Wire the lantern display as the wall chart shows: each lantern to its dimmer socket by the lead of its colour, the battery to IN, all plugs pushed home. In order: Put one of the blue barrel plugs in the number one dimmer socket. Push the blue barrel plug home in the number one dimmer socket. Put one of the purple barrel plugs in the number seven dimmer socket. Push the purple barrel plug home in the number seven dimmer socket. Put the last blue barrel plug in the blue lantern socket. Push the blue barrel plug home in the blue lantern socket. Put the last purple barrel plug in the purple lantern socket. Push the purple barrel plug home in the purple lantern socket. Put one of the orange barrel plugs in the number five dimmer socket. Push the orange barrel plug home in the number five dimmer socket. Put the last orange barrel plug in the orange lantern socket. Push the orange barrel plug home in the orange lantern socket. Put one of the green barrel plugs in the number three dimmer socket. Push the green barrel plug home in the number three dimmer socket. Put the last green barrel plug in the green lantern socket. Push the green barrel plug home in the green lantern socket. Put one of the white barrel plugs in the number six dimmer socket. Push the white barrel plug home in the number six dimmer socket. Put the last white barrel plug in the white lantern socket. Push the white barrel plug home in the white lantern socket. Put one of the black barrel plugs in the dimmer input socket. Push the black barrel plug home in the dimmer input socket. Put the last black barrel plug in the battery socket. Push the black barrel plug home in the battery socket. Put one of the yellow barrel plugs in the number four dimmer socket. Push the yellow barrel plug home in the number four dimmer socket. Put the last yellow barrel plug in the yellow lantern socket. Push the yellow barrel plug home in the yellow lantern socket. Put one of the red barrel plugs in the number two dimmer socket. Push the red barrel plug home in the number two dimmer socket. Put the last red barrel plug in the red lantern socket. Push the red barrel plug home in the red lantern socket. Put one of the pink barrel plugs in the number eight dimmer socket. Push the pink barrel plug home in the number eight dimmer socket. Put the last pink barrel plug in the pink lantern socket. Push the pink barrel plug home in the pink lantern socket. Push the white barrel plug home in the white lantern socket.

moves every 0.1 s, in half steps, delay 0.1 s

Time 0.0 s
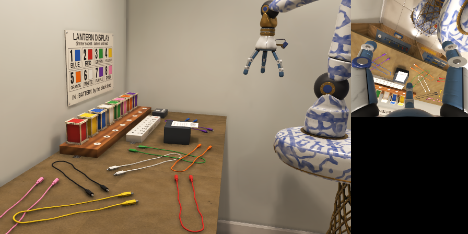C514 R596529584500600499476499403142t500418647i571541647m429541647e647451524

hold
B503498501
B511494503
B521488507
B530482510
B537478512
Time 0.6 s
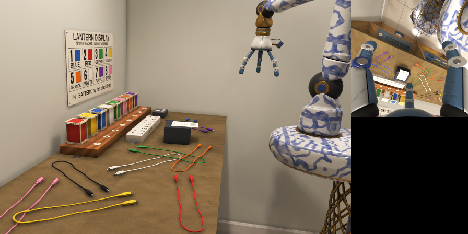C514 R586529590500600499478499402142t500418647i571541647m429541647e640451530

B541476513
B542475514
B540477513
B535480511
B526485508
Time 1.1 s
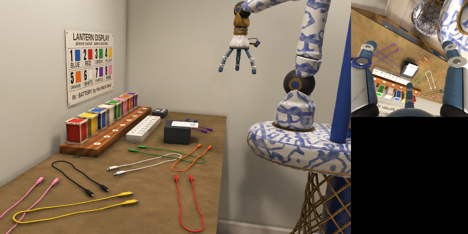C514 R566529603500600499482499402142t500418647i571541647m429541647e623451545

B516490505
hold
hold
hold
hold
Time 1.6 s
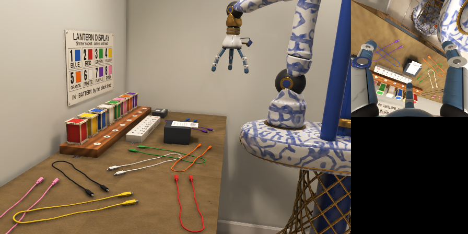C514 R564529605500600499483499401142t500418647i571541647m429541647e619451549

R485512524t500502500i499499500m501499500
R468526549502502500500t500507500i494497500m506497500
R450540576504504499500t500512500i490494500m510494500
R441548590506508499500t500511500i490495500m510495500
R435552600508510498500t500509500i491495500m509495500
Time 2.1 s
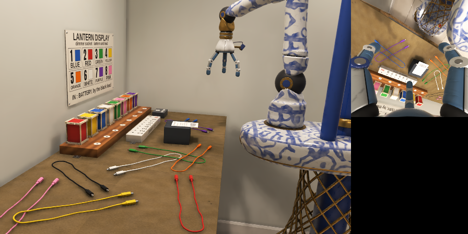C514 R555536619502600501480501402125t500430647i561535647m439535647e604451559

R433554605510512498500t500506500i491495500m509495500
R433554605510512498500t500504500i491494500m509494500
R433554605512514497500t500505500i491495500m509494500
R434554604512514499500t500507500i491495500m509495500
R434556602512514499500t500508500i490495500m510495500
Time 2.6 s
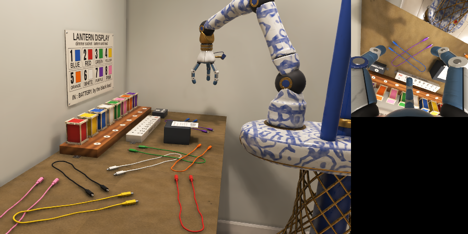C514 R536552649506599508468510406096t500440647i547527647m453527647e579463579

R437566597512514499500t500508500i490494500m510495500
R441580590512512499500t500508500i490494500m510494500
R453598571513512501500t500508500i490494500m510494500
R465610552513510501500t500508500i489494500m511494500
R480606529511508502500t500509500i489493500m511494500
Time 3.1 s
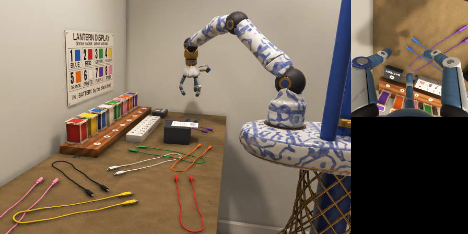C514 R523576668509598516459518411065t500453647i532519647m468519647e563484595

R491594513509506502500t500512499i489493499m511493499
R499572502t500512499i489493499m511493499
R500550500t500513500i489494500m511493500
R500526500t500512500i491495500m509495500
Rt500511500i496498500m504498500
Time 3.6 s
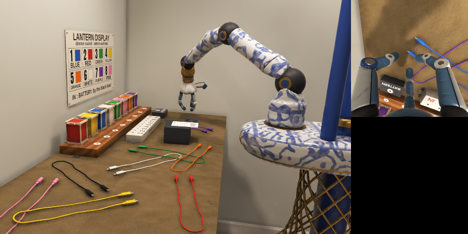C514 R523590669509598519457521412032t500470647i518510647m482510647e558491598

R500500498t500512500i497498500m503498500
Rt500502499i496498498m504498498
Rt500507497i487492494m513492494
R500502500t500504500i499500500m501500500
R497516497500502500500t500506499i496498498m504498498
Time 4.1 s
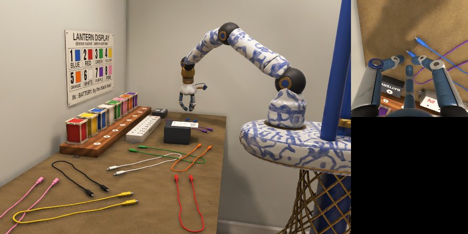C514 R523590668509598519457521412011t500482645i510506644m490506644e558491598

R494532493t500511495i489494493m511494493
R492540492500502500500t500500501i504502502m496502502
R492538494500502500500i507504504
R495530495t500495504
R498522499
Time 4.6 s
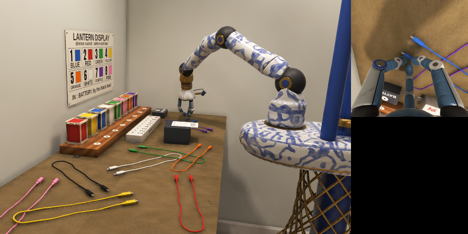C514 R521599667510598518455521413015t500483646i513507646m487507646e556496599

R500516500
R502510500m499501500
R500504500
hold
R500500500
hold
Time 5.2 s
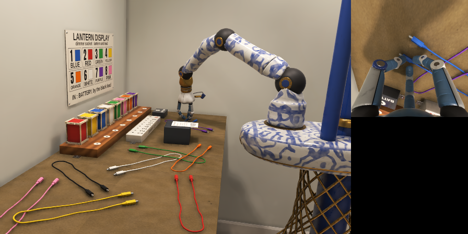C514 R521602667509598518455521413018t500483647i514508647m485508646e555497599

hold
R500502500
R498504500
hold
R500500500
hold
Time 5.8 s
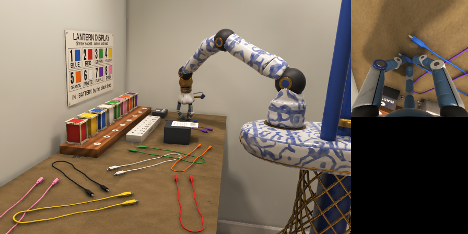C514 R521602667509598519455521413018t500483647i514508647m485508646e555498599

hold
hold
R500502500
R498504500
hold
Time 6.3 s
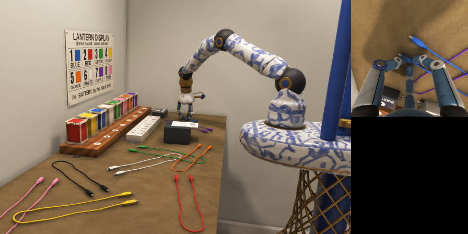C514 R521602667509598519455521413017t500483647i514508647m485508646e555498599

hold
hold
hold
R502506501505500497500
R503510503511500493500
R501510504513500493500
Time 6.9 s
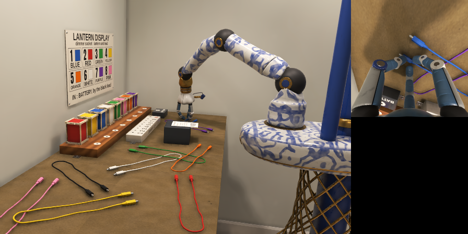C514 R521602667512597523456525414016t500485646i514508647m485508646e553498598

R501510506511500493500t500498501
R503510505t500497501
R503512505500500500500t500495502
hold
hold
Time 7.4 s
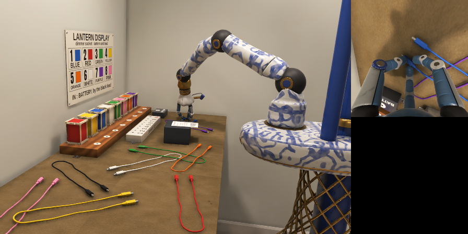C514 R522603669514595527456531415018t500482646i514508646m485508646e551499596

hold
Rt500499501
Ri501501500
hold
R500506502
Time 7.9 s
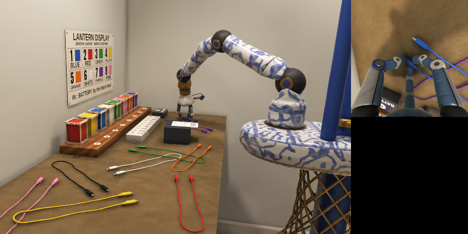C514 R522603669514595527456531415018t500482647i515508646m485508646e551499596

hold
R502508501t500500501
hold
hold
hold
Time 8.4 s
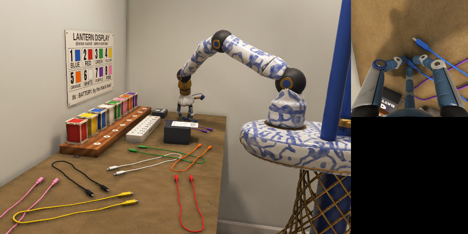C514 R522603669514595527456531415018t500483647i515508646m485508646e551499596

R500508502
hold
hold
hold
hold
R502508501t500500501i496498500m504498500
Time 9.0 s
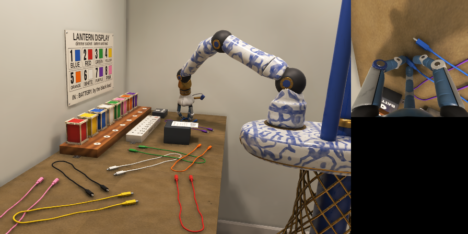C514 R522603669514595527456531415018t500483647i515508646m485508646e552499596

R503508503t500500501
R503506503t500500499m504498500
Rt500499500i501500500m504498500e496506499
Rt500505498i495497497m505497497
R500506502t500506498i493496496m506496496
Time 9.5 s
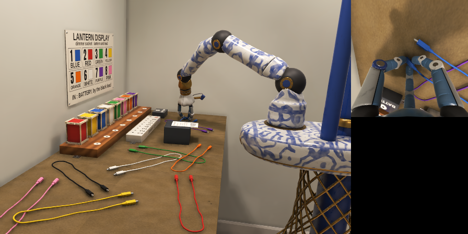C514 R522603670514595527456530415014t500483646i513507647m489506647e551500596

Rt500506498
hold
Rt500506498i492495496m507496496
R500504500i491494495m508495495
R500502500t500507498i490494495m509494495
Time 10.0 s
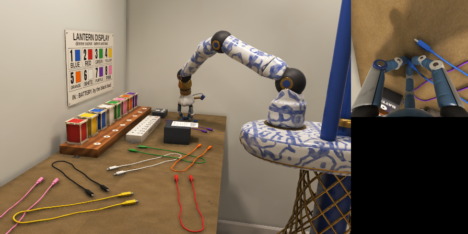C514 R522603670514595527456531415011t500485645i512507646m489507646e551500596

R500498500t500508497i489493494m510494494
R500496500t500509496i488493493m511493493
R500494500t500510496i487493493m513493493
R500492500
R500488500t500510495i486492491m515493491
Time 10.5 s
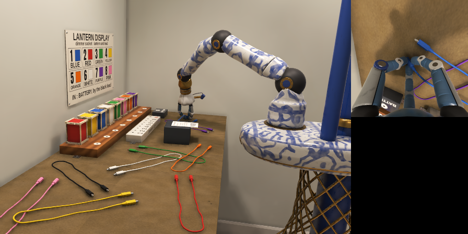C514 R522602670514595527457530415009t500488645i511506646m489505646e552499596

R500484500i484492490m516493490
R500474500t500510495i483491490m517492490
R500466500t500511494i482491489m518492489
R500458500i481490488m519491488
R500458500t500512493i480490487m520491487
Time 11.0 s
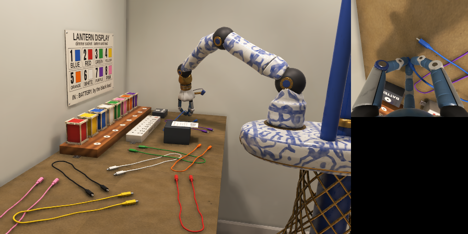C514 R522594670514595527457530415008t500488645i511505645m490505645e553495595

R500472500t500513493m521491486
Ri479489485m522490485
R500498500t500514492i478489484m523490484
hold
hold
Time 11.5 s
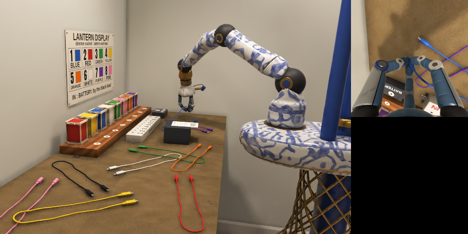C514 R522591670514595527457530415007t500489645i510505645m490505645e554493594

hold
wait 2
R497470497500502502500
R492442485501508504500i477490485m524491484
R476434452503518512500
R456446420505530519500
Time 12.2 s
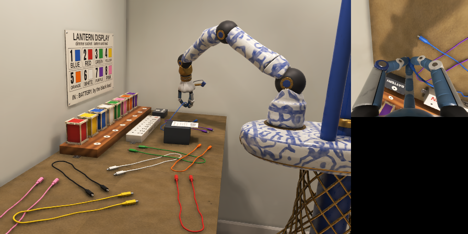C514 R519581663510596527447528420007t500489645i510506645m490505645e556487590

R443464399504542526500
R439484389503548528500e488464416
R436496386504552532500
R435498384502554534500
R438498385499556537500
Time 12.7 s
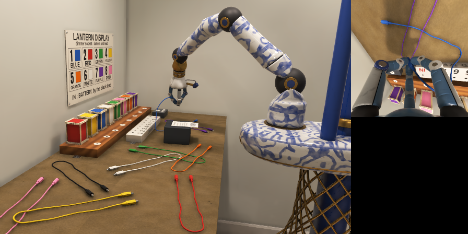C514 R502577634495595529412510454007t500489645i510506645m490505645e554477568

R440500385497558538500
R438502385493560539500
R436500386491558539500
R434500388491558539500t500513493i476491484m524492484
R432500389488556538500e494514413
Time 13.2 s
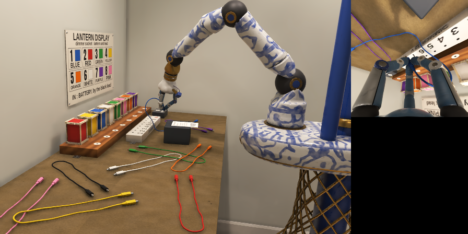C514 R487577607480593531402479501007t500489645i510506645m490506645e553475547

R427500392487554538500
R423502395486550536500
R419506400486546534500
R416514407485542530500
R431530426488532526500
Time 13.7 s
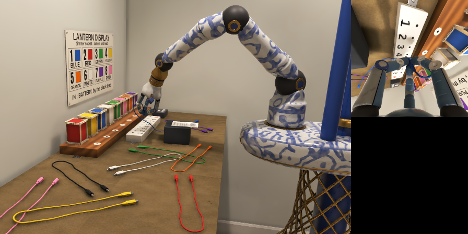C514 R464579578465588532426453548007t500489644i510506645m490506645e550484526

R452546448490522519500
R475550473495512512500t500512494i476491485m525492484
R490544492498506507500
R498526500
hold
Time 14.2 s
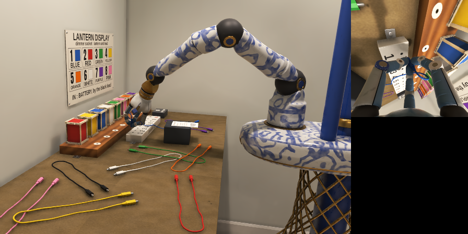C514 R459589573461586532435449556007t500489645i511506645m490506645e545493522

Rt500511494i475490484
R500500500
hold
hold
hold
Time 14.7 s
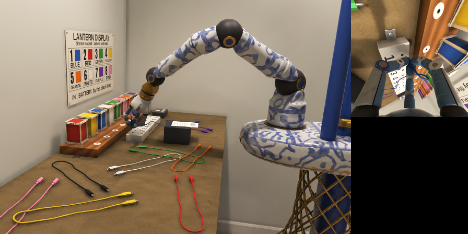C514 R459589573461586532434449556007t500489645i510506645m490506645e545493522

hold
hold
R507506502498498500500
R510510506497496503500
R508510506499496502500
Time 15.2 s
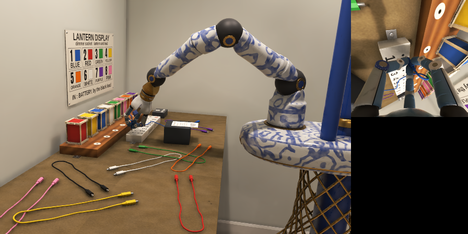C514 R460591574459586530434449556007t500489645i511506645m490506645e545492524

R502510501t500510494i475491483m525492483
R502512500
R502512500
hold
R500506502
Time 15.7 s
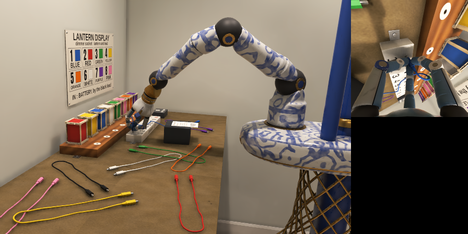C514 R460593573459586530434449555007t500489644i510507645m490507645e545492525

hold
Rt500509496
Rt500512494i470488478m529489478
R500506502t500514492i468486474m532487475
R500508502
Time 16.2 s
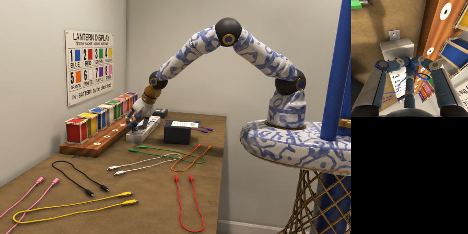C514 R460593573459586530434449555007t500490644i510507645m490506645e545492525

R500510502t500514492i468486475m532487474
R500512502i469487476m531488476
hold
hold
hold
Rt500507497i483493490m517493490
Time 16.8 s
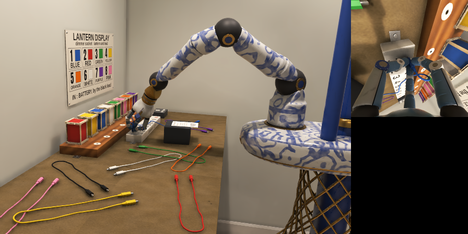C514 R460594573459586530434449555007t500490644i510507645m490507645e545492525

Rt500499500i499500500m501500500
Ri501500500m499500500
Rt500498500i501500500m499500500
hold
hold
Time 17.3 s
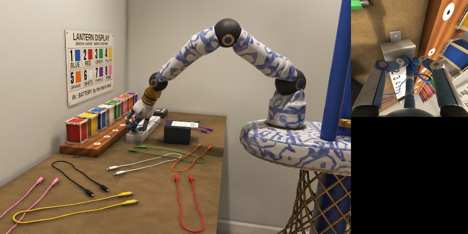C514 R460594574459586530434449555012t500488644i513509646m488508646e544493525

Rt500499500
R498494500m501500499
Rt500499500i499499499
R500494500
R499492502491500490500
R495480505478502470500i498500499
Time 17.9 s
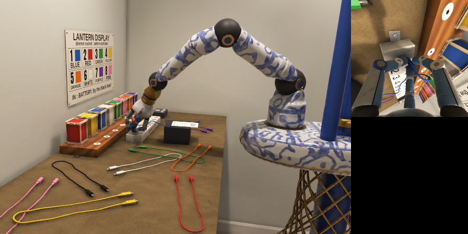C514 R460594573460587530433450555012t500487644i513508646m488508645e544492526

R492472508469502458500t500501500
R490468509466502453500i499500500
R494474508470500462500
Ri501500500m499500500
R502496500495500495500t500498501i502500501m498500501
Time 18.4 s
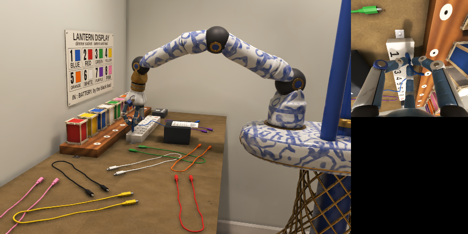C514 R459588575491599507424489564011t500488644i511508645m489508645e536500541

Rt500496502i503500501m497501501
Rt500496502
R499502502t500502502i498498501m502498501
R499502504500500498500
R499504504t500505500i496498500
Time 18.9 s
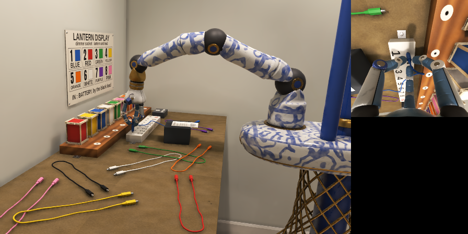C514 R459588575492599507424490564012t500487647i512507647m488507647e536501542

R500502502t500502500m502498500
R501502498t500506497i493496496m507496496
R502502493t500513493i484490490m516491490
R502506493t500515492i482489488m517490488
R501510498t500511494i486491491m512493492
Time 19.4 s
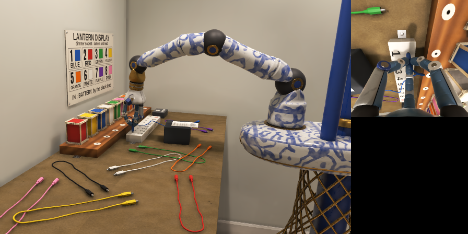C514 R460588574493599507424490564002t500491645i508505645m493504644e536501542

R500516500t500513493i484490489m514492491
R502520500t500515492i481488487m516491489
R501520498t500516490i479487484m518489486
R498520499t500518489i477485482m521488484
R496516501
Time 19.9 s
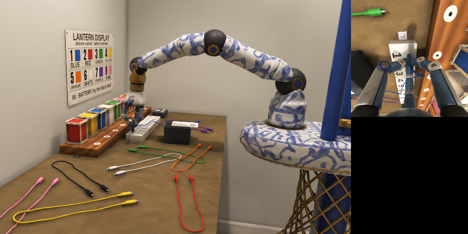C514 R460590574492599507424490564000t500492645i507506645m494503644e536502542

R499514502
R499516504
R501516504
hold
R500516500
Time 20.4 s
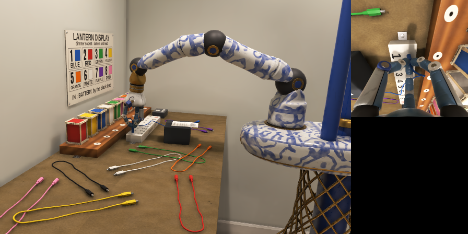C514 R460590574492599507424490564000t500492645i507506645m494503643e536502542

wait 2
Rt500515491i480486485m518490487
Rt500506496i490492493m508495495
Rt500495500i503499500m496502501
Rt500491502i507502502m491505503
Rt500490502i508502502m491506503
Rt500490503i508502502m492505503
R500498500t500497501m497502501
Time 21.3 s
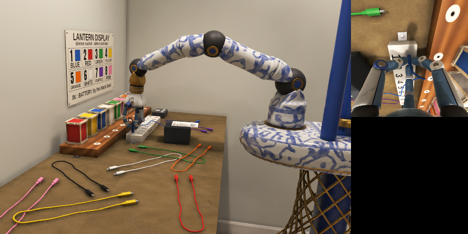C514 R460593574493600507424490564019t500482646i515508647m485508646e535503542

R502486500t500501500i501500500e502496493
R500468500i499500500m501500500e504490493
R500444500i498500500
R500420500
R500404500
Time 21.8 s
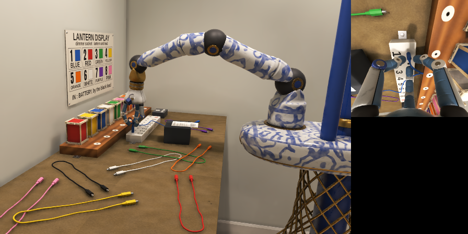C514 R460581574492599507424490564019t500483647i515509647m485509647e537498541

R514420509
R541460523
R571490539497500497500
R597500551494500493500
R611500560494502491500
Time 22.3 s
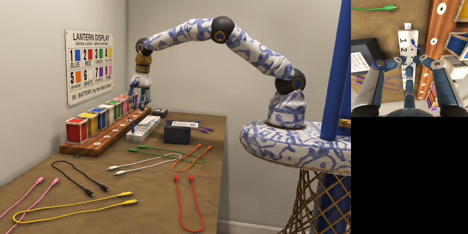C514 R470571579493600505424491564019t500483647i515509647m485509647e546484542

R618500564493502489500e540450519
R620500564493502489500e537458524
R621500566491502488500e534464531
R621498566490502486500
R619498568490502486500
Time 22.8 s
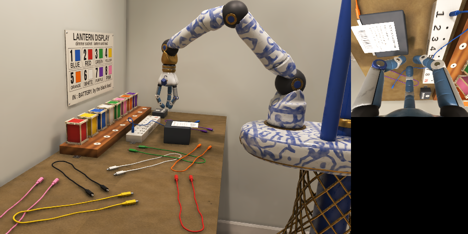C514 R501571596501600498424502565019t500483647i515509647m485509647e556473549

R619502566490502486500
R621508566491502488500
R611530562491502488500
R597562553491502488500
R569584539493502489500e463538544
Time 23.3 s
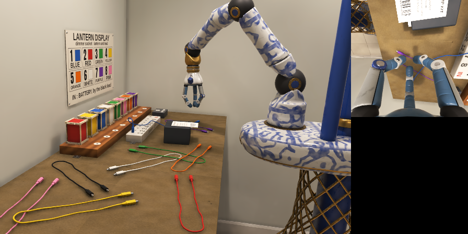C514 R534577613512599488427516566019t500483647i515509647m485509647e559471562

R538590522496502493500
R516578508499500494500
R505562503500500498500
R502538501
R500516500
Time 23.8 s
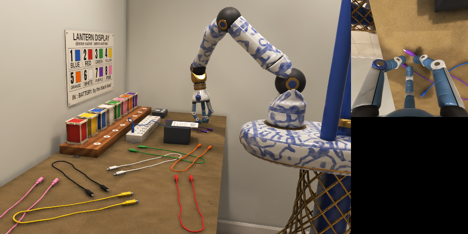C514 R539596616516598486428521566019t500483647i515509647m485509647e551480569

R500502500500500500500
hold
R500500500
R500506498500494500500
R499520496500484500500
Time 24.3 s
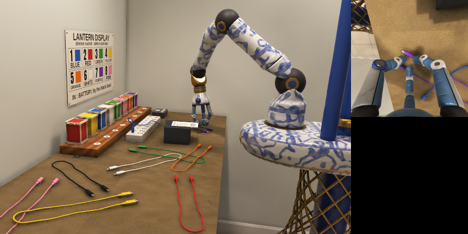C514 R539596616516598486427521565019t500483647i515509647m485509647e551481569

R499526496502482500500
R500524498
R500516498
R500512500
R500508500
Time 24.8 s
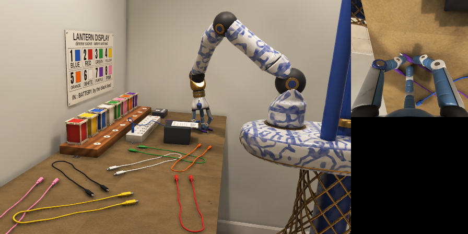C514 R539602616517598488422521559019t500483646i515509647m485509647e549483570

R500504500
hold
hold
R501506498495500497500
R505510497492500492500
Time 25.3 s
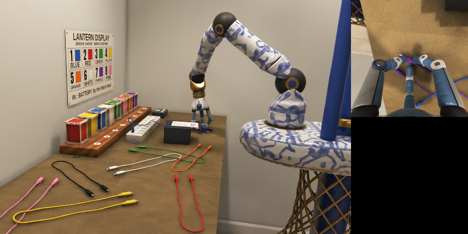C514 R539602615518598487422522559018t500484646i515509647m485509647e548484570

R507510496491500488500
R507510496493500489500t500498502
R507510496
R505512497t500496503
R501510498500500502500t500497502
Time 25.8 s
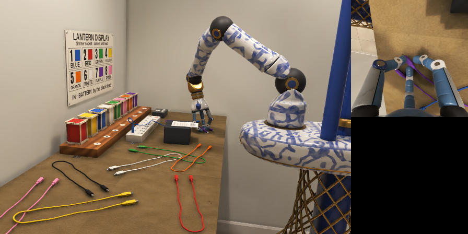C514 R541603614525595482424531557018t500484646i515509647m485509647e546487571

hold
hold
R501508498
R503508497
hold
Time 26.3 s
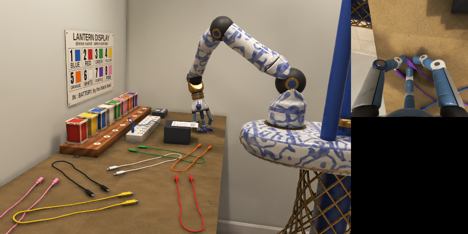C514 R541603614524595482424530557018t500483647i514509647m485509647e546487571

Rm500499500
Rt500498501
hold
Rt500500501i498498500m502499500
Rt500501500i496497500m504498500
R503508497m504498500
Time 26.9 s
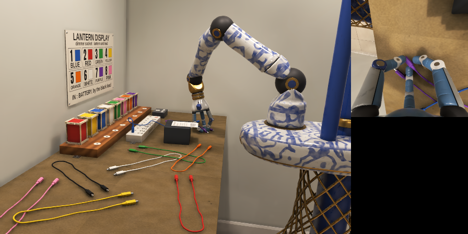C514 R541603614524595482424530557016t500483647i513507647m487507647e547487571

R503506497i496498500m504498500
R503506497t500503499i496498498m504498498
Rt500505498i493496496m507496496
hold
hold
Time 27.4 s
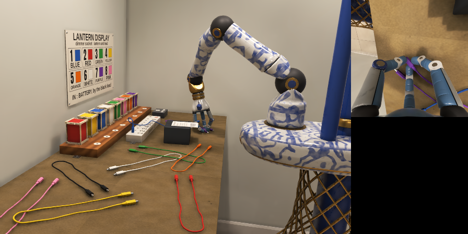C514 R541603614524595482424530557012t500485645i511507646m488507646e547487571

R502504500t500504499i493495496m508495496
R502502500t500505498i492494495m509495495
R501498498t500506498i491494494m510494494
R501496498t500507498i489494494m511494494
R502494500t500508497i488494493m511493493
R500492500t500509496i488493493m512493493
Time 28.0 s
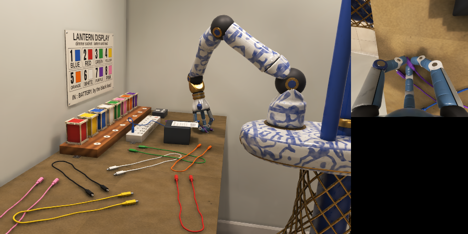C514 R542602614524595482424530557010t500486646i511506646m489506646e547486571

R500488500i486493492m513493492
R500484500t500509496m515494492
R500474500t500509495i484493490m516493491e505488488
R500464500t500510495i483492490m517493490e509484486
R500458500t500511495i482491489
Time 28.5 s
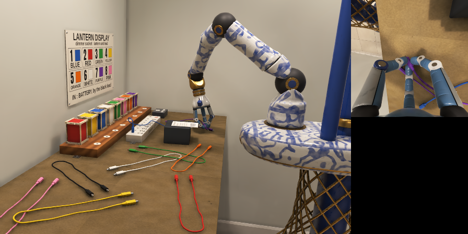C514 R541596613524595482424530557008t500487645i510505646m489505645e549483569

R500458500t500511494i481491488m519492488
R500472502t500512494i480491487m520491488
R500490500t500512493i479490486m521491487
Rt500513493i478490485m521490486
Rt500514492i477489484m522490485
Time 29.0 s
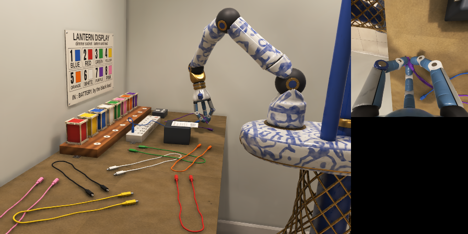C514 R542591614524595482424530557007t500488645i510505645m490505645e551480567

R498496500
R489474507500498502500
R478452518501496506500
R450452539504492516500
R420464562506488525500
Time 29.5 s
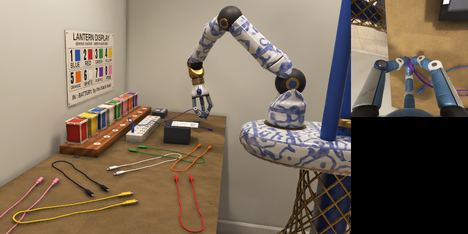C514 R536583618519597484420525555007t500488645i510505645m490505645e554477568

R403482575510484533500
R397494578513480538500e497520540
R392498573515478544500i477490484m523491485e497520540
R386500564517478545500
R381500543521478544500
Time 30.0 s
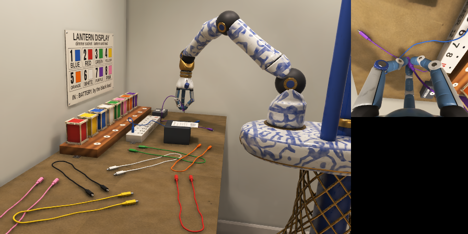C514 R507581637488599495409491541007t500488645i510505645m490505645e553482578

R376502513523478544500
R376502478522480542500
R382504454521482538500
R401514448520486530500t500513493i476490484
R423524455515490521500
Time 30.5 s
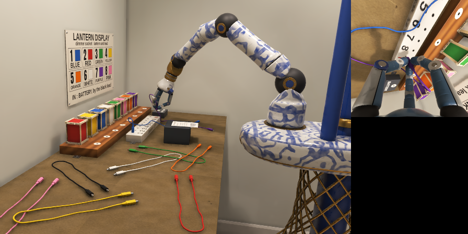C514 R474583631456589509413455519007t500488645i510505645m490505645e551484578

R452534470507494513500
R475538483504498507500
R492526494
hold
Rt500512493i475491483m524491484
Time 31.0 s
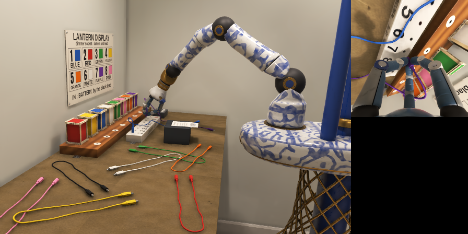C514 R469589628452587510415451516007t500488644i510505645m490505645e549487578

hold
R500502500
R499506496500498500500
R497512495500498498500
R499514496e490510494
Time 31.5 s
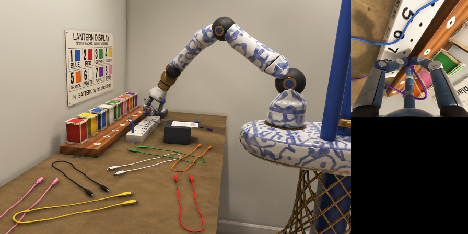C514 R469590627452587510414451515007t500489644i510506645m490506645e549488579

R500512498
R500510498
R500510500
R500508500t500511494m524492484
hold
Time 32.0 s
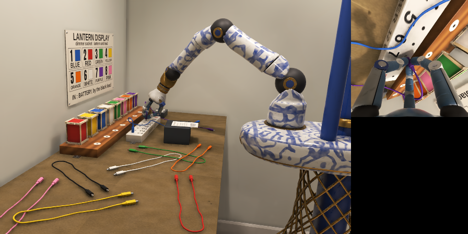C514 R469593627452587510414451515007t500489644i510506645m490506645e548489578

hold
hold
R500506502t500513493i472488479m528489480
R500510502t500515492i469486476m531488477
R498512500t500516491i469486475m531487476
R498512500
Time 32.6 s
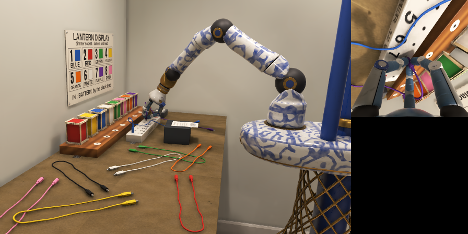C514 R469593627452587510414451515007t500490644i510506645m490506645e548489579

Ri470486476
R500510500t500514492m531487476
hold
hold
hold
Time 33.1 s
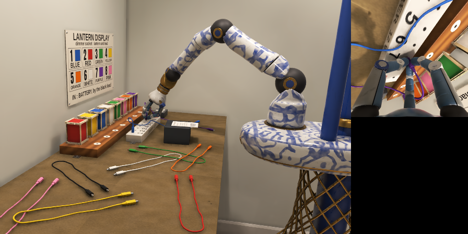C514 R469594627452587510414451515007t500490644i510507645m490506645e548489579

Rt500507497i483493490m517493490
Rt500501500i499500500m501500500
Rt500499500i501500500m499500500
Rt500498500i501500500m499500500
hold
hold
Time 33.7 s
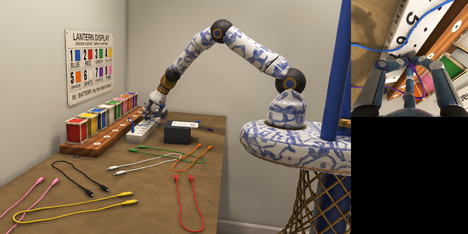C514 R469595627452587510414451515011t500488644i512508646m488508646e547490579

R498498500i499499499m501500499
R498494500
hold
R500496500i498500499
R496492501495498489500
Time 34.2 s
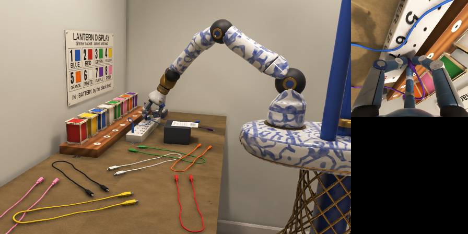C514 R469594627452587510414451515012t500487644i512507646m488507645e547490579

R492480502491498469500t500501499
R490472500491500453500
R490470502491500445500t500502499
R497478503493500454500
R500490502496502476500t500501500i501500500m499500500
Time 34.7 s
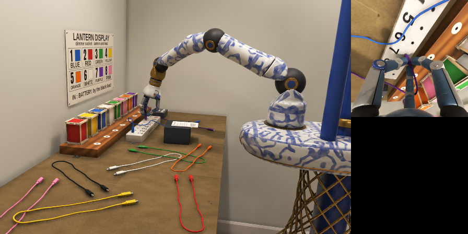C514 R468588627486599502402486517010t500488644i511508645m488508645e538506577

Rt500498502i503501501m498501501
R502500500500500498500t500496502i504501501m497501501
Rt500496502
hold
Rt500498501i501500501
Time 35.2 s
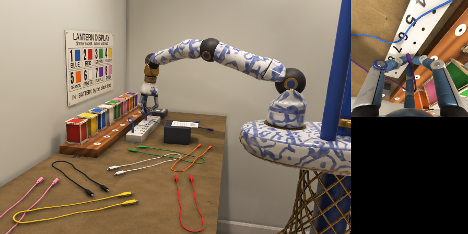C514 R468588627490599501402490517016t500484646i514509646m486508646e537508578

hold
Rt500504501i497498501m503498501
R499498502i496497500
R499498502502500501500t500505500i495497500m504498500
Ri497498499
R501500498t500507497i492495496m508495496
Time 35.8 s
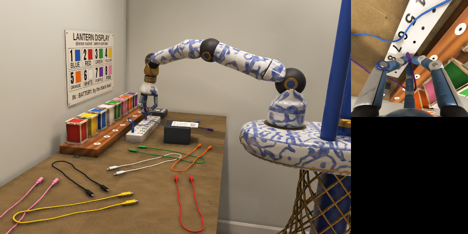C514 R468588627489599502402489517009t500488647i511506647m489507647e537508577

R505502497t500502500i498499500m502498500
R505508497t500505497i493496496m507496496
R503516497t500512494i484491490m515491491
R502520500t500516490i479488484m521488485
R504522499t500515492i481489487m519489487
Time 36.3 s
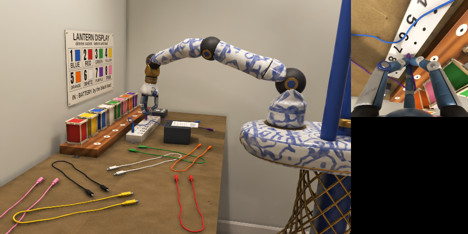C514 R469589627489599503402488517001t500492645i507504645m492505645e538507576

R501524498i480488486m519489486
R499522496t500515491i479487485m521488485
R498516499
R496518501
R499518502
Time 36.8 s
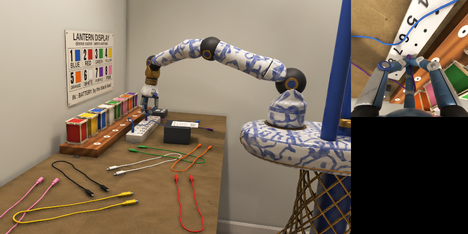C514 R469590626489599503402488517000t500493645i507505645m492505645e537508576

R501518504
hold
R500520502
R500520500t500516491i478487484m521487484
hold
Rm522487484
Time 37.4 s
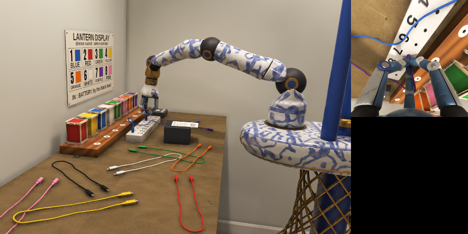C514 R469590627488599503402488517000t500493645i507505645m492505645e537508576

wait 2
Rt500513492i481488487m519489487
Rt500503498i492495495m508495495
Rt500493501i504502500m497502500
Rt500490502i507504502m493504502
Rt500490502i508504502m492504502
Rt500492502i508504503m493504502
R500496500t500498501i504502501m497501501
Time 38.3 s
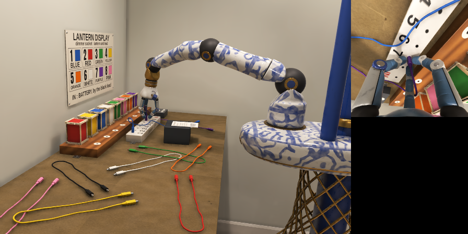C514 R469593627489599502402489517021t500481647i516509647m484509647e537509577

R500484500t500501500i501500500m500500501
R500464500i499499500m501499500
R500440500
R502418500
R500406500i499500500
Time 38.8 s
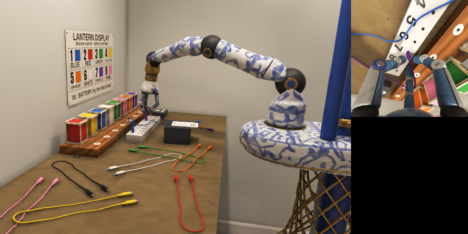C514 R469578627489599503402489517019t500483646i515508647m485508647e539503576

R516426508500498498500
R542464521500496498500e515466494
R570492535503486495500e521456493
R593498544506470492500e528448497
R607498551509458487500
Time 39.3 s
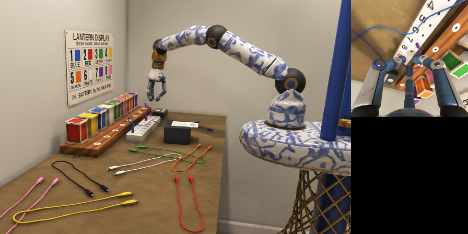C514 R485571635492600504400492502019t500483646i515509647m485508647e545492575

R614500555511448485500
R616500554510442483500
R616500554510438481500
R616504556509438479500
R614512557507438478500
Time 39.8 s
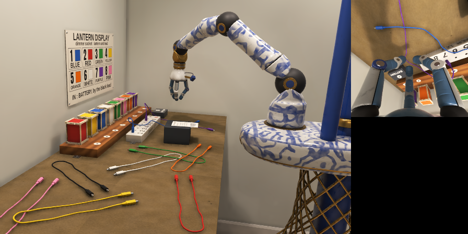C514 R515572649502599511413507451019t500483646i515509647m485508647e555480579

R602536550505440478500
R584570542505444478500
R556586528504454483500e487528524
R530586513503466487500
R511574504502480491500
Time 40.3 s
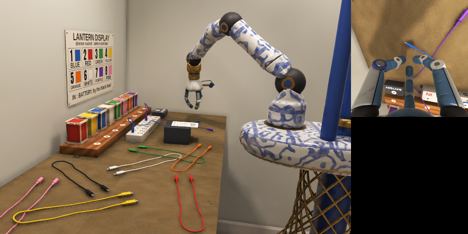C514 R531588657511598516441519422019t500483646i515509647m485508647e556483586

R502558501501490496500
R500536500
hold
hold
hold
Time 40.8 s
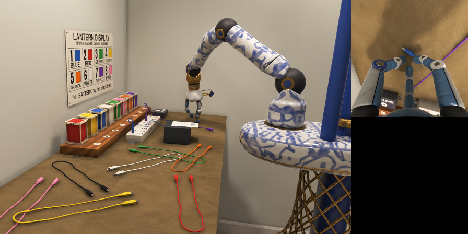C514 R532596657512598517445521419019t500483646i515509647m485508647e554487588

R502502501
R508512500500504500500
R512524499500508500500
R510526500
R504522501
R500514500
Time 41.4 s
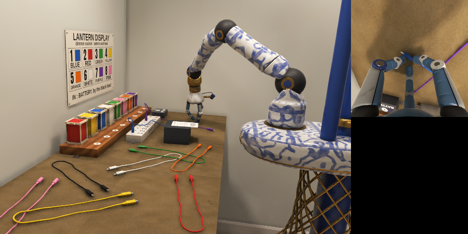C514 R534601657513598517442521421019t500483646i515509647m485508647e553490589

R498510500
R500506500
hold
hold
hold
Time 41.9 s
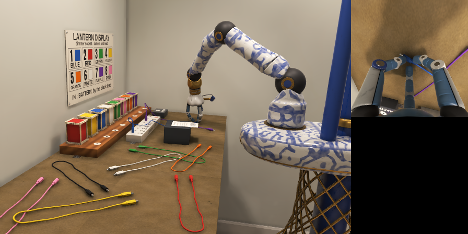C514 R534602657513598517442521421018t500483646i515509647m485508647e553490590

Rt500500501
R500504500504502499500
R502508501507502494500
R503510503510500491500t500499501
R503512505510498491500t500498501
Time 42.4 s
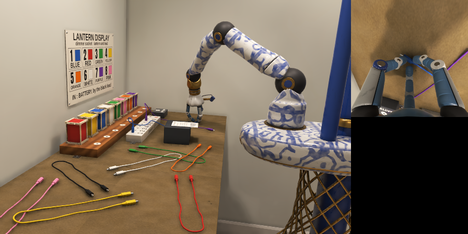C514 R534602658516596522443527423017t500485646i515509647m485508647e550491587

R505512505507500494500
R503512505t500495502
R503512505
Rt500496502
hold
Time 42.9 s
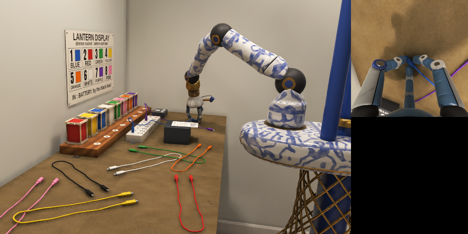C514 R535603659518595525443531424018t500483646i514508647m485508647e549493586

hold
hold
Rm501500500
R502508501t500499500i496498500m505498500
R505508503
R505506505i496498500m505497500
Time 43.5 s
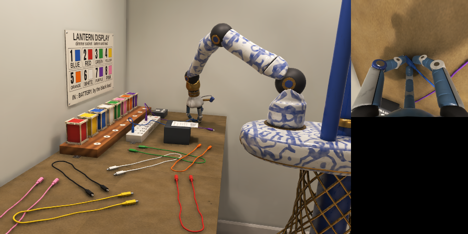C514 R535603659518595525443531424014t500483646i512507647m489507647e549493586

Ri501501500m505497500
Rt500502499i495497497m505497497
Rt500504498i492495495m507496495
Rt500505498i490494495m507496495
Ri490494495m508495495
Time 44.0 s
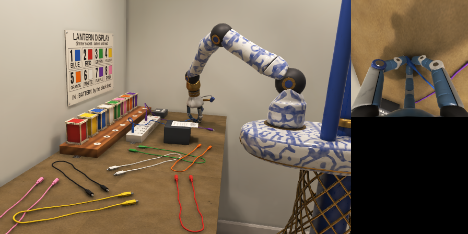C514 R535603660518595525443531424011t500484645i512507646m490506646e549493586

Rt500505499i489493495m510495495
R502502501t500506498i489493494m511494494
R502500501t500507497i488492493m512494493
R502500501t500508497i487492492m513493492
R502496501i486491491m514493491
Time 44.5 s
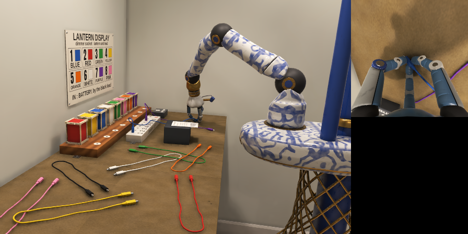C514 R535603660518595525443531424010t500485645i511506646m490505646e549493586

R502494500t500509496i485491491m515493491
R502492500t500510495i484491490
R500488500t500511494i483491490m516493490
R500482500t500510495i482490489m517493489
R500474500t500510495i481490488m518493489
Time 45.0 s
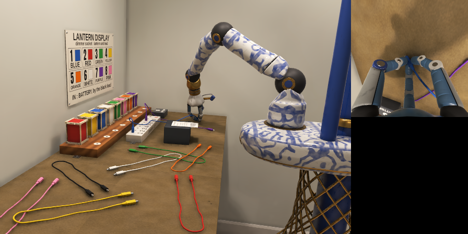C514 R535600660518595525443531424008t500487644i511506646m491504645e550491586

R500464500t500511495i480489487m519492488
R500458500t500512494i479489486m520492487
R500458500i478488485m521492486
R500472500t500513493i477488484m522491485
hold
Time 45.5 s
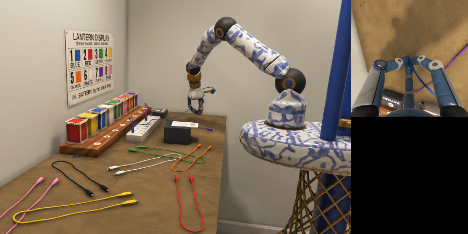C514 R535591660518595525443530423007t500487644i511506645m491504645e553486584

hold
hold
Ri477487484m523492485
hold
hold
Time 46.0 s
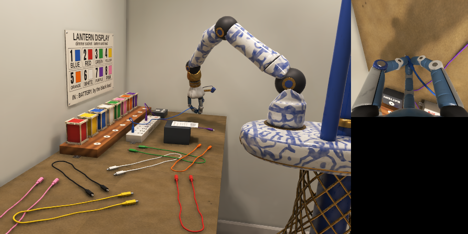C514 R535591660518595524443530423007t500487644i511506646m491504645e553486584

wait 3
Rm523493485
hold
hold
R515488486499500502500
R530478472495500503500e522462482
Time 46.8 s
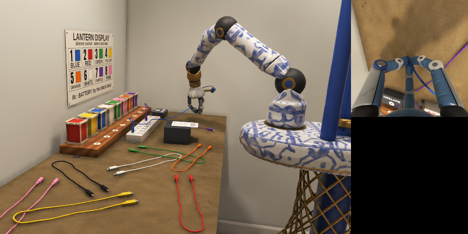C514 R536590659518595524443530423007t500487644i511506646m491504645e554484583

R541480465490500509500i476488483m523493485e535456490
R541490465484500512500
R541496465480500513500
R541498465479500513500
R546502460477500516500
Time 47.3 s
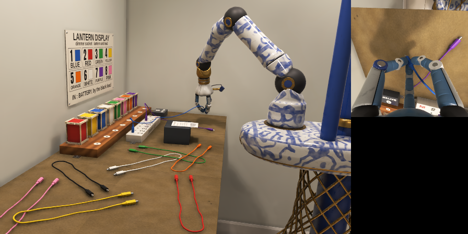C514 R547588649508599511441514420007t500488644i511506645m492505645e565474584

R549510457477500516500
R541518465484500510500
R524524480
R510518491
hold
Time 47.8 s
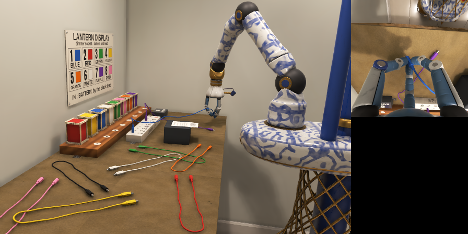C514 R555592642500600500441500420007t500488644i511506645m492505645e573471588

Rt501512494m524494485
hold
hold
hold
hold
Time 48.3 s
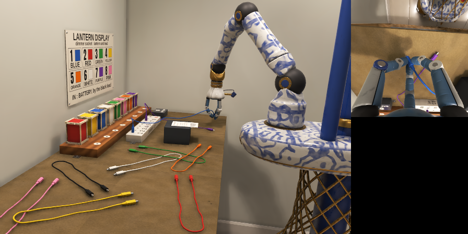C514 R555592641500600500441500420007t500488644i511506646m492505645e573471588

R498468499
R491434496499502502500
R464414486499506504500
R432416475498508507500
R401438464496510509500
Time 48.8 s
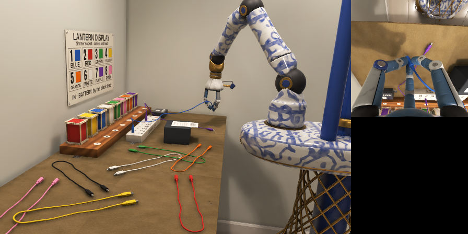C514 R545575638496600499437497422007t500488644i511506646m492505645e576465581

R383468456496512509500e471504472
R373490452494512510500e456516480
R371498451495512512500t501511494i476488483e455522484
R373500450493514512500
R374500448493516514500
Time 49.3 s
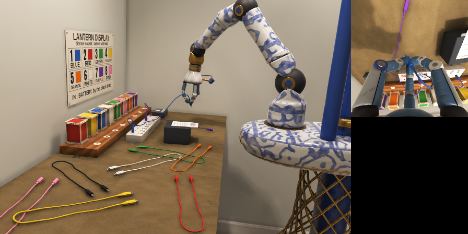C514 R516572626489599496430489430007t500488644i511506646m492505645e566469575

R380502436493516514500
R389502422493516514500
R405500404493516514500
R422500389491516514500
R442500378491516514500
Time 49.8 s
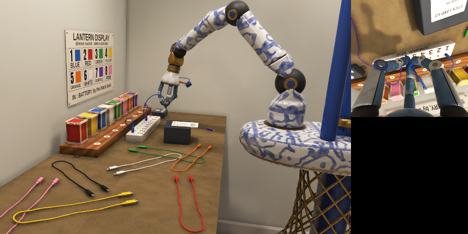C514 R488573604477597492422477442007t500488644i511506646m492505645e559472567

R455500371491514514500e505482443
R460498368491514513500
R457498371490514511500
R439500389490514511500t501510495i475489483m523494486
R414500416490514511500
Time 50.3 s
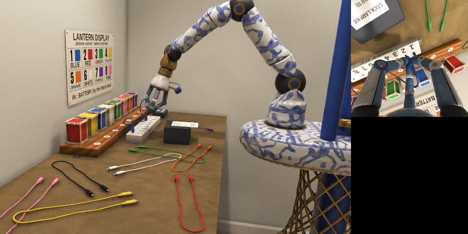C514 R475572571466593488418465455007t500488644i511506646m492505645e559469554

R392502468490512511500
R380504523490512511500t500514492i477486484m522487484
R383516559490512511500
R393530569492510510500
R421550556494508510500
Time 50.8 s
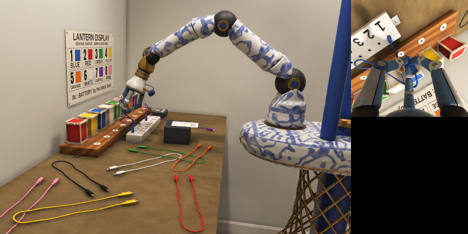C514 R446576574459590485417456467007t500487644i511506645m491503645e543489559

R450566539496506507500
R476562522498504507500
R491550513499502504500e488532509
R499528504
hold
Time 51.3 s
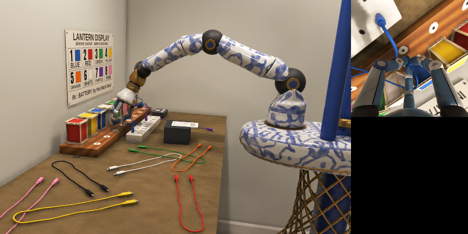C514 R439589579455588484417452470007t500487644i511506645m491503645e537501563

hold
hold
R504504499507504502500
R505510497512506505500
R505510497509504504500
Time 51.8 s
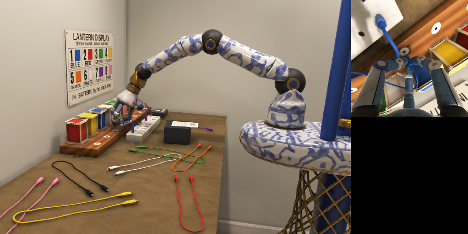C514 R439590579452587490418452470007t500487644i511506645m491503645e537499561

R502508500
R500510500
R500512500
R500508500
hold
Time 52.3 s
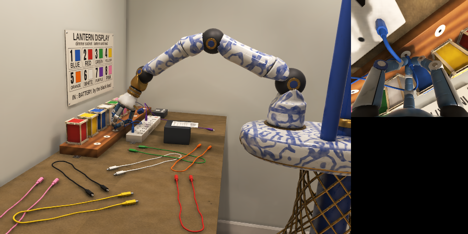C514 R440592579452587491418452470007t500488644i510506645m491503645e537500561

hold
hold
R500506500t500518490i473484479m527486479
R500508500t500519488i472483477m528486477
R500512500i471483477
R500512500
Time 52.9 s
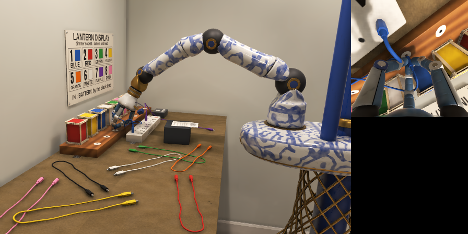C514 R440593579452587491418452470006t500489643i510507645m491503645e537500561

R500512500
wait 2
Rt500517490i473482478
Rt500512494i479486485m521490485
Rt500502500i493494496m507498496
R500504500t500495503i504500501m496505501
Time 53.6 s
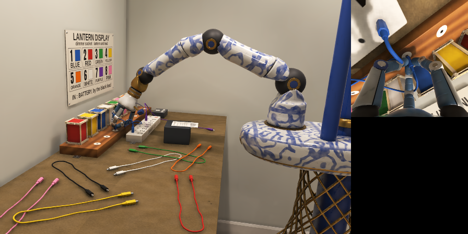C514 R440593579452587491418452470007t500489644i509508645m490503645e537500561

R498502500t500494503i506501501m495505501
R498502499t500494503i506501501m495505501
R498498499501500498500t500495502i505501501
R498488499501498485500t500499500i501500500m499501500
R496478499502496473500
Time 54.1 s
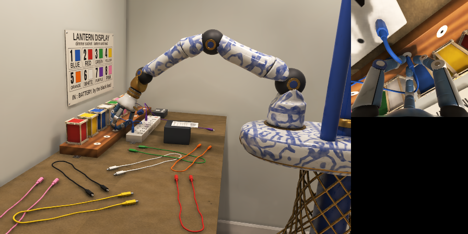C514 R439592579456589491416455469021t500481647i516509647m485509647e536502560

R496474499502496467500
R498474499502498467500t500501500i499500500
R500484500503498477500
hold
hold
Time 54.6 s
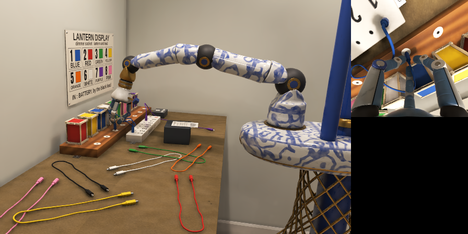C514 R439588579477597492409476467019t500483647i515509647m485509646e531517562

hold
Rm500500501
hold
hold
hold
hold
Rm500500499
hold
hold
hold
hold
hold
Rm499500501
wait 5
Rt500504500i497499500m504498500
Rt500505500i496498500m506497500
R500498500500502500500t500506500
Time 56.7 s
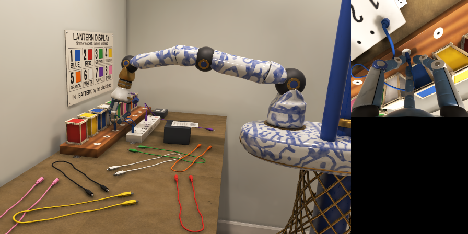C514 R439588579477597492409476467016t500485647i514508647m486507647e531517562

Rt500505500i496497500m505498499
R504500499t500501499i499499499
R506504499t500509495i489493494m512493493
R504510499t500515491i481489487m520488486
R502518500t500517490i478488485m522487484
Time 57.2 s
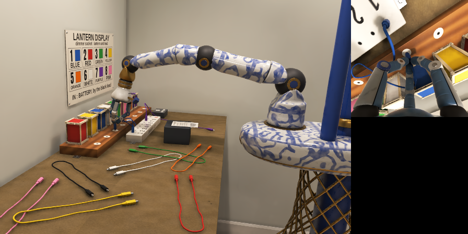C514 R440588579477597492409475467001t500493645i509504645m493503645e531515561

R502522501t500517490i477488484m523488483
R502524500t500516491i478488485
R501524498m522487484
R499520496t500514491m521488484
R499518496t500513492i479489486m521488485
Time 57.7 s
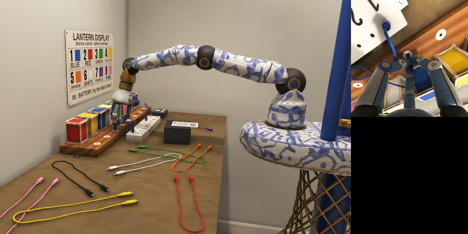C514 R440590579476597492409475468000t500495644i509505645m494504645e531516561

R498518499i480489487m520488486
R498518500t500512493
R499520502
R500520500
hold
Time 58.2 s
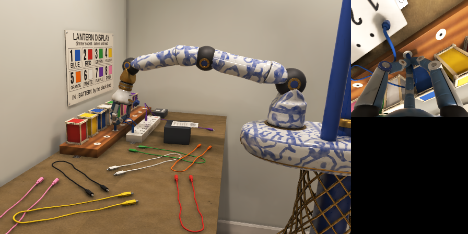C514 R440590579476597492409475467000t500494644i509505645m494504645e531516561

hold
Ri481490488m519489487
Rt500506496i486493492m513492492
Rt500496500i497499498m501499498
Rt500489502i505503501m492504501
Rt500488503i506504502m491505502
Rt500487505i506504502m491506502
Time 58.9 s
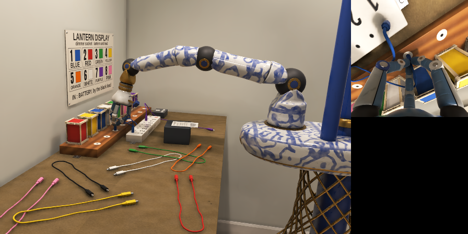C514 R440593579477597492409476467015t500484646i514508646m487507646e531517561

R500504500t500494502
R502490500t500499500i501501500m499501500
R500482500t500502500i500499500
R500484500t500502499i498499499
Rt500505498i493496497m506497497
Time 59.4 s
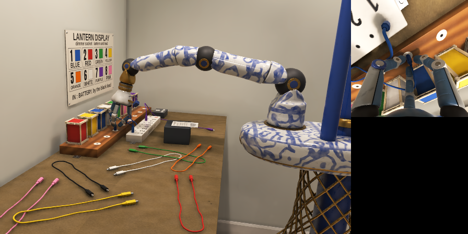C514 R440590579477597492409475467019t500483646i515509646m485509646e531516561

R498494499t500509496i489494494m510494495
R494492499
R496494499t500504499i495497498m504497498
Rt500497502i503502502m496502502
Rt500495503i505503504m494504504
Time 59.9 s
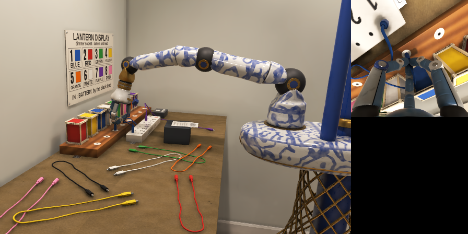C514 R439589578477597492409476467004t500489644i509504643m491504643e531517562

Ri504503503
hold
Rt500501500i499499500m501500500
R500500502500498500500t500505498i494497497m506497497
Rt500509496i490494495m510495495
R502500501t500509496i489494494m511494494
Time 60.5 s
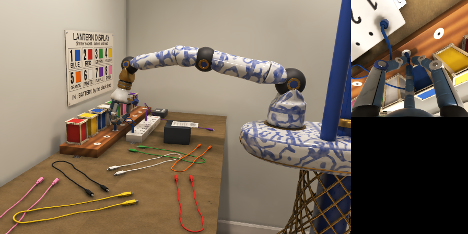C514 R439589579477597492409476467007t500488645i509505645m490505645e531517562

hold
R502500501t500507497i490494495m508496496
R504502501t500508496i488493493m510495495
R504508501t500509495i487493492m511494494
R502514500t500510495i486492491m512493493
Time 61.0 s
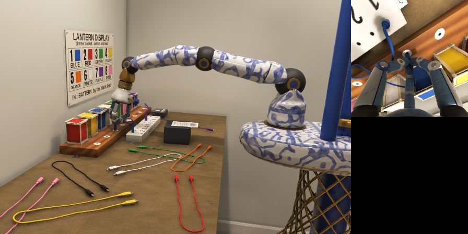C514 R440589579477597492409475467001t500491644i508505645m493504644e531516561

R502518500t500511494i485491490m513493492
R502520501t500511494i484490489m514492491
R502522500t500512493i483490488m515491490
R501524498t500512493i482489488m515491489
R500524498t500513493i481488487m516490489
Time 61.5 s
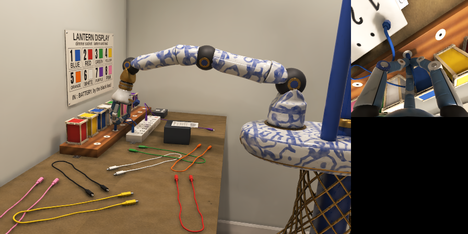C514 R440590579476597492409475467001t500492644i508505644m494505643e531516561

R498524499t500513492i480488486m517489488
R499524502t500514492i479487486m518489488
Rt500515491i479487484m519488486
R500524502
R502524501
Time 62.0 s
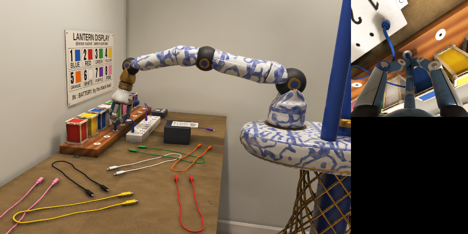C514 R440590579476597492409475467001t500493644i508506644m494505643e531517562

R502524500
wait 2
Rt500513493i480487487m517489489
Rt500504498i490493495m507494496
Rt500494502i503500501m496501502
Rt500490503i507503503m491503504
Rt500489504i508502503m490504504
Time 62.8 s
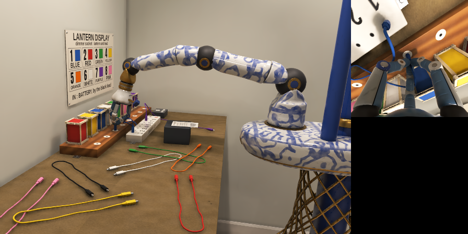C514 R440591579476597492409475467005t500491644i509507645m492506644e531517561

Rt500491503i507502502m492504503
R500494500t500497501i503501501m497502501
R500482500t500501500i500500499m500501500
R500480500i499499499m501499499
Rm501499499
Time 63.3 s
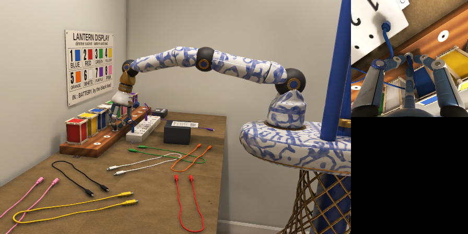C514 R440591579477597492409476467021t500482647i516509647m484509647e531516561

R498496500m501499500
R496494499
R496492499
hold
hold
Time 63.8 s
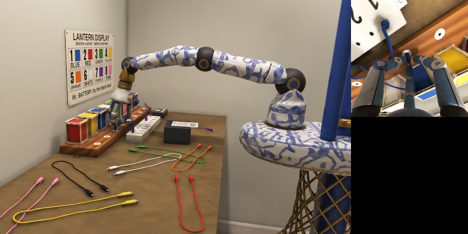C514 R439589579477597492409476467018t500483647i515508646m486508647e531517562

Rm500501500
hold
Rt500506499i496498500m505498500
Rm504498500
Rt500505500m504497500
Rt500503500i496498500m503498500
R502502500t500499500i496498500
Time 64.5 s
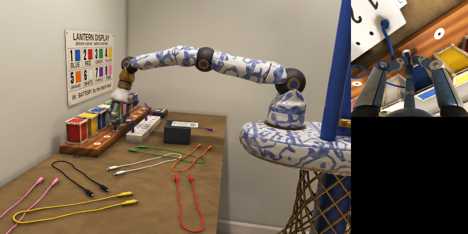C514 R439589579477597492409476467008t500489647i512506646m490506647e531517562

Rt500507496i491495495m510495494
R504506499t500515492i483490489m518490488
R502512501t500510496i490494493m511494493
R502514501t500512494i486492491m514492491
R502518501t500513493i483490489m517490489
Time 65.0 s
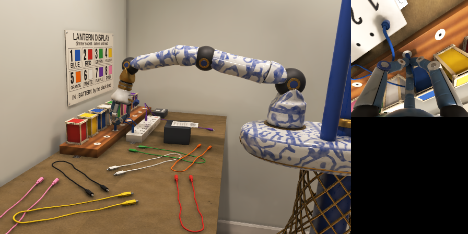C514 R440590579477597492409475467001t500492645i508506645m494505645e531516562

R502522500t500514492i481488487m518488487
R501522498t500515491i480487485m520487485
R499524496i479487484m521486484
R498524499t500515491i479487485
R498524500t500516491i478486484m521486484
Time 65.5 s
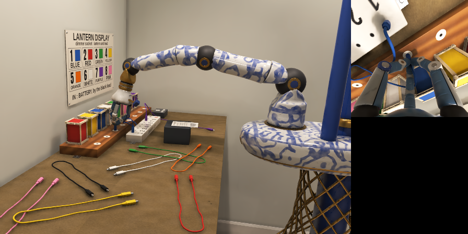C514 R440590579476597492409475467000t500494644i508506645m494505645e531517562

R499524502t500516490i477486483m522486483
hold
R500526500
hold
hold
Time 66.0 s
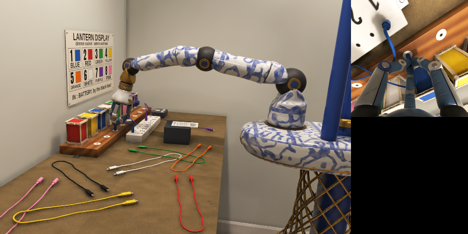C514 R440590579476597492409475467000t500494644i508506645m494505645e531517562

hold
Rt500510494i484489489m515489489
Rt500498499i496496497m502497497
Rt500490503i505502502m492502502
Rt500489503i507502502m491503502
Rt500486506i507502502m491503503
R500516498t500484507
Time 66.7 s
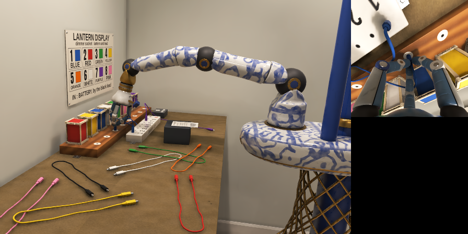C514 R440593579477597492409476467016t500485646i514508646m486508646e531518562

R500494500t500496502i502500501m499501501
R502476500t500501500i499500500
R500456500t500503499
R500432500
R500412500
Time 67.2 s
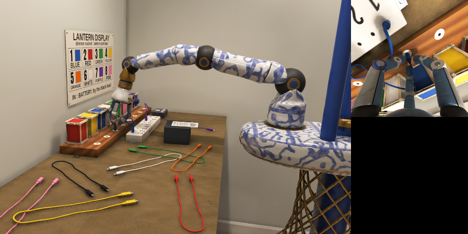C514 R440585579477597492409475467019t500482647i515509647m485508647e532514562

R505408503t500501500
R528440512500502498500
R555476524499504496500e527418477
R585496535496510493500
R604498547496518491500
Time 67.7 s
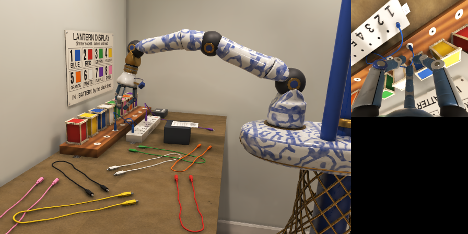C514 R453572585479597491407477472018t500483647i515509647m486509647e538497559

R617498552495522487500
R622500553496526484500
R620500554495528481500
R620500554495530481500
R620500554495532481500e530468505
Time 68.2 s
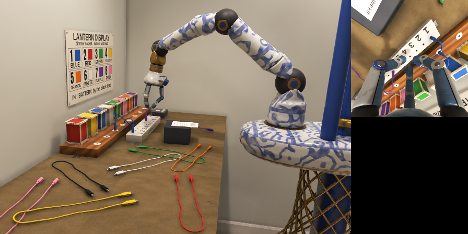C514 R485572598489599491401489497018t500483647i515509647m486509647e550479560

R620500554495534479500e528474504
R620500554497534478500e525478508
R620500556499534478500e523480511
R620500556499534480500e519484512
R620500556499534480500
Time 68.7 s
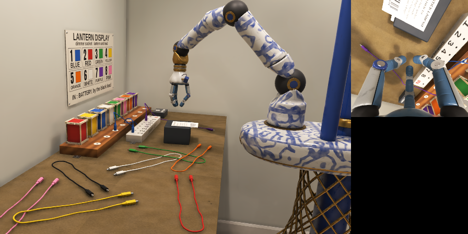C514 R513572611501599489403504525018t500483647i515509647m486509647e558472562

R620506556501532479500
R616516554501530479500
R602544548502528481500
R584574540502524483500
R553586524503520487500
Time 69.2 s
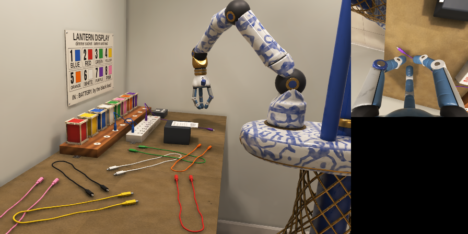C514 R541581623514598488415518549018t500483647i515509647m486509647e558474569

R526582512504514491500
R509568504503508495500e466540514
R502550501
R500526500
hold
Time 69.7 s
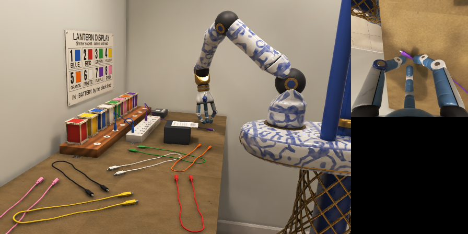C514 R545596625517598488419521555018t500483647i515509647m486509647e551482573

R498498500500500500500
R498498500
hold
R502502500
R510512500
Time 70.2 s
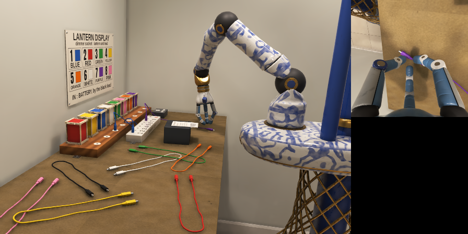C514 R545596625517598488419521555018t500483647i515509647m486509647e551482573

R516524500500498500500
R512526499
R506520499
R502514500
R500510500
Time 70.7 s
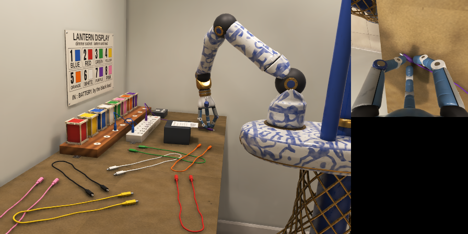C514 R547602625518598488419521554018t500483647i515509647m486509647e550485575

R500506500
hold
hold
hold
hold
R501506498497500497500
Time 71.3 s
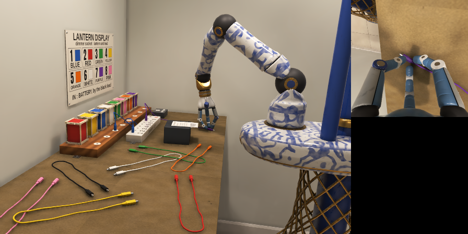C514 R547602625518598488419521554018t500483647i515509647m486509647e550485576

R503508495494500491500
R505510497493500487500t500499500
R507510496493500489500t500497501
R507510496
R505510497500500500500t500495502
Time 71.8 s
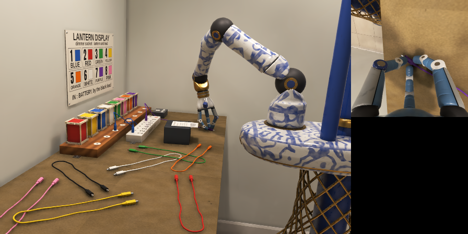C514 R548603624526595483421531553018t500484646i515509647m486509647e547489577

hold
Rt500498501
Rt500499501
Rm499501500
Rt500500501
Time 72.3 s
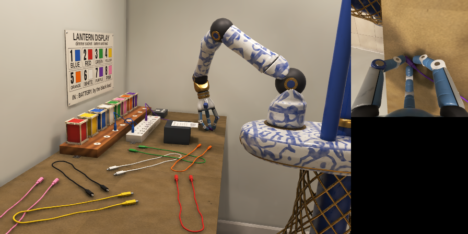C514 R549603624525595484421530553019t500481647i515508646m486508647e547489577

Rt500501500
hold
Rt500502500
hold
hold
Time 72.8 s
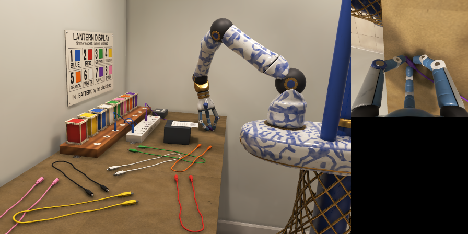C514 R549603624525595483421530553019t500482647i515509646m485509646e547489577

hold
R501506498t500501500i497498500m503498500
R503506497i496498500m504498500
R503504497i496498500m504498500
R503504497i501500500m504498500
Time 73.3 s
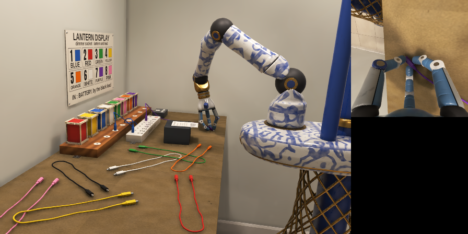C514 R549603623525595483421530553015t500483647i512507647m488507647e547488576

Rt500501499i499499499m501499499
Rt500506497i493495496m507496496
Ri492495496
Rt500505499
Ri492495496
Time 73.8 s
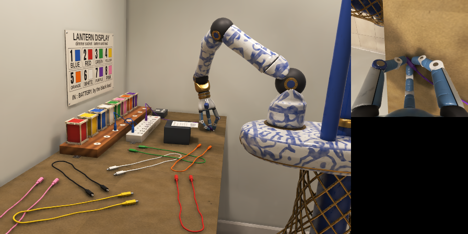C514 R549603623525595483421530553012t500485645i512507646m489507646e547488576

R500502500t500505499i491495496m508495496
R500500500t500506498i490494495m509495495
R500498500t500507497i489493494m510494494
R500496500t500508496i488493493m511494493
R500492500t500509496m512494493
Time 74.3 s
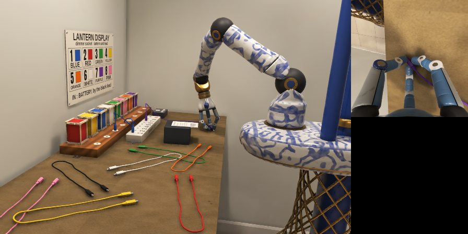C514 R549603623525595483421530553010t500485646i511506646m489505646e548488576

R500490500t500509496i487493492m513494493
R500488500t500508496i485493491m514494492
R500484500t500508496i484492491m515494492
R500474500t500509496i483492490m516493491
R500464500t500510495i482492489m518493490
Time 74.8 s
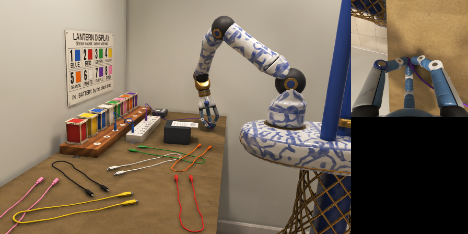C514 R549600623525595483421530553008t500487645i511505646m490505645e549485575

R500458500t500511495i481491488m519493489
R500458500t500511494i480491487m520492488e510480483
R500472500t500512494i479490486m520492487
Rt500512493i478490485m521491486
Rt500513493i477489484m522491485
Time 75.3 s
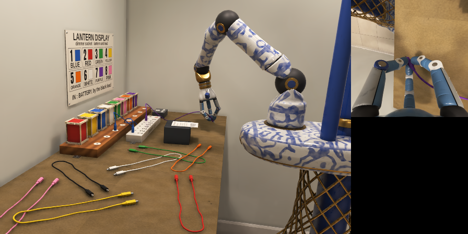C514 R549591623525595484421530553008t500488645i511505646m490505645e552481572

hold
Ri476489484m523491485
B500495500
B501485500
B501474500
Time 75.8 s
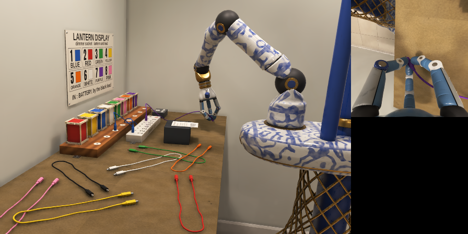C514 R550591625525595484421530553007t500488645i511505645m490505645e552481575

B501465500
Ri475490483 B501458501
B501452501
B501447500
Rm524492485 B501445500
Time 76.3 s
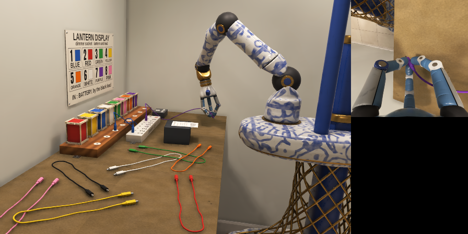C514 R553591648525595484421530553007t500488645i511506645m490505645e555481597

B501446500
B501449500
B501454500
B501461501
B501470501
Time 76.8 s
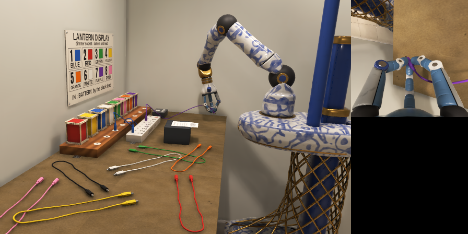C514 R557591675525595483421530553007t500489645i511506645m490506645e559481622

B501480500
B500490500
Rt500511494i474491483m524492484
hold
hold
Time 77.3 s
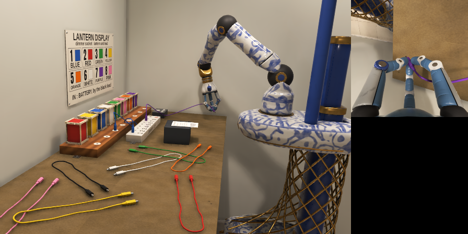C514 R557591678525595483421530553007t500489645i510506646m490506645e560481627

hold
hold
hold
R488474503500500502500
R468450506501498506500
R431448512503494514500
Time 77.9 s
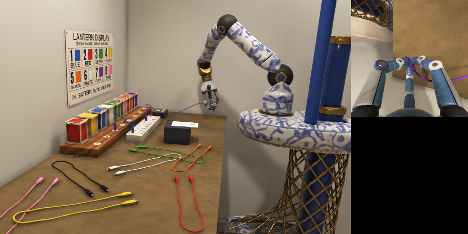C514 R553584679522596485419527552007t500489645i510506646m490506645e561479626

R398466520503490520500
R377484525505488528500
R370494525506486534500t500510495m525493484e489518513
R370498525509484537500
R368500525511482538500
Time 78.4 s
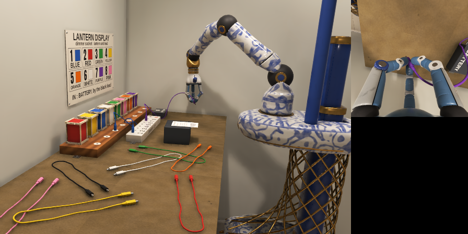C514 R520581685498600491409502542007t500488645i510506646m491506645e559482629

R368502525514482540500
R368500525514482540500
R368500525514484540500
R369502527516484539500t500509495e481540523
R369504527517486537500i474491482
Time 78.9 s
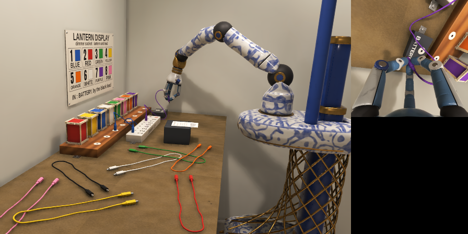C514 R488581691470595499408471527007t500488645i510506646m491506645e555491635

R372506524516488533500
R388516523512490526500
R410526519509492520500
R443536512508496515500
R471536509
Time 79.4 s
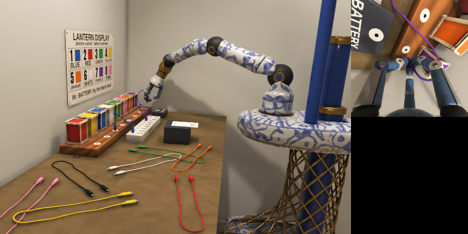C514 R461587697452588505414452516007t500488645i510506645m491506645e550508642

R490524502
R496510501t500509496
hold
hold
R501508496502500501500
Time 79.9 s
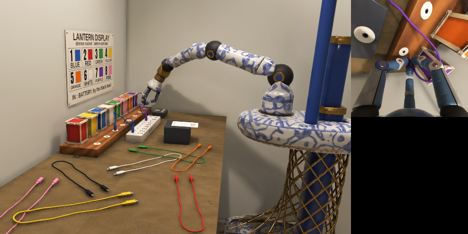C514 R460589697451587506414451516007t500488645i510506645m491506645e549510642

R502514491
R502514493t500508496i473492482
R501510498502500500500m526493484
R500510500m525494484
R500510500
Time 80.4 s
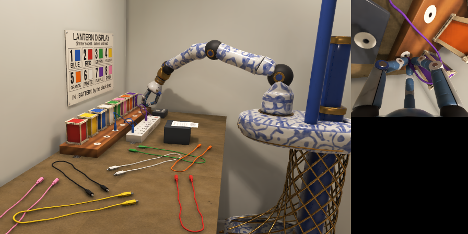C514 R460593695451587507415450515008t500488645i510507645m491506645e549510641

R500508500
hold
hold
Ri474490482
Rt500510494i468486474m530491478
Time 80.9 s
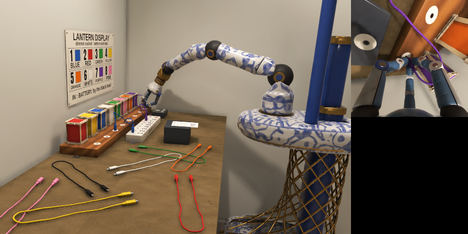C514 R460593695451587507415450515008t500489645i510507645m491506645e549510641

R500506500t500513493i466485471m532489476
R500510500i466485470m533489475
R498512500i468487475
R498512500m531490477
hold
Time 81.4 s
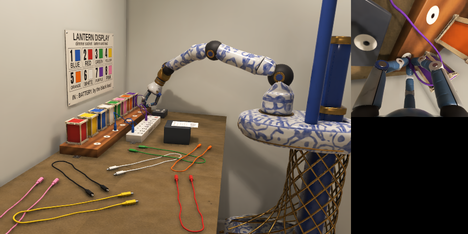C514 R460594696450587507415450515007t500489644i509508645m491506645e549511641

hold
R498510500t500509495i476489483m523489484
Rt500503499i491496496m509497496
Rt500499500i500500501m500501500
Rt500499500i501500500m500501500
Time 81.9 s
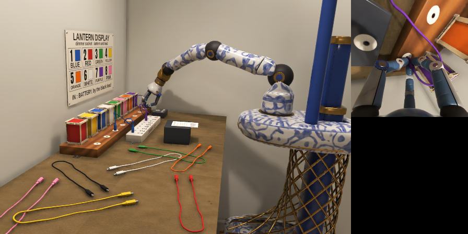C514 R460594696450587507415450515010t500489644i511509646m489508646e549511641

Rt500498500i501500499m500500499
Rm500500499
Ri499499499
R500498500
R500494500
R500494500m501499500
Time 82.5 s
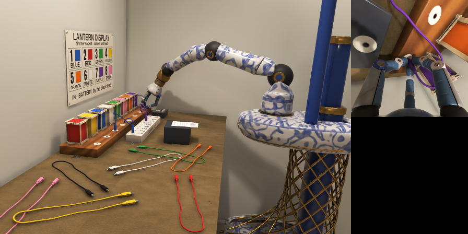C514 R460594696451587507415450515013t500486645i512509645m488508645e549511641

R500494500
R498486500499500494500
R496476499500500490500
R496470499499502486500i498499499
R498470499499502486500
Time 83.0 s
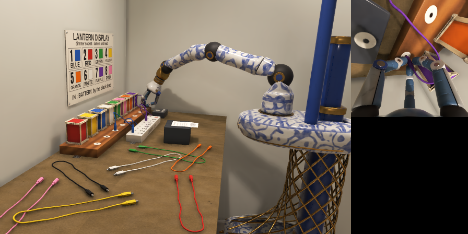C514 R460590696456590507412456516012t500486645i511508645m489507646e548513641

R500484500i499500500
Rt500499501i502501501m498501500
Rt500498502i503501502m497501501
Rt500497501i504500501
Rt500500501i500498501m500499501
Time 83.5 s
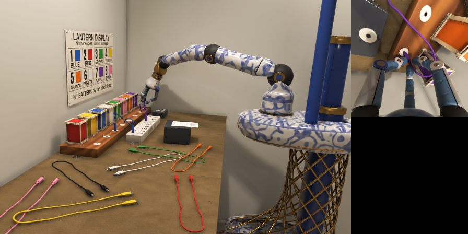C514 R460588696460591507410459516014t500485646i512509646m487508646e547515642

R498498500502500500500t500504501i497497501m503498501
Rm504498500
R498500500t500505500i496497500m505497500
Rt500506497i493496496m507496496
R503502497t500508496i490494494m510494495
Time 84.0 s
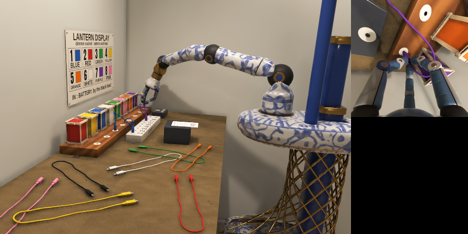C514 R459588696460591508410459516005t500490647i509505647m491505647e547515641

R507504496t500508496i490494494m510494494
R505510497i489494494m510494494
R501518498t500507497i488494494m511494494
R500522498t500507496i487493493m512493493
R500524498500500498500t500508496i486492492m513492492
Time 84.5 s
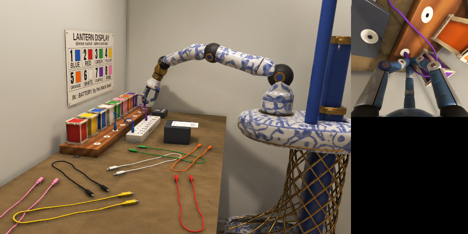C514 R461589695459591508410458516001t500494644i508506646m492505646e547513641

R500524498t500508496i485491491m514491491
R498520499i484490490m515491491
R496518499t500509495i484490489m516490490
R494518501m515490490
R497520503i484490490
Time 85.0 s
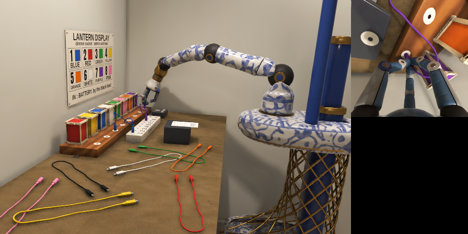C514 R461590695460591508410459515001t500494644i508505646m492505646e547515641

R499520502
Rt500510495i483489489m517490489
R498520500i482489488
hold
Rm517489489
hold
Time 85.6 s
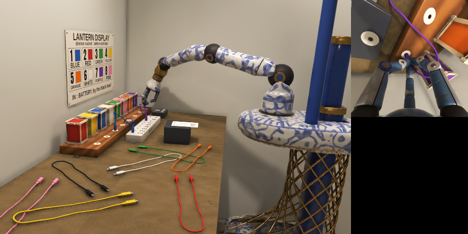C514 R461590695460591508410459515001t500494644i508506646m492505646e547514641

hold
Rt500508496i485490490m514491491
Rt500500499i493495495m506496496
Rt500492502i503501500m497501500
Rt500489503i506503501m493503501
Rt500487504i507503501m493503501
Rt500485506m494503501
Rt500490503i502501500m498501500
Rt500499500
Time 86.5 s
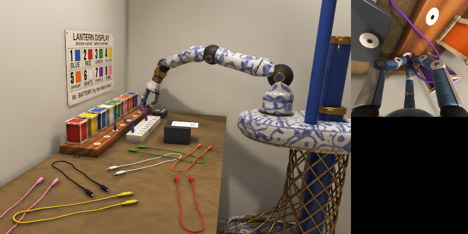C514 R460593695460591508410459516021t500480647i515509647m485509646e547516641

R500494500t500503499
R500486500
R500466500
R500444500
R500422500
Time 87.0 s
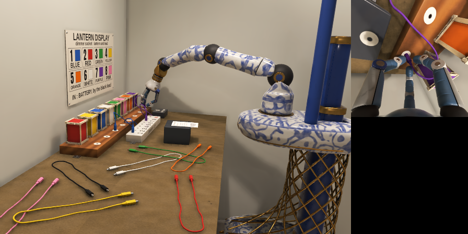C514 R461588695460591508410459516019t500483647i515509646m485509646e548512641

R500406500
R507418486
R519458460501498498500e505436452
R534490428503492495500e506420422
R545500403506486492500e517412409
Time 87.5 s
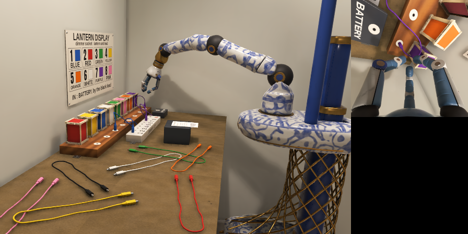C514 R464571687460592508409460513019t500483646i515509646m485509646e550497631

R553498388510482489500
R557498379511478487500
R557500377511476485500
R557500379510474483500
R556500382512472481500
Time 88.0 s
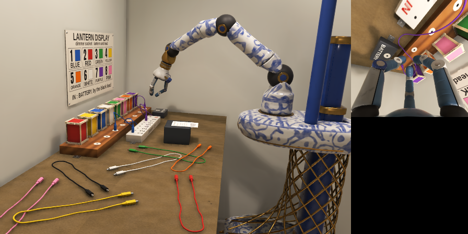C514 R478571660466594510406467494019t500483646i515509646m485509646e560477609

R557500379512468481500
R557500377512468481500e542468426
R556498380512468481500e542474428
R556498380511466479500e542478434
R556500380509466479500e542482443
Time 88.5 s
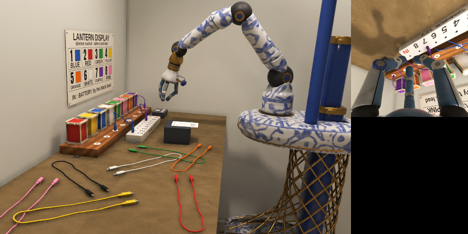C514 R495571626479597512409485461019t500483646i515509646m485509646e572468591

R556500380509466479500
R555500378509466479500
R555500378507466480500
R557500377505466478500
R557500379505466478500
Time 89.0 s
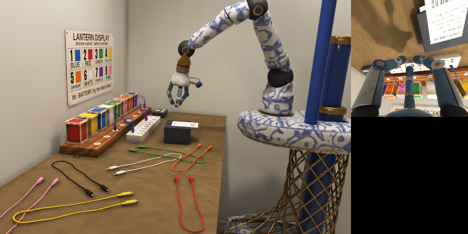C514 R509571598490598515422502437019t500483646i515509646m485509646e583464580

R556500380504468481500
R555502378504470481500e523504459
R557502379502470481500e521508458
R551528393502472483500
R537566421501474485500
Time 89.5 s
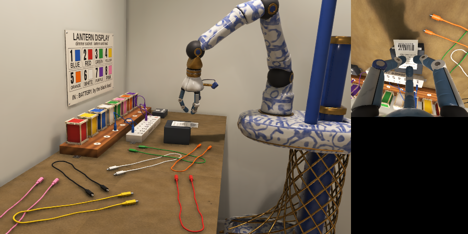C514 R524571567502598517445516418019t500483646i515509646m485509646e589466569

R519592452499478486500
R507594480499484488500
R501578496498490492500
R499558502
R500536502498498500500
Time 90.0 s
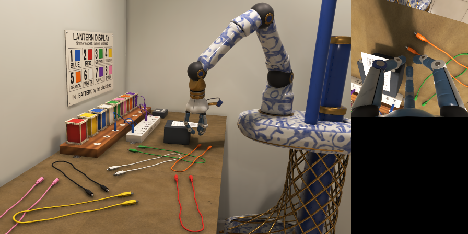C514 R528594558509598519459521411019t500483646i515509646m485509646e579476562

R500516500
R500504500
hold
hold
hold
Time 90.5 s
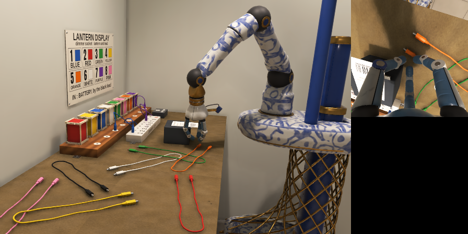C514 R528596559509598519460520411019t500483646i515509646m485509646e578477561

R505512497500498500500
R511526493
R509528494
R503522497
R500514500
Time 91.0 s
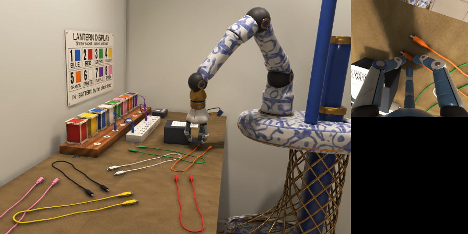C514 R530601558509598519461521410019t500483646i515509646m485509646e577479559

R500510500
R500506500
hold
hold
R501506504508500498500
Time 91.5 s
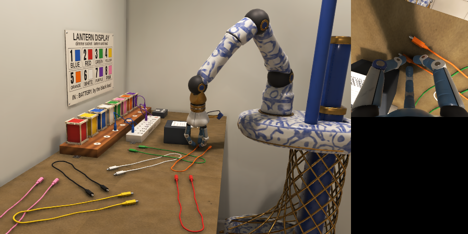C514 R530602558508598519461521410019t500483646i515509646m485509646e576480559

R501508506513500495500
R503510505513498495500
R502510508511500495500e501520479
R502510508t500496502e501514485
R503510505t500494503
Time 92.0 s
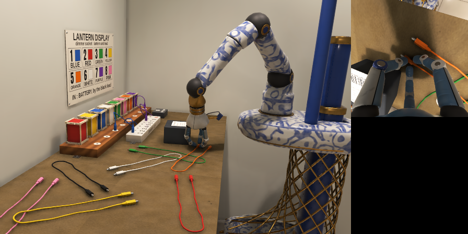C514 R530603559512595528462531413016t500487644i515509646m485509646e577484554

R502510508498500500500t500493504
hold
Rt500491505
Rt500490505
Rt500489505
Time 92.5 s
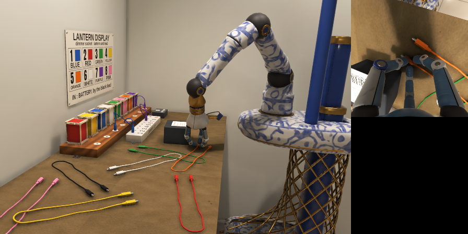C514 R530603559512595528462530413016t500487644i515509646m485509646e577484555

Rt500488506
R504510507t500488506
Rt500493503
R500504502t500498501
Rt500503499m500500501
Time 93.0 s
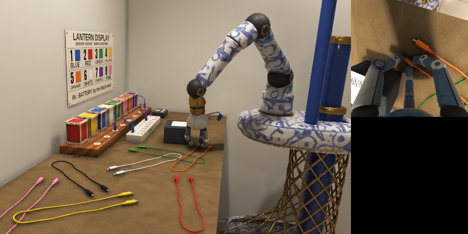C514 R531603559512595527461530413023t500475650i514508646m485508646e577484555

Rt500507497
Rt500508496i500501501m500501501
R501504504t500507496m500501501
Rt500504498i500501502
hold
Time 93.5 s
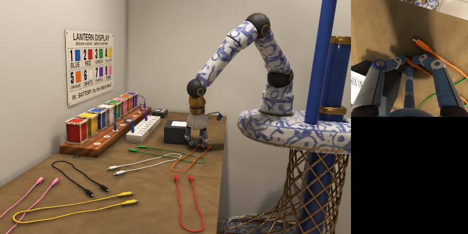C514 R530603559512596527461530413016t500484646i514508646m486508646e577484555

Rt500500501m499502501
R501506504t500499501i502502501
hold
hold
hold
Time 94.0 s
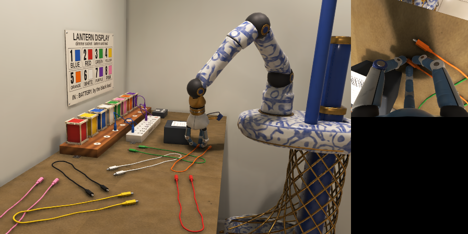C514 R530603560512596527461529413017t500484647i514508646m486508646e577484555

R501504506t500504500i498500501m502500501
Rt500505500i496498501m504498501
R504504507t500505500m504498500
Rt500501500i499500500m501500500
Rt500507496i491495494m509495494
Rt500514492i483489488m518490488
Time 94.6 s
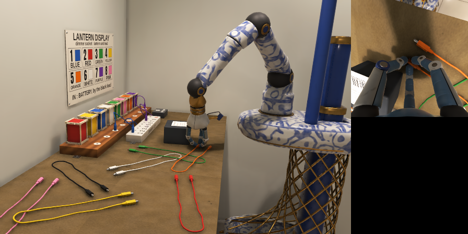C514 R531603560512596527461530413010t500488647i511507647m488507647e577484555

Rt500518489i477486483m524486483
Ri478488485m522488485
Ri480492487m520492487
hold
Rt500510495i485494491m515495491
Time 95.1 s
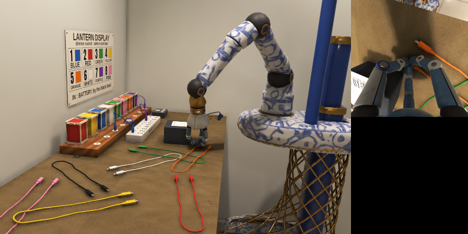C514 R531603561512595528461530413003t500492644i509503644m490503644e577484555

Rt500502499i495498498m505498498
Rt500498501i501500500m499500500
Rt500498501
Rt500497500i502501500m498501500
hold
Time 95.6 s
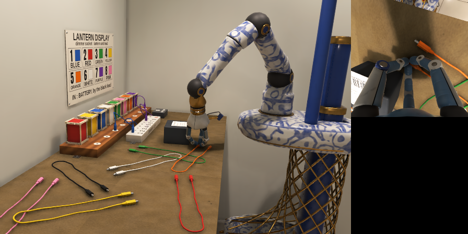C514 R531603560512595528462530413006t500489645i511503645m489503644e577484555

Ri501501500m499501500
hold
Ri500501500m500502500
R500498502
R498492500i500501500
R495482497494500501500i500501500
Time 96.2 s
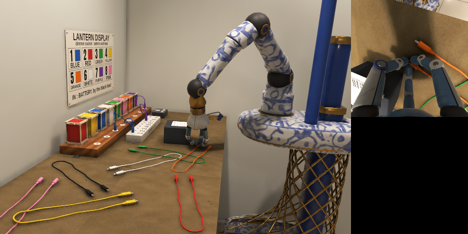C514 R531603561512595528462530413009t500488644i512504645m488505644e577483555

R490474494489500505500t500499501
R490470492487500505500t500497501i501502501m499501501
R490474492489500505500t500497502i502503502m498502502
R495484495t500497502m498503502
Rt500498501
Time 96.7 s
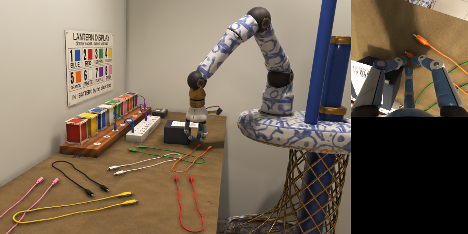C514 R529597559508598519461521410014t500485646i513507646m487507646e578478560

hold
Rt500499500i501501500m499501500
R500502498
R502512491
R503520485
R502522489
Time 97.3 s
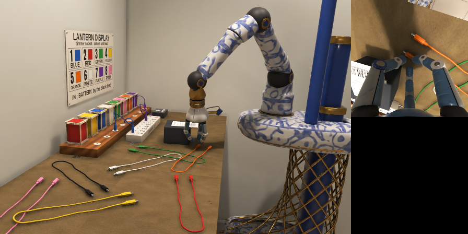C514 R529599557509598519461521410018t500483647i515508646m486508646e578479559

R501518498
R500514502
R500510500
hold
hold
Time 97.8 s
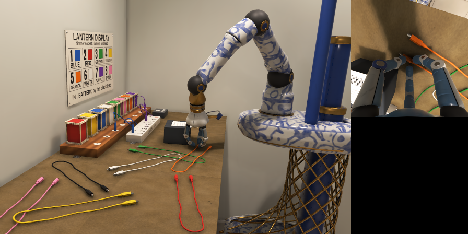C514 R529602556509598519460521411018t500483646i515508646m485508646e576481558

R500504500
hold
R500508502505500497500
R503510505511500495500
R503510505513500495500t500499501
R504510507511500495500
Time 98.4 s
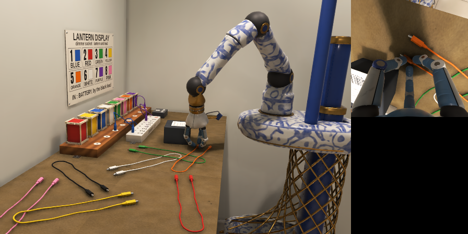C514 R529603557511596526461528412016t500486645i515508646m485508646e576484555

R504512507t500496502
R504512507500500500500t500495503
Rt500493503
Rt500492504
Rt500493504
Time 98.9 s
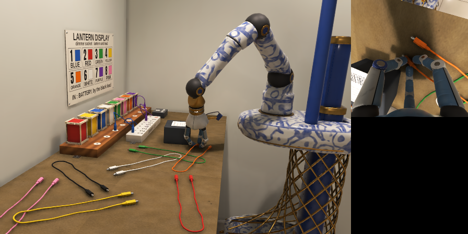C514 R530603558512595528461531413019t500481647i514508646m486508646e576485555

hold
hold
Rt500499501
Rt500501500i497499501m502499501
R500506502t500502499m503498500
R503506503t500502499i496498500m504498500
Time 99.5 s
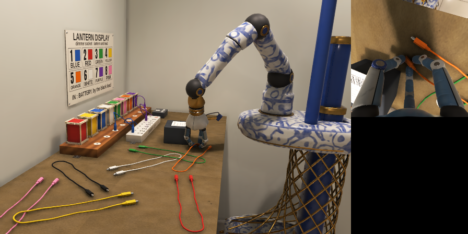C514 R530603558512595528461530413016t500481647i513507647m487507647e576485555

R503506505i495498500m504498500
Rt500502499i498499499m502499499
Rt500506498i493496496m507496496
Rt500507497i492495495m508496495
Rt500507497m508495495
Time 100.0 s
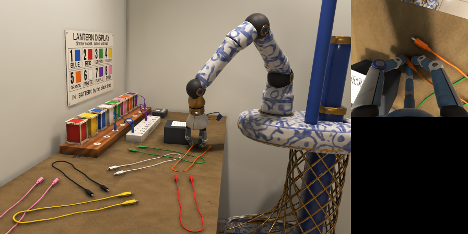C514 R530603559512595528461530413012t500483646i511507646m489507646e576484555

Rt500507497i491494495m509495495
R500504502t500508497i490493494m510494494
R500502502i489493494m511493494
R500500502t500509497i488492493m512493494
R500498502t500510496i487491492m513492493
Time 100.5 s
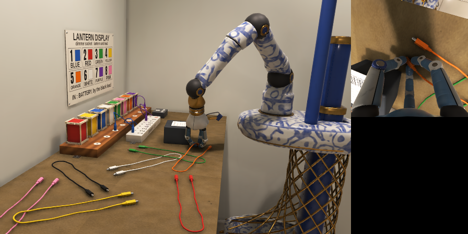C514 R530603559512595528461530413011t500484646i511506646m489506646e576484555

R500496502i486491492m514492492
R500494500t500512495i485491491m515492491
R500490500t500512494i483491490m516492490
R500486500i482491489m517492490
R500482500t500511494i481491488m518491489
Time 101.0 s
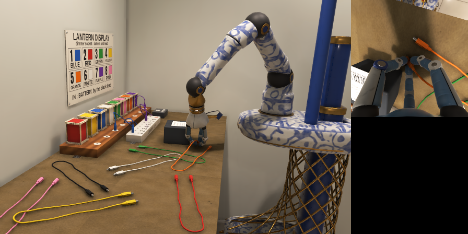C514 R530601559512595528461530413009t500486645i511505646m490505646e577483556

R500472500t500512494i480490487m519491488e513486503
R500464500t500513494i479490486m520491487e518482506
R500456502t500513493i478489485m521490486e517478510
R500460502t500514493i477489484m522490485
R500476500t500514492i476488483m523489484
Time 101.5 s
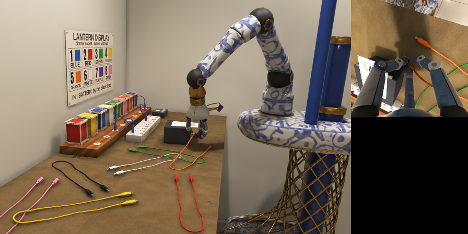C514 R530591559512595527461530413008t500487645i510505646m490505646e581478558

hold
hold
hold
R497472497498500500500
R488446486497500503500i475489483m523490484
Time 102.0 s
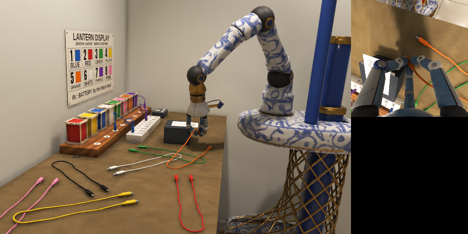C514 R530589559512595527461530413008t500487645i510505646m490505645e582477559

R465446459491502506500
R440464436488506509500
R409484446484508512500
R387494474479508515500e452534505
R375500503476508518500
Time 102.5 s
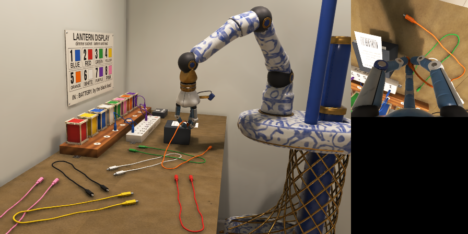C514 R508581547503599513454513412008t500488645i510505646m490505645e576480560

R374500522474508521500t500513493i475489482m524491483
R378500541474508521500
R387500560472510519500
R412500587470510520500i475490483m524491484
R440500611470510520500
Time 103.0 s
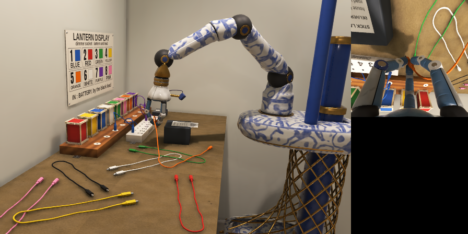C514 R482581558489599492448488416007t500488645i510505646m491506645e561484574

R477500627472510519500e493460600
R499500634472510519500e505456608
R505500634473510517500e507466614
R497500632475508514500e498486613
R472502624476506512500e484512605
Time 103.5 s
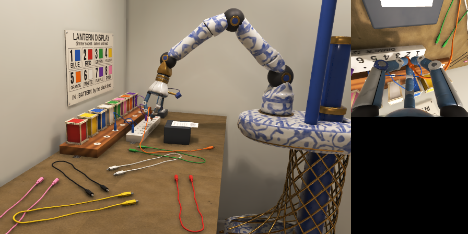C514 R478581591473592470445460427007t500488645i510505646m491506645e560476602

R450504609478506511500e470536591
R442516584481506509500t500512494i474491483e464552572
R448528560485504506500e463556552
R467536533
R484536512497502503500
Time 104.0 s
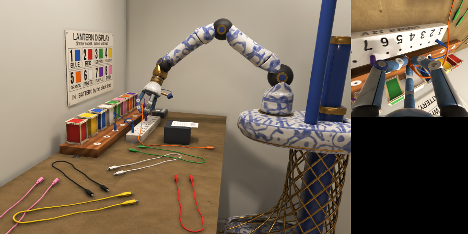C514 R466586611467585458445447436007t500488645i510506646m491506645e552488619

R494524501
hold
hold
hold
R504506493504498499500
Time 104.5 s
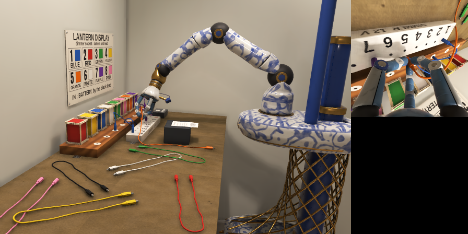C514 R465589611465584458445446436007t500488645i510506646m491506645e551490620

R507512488506498499500
R505512488
R503510495
R502510500t501511495i474491482
R500512500
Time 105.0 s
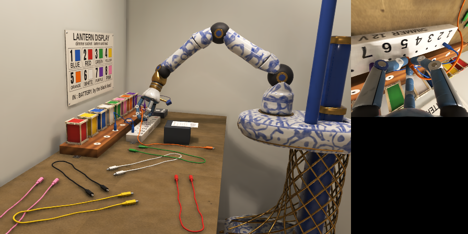C514 R466592609466585460445448435008t500488645i510506646m491506645e550490618

Rm524492484
hold
hold
R500506498t501515492i467486474m530488477
R500508500t501516491i466485472m531487476
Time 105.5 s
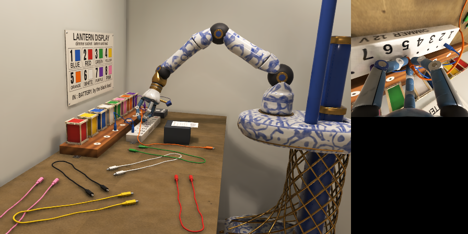C514 R466593609466585460445448434007t500488645i510507646m491506645e550491618

R500510500m531487475
R500512498i468485473
Ri468486474m531488476
hold
hold
Rt500507496i482492489m517493490
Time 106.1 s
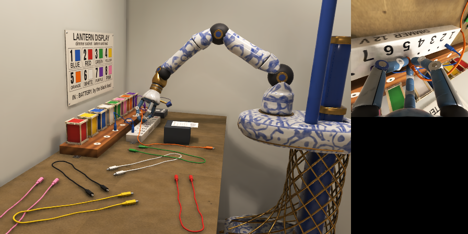C514 R466593610466585460446448435007t500489644i510507646m491507645e550491619

Rt500499500i500499500m500499500
Ri501500500m499500500
Rt500498500i501500500m499500500
hold
hold
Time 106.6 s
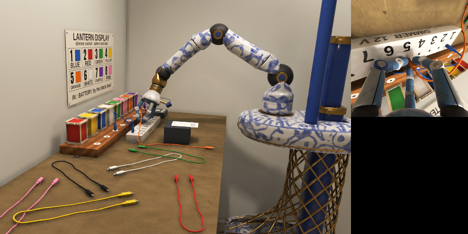C514 R466594609466585460445448434012t500487644i512508647m489508646e550492619

R500500498t500499500
R500494500i499500499
Rt500499501m501500499
R500496500
R498494499507500494500
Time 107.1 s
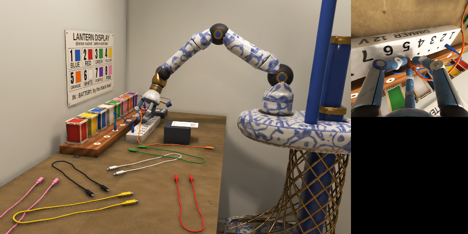C514 R466594609467586460445448434013t500485645i512508646m489508646e550491619

R497486497519500483500
R496482493527500477500
R496480493531500474500t500501499
R495480495533500474500
R495480495533500474500i501500500m498500500
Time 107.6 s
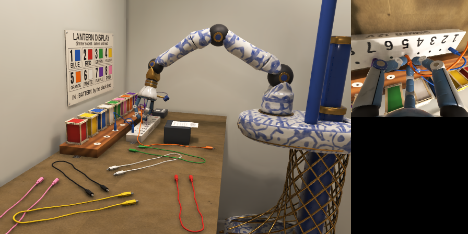C514 R465589609486598483438478425012t500486644i512509646m489508645e547494604

R497486495526502479500t500499501i502500501m497501501
R500492498514502488500t500498502i503500501m497501501
Rt500497502m497501501
hold
hold
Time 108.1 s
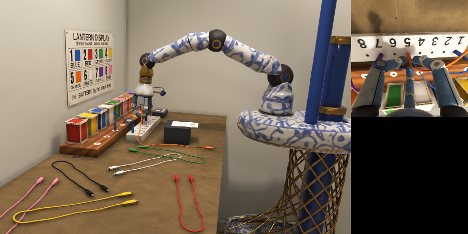C514 R465588609493599492436489424017t500483646i514508647m486509646e545499599

R498502499t500504500i496497500m503498500
R498504499
R498504499t500505500i496497500
Rt500504500i496498500m503498500
R502502501m503498500
R503504503t500503498i495497497m503498498
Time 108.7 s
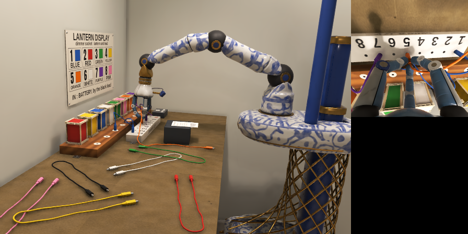C514 R465588608493599492436489424008t500489647i510506647m489507646e545499599

R503510503t500504497i493495495m505497496
R502516501t500505498i492494495m506496497
R502518501t500505498
R502520501t500504499i494495497
R502522500m504497498
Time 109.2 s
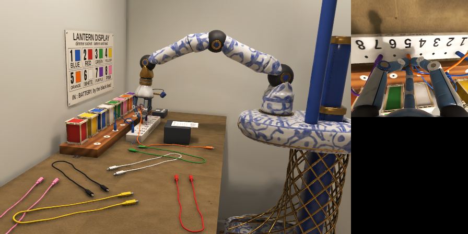C514 R466590609492599492436489424003t500491645i508506646m492505645e545500599

R501522498i493495497
R499516496
R495516497i494495497
R496518499
R496518501
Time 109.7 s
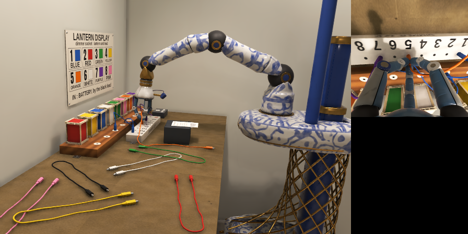C514 R466591609493599492436489424003t500491645i508505646m492504645e544500599

R498518500
R500518500
hold
hold
hold
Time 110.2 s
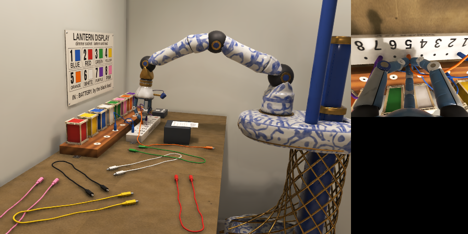C514 R466591609493599492436489424003t500491645i508506646m492505645e544500599

Rt500501500i497497498m502499499
Rt500496501i503500500m497502501
Rt500492502i506503501m494504502
Rt500492502i507503502m493504502
Rt500493502i507503502
Ri503501500
Rt500500499m499500500
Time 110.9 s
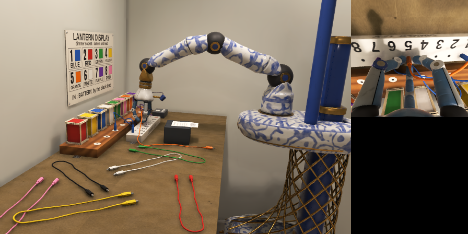C514 R465593609493599492436489424020t500482647i515509647m485509647e544501599

hold
R500492500t500501500m501500500
R500478500
R500454500
R502432500
R502412500
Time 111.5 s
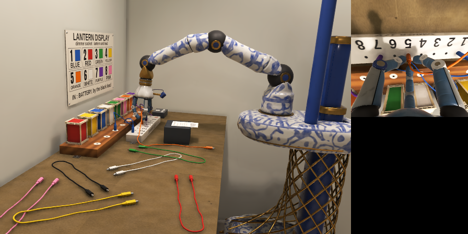C514 R465586609493599492436489424019t500483647i515509646m485509647e546497599

R506408499e518468496
R524440482
R548478460500504498500
R574496439501514494500
R592498429502524489500
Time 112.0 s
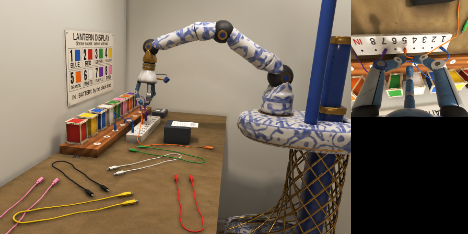C514 R475572602494599492433490427018t500483647i515509646m486509647e555484593

R602498420501532485500
R606500417501538485500
R606500417502542483500e563460444
R606500417504544483500
R605500415506544482500
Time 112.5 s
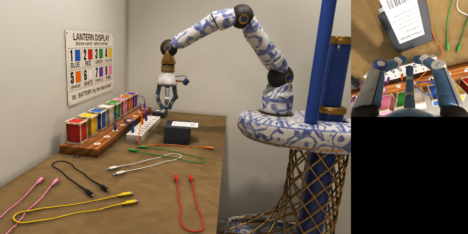C514 R503571581503600494411500454018t500483647i515509646m486509647e572471580

R606500417506546482500
R606504417506546482500
R604514418506544482500
R591542427506540484500e532506455
R576572439507536486500
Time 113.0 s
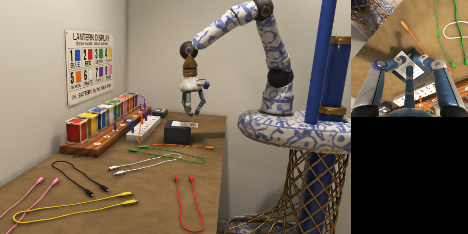C514 R528574562514599496402514489018t500483647i515509646m486509647e586467570

R550588459507528488500
R524584482504520493500
R507570494501512496500
R502550500
R500526500
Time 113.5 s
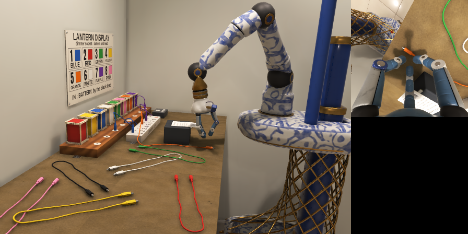C514 R537595555521598498403521509018t500483647i515509646m486509647e580476561

R500508500
hold
hold
R507514502502502501500
R513528503502504501500
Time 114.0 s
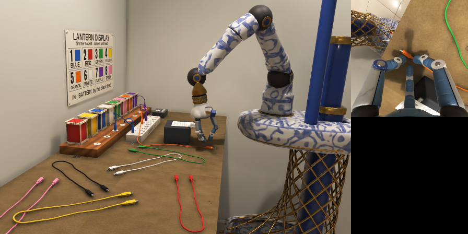C514 R538598555521598498403521510018t500483647i515509646m486509647e580477561

R511528502
R504520501
R502514500
R500512500
R500506500
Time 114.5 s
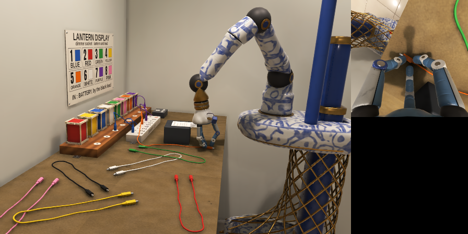C514 R539602555520598498403520511018t500483647i515509646m486509647e578479559

hold
hold
R502506500499500494500
R504508499499500488500
R506510499499500486500
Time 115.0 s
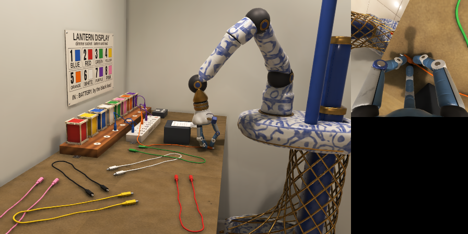C514 R539602555525597498404525510017t500485646i515509646m486509647e576480560

R508510500499500488500
R508510500t500496501
R506510499t500495502
hold
hold
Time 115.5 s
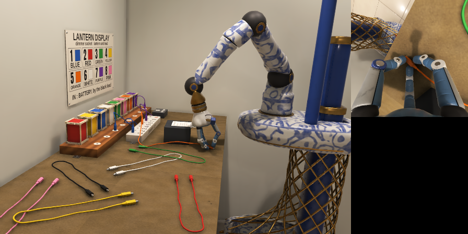C514 R540603555530595497405530510018t500482646i515509646m486508647e574482559

hold
Rm499500500
Rt500499501
R502506500t500499500i496498500m504497500
R504506499m504498500
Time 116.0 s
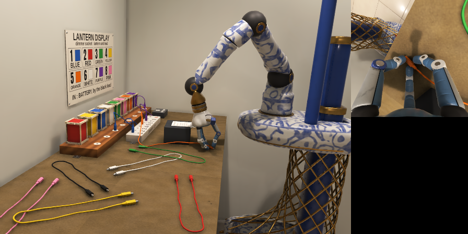C514 R541603555530595497405530510016t500482646i514508646m487507647e574482559

R506504501t500501500m504498500
Rt500499500i501500500m504498500
Rt500505498i493496496m507496496
R504504499
Ri492495496
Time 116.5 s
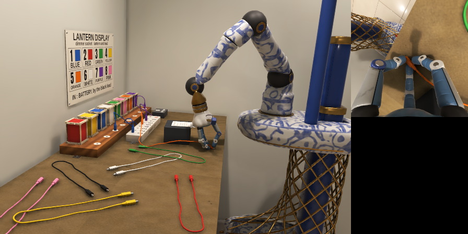C514 R541603555530595497405530510012t500484645i512507646m490506646e574482559

Rt500505499i491495496m507495496
Rt500505498i491494495m509494495
Rt500506498i490494495m510494495
R502500500t500507497i489493494m511493493
R502498500t500508497i488493493m512493493
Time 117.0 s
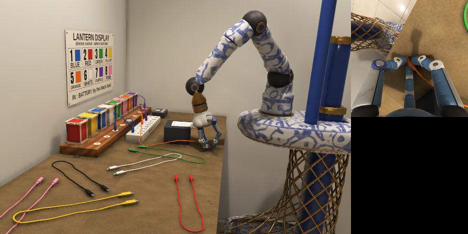C514 R541603555530595497405530510011t500484645i511506646m490505646e575482559

R502496500i487492492m513492492
R500494502t500509496i486492492m514493492
R500492502t500510495i485492491m515492491
R500488500t500510495i484492491m516493490e509494496
R500484500t500510495i483492490m517492489
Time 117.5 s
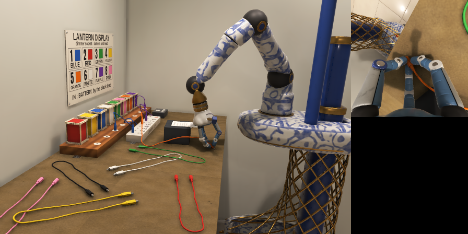C514 R542601555530595497405530510009t500486645i511505645m490504645e576480560

R500478500t500511495i482492489m518492489
R500470500i481492488m519492488
R500462500t500512494i480491488m520491487
R500456500t500513493i479490486m521491486
R500464502i478490486m522490485
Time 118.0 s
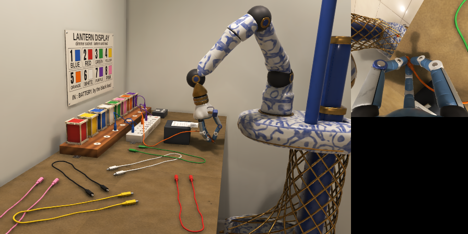C514 R542593555530595497405530510008t500486645i510505645m490504645e580476562

R500482500
R500496500500500500500
hold
R500500500t500513493i478490485m523491484
R500482500
R498452499500500502500
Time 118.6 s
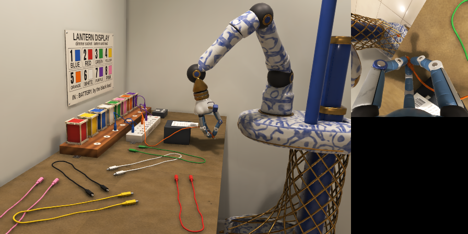C514 R542591555530595497405530511008t500487645i510505645m491504645e581474563

R483424490501500504500
R459410477502502508500
R428426466504502509500e500506492
R398460459504500509500e467538473
R378488470503500512500e440558471
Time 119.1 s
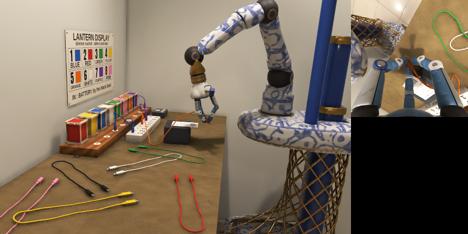C514 R527572548523597499403523511008t500487645i510505645m491504645e583473563

R366500491501502514500e430564484
R366502516502502516500
R367504530502502518500i477491485m523492485
R376504550502502518500
R393502575502502518500
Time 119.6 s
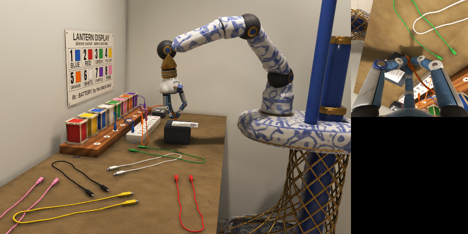C514 R496572551512599501402512513007t500487644i510506645m491504645e564489564

R423502601503502520500
R461502622505502519500
R493500633505500519500e520452530
R512500637505500519500e530444530
R521500639505502519500m524492484e530444538
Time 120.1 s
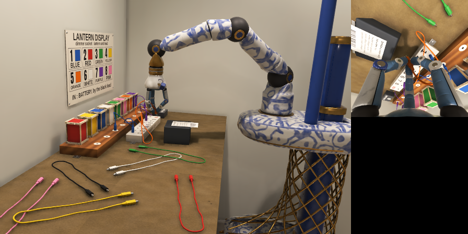C514 R483572579496600504401496514007t500487644i510506645m491505645e563483573

R523500638505502519500e525450545
R523500638505502519500e520458549
R522500637506502517500
R520500635506502517500
R518500636504502518500
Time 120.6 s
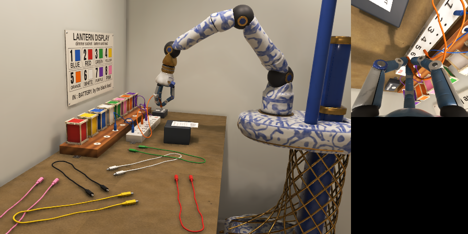C514 R488572619478597508404477515007t500487644i510506645m491505645e568472587

R517498638504502518500
R512500637504502518500
R497500632504502516500
R471500626504502516500e474520570
R438500610504502516500t500512494i476491484m524492484e457540562
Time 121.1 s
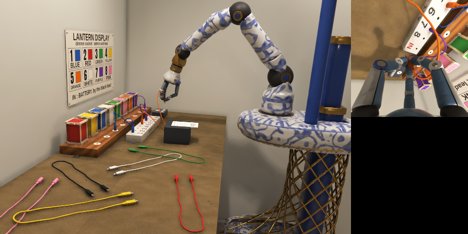C514 R487572654464593511409463516007t500487644i510506645m491505645e566471607

R408502588504502516500e445558554
R389510568503500514500t500514492i479488485m522488485e439574547
R381524553503500514500e437588544
R398542537501502514500e443588538
R429560523501502512500
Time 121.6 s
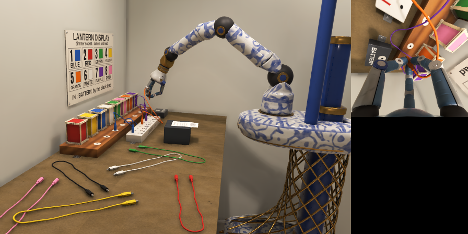C514 R461577672455588513413453516007t500487645i510505645m491504645e550491619

R460564512502500510500
R482556502
R493538498
R499518494
hold
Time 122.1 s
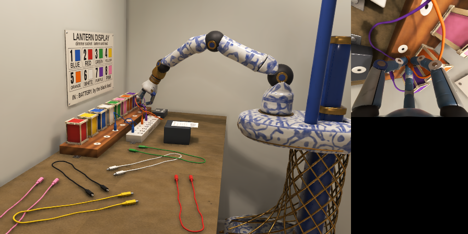C514 R455589673452586514415450515007t500487645i511505645m491504645e546500623

hold
hold
R501504496498500499500
R502510493497498495500
R502512493
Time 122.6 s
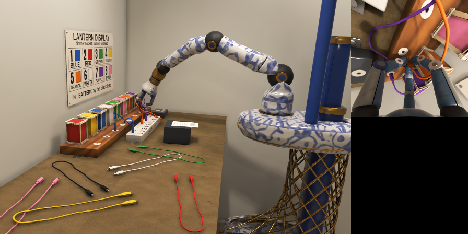C514 R456590672453587513414452516007t500487645i511505645m491504645e546500623

R500512498
R500510500
R500510500498500500500
hold
hold
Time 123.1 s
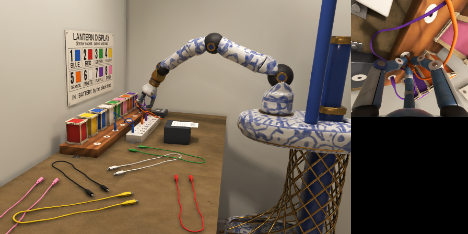C514 R456592672453588512414452516007t500487644i511505645m491504645e546502624

R500504500
hold
Rt500517490i475487482m525487481
R498506499t500519489i473485479m527485478
R498508499t500520488i472485478m528485477
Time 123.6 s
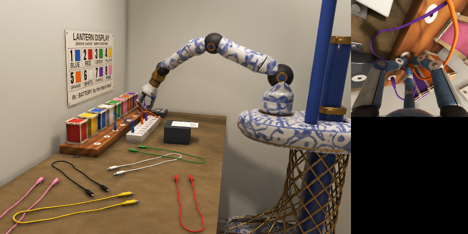C514 R456593672453588512414452516007t500487644i510505645m491504645e546502624

R498510499
R500512500
hold
R498510499
hold
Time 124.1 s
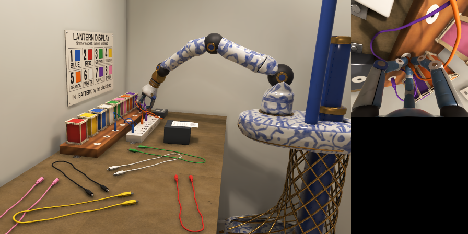C514 R456593672453587512414452516007t500488644i510506645m491504645e545502624

hold
Rt500518489m528485478
Rt500513493i479488486m521489485
Rt500503499i493496496m506497496
R498504500t500496502i503502501m495503501
R500500500t500495503i505503502m494504502
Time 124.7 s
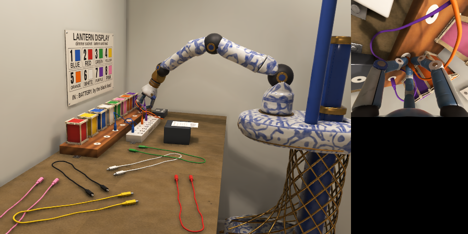C514 R456593672453587512414452516010t500487644i512507646m489506645e545502624

R500500500t500494503m494504502
R498498500500500498500i503502501m496502501
R496488501495498487500t500499500i501501500m499501500
R494478501492498475500
R494472501490498467500
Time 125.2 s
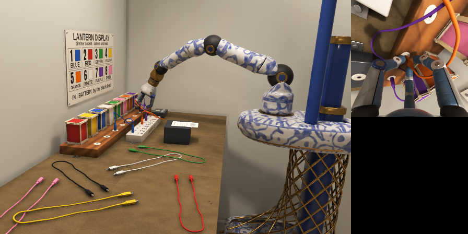C514 R455590672464593508409463516020t500482647i515509647m484509647e544507625

R497474503490498467500t500501500
R500486502493500479500
hold
R502498500
hold
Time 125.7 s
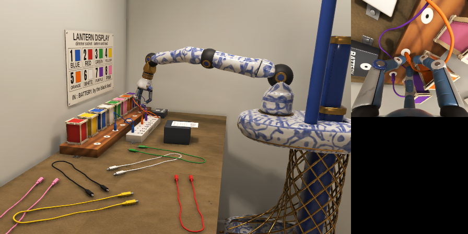C514 R455588672476597504405475518019t500483647i515509647m485509647e542520632

hold
R498500499500498500500t500503500i498498500m503498500
R498502500t500505500i496497500m505497500
Rt500506500i496497500
Rt500505500i495498500m505497500
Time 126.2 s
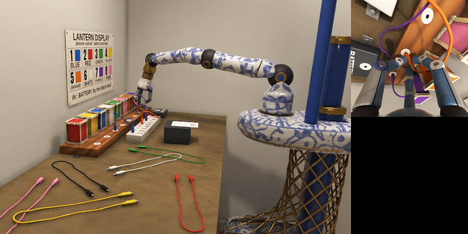C514 R455588672476597504405475517010t500488647i512506647m489507647e542521633

R504500499t500503498i496498498m504498498
R507502496t500509495i488494493m512493493
R505510497t500510495i487492492m513492492
R502516500t500512494i484491490m516491490
R502520501t500516491i479488485m521488485
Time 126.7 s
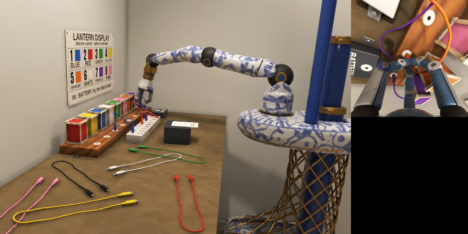C514 R456589672475597504405475517001t500493645i508505645m493505645e542518631

R502522500500500498500t500517490i477486483m523486483
R500522498
R498522499i477487484
R498516500t500515491i478487484m522486484
R499518502
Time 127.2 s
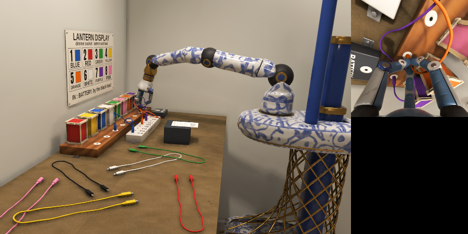C514 R456590672476597504404475516000t500494644i508505645m493505645e542519631

Ri479488485m521487485
R501518504
R500518502
R500518500
hold
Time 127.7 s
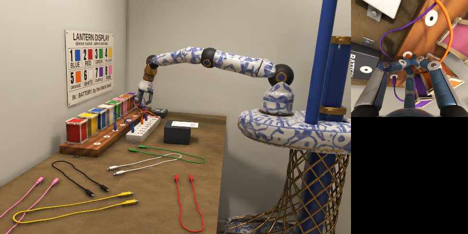C514 R456590672476597504405475516000t500494644i508505645m493505645e542519631

hold
Rt500512493i482489487m518488487
Rt500503497i491495494m509494494
Rt500493501i502501500m497500500
R500518500t500489503i506503502m493503502
Rt500488504i507504502m492503502
Rt500487505i506503502m493503502
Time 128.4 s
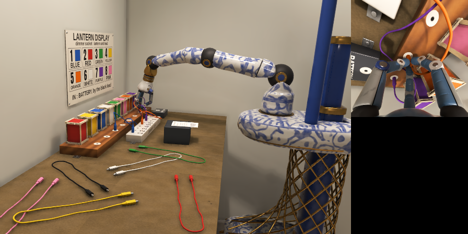C514 R456592672476597504404476517014t500485646i513508646m487508646e542520631

R500498500t500496501
R500486500t500501500i501500500m500501500
R500468500i499500500m501500500
R500444502
R500420500i499500500
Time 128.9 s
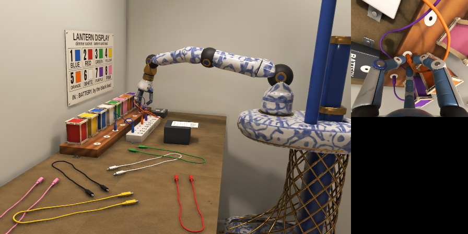C514 R456584672476597504404476517019t500483647i515509647m485509647e543517631

R500404500
R503420485502498500500
R506460455502494500500
R508490422506478499500
R512500396509458496500e509432409
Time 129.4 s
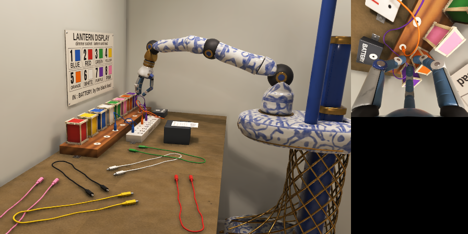C514 R458571661476597504403475505019t500483647i515509647m485509647e545504624

R516498385513444495500e513438408
R516498385516438496500
R514498394516434496500
R513498400517434494500
R512500405517434494500
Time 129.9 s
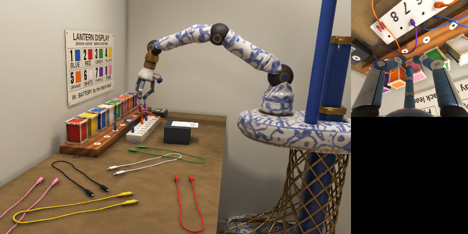C514 R461571635476597504414481453019t500483647i515509647m485509647e550490604

R511500409515434494500
R512498413515434494500
R511498415516434496500
R511500415514436497500
R509500418514436497500
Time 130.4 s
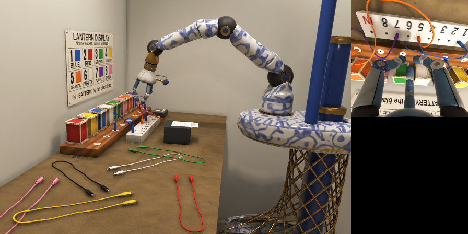C514 R464571612477597504456493411019t500483647i515509647m485509647e554484595

R511500417515434494500e511494469
R511498417516434496500e511494469
R511498417514434497500e510494473
R511500417514434497500
R509500418514434497500
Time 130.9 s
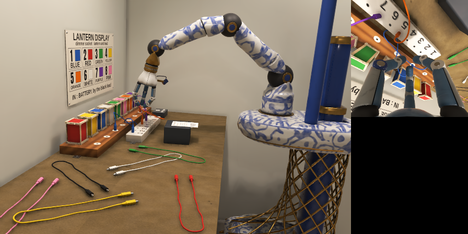C514 R467571590478598503515507401019t500483647i515509647m485509647e557482588

R511500415514436497500
R512498413514436497500
R511500409514434497500
R511504409514434497500
R513514406514434499500
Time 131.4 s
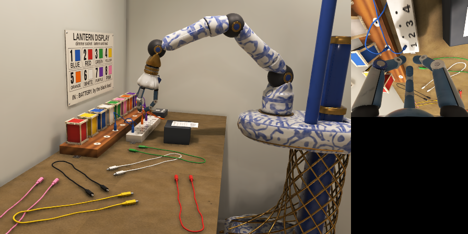C514 R471572564479598503572518433019t500483647i515509647m485509647e558484582

R511532409514434499500
R511562417514434497500
R506580441512440497500
R504584466508452500500
R503574487506468501500e485534487
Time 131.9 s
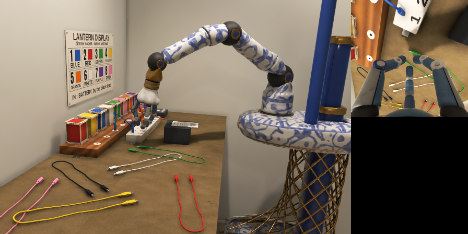C514 R473587549480598503595521478019t500483647i515509647m485509647e554493575

R501558496502482500500e489528490
R500536500500494500500
R500516502
hold
hold
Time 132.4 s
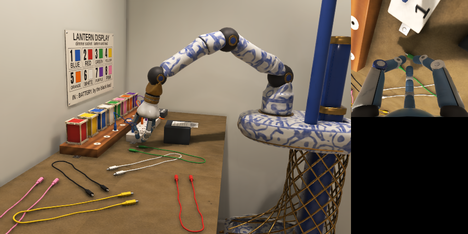C514 R473596548480598503597521486019t500483647i515509647m485509647e553497574

hold
hold
hold
R499498502
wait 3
R512514497500492500500
R521528495500486500500
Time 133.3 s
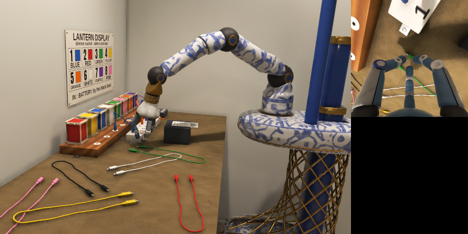C514 R473597548479598502597521488019t500483647i515509647m485509647e553497574

R518530496500490500500
R506522499
R500514500
R500510500
hold
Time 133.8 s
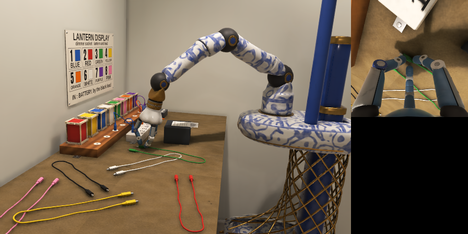C514 R475602548479598501597521492019t500483647i515509647m485509647e552498574

hold
hold
hold
R498506500501500506500
R496508501501500512500
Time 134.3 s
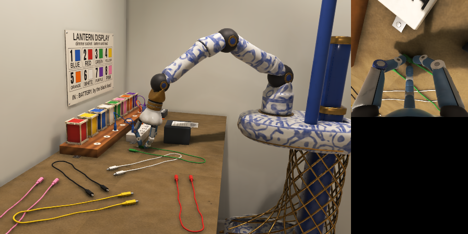C514 R475602548478597502597522492018t500484647i515509647m485509647e552498573

R494510499501500514500t500499500
R494510499501500512500
R494510501
R496510501t500497501
hold
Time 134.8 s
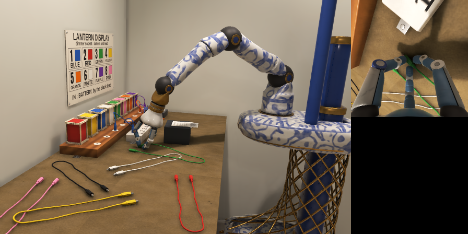C514 R473603548469595502595531492019t500483646i515509647m485509647e554497571

hold
Rt500499501
hold
hold
R498506500t500500501
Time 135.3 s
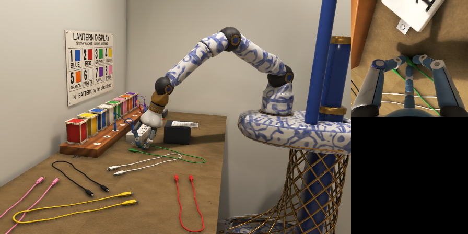C514 R474603548470595502595530492019t500482646i515508647m485508647e554497571

Rm501500500
R498506500
hold
hold
R498508500
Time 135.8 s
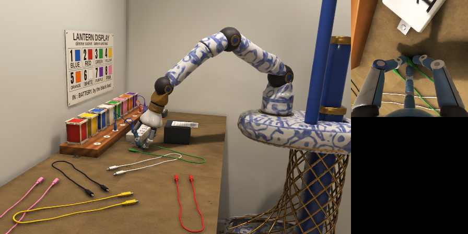C514 R473603548469595502595531492017t500483647i514509647m486508647e554497571

Ri501500500
R498508500m499500500
hold
hold
hold
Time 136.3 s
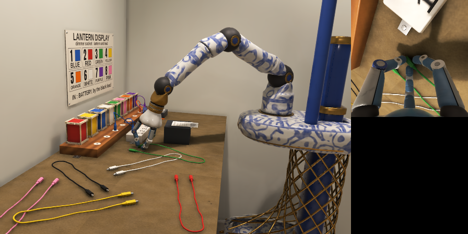C514 R473604548469595502595531492018t500483647i514508646m486508646e554497571

Ri501500501m499501500
hold
hold
R498506500i500500501m501500500
Rt500501500i496498500m504498500
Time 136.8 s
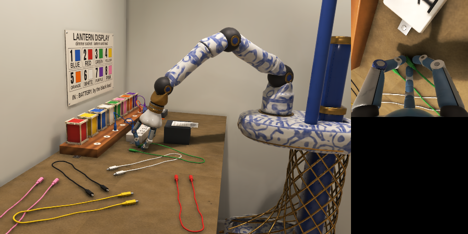C514 R473603548469595502595531492018t500483647i514508647m485509646e554498571

R496506501
Ri495497500m504497500
Ri500500499m504497500
Rt500504498i494497497m505497497
Rt500506498i493496496m507496496
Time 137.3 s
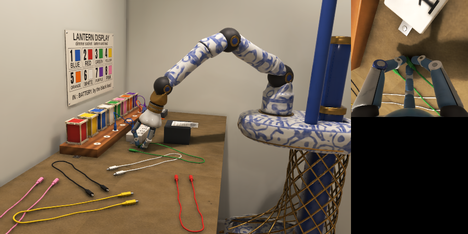C514 R472604548470595502595531492012t500484646i512507647m489506647e553498571

Rm506497496
hold
R500504500t500505498i492495496m507497496
R500500500t500506497i491494495m508496495
R500498500t500507497i490493494m509495495
R500496500i489493494m510495495
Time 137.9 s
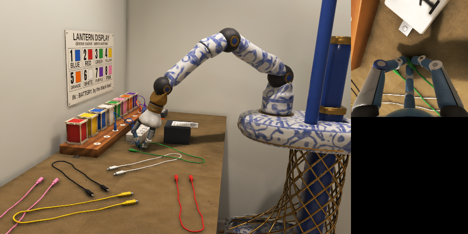C514 R472603548470595502595530492011t500485646i511506646m489506646e553498571

R500494500t500508496i488493493m511494494
R500490500t500509496i487493492m512494493
R500486500i486493492m513494493
R500482500t500509496i485492491m514494492
R500474500i484492491m515493491
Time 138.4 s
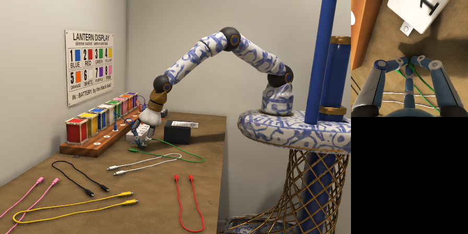C514 R472600548470595502595530492009t500487645i511505646m489505646e554496572

R500466500t500510495i483491490m516493490
R500458500i482491489m518493489
R500458500t500511494i481491488m519492488
R500472500t500512494i480490487
Rt500513493i479490486m520491487
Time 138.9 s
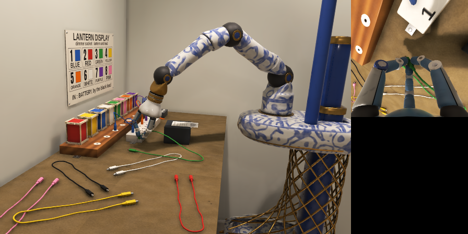C514 R472592548470595502595530492008t500488645i511505646m490505645e556491574

Ri478489485m521491486
Rt500514492i477489484m522490485
R500494502
R502474508498508500500
R504454516496518501500i476488484m523491485
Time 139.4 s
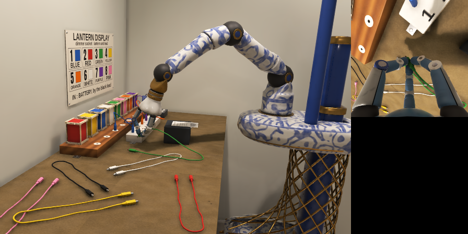C514 R472589548470595502595530490007t500488645i510506646m490505645e557490574

R506454525490538502500
R508468533484556504500
R509482539481564507500e524474490
R511488538481566507500
R510492535481566507500
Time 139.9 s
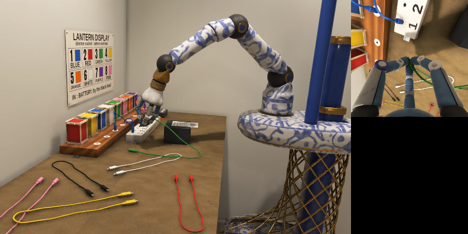C514 R474581557467594504577530444007t500489644i510505646m490505645e563482574

R508496535481566507500
R508498533480564509500t500513493i476489483m524491484
R508498533480564509500
R508500533480564509500
R506500534478564509500
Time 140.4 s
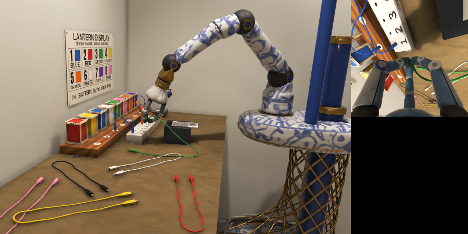C514 R476581565463593507535520408007t500489644i510506646m490506645e567479571

R505500530478564509500
R503498530478564509500
R501500531476564512500i475490483m524491484e510504481
R500500533476562512500e508504484
R497500532476562512500e505506486
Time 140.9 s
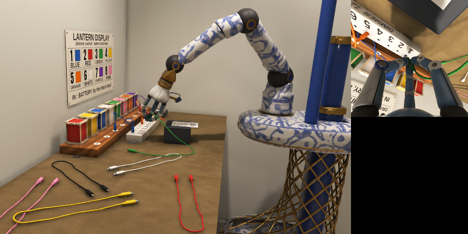C514 R477581573459591510476500403007t500489644i510506646m490506645e570479568

R495500530474562512500e501506487
R491500531474562512500t500512494
R489500529474562512500
R484500528472562513500
R482500527473560515500
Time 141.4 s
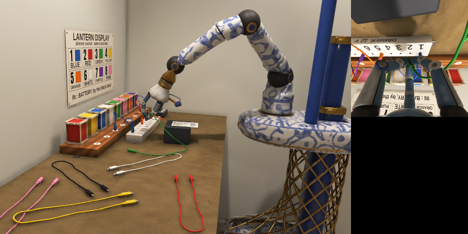C514 R474581582456589513426472439007t500489645i510506646m490506645e569482565

R478502528473560515500t500515492i477487484m522487485
R475502524471560515500
R473502523471560515500
R469504526471560515500
R469514524469560516500e479536489
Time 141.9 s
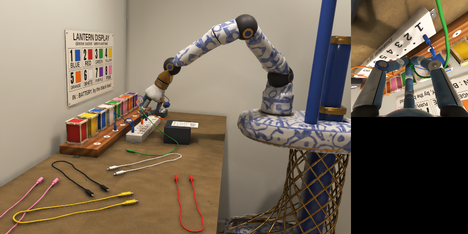C514 R468581588452586516412453490007t500489645i511505646m490505645e566488563

R471524523471556517500e477540491
R479532517480538513500e479534497
R488536511489520507500e482524502
R495524503e488512503
Re496504501
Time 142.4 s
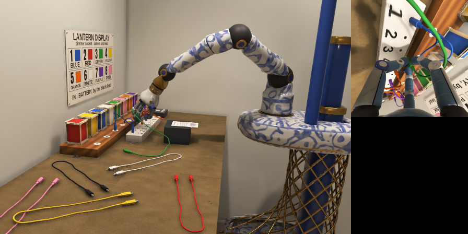C514 R462588593450585517421447530007t500489645i511505646m490505645e561495562

R502500500
hold
hold
hold
hold
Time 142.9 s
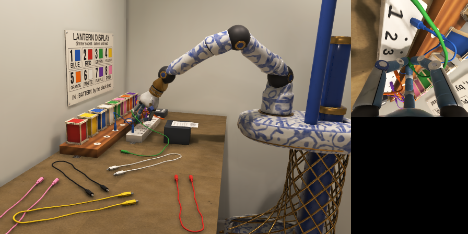C514 R462589592450585517421447529007t500489645i511505646m490505645e561495562

hold
hold
hold
hold
hold
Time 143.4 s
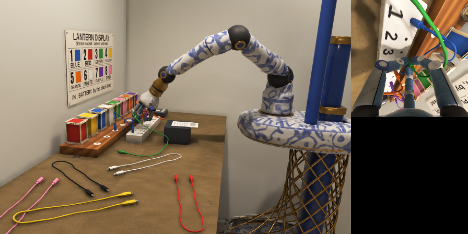C514 R462589592450585517421447529007t500489645i510505646m490505645e561495562

hold
hold
hold
hold
hold
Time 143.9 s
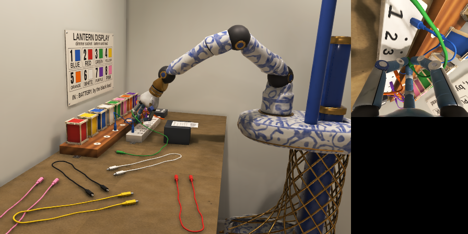C514 R462589592450585517421447529007t500489645i510505646m490505645e561495562

hold
R503506497497500495500
R507510496496500491500
R505512497498500492500
R504510499
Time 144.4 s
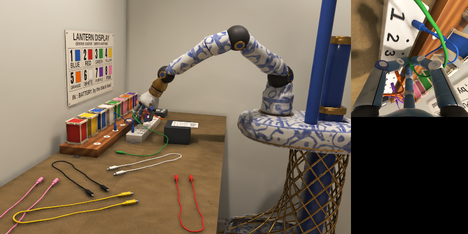C514 R463591592453587516418451530007t500489645i510505646m490505645e560496562

R502512500
R500512500
R500508500
hold
hold
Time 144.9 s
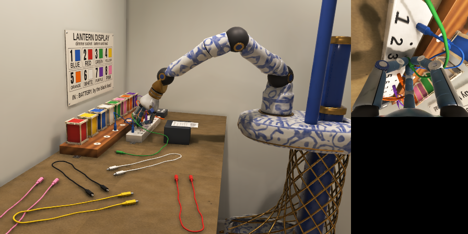C514 R463592592454587516418451530007t500489645i510505646m490505645e559497562

R498506500t500518489i473485480m526486481
R498508500t500520487i471484477m528485478
R500510500m528484477
R500512502
hold
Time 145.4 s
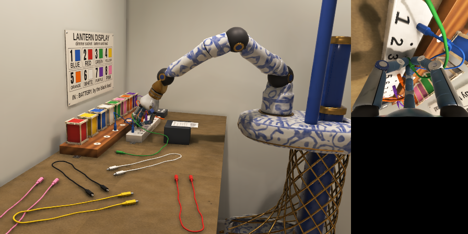C514 R463593591453587516418451530006t500490644i510506646m490505645e559497562

hold
hold
Rt500517490i473484480m526486480
Rt500508496i485491490m515492490
Rt500497501i499499499m501500499
Rt500493503i505502501m495503501
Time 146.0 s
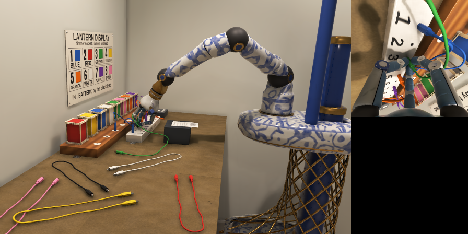C514 R463593592453587516418451530007t500490644i511506646m490506645e559497562

R498508500t500492503i505502501m495503501
Rt500493502m495503501
R500498500m498501500
R500496500
R500494500t500496502i499500500
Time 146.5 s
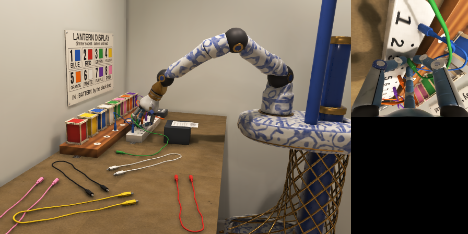C514 R463594592454587516418451530019t500484646i516509647m484509646e559498562

Rt500497502
R498492500495500489500
R494482501488500468500
R491474504483500453500t500501500
R489472507481500447500t500502499i501500500
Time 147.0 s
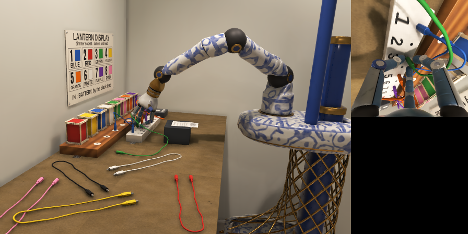C514 R463591591467594511412465532020t500480648i514508647m484509646e554501568

R494476508486500458500t500502499
R499488506492500477500
hold
hold
hold
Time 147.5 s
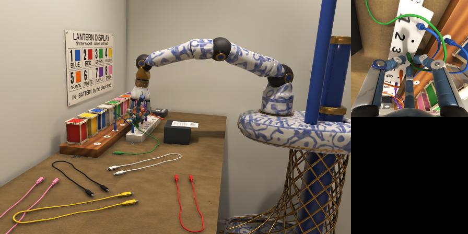C514 R462588592490599504407490534019t500482647i515508647m484509646e547507577

hold
hold
hold
hold
hold
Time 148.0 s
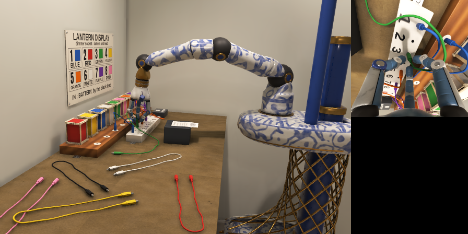C514 R462588592490599503407490534019t500482647i515508647m484509646e547507577

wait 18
R498500500t500506500i495498500m503498501
R496502501
Rt500506500i495498500m504498500
Rt500504500i496498500m505497500
R504500499t500503498i496498498m504498498
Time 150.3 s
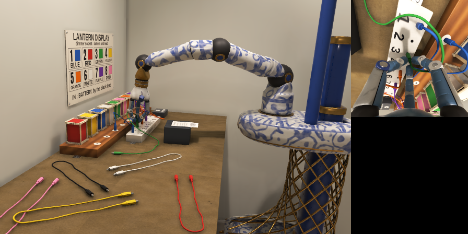C514 R462588592490599503407490534010t500488647i511506647m488507647e546508578

R506502499t500511494i486492492m514492492
R505510497t500514493i483489489m517491490
R502514500t500511495i487491492m512493493
R502518500t500512494i485490490m514492491
R502522500t500512493i484489489m515491490
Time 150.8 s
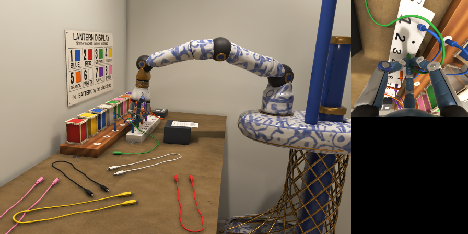C514 R463589592490599503407489534001t500492645i507506646m493505645e547507577

R499520496t500513493i483489489
R497518497t500514492i482488487m516490489
R498516500t500513493i483488488
R497516505m515491490
R499516504
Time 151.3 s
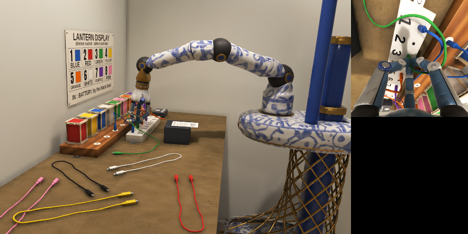C514 R463590592490599503407489534001t500492645i507506645m493504644e546508577

R501516504
R500518502
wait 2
Rt500511494i485490490m513492492
Rt500503497i494495495m505497496
Rt500494501i504500500m496502501
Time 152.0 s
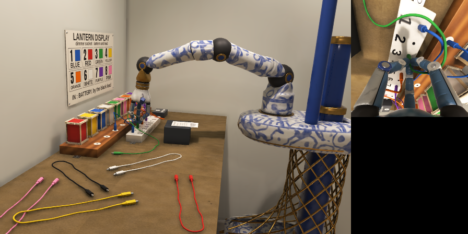C514 R463590592490599503407489534001t500492645i508506645m493504644e546508577

Rt500491501i507502501m492504502
Rt500490503i508503502m492505503
R500512500502500500500t500490503i507503502m493504502
R500498500t500497501m498501501
R502484500t500501500i501500500
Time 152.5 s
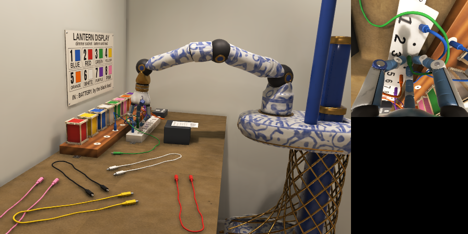C514 R463593592490599504407489534021t500481647i516509647m485509646e546509577

R500466500i499499500e505488497
R500444500e508480498
R500422500i498500500e509470504
R500404500i499500500e511466510
R509420496
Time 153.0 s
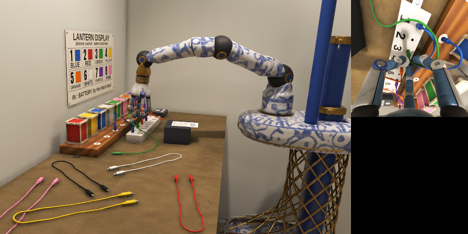C514 R463579592490599504407489534018t500483647i515508647m485509647e549502577

R530460487
R550490476
R564500468
R566500468
R560502469
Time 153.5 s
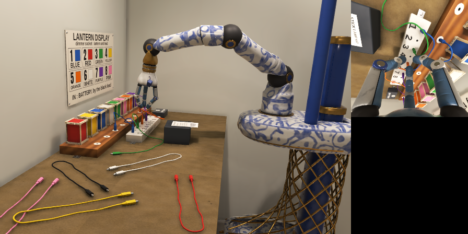C514 R475571586489599504407489534018t500483647i515508647m485508647e560490569

R550504476
R537508481
R522508489e515496484
R509504496
hold
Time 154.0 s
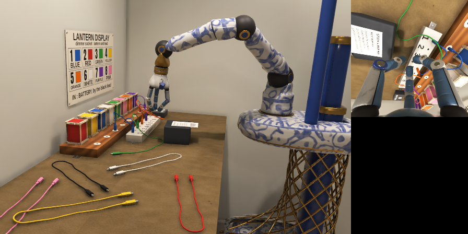C514 R484572582490599504407489534018t500483647i515508647m485508647e566486564

hold
hold
B500503500
B500511500
B500523500
B501532500
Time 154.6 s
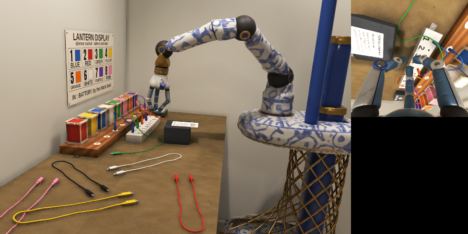C514 R483572579490599504407489534018t500483647i515508647m485508647e565486560

B501537500
B501536500
B500530500
B500520500
hold
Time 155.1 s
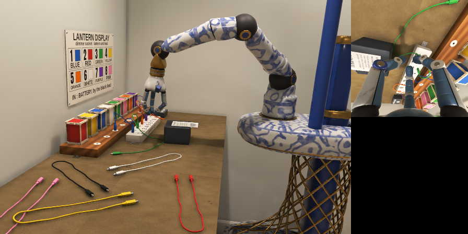C514 R480573562490599504407489534018t500483647i515508647m485508647e562486544

hold
hold
hold
R485500479500492500500
R470500462502482500500
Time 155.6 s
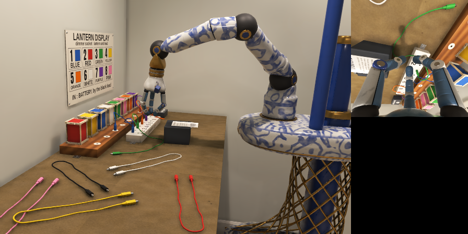C514 R480572560490599504406489534018t500483647i515508647m485508647e561487543

R465500459504464499500
R471500464504444501500
R474498469504436501500
R477498471506434501500
R477500473506434501500
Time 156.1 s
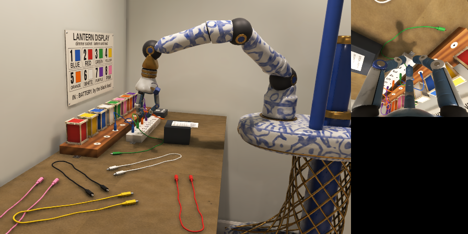C514 R472572551489599503401489492018t500483647i515508647m485508647e557491545

R479500474506434501500e489514505
R480500476506434501500e488514503
R482500476508434500500
R482498478509434502500
R482500478507434502500
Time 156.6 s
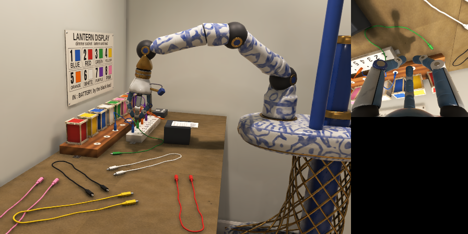C514 R466572544487599503424492436018t500483647i515508647m485508647e553494547

R482500478506434501500
R481502480508434500500
R483502479509434502500
R483504479509434502500
R483506479509434502500
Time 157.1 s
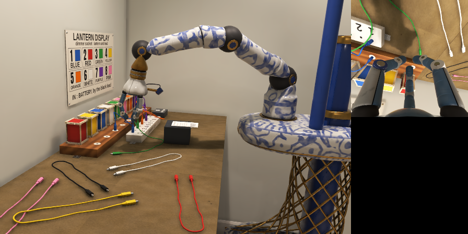C514 R461573537485599502481499402018t500483647i515508647m485508647e550498550

R483508479511434502500
R485510479511434502500
R485512479509434502500e487528499
R483514481509436502500
R486518483511436502500
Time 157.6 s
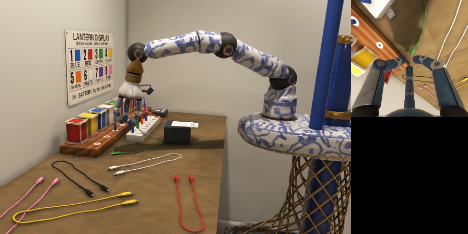C514 R457576532483599501534507406018t500483647i515508647m485508647e546506550

R488520484511434504500
R488522484511434504500
R490526486511434502500
R489530490511434502500
R492532492511436504500
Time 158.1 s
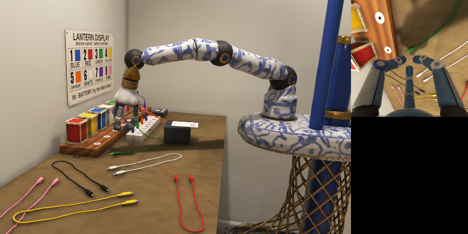C514 R454582528482598500581515443018t500483647i515508647m485508647e543513552

R494534491511436504500
R497540495513434503500
R495542497511438504500
R498542499509458502500
R500540500504480501500
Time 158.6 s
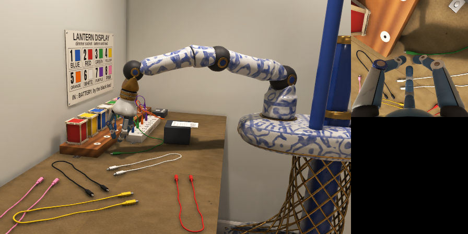C514 R453592527480598499598520498018t500483647i515508647m485508647e541517552

R500524500
R500508500500498500500
hold
hold
R502472500
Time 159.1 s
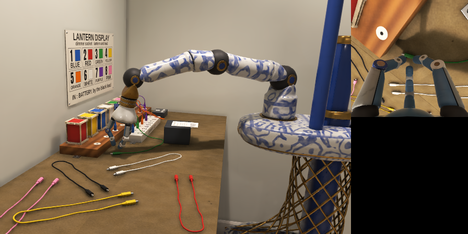C514 R453596527480598500598520504018t500483647i515508647m485508647e541519552

R503444497
R514418488
R525410476
R547418456500500500500e542426469
R564438440
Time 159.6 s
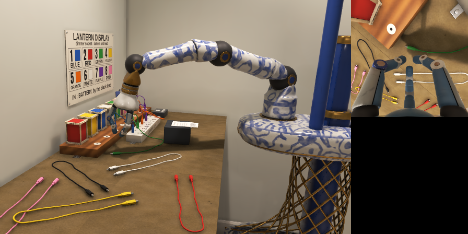C514 R456579523479598499598521503018t500483647i515508647m485508647e547505549

R565464437
R555486446
R544498459
R534498469
R519498483
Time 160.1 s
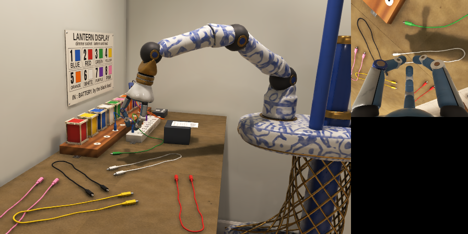C514 R472573509479598499598521503018t500483647i515508647m485508647e557494542

hold
hold
hold
hold
B500503500
B500509500
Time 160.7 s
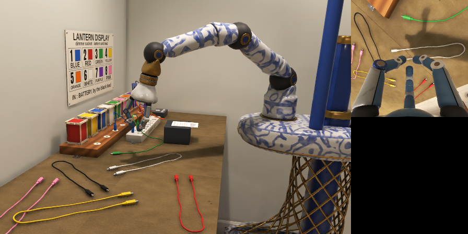C514 R472573508479598499598521503018t500483647i515508647m485508647e557494541

B500516500
B500523500
B500528500
B500534500
B500538500
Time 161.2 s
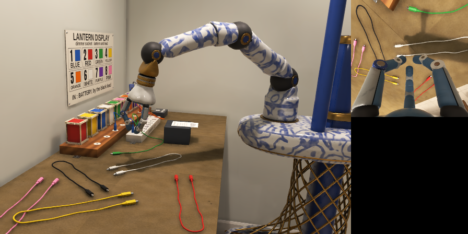C514 R470573497479598499598521503018t500483647i515508647m485508647e555494529

B500543499
B500545500
B500548500
B500549500
B500550499
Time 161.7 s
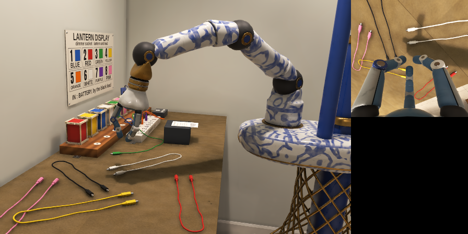C514 R466573472479598499598521503018t500483647i515508647m485508647e551494505

B500549500
B500547500
B500544500
B500541500
B500537500
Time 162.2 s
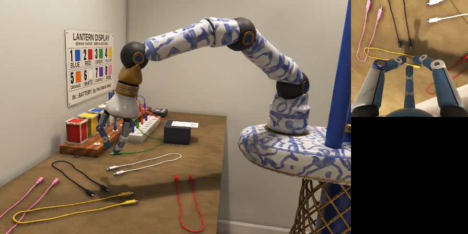C514 R462573448479598500598521503018t500483647i515508647m485508647e547494482

B501531500
B501526500
B500520500
B499513500
hold
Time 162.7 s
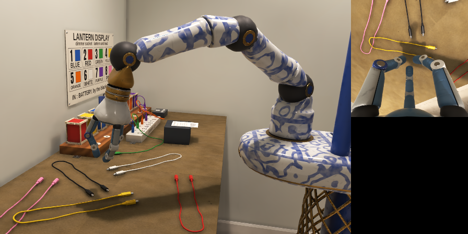C514 R460573436479598500598521503018t500483647i515508647m485508647e545494469

hold
hold
hold
R497500532
R495500565500498500500
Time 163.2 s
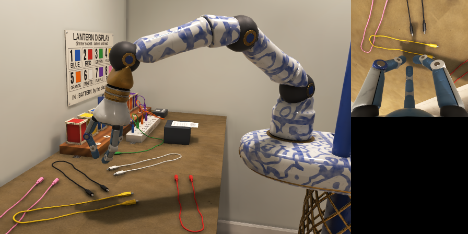C514 R460573436479598499598521503018t500483647i515508647m485508647e545493470

R493498598500496500500
R490498620500492500500e494456569
R489498632500490500500e485458594
R489498636500488500500e483464609
R489498636501488498500e483476617
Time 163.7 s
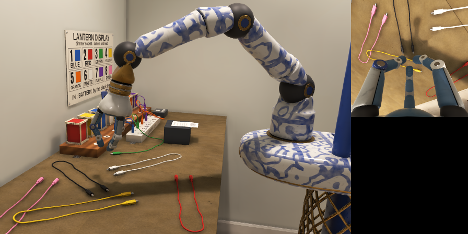C514 R457573465479598498597521509018t500483647i515508647m485508647e543482490

R489498636501488498500e484486629
R489500636500488500500e485500645
R489500636498486500500e490516657
R489502636500486500500e496536661
R489508634500488500500e499558661
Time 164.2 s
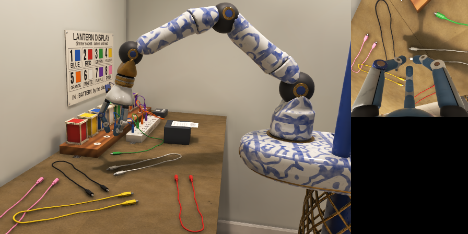C514 R454573504480598496595520523018t500483647i515508647m485508647e539484528

R489534624498490500500e499584648
R491564607498490500500e496606629
R493582572500492500500e494600588
R496584536e493578549
R500570510500498502500e494554526
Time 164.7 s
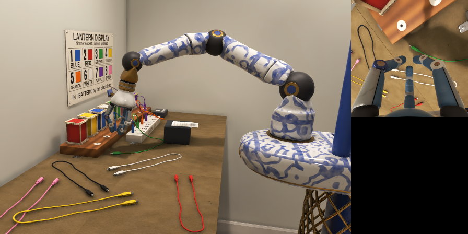C514 R452589527481598494593520530018t500483647i515508647m485508647e538507556

R500552500e495536512
R502528500
hold
R502500500
R500500500
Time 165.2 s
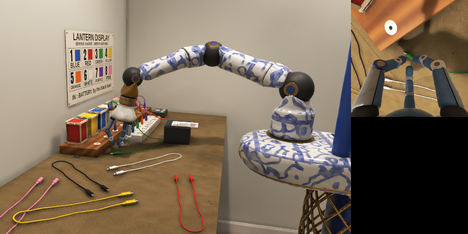C514 R452596527480598494593521530018t500483647i515508647m485508647e538511558

hold
hold
R500500498
hold
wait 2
R506514501500498500500
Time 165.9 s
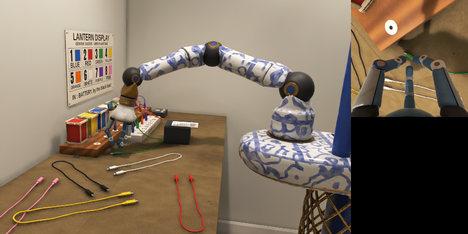C514 R452596526480598494593521530018t500483647i515508647m485508647e537512557

R511526502498496499500
R509526502
R504520501500500500500
R501514498
R500510498
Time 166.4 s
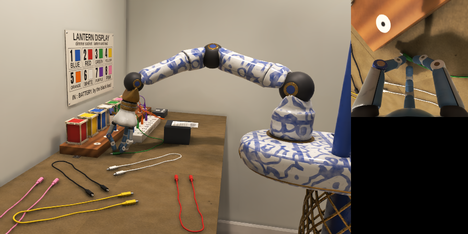C514 R453602527481598493593521532018t500483647i515508647m485508647e537514559

R500506500
hold
hold
hold
R498506500498500507500
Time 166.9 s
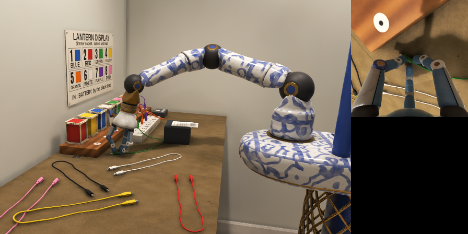C514 R453603526481598493593521532018t500483647i515508647m485508647e537514559

R496508499496500511500
R495510497495500514500t500499500
R493510498496500511500
R493510498t500496501
R493510498t500495502
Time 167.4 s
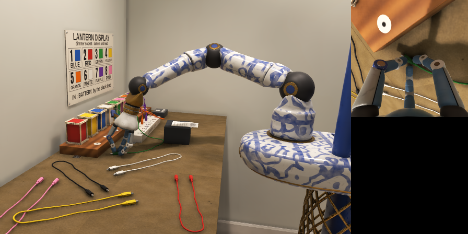C514 R452603526471595490590530531016t500486645i515508647m485508647e540513561

Rt500495503
hold
Rt500499501i499499500m502500500
Rt500504498i494497498m506497498
Rt500506497i493496497m507496497
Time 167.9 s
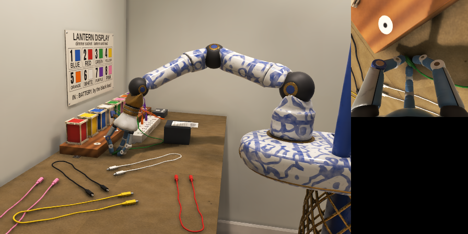C514 R451604526471595490590530531018t500481647i514508646m486508646e539514561

hold
Rt500503499i497498498m502499499
hold
R498504499
Rt500504499i496498498m503499499
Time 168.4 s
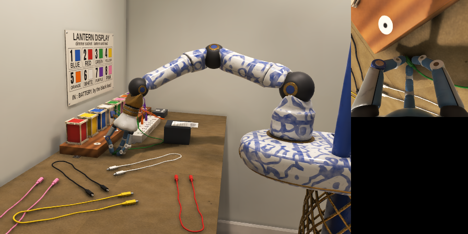C514 R451604526471595490590530531014t500482646i513507646m488506646e539514561

Ri495497498m504498498
hold
Rm503499498
Rt500503499i497498498m502500499
Rt500502499i498499499m501501500
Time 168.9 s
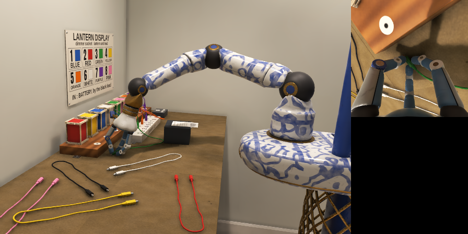C514 R451604526471595490590530531014t500483646i512506646m489506645e539514561

Rt500501499i499500499m500501500
Rt500503499i496498498m503499499
R498504500t500504498i494497497m505498497
Rt500504499m504498498
R496504499
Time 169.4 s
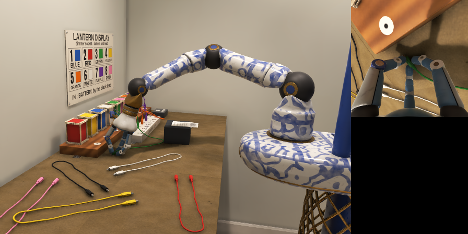C514 R451604526471595490590530531013t500483645i512507645m489506645e539514561

Rt500504499i494496497m505498498
Rt500505498i493495496m506497497
Rt500505498i492495496m507497497
Rt500506498i491494495m508496496
Rt500507497i490494494m509496495
Ri489493494m510495495
R500500500t500508497i487493493m511495494
R500498500
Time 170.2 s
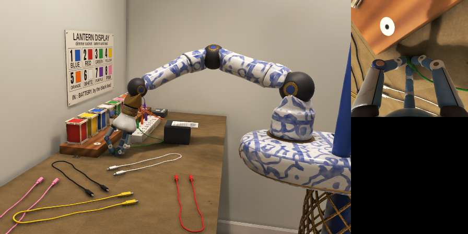C514 R450604525471595490590530531011t500484645i512506645m490506645e539514561

R500496500t500510496i486492492m513494493
R500494500t500510495i485492491m514494492
R500492500t500510495i484491490m515494491
R500492500t500509495i482491489m516494490
R500488500t500509496i481491488m517493489
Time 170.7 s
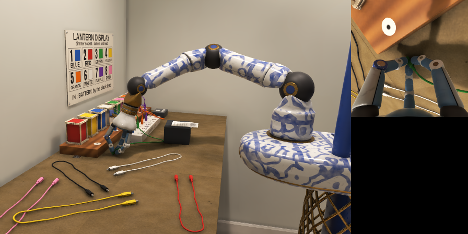C514 R450603526472595490590530531008t500488644i512505645m490505644e539514560

R500482500t500509495i480491487m518493489
R500472500t500510495i479490486m519493488
R500464500t500511494i478490485m520492487
R500458498
R500458498t500510495m520493487
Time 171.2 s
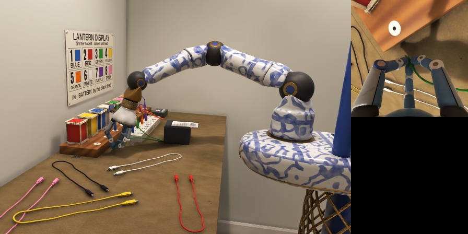C514 R450595525472595490590530531008t500488644i512505645m490504644e540509560

R500474500i477490485
R500490500
hold
hold
R502474501e505494505
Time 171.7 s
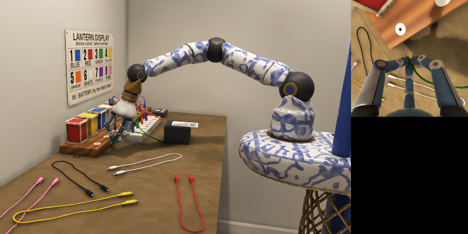C514 R450591525472595490590530531007t500488644i512505645m491505644e541508560

R505446503
R523422509
R545418516i476491485m521494487
R574434525
R592458533
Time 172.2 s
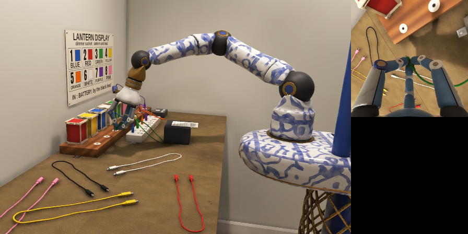C514 R457576528471595490590530531007t500488644i511505645m491505644e551496564

R590478532t500509496i476491484e580460541
R576492527
R558500521
R543500516i475490483
R525500508m522494486
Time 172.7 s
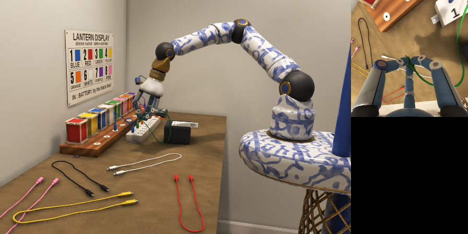C514 R477572535471595490590530531007t500489644i511506645m491505644e567488572

Rt501508495
Ri475491483
hold
Rt501508496
B500496500
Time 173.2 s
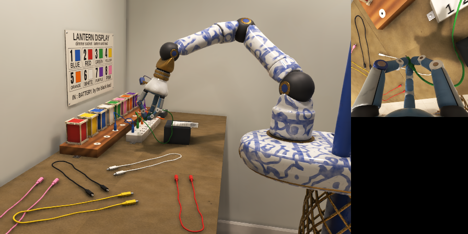C514 R478572536472595490590530531007t500488644i511506645m491505644e568488572

Rt501507496 B500488500
B500479500
Rt501507497 B500471500
B501464500
R500500502t501507497 B501458500
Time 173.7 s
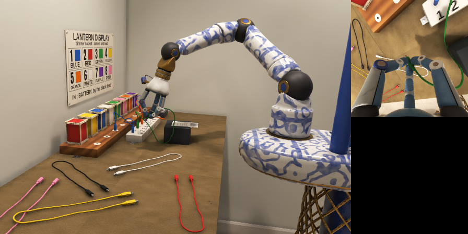C514 R480572547472595490590530531008t500488644i511506645m491505644e570488584

Rm522495486 B500452500
B500447500
Rt501507497 B501444500
Rt501507497 B501443500
Rt501506497m523495486 B501443500
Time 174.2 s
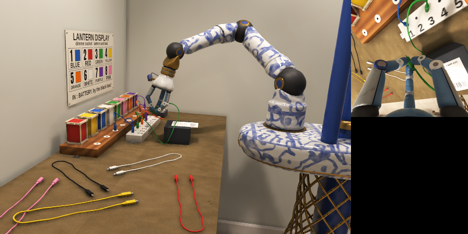C514 R484572572472595490590530531008t500488644i511506645m491505644e574488611

Rt501506497i474492483 B500443500
Rt501506497 B500446500
Rt501506497i475492483 B501450501
Rt501506497m523495485 B501456501
Rt501506497 B500462500
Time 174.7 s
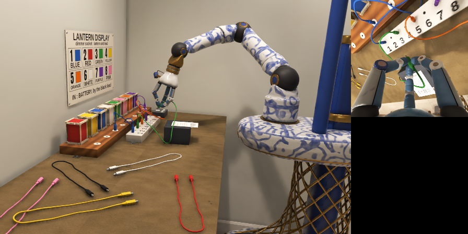C514 R489572601472595490590530531008t500488644i511506645m491505644e579488638

Rt501506497 B500469500
Rt501506497 B500477500
Rt501505497 B500486500
Rt501505497i474492483
Rt501505497
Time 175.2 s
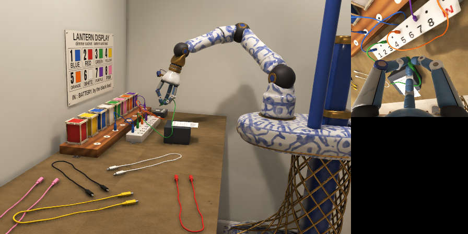C514 R491572612472595490590530531008t500488644i511506645m491505644e580488648

Rt501505498
Rt501505498
Rt501505498
Rt501505498
Rt501505498
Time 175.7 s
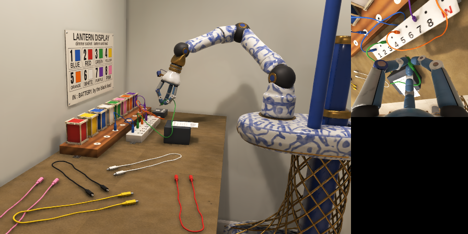C514 R491572611472595490590530531008t500488644i511506645m491505644e580488648

Rt501505498i474492482
Rt501505498m524496485
Rt501504498
Rt501504498i474493483
R495500481500504500500t501504498
R488500451498508500500t501504498
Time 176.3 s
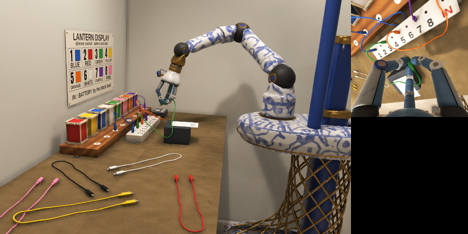C514 R490572610472595490591530530008t500488644i511506645m491506644e580487647

R480500418496524499500t501504498
R475500395491546498500t501504498
R473498385487560497500t501504498
R473498387485564499500t501504498
R475498397484566500500t501504498e452484419
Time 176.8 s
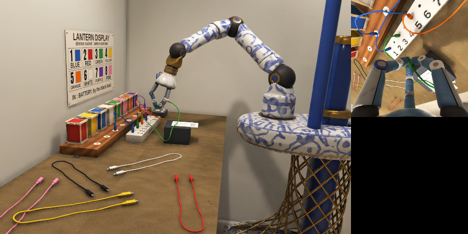C514 R484572585470595495595529489008t500488644i511506645m491506644e566481629

R476500401484568502500t501504498i474493482e457490422
R478500407484568502500t501503498
R478500409484566502500t501503498
R479498414484566504500t501503499
R479498421482566504500t501504499
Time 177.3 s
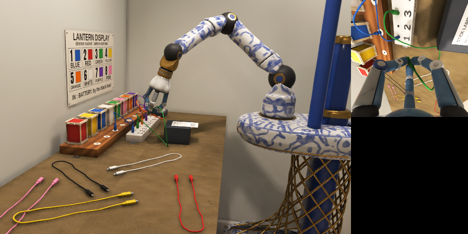C514 R478572561467594501570525433008t500487644i511506644m491506644e556480607

R489498462483566506500t501504499
R504500524483566506500t501504499
R514498569481566507500t501503499
R517498580481566507500t501503498
R517500578481564509500t501503498e535472516
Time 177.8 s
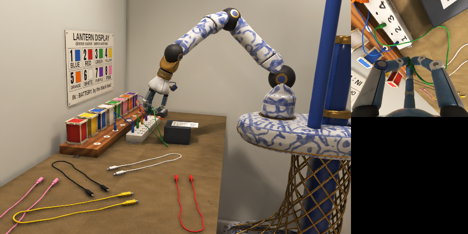C514 R479572566464593507517514402008t500488645i511506644m491506644e560474603

R516500576481564509500t501503498
R517500578481566509500t501503499i473493482
R516500576480564509500t501503499
R516498576480564511500t501503499
R517498578480564511500t501503499
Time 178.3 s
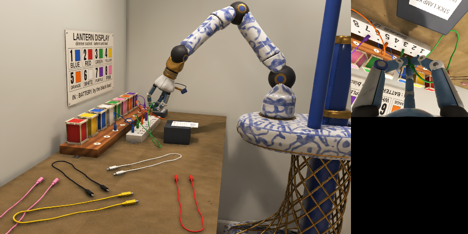C514 R483572587461591512459495409008t500487644i511506644m491506644e569468605

R512500577480564513500t501503499
R505500581480564513500t501503499
R490498580479562515500t501503499
R475500578479562515500t501503499
R457500570479562515500t501503499e477520516
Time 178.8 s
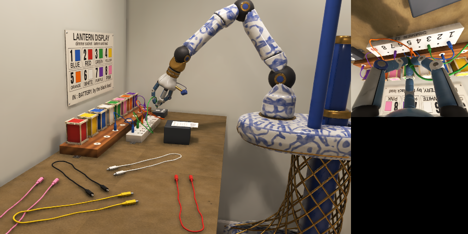C514 R481572610458589519416471454008t500487645i511506644m491506644e571466606

R440500560478562518500t501503499m524495485
R424500551478562520500t501503499
R413502539478560520500t501503499
R406512535478560520500t500515492i479488486m519489487
R403526533476560522500
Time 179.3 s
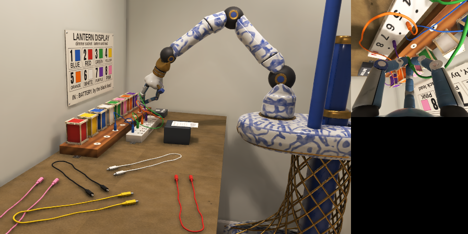C514 R462573621457587524411454507007t500488645i511506644m490505644e559477608

R418546526478554522500i478488486m520489487
R442564516484546518500
R467566508489530515500
R486556501496514509500
R498536500499504504500
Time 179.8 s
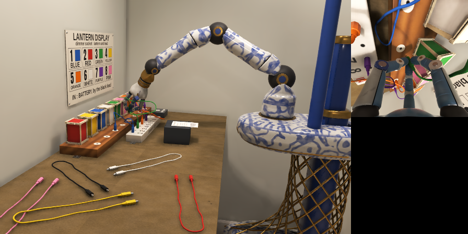C514 R448588625455585528427447543007t500489645i511505645m490504644e546492604

hold
R500502498
hold
hold
hold
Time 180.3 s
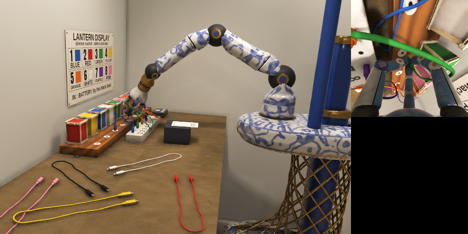C514 R448589625454584528427446543007t500489645i511505645m490504644e545493604

hold
R502506501499500494500
R503510503498502490500
R502512501496500493500
R500510500
R500510500500500500500
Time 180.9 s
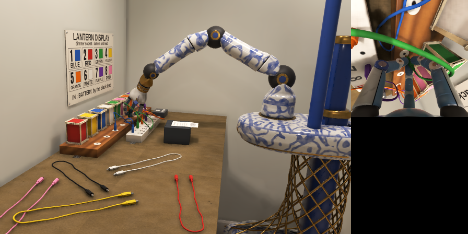C514 R449591625458587527425450544007t500489645i511505645m490504644e545496606

R500512500
hold
hold
R500504502
hold
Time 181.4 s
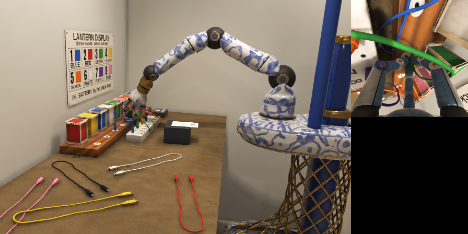C514 R448593625458587527425450543007t500489644i511505645m490504645e544496605

hold
R500504500
hold
hold
R499502502
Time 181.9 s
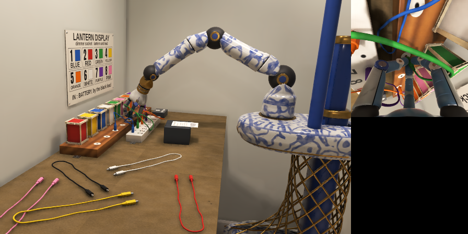C514 R449593625458587527425450544007t500489644i511505645m490504645e544496605

hold
R501504504
hold
R502504501
hold
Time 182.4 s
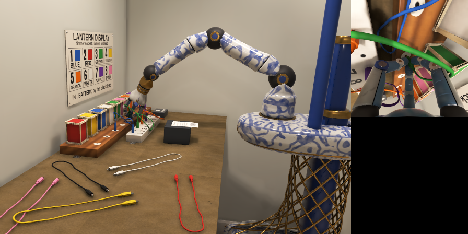C514 R449593625458587527425450543007t500489644i511505645m490504645e544496605

R500502500
hold
hold
R500504502
hold
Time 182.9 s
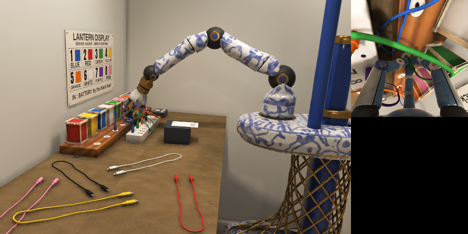C514 R449593625458587527425450544007t500489644i511505645m490504645e544496605

hold
R500506500t500518489i473485480m526487481
R500508500t500519488i471485478m527486479
R500510502i471484478
R500512502
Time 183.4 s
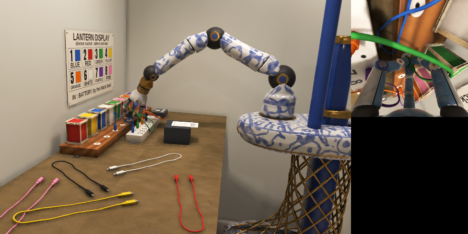C514 R449593625458587527425450544006t500490644i511506645m490504644e544496605

hold
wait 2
Rt500516491i474485481m524487482
Rt500507497i485492491m514493492
R500506502t500496501i499500499m500501500
R499502502t500493503i504503501m495504502
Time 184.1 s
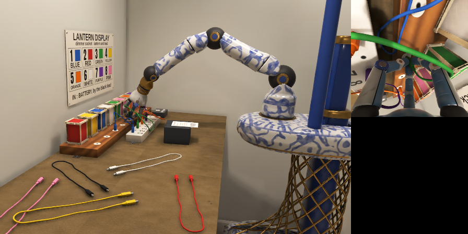C514 R449593625458587527425450543008t500489644i512506645m490505645e544496605

Rt500492503i504503501m494504502
R500500500t500493503m495504502
R498492500494500491500t500498501i502501501m498502501
R495480503484500477500i500500501
R494474508478500466500t500502499
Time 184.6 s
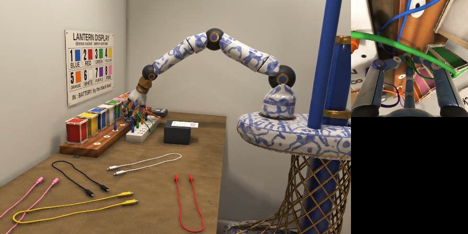C514 R448591626468592521420462547020t500482647i515509647m484509647e543500609

R494474508475500465500i499500500m501499500
R495478503478498470500
R499488502485498481500
R502496500i500500499
hold
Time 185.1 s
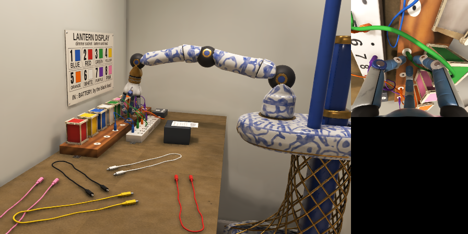C514 R448588626485599508415483549019t500483646i515509647m485508647e538518611

hold
R500498500
Rt500502500m503498500
R498500499t500505500m505497499
R497502497502502500500
R498502499t500505500m504498500
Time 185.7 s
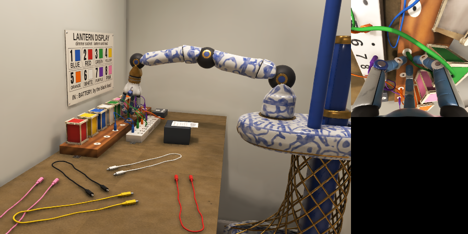C514 R447588625485598509415483550012t500487646i515509646m490506646e537519610

R500500500t500502499i498498499m503499499
R504500499t500508496i489493495m511494494
R506502499t500502500i497498500m501499500
R506508501t500501500i499500500m501499500
R502514501t500507497i490495495m509495495
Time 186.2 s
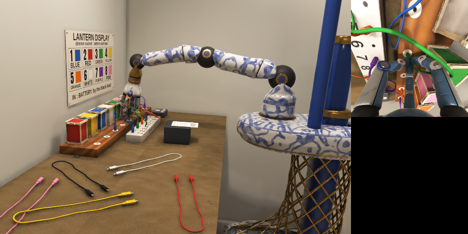C514 R448589625485598510415482550004t500492645i512507646m494504645e538517610

R500516500t500513493i482490489m517490488
R501518498t500508496i488492493m512493492
R500518498i488492493
R498518499t500507496i487491492m512493492
R496518499t500508496i486491491m513492491
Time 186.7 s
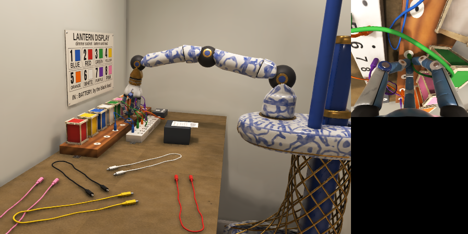C514 R448591625485598510415482550000t500495643i511508645m495503644e538517611

R497518503t500509495i485490490m514491490
R499512502i484490490m515491490
R500512502t500510495i483489489m516490489
R500514500t500511494i482489488m517490488
R500514498i481488487m518489486
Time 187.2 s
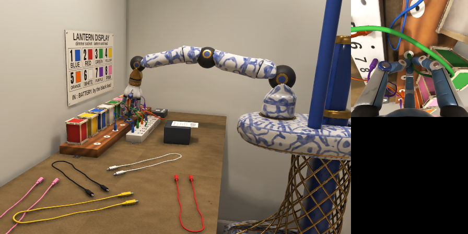C514 R448591625485598510415482550000t500495643i511508645m496503644e538518611

Rt500512493i480487487
Rt500513493i479487486m519488485
Rt500514492i479486485m520488484
Rt500514491i478486484m521487483
hold
Rt500509495i483489489m514491489
Rt500497500i494496497m501499498
Rt500489503i503500501m491504502
Rt500488504i504501502m489506503
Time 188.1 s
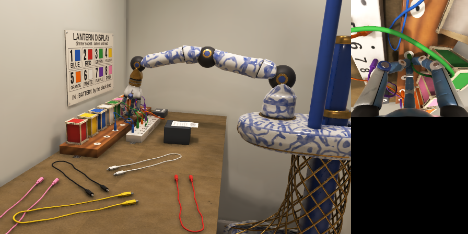C514 R448591625485598510415482550003t500493643i512507645m494503644e538517611

Rt500487505m489507504
R500504500i503501501m495504501
R500490500t500499500i501500500m499501500
R500478500
R500456500t500502499i499500500
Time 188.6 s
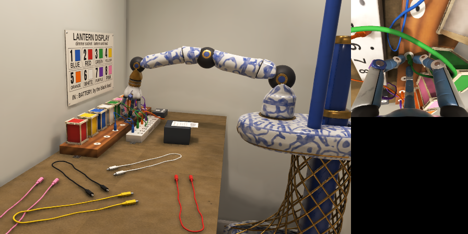C514 R448591625485598509415483550020t500482647i515508647m485509647e538518611

R502432500
R500410500
R503402497
R523432484i498500498
R547474472e547400526
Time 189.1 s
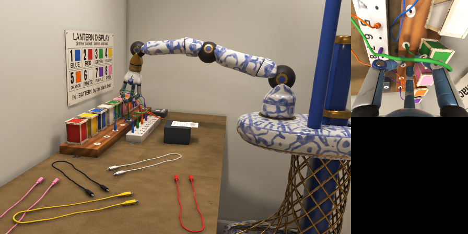C514 R450571624485598510415482550018t500483646i514508647m485509647e540507610

R574496458500498500500
R596498444i501500500
R610500437i501500501
R612500436
R600502443
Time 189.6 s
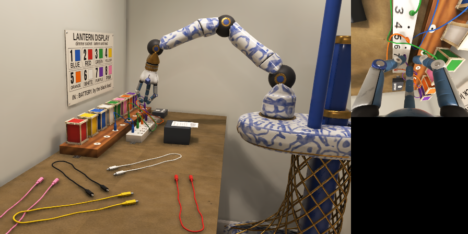C514 R474571610484598510415481549019t500483646i515509647m485509647e559478611

R583504453
R562508467
R541510476
R521508487
hold
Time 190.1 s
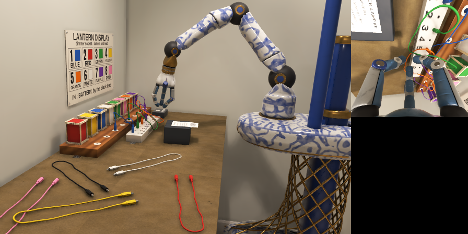C514 R489573602484598510415482549019t500483646i515509647m485509647e568469607

hold
hold
R500500500 B500502500
B500507500
B500516500
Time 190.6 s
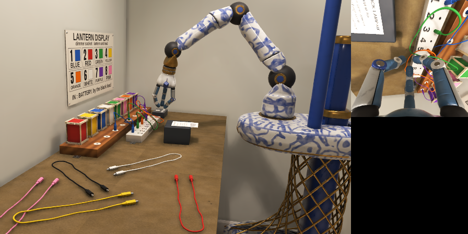C514 R489573601485598509415482550019t500483646i515509647m485509647e567469606

B499525500
B499534500
B499540500
B500546500
B500549500
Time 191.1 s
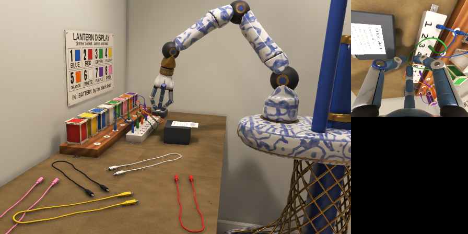C514 R486573583485598509415482550019t500483646i515509647m485509647e564469588

B499552499
B499552499
B499550500
B499546500
B499541500
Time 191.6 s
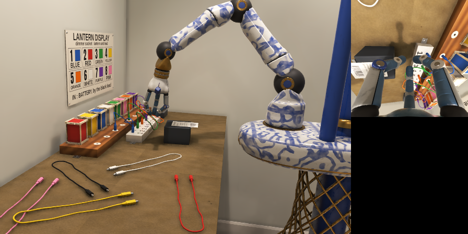C514 R482573557485598510415482550019t500483646i515509647m485509647e561469562

B499535500
B500527500
B500519500
hold
hold
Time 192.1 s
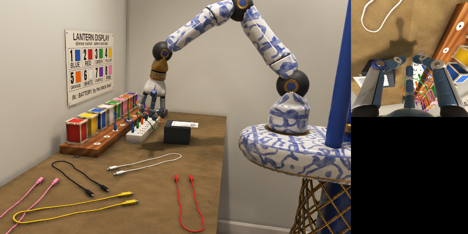C514 R480573545485598510415482550019t500483646i515509647m485509647e559469550

hold
hold
hold
hold
R488500474498506500500
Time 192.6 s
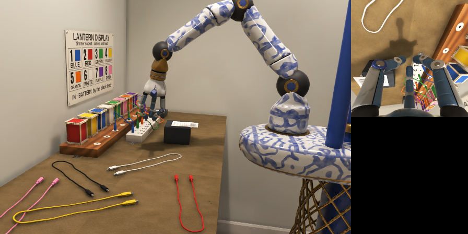C514 R480573545485598510415482550019t500483646i515509647m485509647e559469550

R473500447496514501500
R464500426490532502500
R463500423485552506500
R464498426483562506500
R467498432482564504500
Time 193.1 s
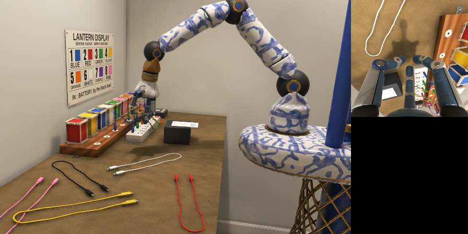C514 R471573526485599505442487581019t500483646i515508647m485509647e551473541

R469500438482564502500
R469500440482564502500
R472500443482564502500
R472500445482566502500e481518474
R472502445482566500500
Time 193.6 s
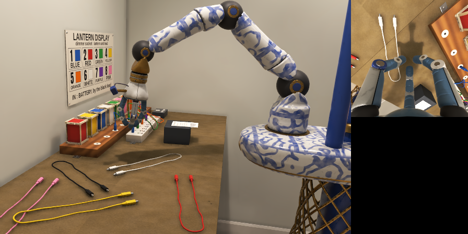C514 R463573510485599498498502600019t500483646i515508647m485509647e545478532

R472508443482564500500
R472518443481564498500
R473528447481564498500
R477544454481564496500
R480556461481564496500
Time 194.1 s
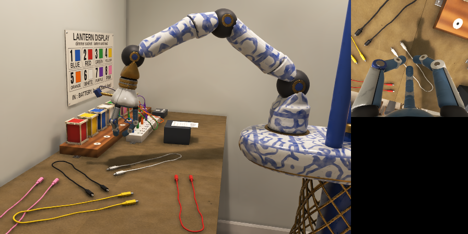C514 R457579498485598492549515586019t500483646i515508647m485509647e539487524

R487568472483558496500
R492572483485550495500
R496562493491532498500
R500546498496514501500
R502526500
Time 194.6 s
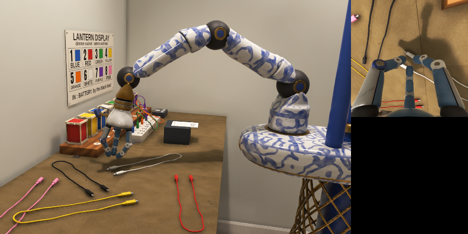C514 R455596493484598487577521560019t500483646i515508647m485509647e534495520

hold
R500500502500500500500
hold
R500502502
R504512501500494500500
R509524502500488500500
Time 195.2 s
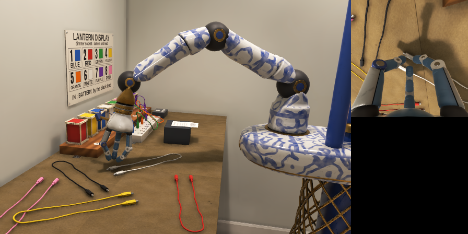C514 R455598493484598487576521561019t500483646i515508647m485509647e534496520

R507524502
R502520501500496500500
R500514500
R500510500
R500506500
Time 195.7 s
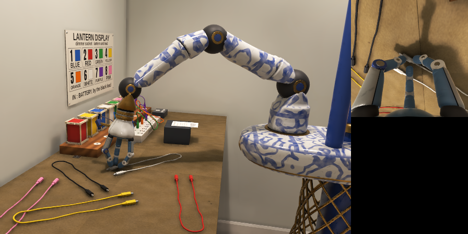C514 R456602494485598486574521564019t500483646i515508647m485509647e533498521

hold
hold
hold
R500506498495500503500e500500516
R497508497492500508500e499496523
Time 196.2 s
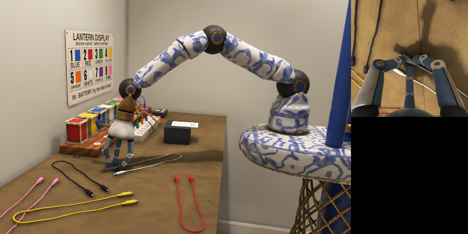C514 R456603493483597485573523564018t500484646i515508647m485509647e533498522

R497508497490500511500t500499501
R495508495492500508500
R495508497t500498502
R497510497500500500500
hold
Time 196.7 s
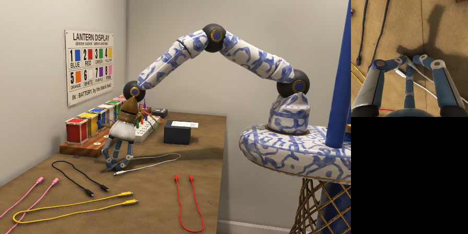C514 R455603493477595479572531563018t500483646i515508647m485509647e533498525

Rt500499501
hold
hold
R500506500
hold
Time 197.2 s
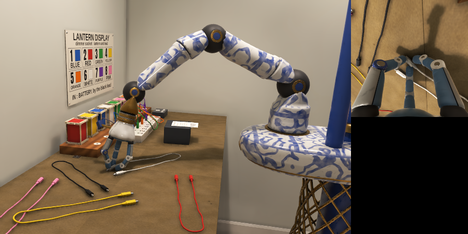C514 R455604492477595480572530563018t500483647i515508647m485509647e533498525

hold
R500508500
hold
hold
R500508500t500499500
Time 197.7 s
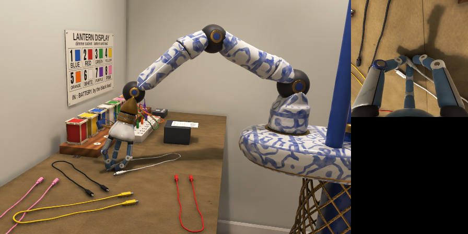C514 R455604492477595480572531563018t500483647i515508647m485509647e533498525

R498508499
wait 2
Ri500501500
hold
Ri498499500m502499500
Ri496498500m504498500
R500506498
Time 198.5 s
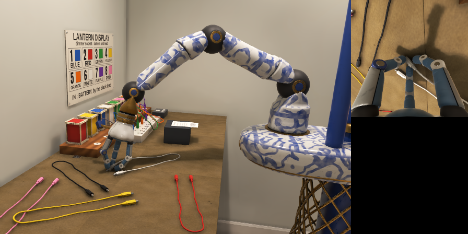C514 R454604492477595480572530563016t500483646i513507646m487508646e532498525

R498506499i496498500m504498500
R497506497t500503499i496498498m503498498
Rt500505498i493496496m506496496
Rt500506498m507496496
R500504500i493495496m508495496
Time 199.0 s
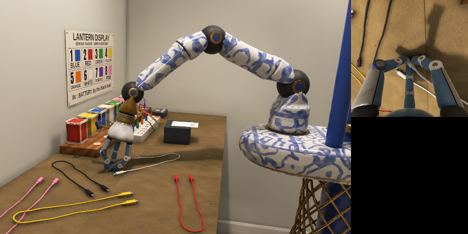C514 R454604491477595480572530563012t500484646i511507646m489507646e532499524

Rt500506497i492495495m508495495
Rt500507497i491494495m510494495
Ri490494494m510494494
R500500500t500508497i489493494m511493494
R500498500t500509496i488492493m512493493
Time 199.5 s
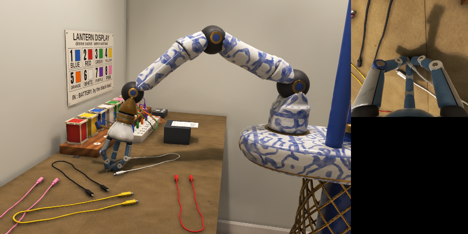C514 R454604491477595480572530563011t500485645i511506646m489506646e532499524

R500496502t500510496i487492492m513493492
R502494501t500511495i486492491m514493491
R502490500i484492491m515493491
R500488500t500510495i483492490m516492491
R498482500i482492489m517492490
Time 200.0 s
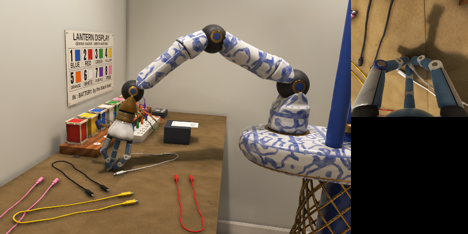C514 R454602491478595480572530563008t500487645i511505645m490505645e533497524

R498474500t500511494i481491488m518492489
R500464500t500512494i480491487m519491488
R502458500t500513493i479490486m520491487
R500458500i478490485m521490486
R500472500t500514492i477489484m522490485
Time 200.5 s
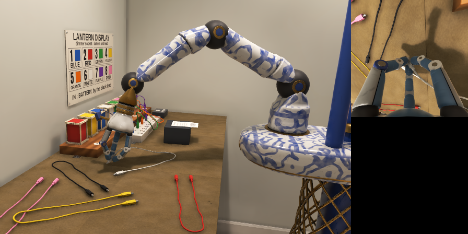C514 R454594491478595480572530563008t500487645i511505645m490505645e535492524

R500488500
hold
hold
hold
hold
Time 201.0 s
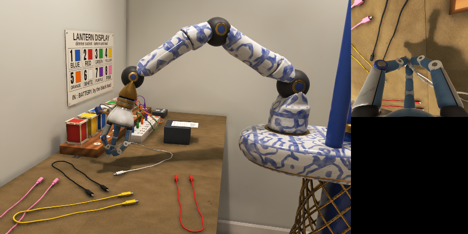C514 R454591491478595480572530563007t500488644i511505645m490505645e536492524

Rt500513493i476490484
R500496502
R503470505500496502500
R508444517503490503500
R522436550506472507500i476490484m523491485
R537446584509454512500
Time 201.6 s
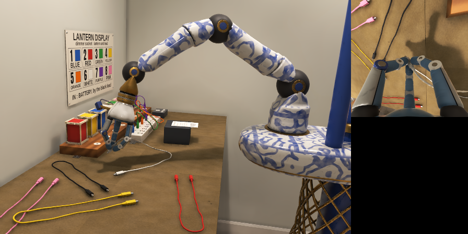C514 R456582496477595480565531570007t500488644i510505645m490505645e540485528

R544466607512442516500e545450592
R547484612512438518500
R547496610514436517500
R546500604515434519500
R542500599515434519500
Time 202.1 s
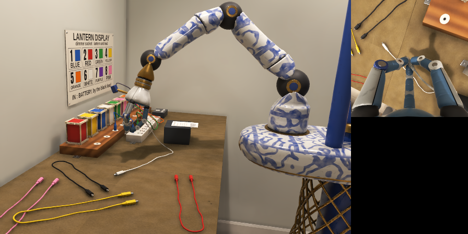C514 R466578521473594477519528594007t500488644i510505645m490506645e552475551

R542500597515436519500
R537500596515438519500t500512494i475491484m523492485
R535500593517438521500
R530502591517436521500e547518583
R528502592517436521500e547526583
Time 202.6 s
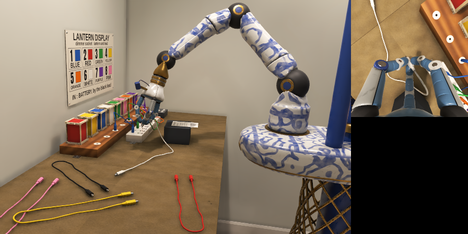C514 R476578546470592474460512591007t500488644i510506645m490506645e564476572

R524500593517438521500e548530579
R522500591518438522500
R520500592518440524500
R518502594518440524500
R519502596520440524500t500514492i478487484m521487485
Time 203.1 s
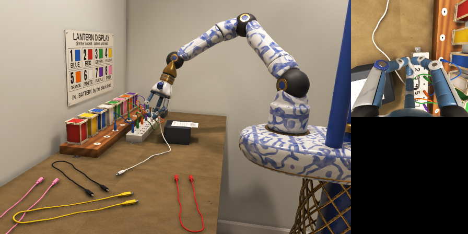C514 R482578572466589470414484549007t500488644i510506645m490506645e576485592

R517500599520440524500
R518500601522440524500
R512502602523440525500e535568551
R498502605523440525500
R481502608523442525500
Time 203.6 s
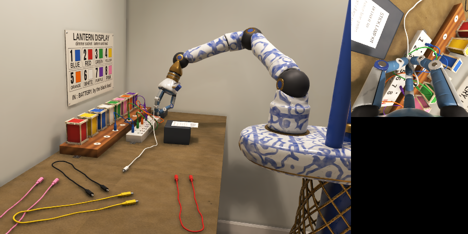C514 R485578599464587467409459493007t500488645i511505645m490505645e585502605

R448504599523442525500
R422510585523446525500
R424532559520456522500
R443548536516466517500
R467552516511482510500
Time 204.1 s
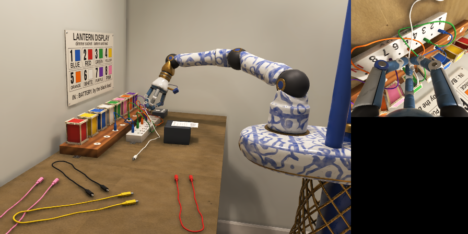C514 R470583618462585464432447449007t500488645i511505645m490505645e566523603

R482544504505494505500
R494526499
R498508500502500501500
hold
hold
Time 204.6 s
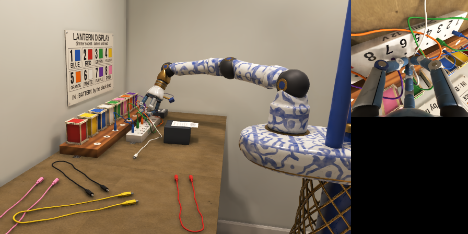C514 R468590619461585464435447446007t500488645i511505645m490505645e564528602

hold
hold
R498498499
hold
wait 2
R496506493503500495500
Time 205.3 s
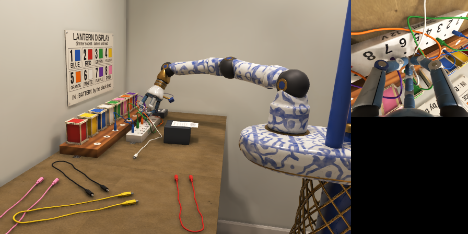C514 R467589619461585464435447446007t500488645i511505645m490505645e563527602

R491512490506500492500
R492512492507500494500
R497510497
R500510500
R500512500
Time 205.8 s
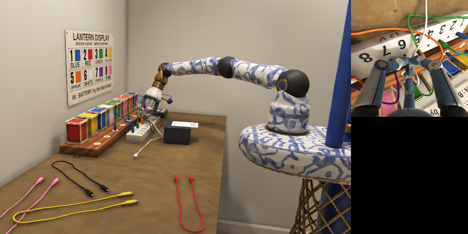C514 R466592617464587468433451444007t500488645i511505645m490505645e561527601

hold
hold
hold
R500504500
R502504500
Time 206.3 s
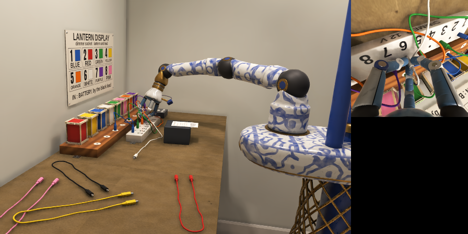C514 R467593617464587468433451444007t500488644i510505645m490505645e561528601

R500504498
hold
R495504497
R496504499
R498504500
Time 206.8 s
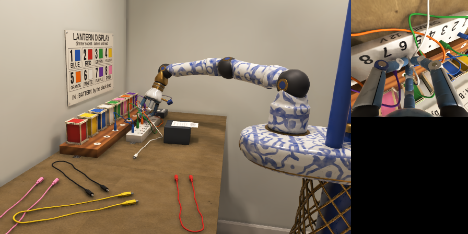C514 R466593617464587468433452444007t500488644i510505645m490505645e561528601

hold
R500504500
hold
R500504498
hold
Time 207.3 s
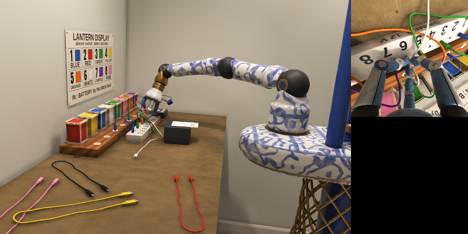C514 R467593617464587468433452444007t500489644i510505645m490505645e561528601

hold
R500506498t500517490i474486481m525486481
R500508500t500519488i472485478m527485478
R500512500m528485478
R498514499t500519488
Ri472484478
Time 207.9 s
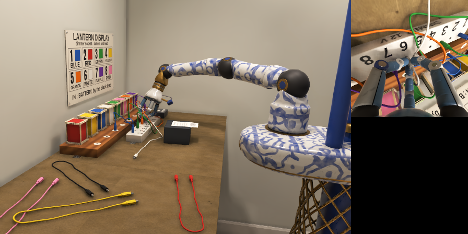C514 R467593617464587468433451444006t500490644i510506645m490505645e561528601

hold
hold
Rt500516491i474485481m525486481
Rt500507497i485492491m514492491
R500506498t500497501i499500499m500500499
R500502498t500493503i505503501m495503501
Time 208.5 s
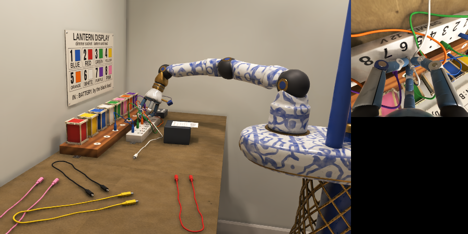C514 R467594617464587468433451444010t500488644i511507645m488506645e561528601

Rt500493503i505503501m495503501
R500500498t500494503i505502502m496503502
R500492498506500492500t500498501i503501501m498501501
R497480497518500479500i501500500
R495474495527502469500t500501500m501500500
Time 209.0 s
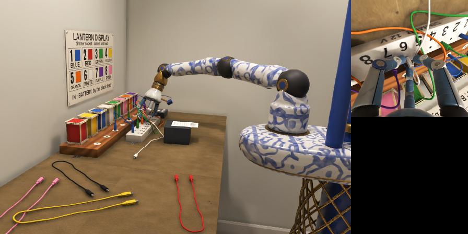C514 R466592617472593475429463440020t500482647i516509647m484509647e558525598

R494470493531502466500i499500500m501500500
R495476495525500474500
R497486497513500487500
hold
hold
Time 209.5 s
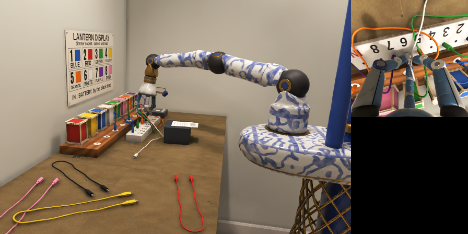C514 R466588617486598489424482437019t500483647i515509647m485509647e548522589

hold
R498502499t500506500i496497500m505497500
hold
R498502500500500498500t500506500i495497500m505497500
Rt500502499i498499499m502499499
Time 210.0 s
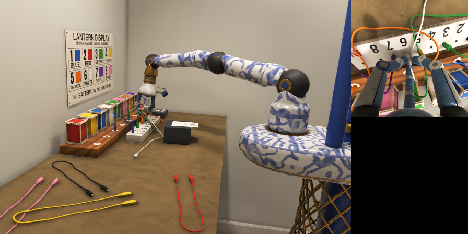C514 R466588617487598489424483437009t500488647i511506647m489506647e547523588

R502502500t500507496i492495495m509495495
R504504499t500512493i485492491m515491491
R504510501t500512494i485492491m514492491
R502516501t500513493i484491490m515491490
R500520502t500515492i481489487m518489487
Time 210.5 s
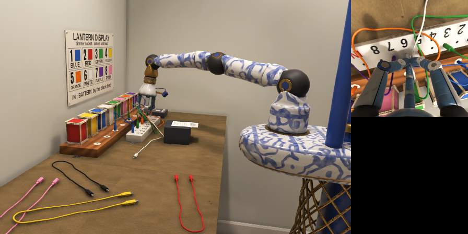C514 R467589617487598489424483437001t500493645i508505645m493504645e548523589

R500522500t500517490i478487485m520488485
R500522498t500518489i476486483m522487483
R499518496
R497518497500500500500i477486483
Rm522487484
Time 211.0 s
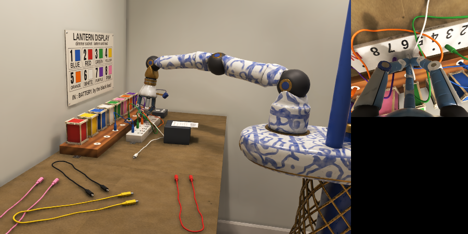C514 R467590617486598489424483437000t500493645i508505645m493504644e548523589

R496520499
R496520501
R498520499
R500520498
hold
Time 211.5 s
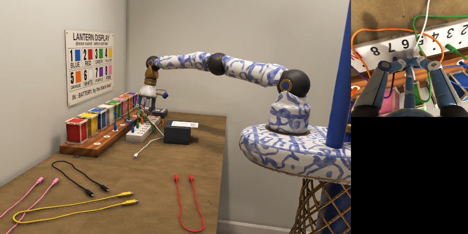C514 R467590617486598489424483437000t500493645i508505645m493504644e548523589

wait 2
Rt500511493i483490489m515491489
Rt500499499i496497498m502498498
Rt500491502i506503502m493504502
Rt500490502i507504502m491505502
Rt500488504i508504502m491505503
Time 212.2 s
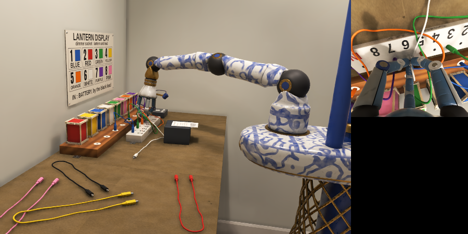C514 R467593617487599489424483437014t500485646i513508646m487507646e548524589

Rt500492502m493504502
Rt500498501i504502501m498501501
R500498498t500501500m501500500
R500490498t500502500
R500482500m501499500
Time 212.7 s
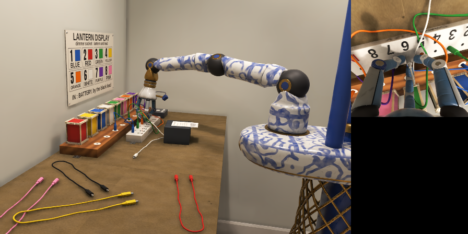C514 R466592617487598489424483437022t500482647i517509647m484509647e548523589

R500486500
Ri499500500
R498490499
R495482497i498500500
R497486497
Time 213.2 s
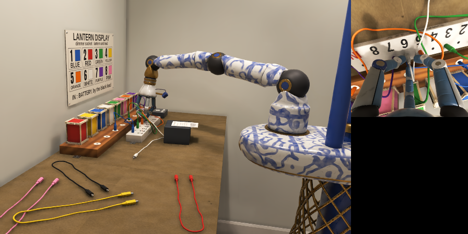C514 R466588617487598489424483437020t500482647i516509647m485509647e548522588

Ri498500500
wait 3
Rt500501500m501500500
hold
R500498500
R500490500
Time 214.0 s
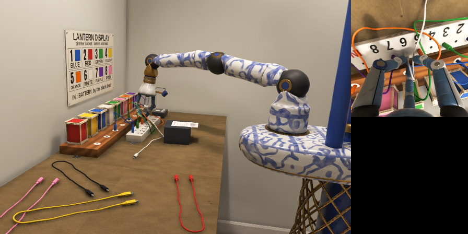C514 R466588617487598489424483437018t500483647i515509647m485508647e548522588

R500478500
R500454500
R500432500
R500418500
R500414500
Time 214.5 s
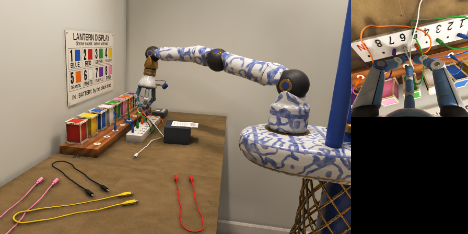C514 R466572617486598489424483437018t500483647i515509647m485508647e546518585

R499436488500502498500
R500472467500504498500e527464516
R501494454500506498500
R503496436496520499500
R500500405492542494500
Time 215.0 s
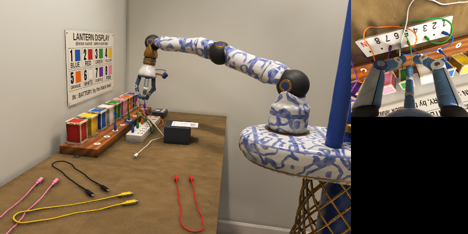C514 R466566608487599489420483443018t500483647i515509647m485509647e551509587

R502500388487558491500
R504498386487564491500
R503498392487568489500e508458482
R501500399487568489500e501468479
R499500403487568489500
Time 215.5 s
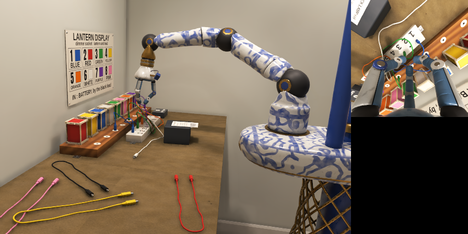C514 R467566580489599488401489498018t500483647i515509647m485509647e554496583

R500498407487568489500
R501498411487568489500
R502500413488568486500
R502500413488568486500
R501498411490568486500e489480462
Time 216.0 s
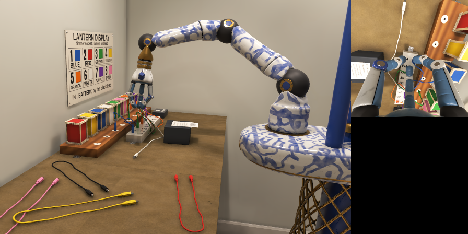C514 R467566556492598484418502557018t500483647i515509647m485509647e552488573

R501500411490566486500
R501502411490566486500
R501512411490568486500
R501526411492568485500
R502552421492568485500
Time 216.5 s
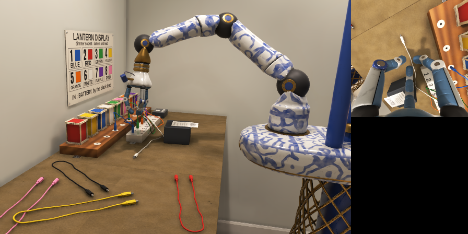C514 R468571530494598482473516595018t500483647i515509647m485509647e548484561

R500580440492568485500
R501594461493562487500e469532483
R500594482493552489500
R501580496496536493500
R500562502499518496500
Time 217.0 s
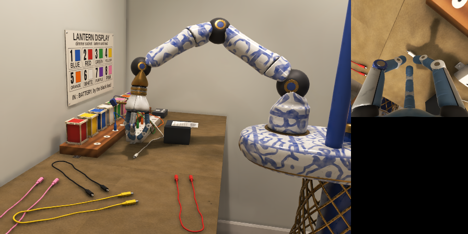C514 R468593523496598480519521596018t500483647i515509647m485509647e540492556

R500538500500506500500
R500518500
hold
hold
hold
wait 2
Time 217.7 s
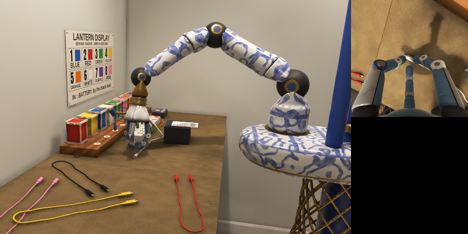C514 R468596523495598480520521596018t500483647i515509647m485509647e539494555

R502498501
hold
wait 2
R508514506500500498500
R513528513500498498500
R511528512
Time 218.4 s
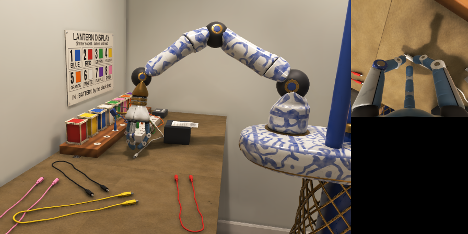C514 R470599525496598480520521596018t500483647i515509647m485509647e539495557

R505522505
R502516500
R500510498
R500504500
R500504500
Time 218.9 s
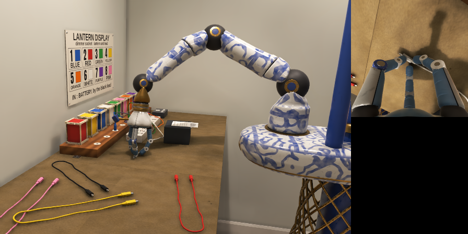C514 R470602525496598479520521596018t500483647i515509647m485509647e538496557

hold
hold
R500506498494500501500t500499500
R499508494488500503500
R499510494486500501500
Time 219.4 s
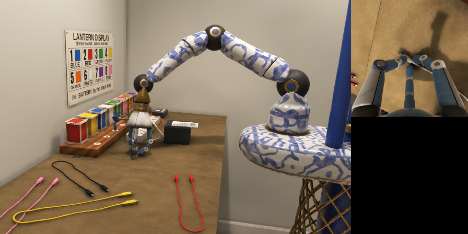C514 R470603525495597475520525595017t500485646i515509647m485509647e538497559

R498510492488500501500
R498510492t500496502
R499510494500500500500
Rt500496502
hold
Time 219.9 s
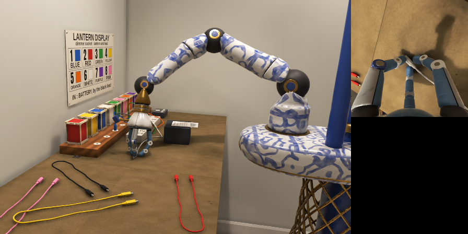C514 R470604523495595470519530593019t500482647i515509647m485508647e538499562

Rt500499501
hold
hold
Rt500501500
hold
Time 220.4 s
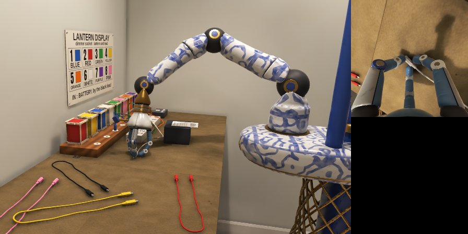C514 R470604523495595470519530593019t500482647i515509647m486508647e538499561

R500506498
hold
R500508498t500501500
Ri501499500m499501500
hold
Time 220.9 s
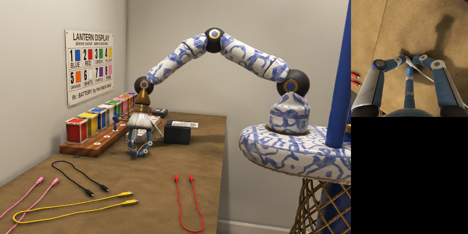C514 R470604523494595470519530593018t500483647i514509646m486508647e538499561

hold
R500508498
hold
R500508498i500501500
hold
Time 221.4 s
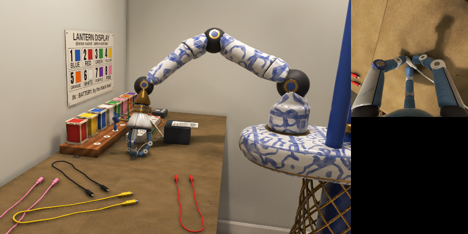C514 R470604523495595470519530593018t500483646i515508646m486509646e538499561

hold
hold
R500506498i496498500m503498500
R499506496
R499506496
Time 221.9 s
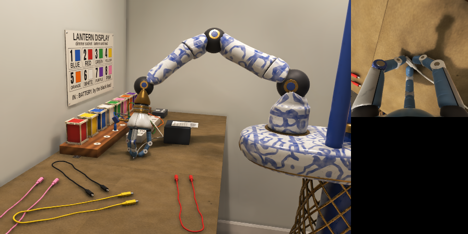C514 R470604522495595470519530593015t500483646i513507646m487508646e538499561

R501506496i501501500m503498500
Ri499500500m500499500
Rt500505498i492496496m506496497
hold
hold
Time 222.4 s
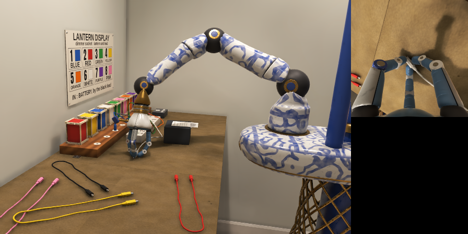C514 R470604522494595470519530593012t500485646i512507646m489507646e538499561

R500504500i493495496m506497496
Rt500505498i492495496m508496496
R500502500t500506498i491494495m508496495
R500500500t500507497i489493494m509495495
R500498500i488493494m510495494
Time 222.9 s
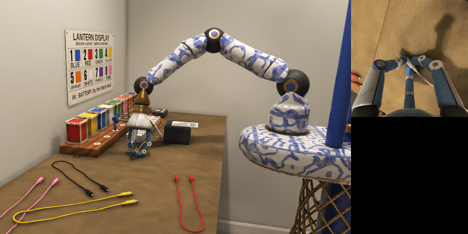C514 R470604522495595470519530593011t500485646i512506646m489506646e538499561

R500496500t500508497i487493493m511494494
R500494500t500509496i487492492m513494493
R500490500e503498505
R500486500t500509496i485492491m515494492
R500482500t500509496i483492490m516494491
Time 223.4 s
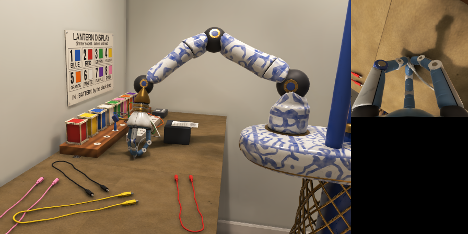C514 R470602522495595470519530593008t500487645i511505646m490505645e539498561

R500474500t500510495i482492489m517494490
R500466500i481491488m517493489
R500458500t500511494i480491487m518492488
R500458500i479490487m519492488
R502472500t500512493i478490485m520492487
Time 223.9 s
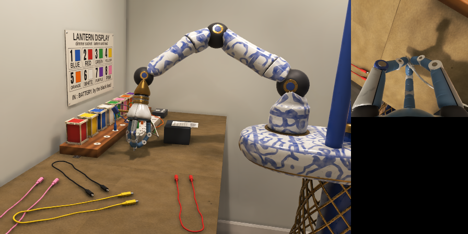C514 R470593522495595471519530593007t500488645i511505646m490505645e541493561

Rt500513493i477490484m521491486
hold
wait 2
Ri476490484m522491486
R500494500
R503470503
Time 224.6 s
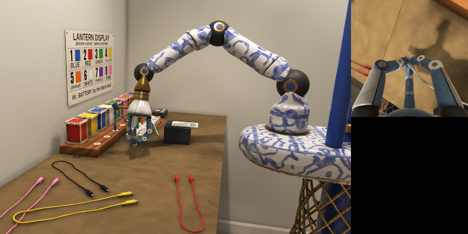C514 R470591522495595470519530593007t500489644i511505645m490505645e542492560

R509446510
R523440529
R538452546m523492485e544462531
R538472548
R532490540i475491483
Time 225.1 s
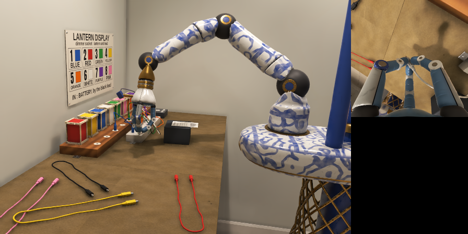C514 R476579530494595471519530593007t500489644i511505645m490506645e551483565

R517498521
hold
hold
hold
B500497500
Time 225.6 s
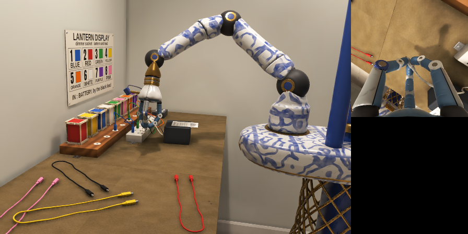C514 R478579533495595470519530593007t500489644i511505645m490506645e553482566

B501488500
B501476500
Rt500511494i475491484 B502464500
B502454500
R500500502 B502449500
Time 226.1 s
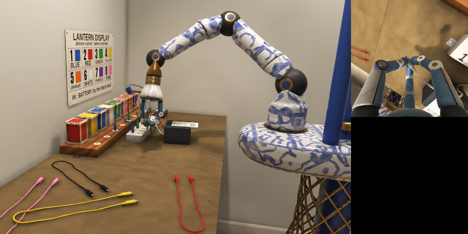C514 R480579544495595471520530593007t500489644i511505645m490506645e554482581

B502448499
Ri474491483m524492485 B503450499
B503455500
B502465500
B501477500
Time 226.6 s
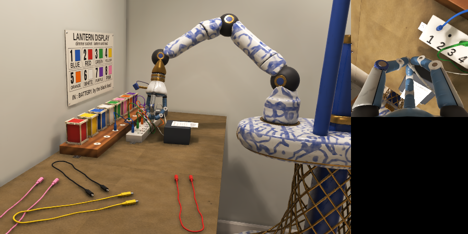C514 R483579570495595470520530593007t500489644i511506645m490506645e557482605

hold
Rt500510495m524492484
hold
hold
Ri474492483
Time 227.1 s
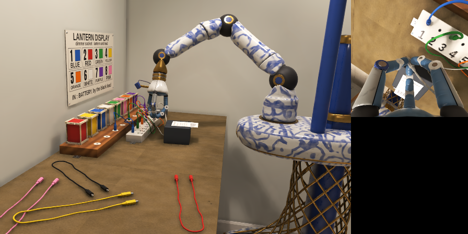C514 R483579574495595470520530593007t500489645i511506645m490506645e557482607

hold
R496484493500498502500
R491460481501494504500t500509495m524493484
R475454465507480513500
R455470449514462523500
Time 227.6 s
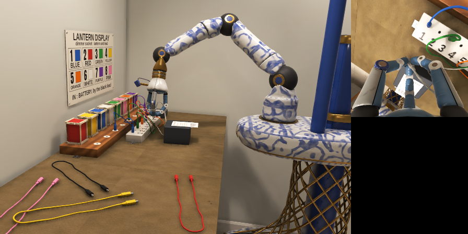C514 R481573570492596472512529595007t500489644i510506645m490506645e558480604

R454488480520448530500
R471496542524442531500
R482498587526440531500e521500536
R477500594528440530500e520504542
R462500581530442530500e510512533
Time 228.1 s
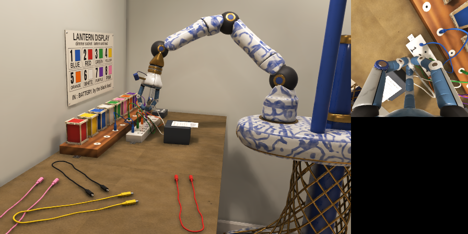C514 R473572578479596483463508592007t500489644i510506645m490506645e559480607

R449500570533442527500e497520521
R436500560537442524500e482528512
R426502551537444524500t500508496
R418512544538444522500
R414528543542444521500
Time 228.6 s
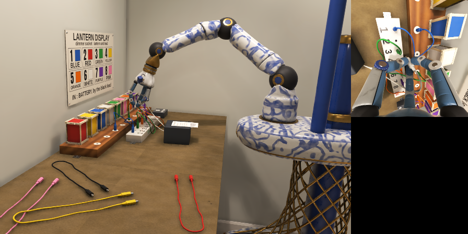C514 R456572595463593496423472558007t500489645i510506645m490506645e554489611

R426550536539450517500t500514491i477487484m521487485
R450568522534460514500
R472568511523474511500t500514492
R488556503512486507500e485526499
R498538500e492516502
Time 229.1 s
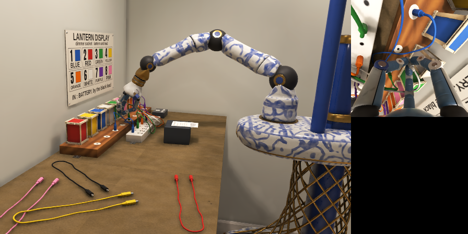C514 R442586601452588505414452517007t500489644i510505645m490504645e546500610

Re498506500
hold
hold
R502502500
R510508500503502497500
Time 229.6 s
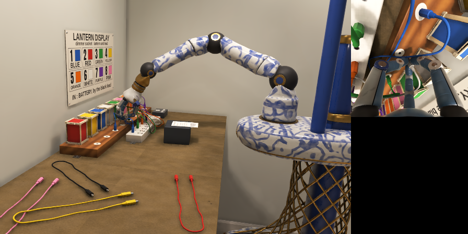C514 R442589602451587506414451515007t500489644i510505645m490504645e546501610

R516514500505504495500
R512512499
R504510499
R502510500
R500512500
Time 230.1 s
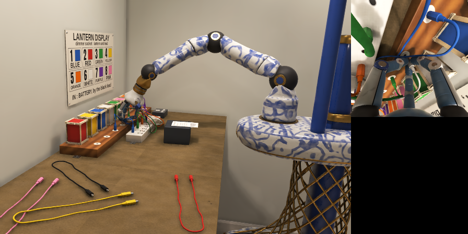C514 R444593602453588508413453516007t500489644i510505645m490504645e545501608

R500508500
hold
hold
R500506500t500519489i473486479m526486480
R500510500t500520488i471485478m528486479
R500512502i471485477m528485478
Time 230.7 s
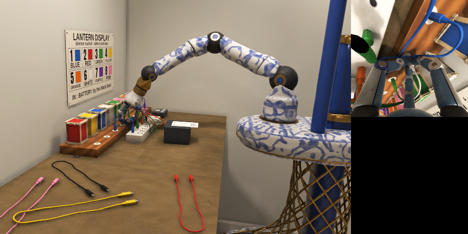C514 R444593601453588508413452516006t500490644i510505645m490505645e545501608

R499512502
hold
hold
Ri472484478m527485479
Rt500513493i478488485m521489486
Rt500502499i493496496m507497496
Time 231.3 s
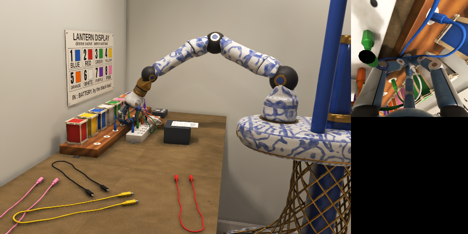C514 R444594602453588508413452516006t500490644i510505645m490505645e545501608

Rt500494502i503502501m496503501
Rt500493503i505503501m495503502
R500508500t500492503i505503501m495503502
Rt500494502
R500498500t500494502i501501500m499501500
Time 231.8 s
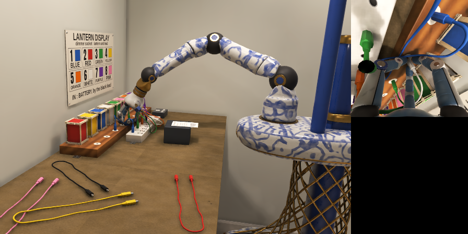C514 R444595602453588508413453516018t500485646i516509647m485509647e545502608

R500496500t500494502
R500496500t500494502m501500500
R500496500501500498500
R495488503498500482500
R493478504494502465500t500498501
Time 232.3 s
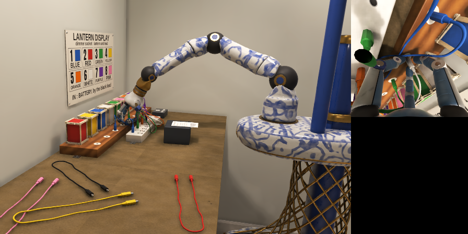C514 R444594602455589509412454515021t500480647i515509646m485509647e544503608

R492474502492502459500t500502500
R494476499493500463500t500504499
R498480500494500468500m499500500
R502490500497500480500
hold
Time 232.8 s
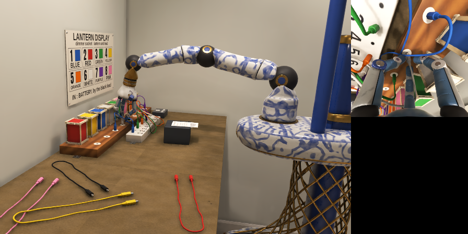C514 R444588602486599503403486518019t500482647i515509646m485508647e534521596

hold
hold
hold
Rm499501499
hold
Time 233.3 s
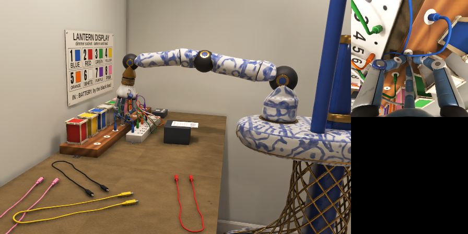C514 R444588602486599503403486518020t500482647i515509646m485509646e533521595

hold
hold
hold
Rm500500501
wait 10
Rm500501501
hold
hold
hold
Rm500500499
hold
Rt500502500m502499499
R498498500t500506500i496497500m504497500
hold
R498498500t500506500m504497500
Ri496498500m504498500
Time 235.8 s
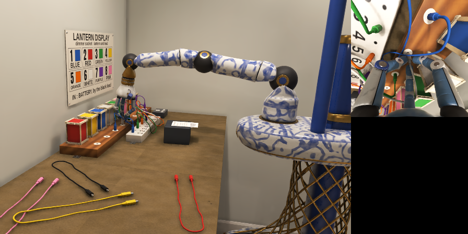C514 R443588602486599503403486518009t500488647i512507647m489506647e533522594

R502500500t500503498i496498498m504498498
R504502499t500510495i487493493m512493493
R504508499t500500501i500500501m501500500
R502516500t500503499i496498498m505497498
R502520500t500508495i489494493m512493493
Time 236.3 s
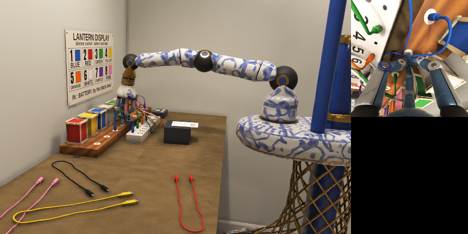C514 R444588602486599503403486518003t500492646i510506646m492505646e533521596

R502520500498498500500t500512493i484491489m517490489
R501520498t500509495i487492492m514492491
R500520498i486491492m515492491
R498520499t500509495i485491491m516491490
R496514501t500510495i484490490m517491489
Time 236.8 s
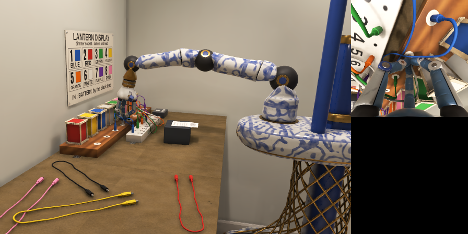C514 R444591601486599503403485517001t500494644i509506645m492504646e534521597

R499514502t500511494i483490489m517490488
R501514504t500512494i482489488m518490488
R500516502
R500516500
hold
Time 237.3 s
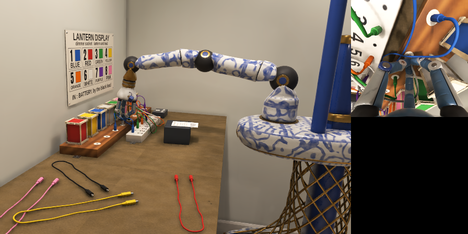C514 R444591602485599502403485517000t500495644i509506646m493504645e534521597

Rt500510494i483490489m517491489
hold
Rt500509495i484490490m516491490
hold
Rt500506496i487492492m513493492
Rt500498500i495497497m503499497
Rt500490502i504502501m495504501
Rt500489502i506503501m493505501
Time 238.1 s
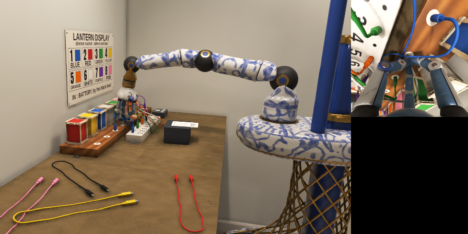C514 R444591601485599502403485517006t500490645i510506645m490505645e534521597

Rt500488503i507504502m492505502
Rt500494502m494504502
Rt500499501m498501501
Rt500501500i499500500
R500494500
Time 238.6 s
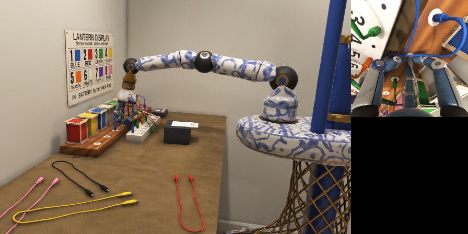C514 R444593602486599502402486517021t500482647i516509647m484509647e534522597

R500486500
R500486500
hold
R500492500m501500499
R499480502
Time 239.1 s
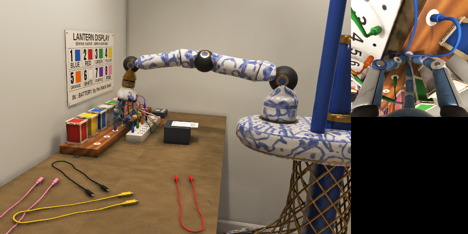C514 R444590602486599502403486517019t500482647i515509647m485508647e534521597

R497480503
R498490500
hold
Rm499501501
hold
hold
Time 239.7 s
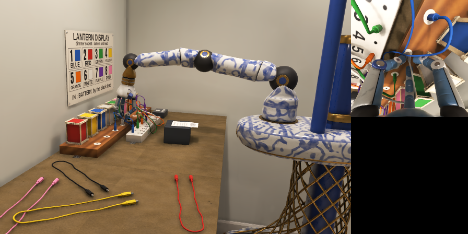C514 R443588602486599502403486517019t500482647i515509647m485508647e533521596

R500502500502502500500t500504500i497498500m503499500
R498504500t500505500i496497500m505498500
R498504500t500505500i496497500m505497500
R500502500t500505500i496497500m504497500
R504502499t500506498i493496497m506496497
R506502499t500502500i498499500m502499500
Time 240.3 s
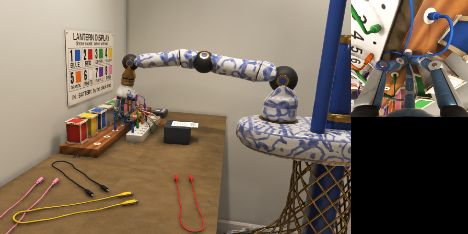C514 R443589602486599503403486518004t500490647i509505647m492505646e533521595

R504508499t500504498i494497497m505497497
R502516500t500507497i491495495m509495495
R502520500t500509495i489493493m511494493
R502520500i489493494m511494494
R500522500t500508496i488492493m512493494
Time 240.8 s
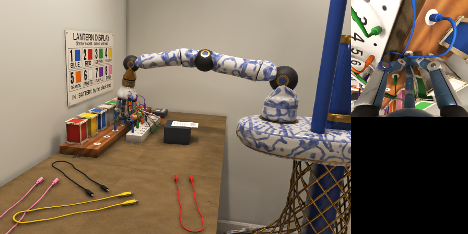C514 R444590601485599503403485518001t500492645i508506646m493504645e534520597

R498522499t500510494i485490490m514491491
R498522500t500511494i483489489m516490490
R499524502
Rt500513493i481489488m517490489
R501524504t500514493i480488487m518489488
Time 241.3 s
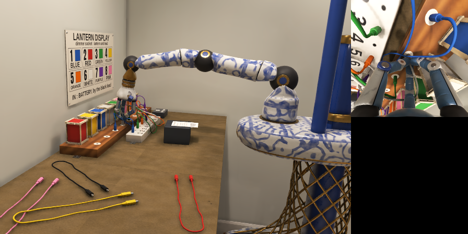C514 R444590601485599503403485518000t500492645i508505645m494504645e534521596

R502524501
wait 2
Rt500512493i482489488m517490489
Rt500511494i483489489m516490490
Rm515490490
Rt500510495i483489490m514490491
Rt500505496i488492493m509494494
Rt500496500i498498498m499499499
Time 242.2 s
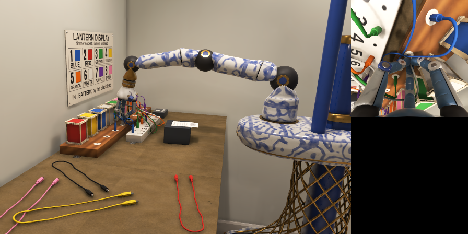C514 R444590602485599503403485518001t500493645i509506646m494505645e534520597

Rt500490502i506502501m492504502
Rt500489503i507502501m491504502
R500516500500500498500t500489504i507502502m491505503
Rt500496501i505501501
R502488500t500499500i501501501m499501501
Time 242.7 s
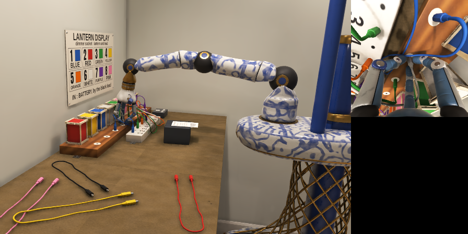C514 R444593601486599503403486518022t500481647i516509647m484509647e533522596

R500478500t500501499
R500482502i499500500
Rt500501500m501499499
R499490502
R497482503
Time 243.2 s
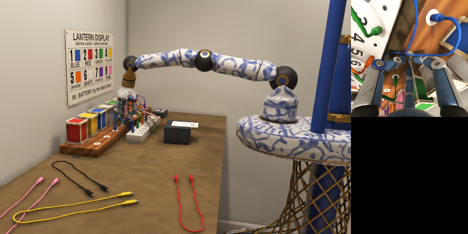C514 R444590602486599503403486518019t500482647i516509647m486508646e534521596

R496486501
Rm499501500
hold
hold
R500502500t500505500i495497500m503499501
R500504500500498500500
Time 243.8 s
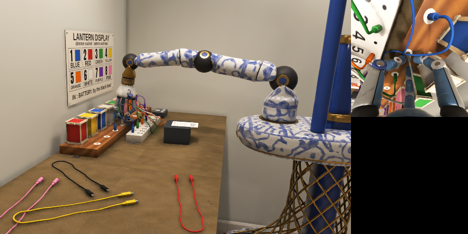C514 R443588602486599503403486518015t500485647i514508647m487507647e533521595

Rt500505500i495497500m504498500
R502500500t500501499i498499499m502499499
R504500499t500506497i492495495m508495495
R506504499t500502500i498498500m502499500
R504512499t500504498i494497497m505497497
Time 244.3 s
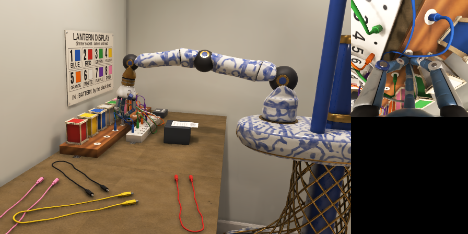C514 R444589602486599503402486517003t500491645i508505645m492504645e534520596

R502518500i494497497m504498498
R500522500t500504498i492495496m507496497
R502522500t500505498i492495496m507496497
R502522500t500505498i491494495m509496496
R500520500t500505498i490493495m510495495
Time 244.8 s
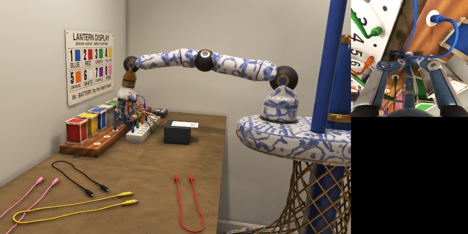C514 R444591601486599503403485517002t500493644i508505645m492505645e534520597

R498520500t500506498i489493494m511494494
R497522503t500507497i488492493m512493493
R499522504i487491492m513493492
R501522504t500508496i486491491m514492492
R503522503t500509495i485490490m514492491
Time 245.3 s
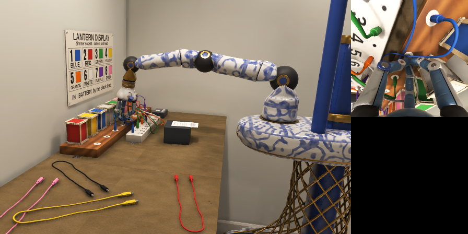C514 R444591601485599503403485517001t500493644i508505645m492504645e534521596

R502522501i484490490m515491490
Rt500510495i483489489m516491490
Rt500511494i482488488m517490488
Ri481488488m518489488
Rt500512493i480487486m519489487
hold
Rt500507496i486491491m513492491
Rt500497500i497497498m502499498
Rt500490503i506502502m494503502
Rt500489503i507503502m493504502
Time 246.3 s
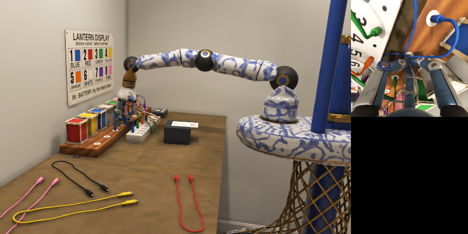C514 R444591601485599503403485517002t500493643i508506644m492505644e534521597

Rt500489504i508503503m492504503
Rt500496501i509503504m494504502
R500496502t500500501m498501501
R502478500t500501500i500500501m501500500
R500454500t500501500i498499500
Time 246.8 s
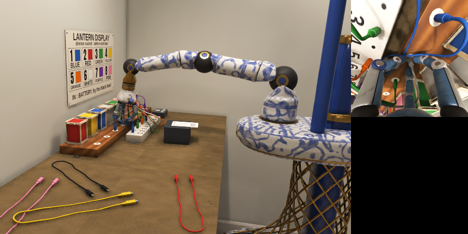C514 R444593602486599503402486517021t500482647i517509647m484509647e534521597

R500432500
R500410500
R504406499i499500499
R520434487e521448520
R541476474
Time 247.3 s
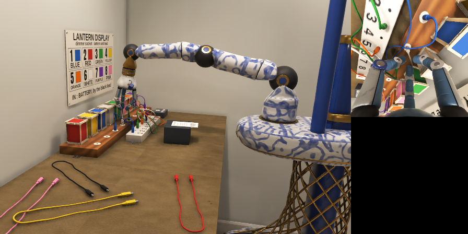C514 R446573601486599503403486517018t500483647i514508647m486509647e536512596

R567494461
R590498448
R605498440
R611500439e571414520
R601502443e561432512
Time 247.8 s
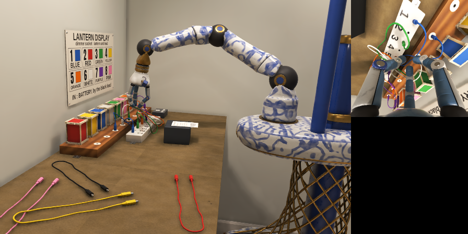C514 R466572590485599504403485517018t500483647i514509646m485509647e553486606

R587502452
R565504462
R547504472
R527504483
hold
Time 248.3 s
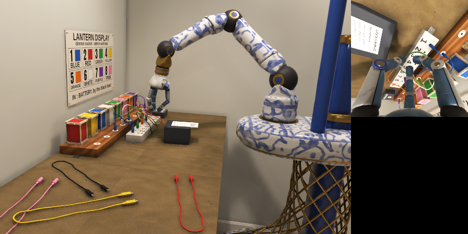C514 R484573579486599504403485517018t500483647i514509646m485509647e562476605

hold
R500500500
hold
B500502500
B500507500
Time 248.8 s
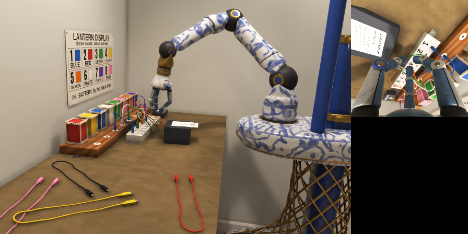C514 R485573579487599503403486517018t500483647i514509646m485509647e562476605

B500515500
B499522500
B499528500
B499534500
B499540500
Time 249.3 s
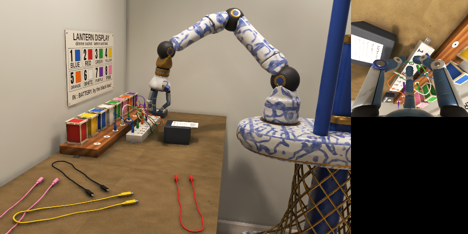C514 R483573565487599503403486517018t500483647i514509646m485509647e560476593

B499546500
B499550501
B499552501
B499554500
B499556500
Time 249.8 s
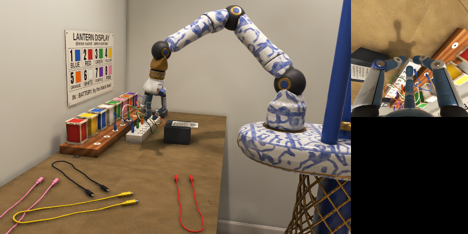C514 R479573541487599503402486517018t500483647i514509646m485509647e556476567

B499556500
B499555500
B498554500
B498551500
B499548500
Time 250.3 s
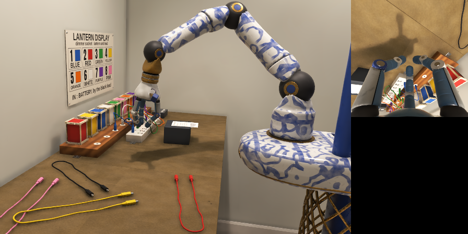C514 R475573510487599503402486517018t500483647i514509646m485509647e552476539

B500543500
B499538501
B499532501
B499526500
B500519500
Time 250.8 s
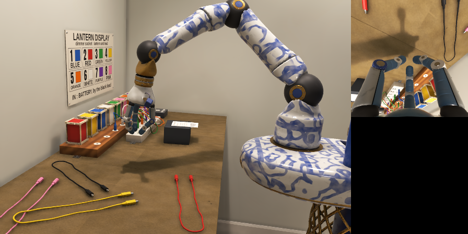C514 R472573493487599503402486517018t500483647i514509646m485509647e549476520

B500511500
hold
hold
hold
hold
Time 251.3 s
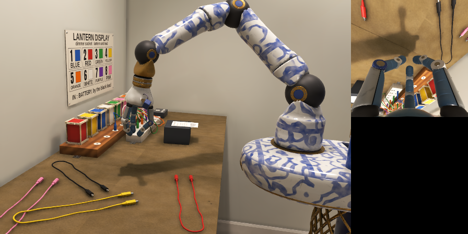C514 R472573491487599503402486517018t500483647i514509646m485509647e549476517

R488500476500502500500
R472500451497506497500
R458500426492518492500
R448502412487534487500
R444510402485546481500e421570443
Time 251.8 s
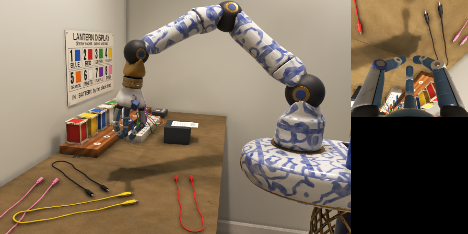C514 R463573474494600498406495535018t500483647i514509646m486509647e538483510

R444522402484550475500
R451550415486552475500
R459574434488550476500
R474582459491540481500
R487576480495528487500
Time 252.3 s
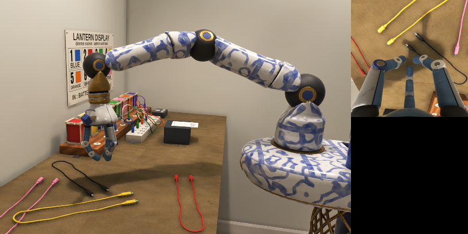C514 R453589456513598487430519569018t500483647i514509646m486509647e520508493

R495560495496516493500
R498546500
R500524502
R500508502
hold
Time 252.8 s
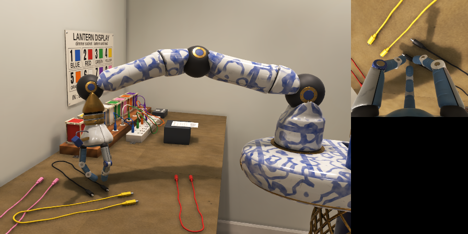C514 R453597456515598485434521572018t500483647i514509646m486509647e518515491

hold
B500501500
B500507500
B500517500
B500528500
B501538500
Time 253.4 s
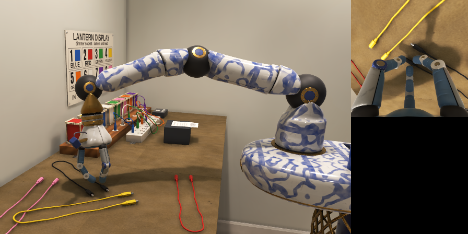C514 R451597448515598485434521572018t500483647i514509646m486509647e517515485

B501544499
R500500498 B500546499
B500544500
B501538500
B501530500
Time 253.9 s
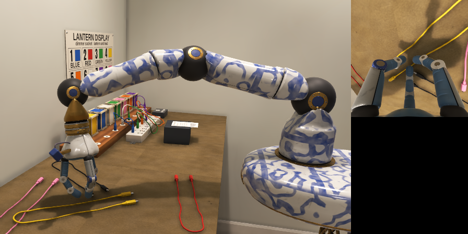C514 R448597427515598485434521572018t500483647i514509646m486509647e513515463

B500519500
hold
hold
hold
hold
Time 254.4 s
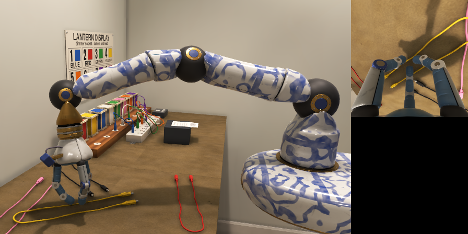C514 R447597423515598485434521572018t500483647i514509646m486509647e512515458

R500482516
R498466542
R495470573
R494486596
R495502598500498500500
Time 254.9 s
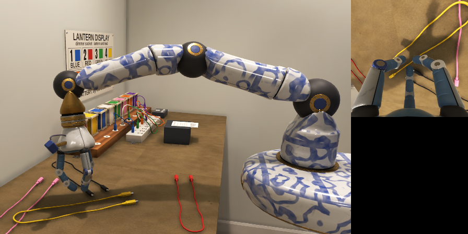C514 R446592439514598485434521572018t500483647i514509646m486509647e514512465

R495510583
R497522554
R499528529
R499520513
hold
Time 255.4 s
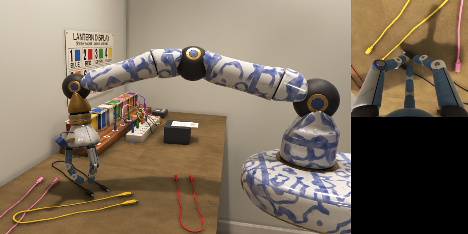C514 R445596450515598485433521571018t500483647i514509646m486509647e514516471

hold
hold
R502512500
R502526500502500500500
R502528501
R500520500
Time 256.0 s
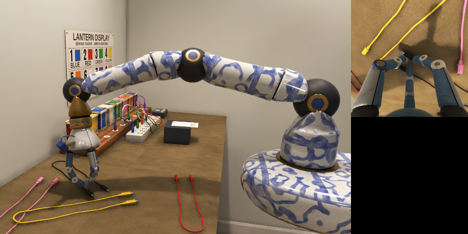C514 R445600450515598486433521571018t500483647i514509646m486509647e514518470

R500512500
R500510500
hold
hold
hold
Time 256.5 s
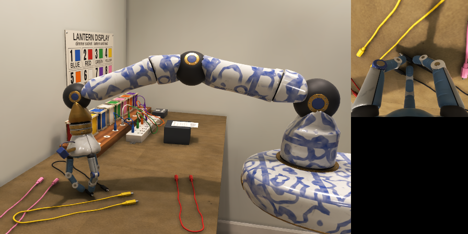C514 R445602450515598485433521571018t500483647i514509646m486509647e513519470

hold
R501506498495500495500
R503508495490500492500
R505510495489500490500
R507510494492500492500
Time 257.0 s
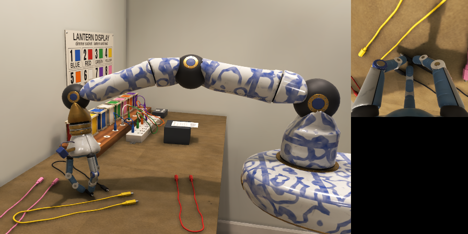C514 R446603449519596480434528570017t500485646i514509646m486509647e512524469

R507510494
R503510495t500498501
R501508498
hold
Rt500499501
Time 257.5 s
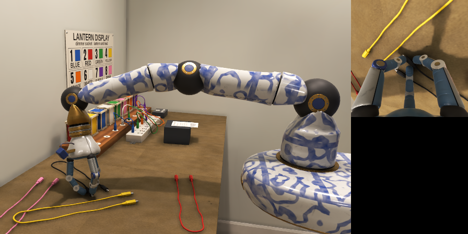C514 R446603448521595478435530570018t500483646i515509646m486508646e512525469

hold
Rm499500500
R502506500
R501506498
R501506498
Ri500500501
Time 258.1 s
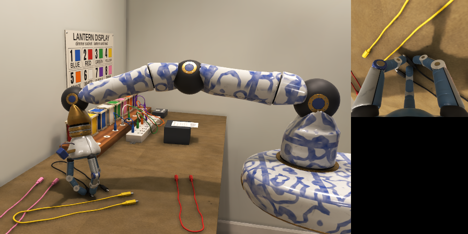C514 R447604448521595478435530570018t500483646i514509646m485508646e512525469

hold
hold
R501506498i496497500m504498500
R503506497
R503506497i499500500
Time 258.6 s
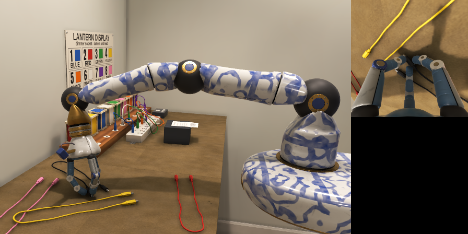C514 R447603448521595478435530569015t500483647i513507647m487507646e512525469

R503506497i501501500m504498500
Rt500504499i495497498m504498498
Rt500506497i491495496m506496496
hold
Rt500505498m506497497
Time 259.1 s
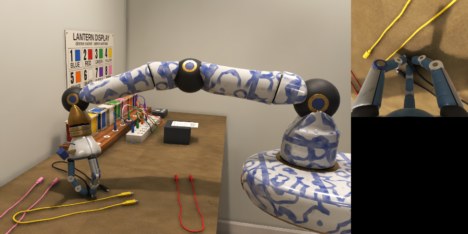C514 R447604448521595478435530570012t500485646i512507647m489506646e513524470

R502504500t500505498i491494495m507497496
R502502500t500506498i490494495m509496496
R501500498t500507497i489493494m510495495
R501498498t500508497i488492493m511495494
R500496500i487492492m512494493
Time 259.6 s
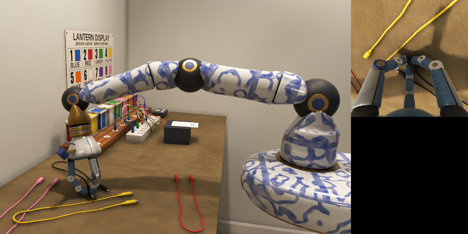C514 R447603447521595478435530570010t500486645i512506646m490505646e513524470

R500492500t500509496i486491492m513494493
R500490500t500509496i484491491m513494492
R500488500i483491490m514495492
R500482500t500509495i482490489m516495491
R500474500t500510495i481490488m517494490
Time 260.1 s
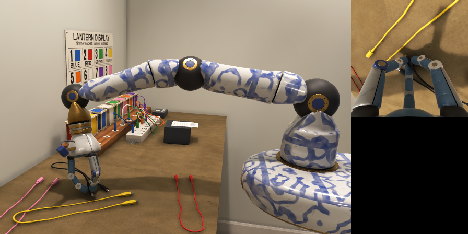C514 R447600447521595478435530570008t500487645i511506646m490504645e513522470

R500466500t500511494i480489487
R500458500i479489486m519494489e505482503
R500456500t500512494i478488485m520493488e505484505
R502472500
R502490500t500513493i476487483m521493486
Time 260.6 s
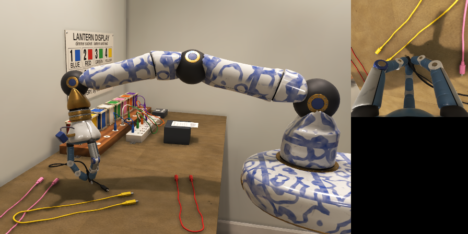C514 R447591447521595478435530570008t500488645i511505646m491504645e514517471

Rt500514492i475487482m522492485
hold
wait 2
Rt500513493m522493486
hold
hold
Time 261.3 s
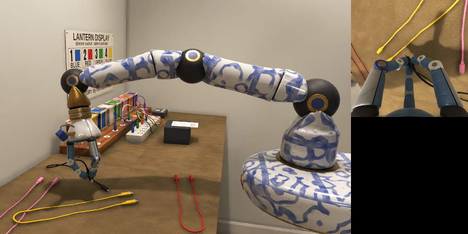C514 R447591447521595478435530570007t500488644i511505646m491504645e514517470

R502482501
R505460505
R521446518m523494485
R543448533
R554460545
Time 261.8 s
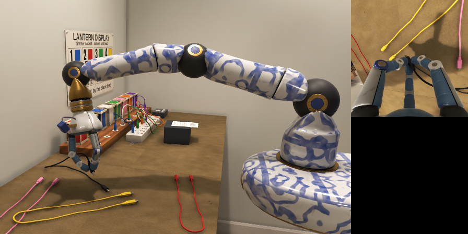C514 R452582451521595479435530570007t500488644i512506646m491505645e518508476

R554478545
R546490536
R536496528t501512494i474488482m523494486
R521498518
hold
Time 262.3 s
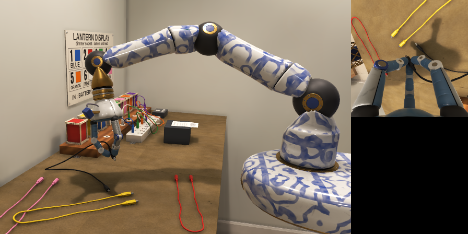C514 R462579460521595478435530570007t500488645i511506646m491505645e527497485

hold
hold
hold
hold
B500498500
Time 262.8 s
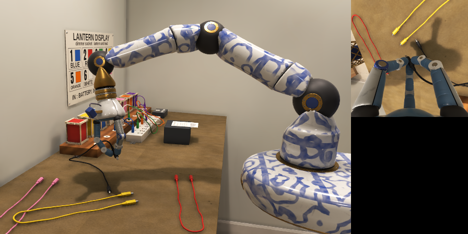C514 R462579460521595478435530570007t500488645i511506646m491505645e527497485

Rt501511494i474488481 B500493500
B500486500
B500479500
B500473500
B500468499
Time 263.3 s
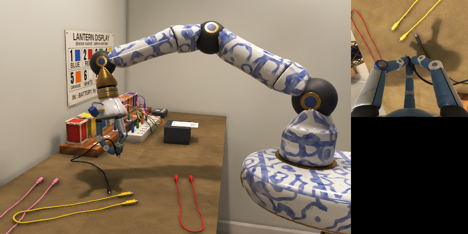C514 R464579468521595478435530570007t500488645i511506646m491505645e528497494

B500462499
Rt501510495i473488481m523495486 B500457500
B500452500
B499448499
B499444499
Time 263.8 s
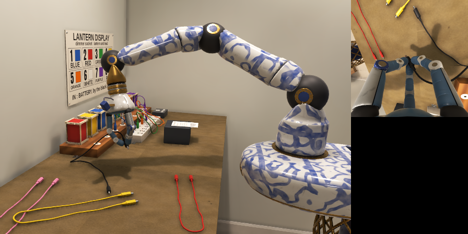C514 R468579491521595478435530570007t500488645i511506646m491505645e532497517

B500441500
B500439500
B500437500
B500436499
B500436499
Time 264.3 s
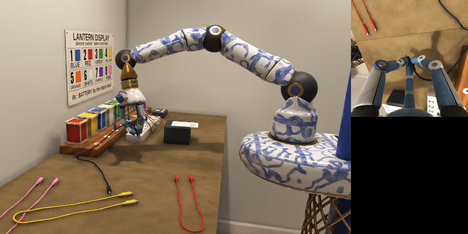C514 R473579520521595478435530570007t500488645i511506646m491505645e538497549

B499436499
Rt501509495i473488480 B499437500
B500439500
R500500500 B500442499
B500444499
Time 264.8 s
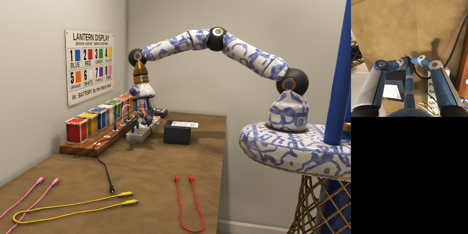C514 R479579553521595478435530570007t500488645i511506646m491505645e544497581

B500448500
B500452500
Rt501509496i472488480m523496486 B500457499
B500462500
B500468500
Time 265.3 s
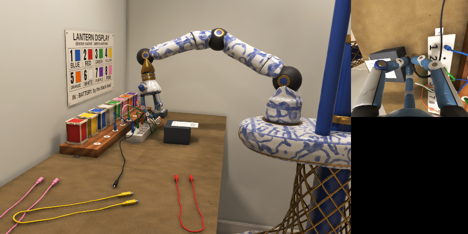C514 R483579578521595478436530570007t500488645i511506646m491505645e548497605

B500474500
B500480500
Rt500515491i476487483m521488485 B500486500
B500493500
hold
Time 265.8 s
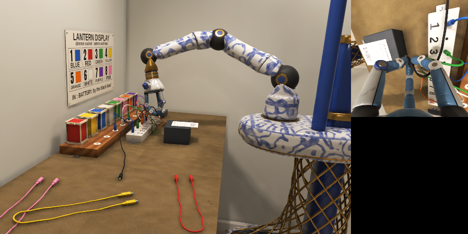C514 R485579589521595478435530570007t500488645i511506646m491504645e550497614

hold
hold
hold
hold
hold
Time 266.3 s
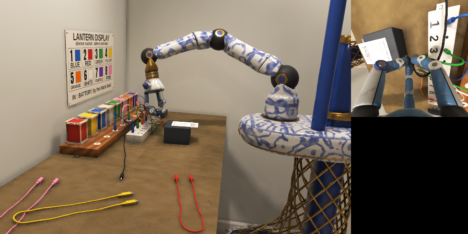C514 R485579589521595478435530570007t500489645i511506646m491504645e550497614

hold
hold
hold
R505486521499496502500
R509474547498490507500
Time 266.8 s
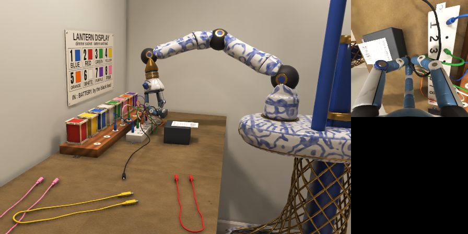C514 R485579589521595478435530570007t500489645i511506646m491504645e550497615

R517476578494474520500
R523490597491458533500
R525496603491450539500e577480580
R524498599493446541500e578492578
R520498592496446542500e579500572
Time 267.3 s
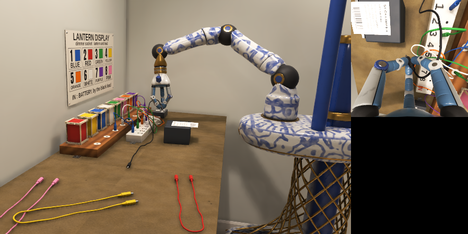C514 R490575614502597476409512539007t500489645i511506646m491504645e567491632

R517500587498446544500
R508500584502446545500
R493500582506446544500
R471500575509446545500
R450502567511448547500
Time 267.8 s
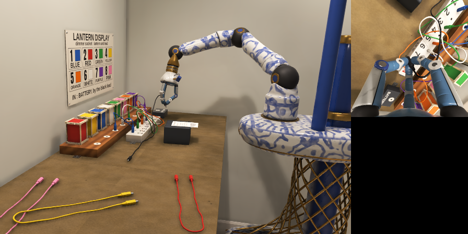C514 R488575635477593472404473490007t500489645i511506646m491504645e582497646

R434508561515450546500
R429516554517452545500
R442540541518458539500e489580521
R461560528516468531500
R480560513509482520500
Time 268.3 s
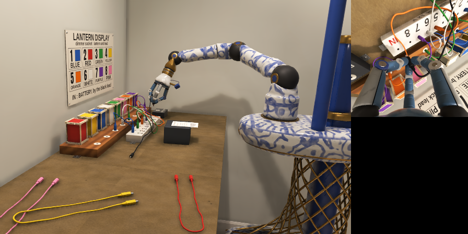C514 R474581647457585469429448453007t500489645i511506646m491504645e580516652

R494548501504492509500
R500528498503498503500
hold
hold
hold
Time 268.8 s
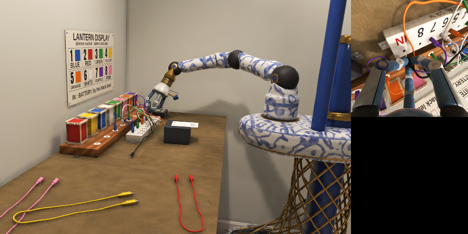C514 R472589648453583469436445447007t500489645i511506646m491504645e580521654

R501506496503500495500
R500512492506500492500
R499514494
R500510498
R500510500
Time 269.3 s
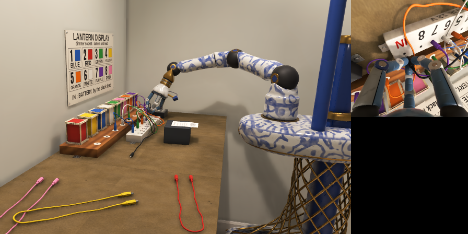C514 R472592647456585472434448445007t500489645i511506646m491504645e578520652

R500512500
hold
hold
hold
R500506498t500518489i471483478m527486480
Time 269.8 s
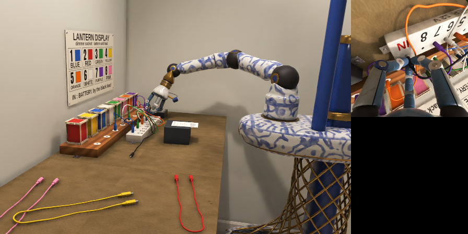C514 R472593647456585472434448445007t500489644i511506646m491504645e578521652

R500508498t500519488i470482476m528486478
R500510500
R500512500500500498500t500519488
hold
hold
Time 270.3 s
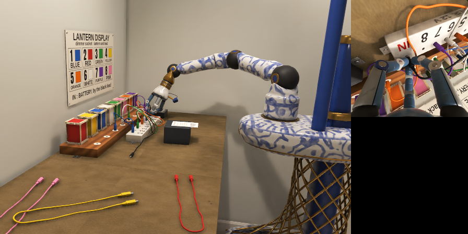C514 R472594647457586472434448445006t500490644i511506646m491504645e578521652

hold
Rt500517490i472484479m525487481
Rt500508496i484490489m514493491
Rt500497501i498499498m500501499
Rt500493503i504502501m494504502
Rt500493503i504502501m494505502
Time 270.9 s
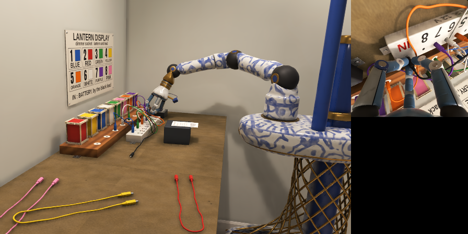C514 R472594647457586472434449445011t500487645i512508646m488506645e578521652

Rt500493503i504501501m495505502
R500498498m498502501
R500496500i501500500
R500496500m501499500
hold
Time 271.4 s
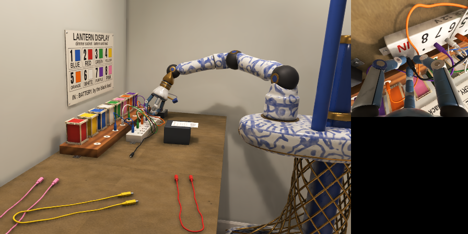C514 R472594647457586472434449445020t500483647i516509647m484509647e578521652

R500492498506500490500
R497482495519498469500
R492474492528498454500t500501500
R489470490533498449500
R492474494527498459500t500502499
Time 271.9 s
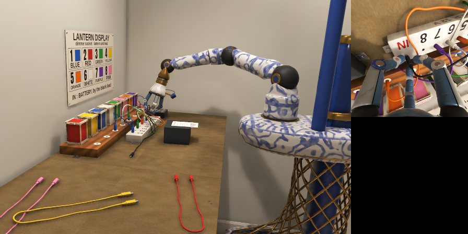C514 R472591647478596484426473439020t500481647i515509647m485509647e562515640

hold
R500496498
hold
hold
R498500500501500498500t500505500i495497500m505497500
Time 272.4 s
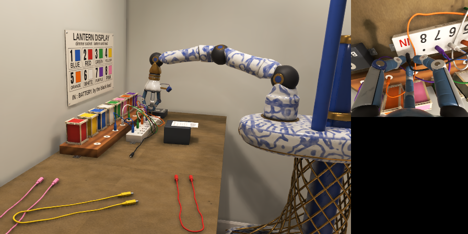C514 R471588646491599493424489437019t500483647i515509647m485509647e556515634

R499500502
Rt500505500i495497500m505497500
Rt500501500i498499499m502499499
R504502499t500506497i492495495m508495495
R506504501t500502500i498499500m502499500
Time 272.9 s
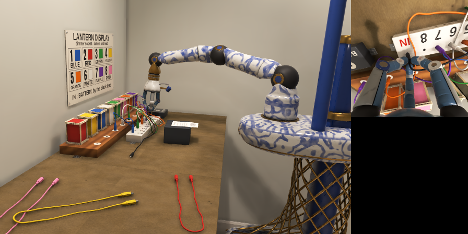C514 R471588646492599494423490436007t500488646i510506646m490506647e556515633

R504510501t500505498i493496497m507496497
R502516501t500512494i485491490m515491490
R500520500t500519488i476486481m524486481
R502522501t500517490i478488484m522487484
R502520500i478487484m522487484
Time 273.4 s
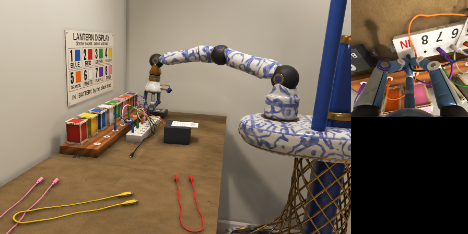C514 R472590647492599494423490436000t500492645i508504645m493504645e556515634

R501518496t500517490i477487483m523486483
R499516496t500518489m523486482
R498516499
R498516500
R498516500
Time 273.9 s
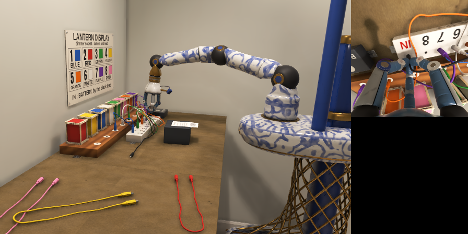C514 R472591647491599494423490437000t500492645i508504645m493504645e556516634

R500518500
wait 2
Rt500515491i479488485m521488485
Rt500506496i489494493m510494493
Rt500495501i502501500m497501500
Rt500492502i507504502m492504502
Rt500491503i508504503m491505503
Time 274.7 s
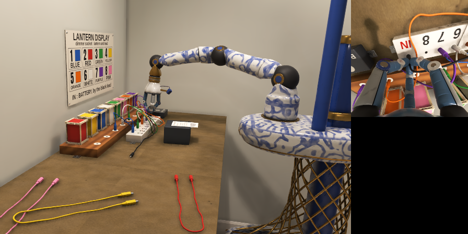C514 R472591647492599494423490436006t500489644i509506645m491505645e556516634

R500512498t500491503i508504502m492504502
R501498498t500497501i504502501m496502501
R502486500i501500500m499500500
R500468500t500502500i499499500m501499500e502490501
R500442500e504480499
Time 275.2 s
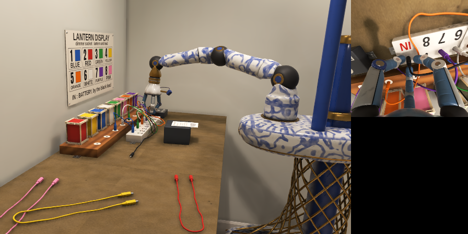C514 R472591647492599494423490436021t500482647i516509647m484509647e556516634

R502420501
R500406500
R498420482500502500500
R497460451500504498500
R493490419497516497500
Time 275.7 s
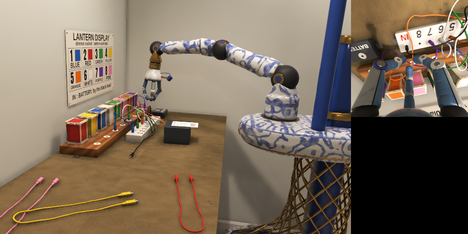C514 R472572644492599494423490437018t500483647i515508647m485508647e557506631

R490500391495534495500
R491500375493550496500e493470473
R491498368490560494500e488474468
R491498367488564493500e482476459
R492500370490566492500e479478454
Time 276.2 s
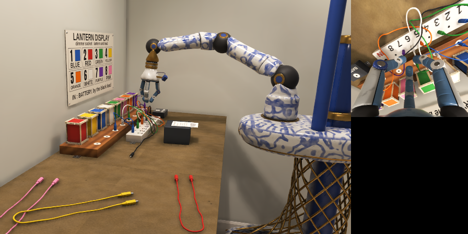C514 R470571614493599492404491472018t500483647i515508647m485508647e554498623

R493500376490568492500
R492500383489570490500
R493500384489570490500
R491498387489568490500
R491498387489568490500
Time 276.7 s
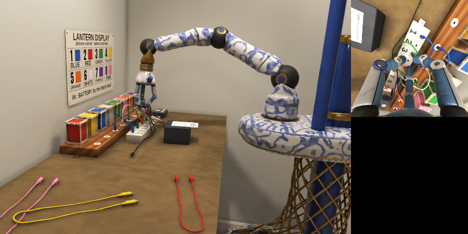C514 R468571582495599488406500534018t500483647i515508647m485508647e548494608

R492500389491568488500e475506440
R491500387493568487500e477510438
R493500384491568488500
R491502379491568488500
R491508375493568487500
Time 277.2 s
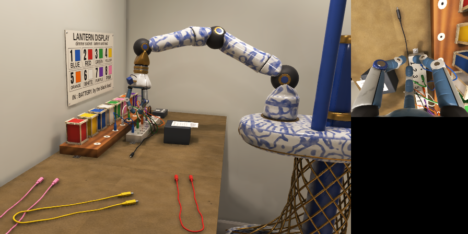C514 R466571549497598483449514585018t500483647i515508647m485508647e542497590

R492528381495566487500
R493560395493564487500
R494582423493556489500
R496590458496542491500
R498580484497528495500e488542495
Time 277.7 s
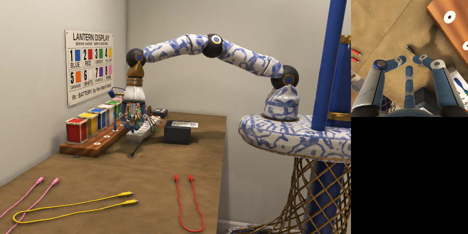C514 R465587525499598480501520598018t500483647i515508647m485508647e537508572

R500562498498514499500e491530506
R500538502
R500518502
hold
hold
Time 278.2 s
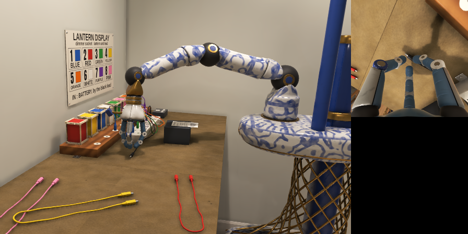C514 R465596525499598479507521598018t500483647i515508647m485508647e536513573

R500498500
R503504505500504500500
R510518516500508500500
R510524518502508500500
R507522511
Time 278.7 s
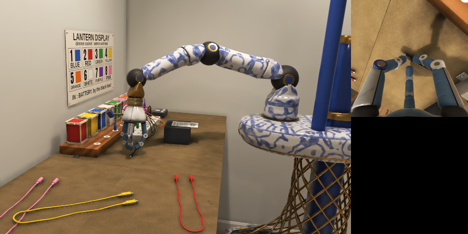C514 R466599527498598480511521597018t500483647i515508647m485508647e536511575

R502518501
R500514500
R500508500
hold
hold
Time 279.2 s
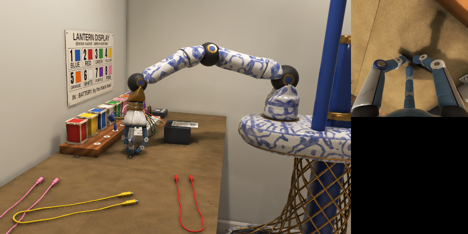C514 R466602527498598480511520597018t500484647i515508647m485508647e535513575

Rt500499500
hold
hold
R500504498492500502500t500499500
R501506496486500501500
R499508494486500501500t500499500
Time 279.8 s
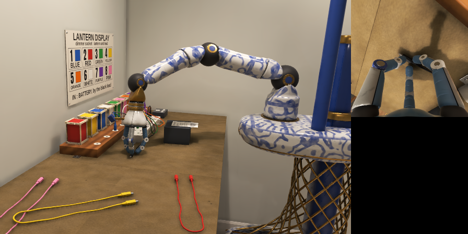C514 R466603527497597476511524597018t500484646i515508647m485508647e535513578

R499506494488500501500
R499508494
R499506496
R501506496502500500500
Rt500499501
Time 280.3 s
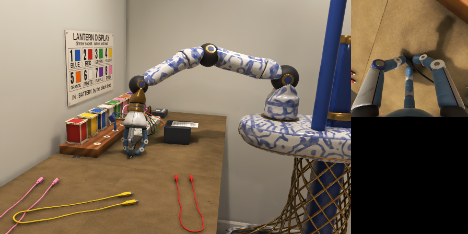C514 R466604525497595470511530595018t500483646i515508647m485508647e535514579

hold
hold
Ri500501500m500501500
hold
R500504500
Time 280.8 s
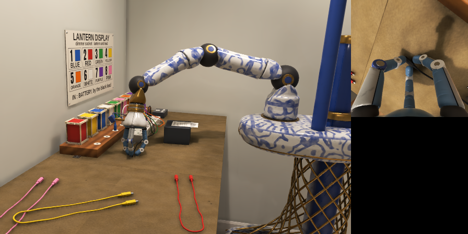C514 R466604525497595470511530595018t500483646i515508647m485508647e535514579

hold
hold
hold
R500506498
hold
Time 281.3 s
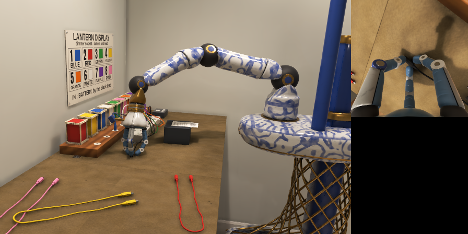C514 R466604525497595470511530595018t500483646i515509647m485509647e535514579

Rt500500501
hold
hold
hold
R501506498i496497500m504497500
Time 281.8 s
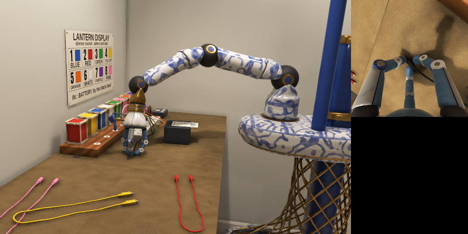C514 R466604525497595470511530595018t500483647i514509647m486509646e535514579

R501504498
R499504496t500500499i496497500m504497500
Rt500501500i499500500m501500500
Rt500506498i493496496m507496496
Rt500506498
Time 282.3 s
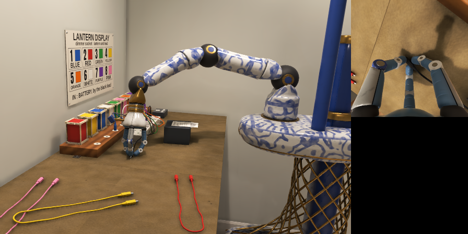C514 R466604524497595470511530595014t500484646i512507647m488507647e535514578

Ri493495496m508496496
Rt500506497i492495495m508495495
Ri491494495m509494495
R502502500t500507497i490494494m510494494
R502500500t500508497i489494494m511494494
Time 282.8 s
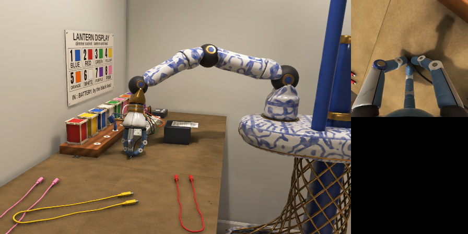C514 R466604524497595470511530595011t500485646i511506646m489506646e535514578

R500496500t500509497i488493493m512493493
R500494500t500509496i487493492m513493492
R500492500t500510495i486492491m514492491
R500492500i485492491m516492491
R500488500t500510495i484492490m517493490
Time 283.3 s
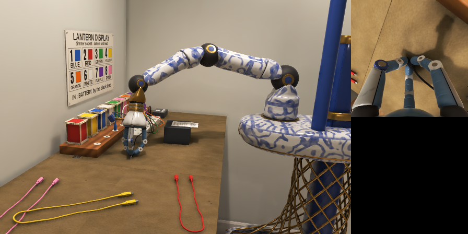C514 R466602524497595470511530595008t500487645i510505645m489505646e535513578

R500482500i483492490m518492490
R500474500t500511495i482492489m519492489
R500464500t500512494i481491488m520491488
R500458500i480491487m521491486
R500456500t500513493i479490486m522490486
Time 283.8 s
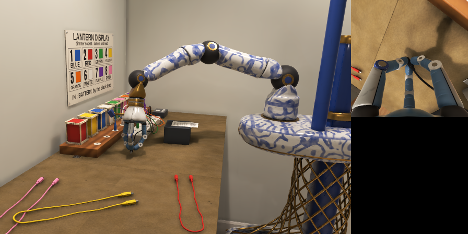C514 R466595524497596471511530595008t500488645i510505645m490505646e536509578

R500472500t500514492i478490485m523490484
R500490502i477489484
hold
hold
hold
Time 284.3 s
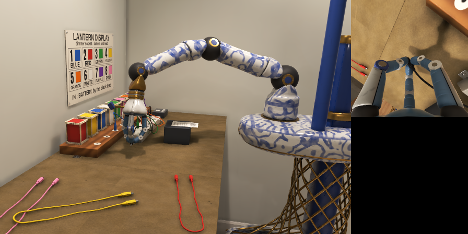C514 R466591524497596471511530595007t500488645i510505645m490505645e537507578

R502470501e506486509
R506438507502498501500e513466513
R516416531505494505500i476490484m524490484
R530418559508492506500
R544440588510490508500
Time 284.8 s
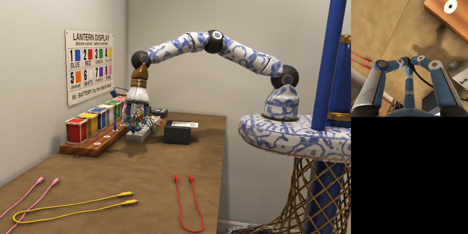C514 R470575533494596474506526596007t500488645i510505645m490505645e542495584

R555470608512488507500
R555490618514486507500e558438568
R550498624516484506500e556450563
R544500625516484506500e554458555
R539500627518484508500e552462547
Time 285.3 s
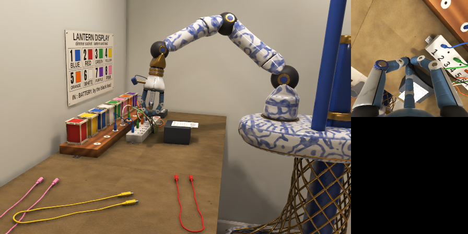C514 R483573564488598485492514599007t500489645i510505645m490505645e557479601

R535500627518484508500t500513493i476491484m524491484e551468541
R531500628520484507500e548474538
R529500629520482507500
R527500629520482507500
R529500629520484506500
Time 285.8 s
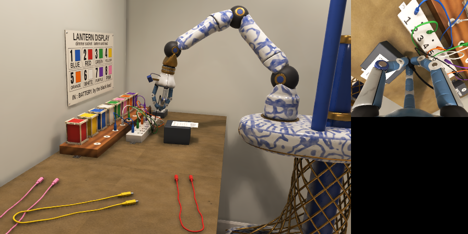C514 R490573599481598500476496597007t500489645i510506645m490506645e570472611

R528500627522484505500
R526500627522482505500e538490530
R526500627522482507500i475491483m525491483e537494532
R529500629522484505500e536496530
R528500627522484505500e533500527
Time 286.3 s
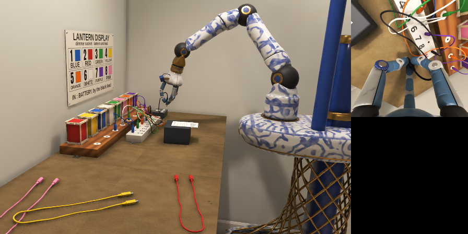C514 R496573629476596513463478591007t500489645i510506645m490506645e580469619

R526500627522484505500t500512494i475492484m524491484e529504528
R525500630521486503500e526508531
R515500630521486503500e517516537
R495500627519486504500e505528540
R467500619519488504500e484544543
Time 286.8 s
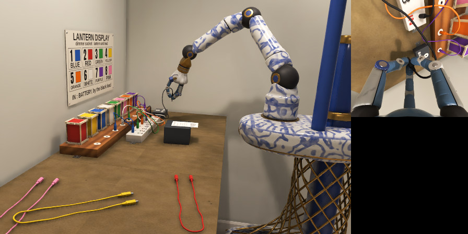C514 R499573667469591527451461578007t500489645i510506645m490506646e586473628

R440504609519490502500
R419518591519490502500
R412536572517490502500
R433554547515492503500t500515491i478487484m522487484
R460566524511494504500
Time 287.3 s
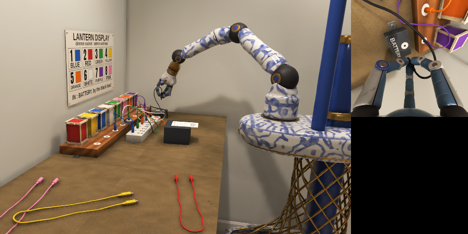C514 R482580686467588535445452568007t500489645i510506645m490506645e573492637

R481560507
R492548500e484524504
R497526497502500501500e492512502
R500510498
hold
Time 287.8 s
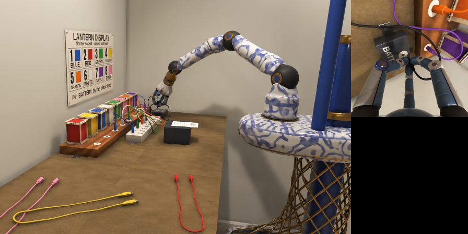C514 R479590687465586537445449566007t500489645i510505645m490505645e569498638

hold
R501504504498500499500
R504510507495502497500
R504512507
R500510502500500498500
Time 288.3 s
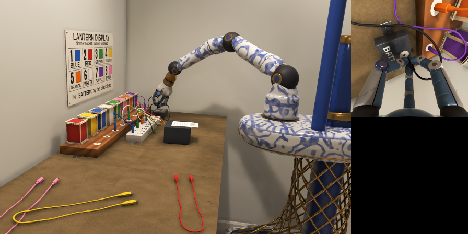C514 R480592688466587536445451567007t500489645i510505645m490505645e569500639

R500510500
R500512500
hold
hold
hold
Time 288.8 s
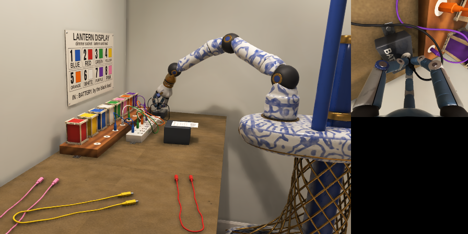C514 R480593688467587536444451567007t500489645i510505645m490505645e568501639

R500504500
hold
R498504500
hold
R499504502
R501502504
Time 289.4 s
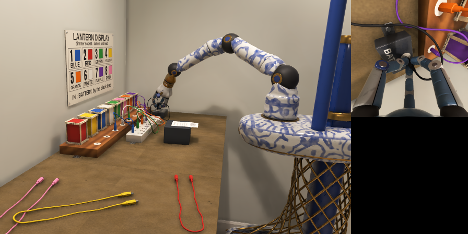C514 R480593688467587536444451567007t500489645i510505645m490505645e568501639

hold
R502504500
hold
R500502500
R498502500
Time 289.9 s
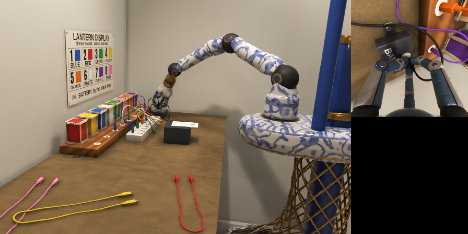C514 R480593688466587536444451567007t500489645i510505645m490505645e568501639

R498504500
hold
hold
R500506502t500518489i473485479m528485479
R500508500t500519488i471484477m529484477
R500510500
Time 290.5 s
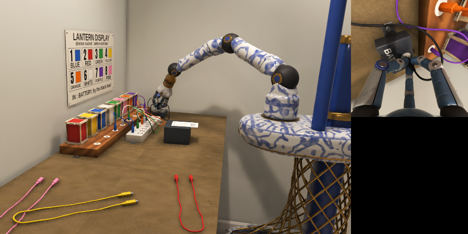C514 R480593688466587536444451567006t500490644i510505645m490505645e568501639

R500512500t500519488
hold
R498510500
hold
hold
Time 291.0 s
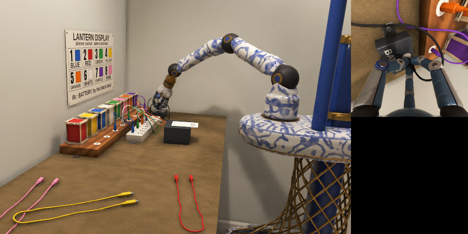C514 R480594688466587536444451567006t500490644i510506645m490506645e568501639

hold
Rt500514492i477487484m523487484
Rt500505498i492495496m508495496
Rt500499500i501500500m499500500
Rt500499500i501500500m499500500
Rt500498500i501500500m499500500
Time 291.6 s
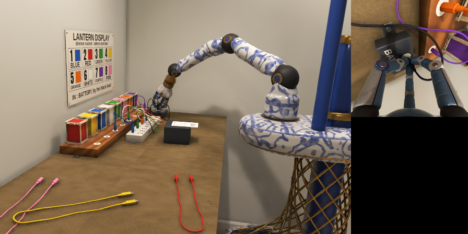C514 R480594688467587536444451567010t500490644i512507646m488507646e568502639

Rm500500499
Ri500500499
R500496500t500499500i499500499
R500492500
hold
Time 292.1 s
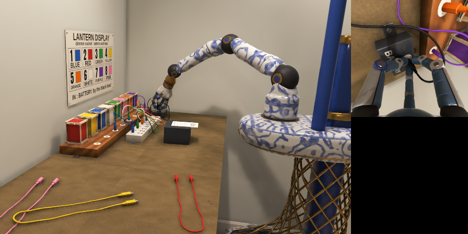C514 R480594688467587536444451567012t500487644i513507646m487507646e568501639

R498494500498500499500m501500500
R497486505489502488500
R498476509478502478500
R498474507473502474500t500501500
R497476505473502474500
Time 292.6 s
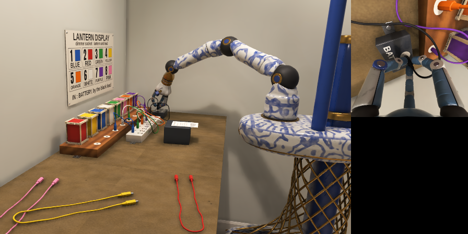C514 R479591689476593527440464572012t500487644i512507645m488507646e564510640

R498484500481500482500
R501494498492500492500t500499500i501501500m498501500
Rt500497502i502501501
Rt500496502m498501501
Ri502501501m498501501
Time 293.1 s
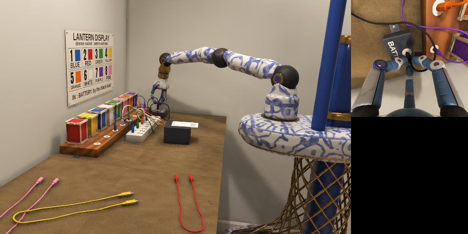C514 R480588688486598517438479575014t500486645i513508646m487508646e558519637

Rt500498501
Rt500502500i498499500m502499500
R499500502500500498500t500504500i496498500m504498500
hold
R498502500t500504500i496498500m504497500
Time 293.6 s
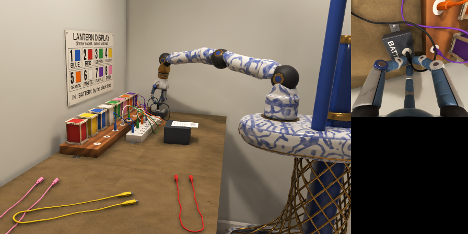C514 R479588689487598516437479575010t500487646i511506646m489507647e557521636

Rt500501500i498498499m503498499
R501502498t500508496i489494494m511493494
R503504495t500501500i498498499m503499499
R503510495t500508496i489494494m511494494
R501516498t500515491i481489486m519489486
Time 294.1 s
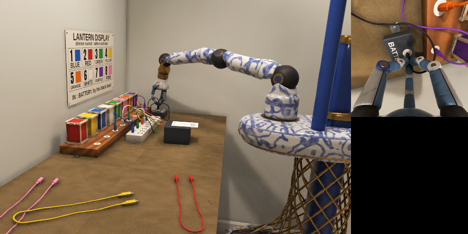C514 R480589688487598517438479575002t500491645i508504645m492504645e558519637

R501520498t500519489i477487482m524486482
R501522498m523487482
R498522499t500517490m523487483
R496522501
R497522503
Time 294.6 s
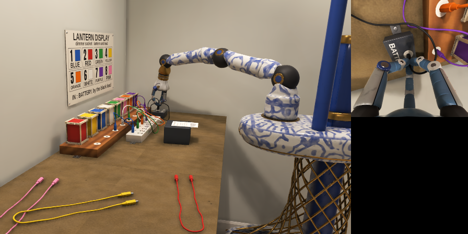C514 R480590688487598517438479575000t500492644i508504644m493504644e558520637

R500518502
hold
R502518501
hold
R500518500
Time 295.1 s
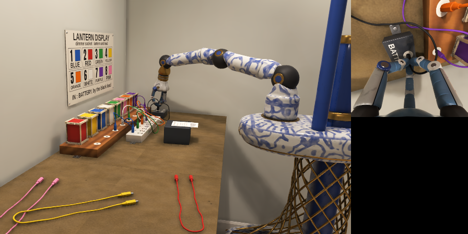C514 R480591688487598517438479575001t500492644i508505644m493505645e558520637

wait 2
Ri478487484m522487484
Rt500509494i485491490m515491490
Rt500498500i498498498m501499498
Rt500491502i506503502m493503502
Rt500490503i507504503m491504503
Rt500489504i507504503m491504503
R500504500t500495502i505502502m495503502
R502490500t500499500i502500500m499501500
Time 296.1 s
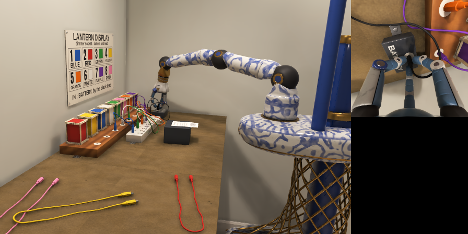C514 R480593688487598516438479575021t500481647i516509647m484509647e558521637

R500476500t500501500i499499500
R500452500i498499499m501499499
R500430498t500501500
R500412498
R503410497
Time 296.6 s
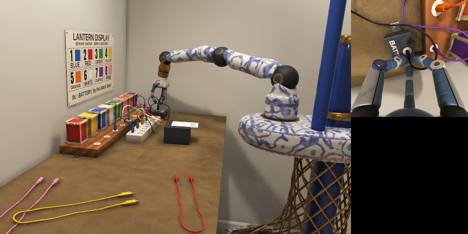C514 R480579688487598517438479575019t500483647i515508647m485508646e558515636

R518442481
R537478466e563418524
R556496450498500500500
R565500437
R565502437
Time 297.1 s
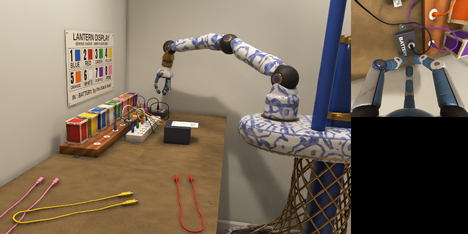C514 R490571678487598517438478575018t500483647i514508647m485508646e573494638

R555504448
R540506462
R528508473
R515506484
hold
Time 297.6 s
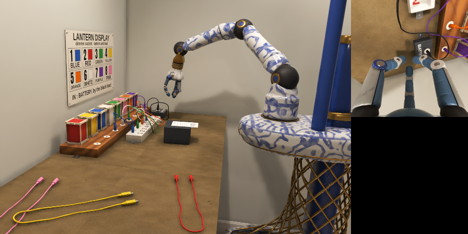C514 R500573669487598516438479575018t500483647i514508647m485508646e582483636

hold
hold
hold
hold
B500504500
B500511500
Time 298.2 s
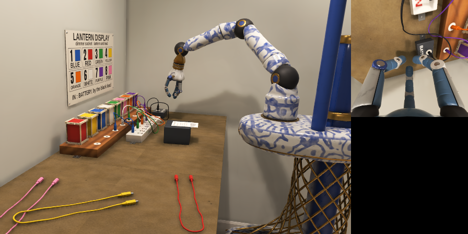C514 R500573668487598516438480576018t500483647i514508647m485508646e581483636

B500520500
B500528500
B501536500
B501542500
B501548500
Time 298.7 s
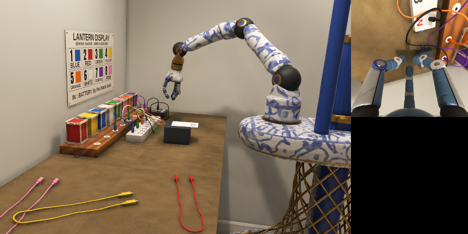C514 R497573653487598516438480576018t500483647i514508647m485508646e578484620

B500553499
B500556499
B501559500
B501560500
B501560500
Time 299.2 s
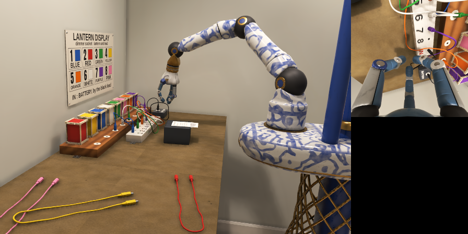C514 R492573624487598516438480576018t500483647i514508647m485508646e573483591

B501557500
B501555500
B500551500
B500546500
B501539499
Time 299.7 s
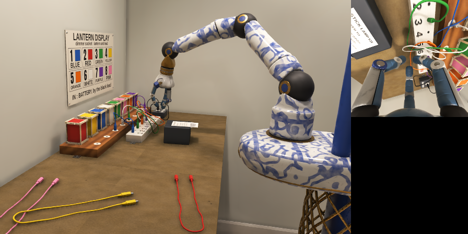C514 R486573595487598516438479576018t500483647i514508647m485508646e568483564

B501532499
B500525500
B500517500
hold
hold
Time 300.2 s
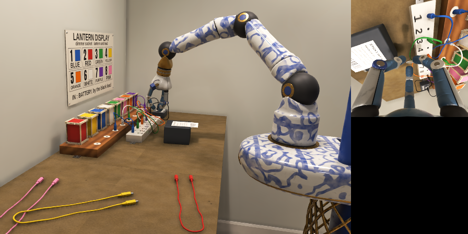C514 R484573586487598516438479576018t500483647i514508647m485508646e565483553

hold
hold
hold
hold
hold
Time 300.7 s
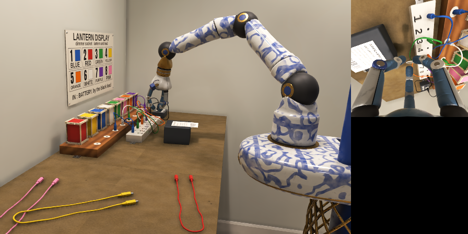C514 R485573586487598516438480576018t500483647i514508647m485508646e565483553

hold
R497500470500498500500
R491500438500496498500
R488498406501488496500
R483498387502480491500
R482500375502476489500e477484464
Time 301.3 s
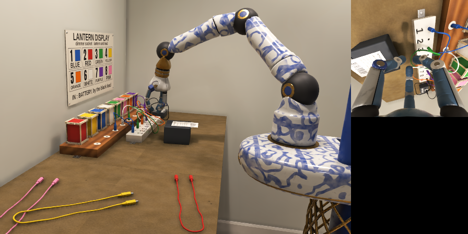C514 R483573572488598516433480572018t500483647i514508647m485508646e563478546

R483500370499472488500
R484500372499468486500
R484498372499466486500
R481500371499466486500e461504466
R483500370499464486500e457512467
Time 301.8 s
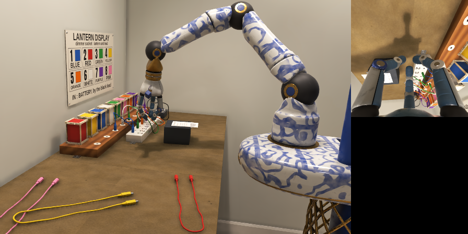C514 R479573538495599515414488550018t500483647i514508647m485508646e554477536

R484500372499462486500e452518464
R483500370496462484500
R483500370496462484500
R482500373494462485500
R482500373495462487500e445536451
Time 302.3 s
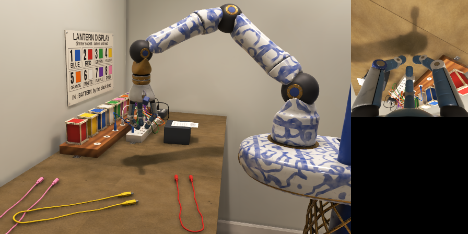C514 R474573501505599512401503515018t500483647i514508647m485508646e541482525

R484500372495462487500e444542446
R483500370495462487500
R484502372493464487500
R484506372493466489500
R485516376493468489500
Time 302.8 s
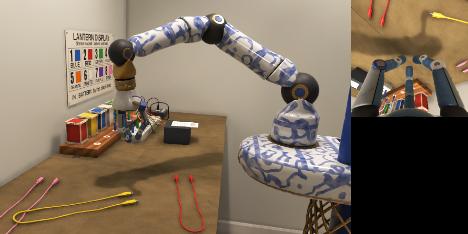C514 R470573467513599510403515481018t500483647i514508647m485508646e528494506

R486544390494470491500e461570421
R489572410494474491500
R493584444494478493500
R495580472495484497500
R496564493
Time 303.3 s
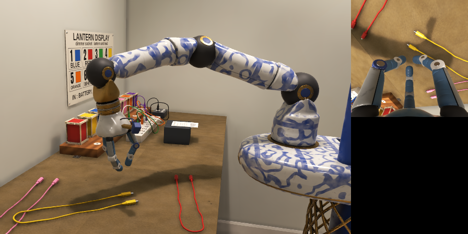C514 R468588447519598510411521460018t500483647i514508647m485508646e520512490

R498546500498498500500
R500524500
hold
R500500502
hold
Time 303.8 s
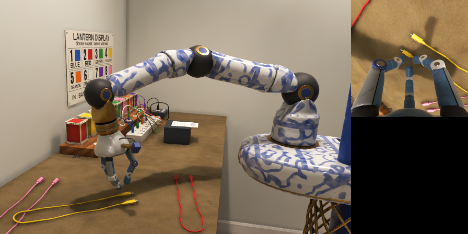C514 R468596447519598509412521458018t500483647i514508647m485508646e519515489

hold
hold
R504514501
R509528502500502502500
R509528502
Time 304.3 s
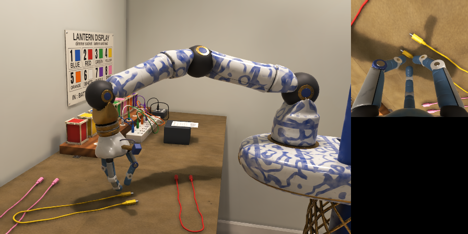C514 R469600447518598509411520459018t500483647i514508647m485508646e519515490

R504520501
R500514500
R500510500
R500506500
hold
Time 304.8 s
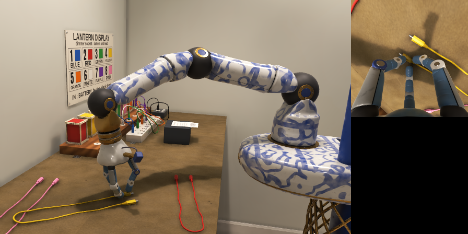C514 R470602447518598509411520459018t500483647i514508647m485508646e519517490

hold
R502506501502500493500
R504510501505500488500
R507510502507500488500
R507510502506500490500
R507512502
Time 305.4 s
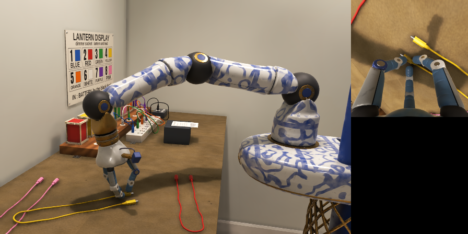C514 R470603448525596512413528460017t500485645i514508647m485508646e518522485

R507512502t500497502
hold
hold
Rt500498501
hold
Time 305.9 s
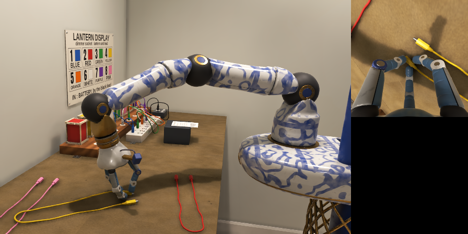C514 R471603448527595513413530460018t500483646i514508646m485508646e518522486

hold
hold
hold
R502508500
hold
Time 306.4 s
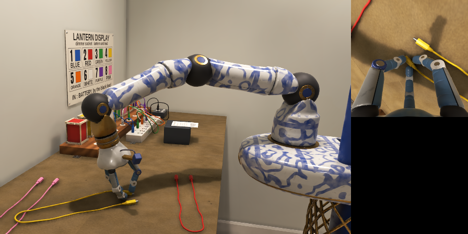C514 R472603448527595513413530460018t500483646i514508646m485508646e518522486

Ri501501500
R500506500
Ri498499501m502499501
R502506501t500499500i497498500m504498500
Ri496498500m504498500
R505506503i499500500m505498500
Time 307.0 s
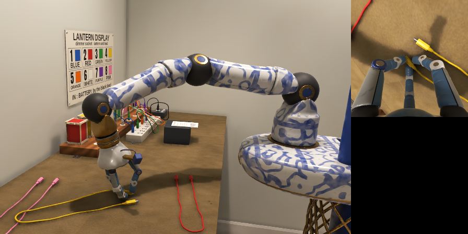C514 R472603448527595513413530460015t500483646i513507647m488507647e518521486

Rm504498500
Rt500501500i496497498m504498498e498506509
Rt500504499i492494496m507496496
Rt500506498i490494495m508495495
Rt500506498i490494495m509495495
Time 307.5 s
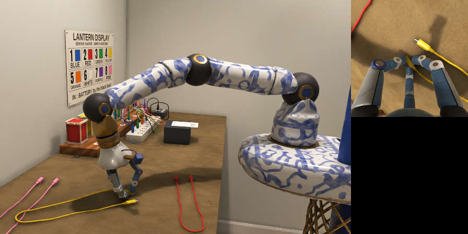C514 R472604448527595513413530460012t500484645i512507646m490506646e518521487

Rt500506497i489493494m510494494
R502502500
R502500500t500508497i487492493m512493493
R500498502i486491492m513493492
R500496502t500509496m514493491
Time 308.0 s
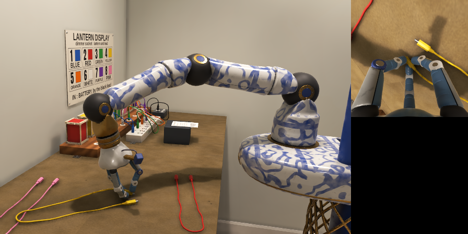C514 R472603448527595513413530460011t500484645i511506646m490505646e518521487

R500494500t500510495i485491491m515493491
R500490500t500511494i484491490m516493490
R500486500t500511495i483491489m517493490
R500482500i481490488m518493489
R500474500t500511495i480490487m519492488
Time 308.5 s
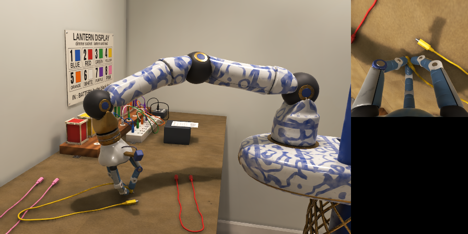C514 R472600448527595513413530460008t500487644i511505646m490504645e518519488

R500466500t500511494i479489486m520492487
R502458500t500512494m521491487
R502458500t500513493i478488484m522491485
R500472500
Ri477488484m523491485
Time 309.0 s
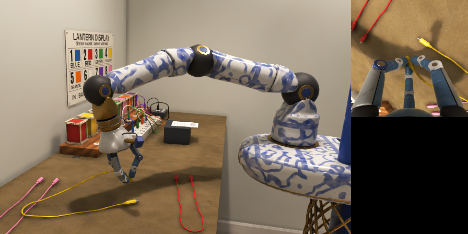C514 R472591448527596513413530460008t500487644i511505646m491504645e519514488

R500498500
hold
B500499500
B500491500
B500477500
Ri476488484m523492485 B500463500
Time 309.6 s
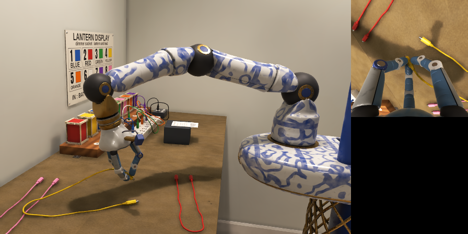C514 R474591454527595513413530460008t500487644i511505646m491504645e520514492

R501498506498500500500 B501455500
B501454500
R500500500 B500460500
B500472500
Rm524493485
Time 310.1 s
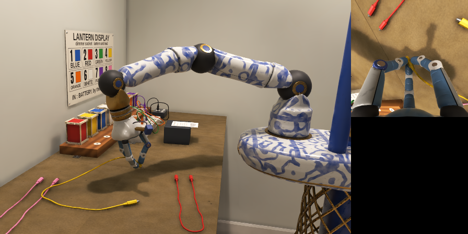C514 R477591473527596512413529460008t500487644i511505646m491504645e524514513

hold
hold
hold
hold
Ri475489483m524493485
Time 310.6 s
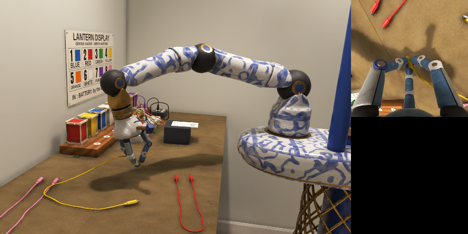C514 R477591474527596513413530460007t500487644i511505646m491504645e524514514

hold
hold
R501470506
R502440518499500502500
R503430557494498508500
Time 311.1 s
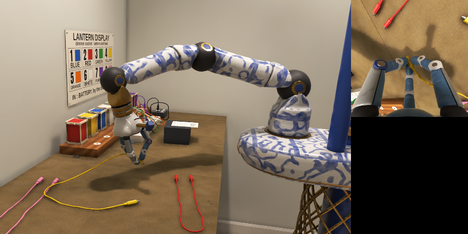C514 R477583476525596512413528459007t500488644i511506646m491505645e525510516

R506442595491496513500
R509464625489494515500e543430628
R511484633487494515500e552446631
R510496637486494518500t500511494m525493484e561454625
R510498637486494520500e569460617
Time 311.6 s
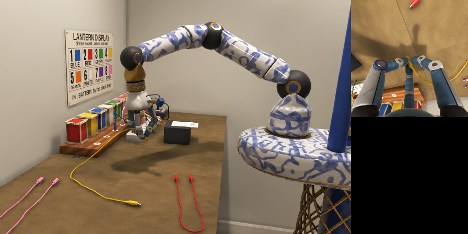C514 R479578509510600502412509453007t500488644i511506646m491505645e537492547

R513498639486494520500e576472611
R511498639487492522500e582482604
R511498639487492522500e585492599
R512498637487492524500e588502592
R512500637485494524500
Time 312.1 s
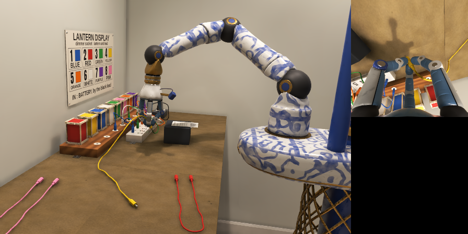C514 R481577541492599490416488447007t500488644i511506646m491505645e558488574

R515500638485494524500
R515500638487494524500
R513500639489494523500e579552572
R502502635489494523500t501510495m525494484
R485502633491494521500
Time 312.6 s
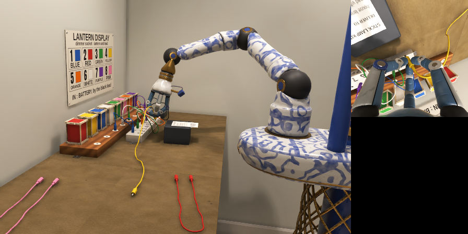C514 R482577576472593477424464446007t500488644i511506646m491505645e579499593

R452504616493494520500
R424510596492496518500
R424532570494498516500
R443550545496498511500
R468552520499500506500
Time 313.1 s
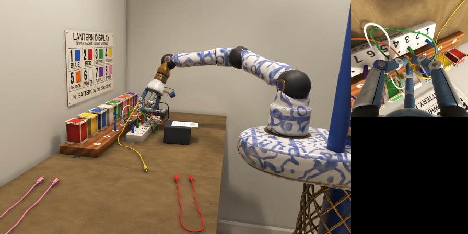C514 R467583599460586468433449446007t500488644i511506646m491505645e570519596

R485544506t500514493i477487484m522487484
R494526499
R498510499500500502500
R500502498500500502500
hold
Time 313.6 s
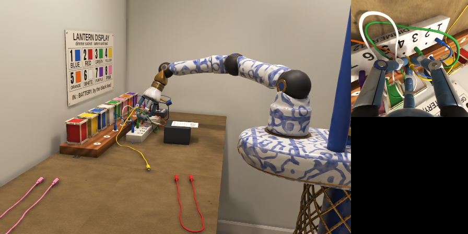C514 R465589600459585468434448446007t500488644i511506646m491503645e568523596

hold
hold
hold
R494506499502500500500e496512499
R489514498504500499500e487514497
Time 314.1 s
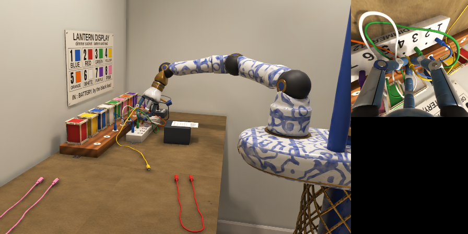C514 R465589600459586469434449445007t500488644i511505646m491503645e568524596

R490514500
R496512499
R500512500
R500514500
hold
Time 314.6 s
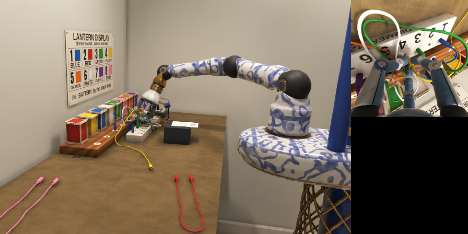C514 R464592600459586470434449445007t500488644i511506646m491503645e566526595

hold
hold
hold
R500506498t500518489i472484478m528486478
R500510498t500519488i471483477m529485477
R498512500
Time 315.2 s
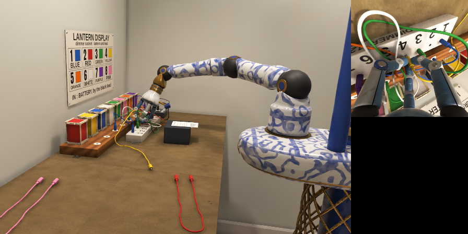C514 R464593600459586470434449445006t500489644i510506646m491503645e566526595

R498512500
hold
R500510498
hold
hold
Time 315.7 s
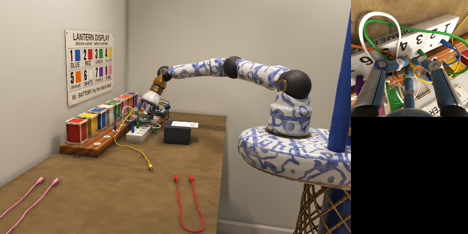C514 R463593600459586470434449445006t500490643i510507646m491504645e566526595

Rt500517490
Rt500512494i478486484m522489485
Rt500502500i493494495m507498496
R500504498t500494503i503501500m496504501
R500502498t500493503i505501501m494505501
R498500499t500492503i505501501
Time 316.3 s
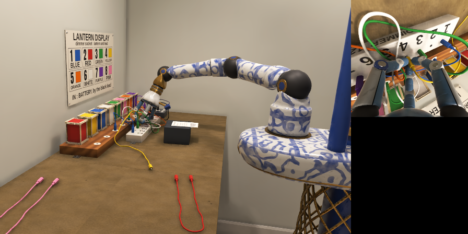C514 R464593600459586470434449445011t500487645i512508646m488506646e566526595

R498498499501500498500m495503501
R497488497514498480500t500496502i501500501m496502501
R495478495526498463500t500498501i499500500
R492472492532500453500i499500500
R492472494532500453500t500502500m501499500
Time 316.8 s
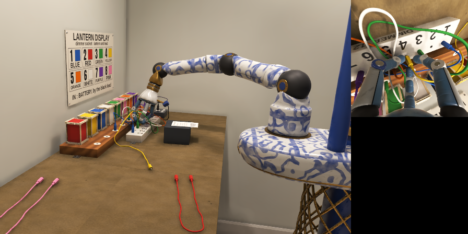C514 R463590599479596483426473438023t500480648i515509647m483510647e554520586

R495480495522500470500t500503499m502499500
R499490496509500487500
hold
hold
hold
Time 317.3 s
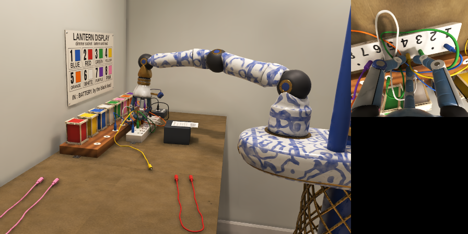C514 R463588599492599493423489437019t500483647i515509647m484509647e545519578

hold
R499500502502500500500t500503500i497498500m503498500
R497502503t500505500i495497500m505497500
Rt500505500m505497500
Rt500505500i495497500m505497500
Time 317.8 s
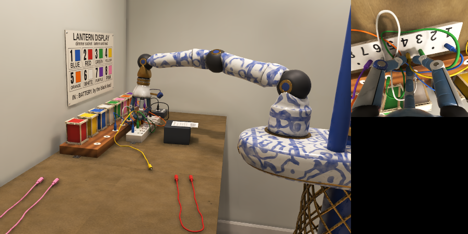C514 R463588599492599494423490437011t500487647i511507647m488507647e545520578

R504500499t500508496i490494494m511494494
R506502501t500516492i480488487m520489487
R504510501t500510495i487492492m513493492
R502516501i489493494m510494494
R502520501t500509495i487492492m512493492
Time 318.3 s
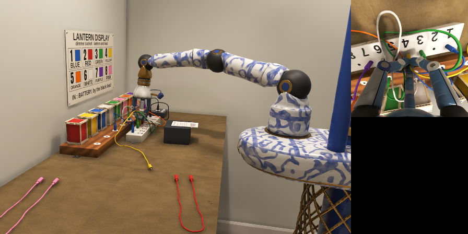C514 R463589599492599494423490436001t500491645i508505646m493504645e546519579

R502524501t500511495i485491491m514492492
R502524500t500512494i484490490m515491491
R499518496t500513493i482489488m516490489
R497518497i483489488
R496518499t500511494i484490489m515491490
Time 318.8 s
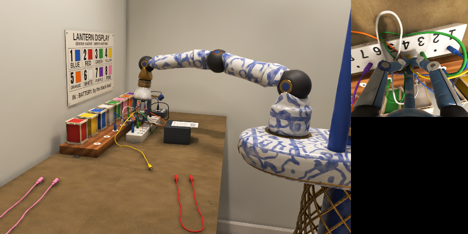C514 R464590600491599494423490437001t500492645i507505646m493504645e546520579

R496520501
R499520502
Rt500513493i482489488m516490489
R500520500t500514492i481488487m517489488
Ri480488487m518489488
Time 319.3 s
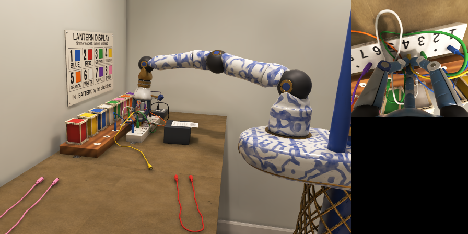C514 R464590600492599494423490437001t500492645i508505645m494504645e546520579

Ri480488486
Rt500514492i480487486m519488487
hold
hold
Rt500509495i486491491m513492492
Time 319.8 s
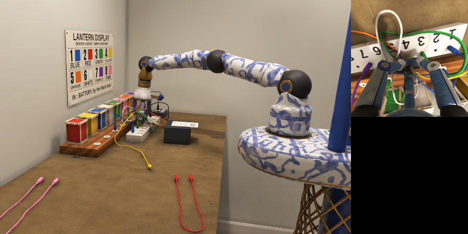C514 R464591600492599494423490437000t500492645i508505645m494504645e546520579

Rt500499499i498498497m501499498
Rt500492502i506503501m493503502
R500518500t500491502i507503502m491504502
Rt500490503i508503503m491504503
Rt500493502i506502502m493503502
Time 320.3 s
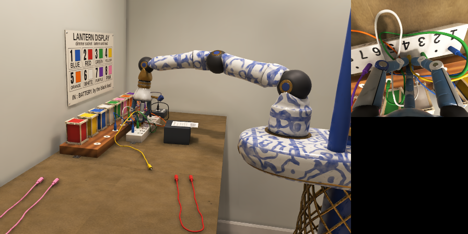C514 R464593600492599494423490436014t500485646i513508646m487507646e546521579

R500490500i502501500m498501500
R500478500i499500500m501500500
R500454500t500499500
R502432500t500501500
R502412500t500502499
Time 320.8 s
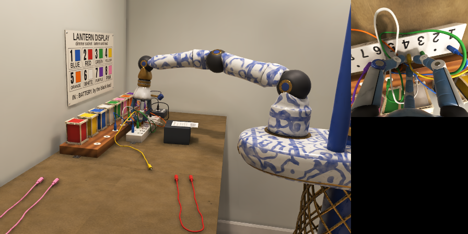C514 R464584600492599494423490437021t500480647i515509647m485509647e546516578

R501408496t500503500
R503438470500502500500t500502500e513466501
R510478440498508499500t500501500
R516496412495524497500
R521498390492540494500
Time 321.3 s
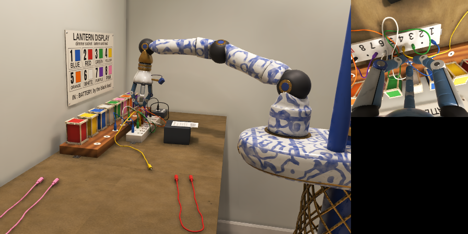C514 R465571592492599494421490440019t500483647i515509647m485509647e551506579

R522500377492554492500
R524500375489560490500
R522500377489564488500e505460476
R522500384489566488500e500466473
R520500388489566488500e496466468
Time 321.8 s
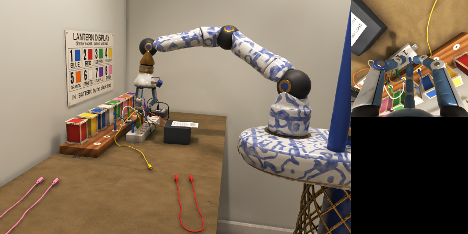C514 R471571560496600491401495488019t500483647i515509647m485509647e554493573

R519500391489566488500e493466463
R519500392491566488500e490468459
R519500392492566485500e488470458
R519498392492566485500e487472454
R519500391492566485500e486474450
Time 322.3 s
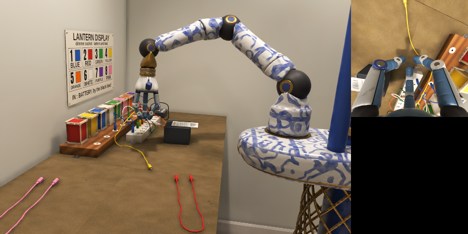C514 R477571532500599486411506546019t500483647i515509647m485509647e551484562

R520506388494566485500e483480446
R520518388494564485500
R519548399494562485500
R515574418496558484500
R510586448497546486500
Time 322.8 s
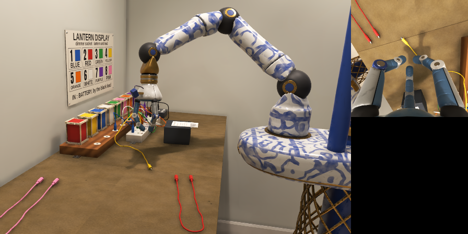C514 R483578504504598482453518586019t500483647i515509647m485509647e545482548

R504582474498534492500
R502566493499520496500
R501548498e482526504
R500526500
hold
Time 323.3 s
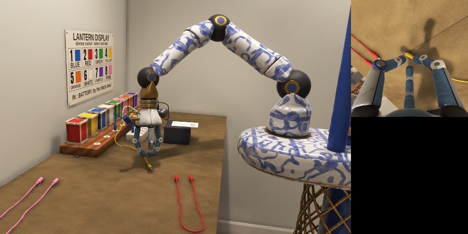C514 R484596499506598480474521594019t500483647i515509647m485509647e538489546

hold
hold
hold
hold
R503514505500494500500
R505526511500488500500
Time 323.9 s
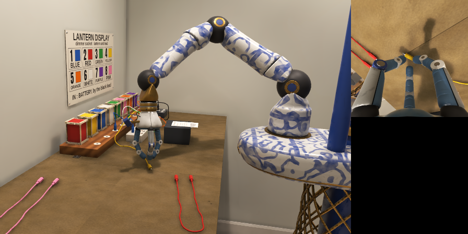C514 R484597500506598480472521594019t500483647i515509647m485509647e538490546

R504528509500490500500
R503520503
R502516500
R500510500
R500506500
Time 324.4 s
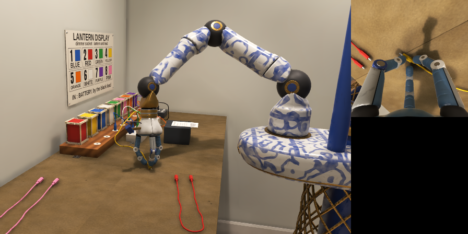C514 R484602501507598480468521593019t500483647i515509647m485509647e536493547

R500502500
hold
hold
hold
R501506498493500498500
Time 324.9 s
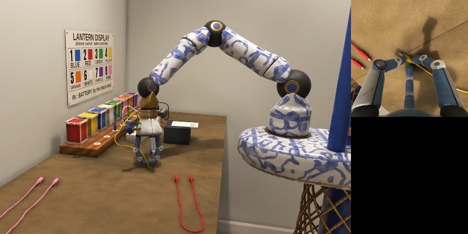C514 R484602501507598480468521592018t500483647i515509647m485509647e536493547

R503508495486500495500
R503508495486500495500
R501508494489500496500
R502510493t500498501
R503510495t500497501
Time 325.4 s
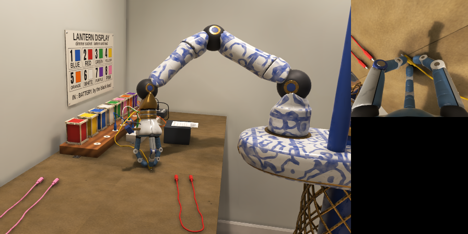C514 R485603499510595471469531590018t500484646i515509647m485509647e536497552

hold
hold
hold
hold
hold
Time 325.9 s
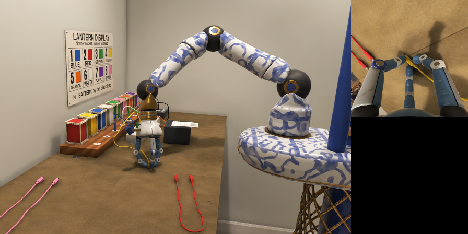C514 R485604499510595471469531590018t500483646i515508647m485508647e536497552

R501506498
R501506496t500500501
hold
hold
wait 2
R501508496502500500500
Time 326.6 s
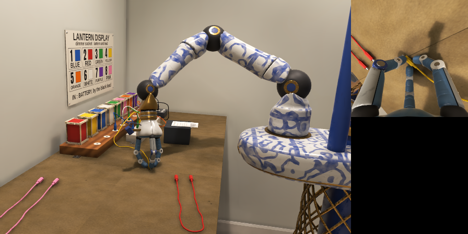C514 R485604499510595471469531590017t500484647i514509647m486508646e536497551

Ri501500500
Rt500498501
hold
hold
hold
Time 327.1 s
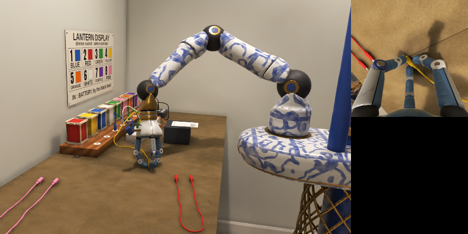C514 R485604498510595471469530590017t500483647i515508646m486509646e536497551

hold
Rt500498501m498500501
hold
Rt500499500i497498500m503498500
R501506498t500501500i496498500m504498500
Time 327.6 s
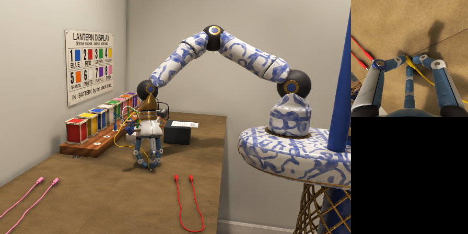C514 R485604498510595471469530590016t500482646i514508646m487507646e536497551

R501506496i496498500m504498500
R501504496t500500501i500501500m504498500
R501504496t500502499i497498498m503498498
Rt500505498i493495496m507496496
Ri492495496m506497496
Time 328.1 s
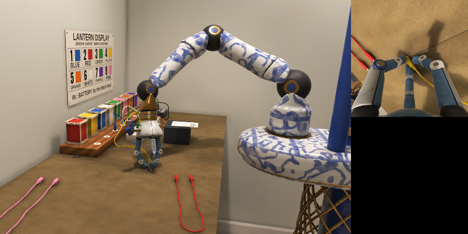C514 R485604498510595471469530590012t500484646i513507646m489506646e536497551

Ri492495496m507496496
Rt500505498i491494496m508496496
Rt500506498i490494495m509495495
R500502500t500507497i489493494m510495494
R500500500i488492493m511494494
R500496500t500508496i487492492m512494493
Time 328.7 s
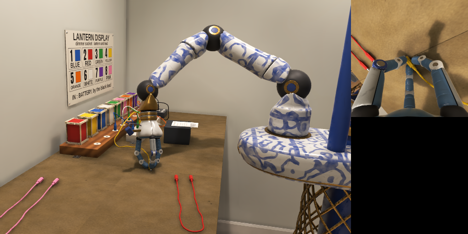C514 R486604498510595471469530590011t500485645i512507646m490505646e536497551

R500494500t500509496i486492492m513494493
R500492500t500510495i485492491m514494492
R500490500i484491490m515494491
R500486500t500508496i483490489m516494490
R500480500t500509496i482490489m517494490
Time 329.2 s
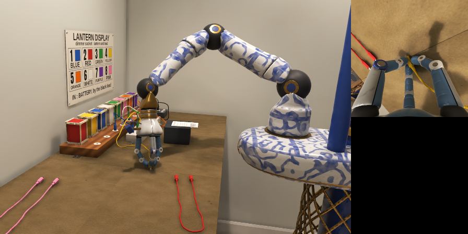C514 R486601498510595472469530590008t500487644i511506646m490504645e537495550

R500472500i481490488m518494489
R500464500t500511495i480489487m519493488
R502456500t500511494i479489486m520493487e514482507
R500460500t500512494i478488485m521493487e514484507
R500478500i477488484m522492486
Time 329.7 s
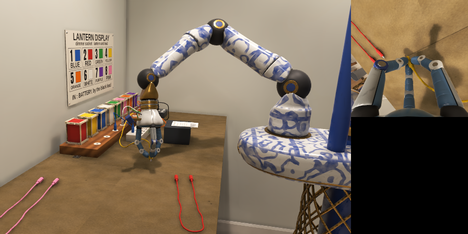C514 R486592498510595472469530590007t500488644i511506646m491504645e540490551

hold
R500500500
Rt500512493i476488483m523493485
hold
hold
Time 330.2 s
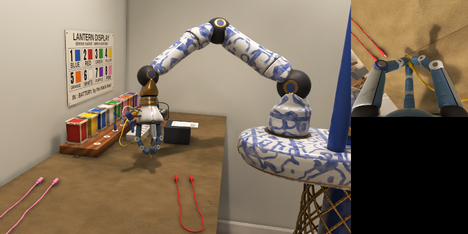C514 R486591498510595472469530590007t500489644i511506646m491504645e540490551

hold
hold
R491482513500498502500
R478466528503494505500
R457466553510486514500
R439478572516476525500t500511494m523494485
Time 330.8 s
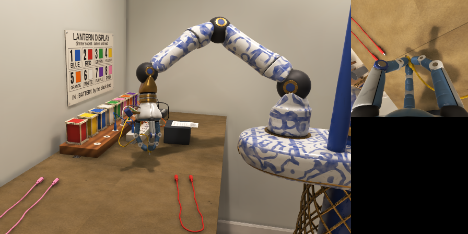C514 R481586504507597475463526589007t500489644i511506646m491504645e541488552

R430490585524468533500
R428496587530462538500
R430498585534458539500e502496501
R429500583537458536500
R431500582541458533500
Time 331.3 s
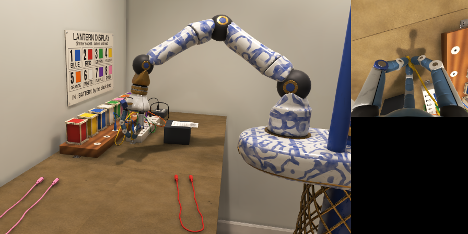C514 R463585524483598495435493575007t500489644i511506646m491505645e542488552

R429500583543460533500
R428500585544462531500
R430504585543466527500t500510495i475489483m524494485
R437506573536472520500e482522494
R448510560526480514500e482528500
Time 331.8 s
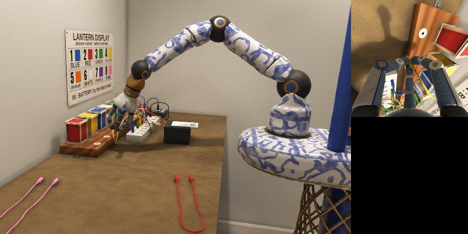C514 R444586546457588519421453540007t500489644i511506646m491505645e539490550

R465518543516490508500e484528502
R477522526e486524501
R490516511
R497506505
hold
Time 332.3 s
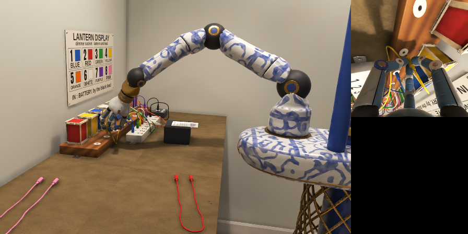C514 R437589555452584524421446530007t500489644i511506646m491505645e536495550

hold
R500506500504500501500t501509495m524495484
R498512500507500502500
R498512500
R500510502
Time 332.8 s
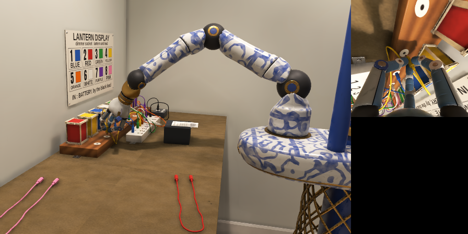C514 R436591555451583527422444528007t500488644i511506646m492505645e535496548

R500510502
R500512500
R500508500
Rt501508496i474489482
Rt500513493i477487484m520488485
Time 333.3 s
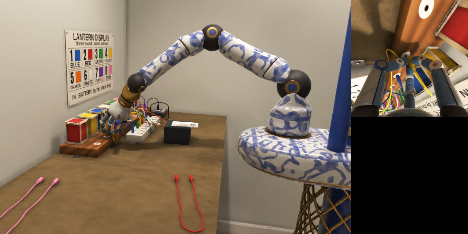C514 R436593555450583527422444528007t500489644i511507646m492505645e535497548

hold
Rt500516491i474485481m524486482
R500506500t500518489i472484478m527486479
R500508500i471483477m527486478
R498510500t500518489
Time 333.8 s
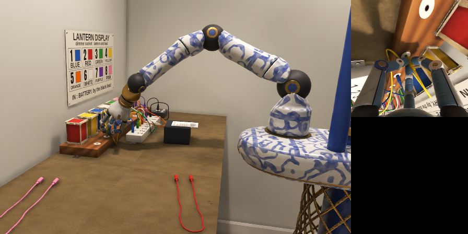C514 R436593555450583527422444528006t500490644i511507646m491504645e535497548

R498512500
R498512500500500500500
hold
hold
hold
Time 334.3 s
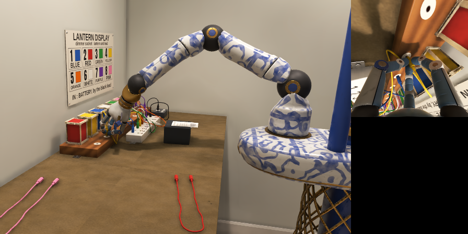C514 R436594555450582527422444528006t500490643i511507645m491504645e535497548

Rt500512494i478487485m520490486
Rt500502499i492495495m506498496
R498504500t500494503i503501501m495504502
R500502500t500493503i504501501m494504502
R500500500t500492504i504501501m494504502
R499496502497500497500m497503501
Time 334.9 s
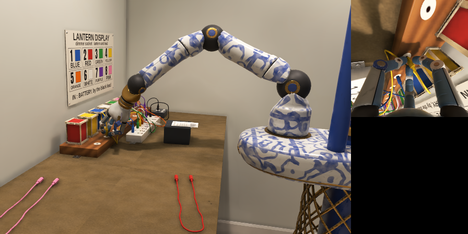C514 R436594555450583527422444528017t500483646i514508647m485508647e535497548

R495486505489500480500t500497501m499501500
R492478508479498464500t500499500i500500499
R493474506474496459500t500501499i499500500
R495478503474496461500t500502499
R496482501479496466500
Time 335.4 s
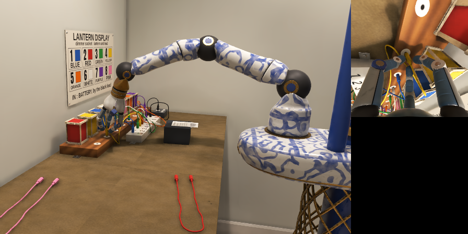C514 R435588555478597509409476534019t500482647i515509647m485509647e530511552

R500492502487498480500
R502498500496500493500
hold
hold
R498504500t500503500i497498500m503498500
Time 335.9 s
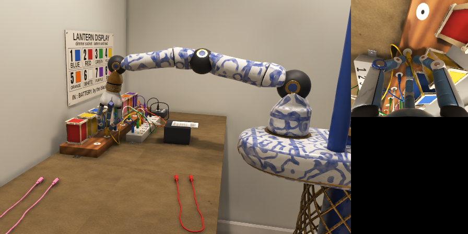C514 R435588555483598506408482534019t500483647i515509647m485509647e527518548

R497504503502500500500t500505500i496497500m504497500
Rt500505500i495497500m504497500
R500500500t500505500i495497500m505497500
R504502499t500502499i496498498m504498498
R505504497t500509495i488493492m512493492
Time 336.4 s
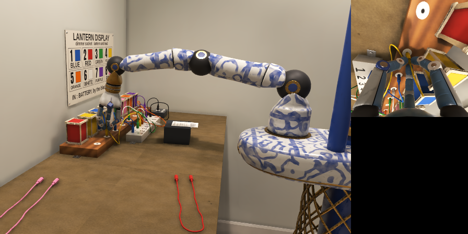C514 R435589555484598507408482534005t500489646i509506646m491505646e526519547

R503508497t500510495i487492491m513493492
R502514500t500508496i490493494m509495495
R502518500i490493494m509495495
R501520498t500508496i489492493m510495494
R500522498t500509496i488491493m511494494
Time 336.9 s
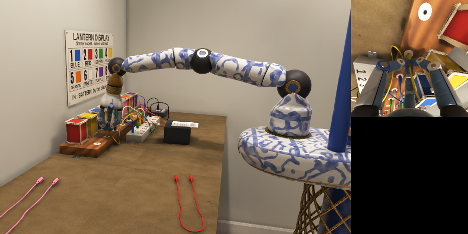C514 R436590555483598507408482534002t500491645i507506645m493504644e527518548

R496522499t500510495i487491492m512493493
R496520501i486490491m513493492
R499516502t500511494i485489490m514492491
R499516504t500511494i484488489
R501516504t500512494i483488488m515491490
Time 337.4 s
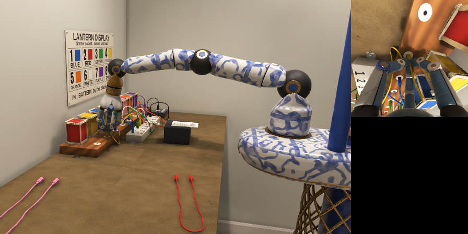C514 R436591555483598507408482534001t500492644i507507645m493504644e527520548

Rt500513493i482487487m516490489
R502518501m517490488
Rt500514492i481486485m518489487
Ri480485485
Rt500515491i479485483m520488485
R500516502t500516491i478484483
hold
Rt500510494i484488488m514491490
Rt500499499i497495497m502498498
Rt500492502i507501501m493503502
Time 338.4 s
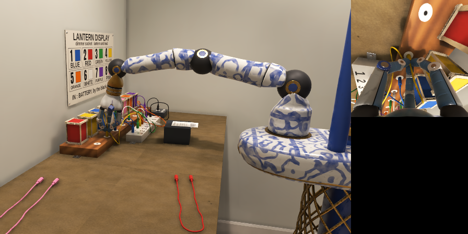C514 R436591555483598507408482534002t500492644i507507645m493505644e527519548

R500516502t500490503i508501502m491504503
Rt500490504i509501502m491504503
R500506502i507500502
R500490500t500499500i503500500m499501500
R500478500t500501500i499500500
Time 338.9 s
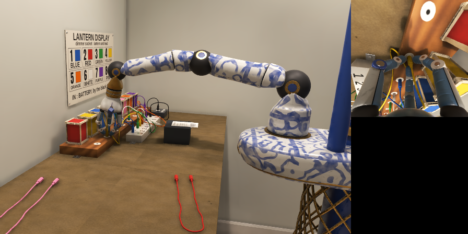C514 R436592555484598507408482534021t500481647i517509647m484509647e527520548

R500456500
R502432500t500501500
R502412500
R503408497
R517438477500498500500e519450510
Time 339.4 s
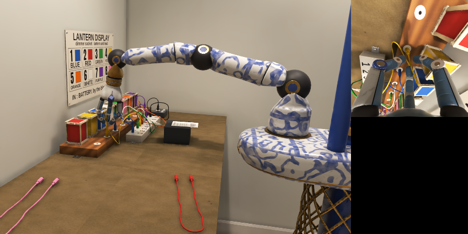C514 R436574555483598507408482534019t500483647i515508647m485509646e528512546

R538476454501492498500e534434529
R559496430505476497500e544420531
R574498412509462494500e545420518
R584500404510450489500
R585500401511442487500
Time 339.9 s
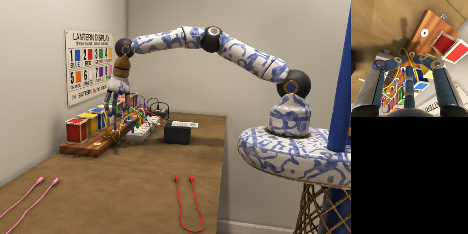C514 R450571539484598509402483514019t500483647i515508647m485509646e538492551

R585500401511436487500
R581500402511434487500
R581500409511434485500e514472482
R577500410510434483500e508482482
R576500412510434483500e503486479
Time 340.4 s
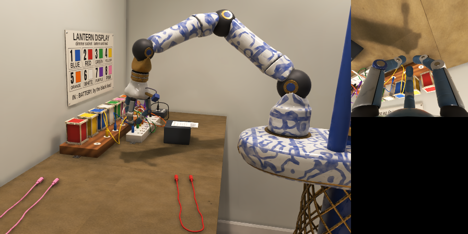C514 R474572513490599513413497452019t500483647i515509647m485509646e544482547

R575500410510434483500e500488475
R577500410508434484500e497492472
R577502410508434484500e493496469
R579508407508434482500e485502464
R579518407508436482500e478512458
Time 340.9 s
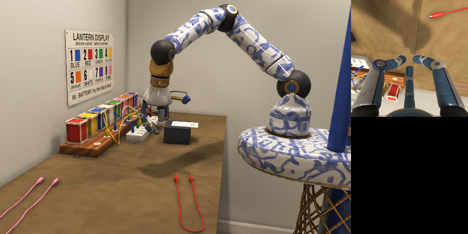C514 R492572492494598517451512414019t500483647i515509647m485509646e544479539

R570548415506440482500e465530459
R558576433505446485500e455546459
R535586459503458487500e455552468
R518582479502468489500e464550478
R507566494501482494500e474540488
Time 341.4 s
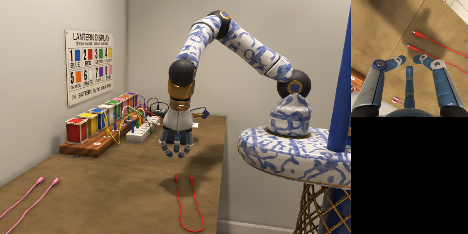C514 R507590475499598521501521402019t500483647i515508647m485509646e534490529

R502548500e482530494
R500524500
hold
R500500500
hold
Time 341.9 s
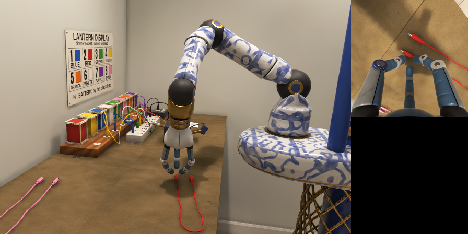C514 R507596475499598521503521402019t500483647i515508647m485509646e532494529

R498502500500498500500
R499514504500494500500
R500524508500492500500
R501526506
R500520502
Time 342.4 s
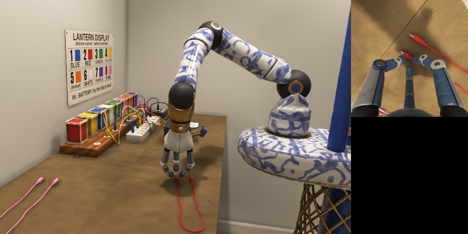C514 R507601476498598521507521402019t500483647i515508647m485509646e531496529

R500514500
R500510500
R500506502
hold
R500504500
hold
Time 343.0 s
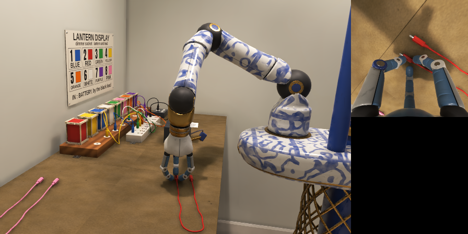C514 R507602476498598521507521403019t500483647i515508647m485509646e530497528

R500504500500500500500
R501506504506500501500
R501508506513500501500
R499510506513500501500
R499510506510500500500
R500510508
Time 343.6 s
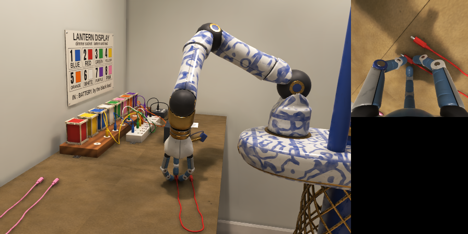C514 R507603477497596528507528404017t500486645i515508647m485509646e529497523

R500512508t500496502
Rt500496502
Rt500497502
hold
hold
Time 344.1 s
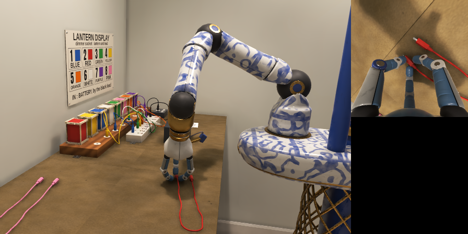C514 R507604478498595530507530405018t500483646i515508647m485509646e529498523

hold
Ri499500500
R501506504t500499500i495498500m504498500
R501506506
R499506506i498499500m504498500
R499506506i501500500m504497500
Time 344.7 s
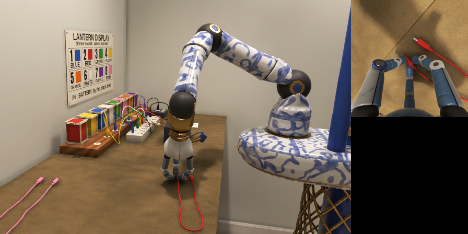C514 R507604479498595530508530405014t500483646i512507647m488507647e529497524

Rm504497500
Ri498499499m501499499
Rt500504499i492495496m506497496
hold
hold
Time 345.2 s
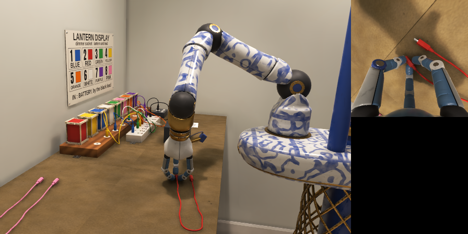C514 R507604479498595530508530405012t500484645i512507646m490506646e529497524

R500502502t500503499i492494496m506497497
R500500502t500504499i491494496m507496496
R500498502t500505498i490493495m509496495
R500496502
R500494502t500506497i489492493m511495494
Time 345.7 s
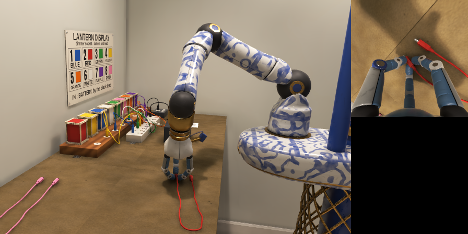C514 R507603479498595530507530405011t500485645i511507646m490505646e530497524

R500490500t500507497i488492493m512495494
R500486500t500508496i486492492m513496493
R500482500i485493491m513496493
R500474500t500508496i483492490m514496492e506490509
R500466500t500508496m515495491
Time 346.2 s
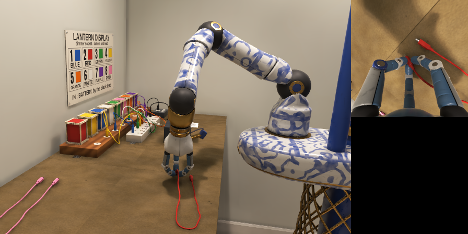C514 R507600479498595530507530405008t500487644i512505646m491504645e531494525

R500458500t500509496i482491489m516495491
R500458500t500510495i481490488m517494490
R500472500i480490487m518494489
Rt500511494i478489486m519493488
Ri477488485m520493487
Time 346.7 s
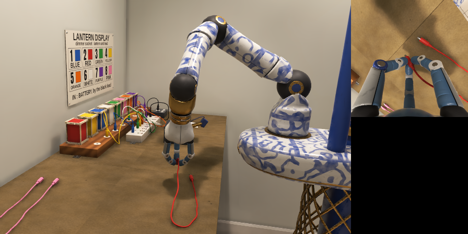C514 R507591479498595530507530405008t500487644i512506646m491504645e534490526

Rt500512493i477488484m521493486
R500496500i476488483m522492486
R499472502
R496444509497502503500
R489422531494508508500e539452544
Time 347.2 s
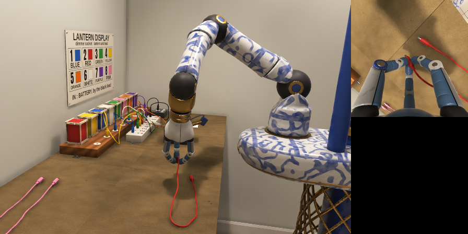C514 R507585480497596529507529405007t500488644i511506646m491504645e536486528

R477418559488514511500
R464440589485520514500m522493486
R454466608483522516500
R452486616481524517500e556482589
R452496618479526515500e552494588
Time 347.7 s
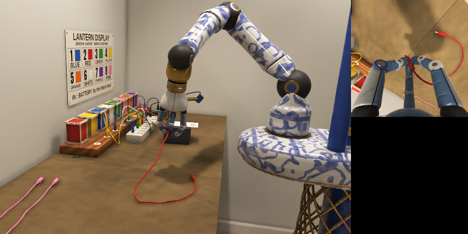C514 R497573502488598517487515402007t500488644i511506646m491504645e551476548

R451500621477528516500e551504584
R450500619476528518500e552510580
R450498619475528516500i475488482m522494486e550520581
R448498619473530515500e543530578
R446500618473530515500e537542576
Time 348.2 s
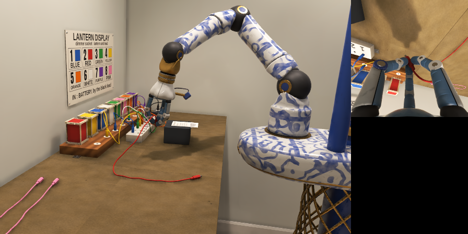C514 R485572529479598500464492407007t500488644i511506646m491505645e563480570

R444500616471528515500
R438500611470528513500
R434502610472528511500
R438502611473526508500t501511495i475488483
R449504613473524508500
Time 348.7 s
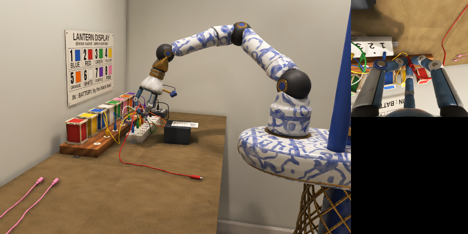C514 R466573561466592480443463427007t500488644i511506646m492505645e567497586

R469518612475522508500e508578541
R490534605477518506500
R501554572482514504500
R502566534488512503500t500514492i476487484m521488485
R500562510494508501500
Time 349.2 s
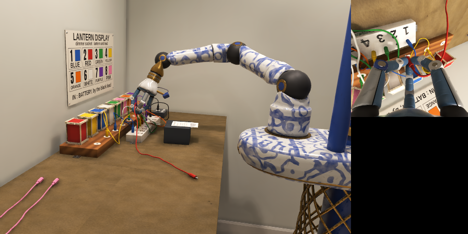C514 R462583582458585469435448445007t500488644i511506646m491504645e568515594

R501546504
R500524500499500502500
hold
R500500500500500500500
hold
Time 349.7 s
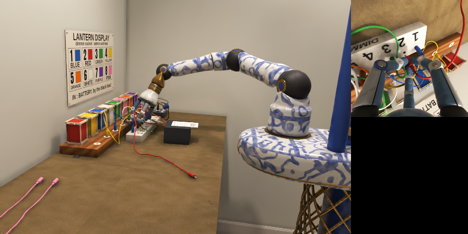C514 R462589583457584468435447447007t500488644i511506646m491503645e569518595

R500500498
R495506497504498493500
R488512495507496488500
R489514496506498490500
R496512499
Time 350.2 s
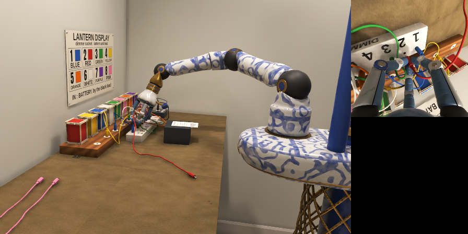C514 R460591582463588470433452444007t500488644i511506646m491503645e563518592

R502510500
R502512500
hold
hold
hold
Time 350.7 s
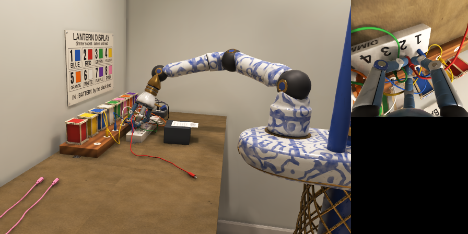C514 R461593582463588471432453444007t500488644i511506646m491503645e563519592

hold
hold
hold
hold
hold
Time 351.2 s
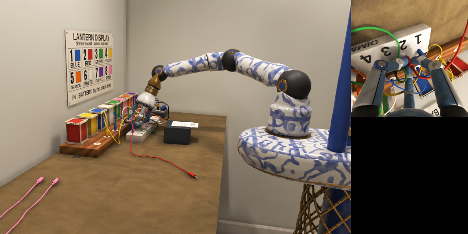C514 R461593582463588471432453444007t500488644i511506646m491503645e563519592

hold
R500506500t500517490i472484478m527487480
R500508500t500519488i471483476m528486478
R500510500i470483476
R500512500t500518489
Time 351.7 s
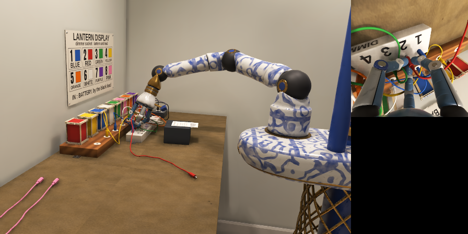C514 R461593582462588471432453444006t500489644i511506646m491503645e563519592

hold
hold
hold
hold
Rt500516491i473484479m525487481
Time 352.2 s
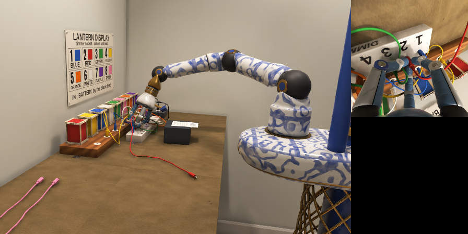C514 R461593582462588471432452444006t500489643i510507646m491503645e563519592

Rt500507497i485490490m514494491
R500506500t500497502i499499499m500502500
R500502500t500494503i504502501m494505502
Rt500493503i505502501m494505502
R498500499t500493502m494505501
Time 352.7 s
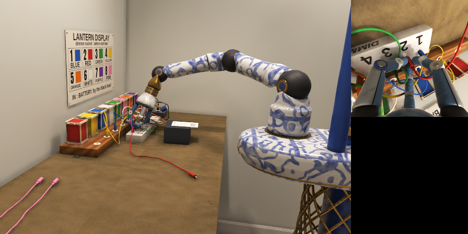C514 R461594582463588471432453444015t500485646i514508647m487507646e563519592

R497492497508498490500t500495502m498502501
R497482495518498473500i500500499
R494474491528500462500i499500500m501499500e425464438
R494472493533500457500t500501500e416476424
R497476495527500465500t500503499
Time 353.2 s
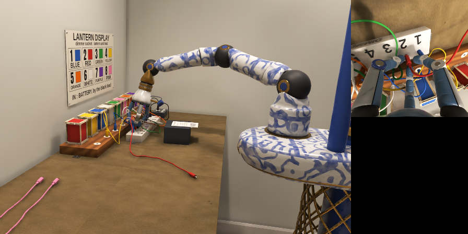C514 R461589582488599489424484437021t500480648i515509647m485509647e550513581

R497486497516500482500
Rt500502499
Rt500502499
hold
Rt500505500i495497500m505497500
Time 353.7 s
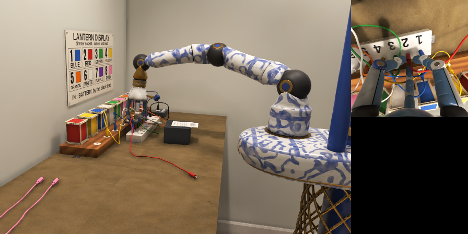C514 R460588582492599494424490436018t500484646i515509647m485509647e545513576

R500500500
Rt500505500i495496499
Rt500502499i497497498m503498498
Rt500509496i489493494m511493494
R502502500t500502499i497499499m503498499
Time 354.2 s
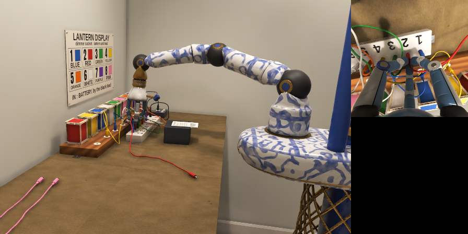C514 R460588582492600494424490436002t500490645i508504645m492504645e545513576

R504506499t500508496i489494494m511494494
R504514499t500515491i481489486m519489486
R502520501t500519489i477487482m523487482
R502524501
R502524501
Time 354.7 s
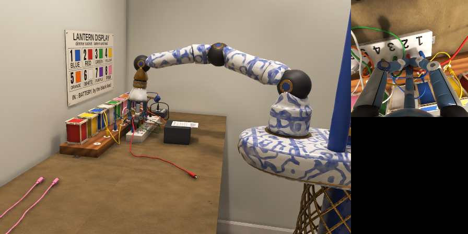C514 R461589582492599494424490436000t500492645i507503645m493505645e546513577

R500520498
R499518496
R497520497
R498520499
R498520500
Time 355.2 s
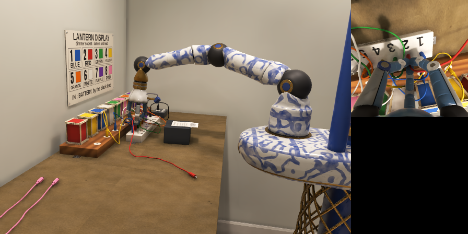C514 R461590582492599494424490436000t500493644i507503644m493505644e546513577

hold
R500522500
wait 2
Rt500516490
Rt500510494i484491489m516490489
Rt500499499i497499498m503497498
Rt500491502i507504502m494503502
Rt500490503i508506503m492504503
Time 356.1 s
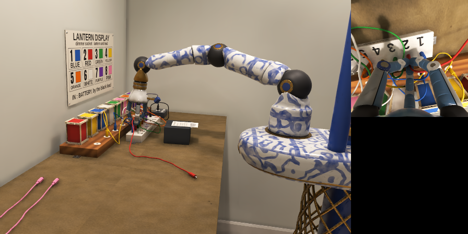C514 R461591582492599494424490436004t500490644i508504644m491506644e545514577

Rt500491503i508506503m492504503
R502504500i506504502m494503502
R502490500t500497501i502501500m499501500
R500478500i499499500m501499500
R500456500t500501500
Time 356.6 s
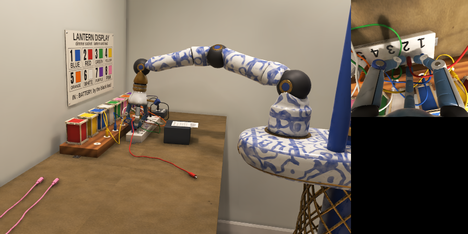C514 R461591582492600494424490436022t500481647i516509647m484509647e546513577

R500432500
R502412500t500502499
R503408495498502500500t500502499e508464492
R514438474t500501500e519464502
R531478449498506499500
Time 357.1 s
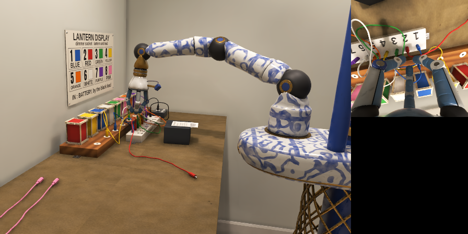C514 R462572579491599493423489437018t500483646i514508647m485508647e548504575

R545496423497518495500
R557498404494530493500
R563500392494540491500
R566500390493546489500e531444482
R567500385491552488500
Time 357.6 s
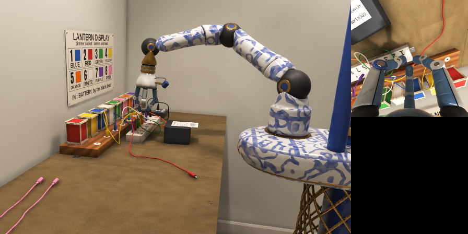C514 R477571555495600493408492461018t500483647i514508647m485508647e558488573

R568500387491554488500
R568500387492558485500
R566500388492560483500
R565500386494560483500e507458451
R567500385494560485500
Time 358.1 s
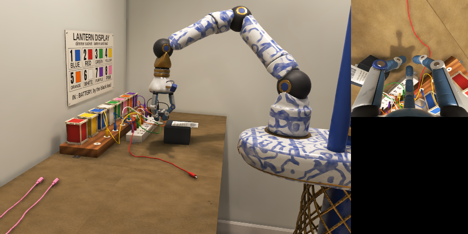C514 R495571526502599489401503513018t500483647i514508647m485508647e562474561

R567500385496560484500
R567500385496558482500
R566508388496556482500
R563520392496554484500e491484447
R555550404499550486500e471502456
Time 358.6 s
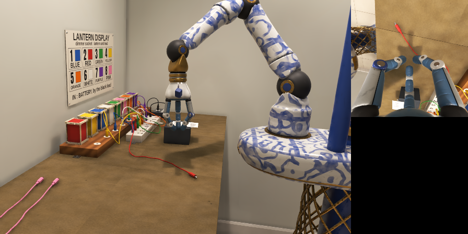C514 R513573497508599485421515560018t500483647i514508647m485508647e563466545

R543576424499544486500
R526588453499534488500
R513582476498526492500
R504566493500516498500
R502548500500506500500
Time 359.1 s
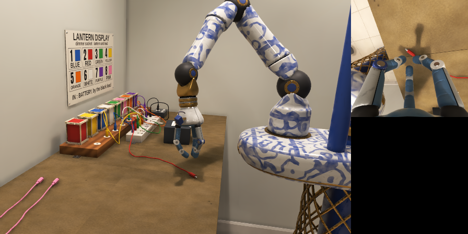C514 R519592486512598483443521579018t500483647i514508647m485508647e550473538

R500524500
R500508500
hold
hold
R500512508500502500500
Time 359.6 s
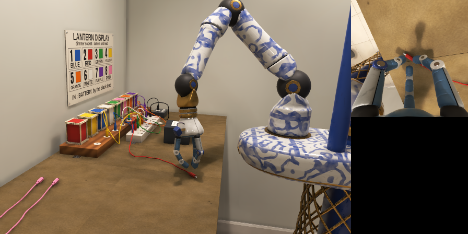C514 R519596486512598483443521580018t500483647i514508647m485508647e548474537

R501526514
R503528512502502500500
R501520504
R500514500
R500510500
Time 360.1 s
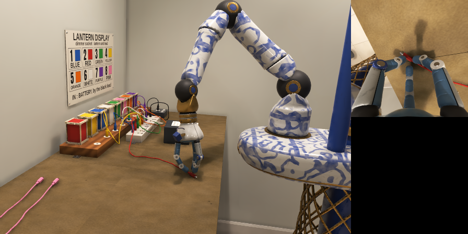C514 R520602488512598484444520581018t500483647i514508647m485508647e545477536

R500506500
hold
hold
hold
R502506500495500497500
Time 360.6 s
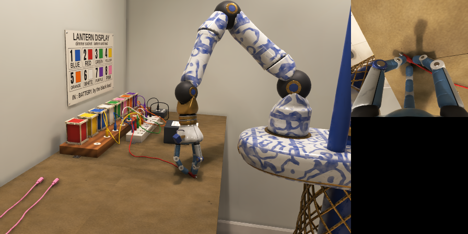C514 R520602488512598483444521581018t500483647i514508647m485508647e545477536

R503508497488500493500
R503508495488500493500e487530540
R505510495490500494500t500497501e489526531
R505510495
R503510495t500495502
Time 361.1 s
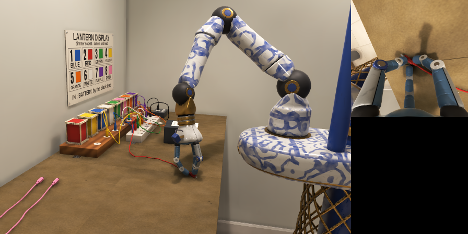C514 R520603487517595475446530578015t500487645i514508647m485508647e543482544

R503508495t500493503
Rt500492504
Rt500492504
Rt500495503
Rt500498501m500501500
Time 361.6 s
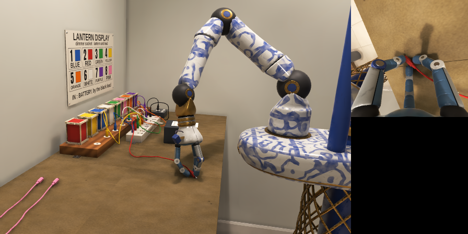C514 R521604486517595475446530578019t500480648i514508647m486508647e543482544

hold
Rt500501500i501501500
Rt500503499i497498500m503499500
R501504498i496498500m504498500
R503504495t500503499m500501500
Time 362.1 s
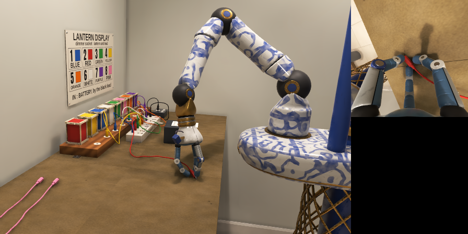C514 R521604486517595475446530578016t500480648i513507647m488507647e543482543

Ri499500500m501500500
R503504497t500508497i493496496m507496496
Rt500507497
hold
Ri493495496
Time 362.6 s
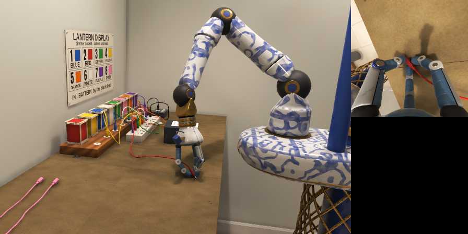C514 R521604486517595475446530578013t500483646i511507646m489507646e543482543

Rt500506498i492494496m508495496
Rt500507497i491494495
R502500500t500508497i490493494m510494495
R502498500t500509496i489493493m510494494
R500496500t500510496i488492493m511493493
R500494500i487492493m512493493
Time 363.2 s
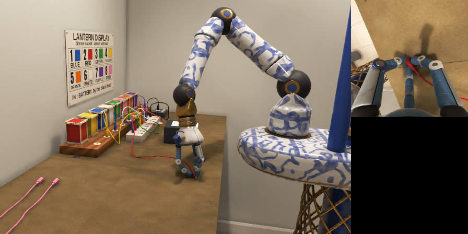C514 R521603486517595475446530578011t500483646i511506646m490505645e543482543

R500492500t500511495i486493492m513493492
R500490500t500510495i485493491m515493491
R500486500t500510495i484492490m516493491
R500482500t500510495i483492489m517493490
R502474500t500511494i482491488m518492489
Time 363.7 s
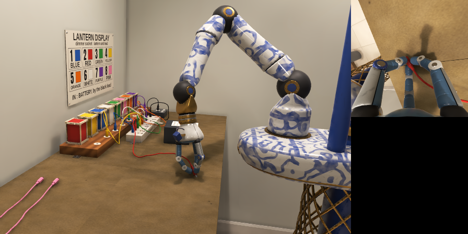C514 R521600486517595475446530578009t500486645i510505645m490505645e545480543

R502466500t500512494i480491487m519492488
R500458500m520492488
R500458500t500513494i479490486m521491487
R500474500t500513493i478490485m522491486
Rt500514493i477489484m523491485
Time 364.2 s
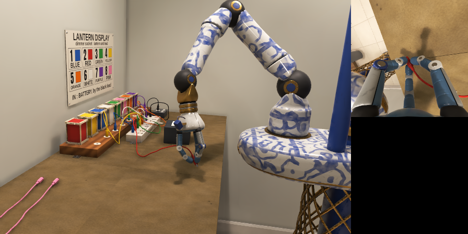C514 R521591486516596475445530578008t500487645i510505645m490505645e551474544

hold
hold
hold
Rt500513493i476490484
hold
hold
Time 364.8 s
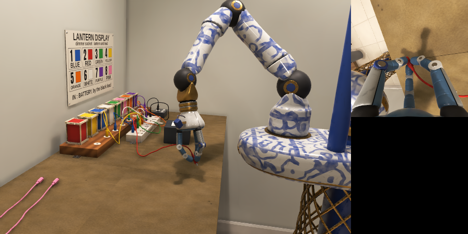C514 R521591486517595475446530578008t500487645i510505645m490505645e550474544

hold
hold
hold
Ri476490483m524492484
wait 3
R499496502
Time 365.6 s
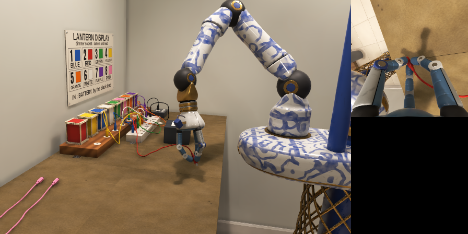C514 R521591486517595475446530578008t500487645i510506645m491505645e550474544

R484480510502500501500
R461466520503498503500
R432468535507494511500t500512494i475491483e502500508
R407480549512490518500e493508504
R391492559516486523500
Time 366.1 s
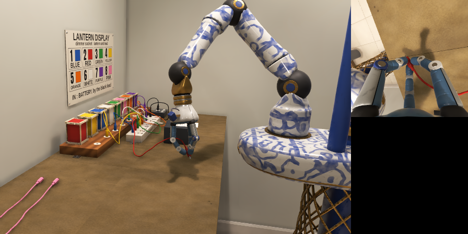C514 R511586491512597479442524578008t500487645i510506645m491505645e551474545

R387498560519484526500
R384498559523484529500
R384498559526482533500
R384500559528482532500e476516479
R385500560528482532500
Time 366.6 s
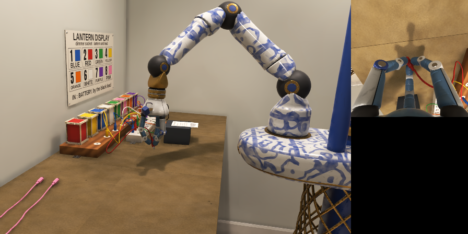C514 R477585508488599500428492568008t500487645i510506645m491506645e545479541

R385500560530482530500
R386500558530482530500t500511494i475490482m525492483
R384502559529484526500
R386502558526486525500e462548487
R401506552521488520500i475491484m525492484
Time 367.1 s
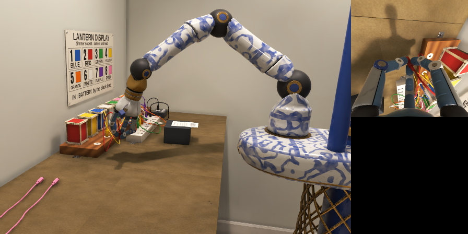C514 R446585524465592519424460551008t500487645i510506645m491506645e536489536

R420510542516492515500
R443516528511494510500
R463520519t500510495i474491482m525492483
R483514508
R494506501
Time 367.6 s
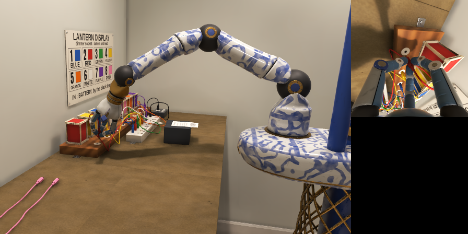C514 R433589532459588524425452545008t500487645i510506645m491506645e530499535

hold
R500500500500500502500
hold
hold
R498506500502500500500
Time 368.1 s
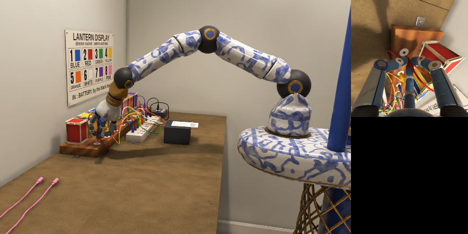C514 R433589532458587524425451545008t500487645i510506645m491506645e530498535

R494514501t500509495
R496516501
R498512500
R500510500
R500510500
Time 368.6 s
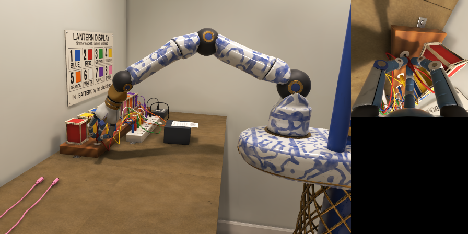C514 R432592532458587525425451544008t500487645i510506645m491506645e529501534

R500508500t500516491i478487484m521487485
hold
Ri478487485
R500504502
Rt500518490i475486481m525487482
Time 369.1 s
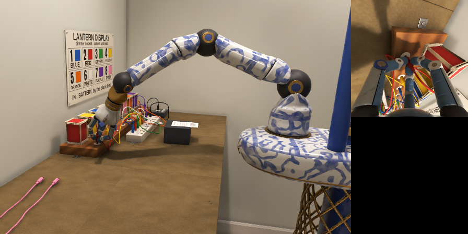C514 R432593532458587525425451544007t500487645i510505645m490505645e529501534

R500506502t500520488i472485478m527485479
R500508500m527485478
R500512500t500520487i472484477
R498512500
R499512502
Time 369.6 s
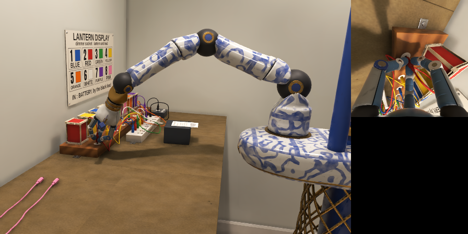C514 R432593531457587525425451544007t500488644i510506645m491505645e528502534

hold
hold
hold
Rt500517490i474485480m525486481
Rt500509496i486492491m514492491
R500506500t500498501i500500499m500500499
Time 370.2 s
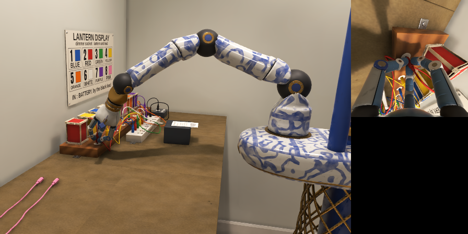C514 R432594532457587525425451544007t500488644i510506645m490506645e528502534

R500502500t500494503i505503502m495503502
Rt500494503i505502502m494503502
R499500502t500494502i505502501m495503502
R499492502496500491500t500498500i502501500
R497480503488500476500t500500499m499500500
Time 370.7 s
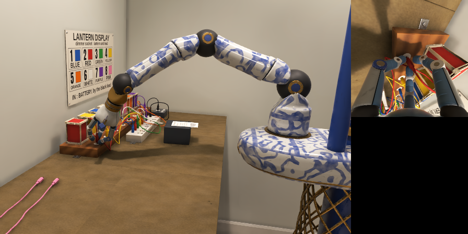C514 R432594532458587525425451544020t500481647i515509647m485509647e528503534

R495474505480500468500t500501500i499500500m501500500
R495478505480500468500t500501500
R497480505481500472500
R500488502487500479500
hold
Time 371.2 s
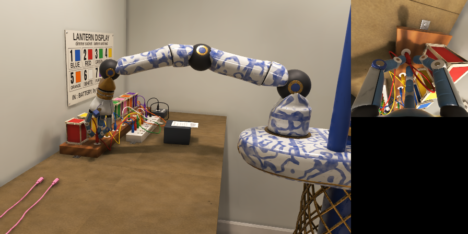C514 R431588532484598509415481550019t500482647i515509647m485509647e523520532

hold
hold
R498500500t500501500i499499500m501499500
R496502499t500505500i496497500m505497500
hold
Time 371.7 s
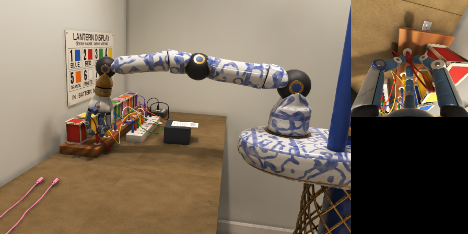C514 R431588532485598509415482550016t500484647i514508647m486508647e522523529

Rt500505500i495497500m505497500
R504500499t500501500i498499499m502498499
R505504497t500506497i492495495m509495495
R503508497500498500500t500502500i498499500m502499500
R501514498t500505498i493496497m507496497
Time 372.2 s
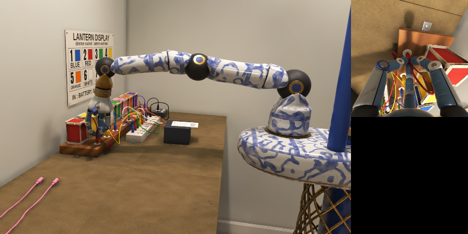C514 R432589531485598509415482550004t500489646i509505645m492505646e522522530

R501518498t500512493i484491490m516491489
R502518500m517490488
R498520499t500509496i486492492m514491491
Rt500509496i486491491m514491491
R498520500t500510495i485491490m515490490
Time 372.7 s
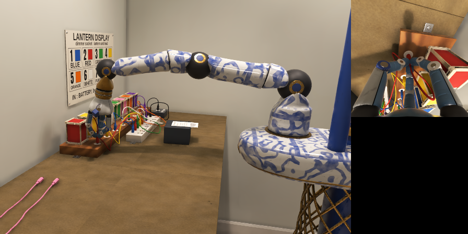C514 R432590531484598509415482549002t500492644i508505646m493505646e522523530

R497514505t500511494i484490489m516490489
R499514504t500511494i483489488m517489488
R501514504t500512493i482489487m518489487
R502514501t500513493i481488486m519488486
Ri480487485m520488485
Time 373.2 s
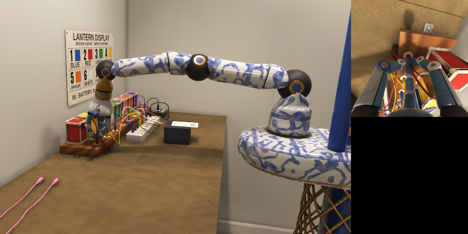C514 R432591531484598509415482549001t500493644i508506645m493505645e522522531

R500514500t500514492i479487484m521487484
hold
Rt500515491i477486483m523486483
Rt500516491i476485482m523485482
hold
Rt500510494i483489488m517489488
Rt500499500i496497497m503497497
Rt500491502i506502501m493503501
Rt500490503i507503501m492504501
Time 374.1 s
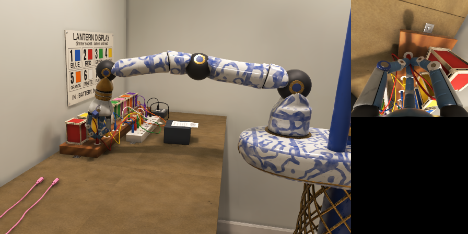C514 R432591531484598509415482549003t500492644i508506645m493505645e522522531

Rt500490504i508503502m491504502
hold
R500490500t500499500i502501500m498500500
R500478500t500501499i499500500m501499500
R500454500
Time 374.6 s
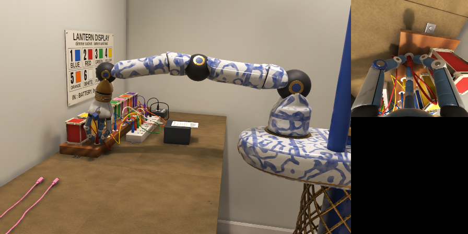C514 R432591531485598509415482549020t500482647i516509647m484509647e522522531

R502432501
R502412500
R502408500
R510438491
R525476486
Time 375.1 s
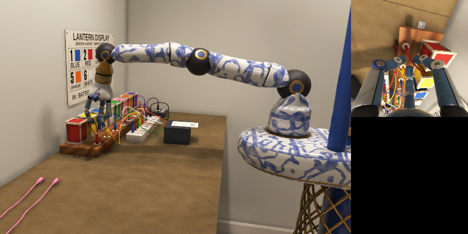C514 R432571530485598509415482549018t500483646i515509647m485508647e523515528

R535496483e528428549
R543500475
R568500459
R596498446
R613498438
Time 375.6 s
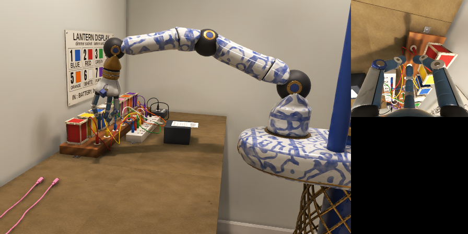C514 R448571522484598510415481549018t500483646i515509647m485508647e534492539

R611500439e559418506
R598502446e549438500
R578502457e536456496
R556506466e523474494
R536508477
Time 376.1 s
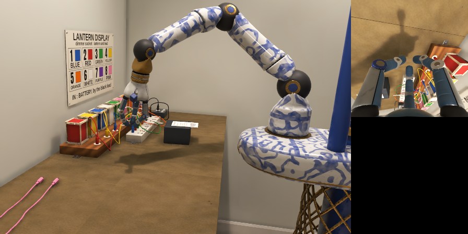C514 R470572510484598510415481549018t500483646i515509647m485508647e547476538

R518506490
R505502497
hold
hold
hold
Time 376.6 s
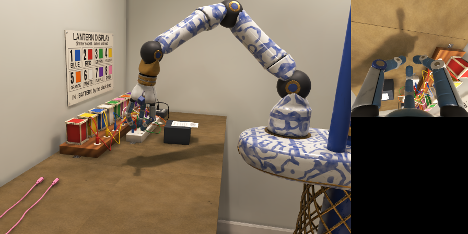C514 R474573508485598509415482549018t500483646i515509647m485508647e547475538

B500504500
B500510500
B499517500
B499523501
B499529501
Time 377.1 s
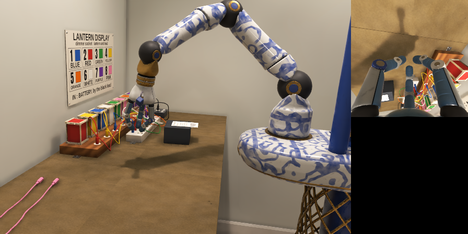C514 R473573502485598509415482549018t500483646i515509647m485508647e546476532

B499534500
B499539500
B499544501
B499548501
B498551500
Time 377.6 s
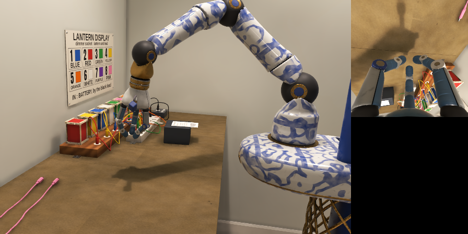C514 R469573478485598509415482549018t500483646i515509647m485508647e543476510

B498553500
B498554501
B499555501
B499554501
B498553501
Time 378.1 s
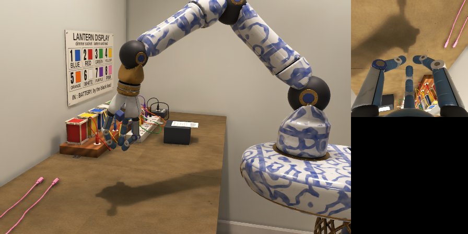C514 R465573449485598509415482549018t500483646i515509647m485508647e539476482

B498552501
B498549501
B499545501
B499541500
B499537500
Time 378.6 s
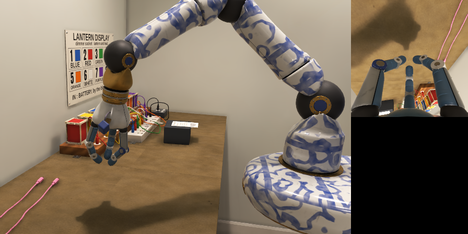C514 R461573425485598509414482549018t500483646i515509647m485508647e535476457

B499531500
B499525500
B499519501
B500513501
hold
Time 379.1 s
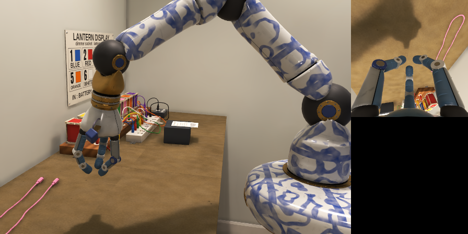C514 R460573414485598509414482548018t500483646i515509647m485508647e533476445

hold
hold
hold
hold
hold
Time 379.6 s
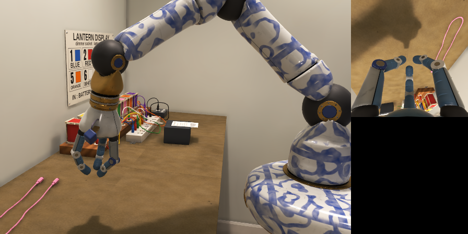C514 R460573415485598509414482548018t500483646i515509647m485508647e533476445

R480500519504494499500t500498500i502501500m498501500
R457500537508484500500t500495500i504502500m496503500
R449502543516466498500m496503500
R452500540526448496500
R457500535531440493500
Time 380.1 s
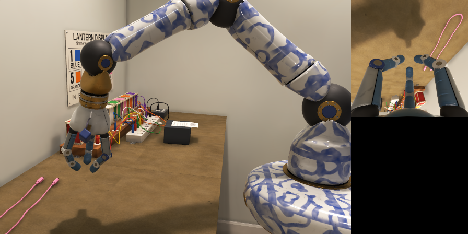C514 R449573424484597518404480519027t500478646i518511647m481511647e528481446

R460500532533440492500
R462500532533440490500e477528491
R464500529534440488500e477528491
R465502527534440486500
R467502526533442484500
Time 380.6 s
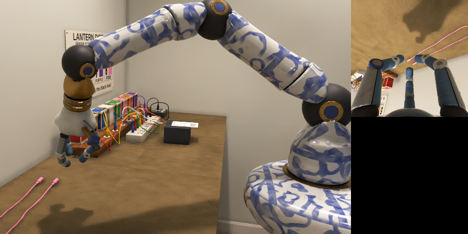C514 R440573431480592534406492467028t500478646i519511647m481511647e522488443

R469502526535444481500
R469502526536444479500
R467504524536446477500
R469508526535448473500
R469514524534448471500
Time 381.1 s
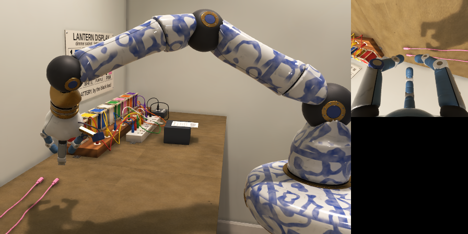C514 R431574439478583552439530426028t500478646i519511647m481511647e517496438

R469518524536448471500
R471524523536450471500e479544482
R474530521538452468500e479550482
R478538520537454464500
R481546515536454463500
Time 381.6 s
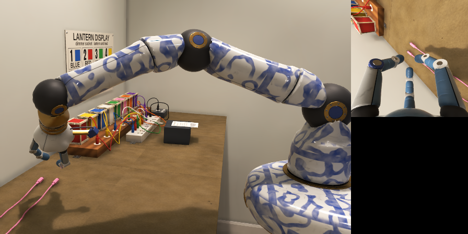C514 R424581445475571566489566425028t500478646i519511647m481511647e511509433

R486556512536456463500
R491560506535462465500
R494556501523474476500
R498546500512488489500
R500528500
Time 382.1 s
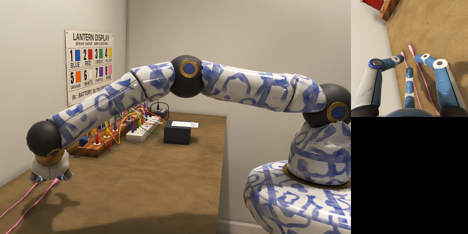C514 R422594447473562574521578442028t500478646i519511647m481511647e508522426

hold
hold
hold
hold
R494504520502498501500
R489508540504496501500
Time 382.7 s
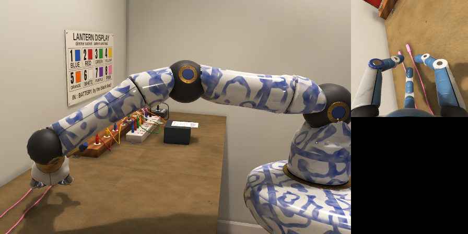C514 R421595447473562574521579442028t500478646i519511647m481511647e508523427

R485510551505496503500
R485512551505496503500
R486516546507496502500
R487522542507494502500
R494526526
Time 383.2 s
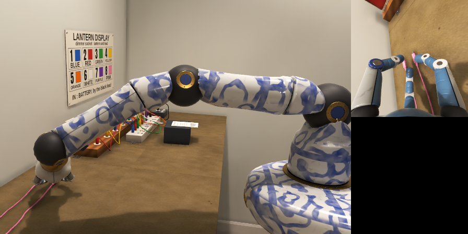C514 R417600461469557576522582448028t500478646i519511647m481511647e507528431

R498528511
R500520500
hold
Ri500502500
Ri500503500
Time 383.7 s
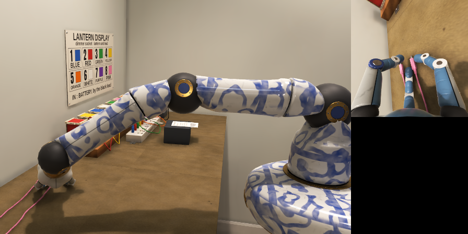C514 R417603462468556576522583448026t500478646i519508646m482509646e507530431

Rt500503500i497501500m502501500
Rt500508500i492498501m507498501
R500504500t500505500i497501500m503500500
R500504498t500506498i492497497m509497497
R501504498t500513493i483492490m518492490
R501504498t500519489i475488484m525487484
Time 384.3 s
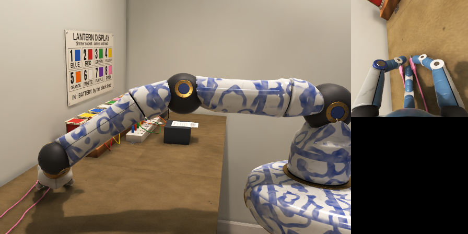C514 R417604462468556576522583448013t500486645i513506645m487506645e507531430

R501502498t500516491i477489485m523488485
Rt500508496i481493488m519493488
Rt500509495i478492486m521492486
hold
Rt500510494m522492485
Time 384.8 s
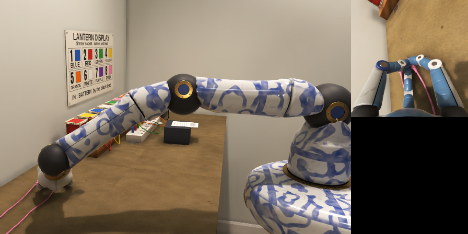C514 R417604461468556576522583448001t500494641i510501644m490501643e507531430

R504500501i478492485
R521500501e500478516
R539498501
R551496498
R553496500
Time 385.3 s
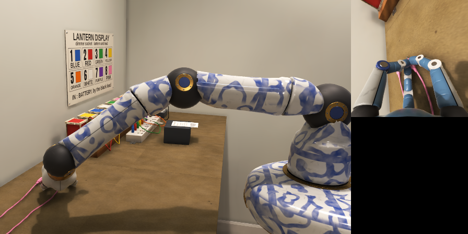C514 R424604461467556576522583448001t500495641i510501644m490501643e508522434

R553498500
R553498500
R548498501
R539500501
R523500501
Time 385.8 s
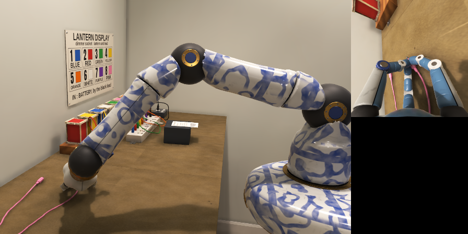C514 R437604462467556576522583448001t500495641i510501644m490501643e511511436

hold
hold
hold
hold
hold
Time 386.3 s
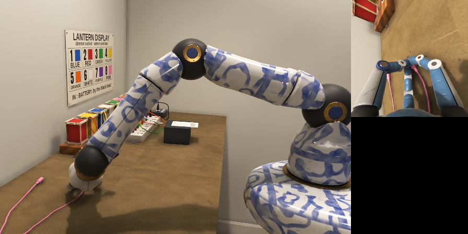C514 R438604462468556576522583448001t500495641i510501644m490501643e511511436

R500500498
hold
R500498498
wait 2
Rt500509495m521492486
Rt500505498i484495491m516495491
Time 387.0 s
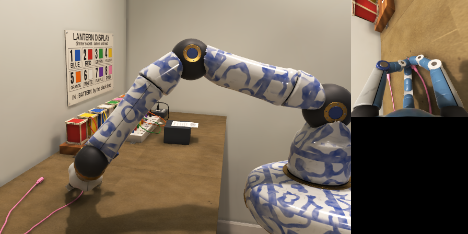C514 R438604461468556576522583448001t500495641i510501644m490501643e511511436

R500498500t500496503i495501499m504501499
R500492500t500489505i504506503m496506503
R500480500t500489504i505507503m495507503e504488509
R500456500i506507503m494507503
R500432502i503503501m497503501
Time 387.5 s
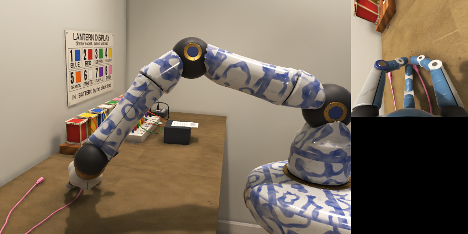C514 R438601461468556576522583448014t500484646i513507646m487507646e512508437

R500410502
R500408500
R503452497493500498500
R507504496482500492500
R506526501466502486500e510498549
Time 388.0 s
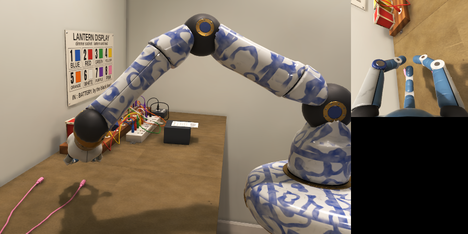C514 R438584461468559574523580445019t500483646i515509647m485509647e517496440

R503520503452502481500
R499514504443500477500
R497512505441500477500
R498514507441502477500
R498518509445502478500
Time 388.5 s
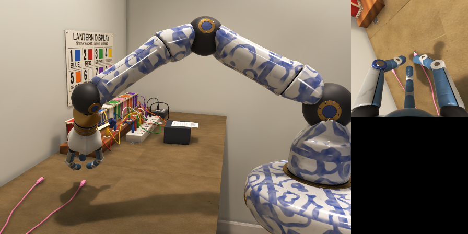C514 R439590460484590541534544417019t500483646i515509647m485508647e520500457

R499526506462500487500
R499532502480500494500
R500522500
hold
hold
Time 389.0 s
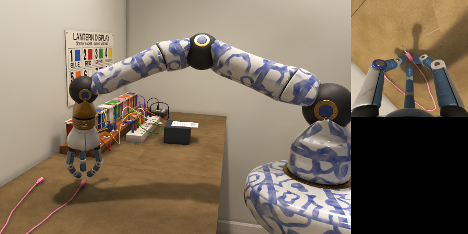C514 R439596460492598519536520409019t500483646i515509647m485508647e519507463

hold
R498504499500514500500
R495510495500528500500
R494512493500534500500
R495512497500536500500
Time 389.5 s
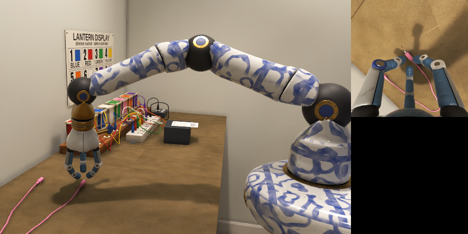C514 R438598460495598520521520404019t500483646i515509647m485508647e517509460

R495510497500536500500e486526485
R495512497502532500500
R495514497502520500500
R498516499500508500500
R500514500
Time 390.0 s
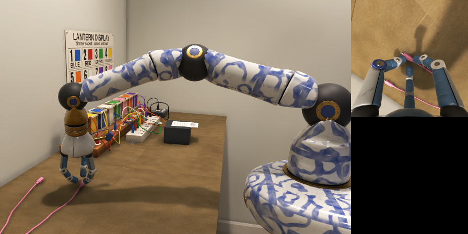C514 R437601459500598521500521402019t500483646i515509647m485508647e514515456

R500512500
hold
hold
hold
R500506502506500499500
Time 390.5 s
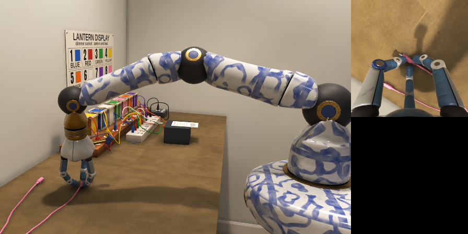C514 R437602459500598521499521402019t500483646i515509647m485508647e514516456

R501508506512500499500
R501510506514500499500t500500501
R501510506512500499500
R499510506t500497502
R502510508t500496503
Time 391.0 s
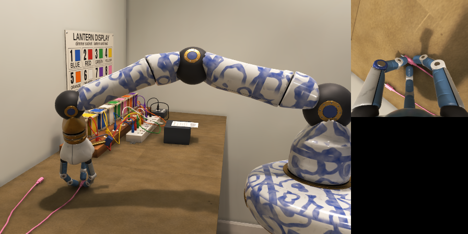C514 R437603460500595531499531405016t500487645i515509647m485508647e513516453

R501510506t500494503
R501512504t500494503
Rt500496502
hold
hold
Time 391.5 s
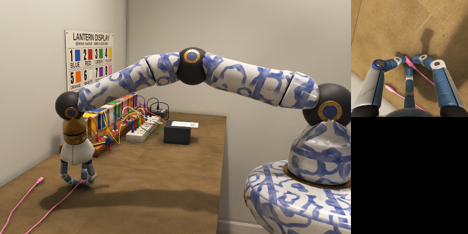C514 R437603461500595531499531405020t500481648i515508647m485508647e513516453

hold
Rt500500501
Rt500502499i497498500m503498500
R500506502t500503499i495498500m504498500
R501506504i495498500m504498500
R501506506i495497500m505497500
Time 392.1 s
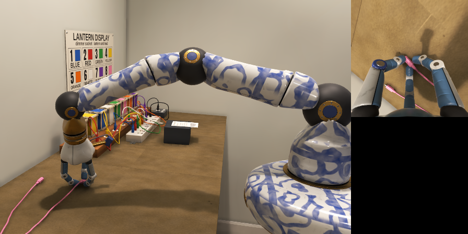C514 R437603461500595531499531405015t500483647i512507647m487507647e513516453

Rt500505498i494496497m506496497
Rt500506497i493496495m507496495
Rt500507497i493496495m507496495
Ri492495495m508496495
Rt500507497i491494495m509495495
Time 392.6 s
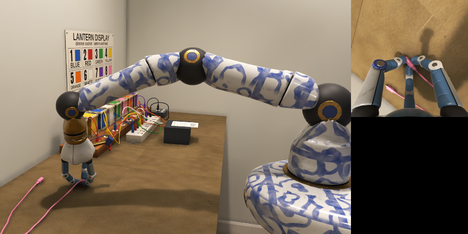C514 R437604462500595531499531405012t500484646i511506646m489506646e513516453

Rt500508497i490494494m510494494
R500502502i489493494m511494494
R500500502t500509496i488493493m512493493
R500498500t500510496i487492492m513493492
R500496500t500510495i486492491m514492491
R500494500t500511495i485491491m515492491
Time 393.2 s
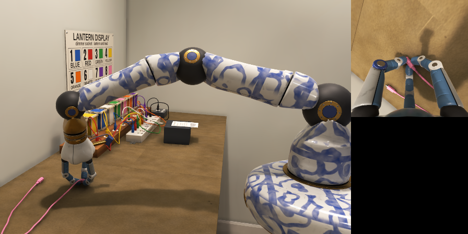C514 R437603462500595531499531405010t500485646i511506646m489506646e513516453

R500492500t500511495i484491490m516492490
R500488500i483491489m517492490
R500482500t500510495i482491489m518492489
R500472500t500511494i481491488m519492488
R500464500t500512494i480491487m520491487
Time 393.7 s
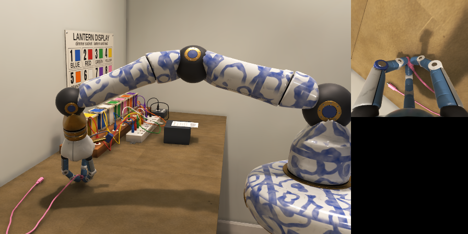C514 R437600462500595530499530405008t500487645i510505645m489505645e514513453

R502458501t500513493i479490486m521491486
R500458502i478490485m522490485
R500472500t500513493i477489484m523490485
R500490498
hold
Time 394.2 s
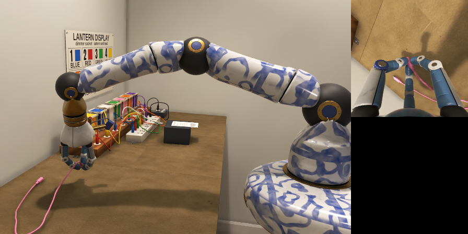C514 R437591462500595530499530405007t500488645i510505645m490505645e515509453

hold
hold
R502472501
R507442502i476490484m524491485
R529418508e532440521
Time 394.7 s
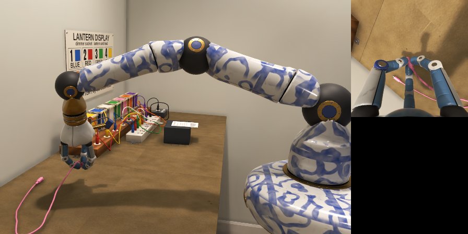C514 R438586462500595530499530405007t500488645i510505645m490505645e516506454

R553416514
R584434525
R604460529
R602482529
R586494525
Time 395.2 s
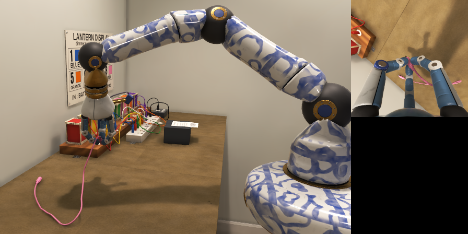C514 R456572467499595531499531405007t500488645i510505645m490505645e534483463

R564500520
R546500514i475491484m524491484e535478516
R527500508
hold
hold
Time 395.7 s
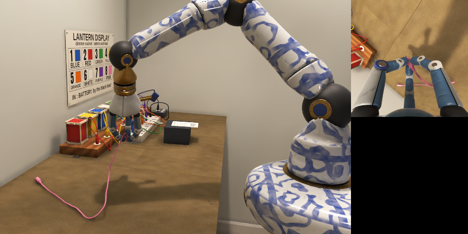C514 R469572471500595530499530405007t500489645i510506646m490506645e542477466

hold
hold
Rt500511494i475490483m525491483 B500497500
B500491500
B500485500
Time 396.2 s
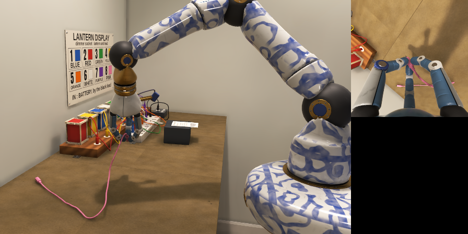C514 R469572472501595530499530405007t500489645i510506645m490506645e542478467

B500478500
B500472500
B500466500
B501461500
B501455501
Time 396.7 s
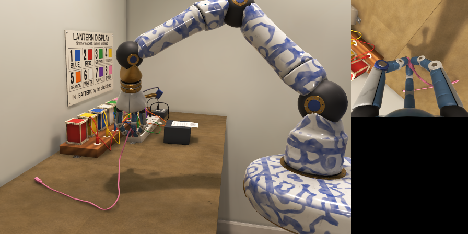C514 R472572488501595530499530405007t500489645i510506645m490506645e544478483

Ri474491482m525492483 B500451501
B500447500
B500444500
Rt500510495i475492483m525492484 B501441500
B501439500
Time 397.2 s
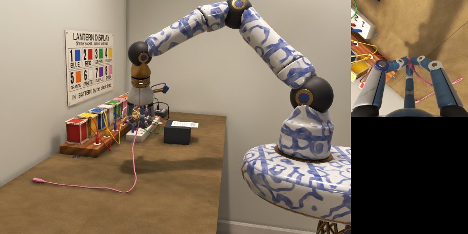C514 R477572519501595530499530405007t500489645i510506645m490506645e549478510

B500438501
B500438501
B500438500
Rt500509495 B501439500
B501441500
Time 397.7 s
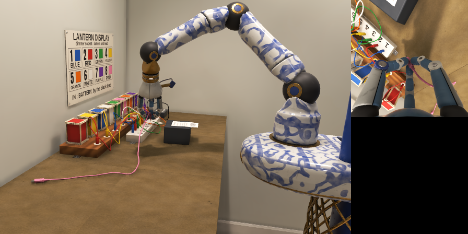C514 R482572548501595530500530405007t500489645i510506645m490506645e554478542

Rm525492483 B500443500
B500446500
Ri474492482 B500450501
Ri474492483 B501454501
Rt500509496 B501459500
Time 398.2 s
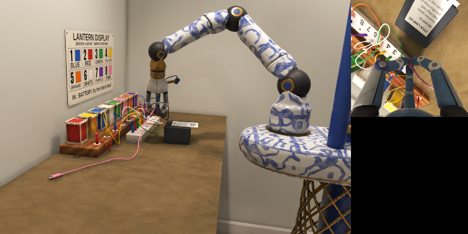C514 R486572574501595530500530405007t500489645i510506645m490506645e558478569

B500465500
B500471500
Rm526493483 B500476500
B500482500
B500489500
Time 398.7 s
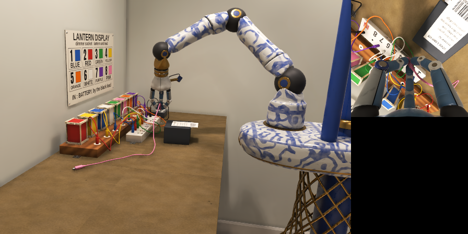C514 R488572590501595530500530405007t500489645i510506646m490506645e561478584

hold
Rt500508495
hold
Rt500508496i474492482
hold
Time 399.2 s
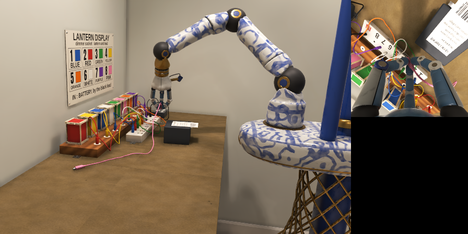C514 R488572590501595530500530405007t500488645i510506645m490506645e561478585

hold
Rt500508496
hold
R501500506
R507500529499502502500
R512498557495508505500t500507496i473493482
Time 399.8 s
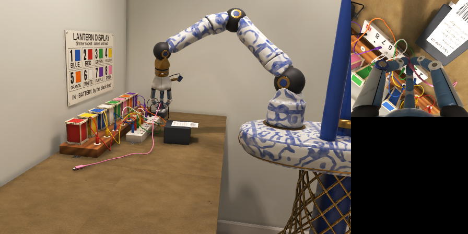C514 R489572594500596530498529404007t500488645i510506645m490506645e562477586

R516498583487522515500
R516498599477536526500
R510498602470544530500t500507497
R499498597468546530500
R482498589466548529500e536540565
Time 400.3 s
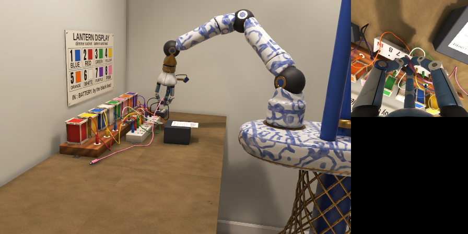C514 R491572615487598512465507407007t500488645i510506645m490506645e574479599

R470500581463548525500
R458502574462548521500
R446508564460548520500
R439526556457546518500
R444546548459544516500
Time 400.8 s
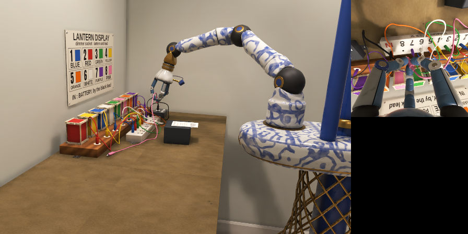C514 R476575634467593484429464439007t500488645i510506645m490506645e572498613

R458562533466536512500
R478568518473526508500
R491558506485514506500t500515491i478487484m522487484
R499544502
R500522498500502502500
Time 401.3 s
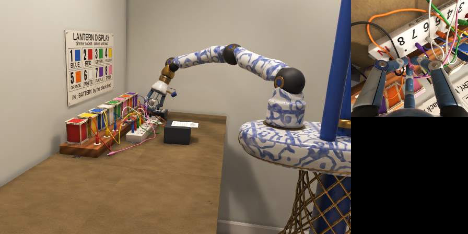C514 R472589637459588475423452458007t500489645i510505645m490505645e568514617

hold
hold
hold
hold
hold
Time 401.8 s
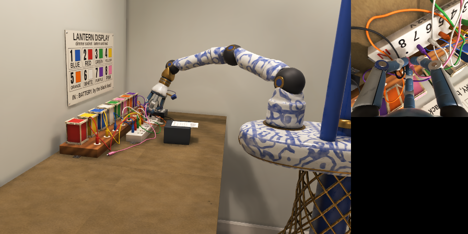C514 R472589637459588475423452458007t500489645i510505645m490505645e569514618

R494506493500498500500
R488512486502496501500
R491514488
R497510497
R500510502
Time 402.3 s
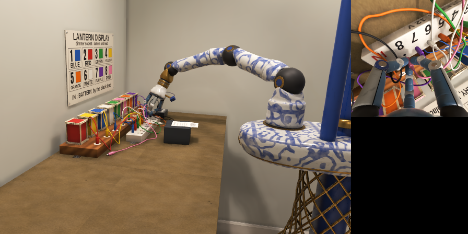C514 R470592635459588476424452456007t500489645i510505645m490505645e567515617

R500512500
hold
R500504500
hold
hold
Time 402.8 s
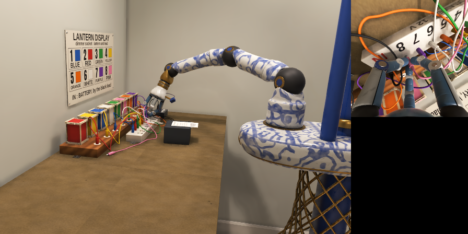C514 R470593635458588476424452456007t500489644i510505645m490505645e567516617

R500506500t500519489i473485479m527485479
R500508500t500520488i471484478m528484478
R500510500i471484477m529484477
R500512500
hold
hold
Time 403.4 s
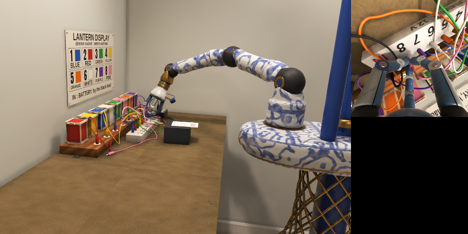C514 R470593635458588476424452456006t500490644i510506645m490505645e567516618

R498508500
hold
hold
Rm528484478
Rt500513493i478488485m522488485
Rt500502499i493496496m507496496
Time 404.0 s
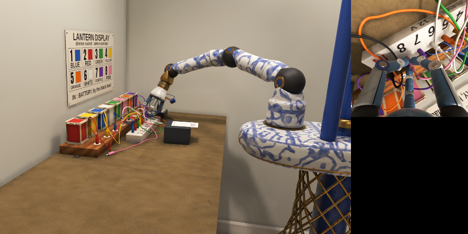C514 R470593635458588476424452456006t500490644i510506645m490506645e567516617

Rt500494502i504502501m497502501
Rt500492502i505503501m495503501
Rt500492503i505503501m495503501
Rt500494502
R500496500t500495502i501500500m499501500
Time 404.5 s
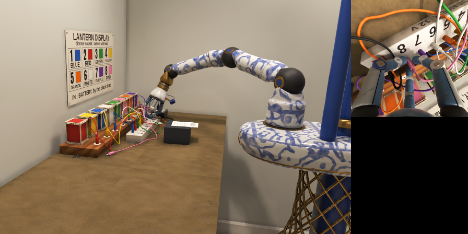C514 R470594635458588476424452456019t500484646i515509647m484509647e567517617

R500494500m501500500
hold
R500496500501500496500
R498488499510500481500
R493478496519500467500t500500501
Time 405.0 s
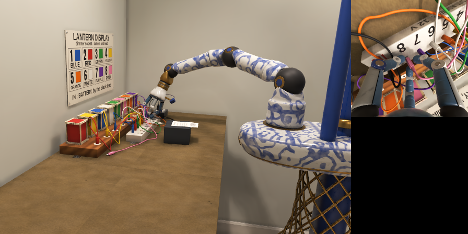C514 R470593636461589476423454456021t500480647i516509647m485509647e564515615

R490470494523500459500t500502499
R493470496523500459500t500503499
R495480495516500472500t500503499
Rt500502499
Rt500502499
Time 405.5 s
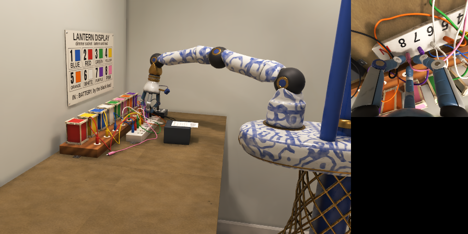C514 R469588635488599492414486451019t500482647i515508647m485509647e549518602

hold
hold
R500500498502500500500t500502500i498499500m502498500
R500500498502500501500t500504500i496498500m504497500
Ri496498500m504497500
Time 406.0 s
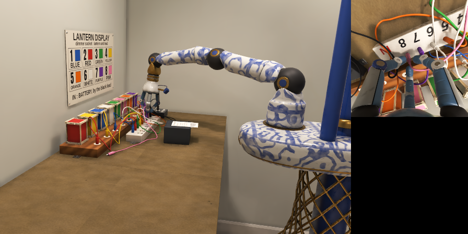C514 R469588635488599493414486451015t500485646i514508647m487508647e549517602

R502500500t500504501i496498500m505497500
R502502501t500504501i495498500
R504504501t500505498i493496497m507496496
R504512501t500502500i498499500m501499500
R502518500
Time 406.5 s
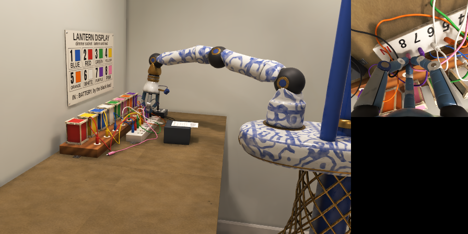C514 R470589635488599493414486451003t500491646i509505646m492504646e550516603

R502520501t500501500i499500500m501500500
R502520500t500504498i492495496m508496496
R502520500
R500518498t500504498
R498518499
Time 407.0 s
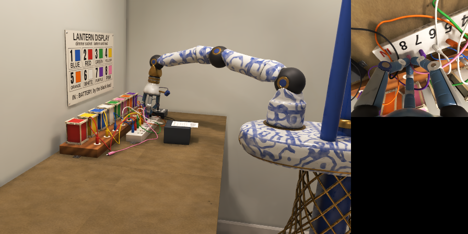C514 R471590635487599494414486451003t500492645i509506647m491506647e550517603

R496514499
R498514500
hold
R500514500
hold
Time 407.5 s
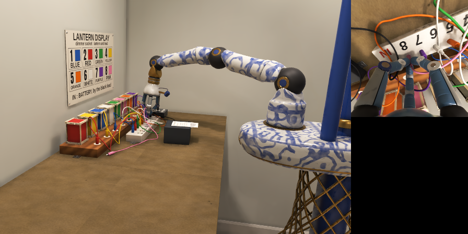C514 R470591635487599493414486451003t500492645i509505647m491506646e550517603

R500516498
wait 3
Rt500500499i496498497m504498497
Rt500493501i503502499m496502499
Rt500488501i508504500m492504500
Rt500488502i509505501m491505501
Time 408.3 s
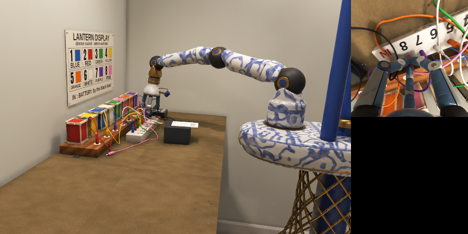C514 R470591635487599493414486451008t500489646i510506645m490506645e550518603

R500506500i508505501m492505501
Ri506505501m496502501
Ri504504501m499500500
R500498500
R500490498
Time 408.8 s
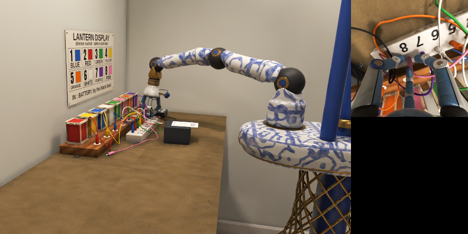C514 R470593635488599493414486451027t500479647i519510646m481511647e550518604

R500480498m501500500
R500456500i500502501
R500432500
R500412500t500501500i498499500
R499408494i497498499
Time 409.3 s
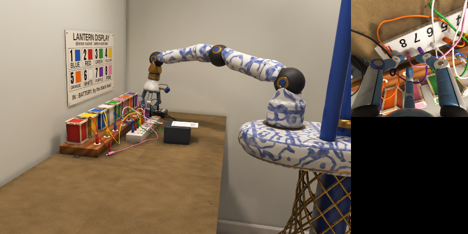C514 R470582635488599493414486451028t500479647i520513648m482510647e550512602

R495438470498504500500i498498499
R492478440496514501500e520450499
R490498416488534503500
R487498402481550505500
R489498402474560504500
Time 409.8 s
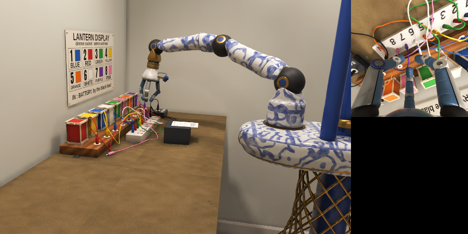C514 R468571619484598490406482472026t500480647i518511647m482510647e555499600

R488500408472564503500
R488500416472564503500
R489500420469562501500
R492500424467562500500
R491500426467562498500
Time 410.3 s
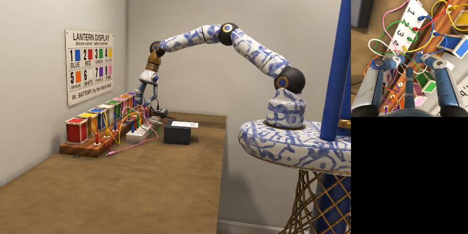C514 R465571598475594479406481527026t500480647i518511647m482510647e559489596

R491500428466560496500
R490500431464560494500e508484492
R492500432464558494500e507486494
R492500432463558492500
R492500432461556491500
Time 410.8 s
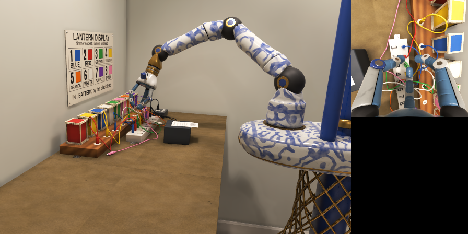C514 R463571579465588468434501575026t500480647i518511647m482510647e560484593

R492500432460554489500
R491500430460554489500
R491500428458552487500
R491502428456550486500
R491504428455550484500
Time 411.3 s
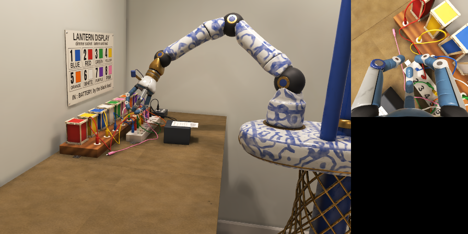C514 R460571559455578456484541590026t500480647i518511647m482510647e559482589

R491512426455550482500
R491524426455548482500
R492544432455546482500
R494564442454542480500
R497578462457538482500
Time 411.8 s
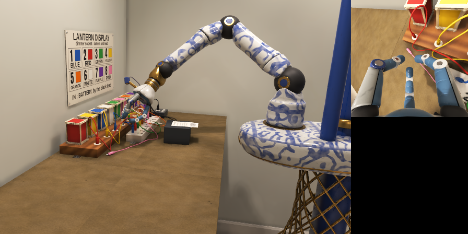C514 R458580540447567448530572563026t500480647i518511647m482510646e554490591

R497580480463532484500
R501568494477520491500
R500550498489508498500
R500526500
R500510500500500500500
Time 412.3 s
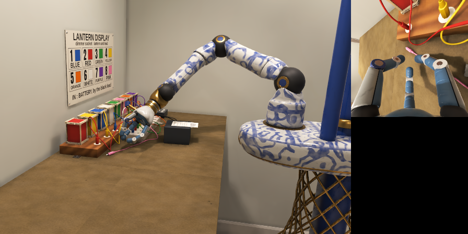C514 R457595537444562445544579543026t500480647i518511647m482510647e551507600

hold
hold
hold
hold
R500498502
hold
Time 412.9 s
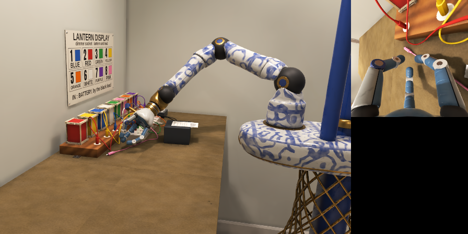C514 R457595537444562445544579543026t500480647i518511647m482510646e551507600

hold
hold
R487504487499498502500
R473508472497498503500
R464512461495498503500
R462512462495498505500
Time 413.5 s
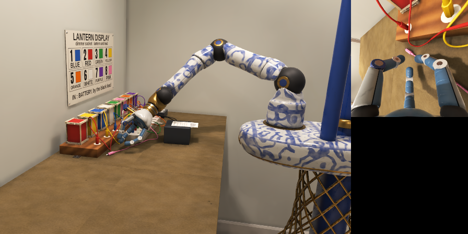C514 R453597532444560443542580542026t500480647i518511647m482510647e547511597

R465516465495498505500
R470522470497500505500
R481528480497500505500
R492528492
R498518500
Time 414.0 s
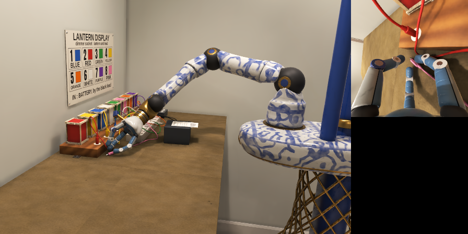C514 R446602526443556440539583540025t500480647i518511647m482510646e542521594

hold
hold
R500502500
Rt500504499i498500500m502500500
R502502500t500506499i493497500m504498500
R502504501t500505500i496499501
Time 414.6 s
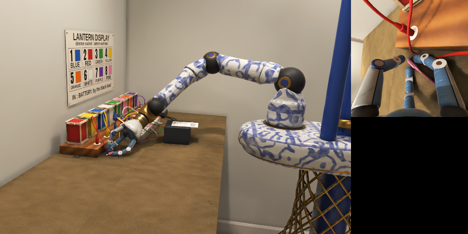C514 R446603526442556441539583540018t500484646i515507646m484508646e542522595

R502504501t500504500i496499500m504498500
R502504501t500504500i495499500m504499500
Ri496499500m504499500
Rt500502499i497500499m503500499
Rt500508496i488495494m512495494
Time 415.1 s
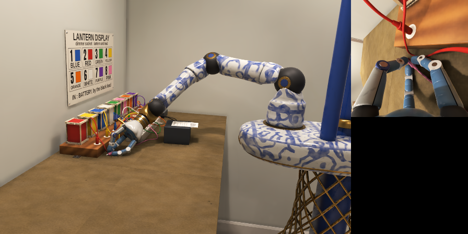C514 R447604526442556440539583540009t500489646i512505647m487505646e542523595

Rt500515492i480490487m520491488
Rt500518490i475487482m525488483
Rt500512493i477490484m523490485
R502500500t500508496i480493488m520492488
R518500490500498500500t500506496i482494489m518493489
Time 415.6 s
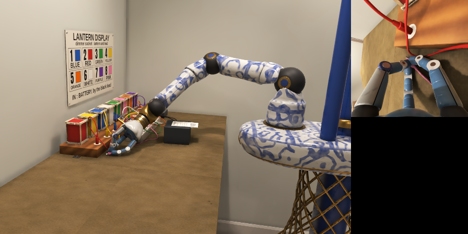C514 R447604526442556440539583540000t500497642i510501645m490502645e542523595

R538498477500494500500t500505497i483495490m517494490
R549498472500486500500t500504498i485496492m514495492
R549498472500478500500t500503499i486496493m513496493
R543498475500482500500t500502499i487497493m512497493
R534498479t500502499i488497494m511497494
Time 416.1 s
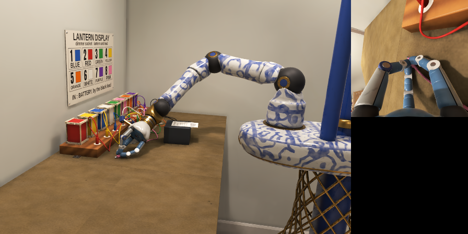C514 R459604519450556434533583545000t500496643i510502645m490502645e545521598

R520498487t500501500i490498495m510498496
Rt500493504i500504501m500503501
hold
hold
Rt500497501
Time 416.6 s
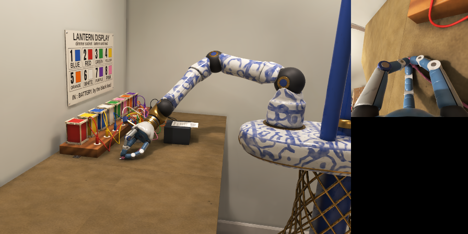C514 R461603518450556434533583545006t500490646i511504646m490504646e546521599

Rt500493501i504506501m496505501
Rt500493500i505507501m494506501
Rt500495500i505507501m494506501
Ri503504500m497503500
hold
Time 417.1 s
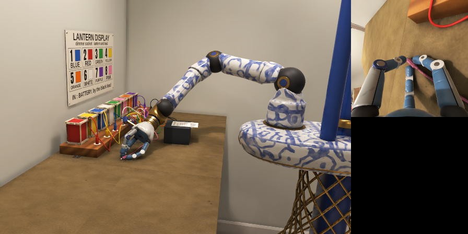C514 R461603518450556434533583545018t500483647i515509646m485509646e546521599

Ri502502500
R500496500
R502488500
R502468500i500500501m500500501
R500442500i499499500m501499500
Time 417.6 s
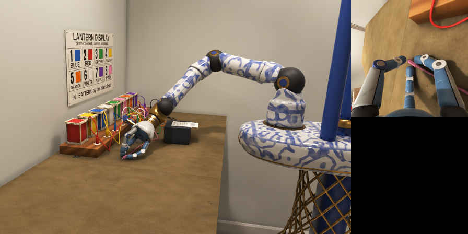C514 R461600518450556434533583545021t500483647i516510647m484510647e546519599

R500420500i498498500
R500406498
R501428504503500497500i499499500e514422472
R499478515510500491500e501442463
R499516515520498481500
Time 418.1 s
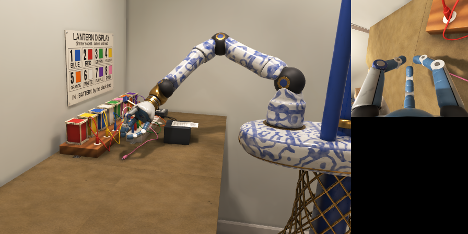C514 R461585520452561437537579549018t500483647i515509647m485509647e549500593

R499526506534498469500
R497518497545500465500
R495510495551502463500
R495512497553504463500
R495516495552504461500
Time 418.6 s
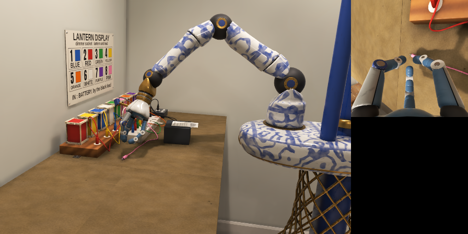C514 R461590521474589463555545570018t500483647i515509647m485509647e542486553

R497522495544502469500
R498532499527502483500
R500530502513500493500
hold
R501504498
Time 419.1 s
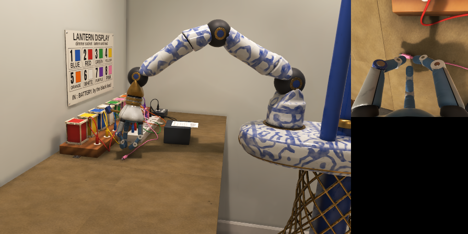C514 R461596522488598484561521577018t500483647i515509647m485509647e538493538

hold
hold
hold
R500504498500488500500
R499510496500474500500
R499512496500468500500
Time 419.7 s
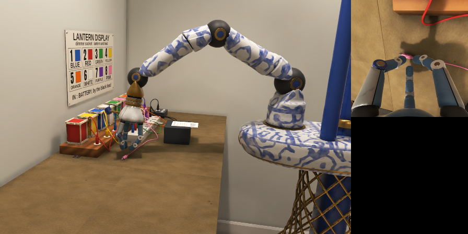C514 R461597521489598483556520580018t500483647i515509647m485509647e537494538

R499510496500468500500
R501510496500466500500
R501512496498468500500
R500514498498480500500
R500516500
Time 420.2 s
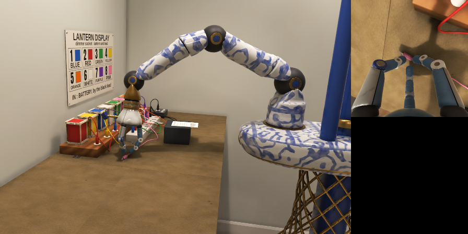C514 R461600520494598480531521593018t500483647i515509647m485509647e535499541

R500514500
R500510500
R500506500
hold
hold
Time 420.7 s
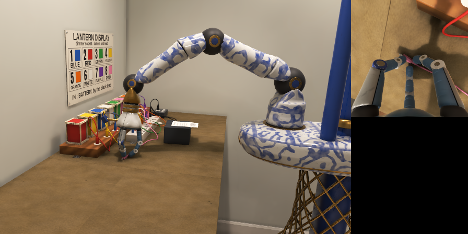C514 R461602520494598480530521593018t500483646i515509647m485509647e534500541

R500506498494500501500
R499508496489500505500
R499510496487500505500t500498501
R499510494489500505500
R499510494t500496502e497506515
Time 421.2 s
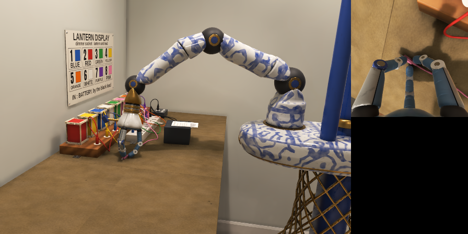C514 R460603519490595471529530591017t500484646i515509647m485509647e534499546

R499510494e497508505
R500508498501502498500e498506499
hold
hold
hold
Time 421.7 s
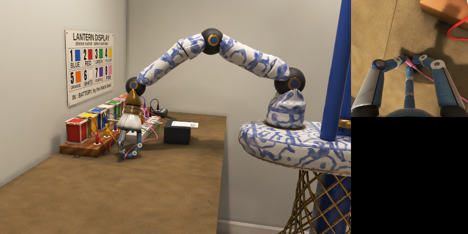C514 R460604518490595471529531591018t500482647i514508647m485509646e534500546

hold
R500506498i501500500
R500508498t500500501
hold
hold
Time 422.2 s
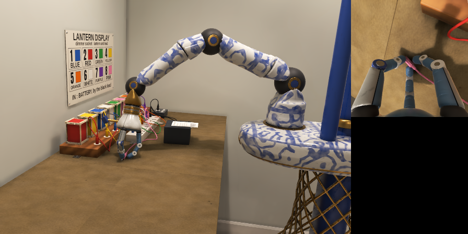C514 R460604518490595471529531591019t500482647i515508646m486509646e534500546

R501506498t500501499i496498500m503498500
R501506496
R499506496i496498500m504498500
Ri500500501m504498500
Rt500503499i496497498m504498498
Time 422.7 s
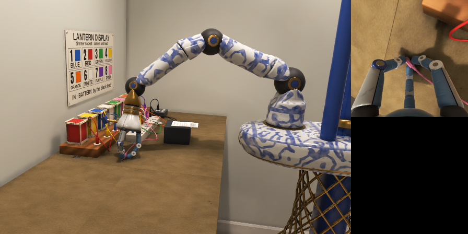C514 R460604517490595471529530591014t500483646i512507647m488507647e534500546

R501506498t500505498i493496496m506496496
Rt500506497i491495495m507496495
Rt500507498i491495495m508495496
Rt500507498i490494495m509495496
Ri489493494m510494495
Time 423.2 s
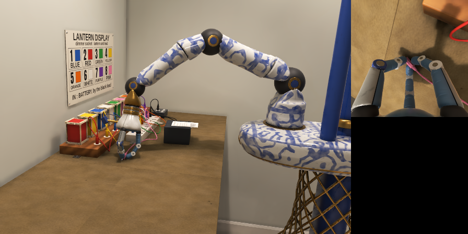C514 R460604517490595471529531591011t500485646i511507646m489507646e534500546

R500502500t500508496i488492493m512493493
R500500500
R502498500t500510496i486492492m513492492
R502496500t500510495i485492491m514492491
R500494500t500511495i484491490m515492491
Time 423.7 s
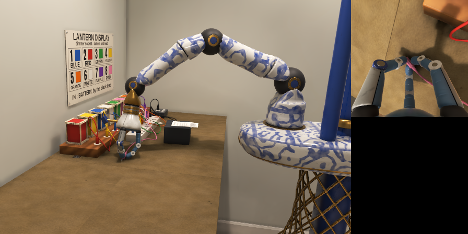C514 R460603517491595471529530591009t500486645i511505646m489505646e534500545

R500492500t500511495i483491490m517492490
R500488500t500510495i482491488m518492489
R500482500t500511494i481491487m519492488
R500474500i480490487m520491487
R500466500t500512493i479490486m521491486
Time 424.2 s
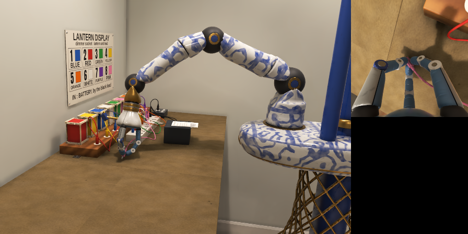C514 R460598517491595471530530591008t500488644i510505645m490505645e535498545

R502458500t500513493i478489485m522490485
R500456500
R500472500i477489484m523490485
hold
R500498500
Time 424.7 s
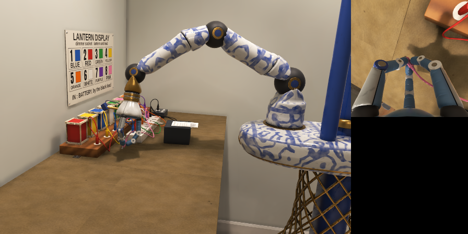C514 R460591517491595471530530591007t500488644i510505645m490505645e537494545

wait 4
Ri476490484m523491484
R500498500
R502482501
R505458505
R523446519
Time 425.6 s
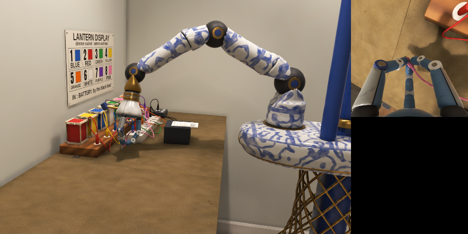C514 R460589517491595471530530591007t500488644i510505645m490505645e538491545

R541446535
R552462545
R551480543
R542492537i475490483m524491484
R534498529
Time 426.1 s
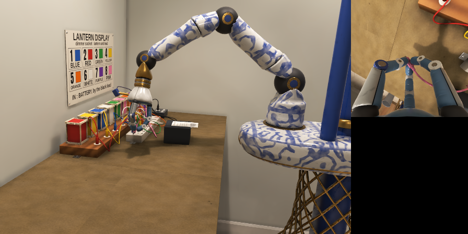C514 R471579526490595471530531590007t500488644i510505645m490505645e548478551

R518500516
R508500506
hold
hold
hold
B500495500
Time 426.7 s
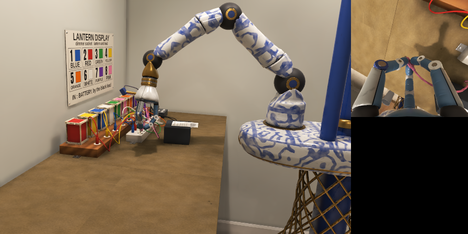C514 R475579529491595471530530591007t500488644i510505645m490505645e549477552

Rt500511494i475491483m525492484 B500486500
B500474500
B500464500
B501455500
B501449500
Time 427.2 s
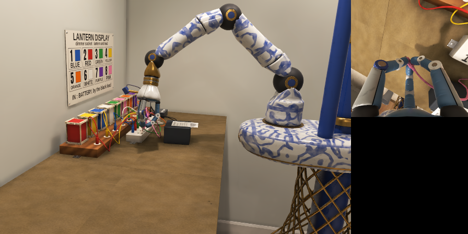C514 R477579544491595471530530591007t500488644i510506645m490506645e552477567

B501444500
R500498500 B500442500
B500443500
B500447500
B501454500
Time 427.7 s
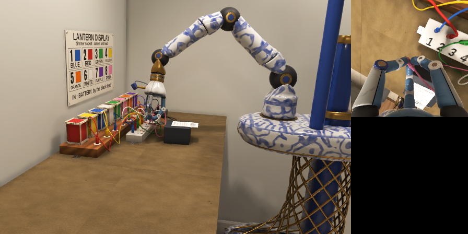C514 R481579570491595471530530591007t500488644i510506645m490506645e556477595

B501462500
B500472500
B500484500
Rt500510495
hold
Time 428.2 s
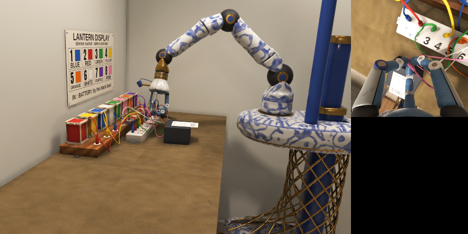C514 R483579585491595471530530591007t500488644i510506645m490506645e558477608

hold
hold
hold
hold
R506488523502498501500
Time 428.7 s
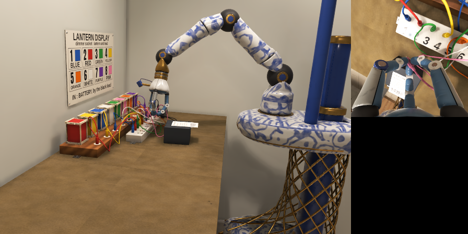C514 R483579585491595471530530591007t500488644i510506645m490506645e558477608

R512476551505492505500
R520478584511480512500i474492483m525492483
R526488607519468518500
R529496621526456523500
R529498623533450525500
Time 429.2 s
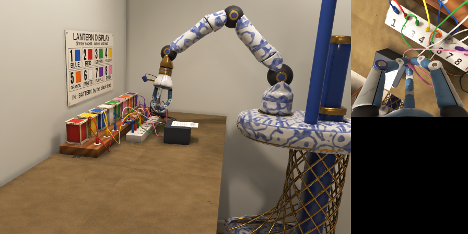C514 R487575604485597479510523597007t500488644i510506646m490506645e566470615

R519498621539446524500
R499498615541446523500t500509496m525493484
R467500603542446521500
R439500587543446518500
R411500565547448515500
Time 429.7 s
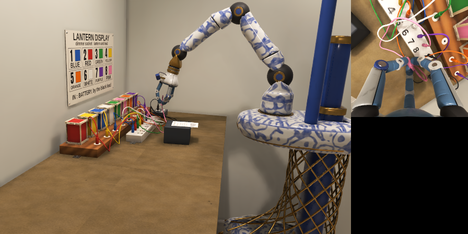C514 R483575636468595502457483589007t500488645i510506646m490506645e569469622

R392504548546450514500
R381512535546452512500
R384524530545456508500
R409540522539464507500
R437554513528474506500
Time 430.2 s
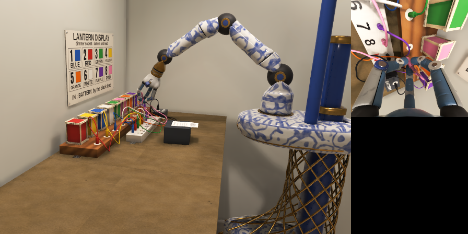C514 R457579646457588520430454554007t500488645i510506646m490506645e553485620

R468556506517486504500
R485546499t500508496
R495526497t500515492i477487484m522487485
R500510498500500502500
hold
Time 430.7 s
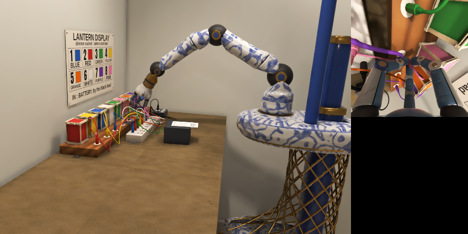C514 R451589648453585525427447543007t500489645i510505646m490505645e548493618

hold
R503506503499500496500
R506512507496502493500
R506512507496502493500
R503510503
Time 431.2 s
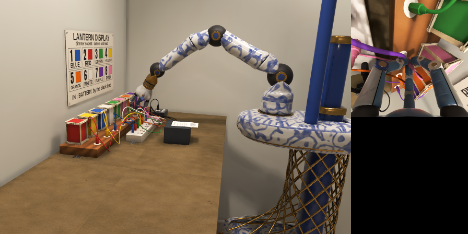C514 R452591648456586524425450544007t500489645i510505646m490505645e547494619

R502510500
R500512500
hold
hold
hold
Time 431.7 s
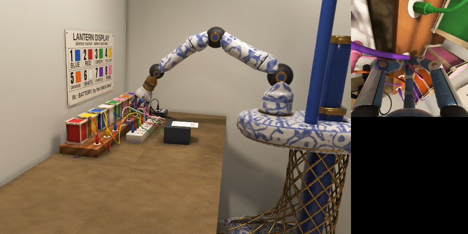C514 R452593648457587524425451544007t500489645i510505646m490505645e547495619

R500504500
R500504498
hold
R498504500
R499504502
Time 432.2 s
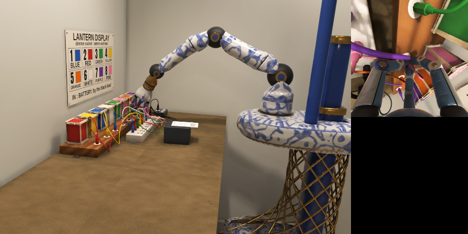C514 R452593648457587524425450544007t500489645i510505646m490505645e547495619

R499504504
R500504502
hold
R500504500
hold
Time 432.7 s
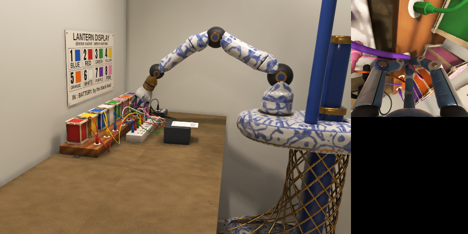C514 R452593648457587524425450544007t500489645i510505646m490505645e547495619

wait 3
R500504498
R499504496
R498504499
R496504501
R497504505
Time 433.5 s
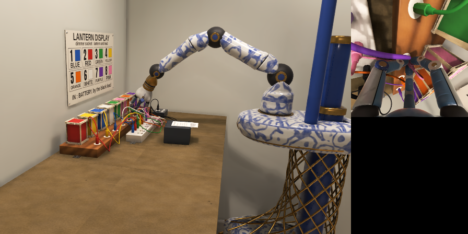C514 R452593648457587524425450544007t500489645i510505646m490505645e547495619

R499504506
R501504504
R502504500
R501504498
R500504498
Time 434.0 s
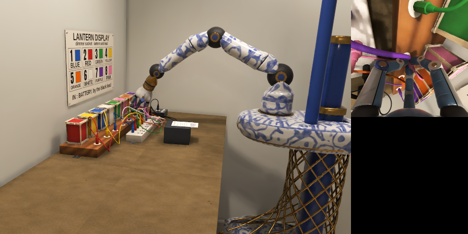C514 R452593648457587524425450544007t500489645i510505646m490505646e547495619

hold
R498504500
hold
hold
R500506500t500517489i474485480m526486480
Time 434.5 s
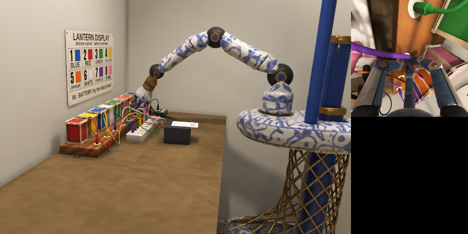C514 R452593648457587524425450544007t500489645i510505646m490505646e547495619

R500510500t500519488i471484478m528484478
R500512500t500519488i471483477m529484477
R500512500t500519488
R500512500
hold
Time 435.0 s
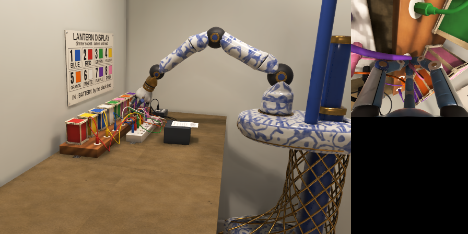C514 R452594648456587524425450544006t500490644i510506646m490506645e546495619

hold
Ri471483477
Rt500513493i478487485m522488485
Rt500502499i492496495m507496495
Rt500494503i503502501m497502501
Rt500492503i505503501m495503501
Rt500492503i505502501m495502501
Rm496502501
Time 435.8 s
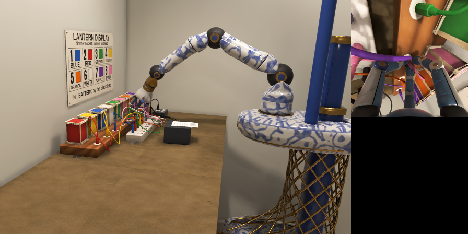C514 R452595648457587524425450544016t500485646i514508647m486508646e546496619

R500498502t500494502i501500500
R500494502
hold
R500496500500500498500t500496501
R497488503492500483500t500498501e498520533
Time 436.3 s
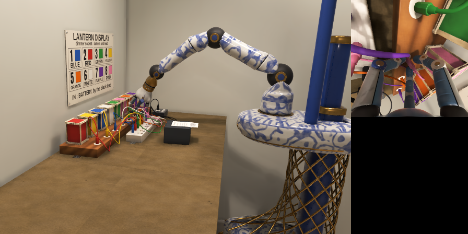C514 R452594648457587524425451544021t500481647i516509647m484509647e546496619

R493478506484500469500m501500500
R494472510479502464500t500502500
R495476503480502468500t500503499m501499500
R499482502485500473500
R500490502
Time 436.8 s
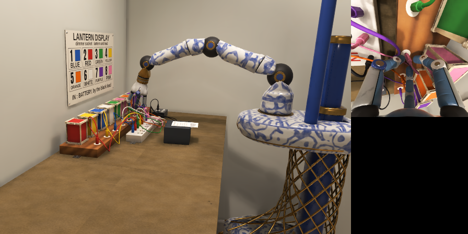C514 R452588649483598510415480549020t500482647i515509647m485509647e541514627

R502498500497500495500
hold
hold
R498502500t500505500i496498500m504498500
R497504503i495497500m505497500
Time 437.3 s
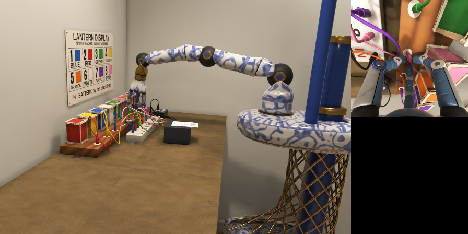C514 R452588649485598509415483550018t500483647i515508647m485508647e540518626

Rt500505500m505497500
Rm503499499
R503500497t500506497i492496496m508496496
R505502495t500514493i483490489m517491489
R503508497t500515492i481489487m518490488
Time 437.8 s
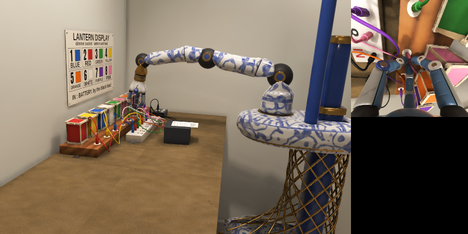C514 R452589649485598509415483550003t500490645i508505646m493504645e540518626

R502514500
R502518500t500513493i482489488m516490489
R502520500t500515491i480488485m518489486
R500522498t500517490i478487483m521488484
R498522499t500517489i477486482m522487483
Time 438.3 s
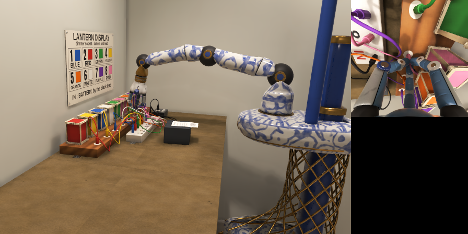C514 R452591648485598509415482550001t500492645i508505645m494504644e540517626

R496516501
R499516502t500517490m521487484
R501516504
hold
R502518501
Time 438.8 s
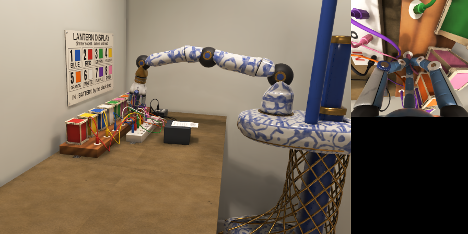C514 R452591648484598509415482550000t500492644i508505645m494504644e540518626

R502518500
hold
hold
Rt500513492i479487485m518489486
Rt500502497i492494493m506496495
Rt500488501i507503500m491505501
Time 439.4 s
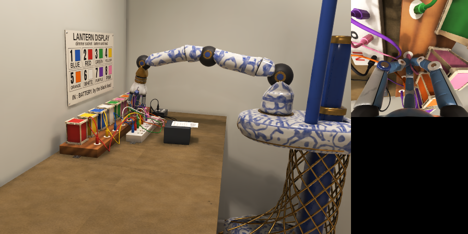C514 R452591648484598509415482550001t500492644i508506645m494504644e541517627

Rt500483503i513506502m485508503
R500514500t500481505i514507503m483509504
Rt500490502i512505502m486507503
Rt500498500i504502500m490505501
Rm493504501
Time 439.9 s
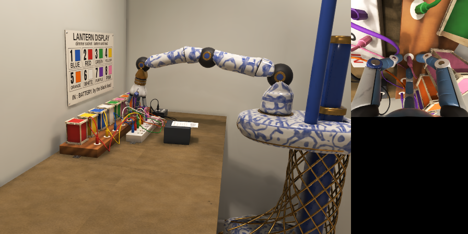C514 R452593648485598509415483550037t500475647i523513647m476514647e540518626

R500496502i498499500m496502501
R500486502
R500468500m499500500
R500444500m501500500
R502420500m502499500
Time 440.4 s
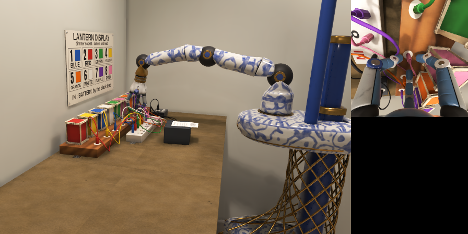C514 R452587648485598509415482550037t500475646i521512647m474514647e541516626

R502404500m504498500
R504406499
R510418498m503498499
R523434494500500498500
R544452487499500496500
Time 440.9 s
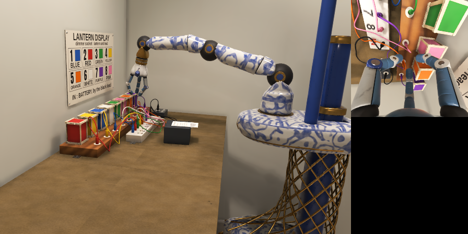C514 R455563648485598509415483550033t500475646i521512647m478512646e543506625

R560464484497500495500
R573470480496500493500
R597480475494500491500
R618490470494500491500
R630496467493500489500
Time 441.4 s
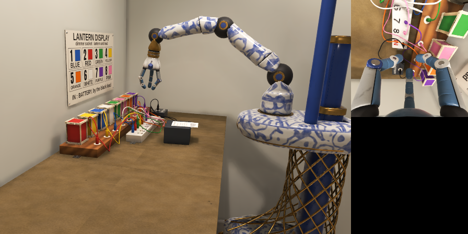C514 R477558642490599506414488550033t500475646i521512647m479512646e561477625

R629498465493500487500
R628500467493500487500
R622500469493500489500
R607498472496500491500
R587500477496500491500
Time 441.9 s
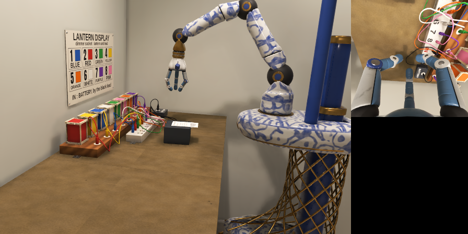C514 R509558634497600502414497551033t500475646i521512647m479512646e583460620

R566500484
R545500489
R521500495
hold
hold
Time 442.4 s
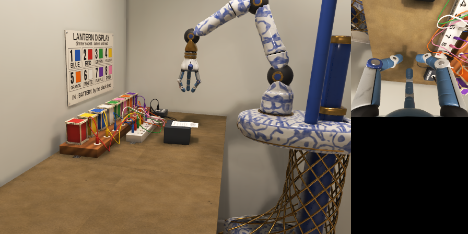C514 R520558632500600500414500551033t500475646i521512647m479512646e589456617

hold
R471502489500498500500t500503500i498499500m502499500e480510513
R439504476499494502500t500505498i493496497m506497497
R407508465499486504500t500501500i498499500m501500500
R391508456500478508500t500504499i494497498m505497498
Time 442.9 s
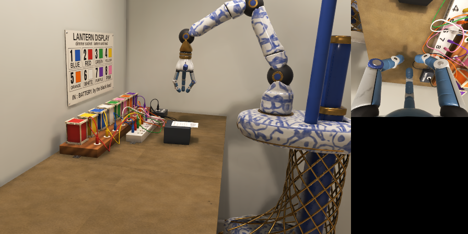C514 R508559627499600500411499546025t500479645i517510645m482510645e581461620

R379510451501472512500t500510496i487493494m512493495
R375510450499466515500t500500501i499500500m500500501
R373510450499464515500t500496502i506503503m496503503
R373510452502462516500i509505504
R373512450504462518500
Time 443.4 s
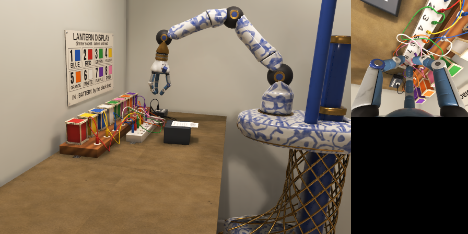C514 R476562614490599498402490519025t500479646i517510646m483510646e560476619

R375514452504462518500
R378528453504464516500m499500500
R387546457504468516500
R418566468503476514500
R450574481503482512500
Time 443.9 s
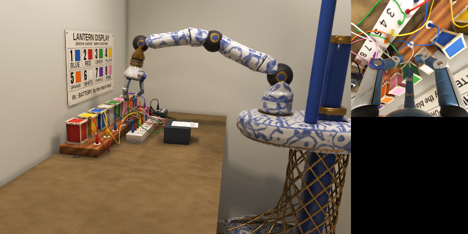C514 R446573602479598496403479488028t500478647i519511647m481511647e541505611

R476566493502488510500
R489552496
R498528500
hold
hold
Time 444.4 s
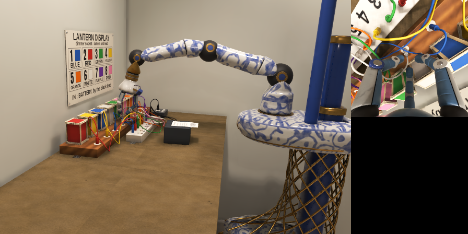C514 R444582602476597496404476484028t500478647i519511647m481511647e539510611

hold
R498508500t500503500i498499500m503499500
R498518500502500500500t500503499i496498499m504498499
R498522500t500510496i488493494m513493494
R500522500t500502499i498499499m503498499
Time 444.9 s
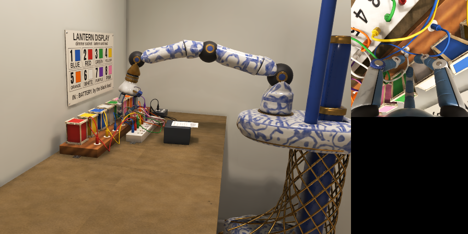C514 R443586602476597496404476483013t500485644i512507644m488507644e539512610

R500522502t500508497i491495495m509494495
R500520502t500496502i505503503m495503503
R499512502t500501500i497498500m503498500
Rt500495503i506503504m494504504
Ri504502502
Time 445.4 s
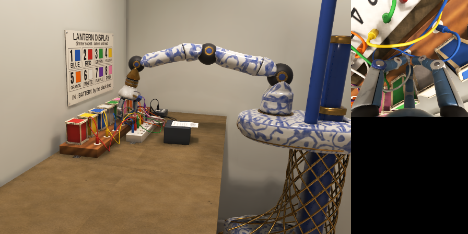C514 R443589602476597496404476483012t500484645i512507645m489506645e538514610

hold
hold
hold
R502500500t500505500i497498500m504498500
Rt500506500i496498500m505497500
Rt500506500
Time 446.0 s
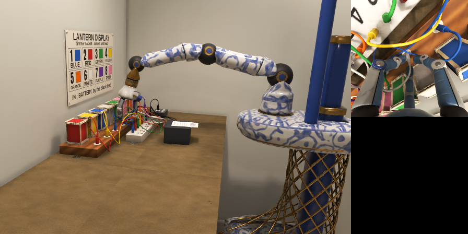C514 R444589602476597496404476483016t500484647i514508646m486508647e538513611

Rt500505499i496498500m505497499
R502500500t500503500i496498500m503498500
R503502497t500504498i496498498m504497498
R503506497t500510495i489494493m512493493
R502510500t500513493i485491491m516491490
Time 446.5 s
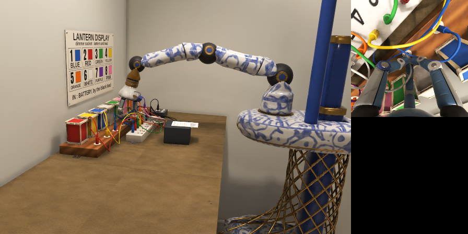C514 R444590602476597497404476483003t500491646i509505645m492505646e538513611

R502512500t500513494i485491491m516491490
R502516500t500514492i483490488m518489487
R500516498i483490489m518489488
R500518498t500512493i484490490m517490489
R498518499m516490489
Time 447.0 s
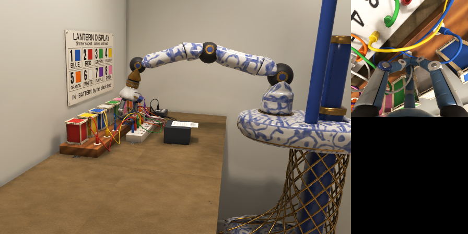C514 R444590602476597497404475484001t500493645i508505645m493505645e538513611

R496520501
hold
R499520502
R500520500t500513493i483490489m517489488
hold
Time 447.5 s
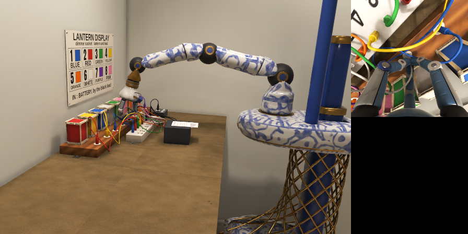C514 R444590602475597496405475484001t500493645i508506645m493505645e538513611

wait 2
Rt500506496i490493493m510493492
Rt500493500i503501499m497501499
R500520500t500484501i512506501m487506501
Rt500482503i513507502m485507502
Rt500481504i513507502m485508502
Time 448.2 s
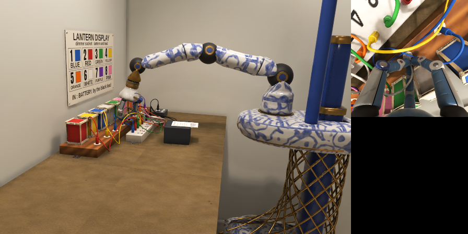C514 R444593602476597496404476483016t500484644i514508645m487508645e538514611

Rt500494501i506503501m494504501
Rt500500501i501500500m499501500
Rt500503500i499499500
R500492500m501499500
R500478500
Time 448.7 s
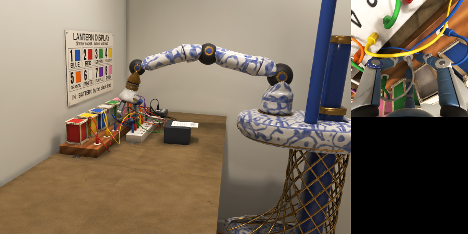C514 R444593602476597497404476483034t500475647i521512646m478513646e538514611

R500454500
R500432500
R500412500
R502404500
R504410499
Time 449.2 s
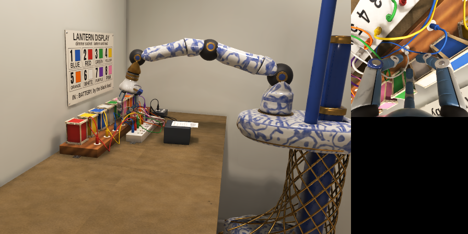C514 R444574602476597496404476483033t500476647i521512646m479512646e540507610

R511422502500500498500
R535426510501500494500
R566428519502500491500e546410530
R596446524502500489500
R614470530501500487500
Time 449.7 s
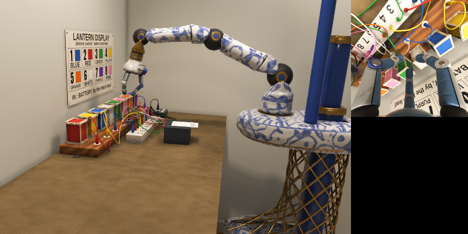C514 R454557604479598497404479483033t500476647i521512646m479512646e550488615

R623488532501500485500
R625496532502500483500
R625500532502500483500
R625502532502500483500
R625502532501500485500
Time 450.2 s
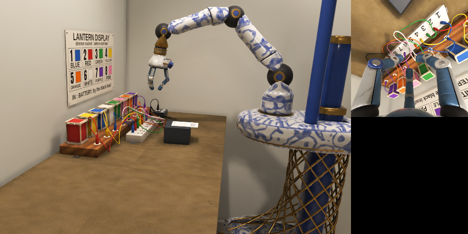C514 R489554614491600499402491483033t500476647i521512646m479512646e572467620

R621500533501500485500
R605500528501500487500
R588502522502500489500
R566502517
R546500514
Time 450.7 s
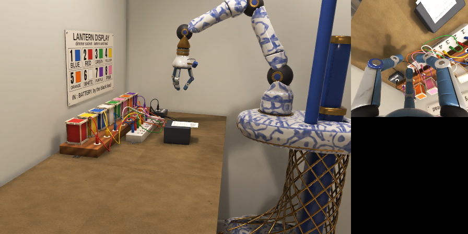C514 R513554620499600500401499483033t500476647i521512646m479512646e589457618

R527500508
hold
hold
hold
hold
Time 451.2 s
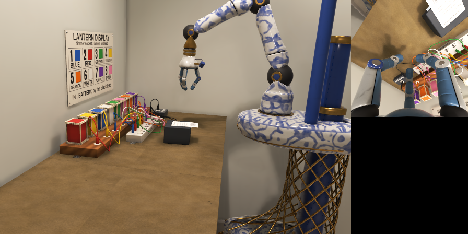C514 R518554621500600500401500483033t500476647i521512646m479512646e591456617

hold
hold
hold
hold
hold
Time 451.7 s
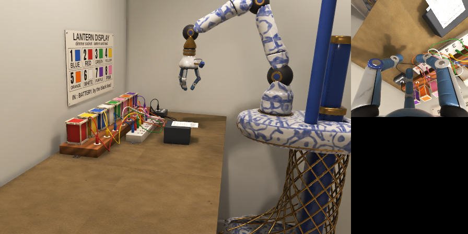C514 R518554621500600500401500483033t500476647i521512646m479512646e591456617

hold
hold
hold
hold
hold
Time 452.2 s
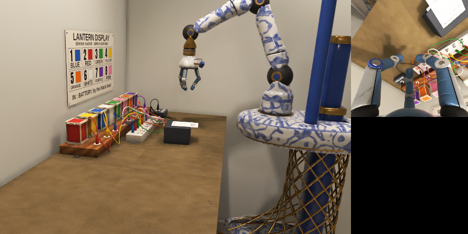C514 R518554621500600500401500483033t500476647i521512646m479512646e591456617

done
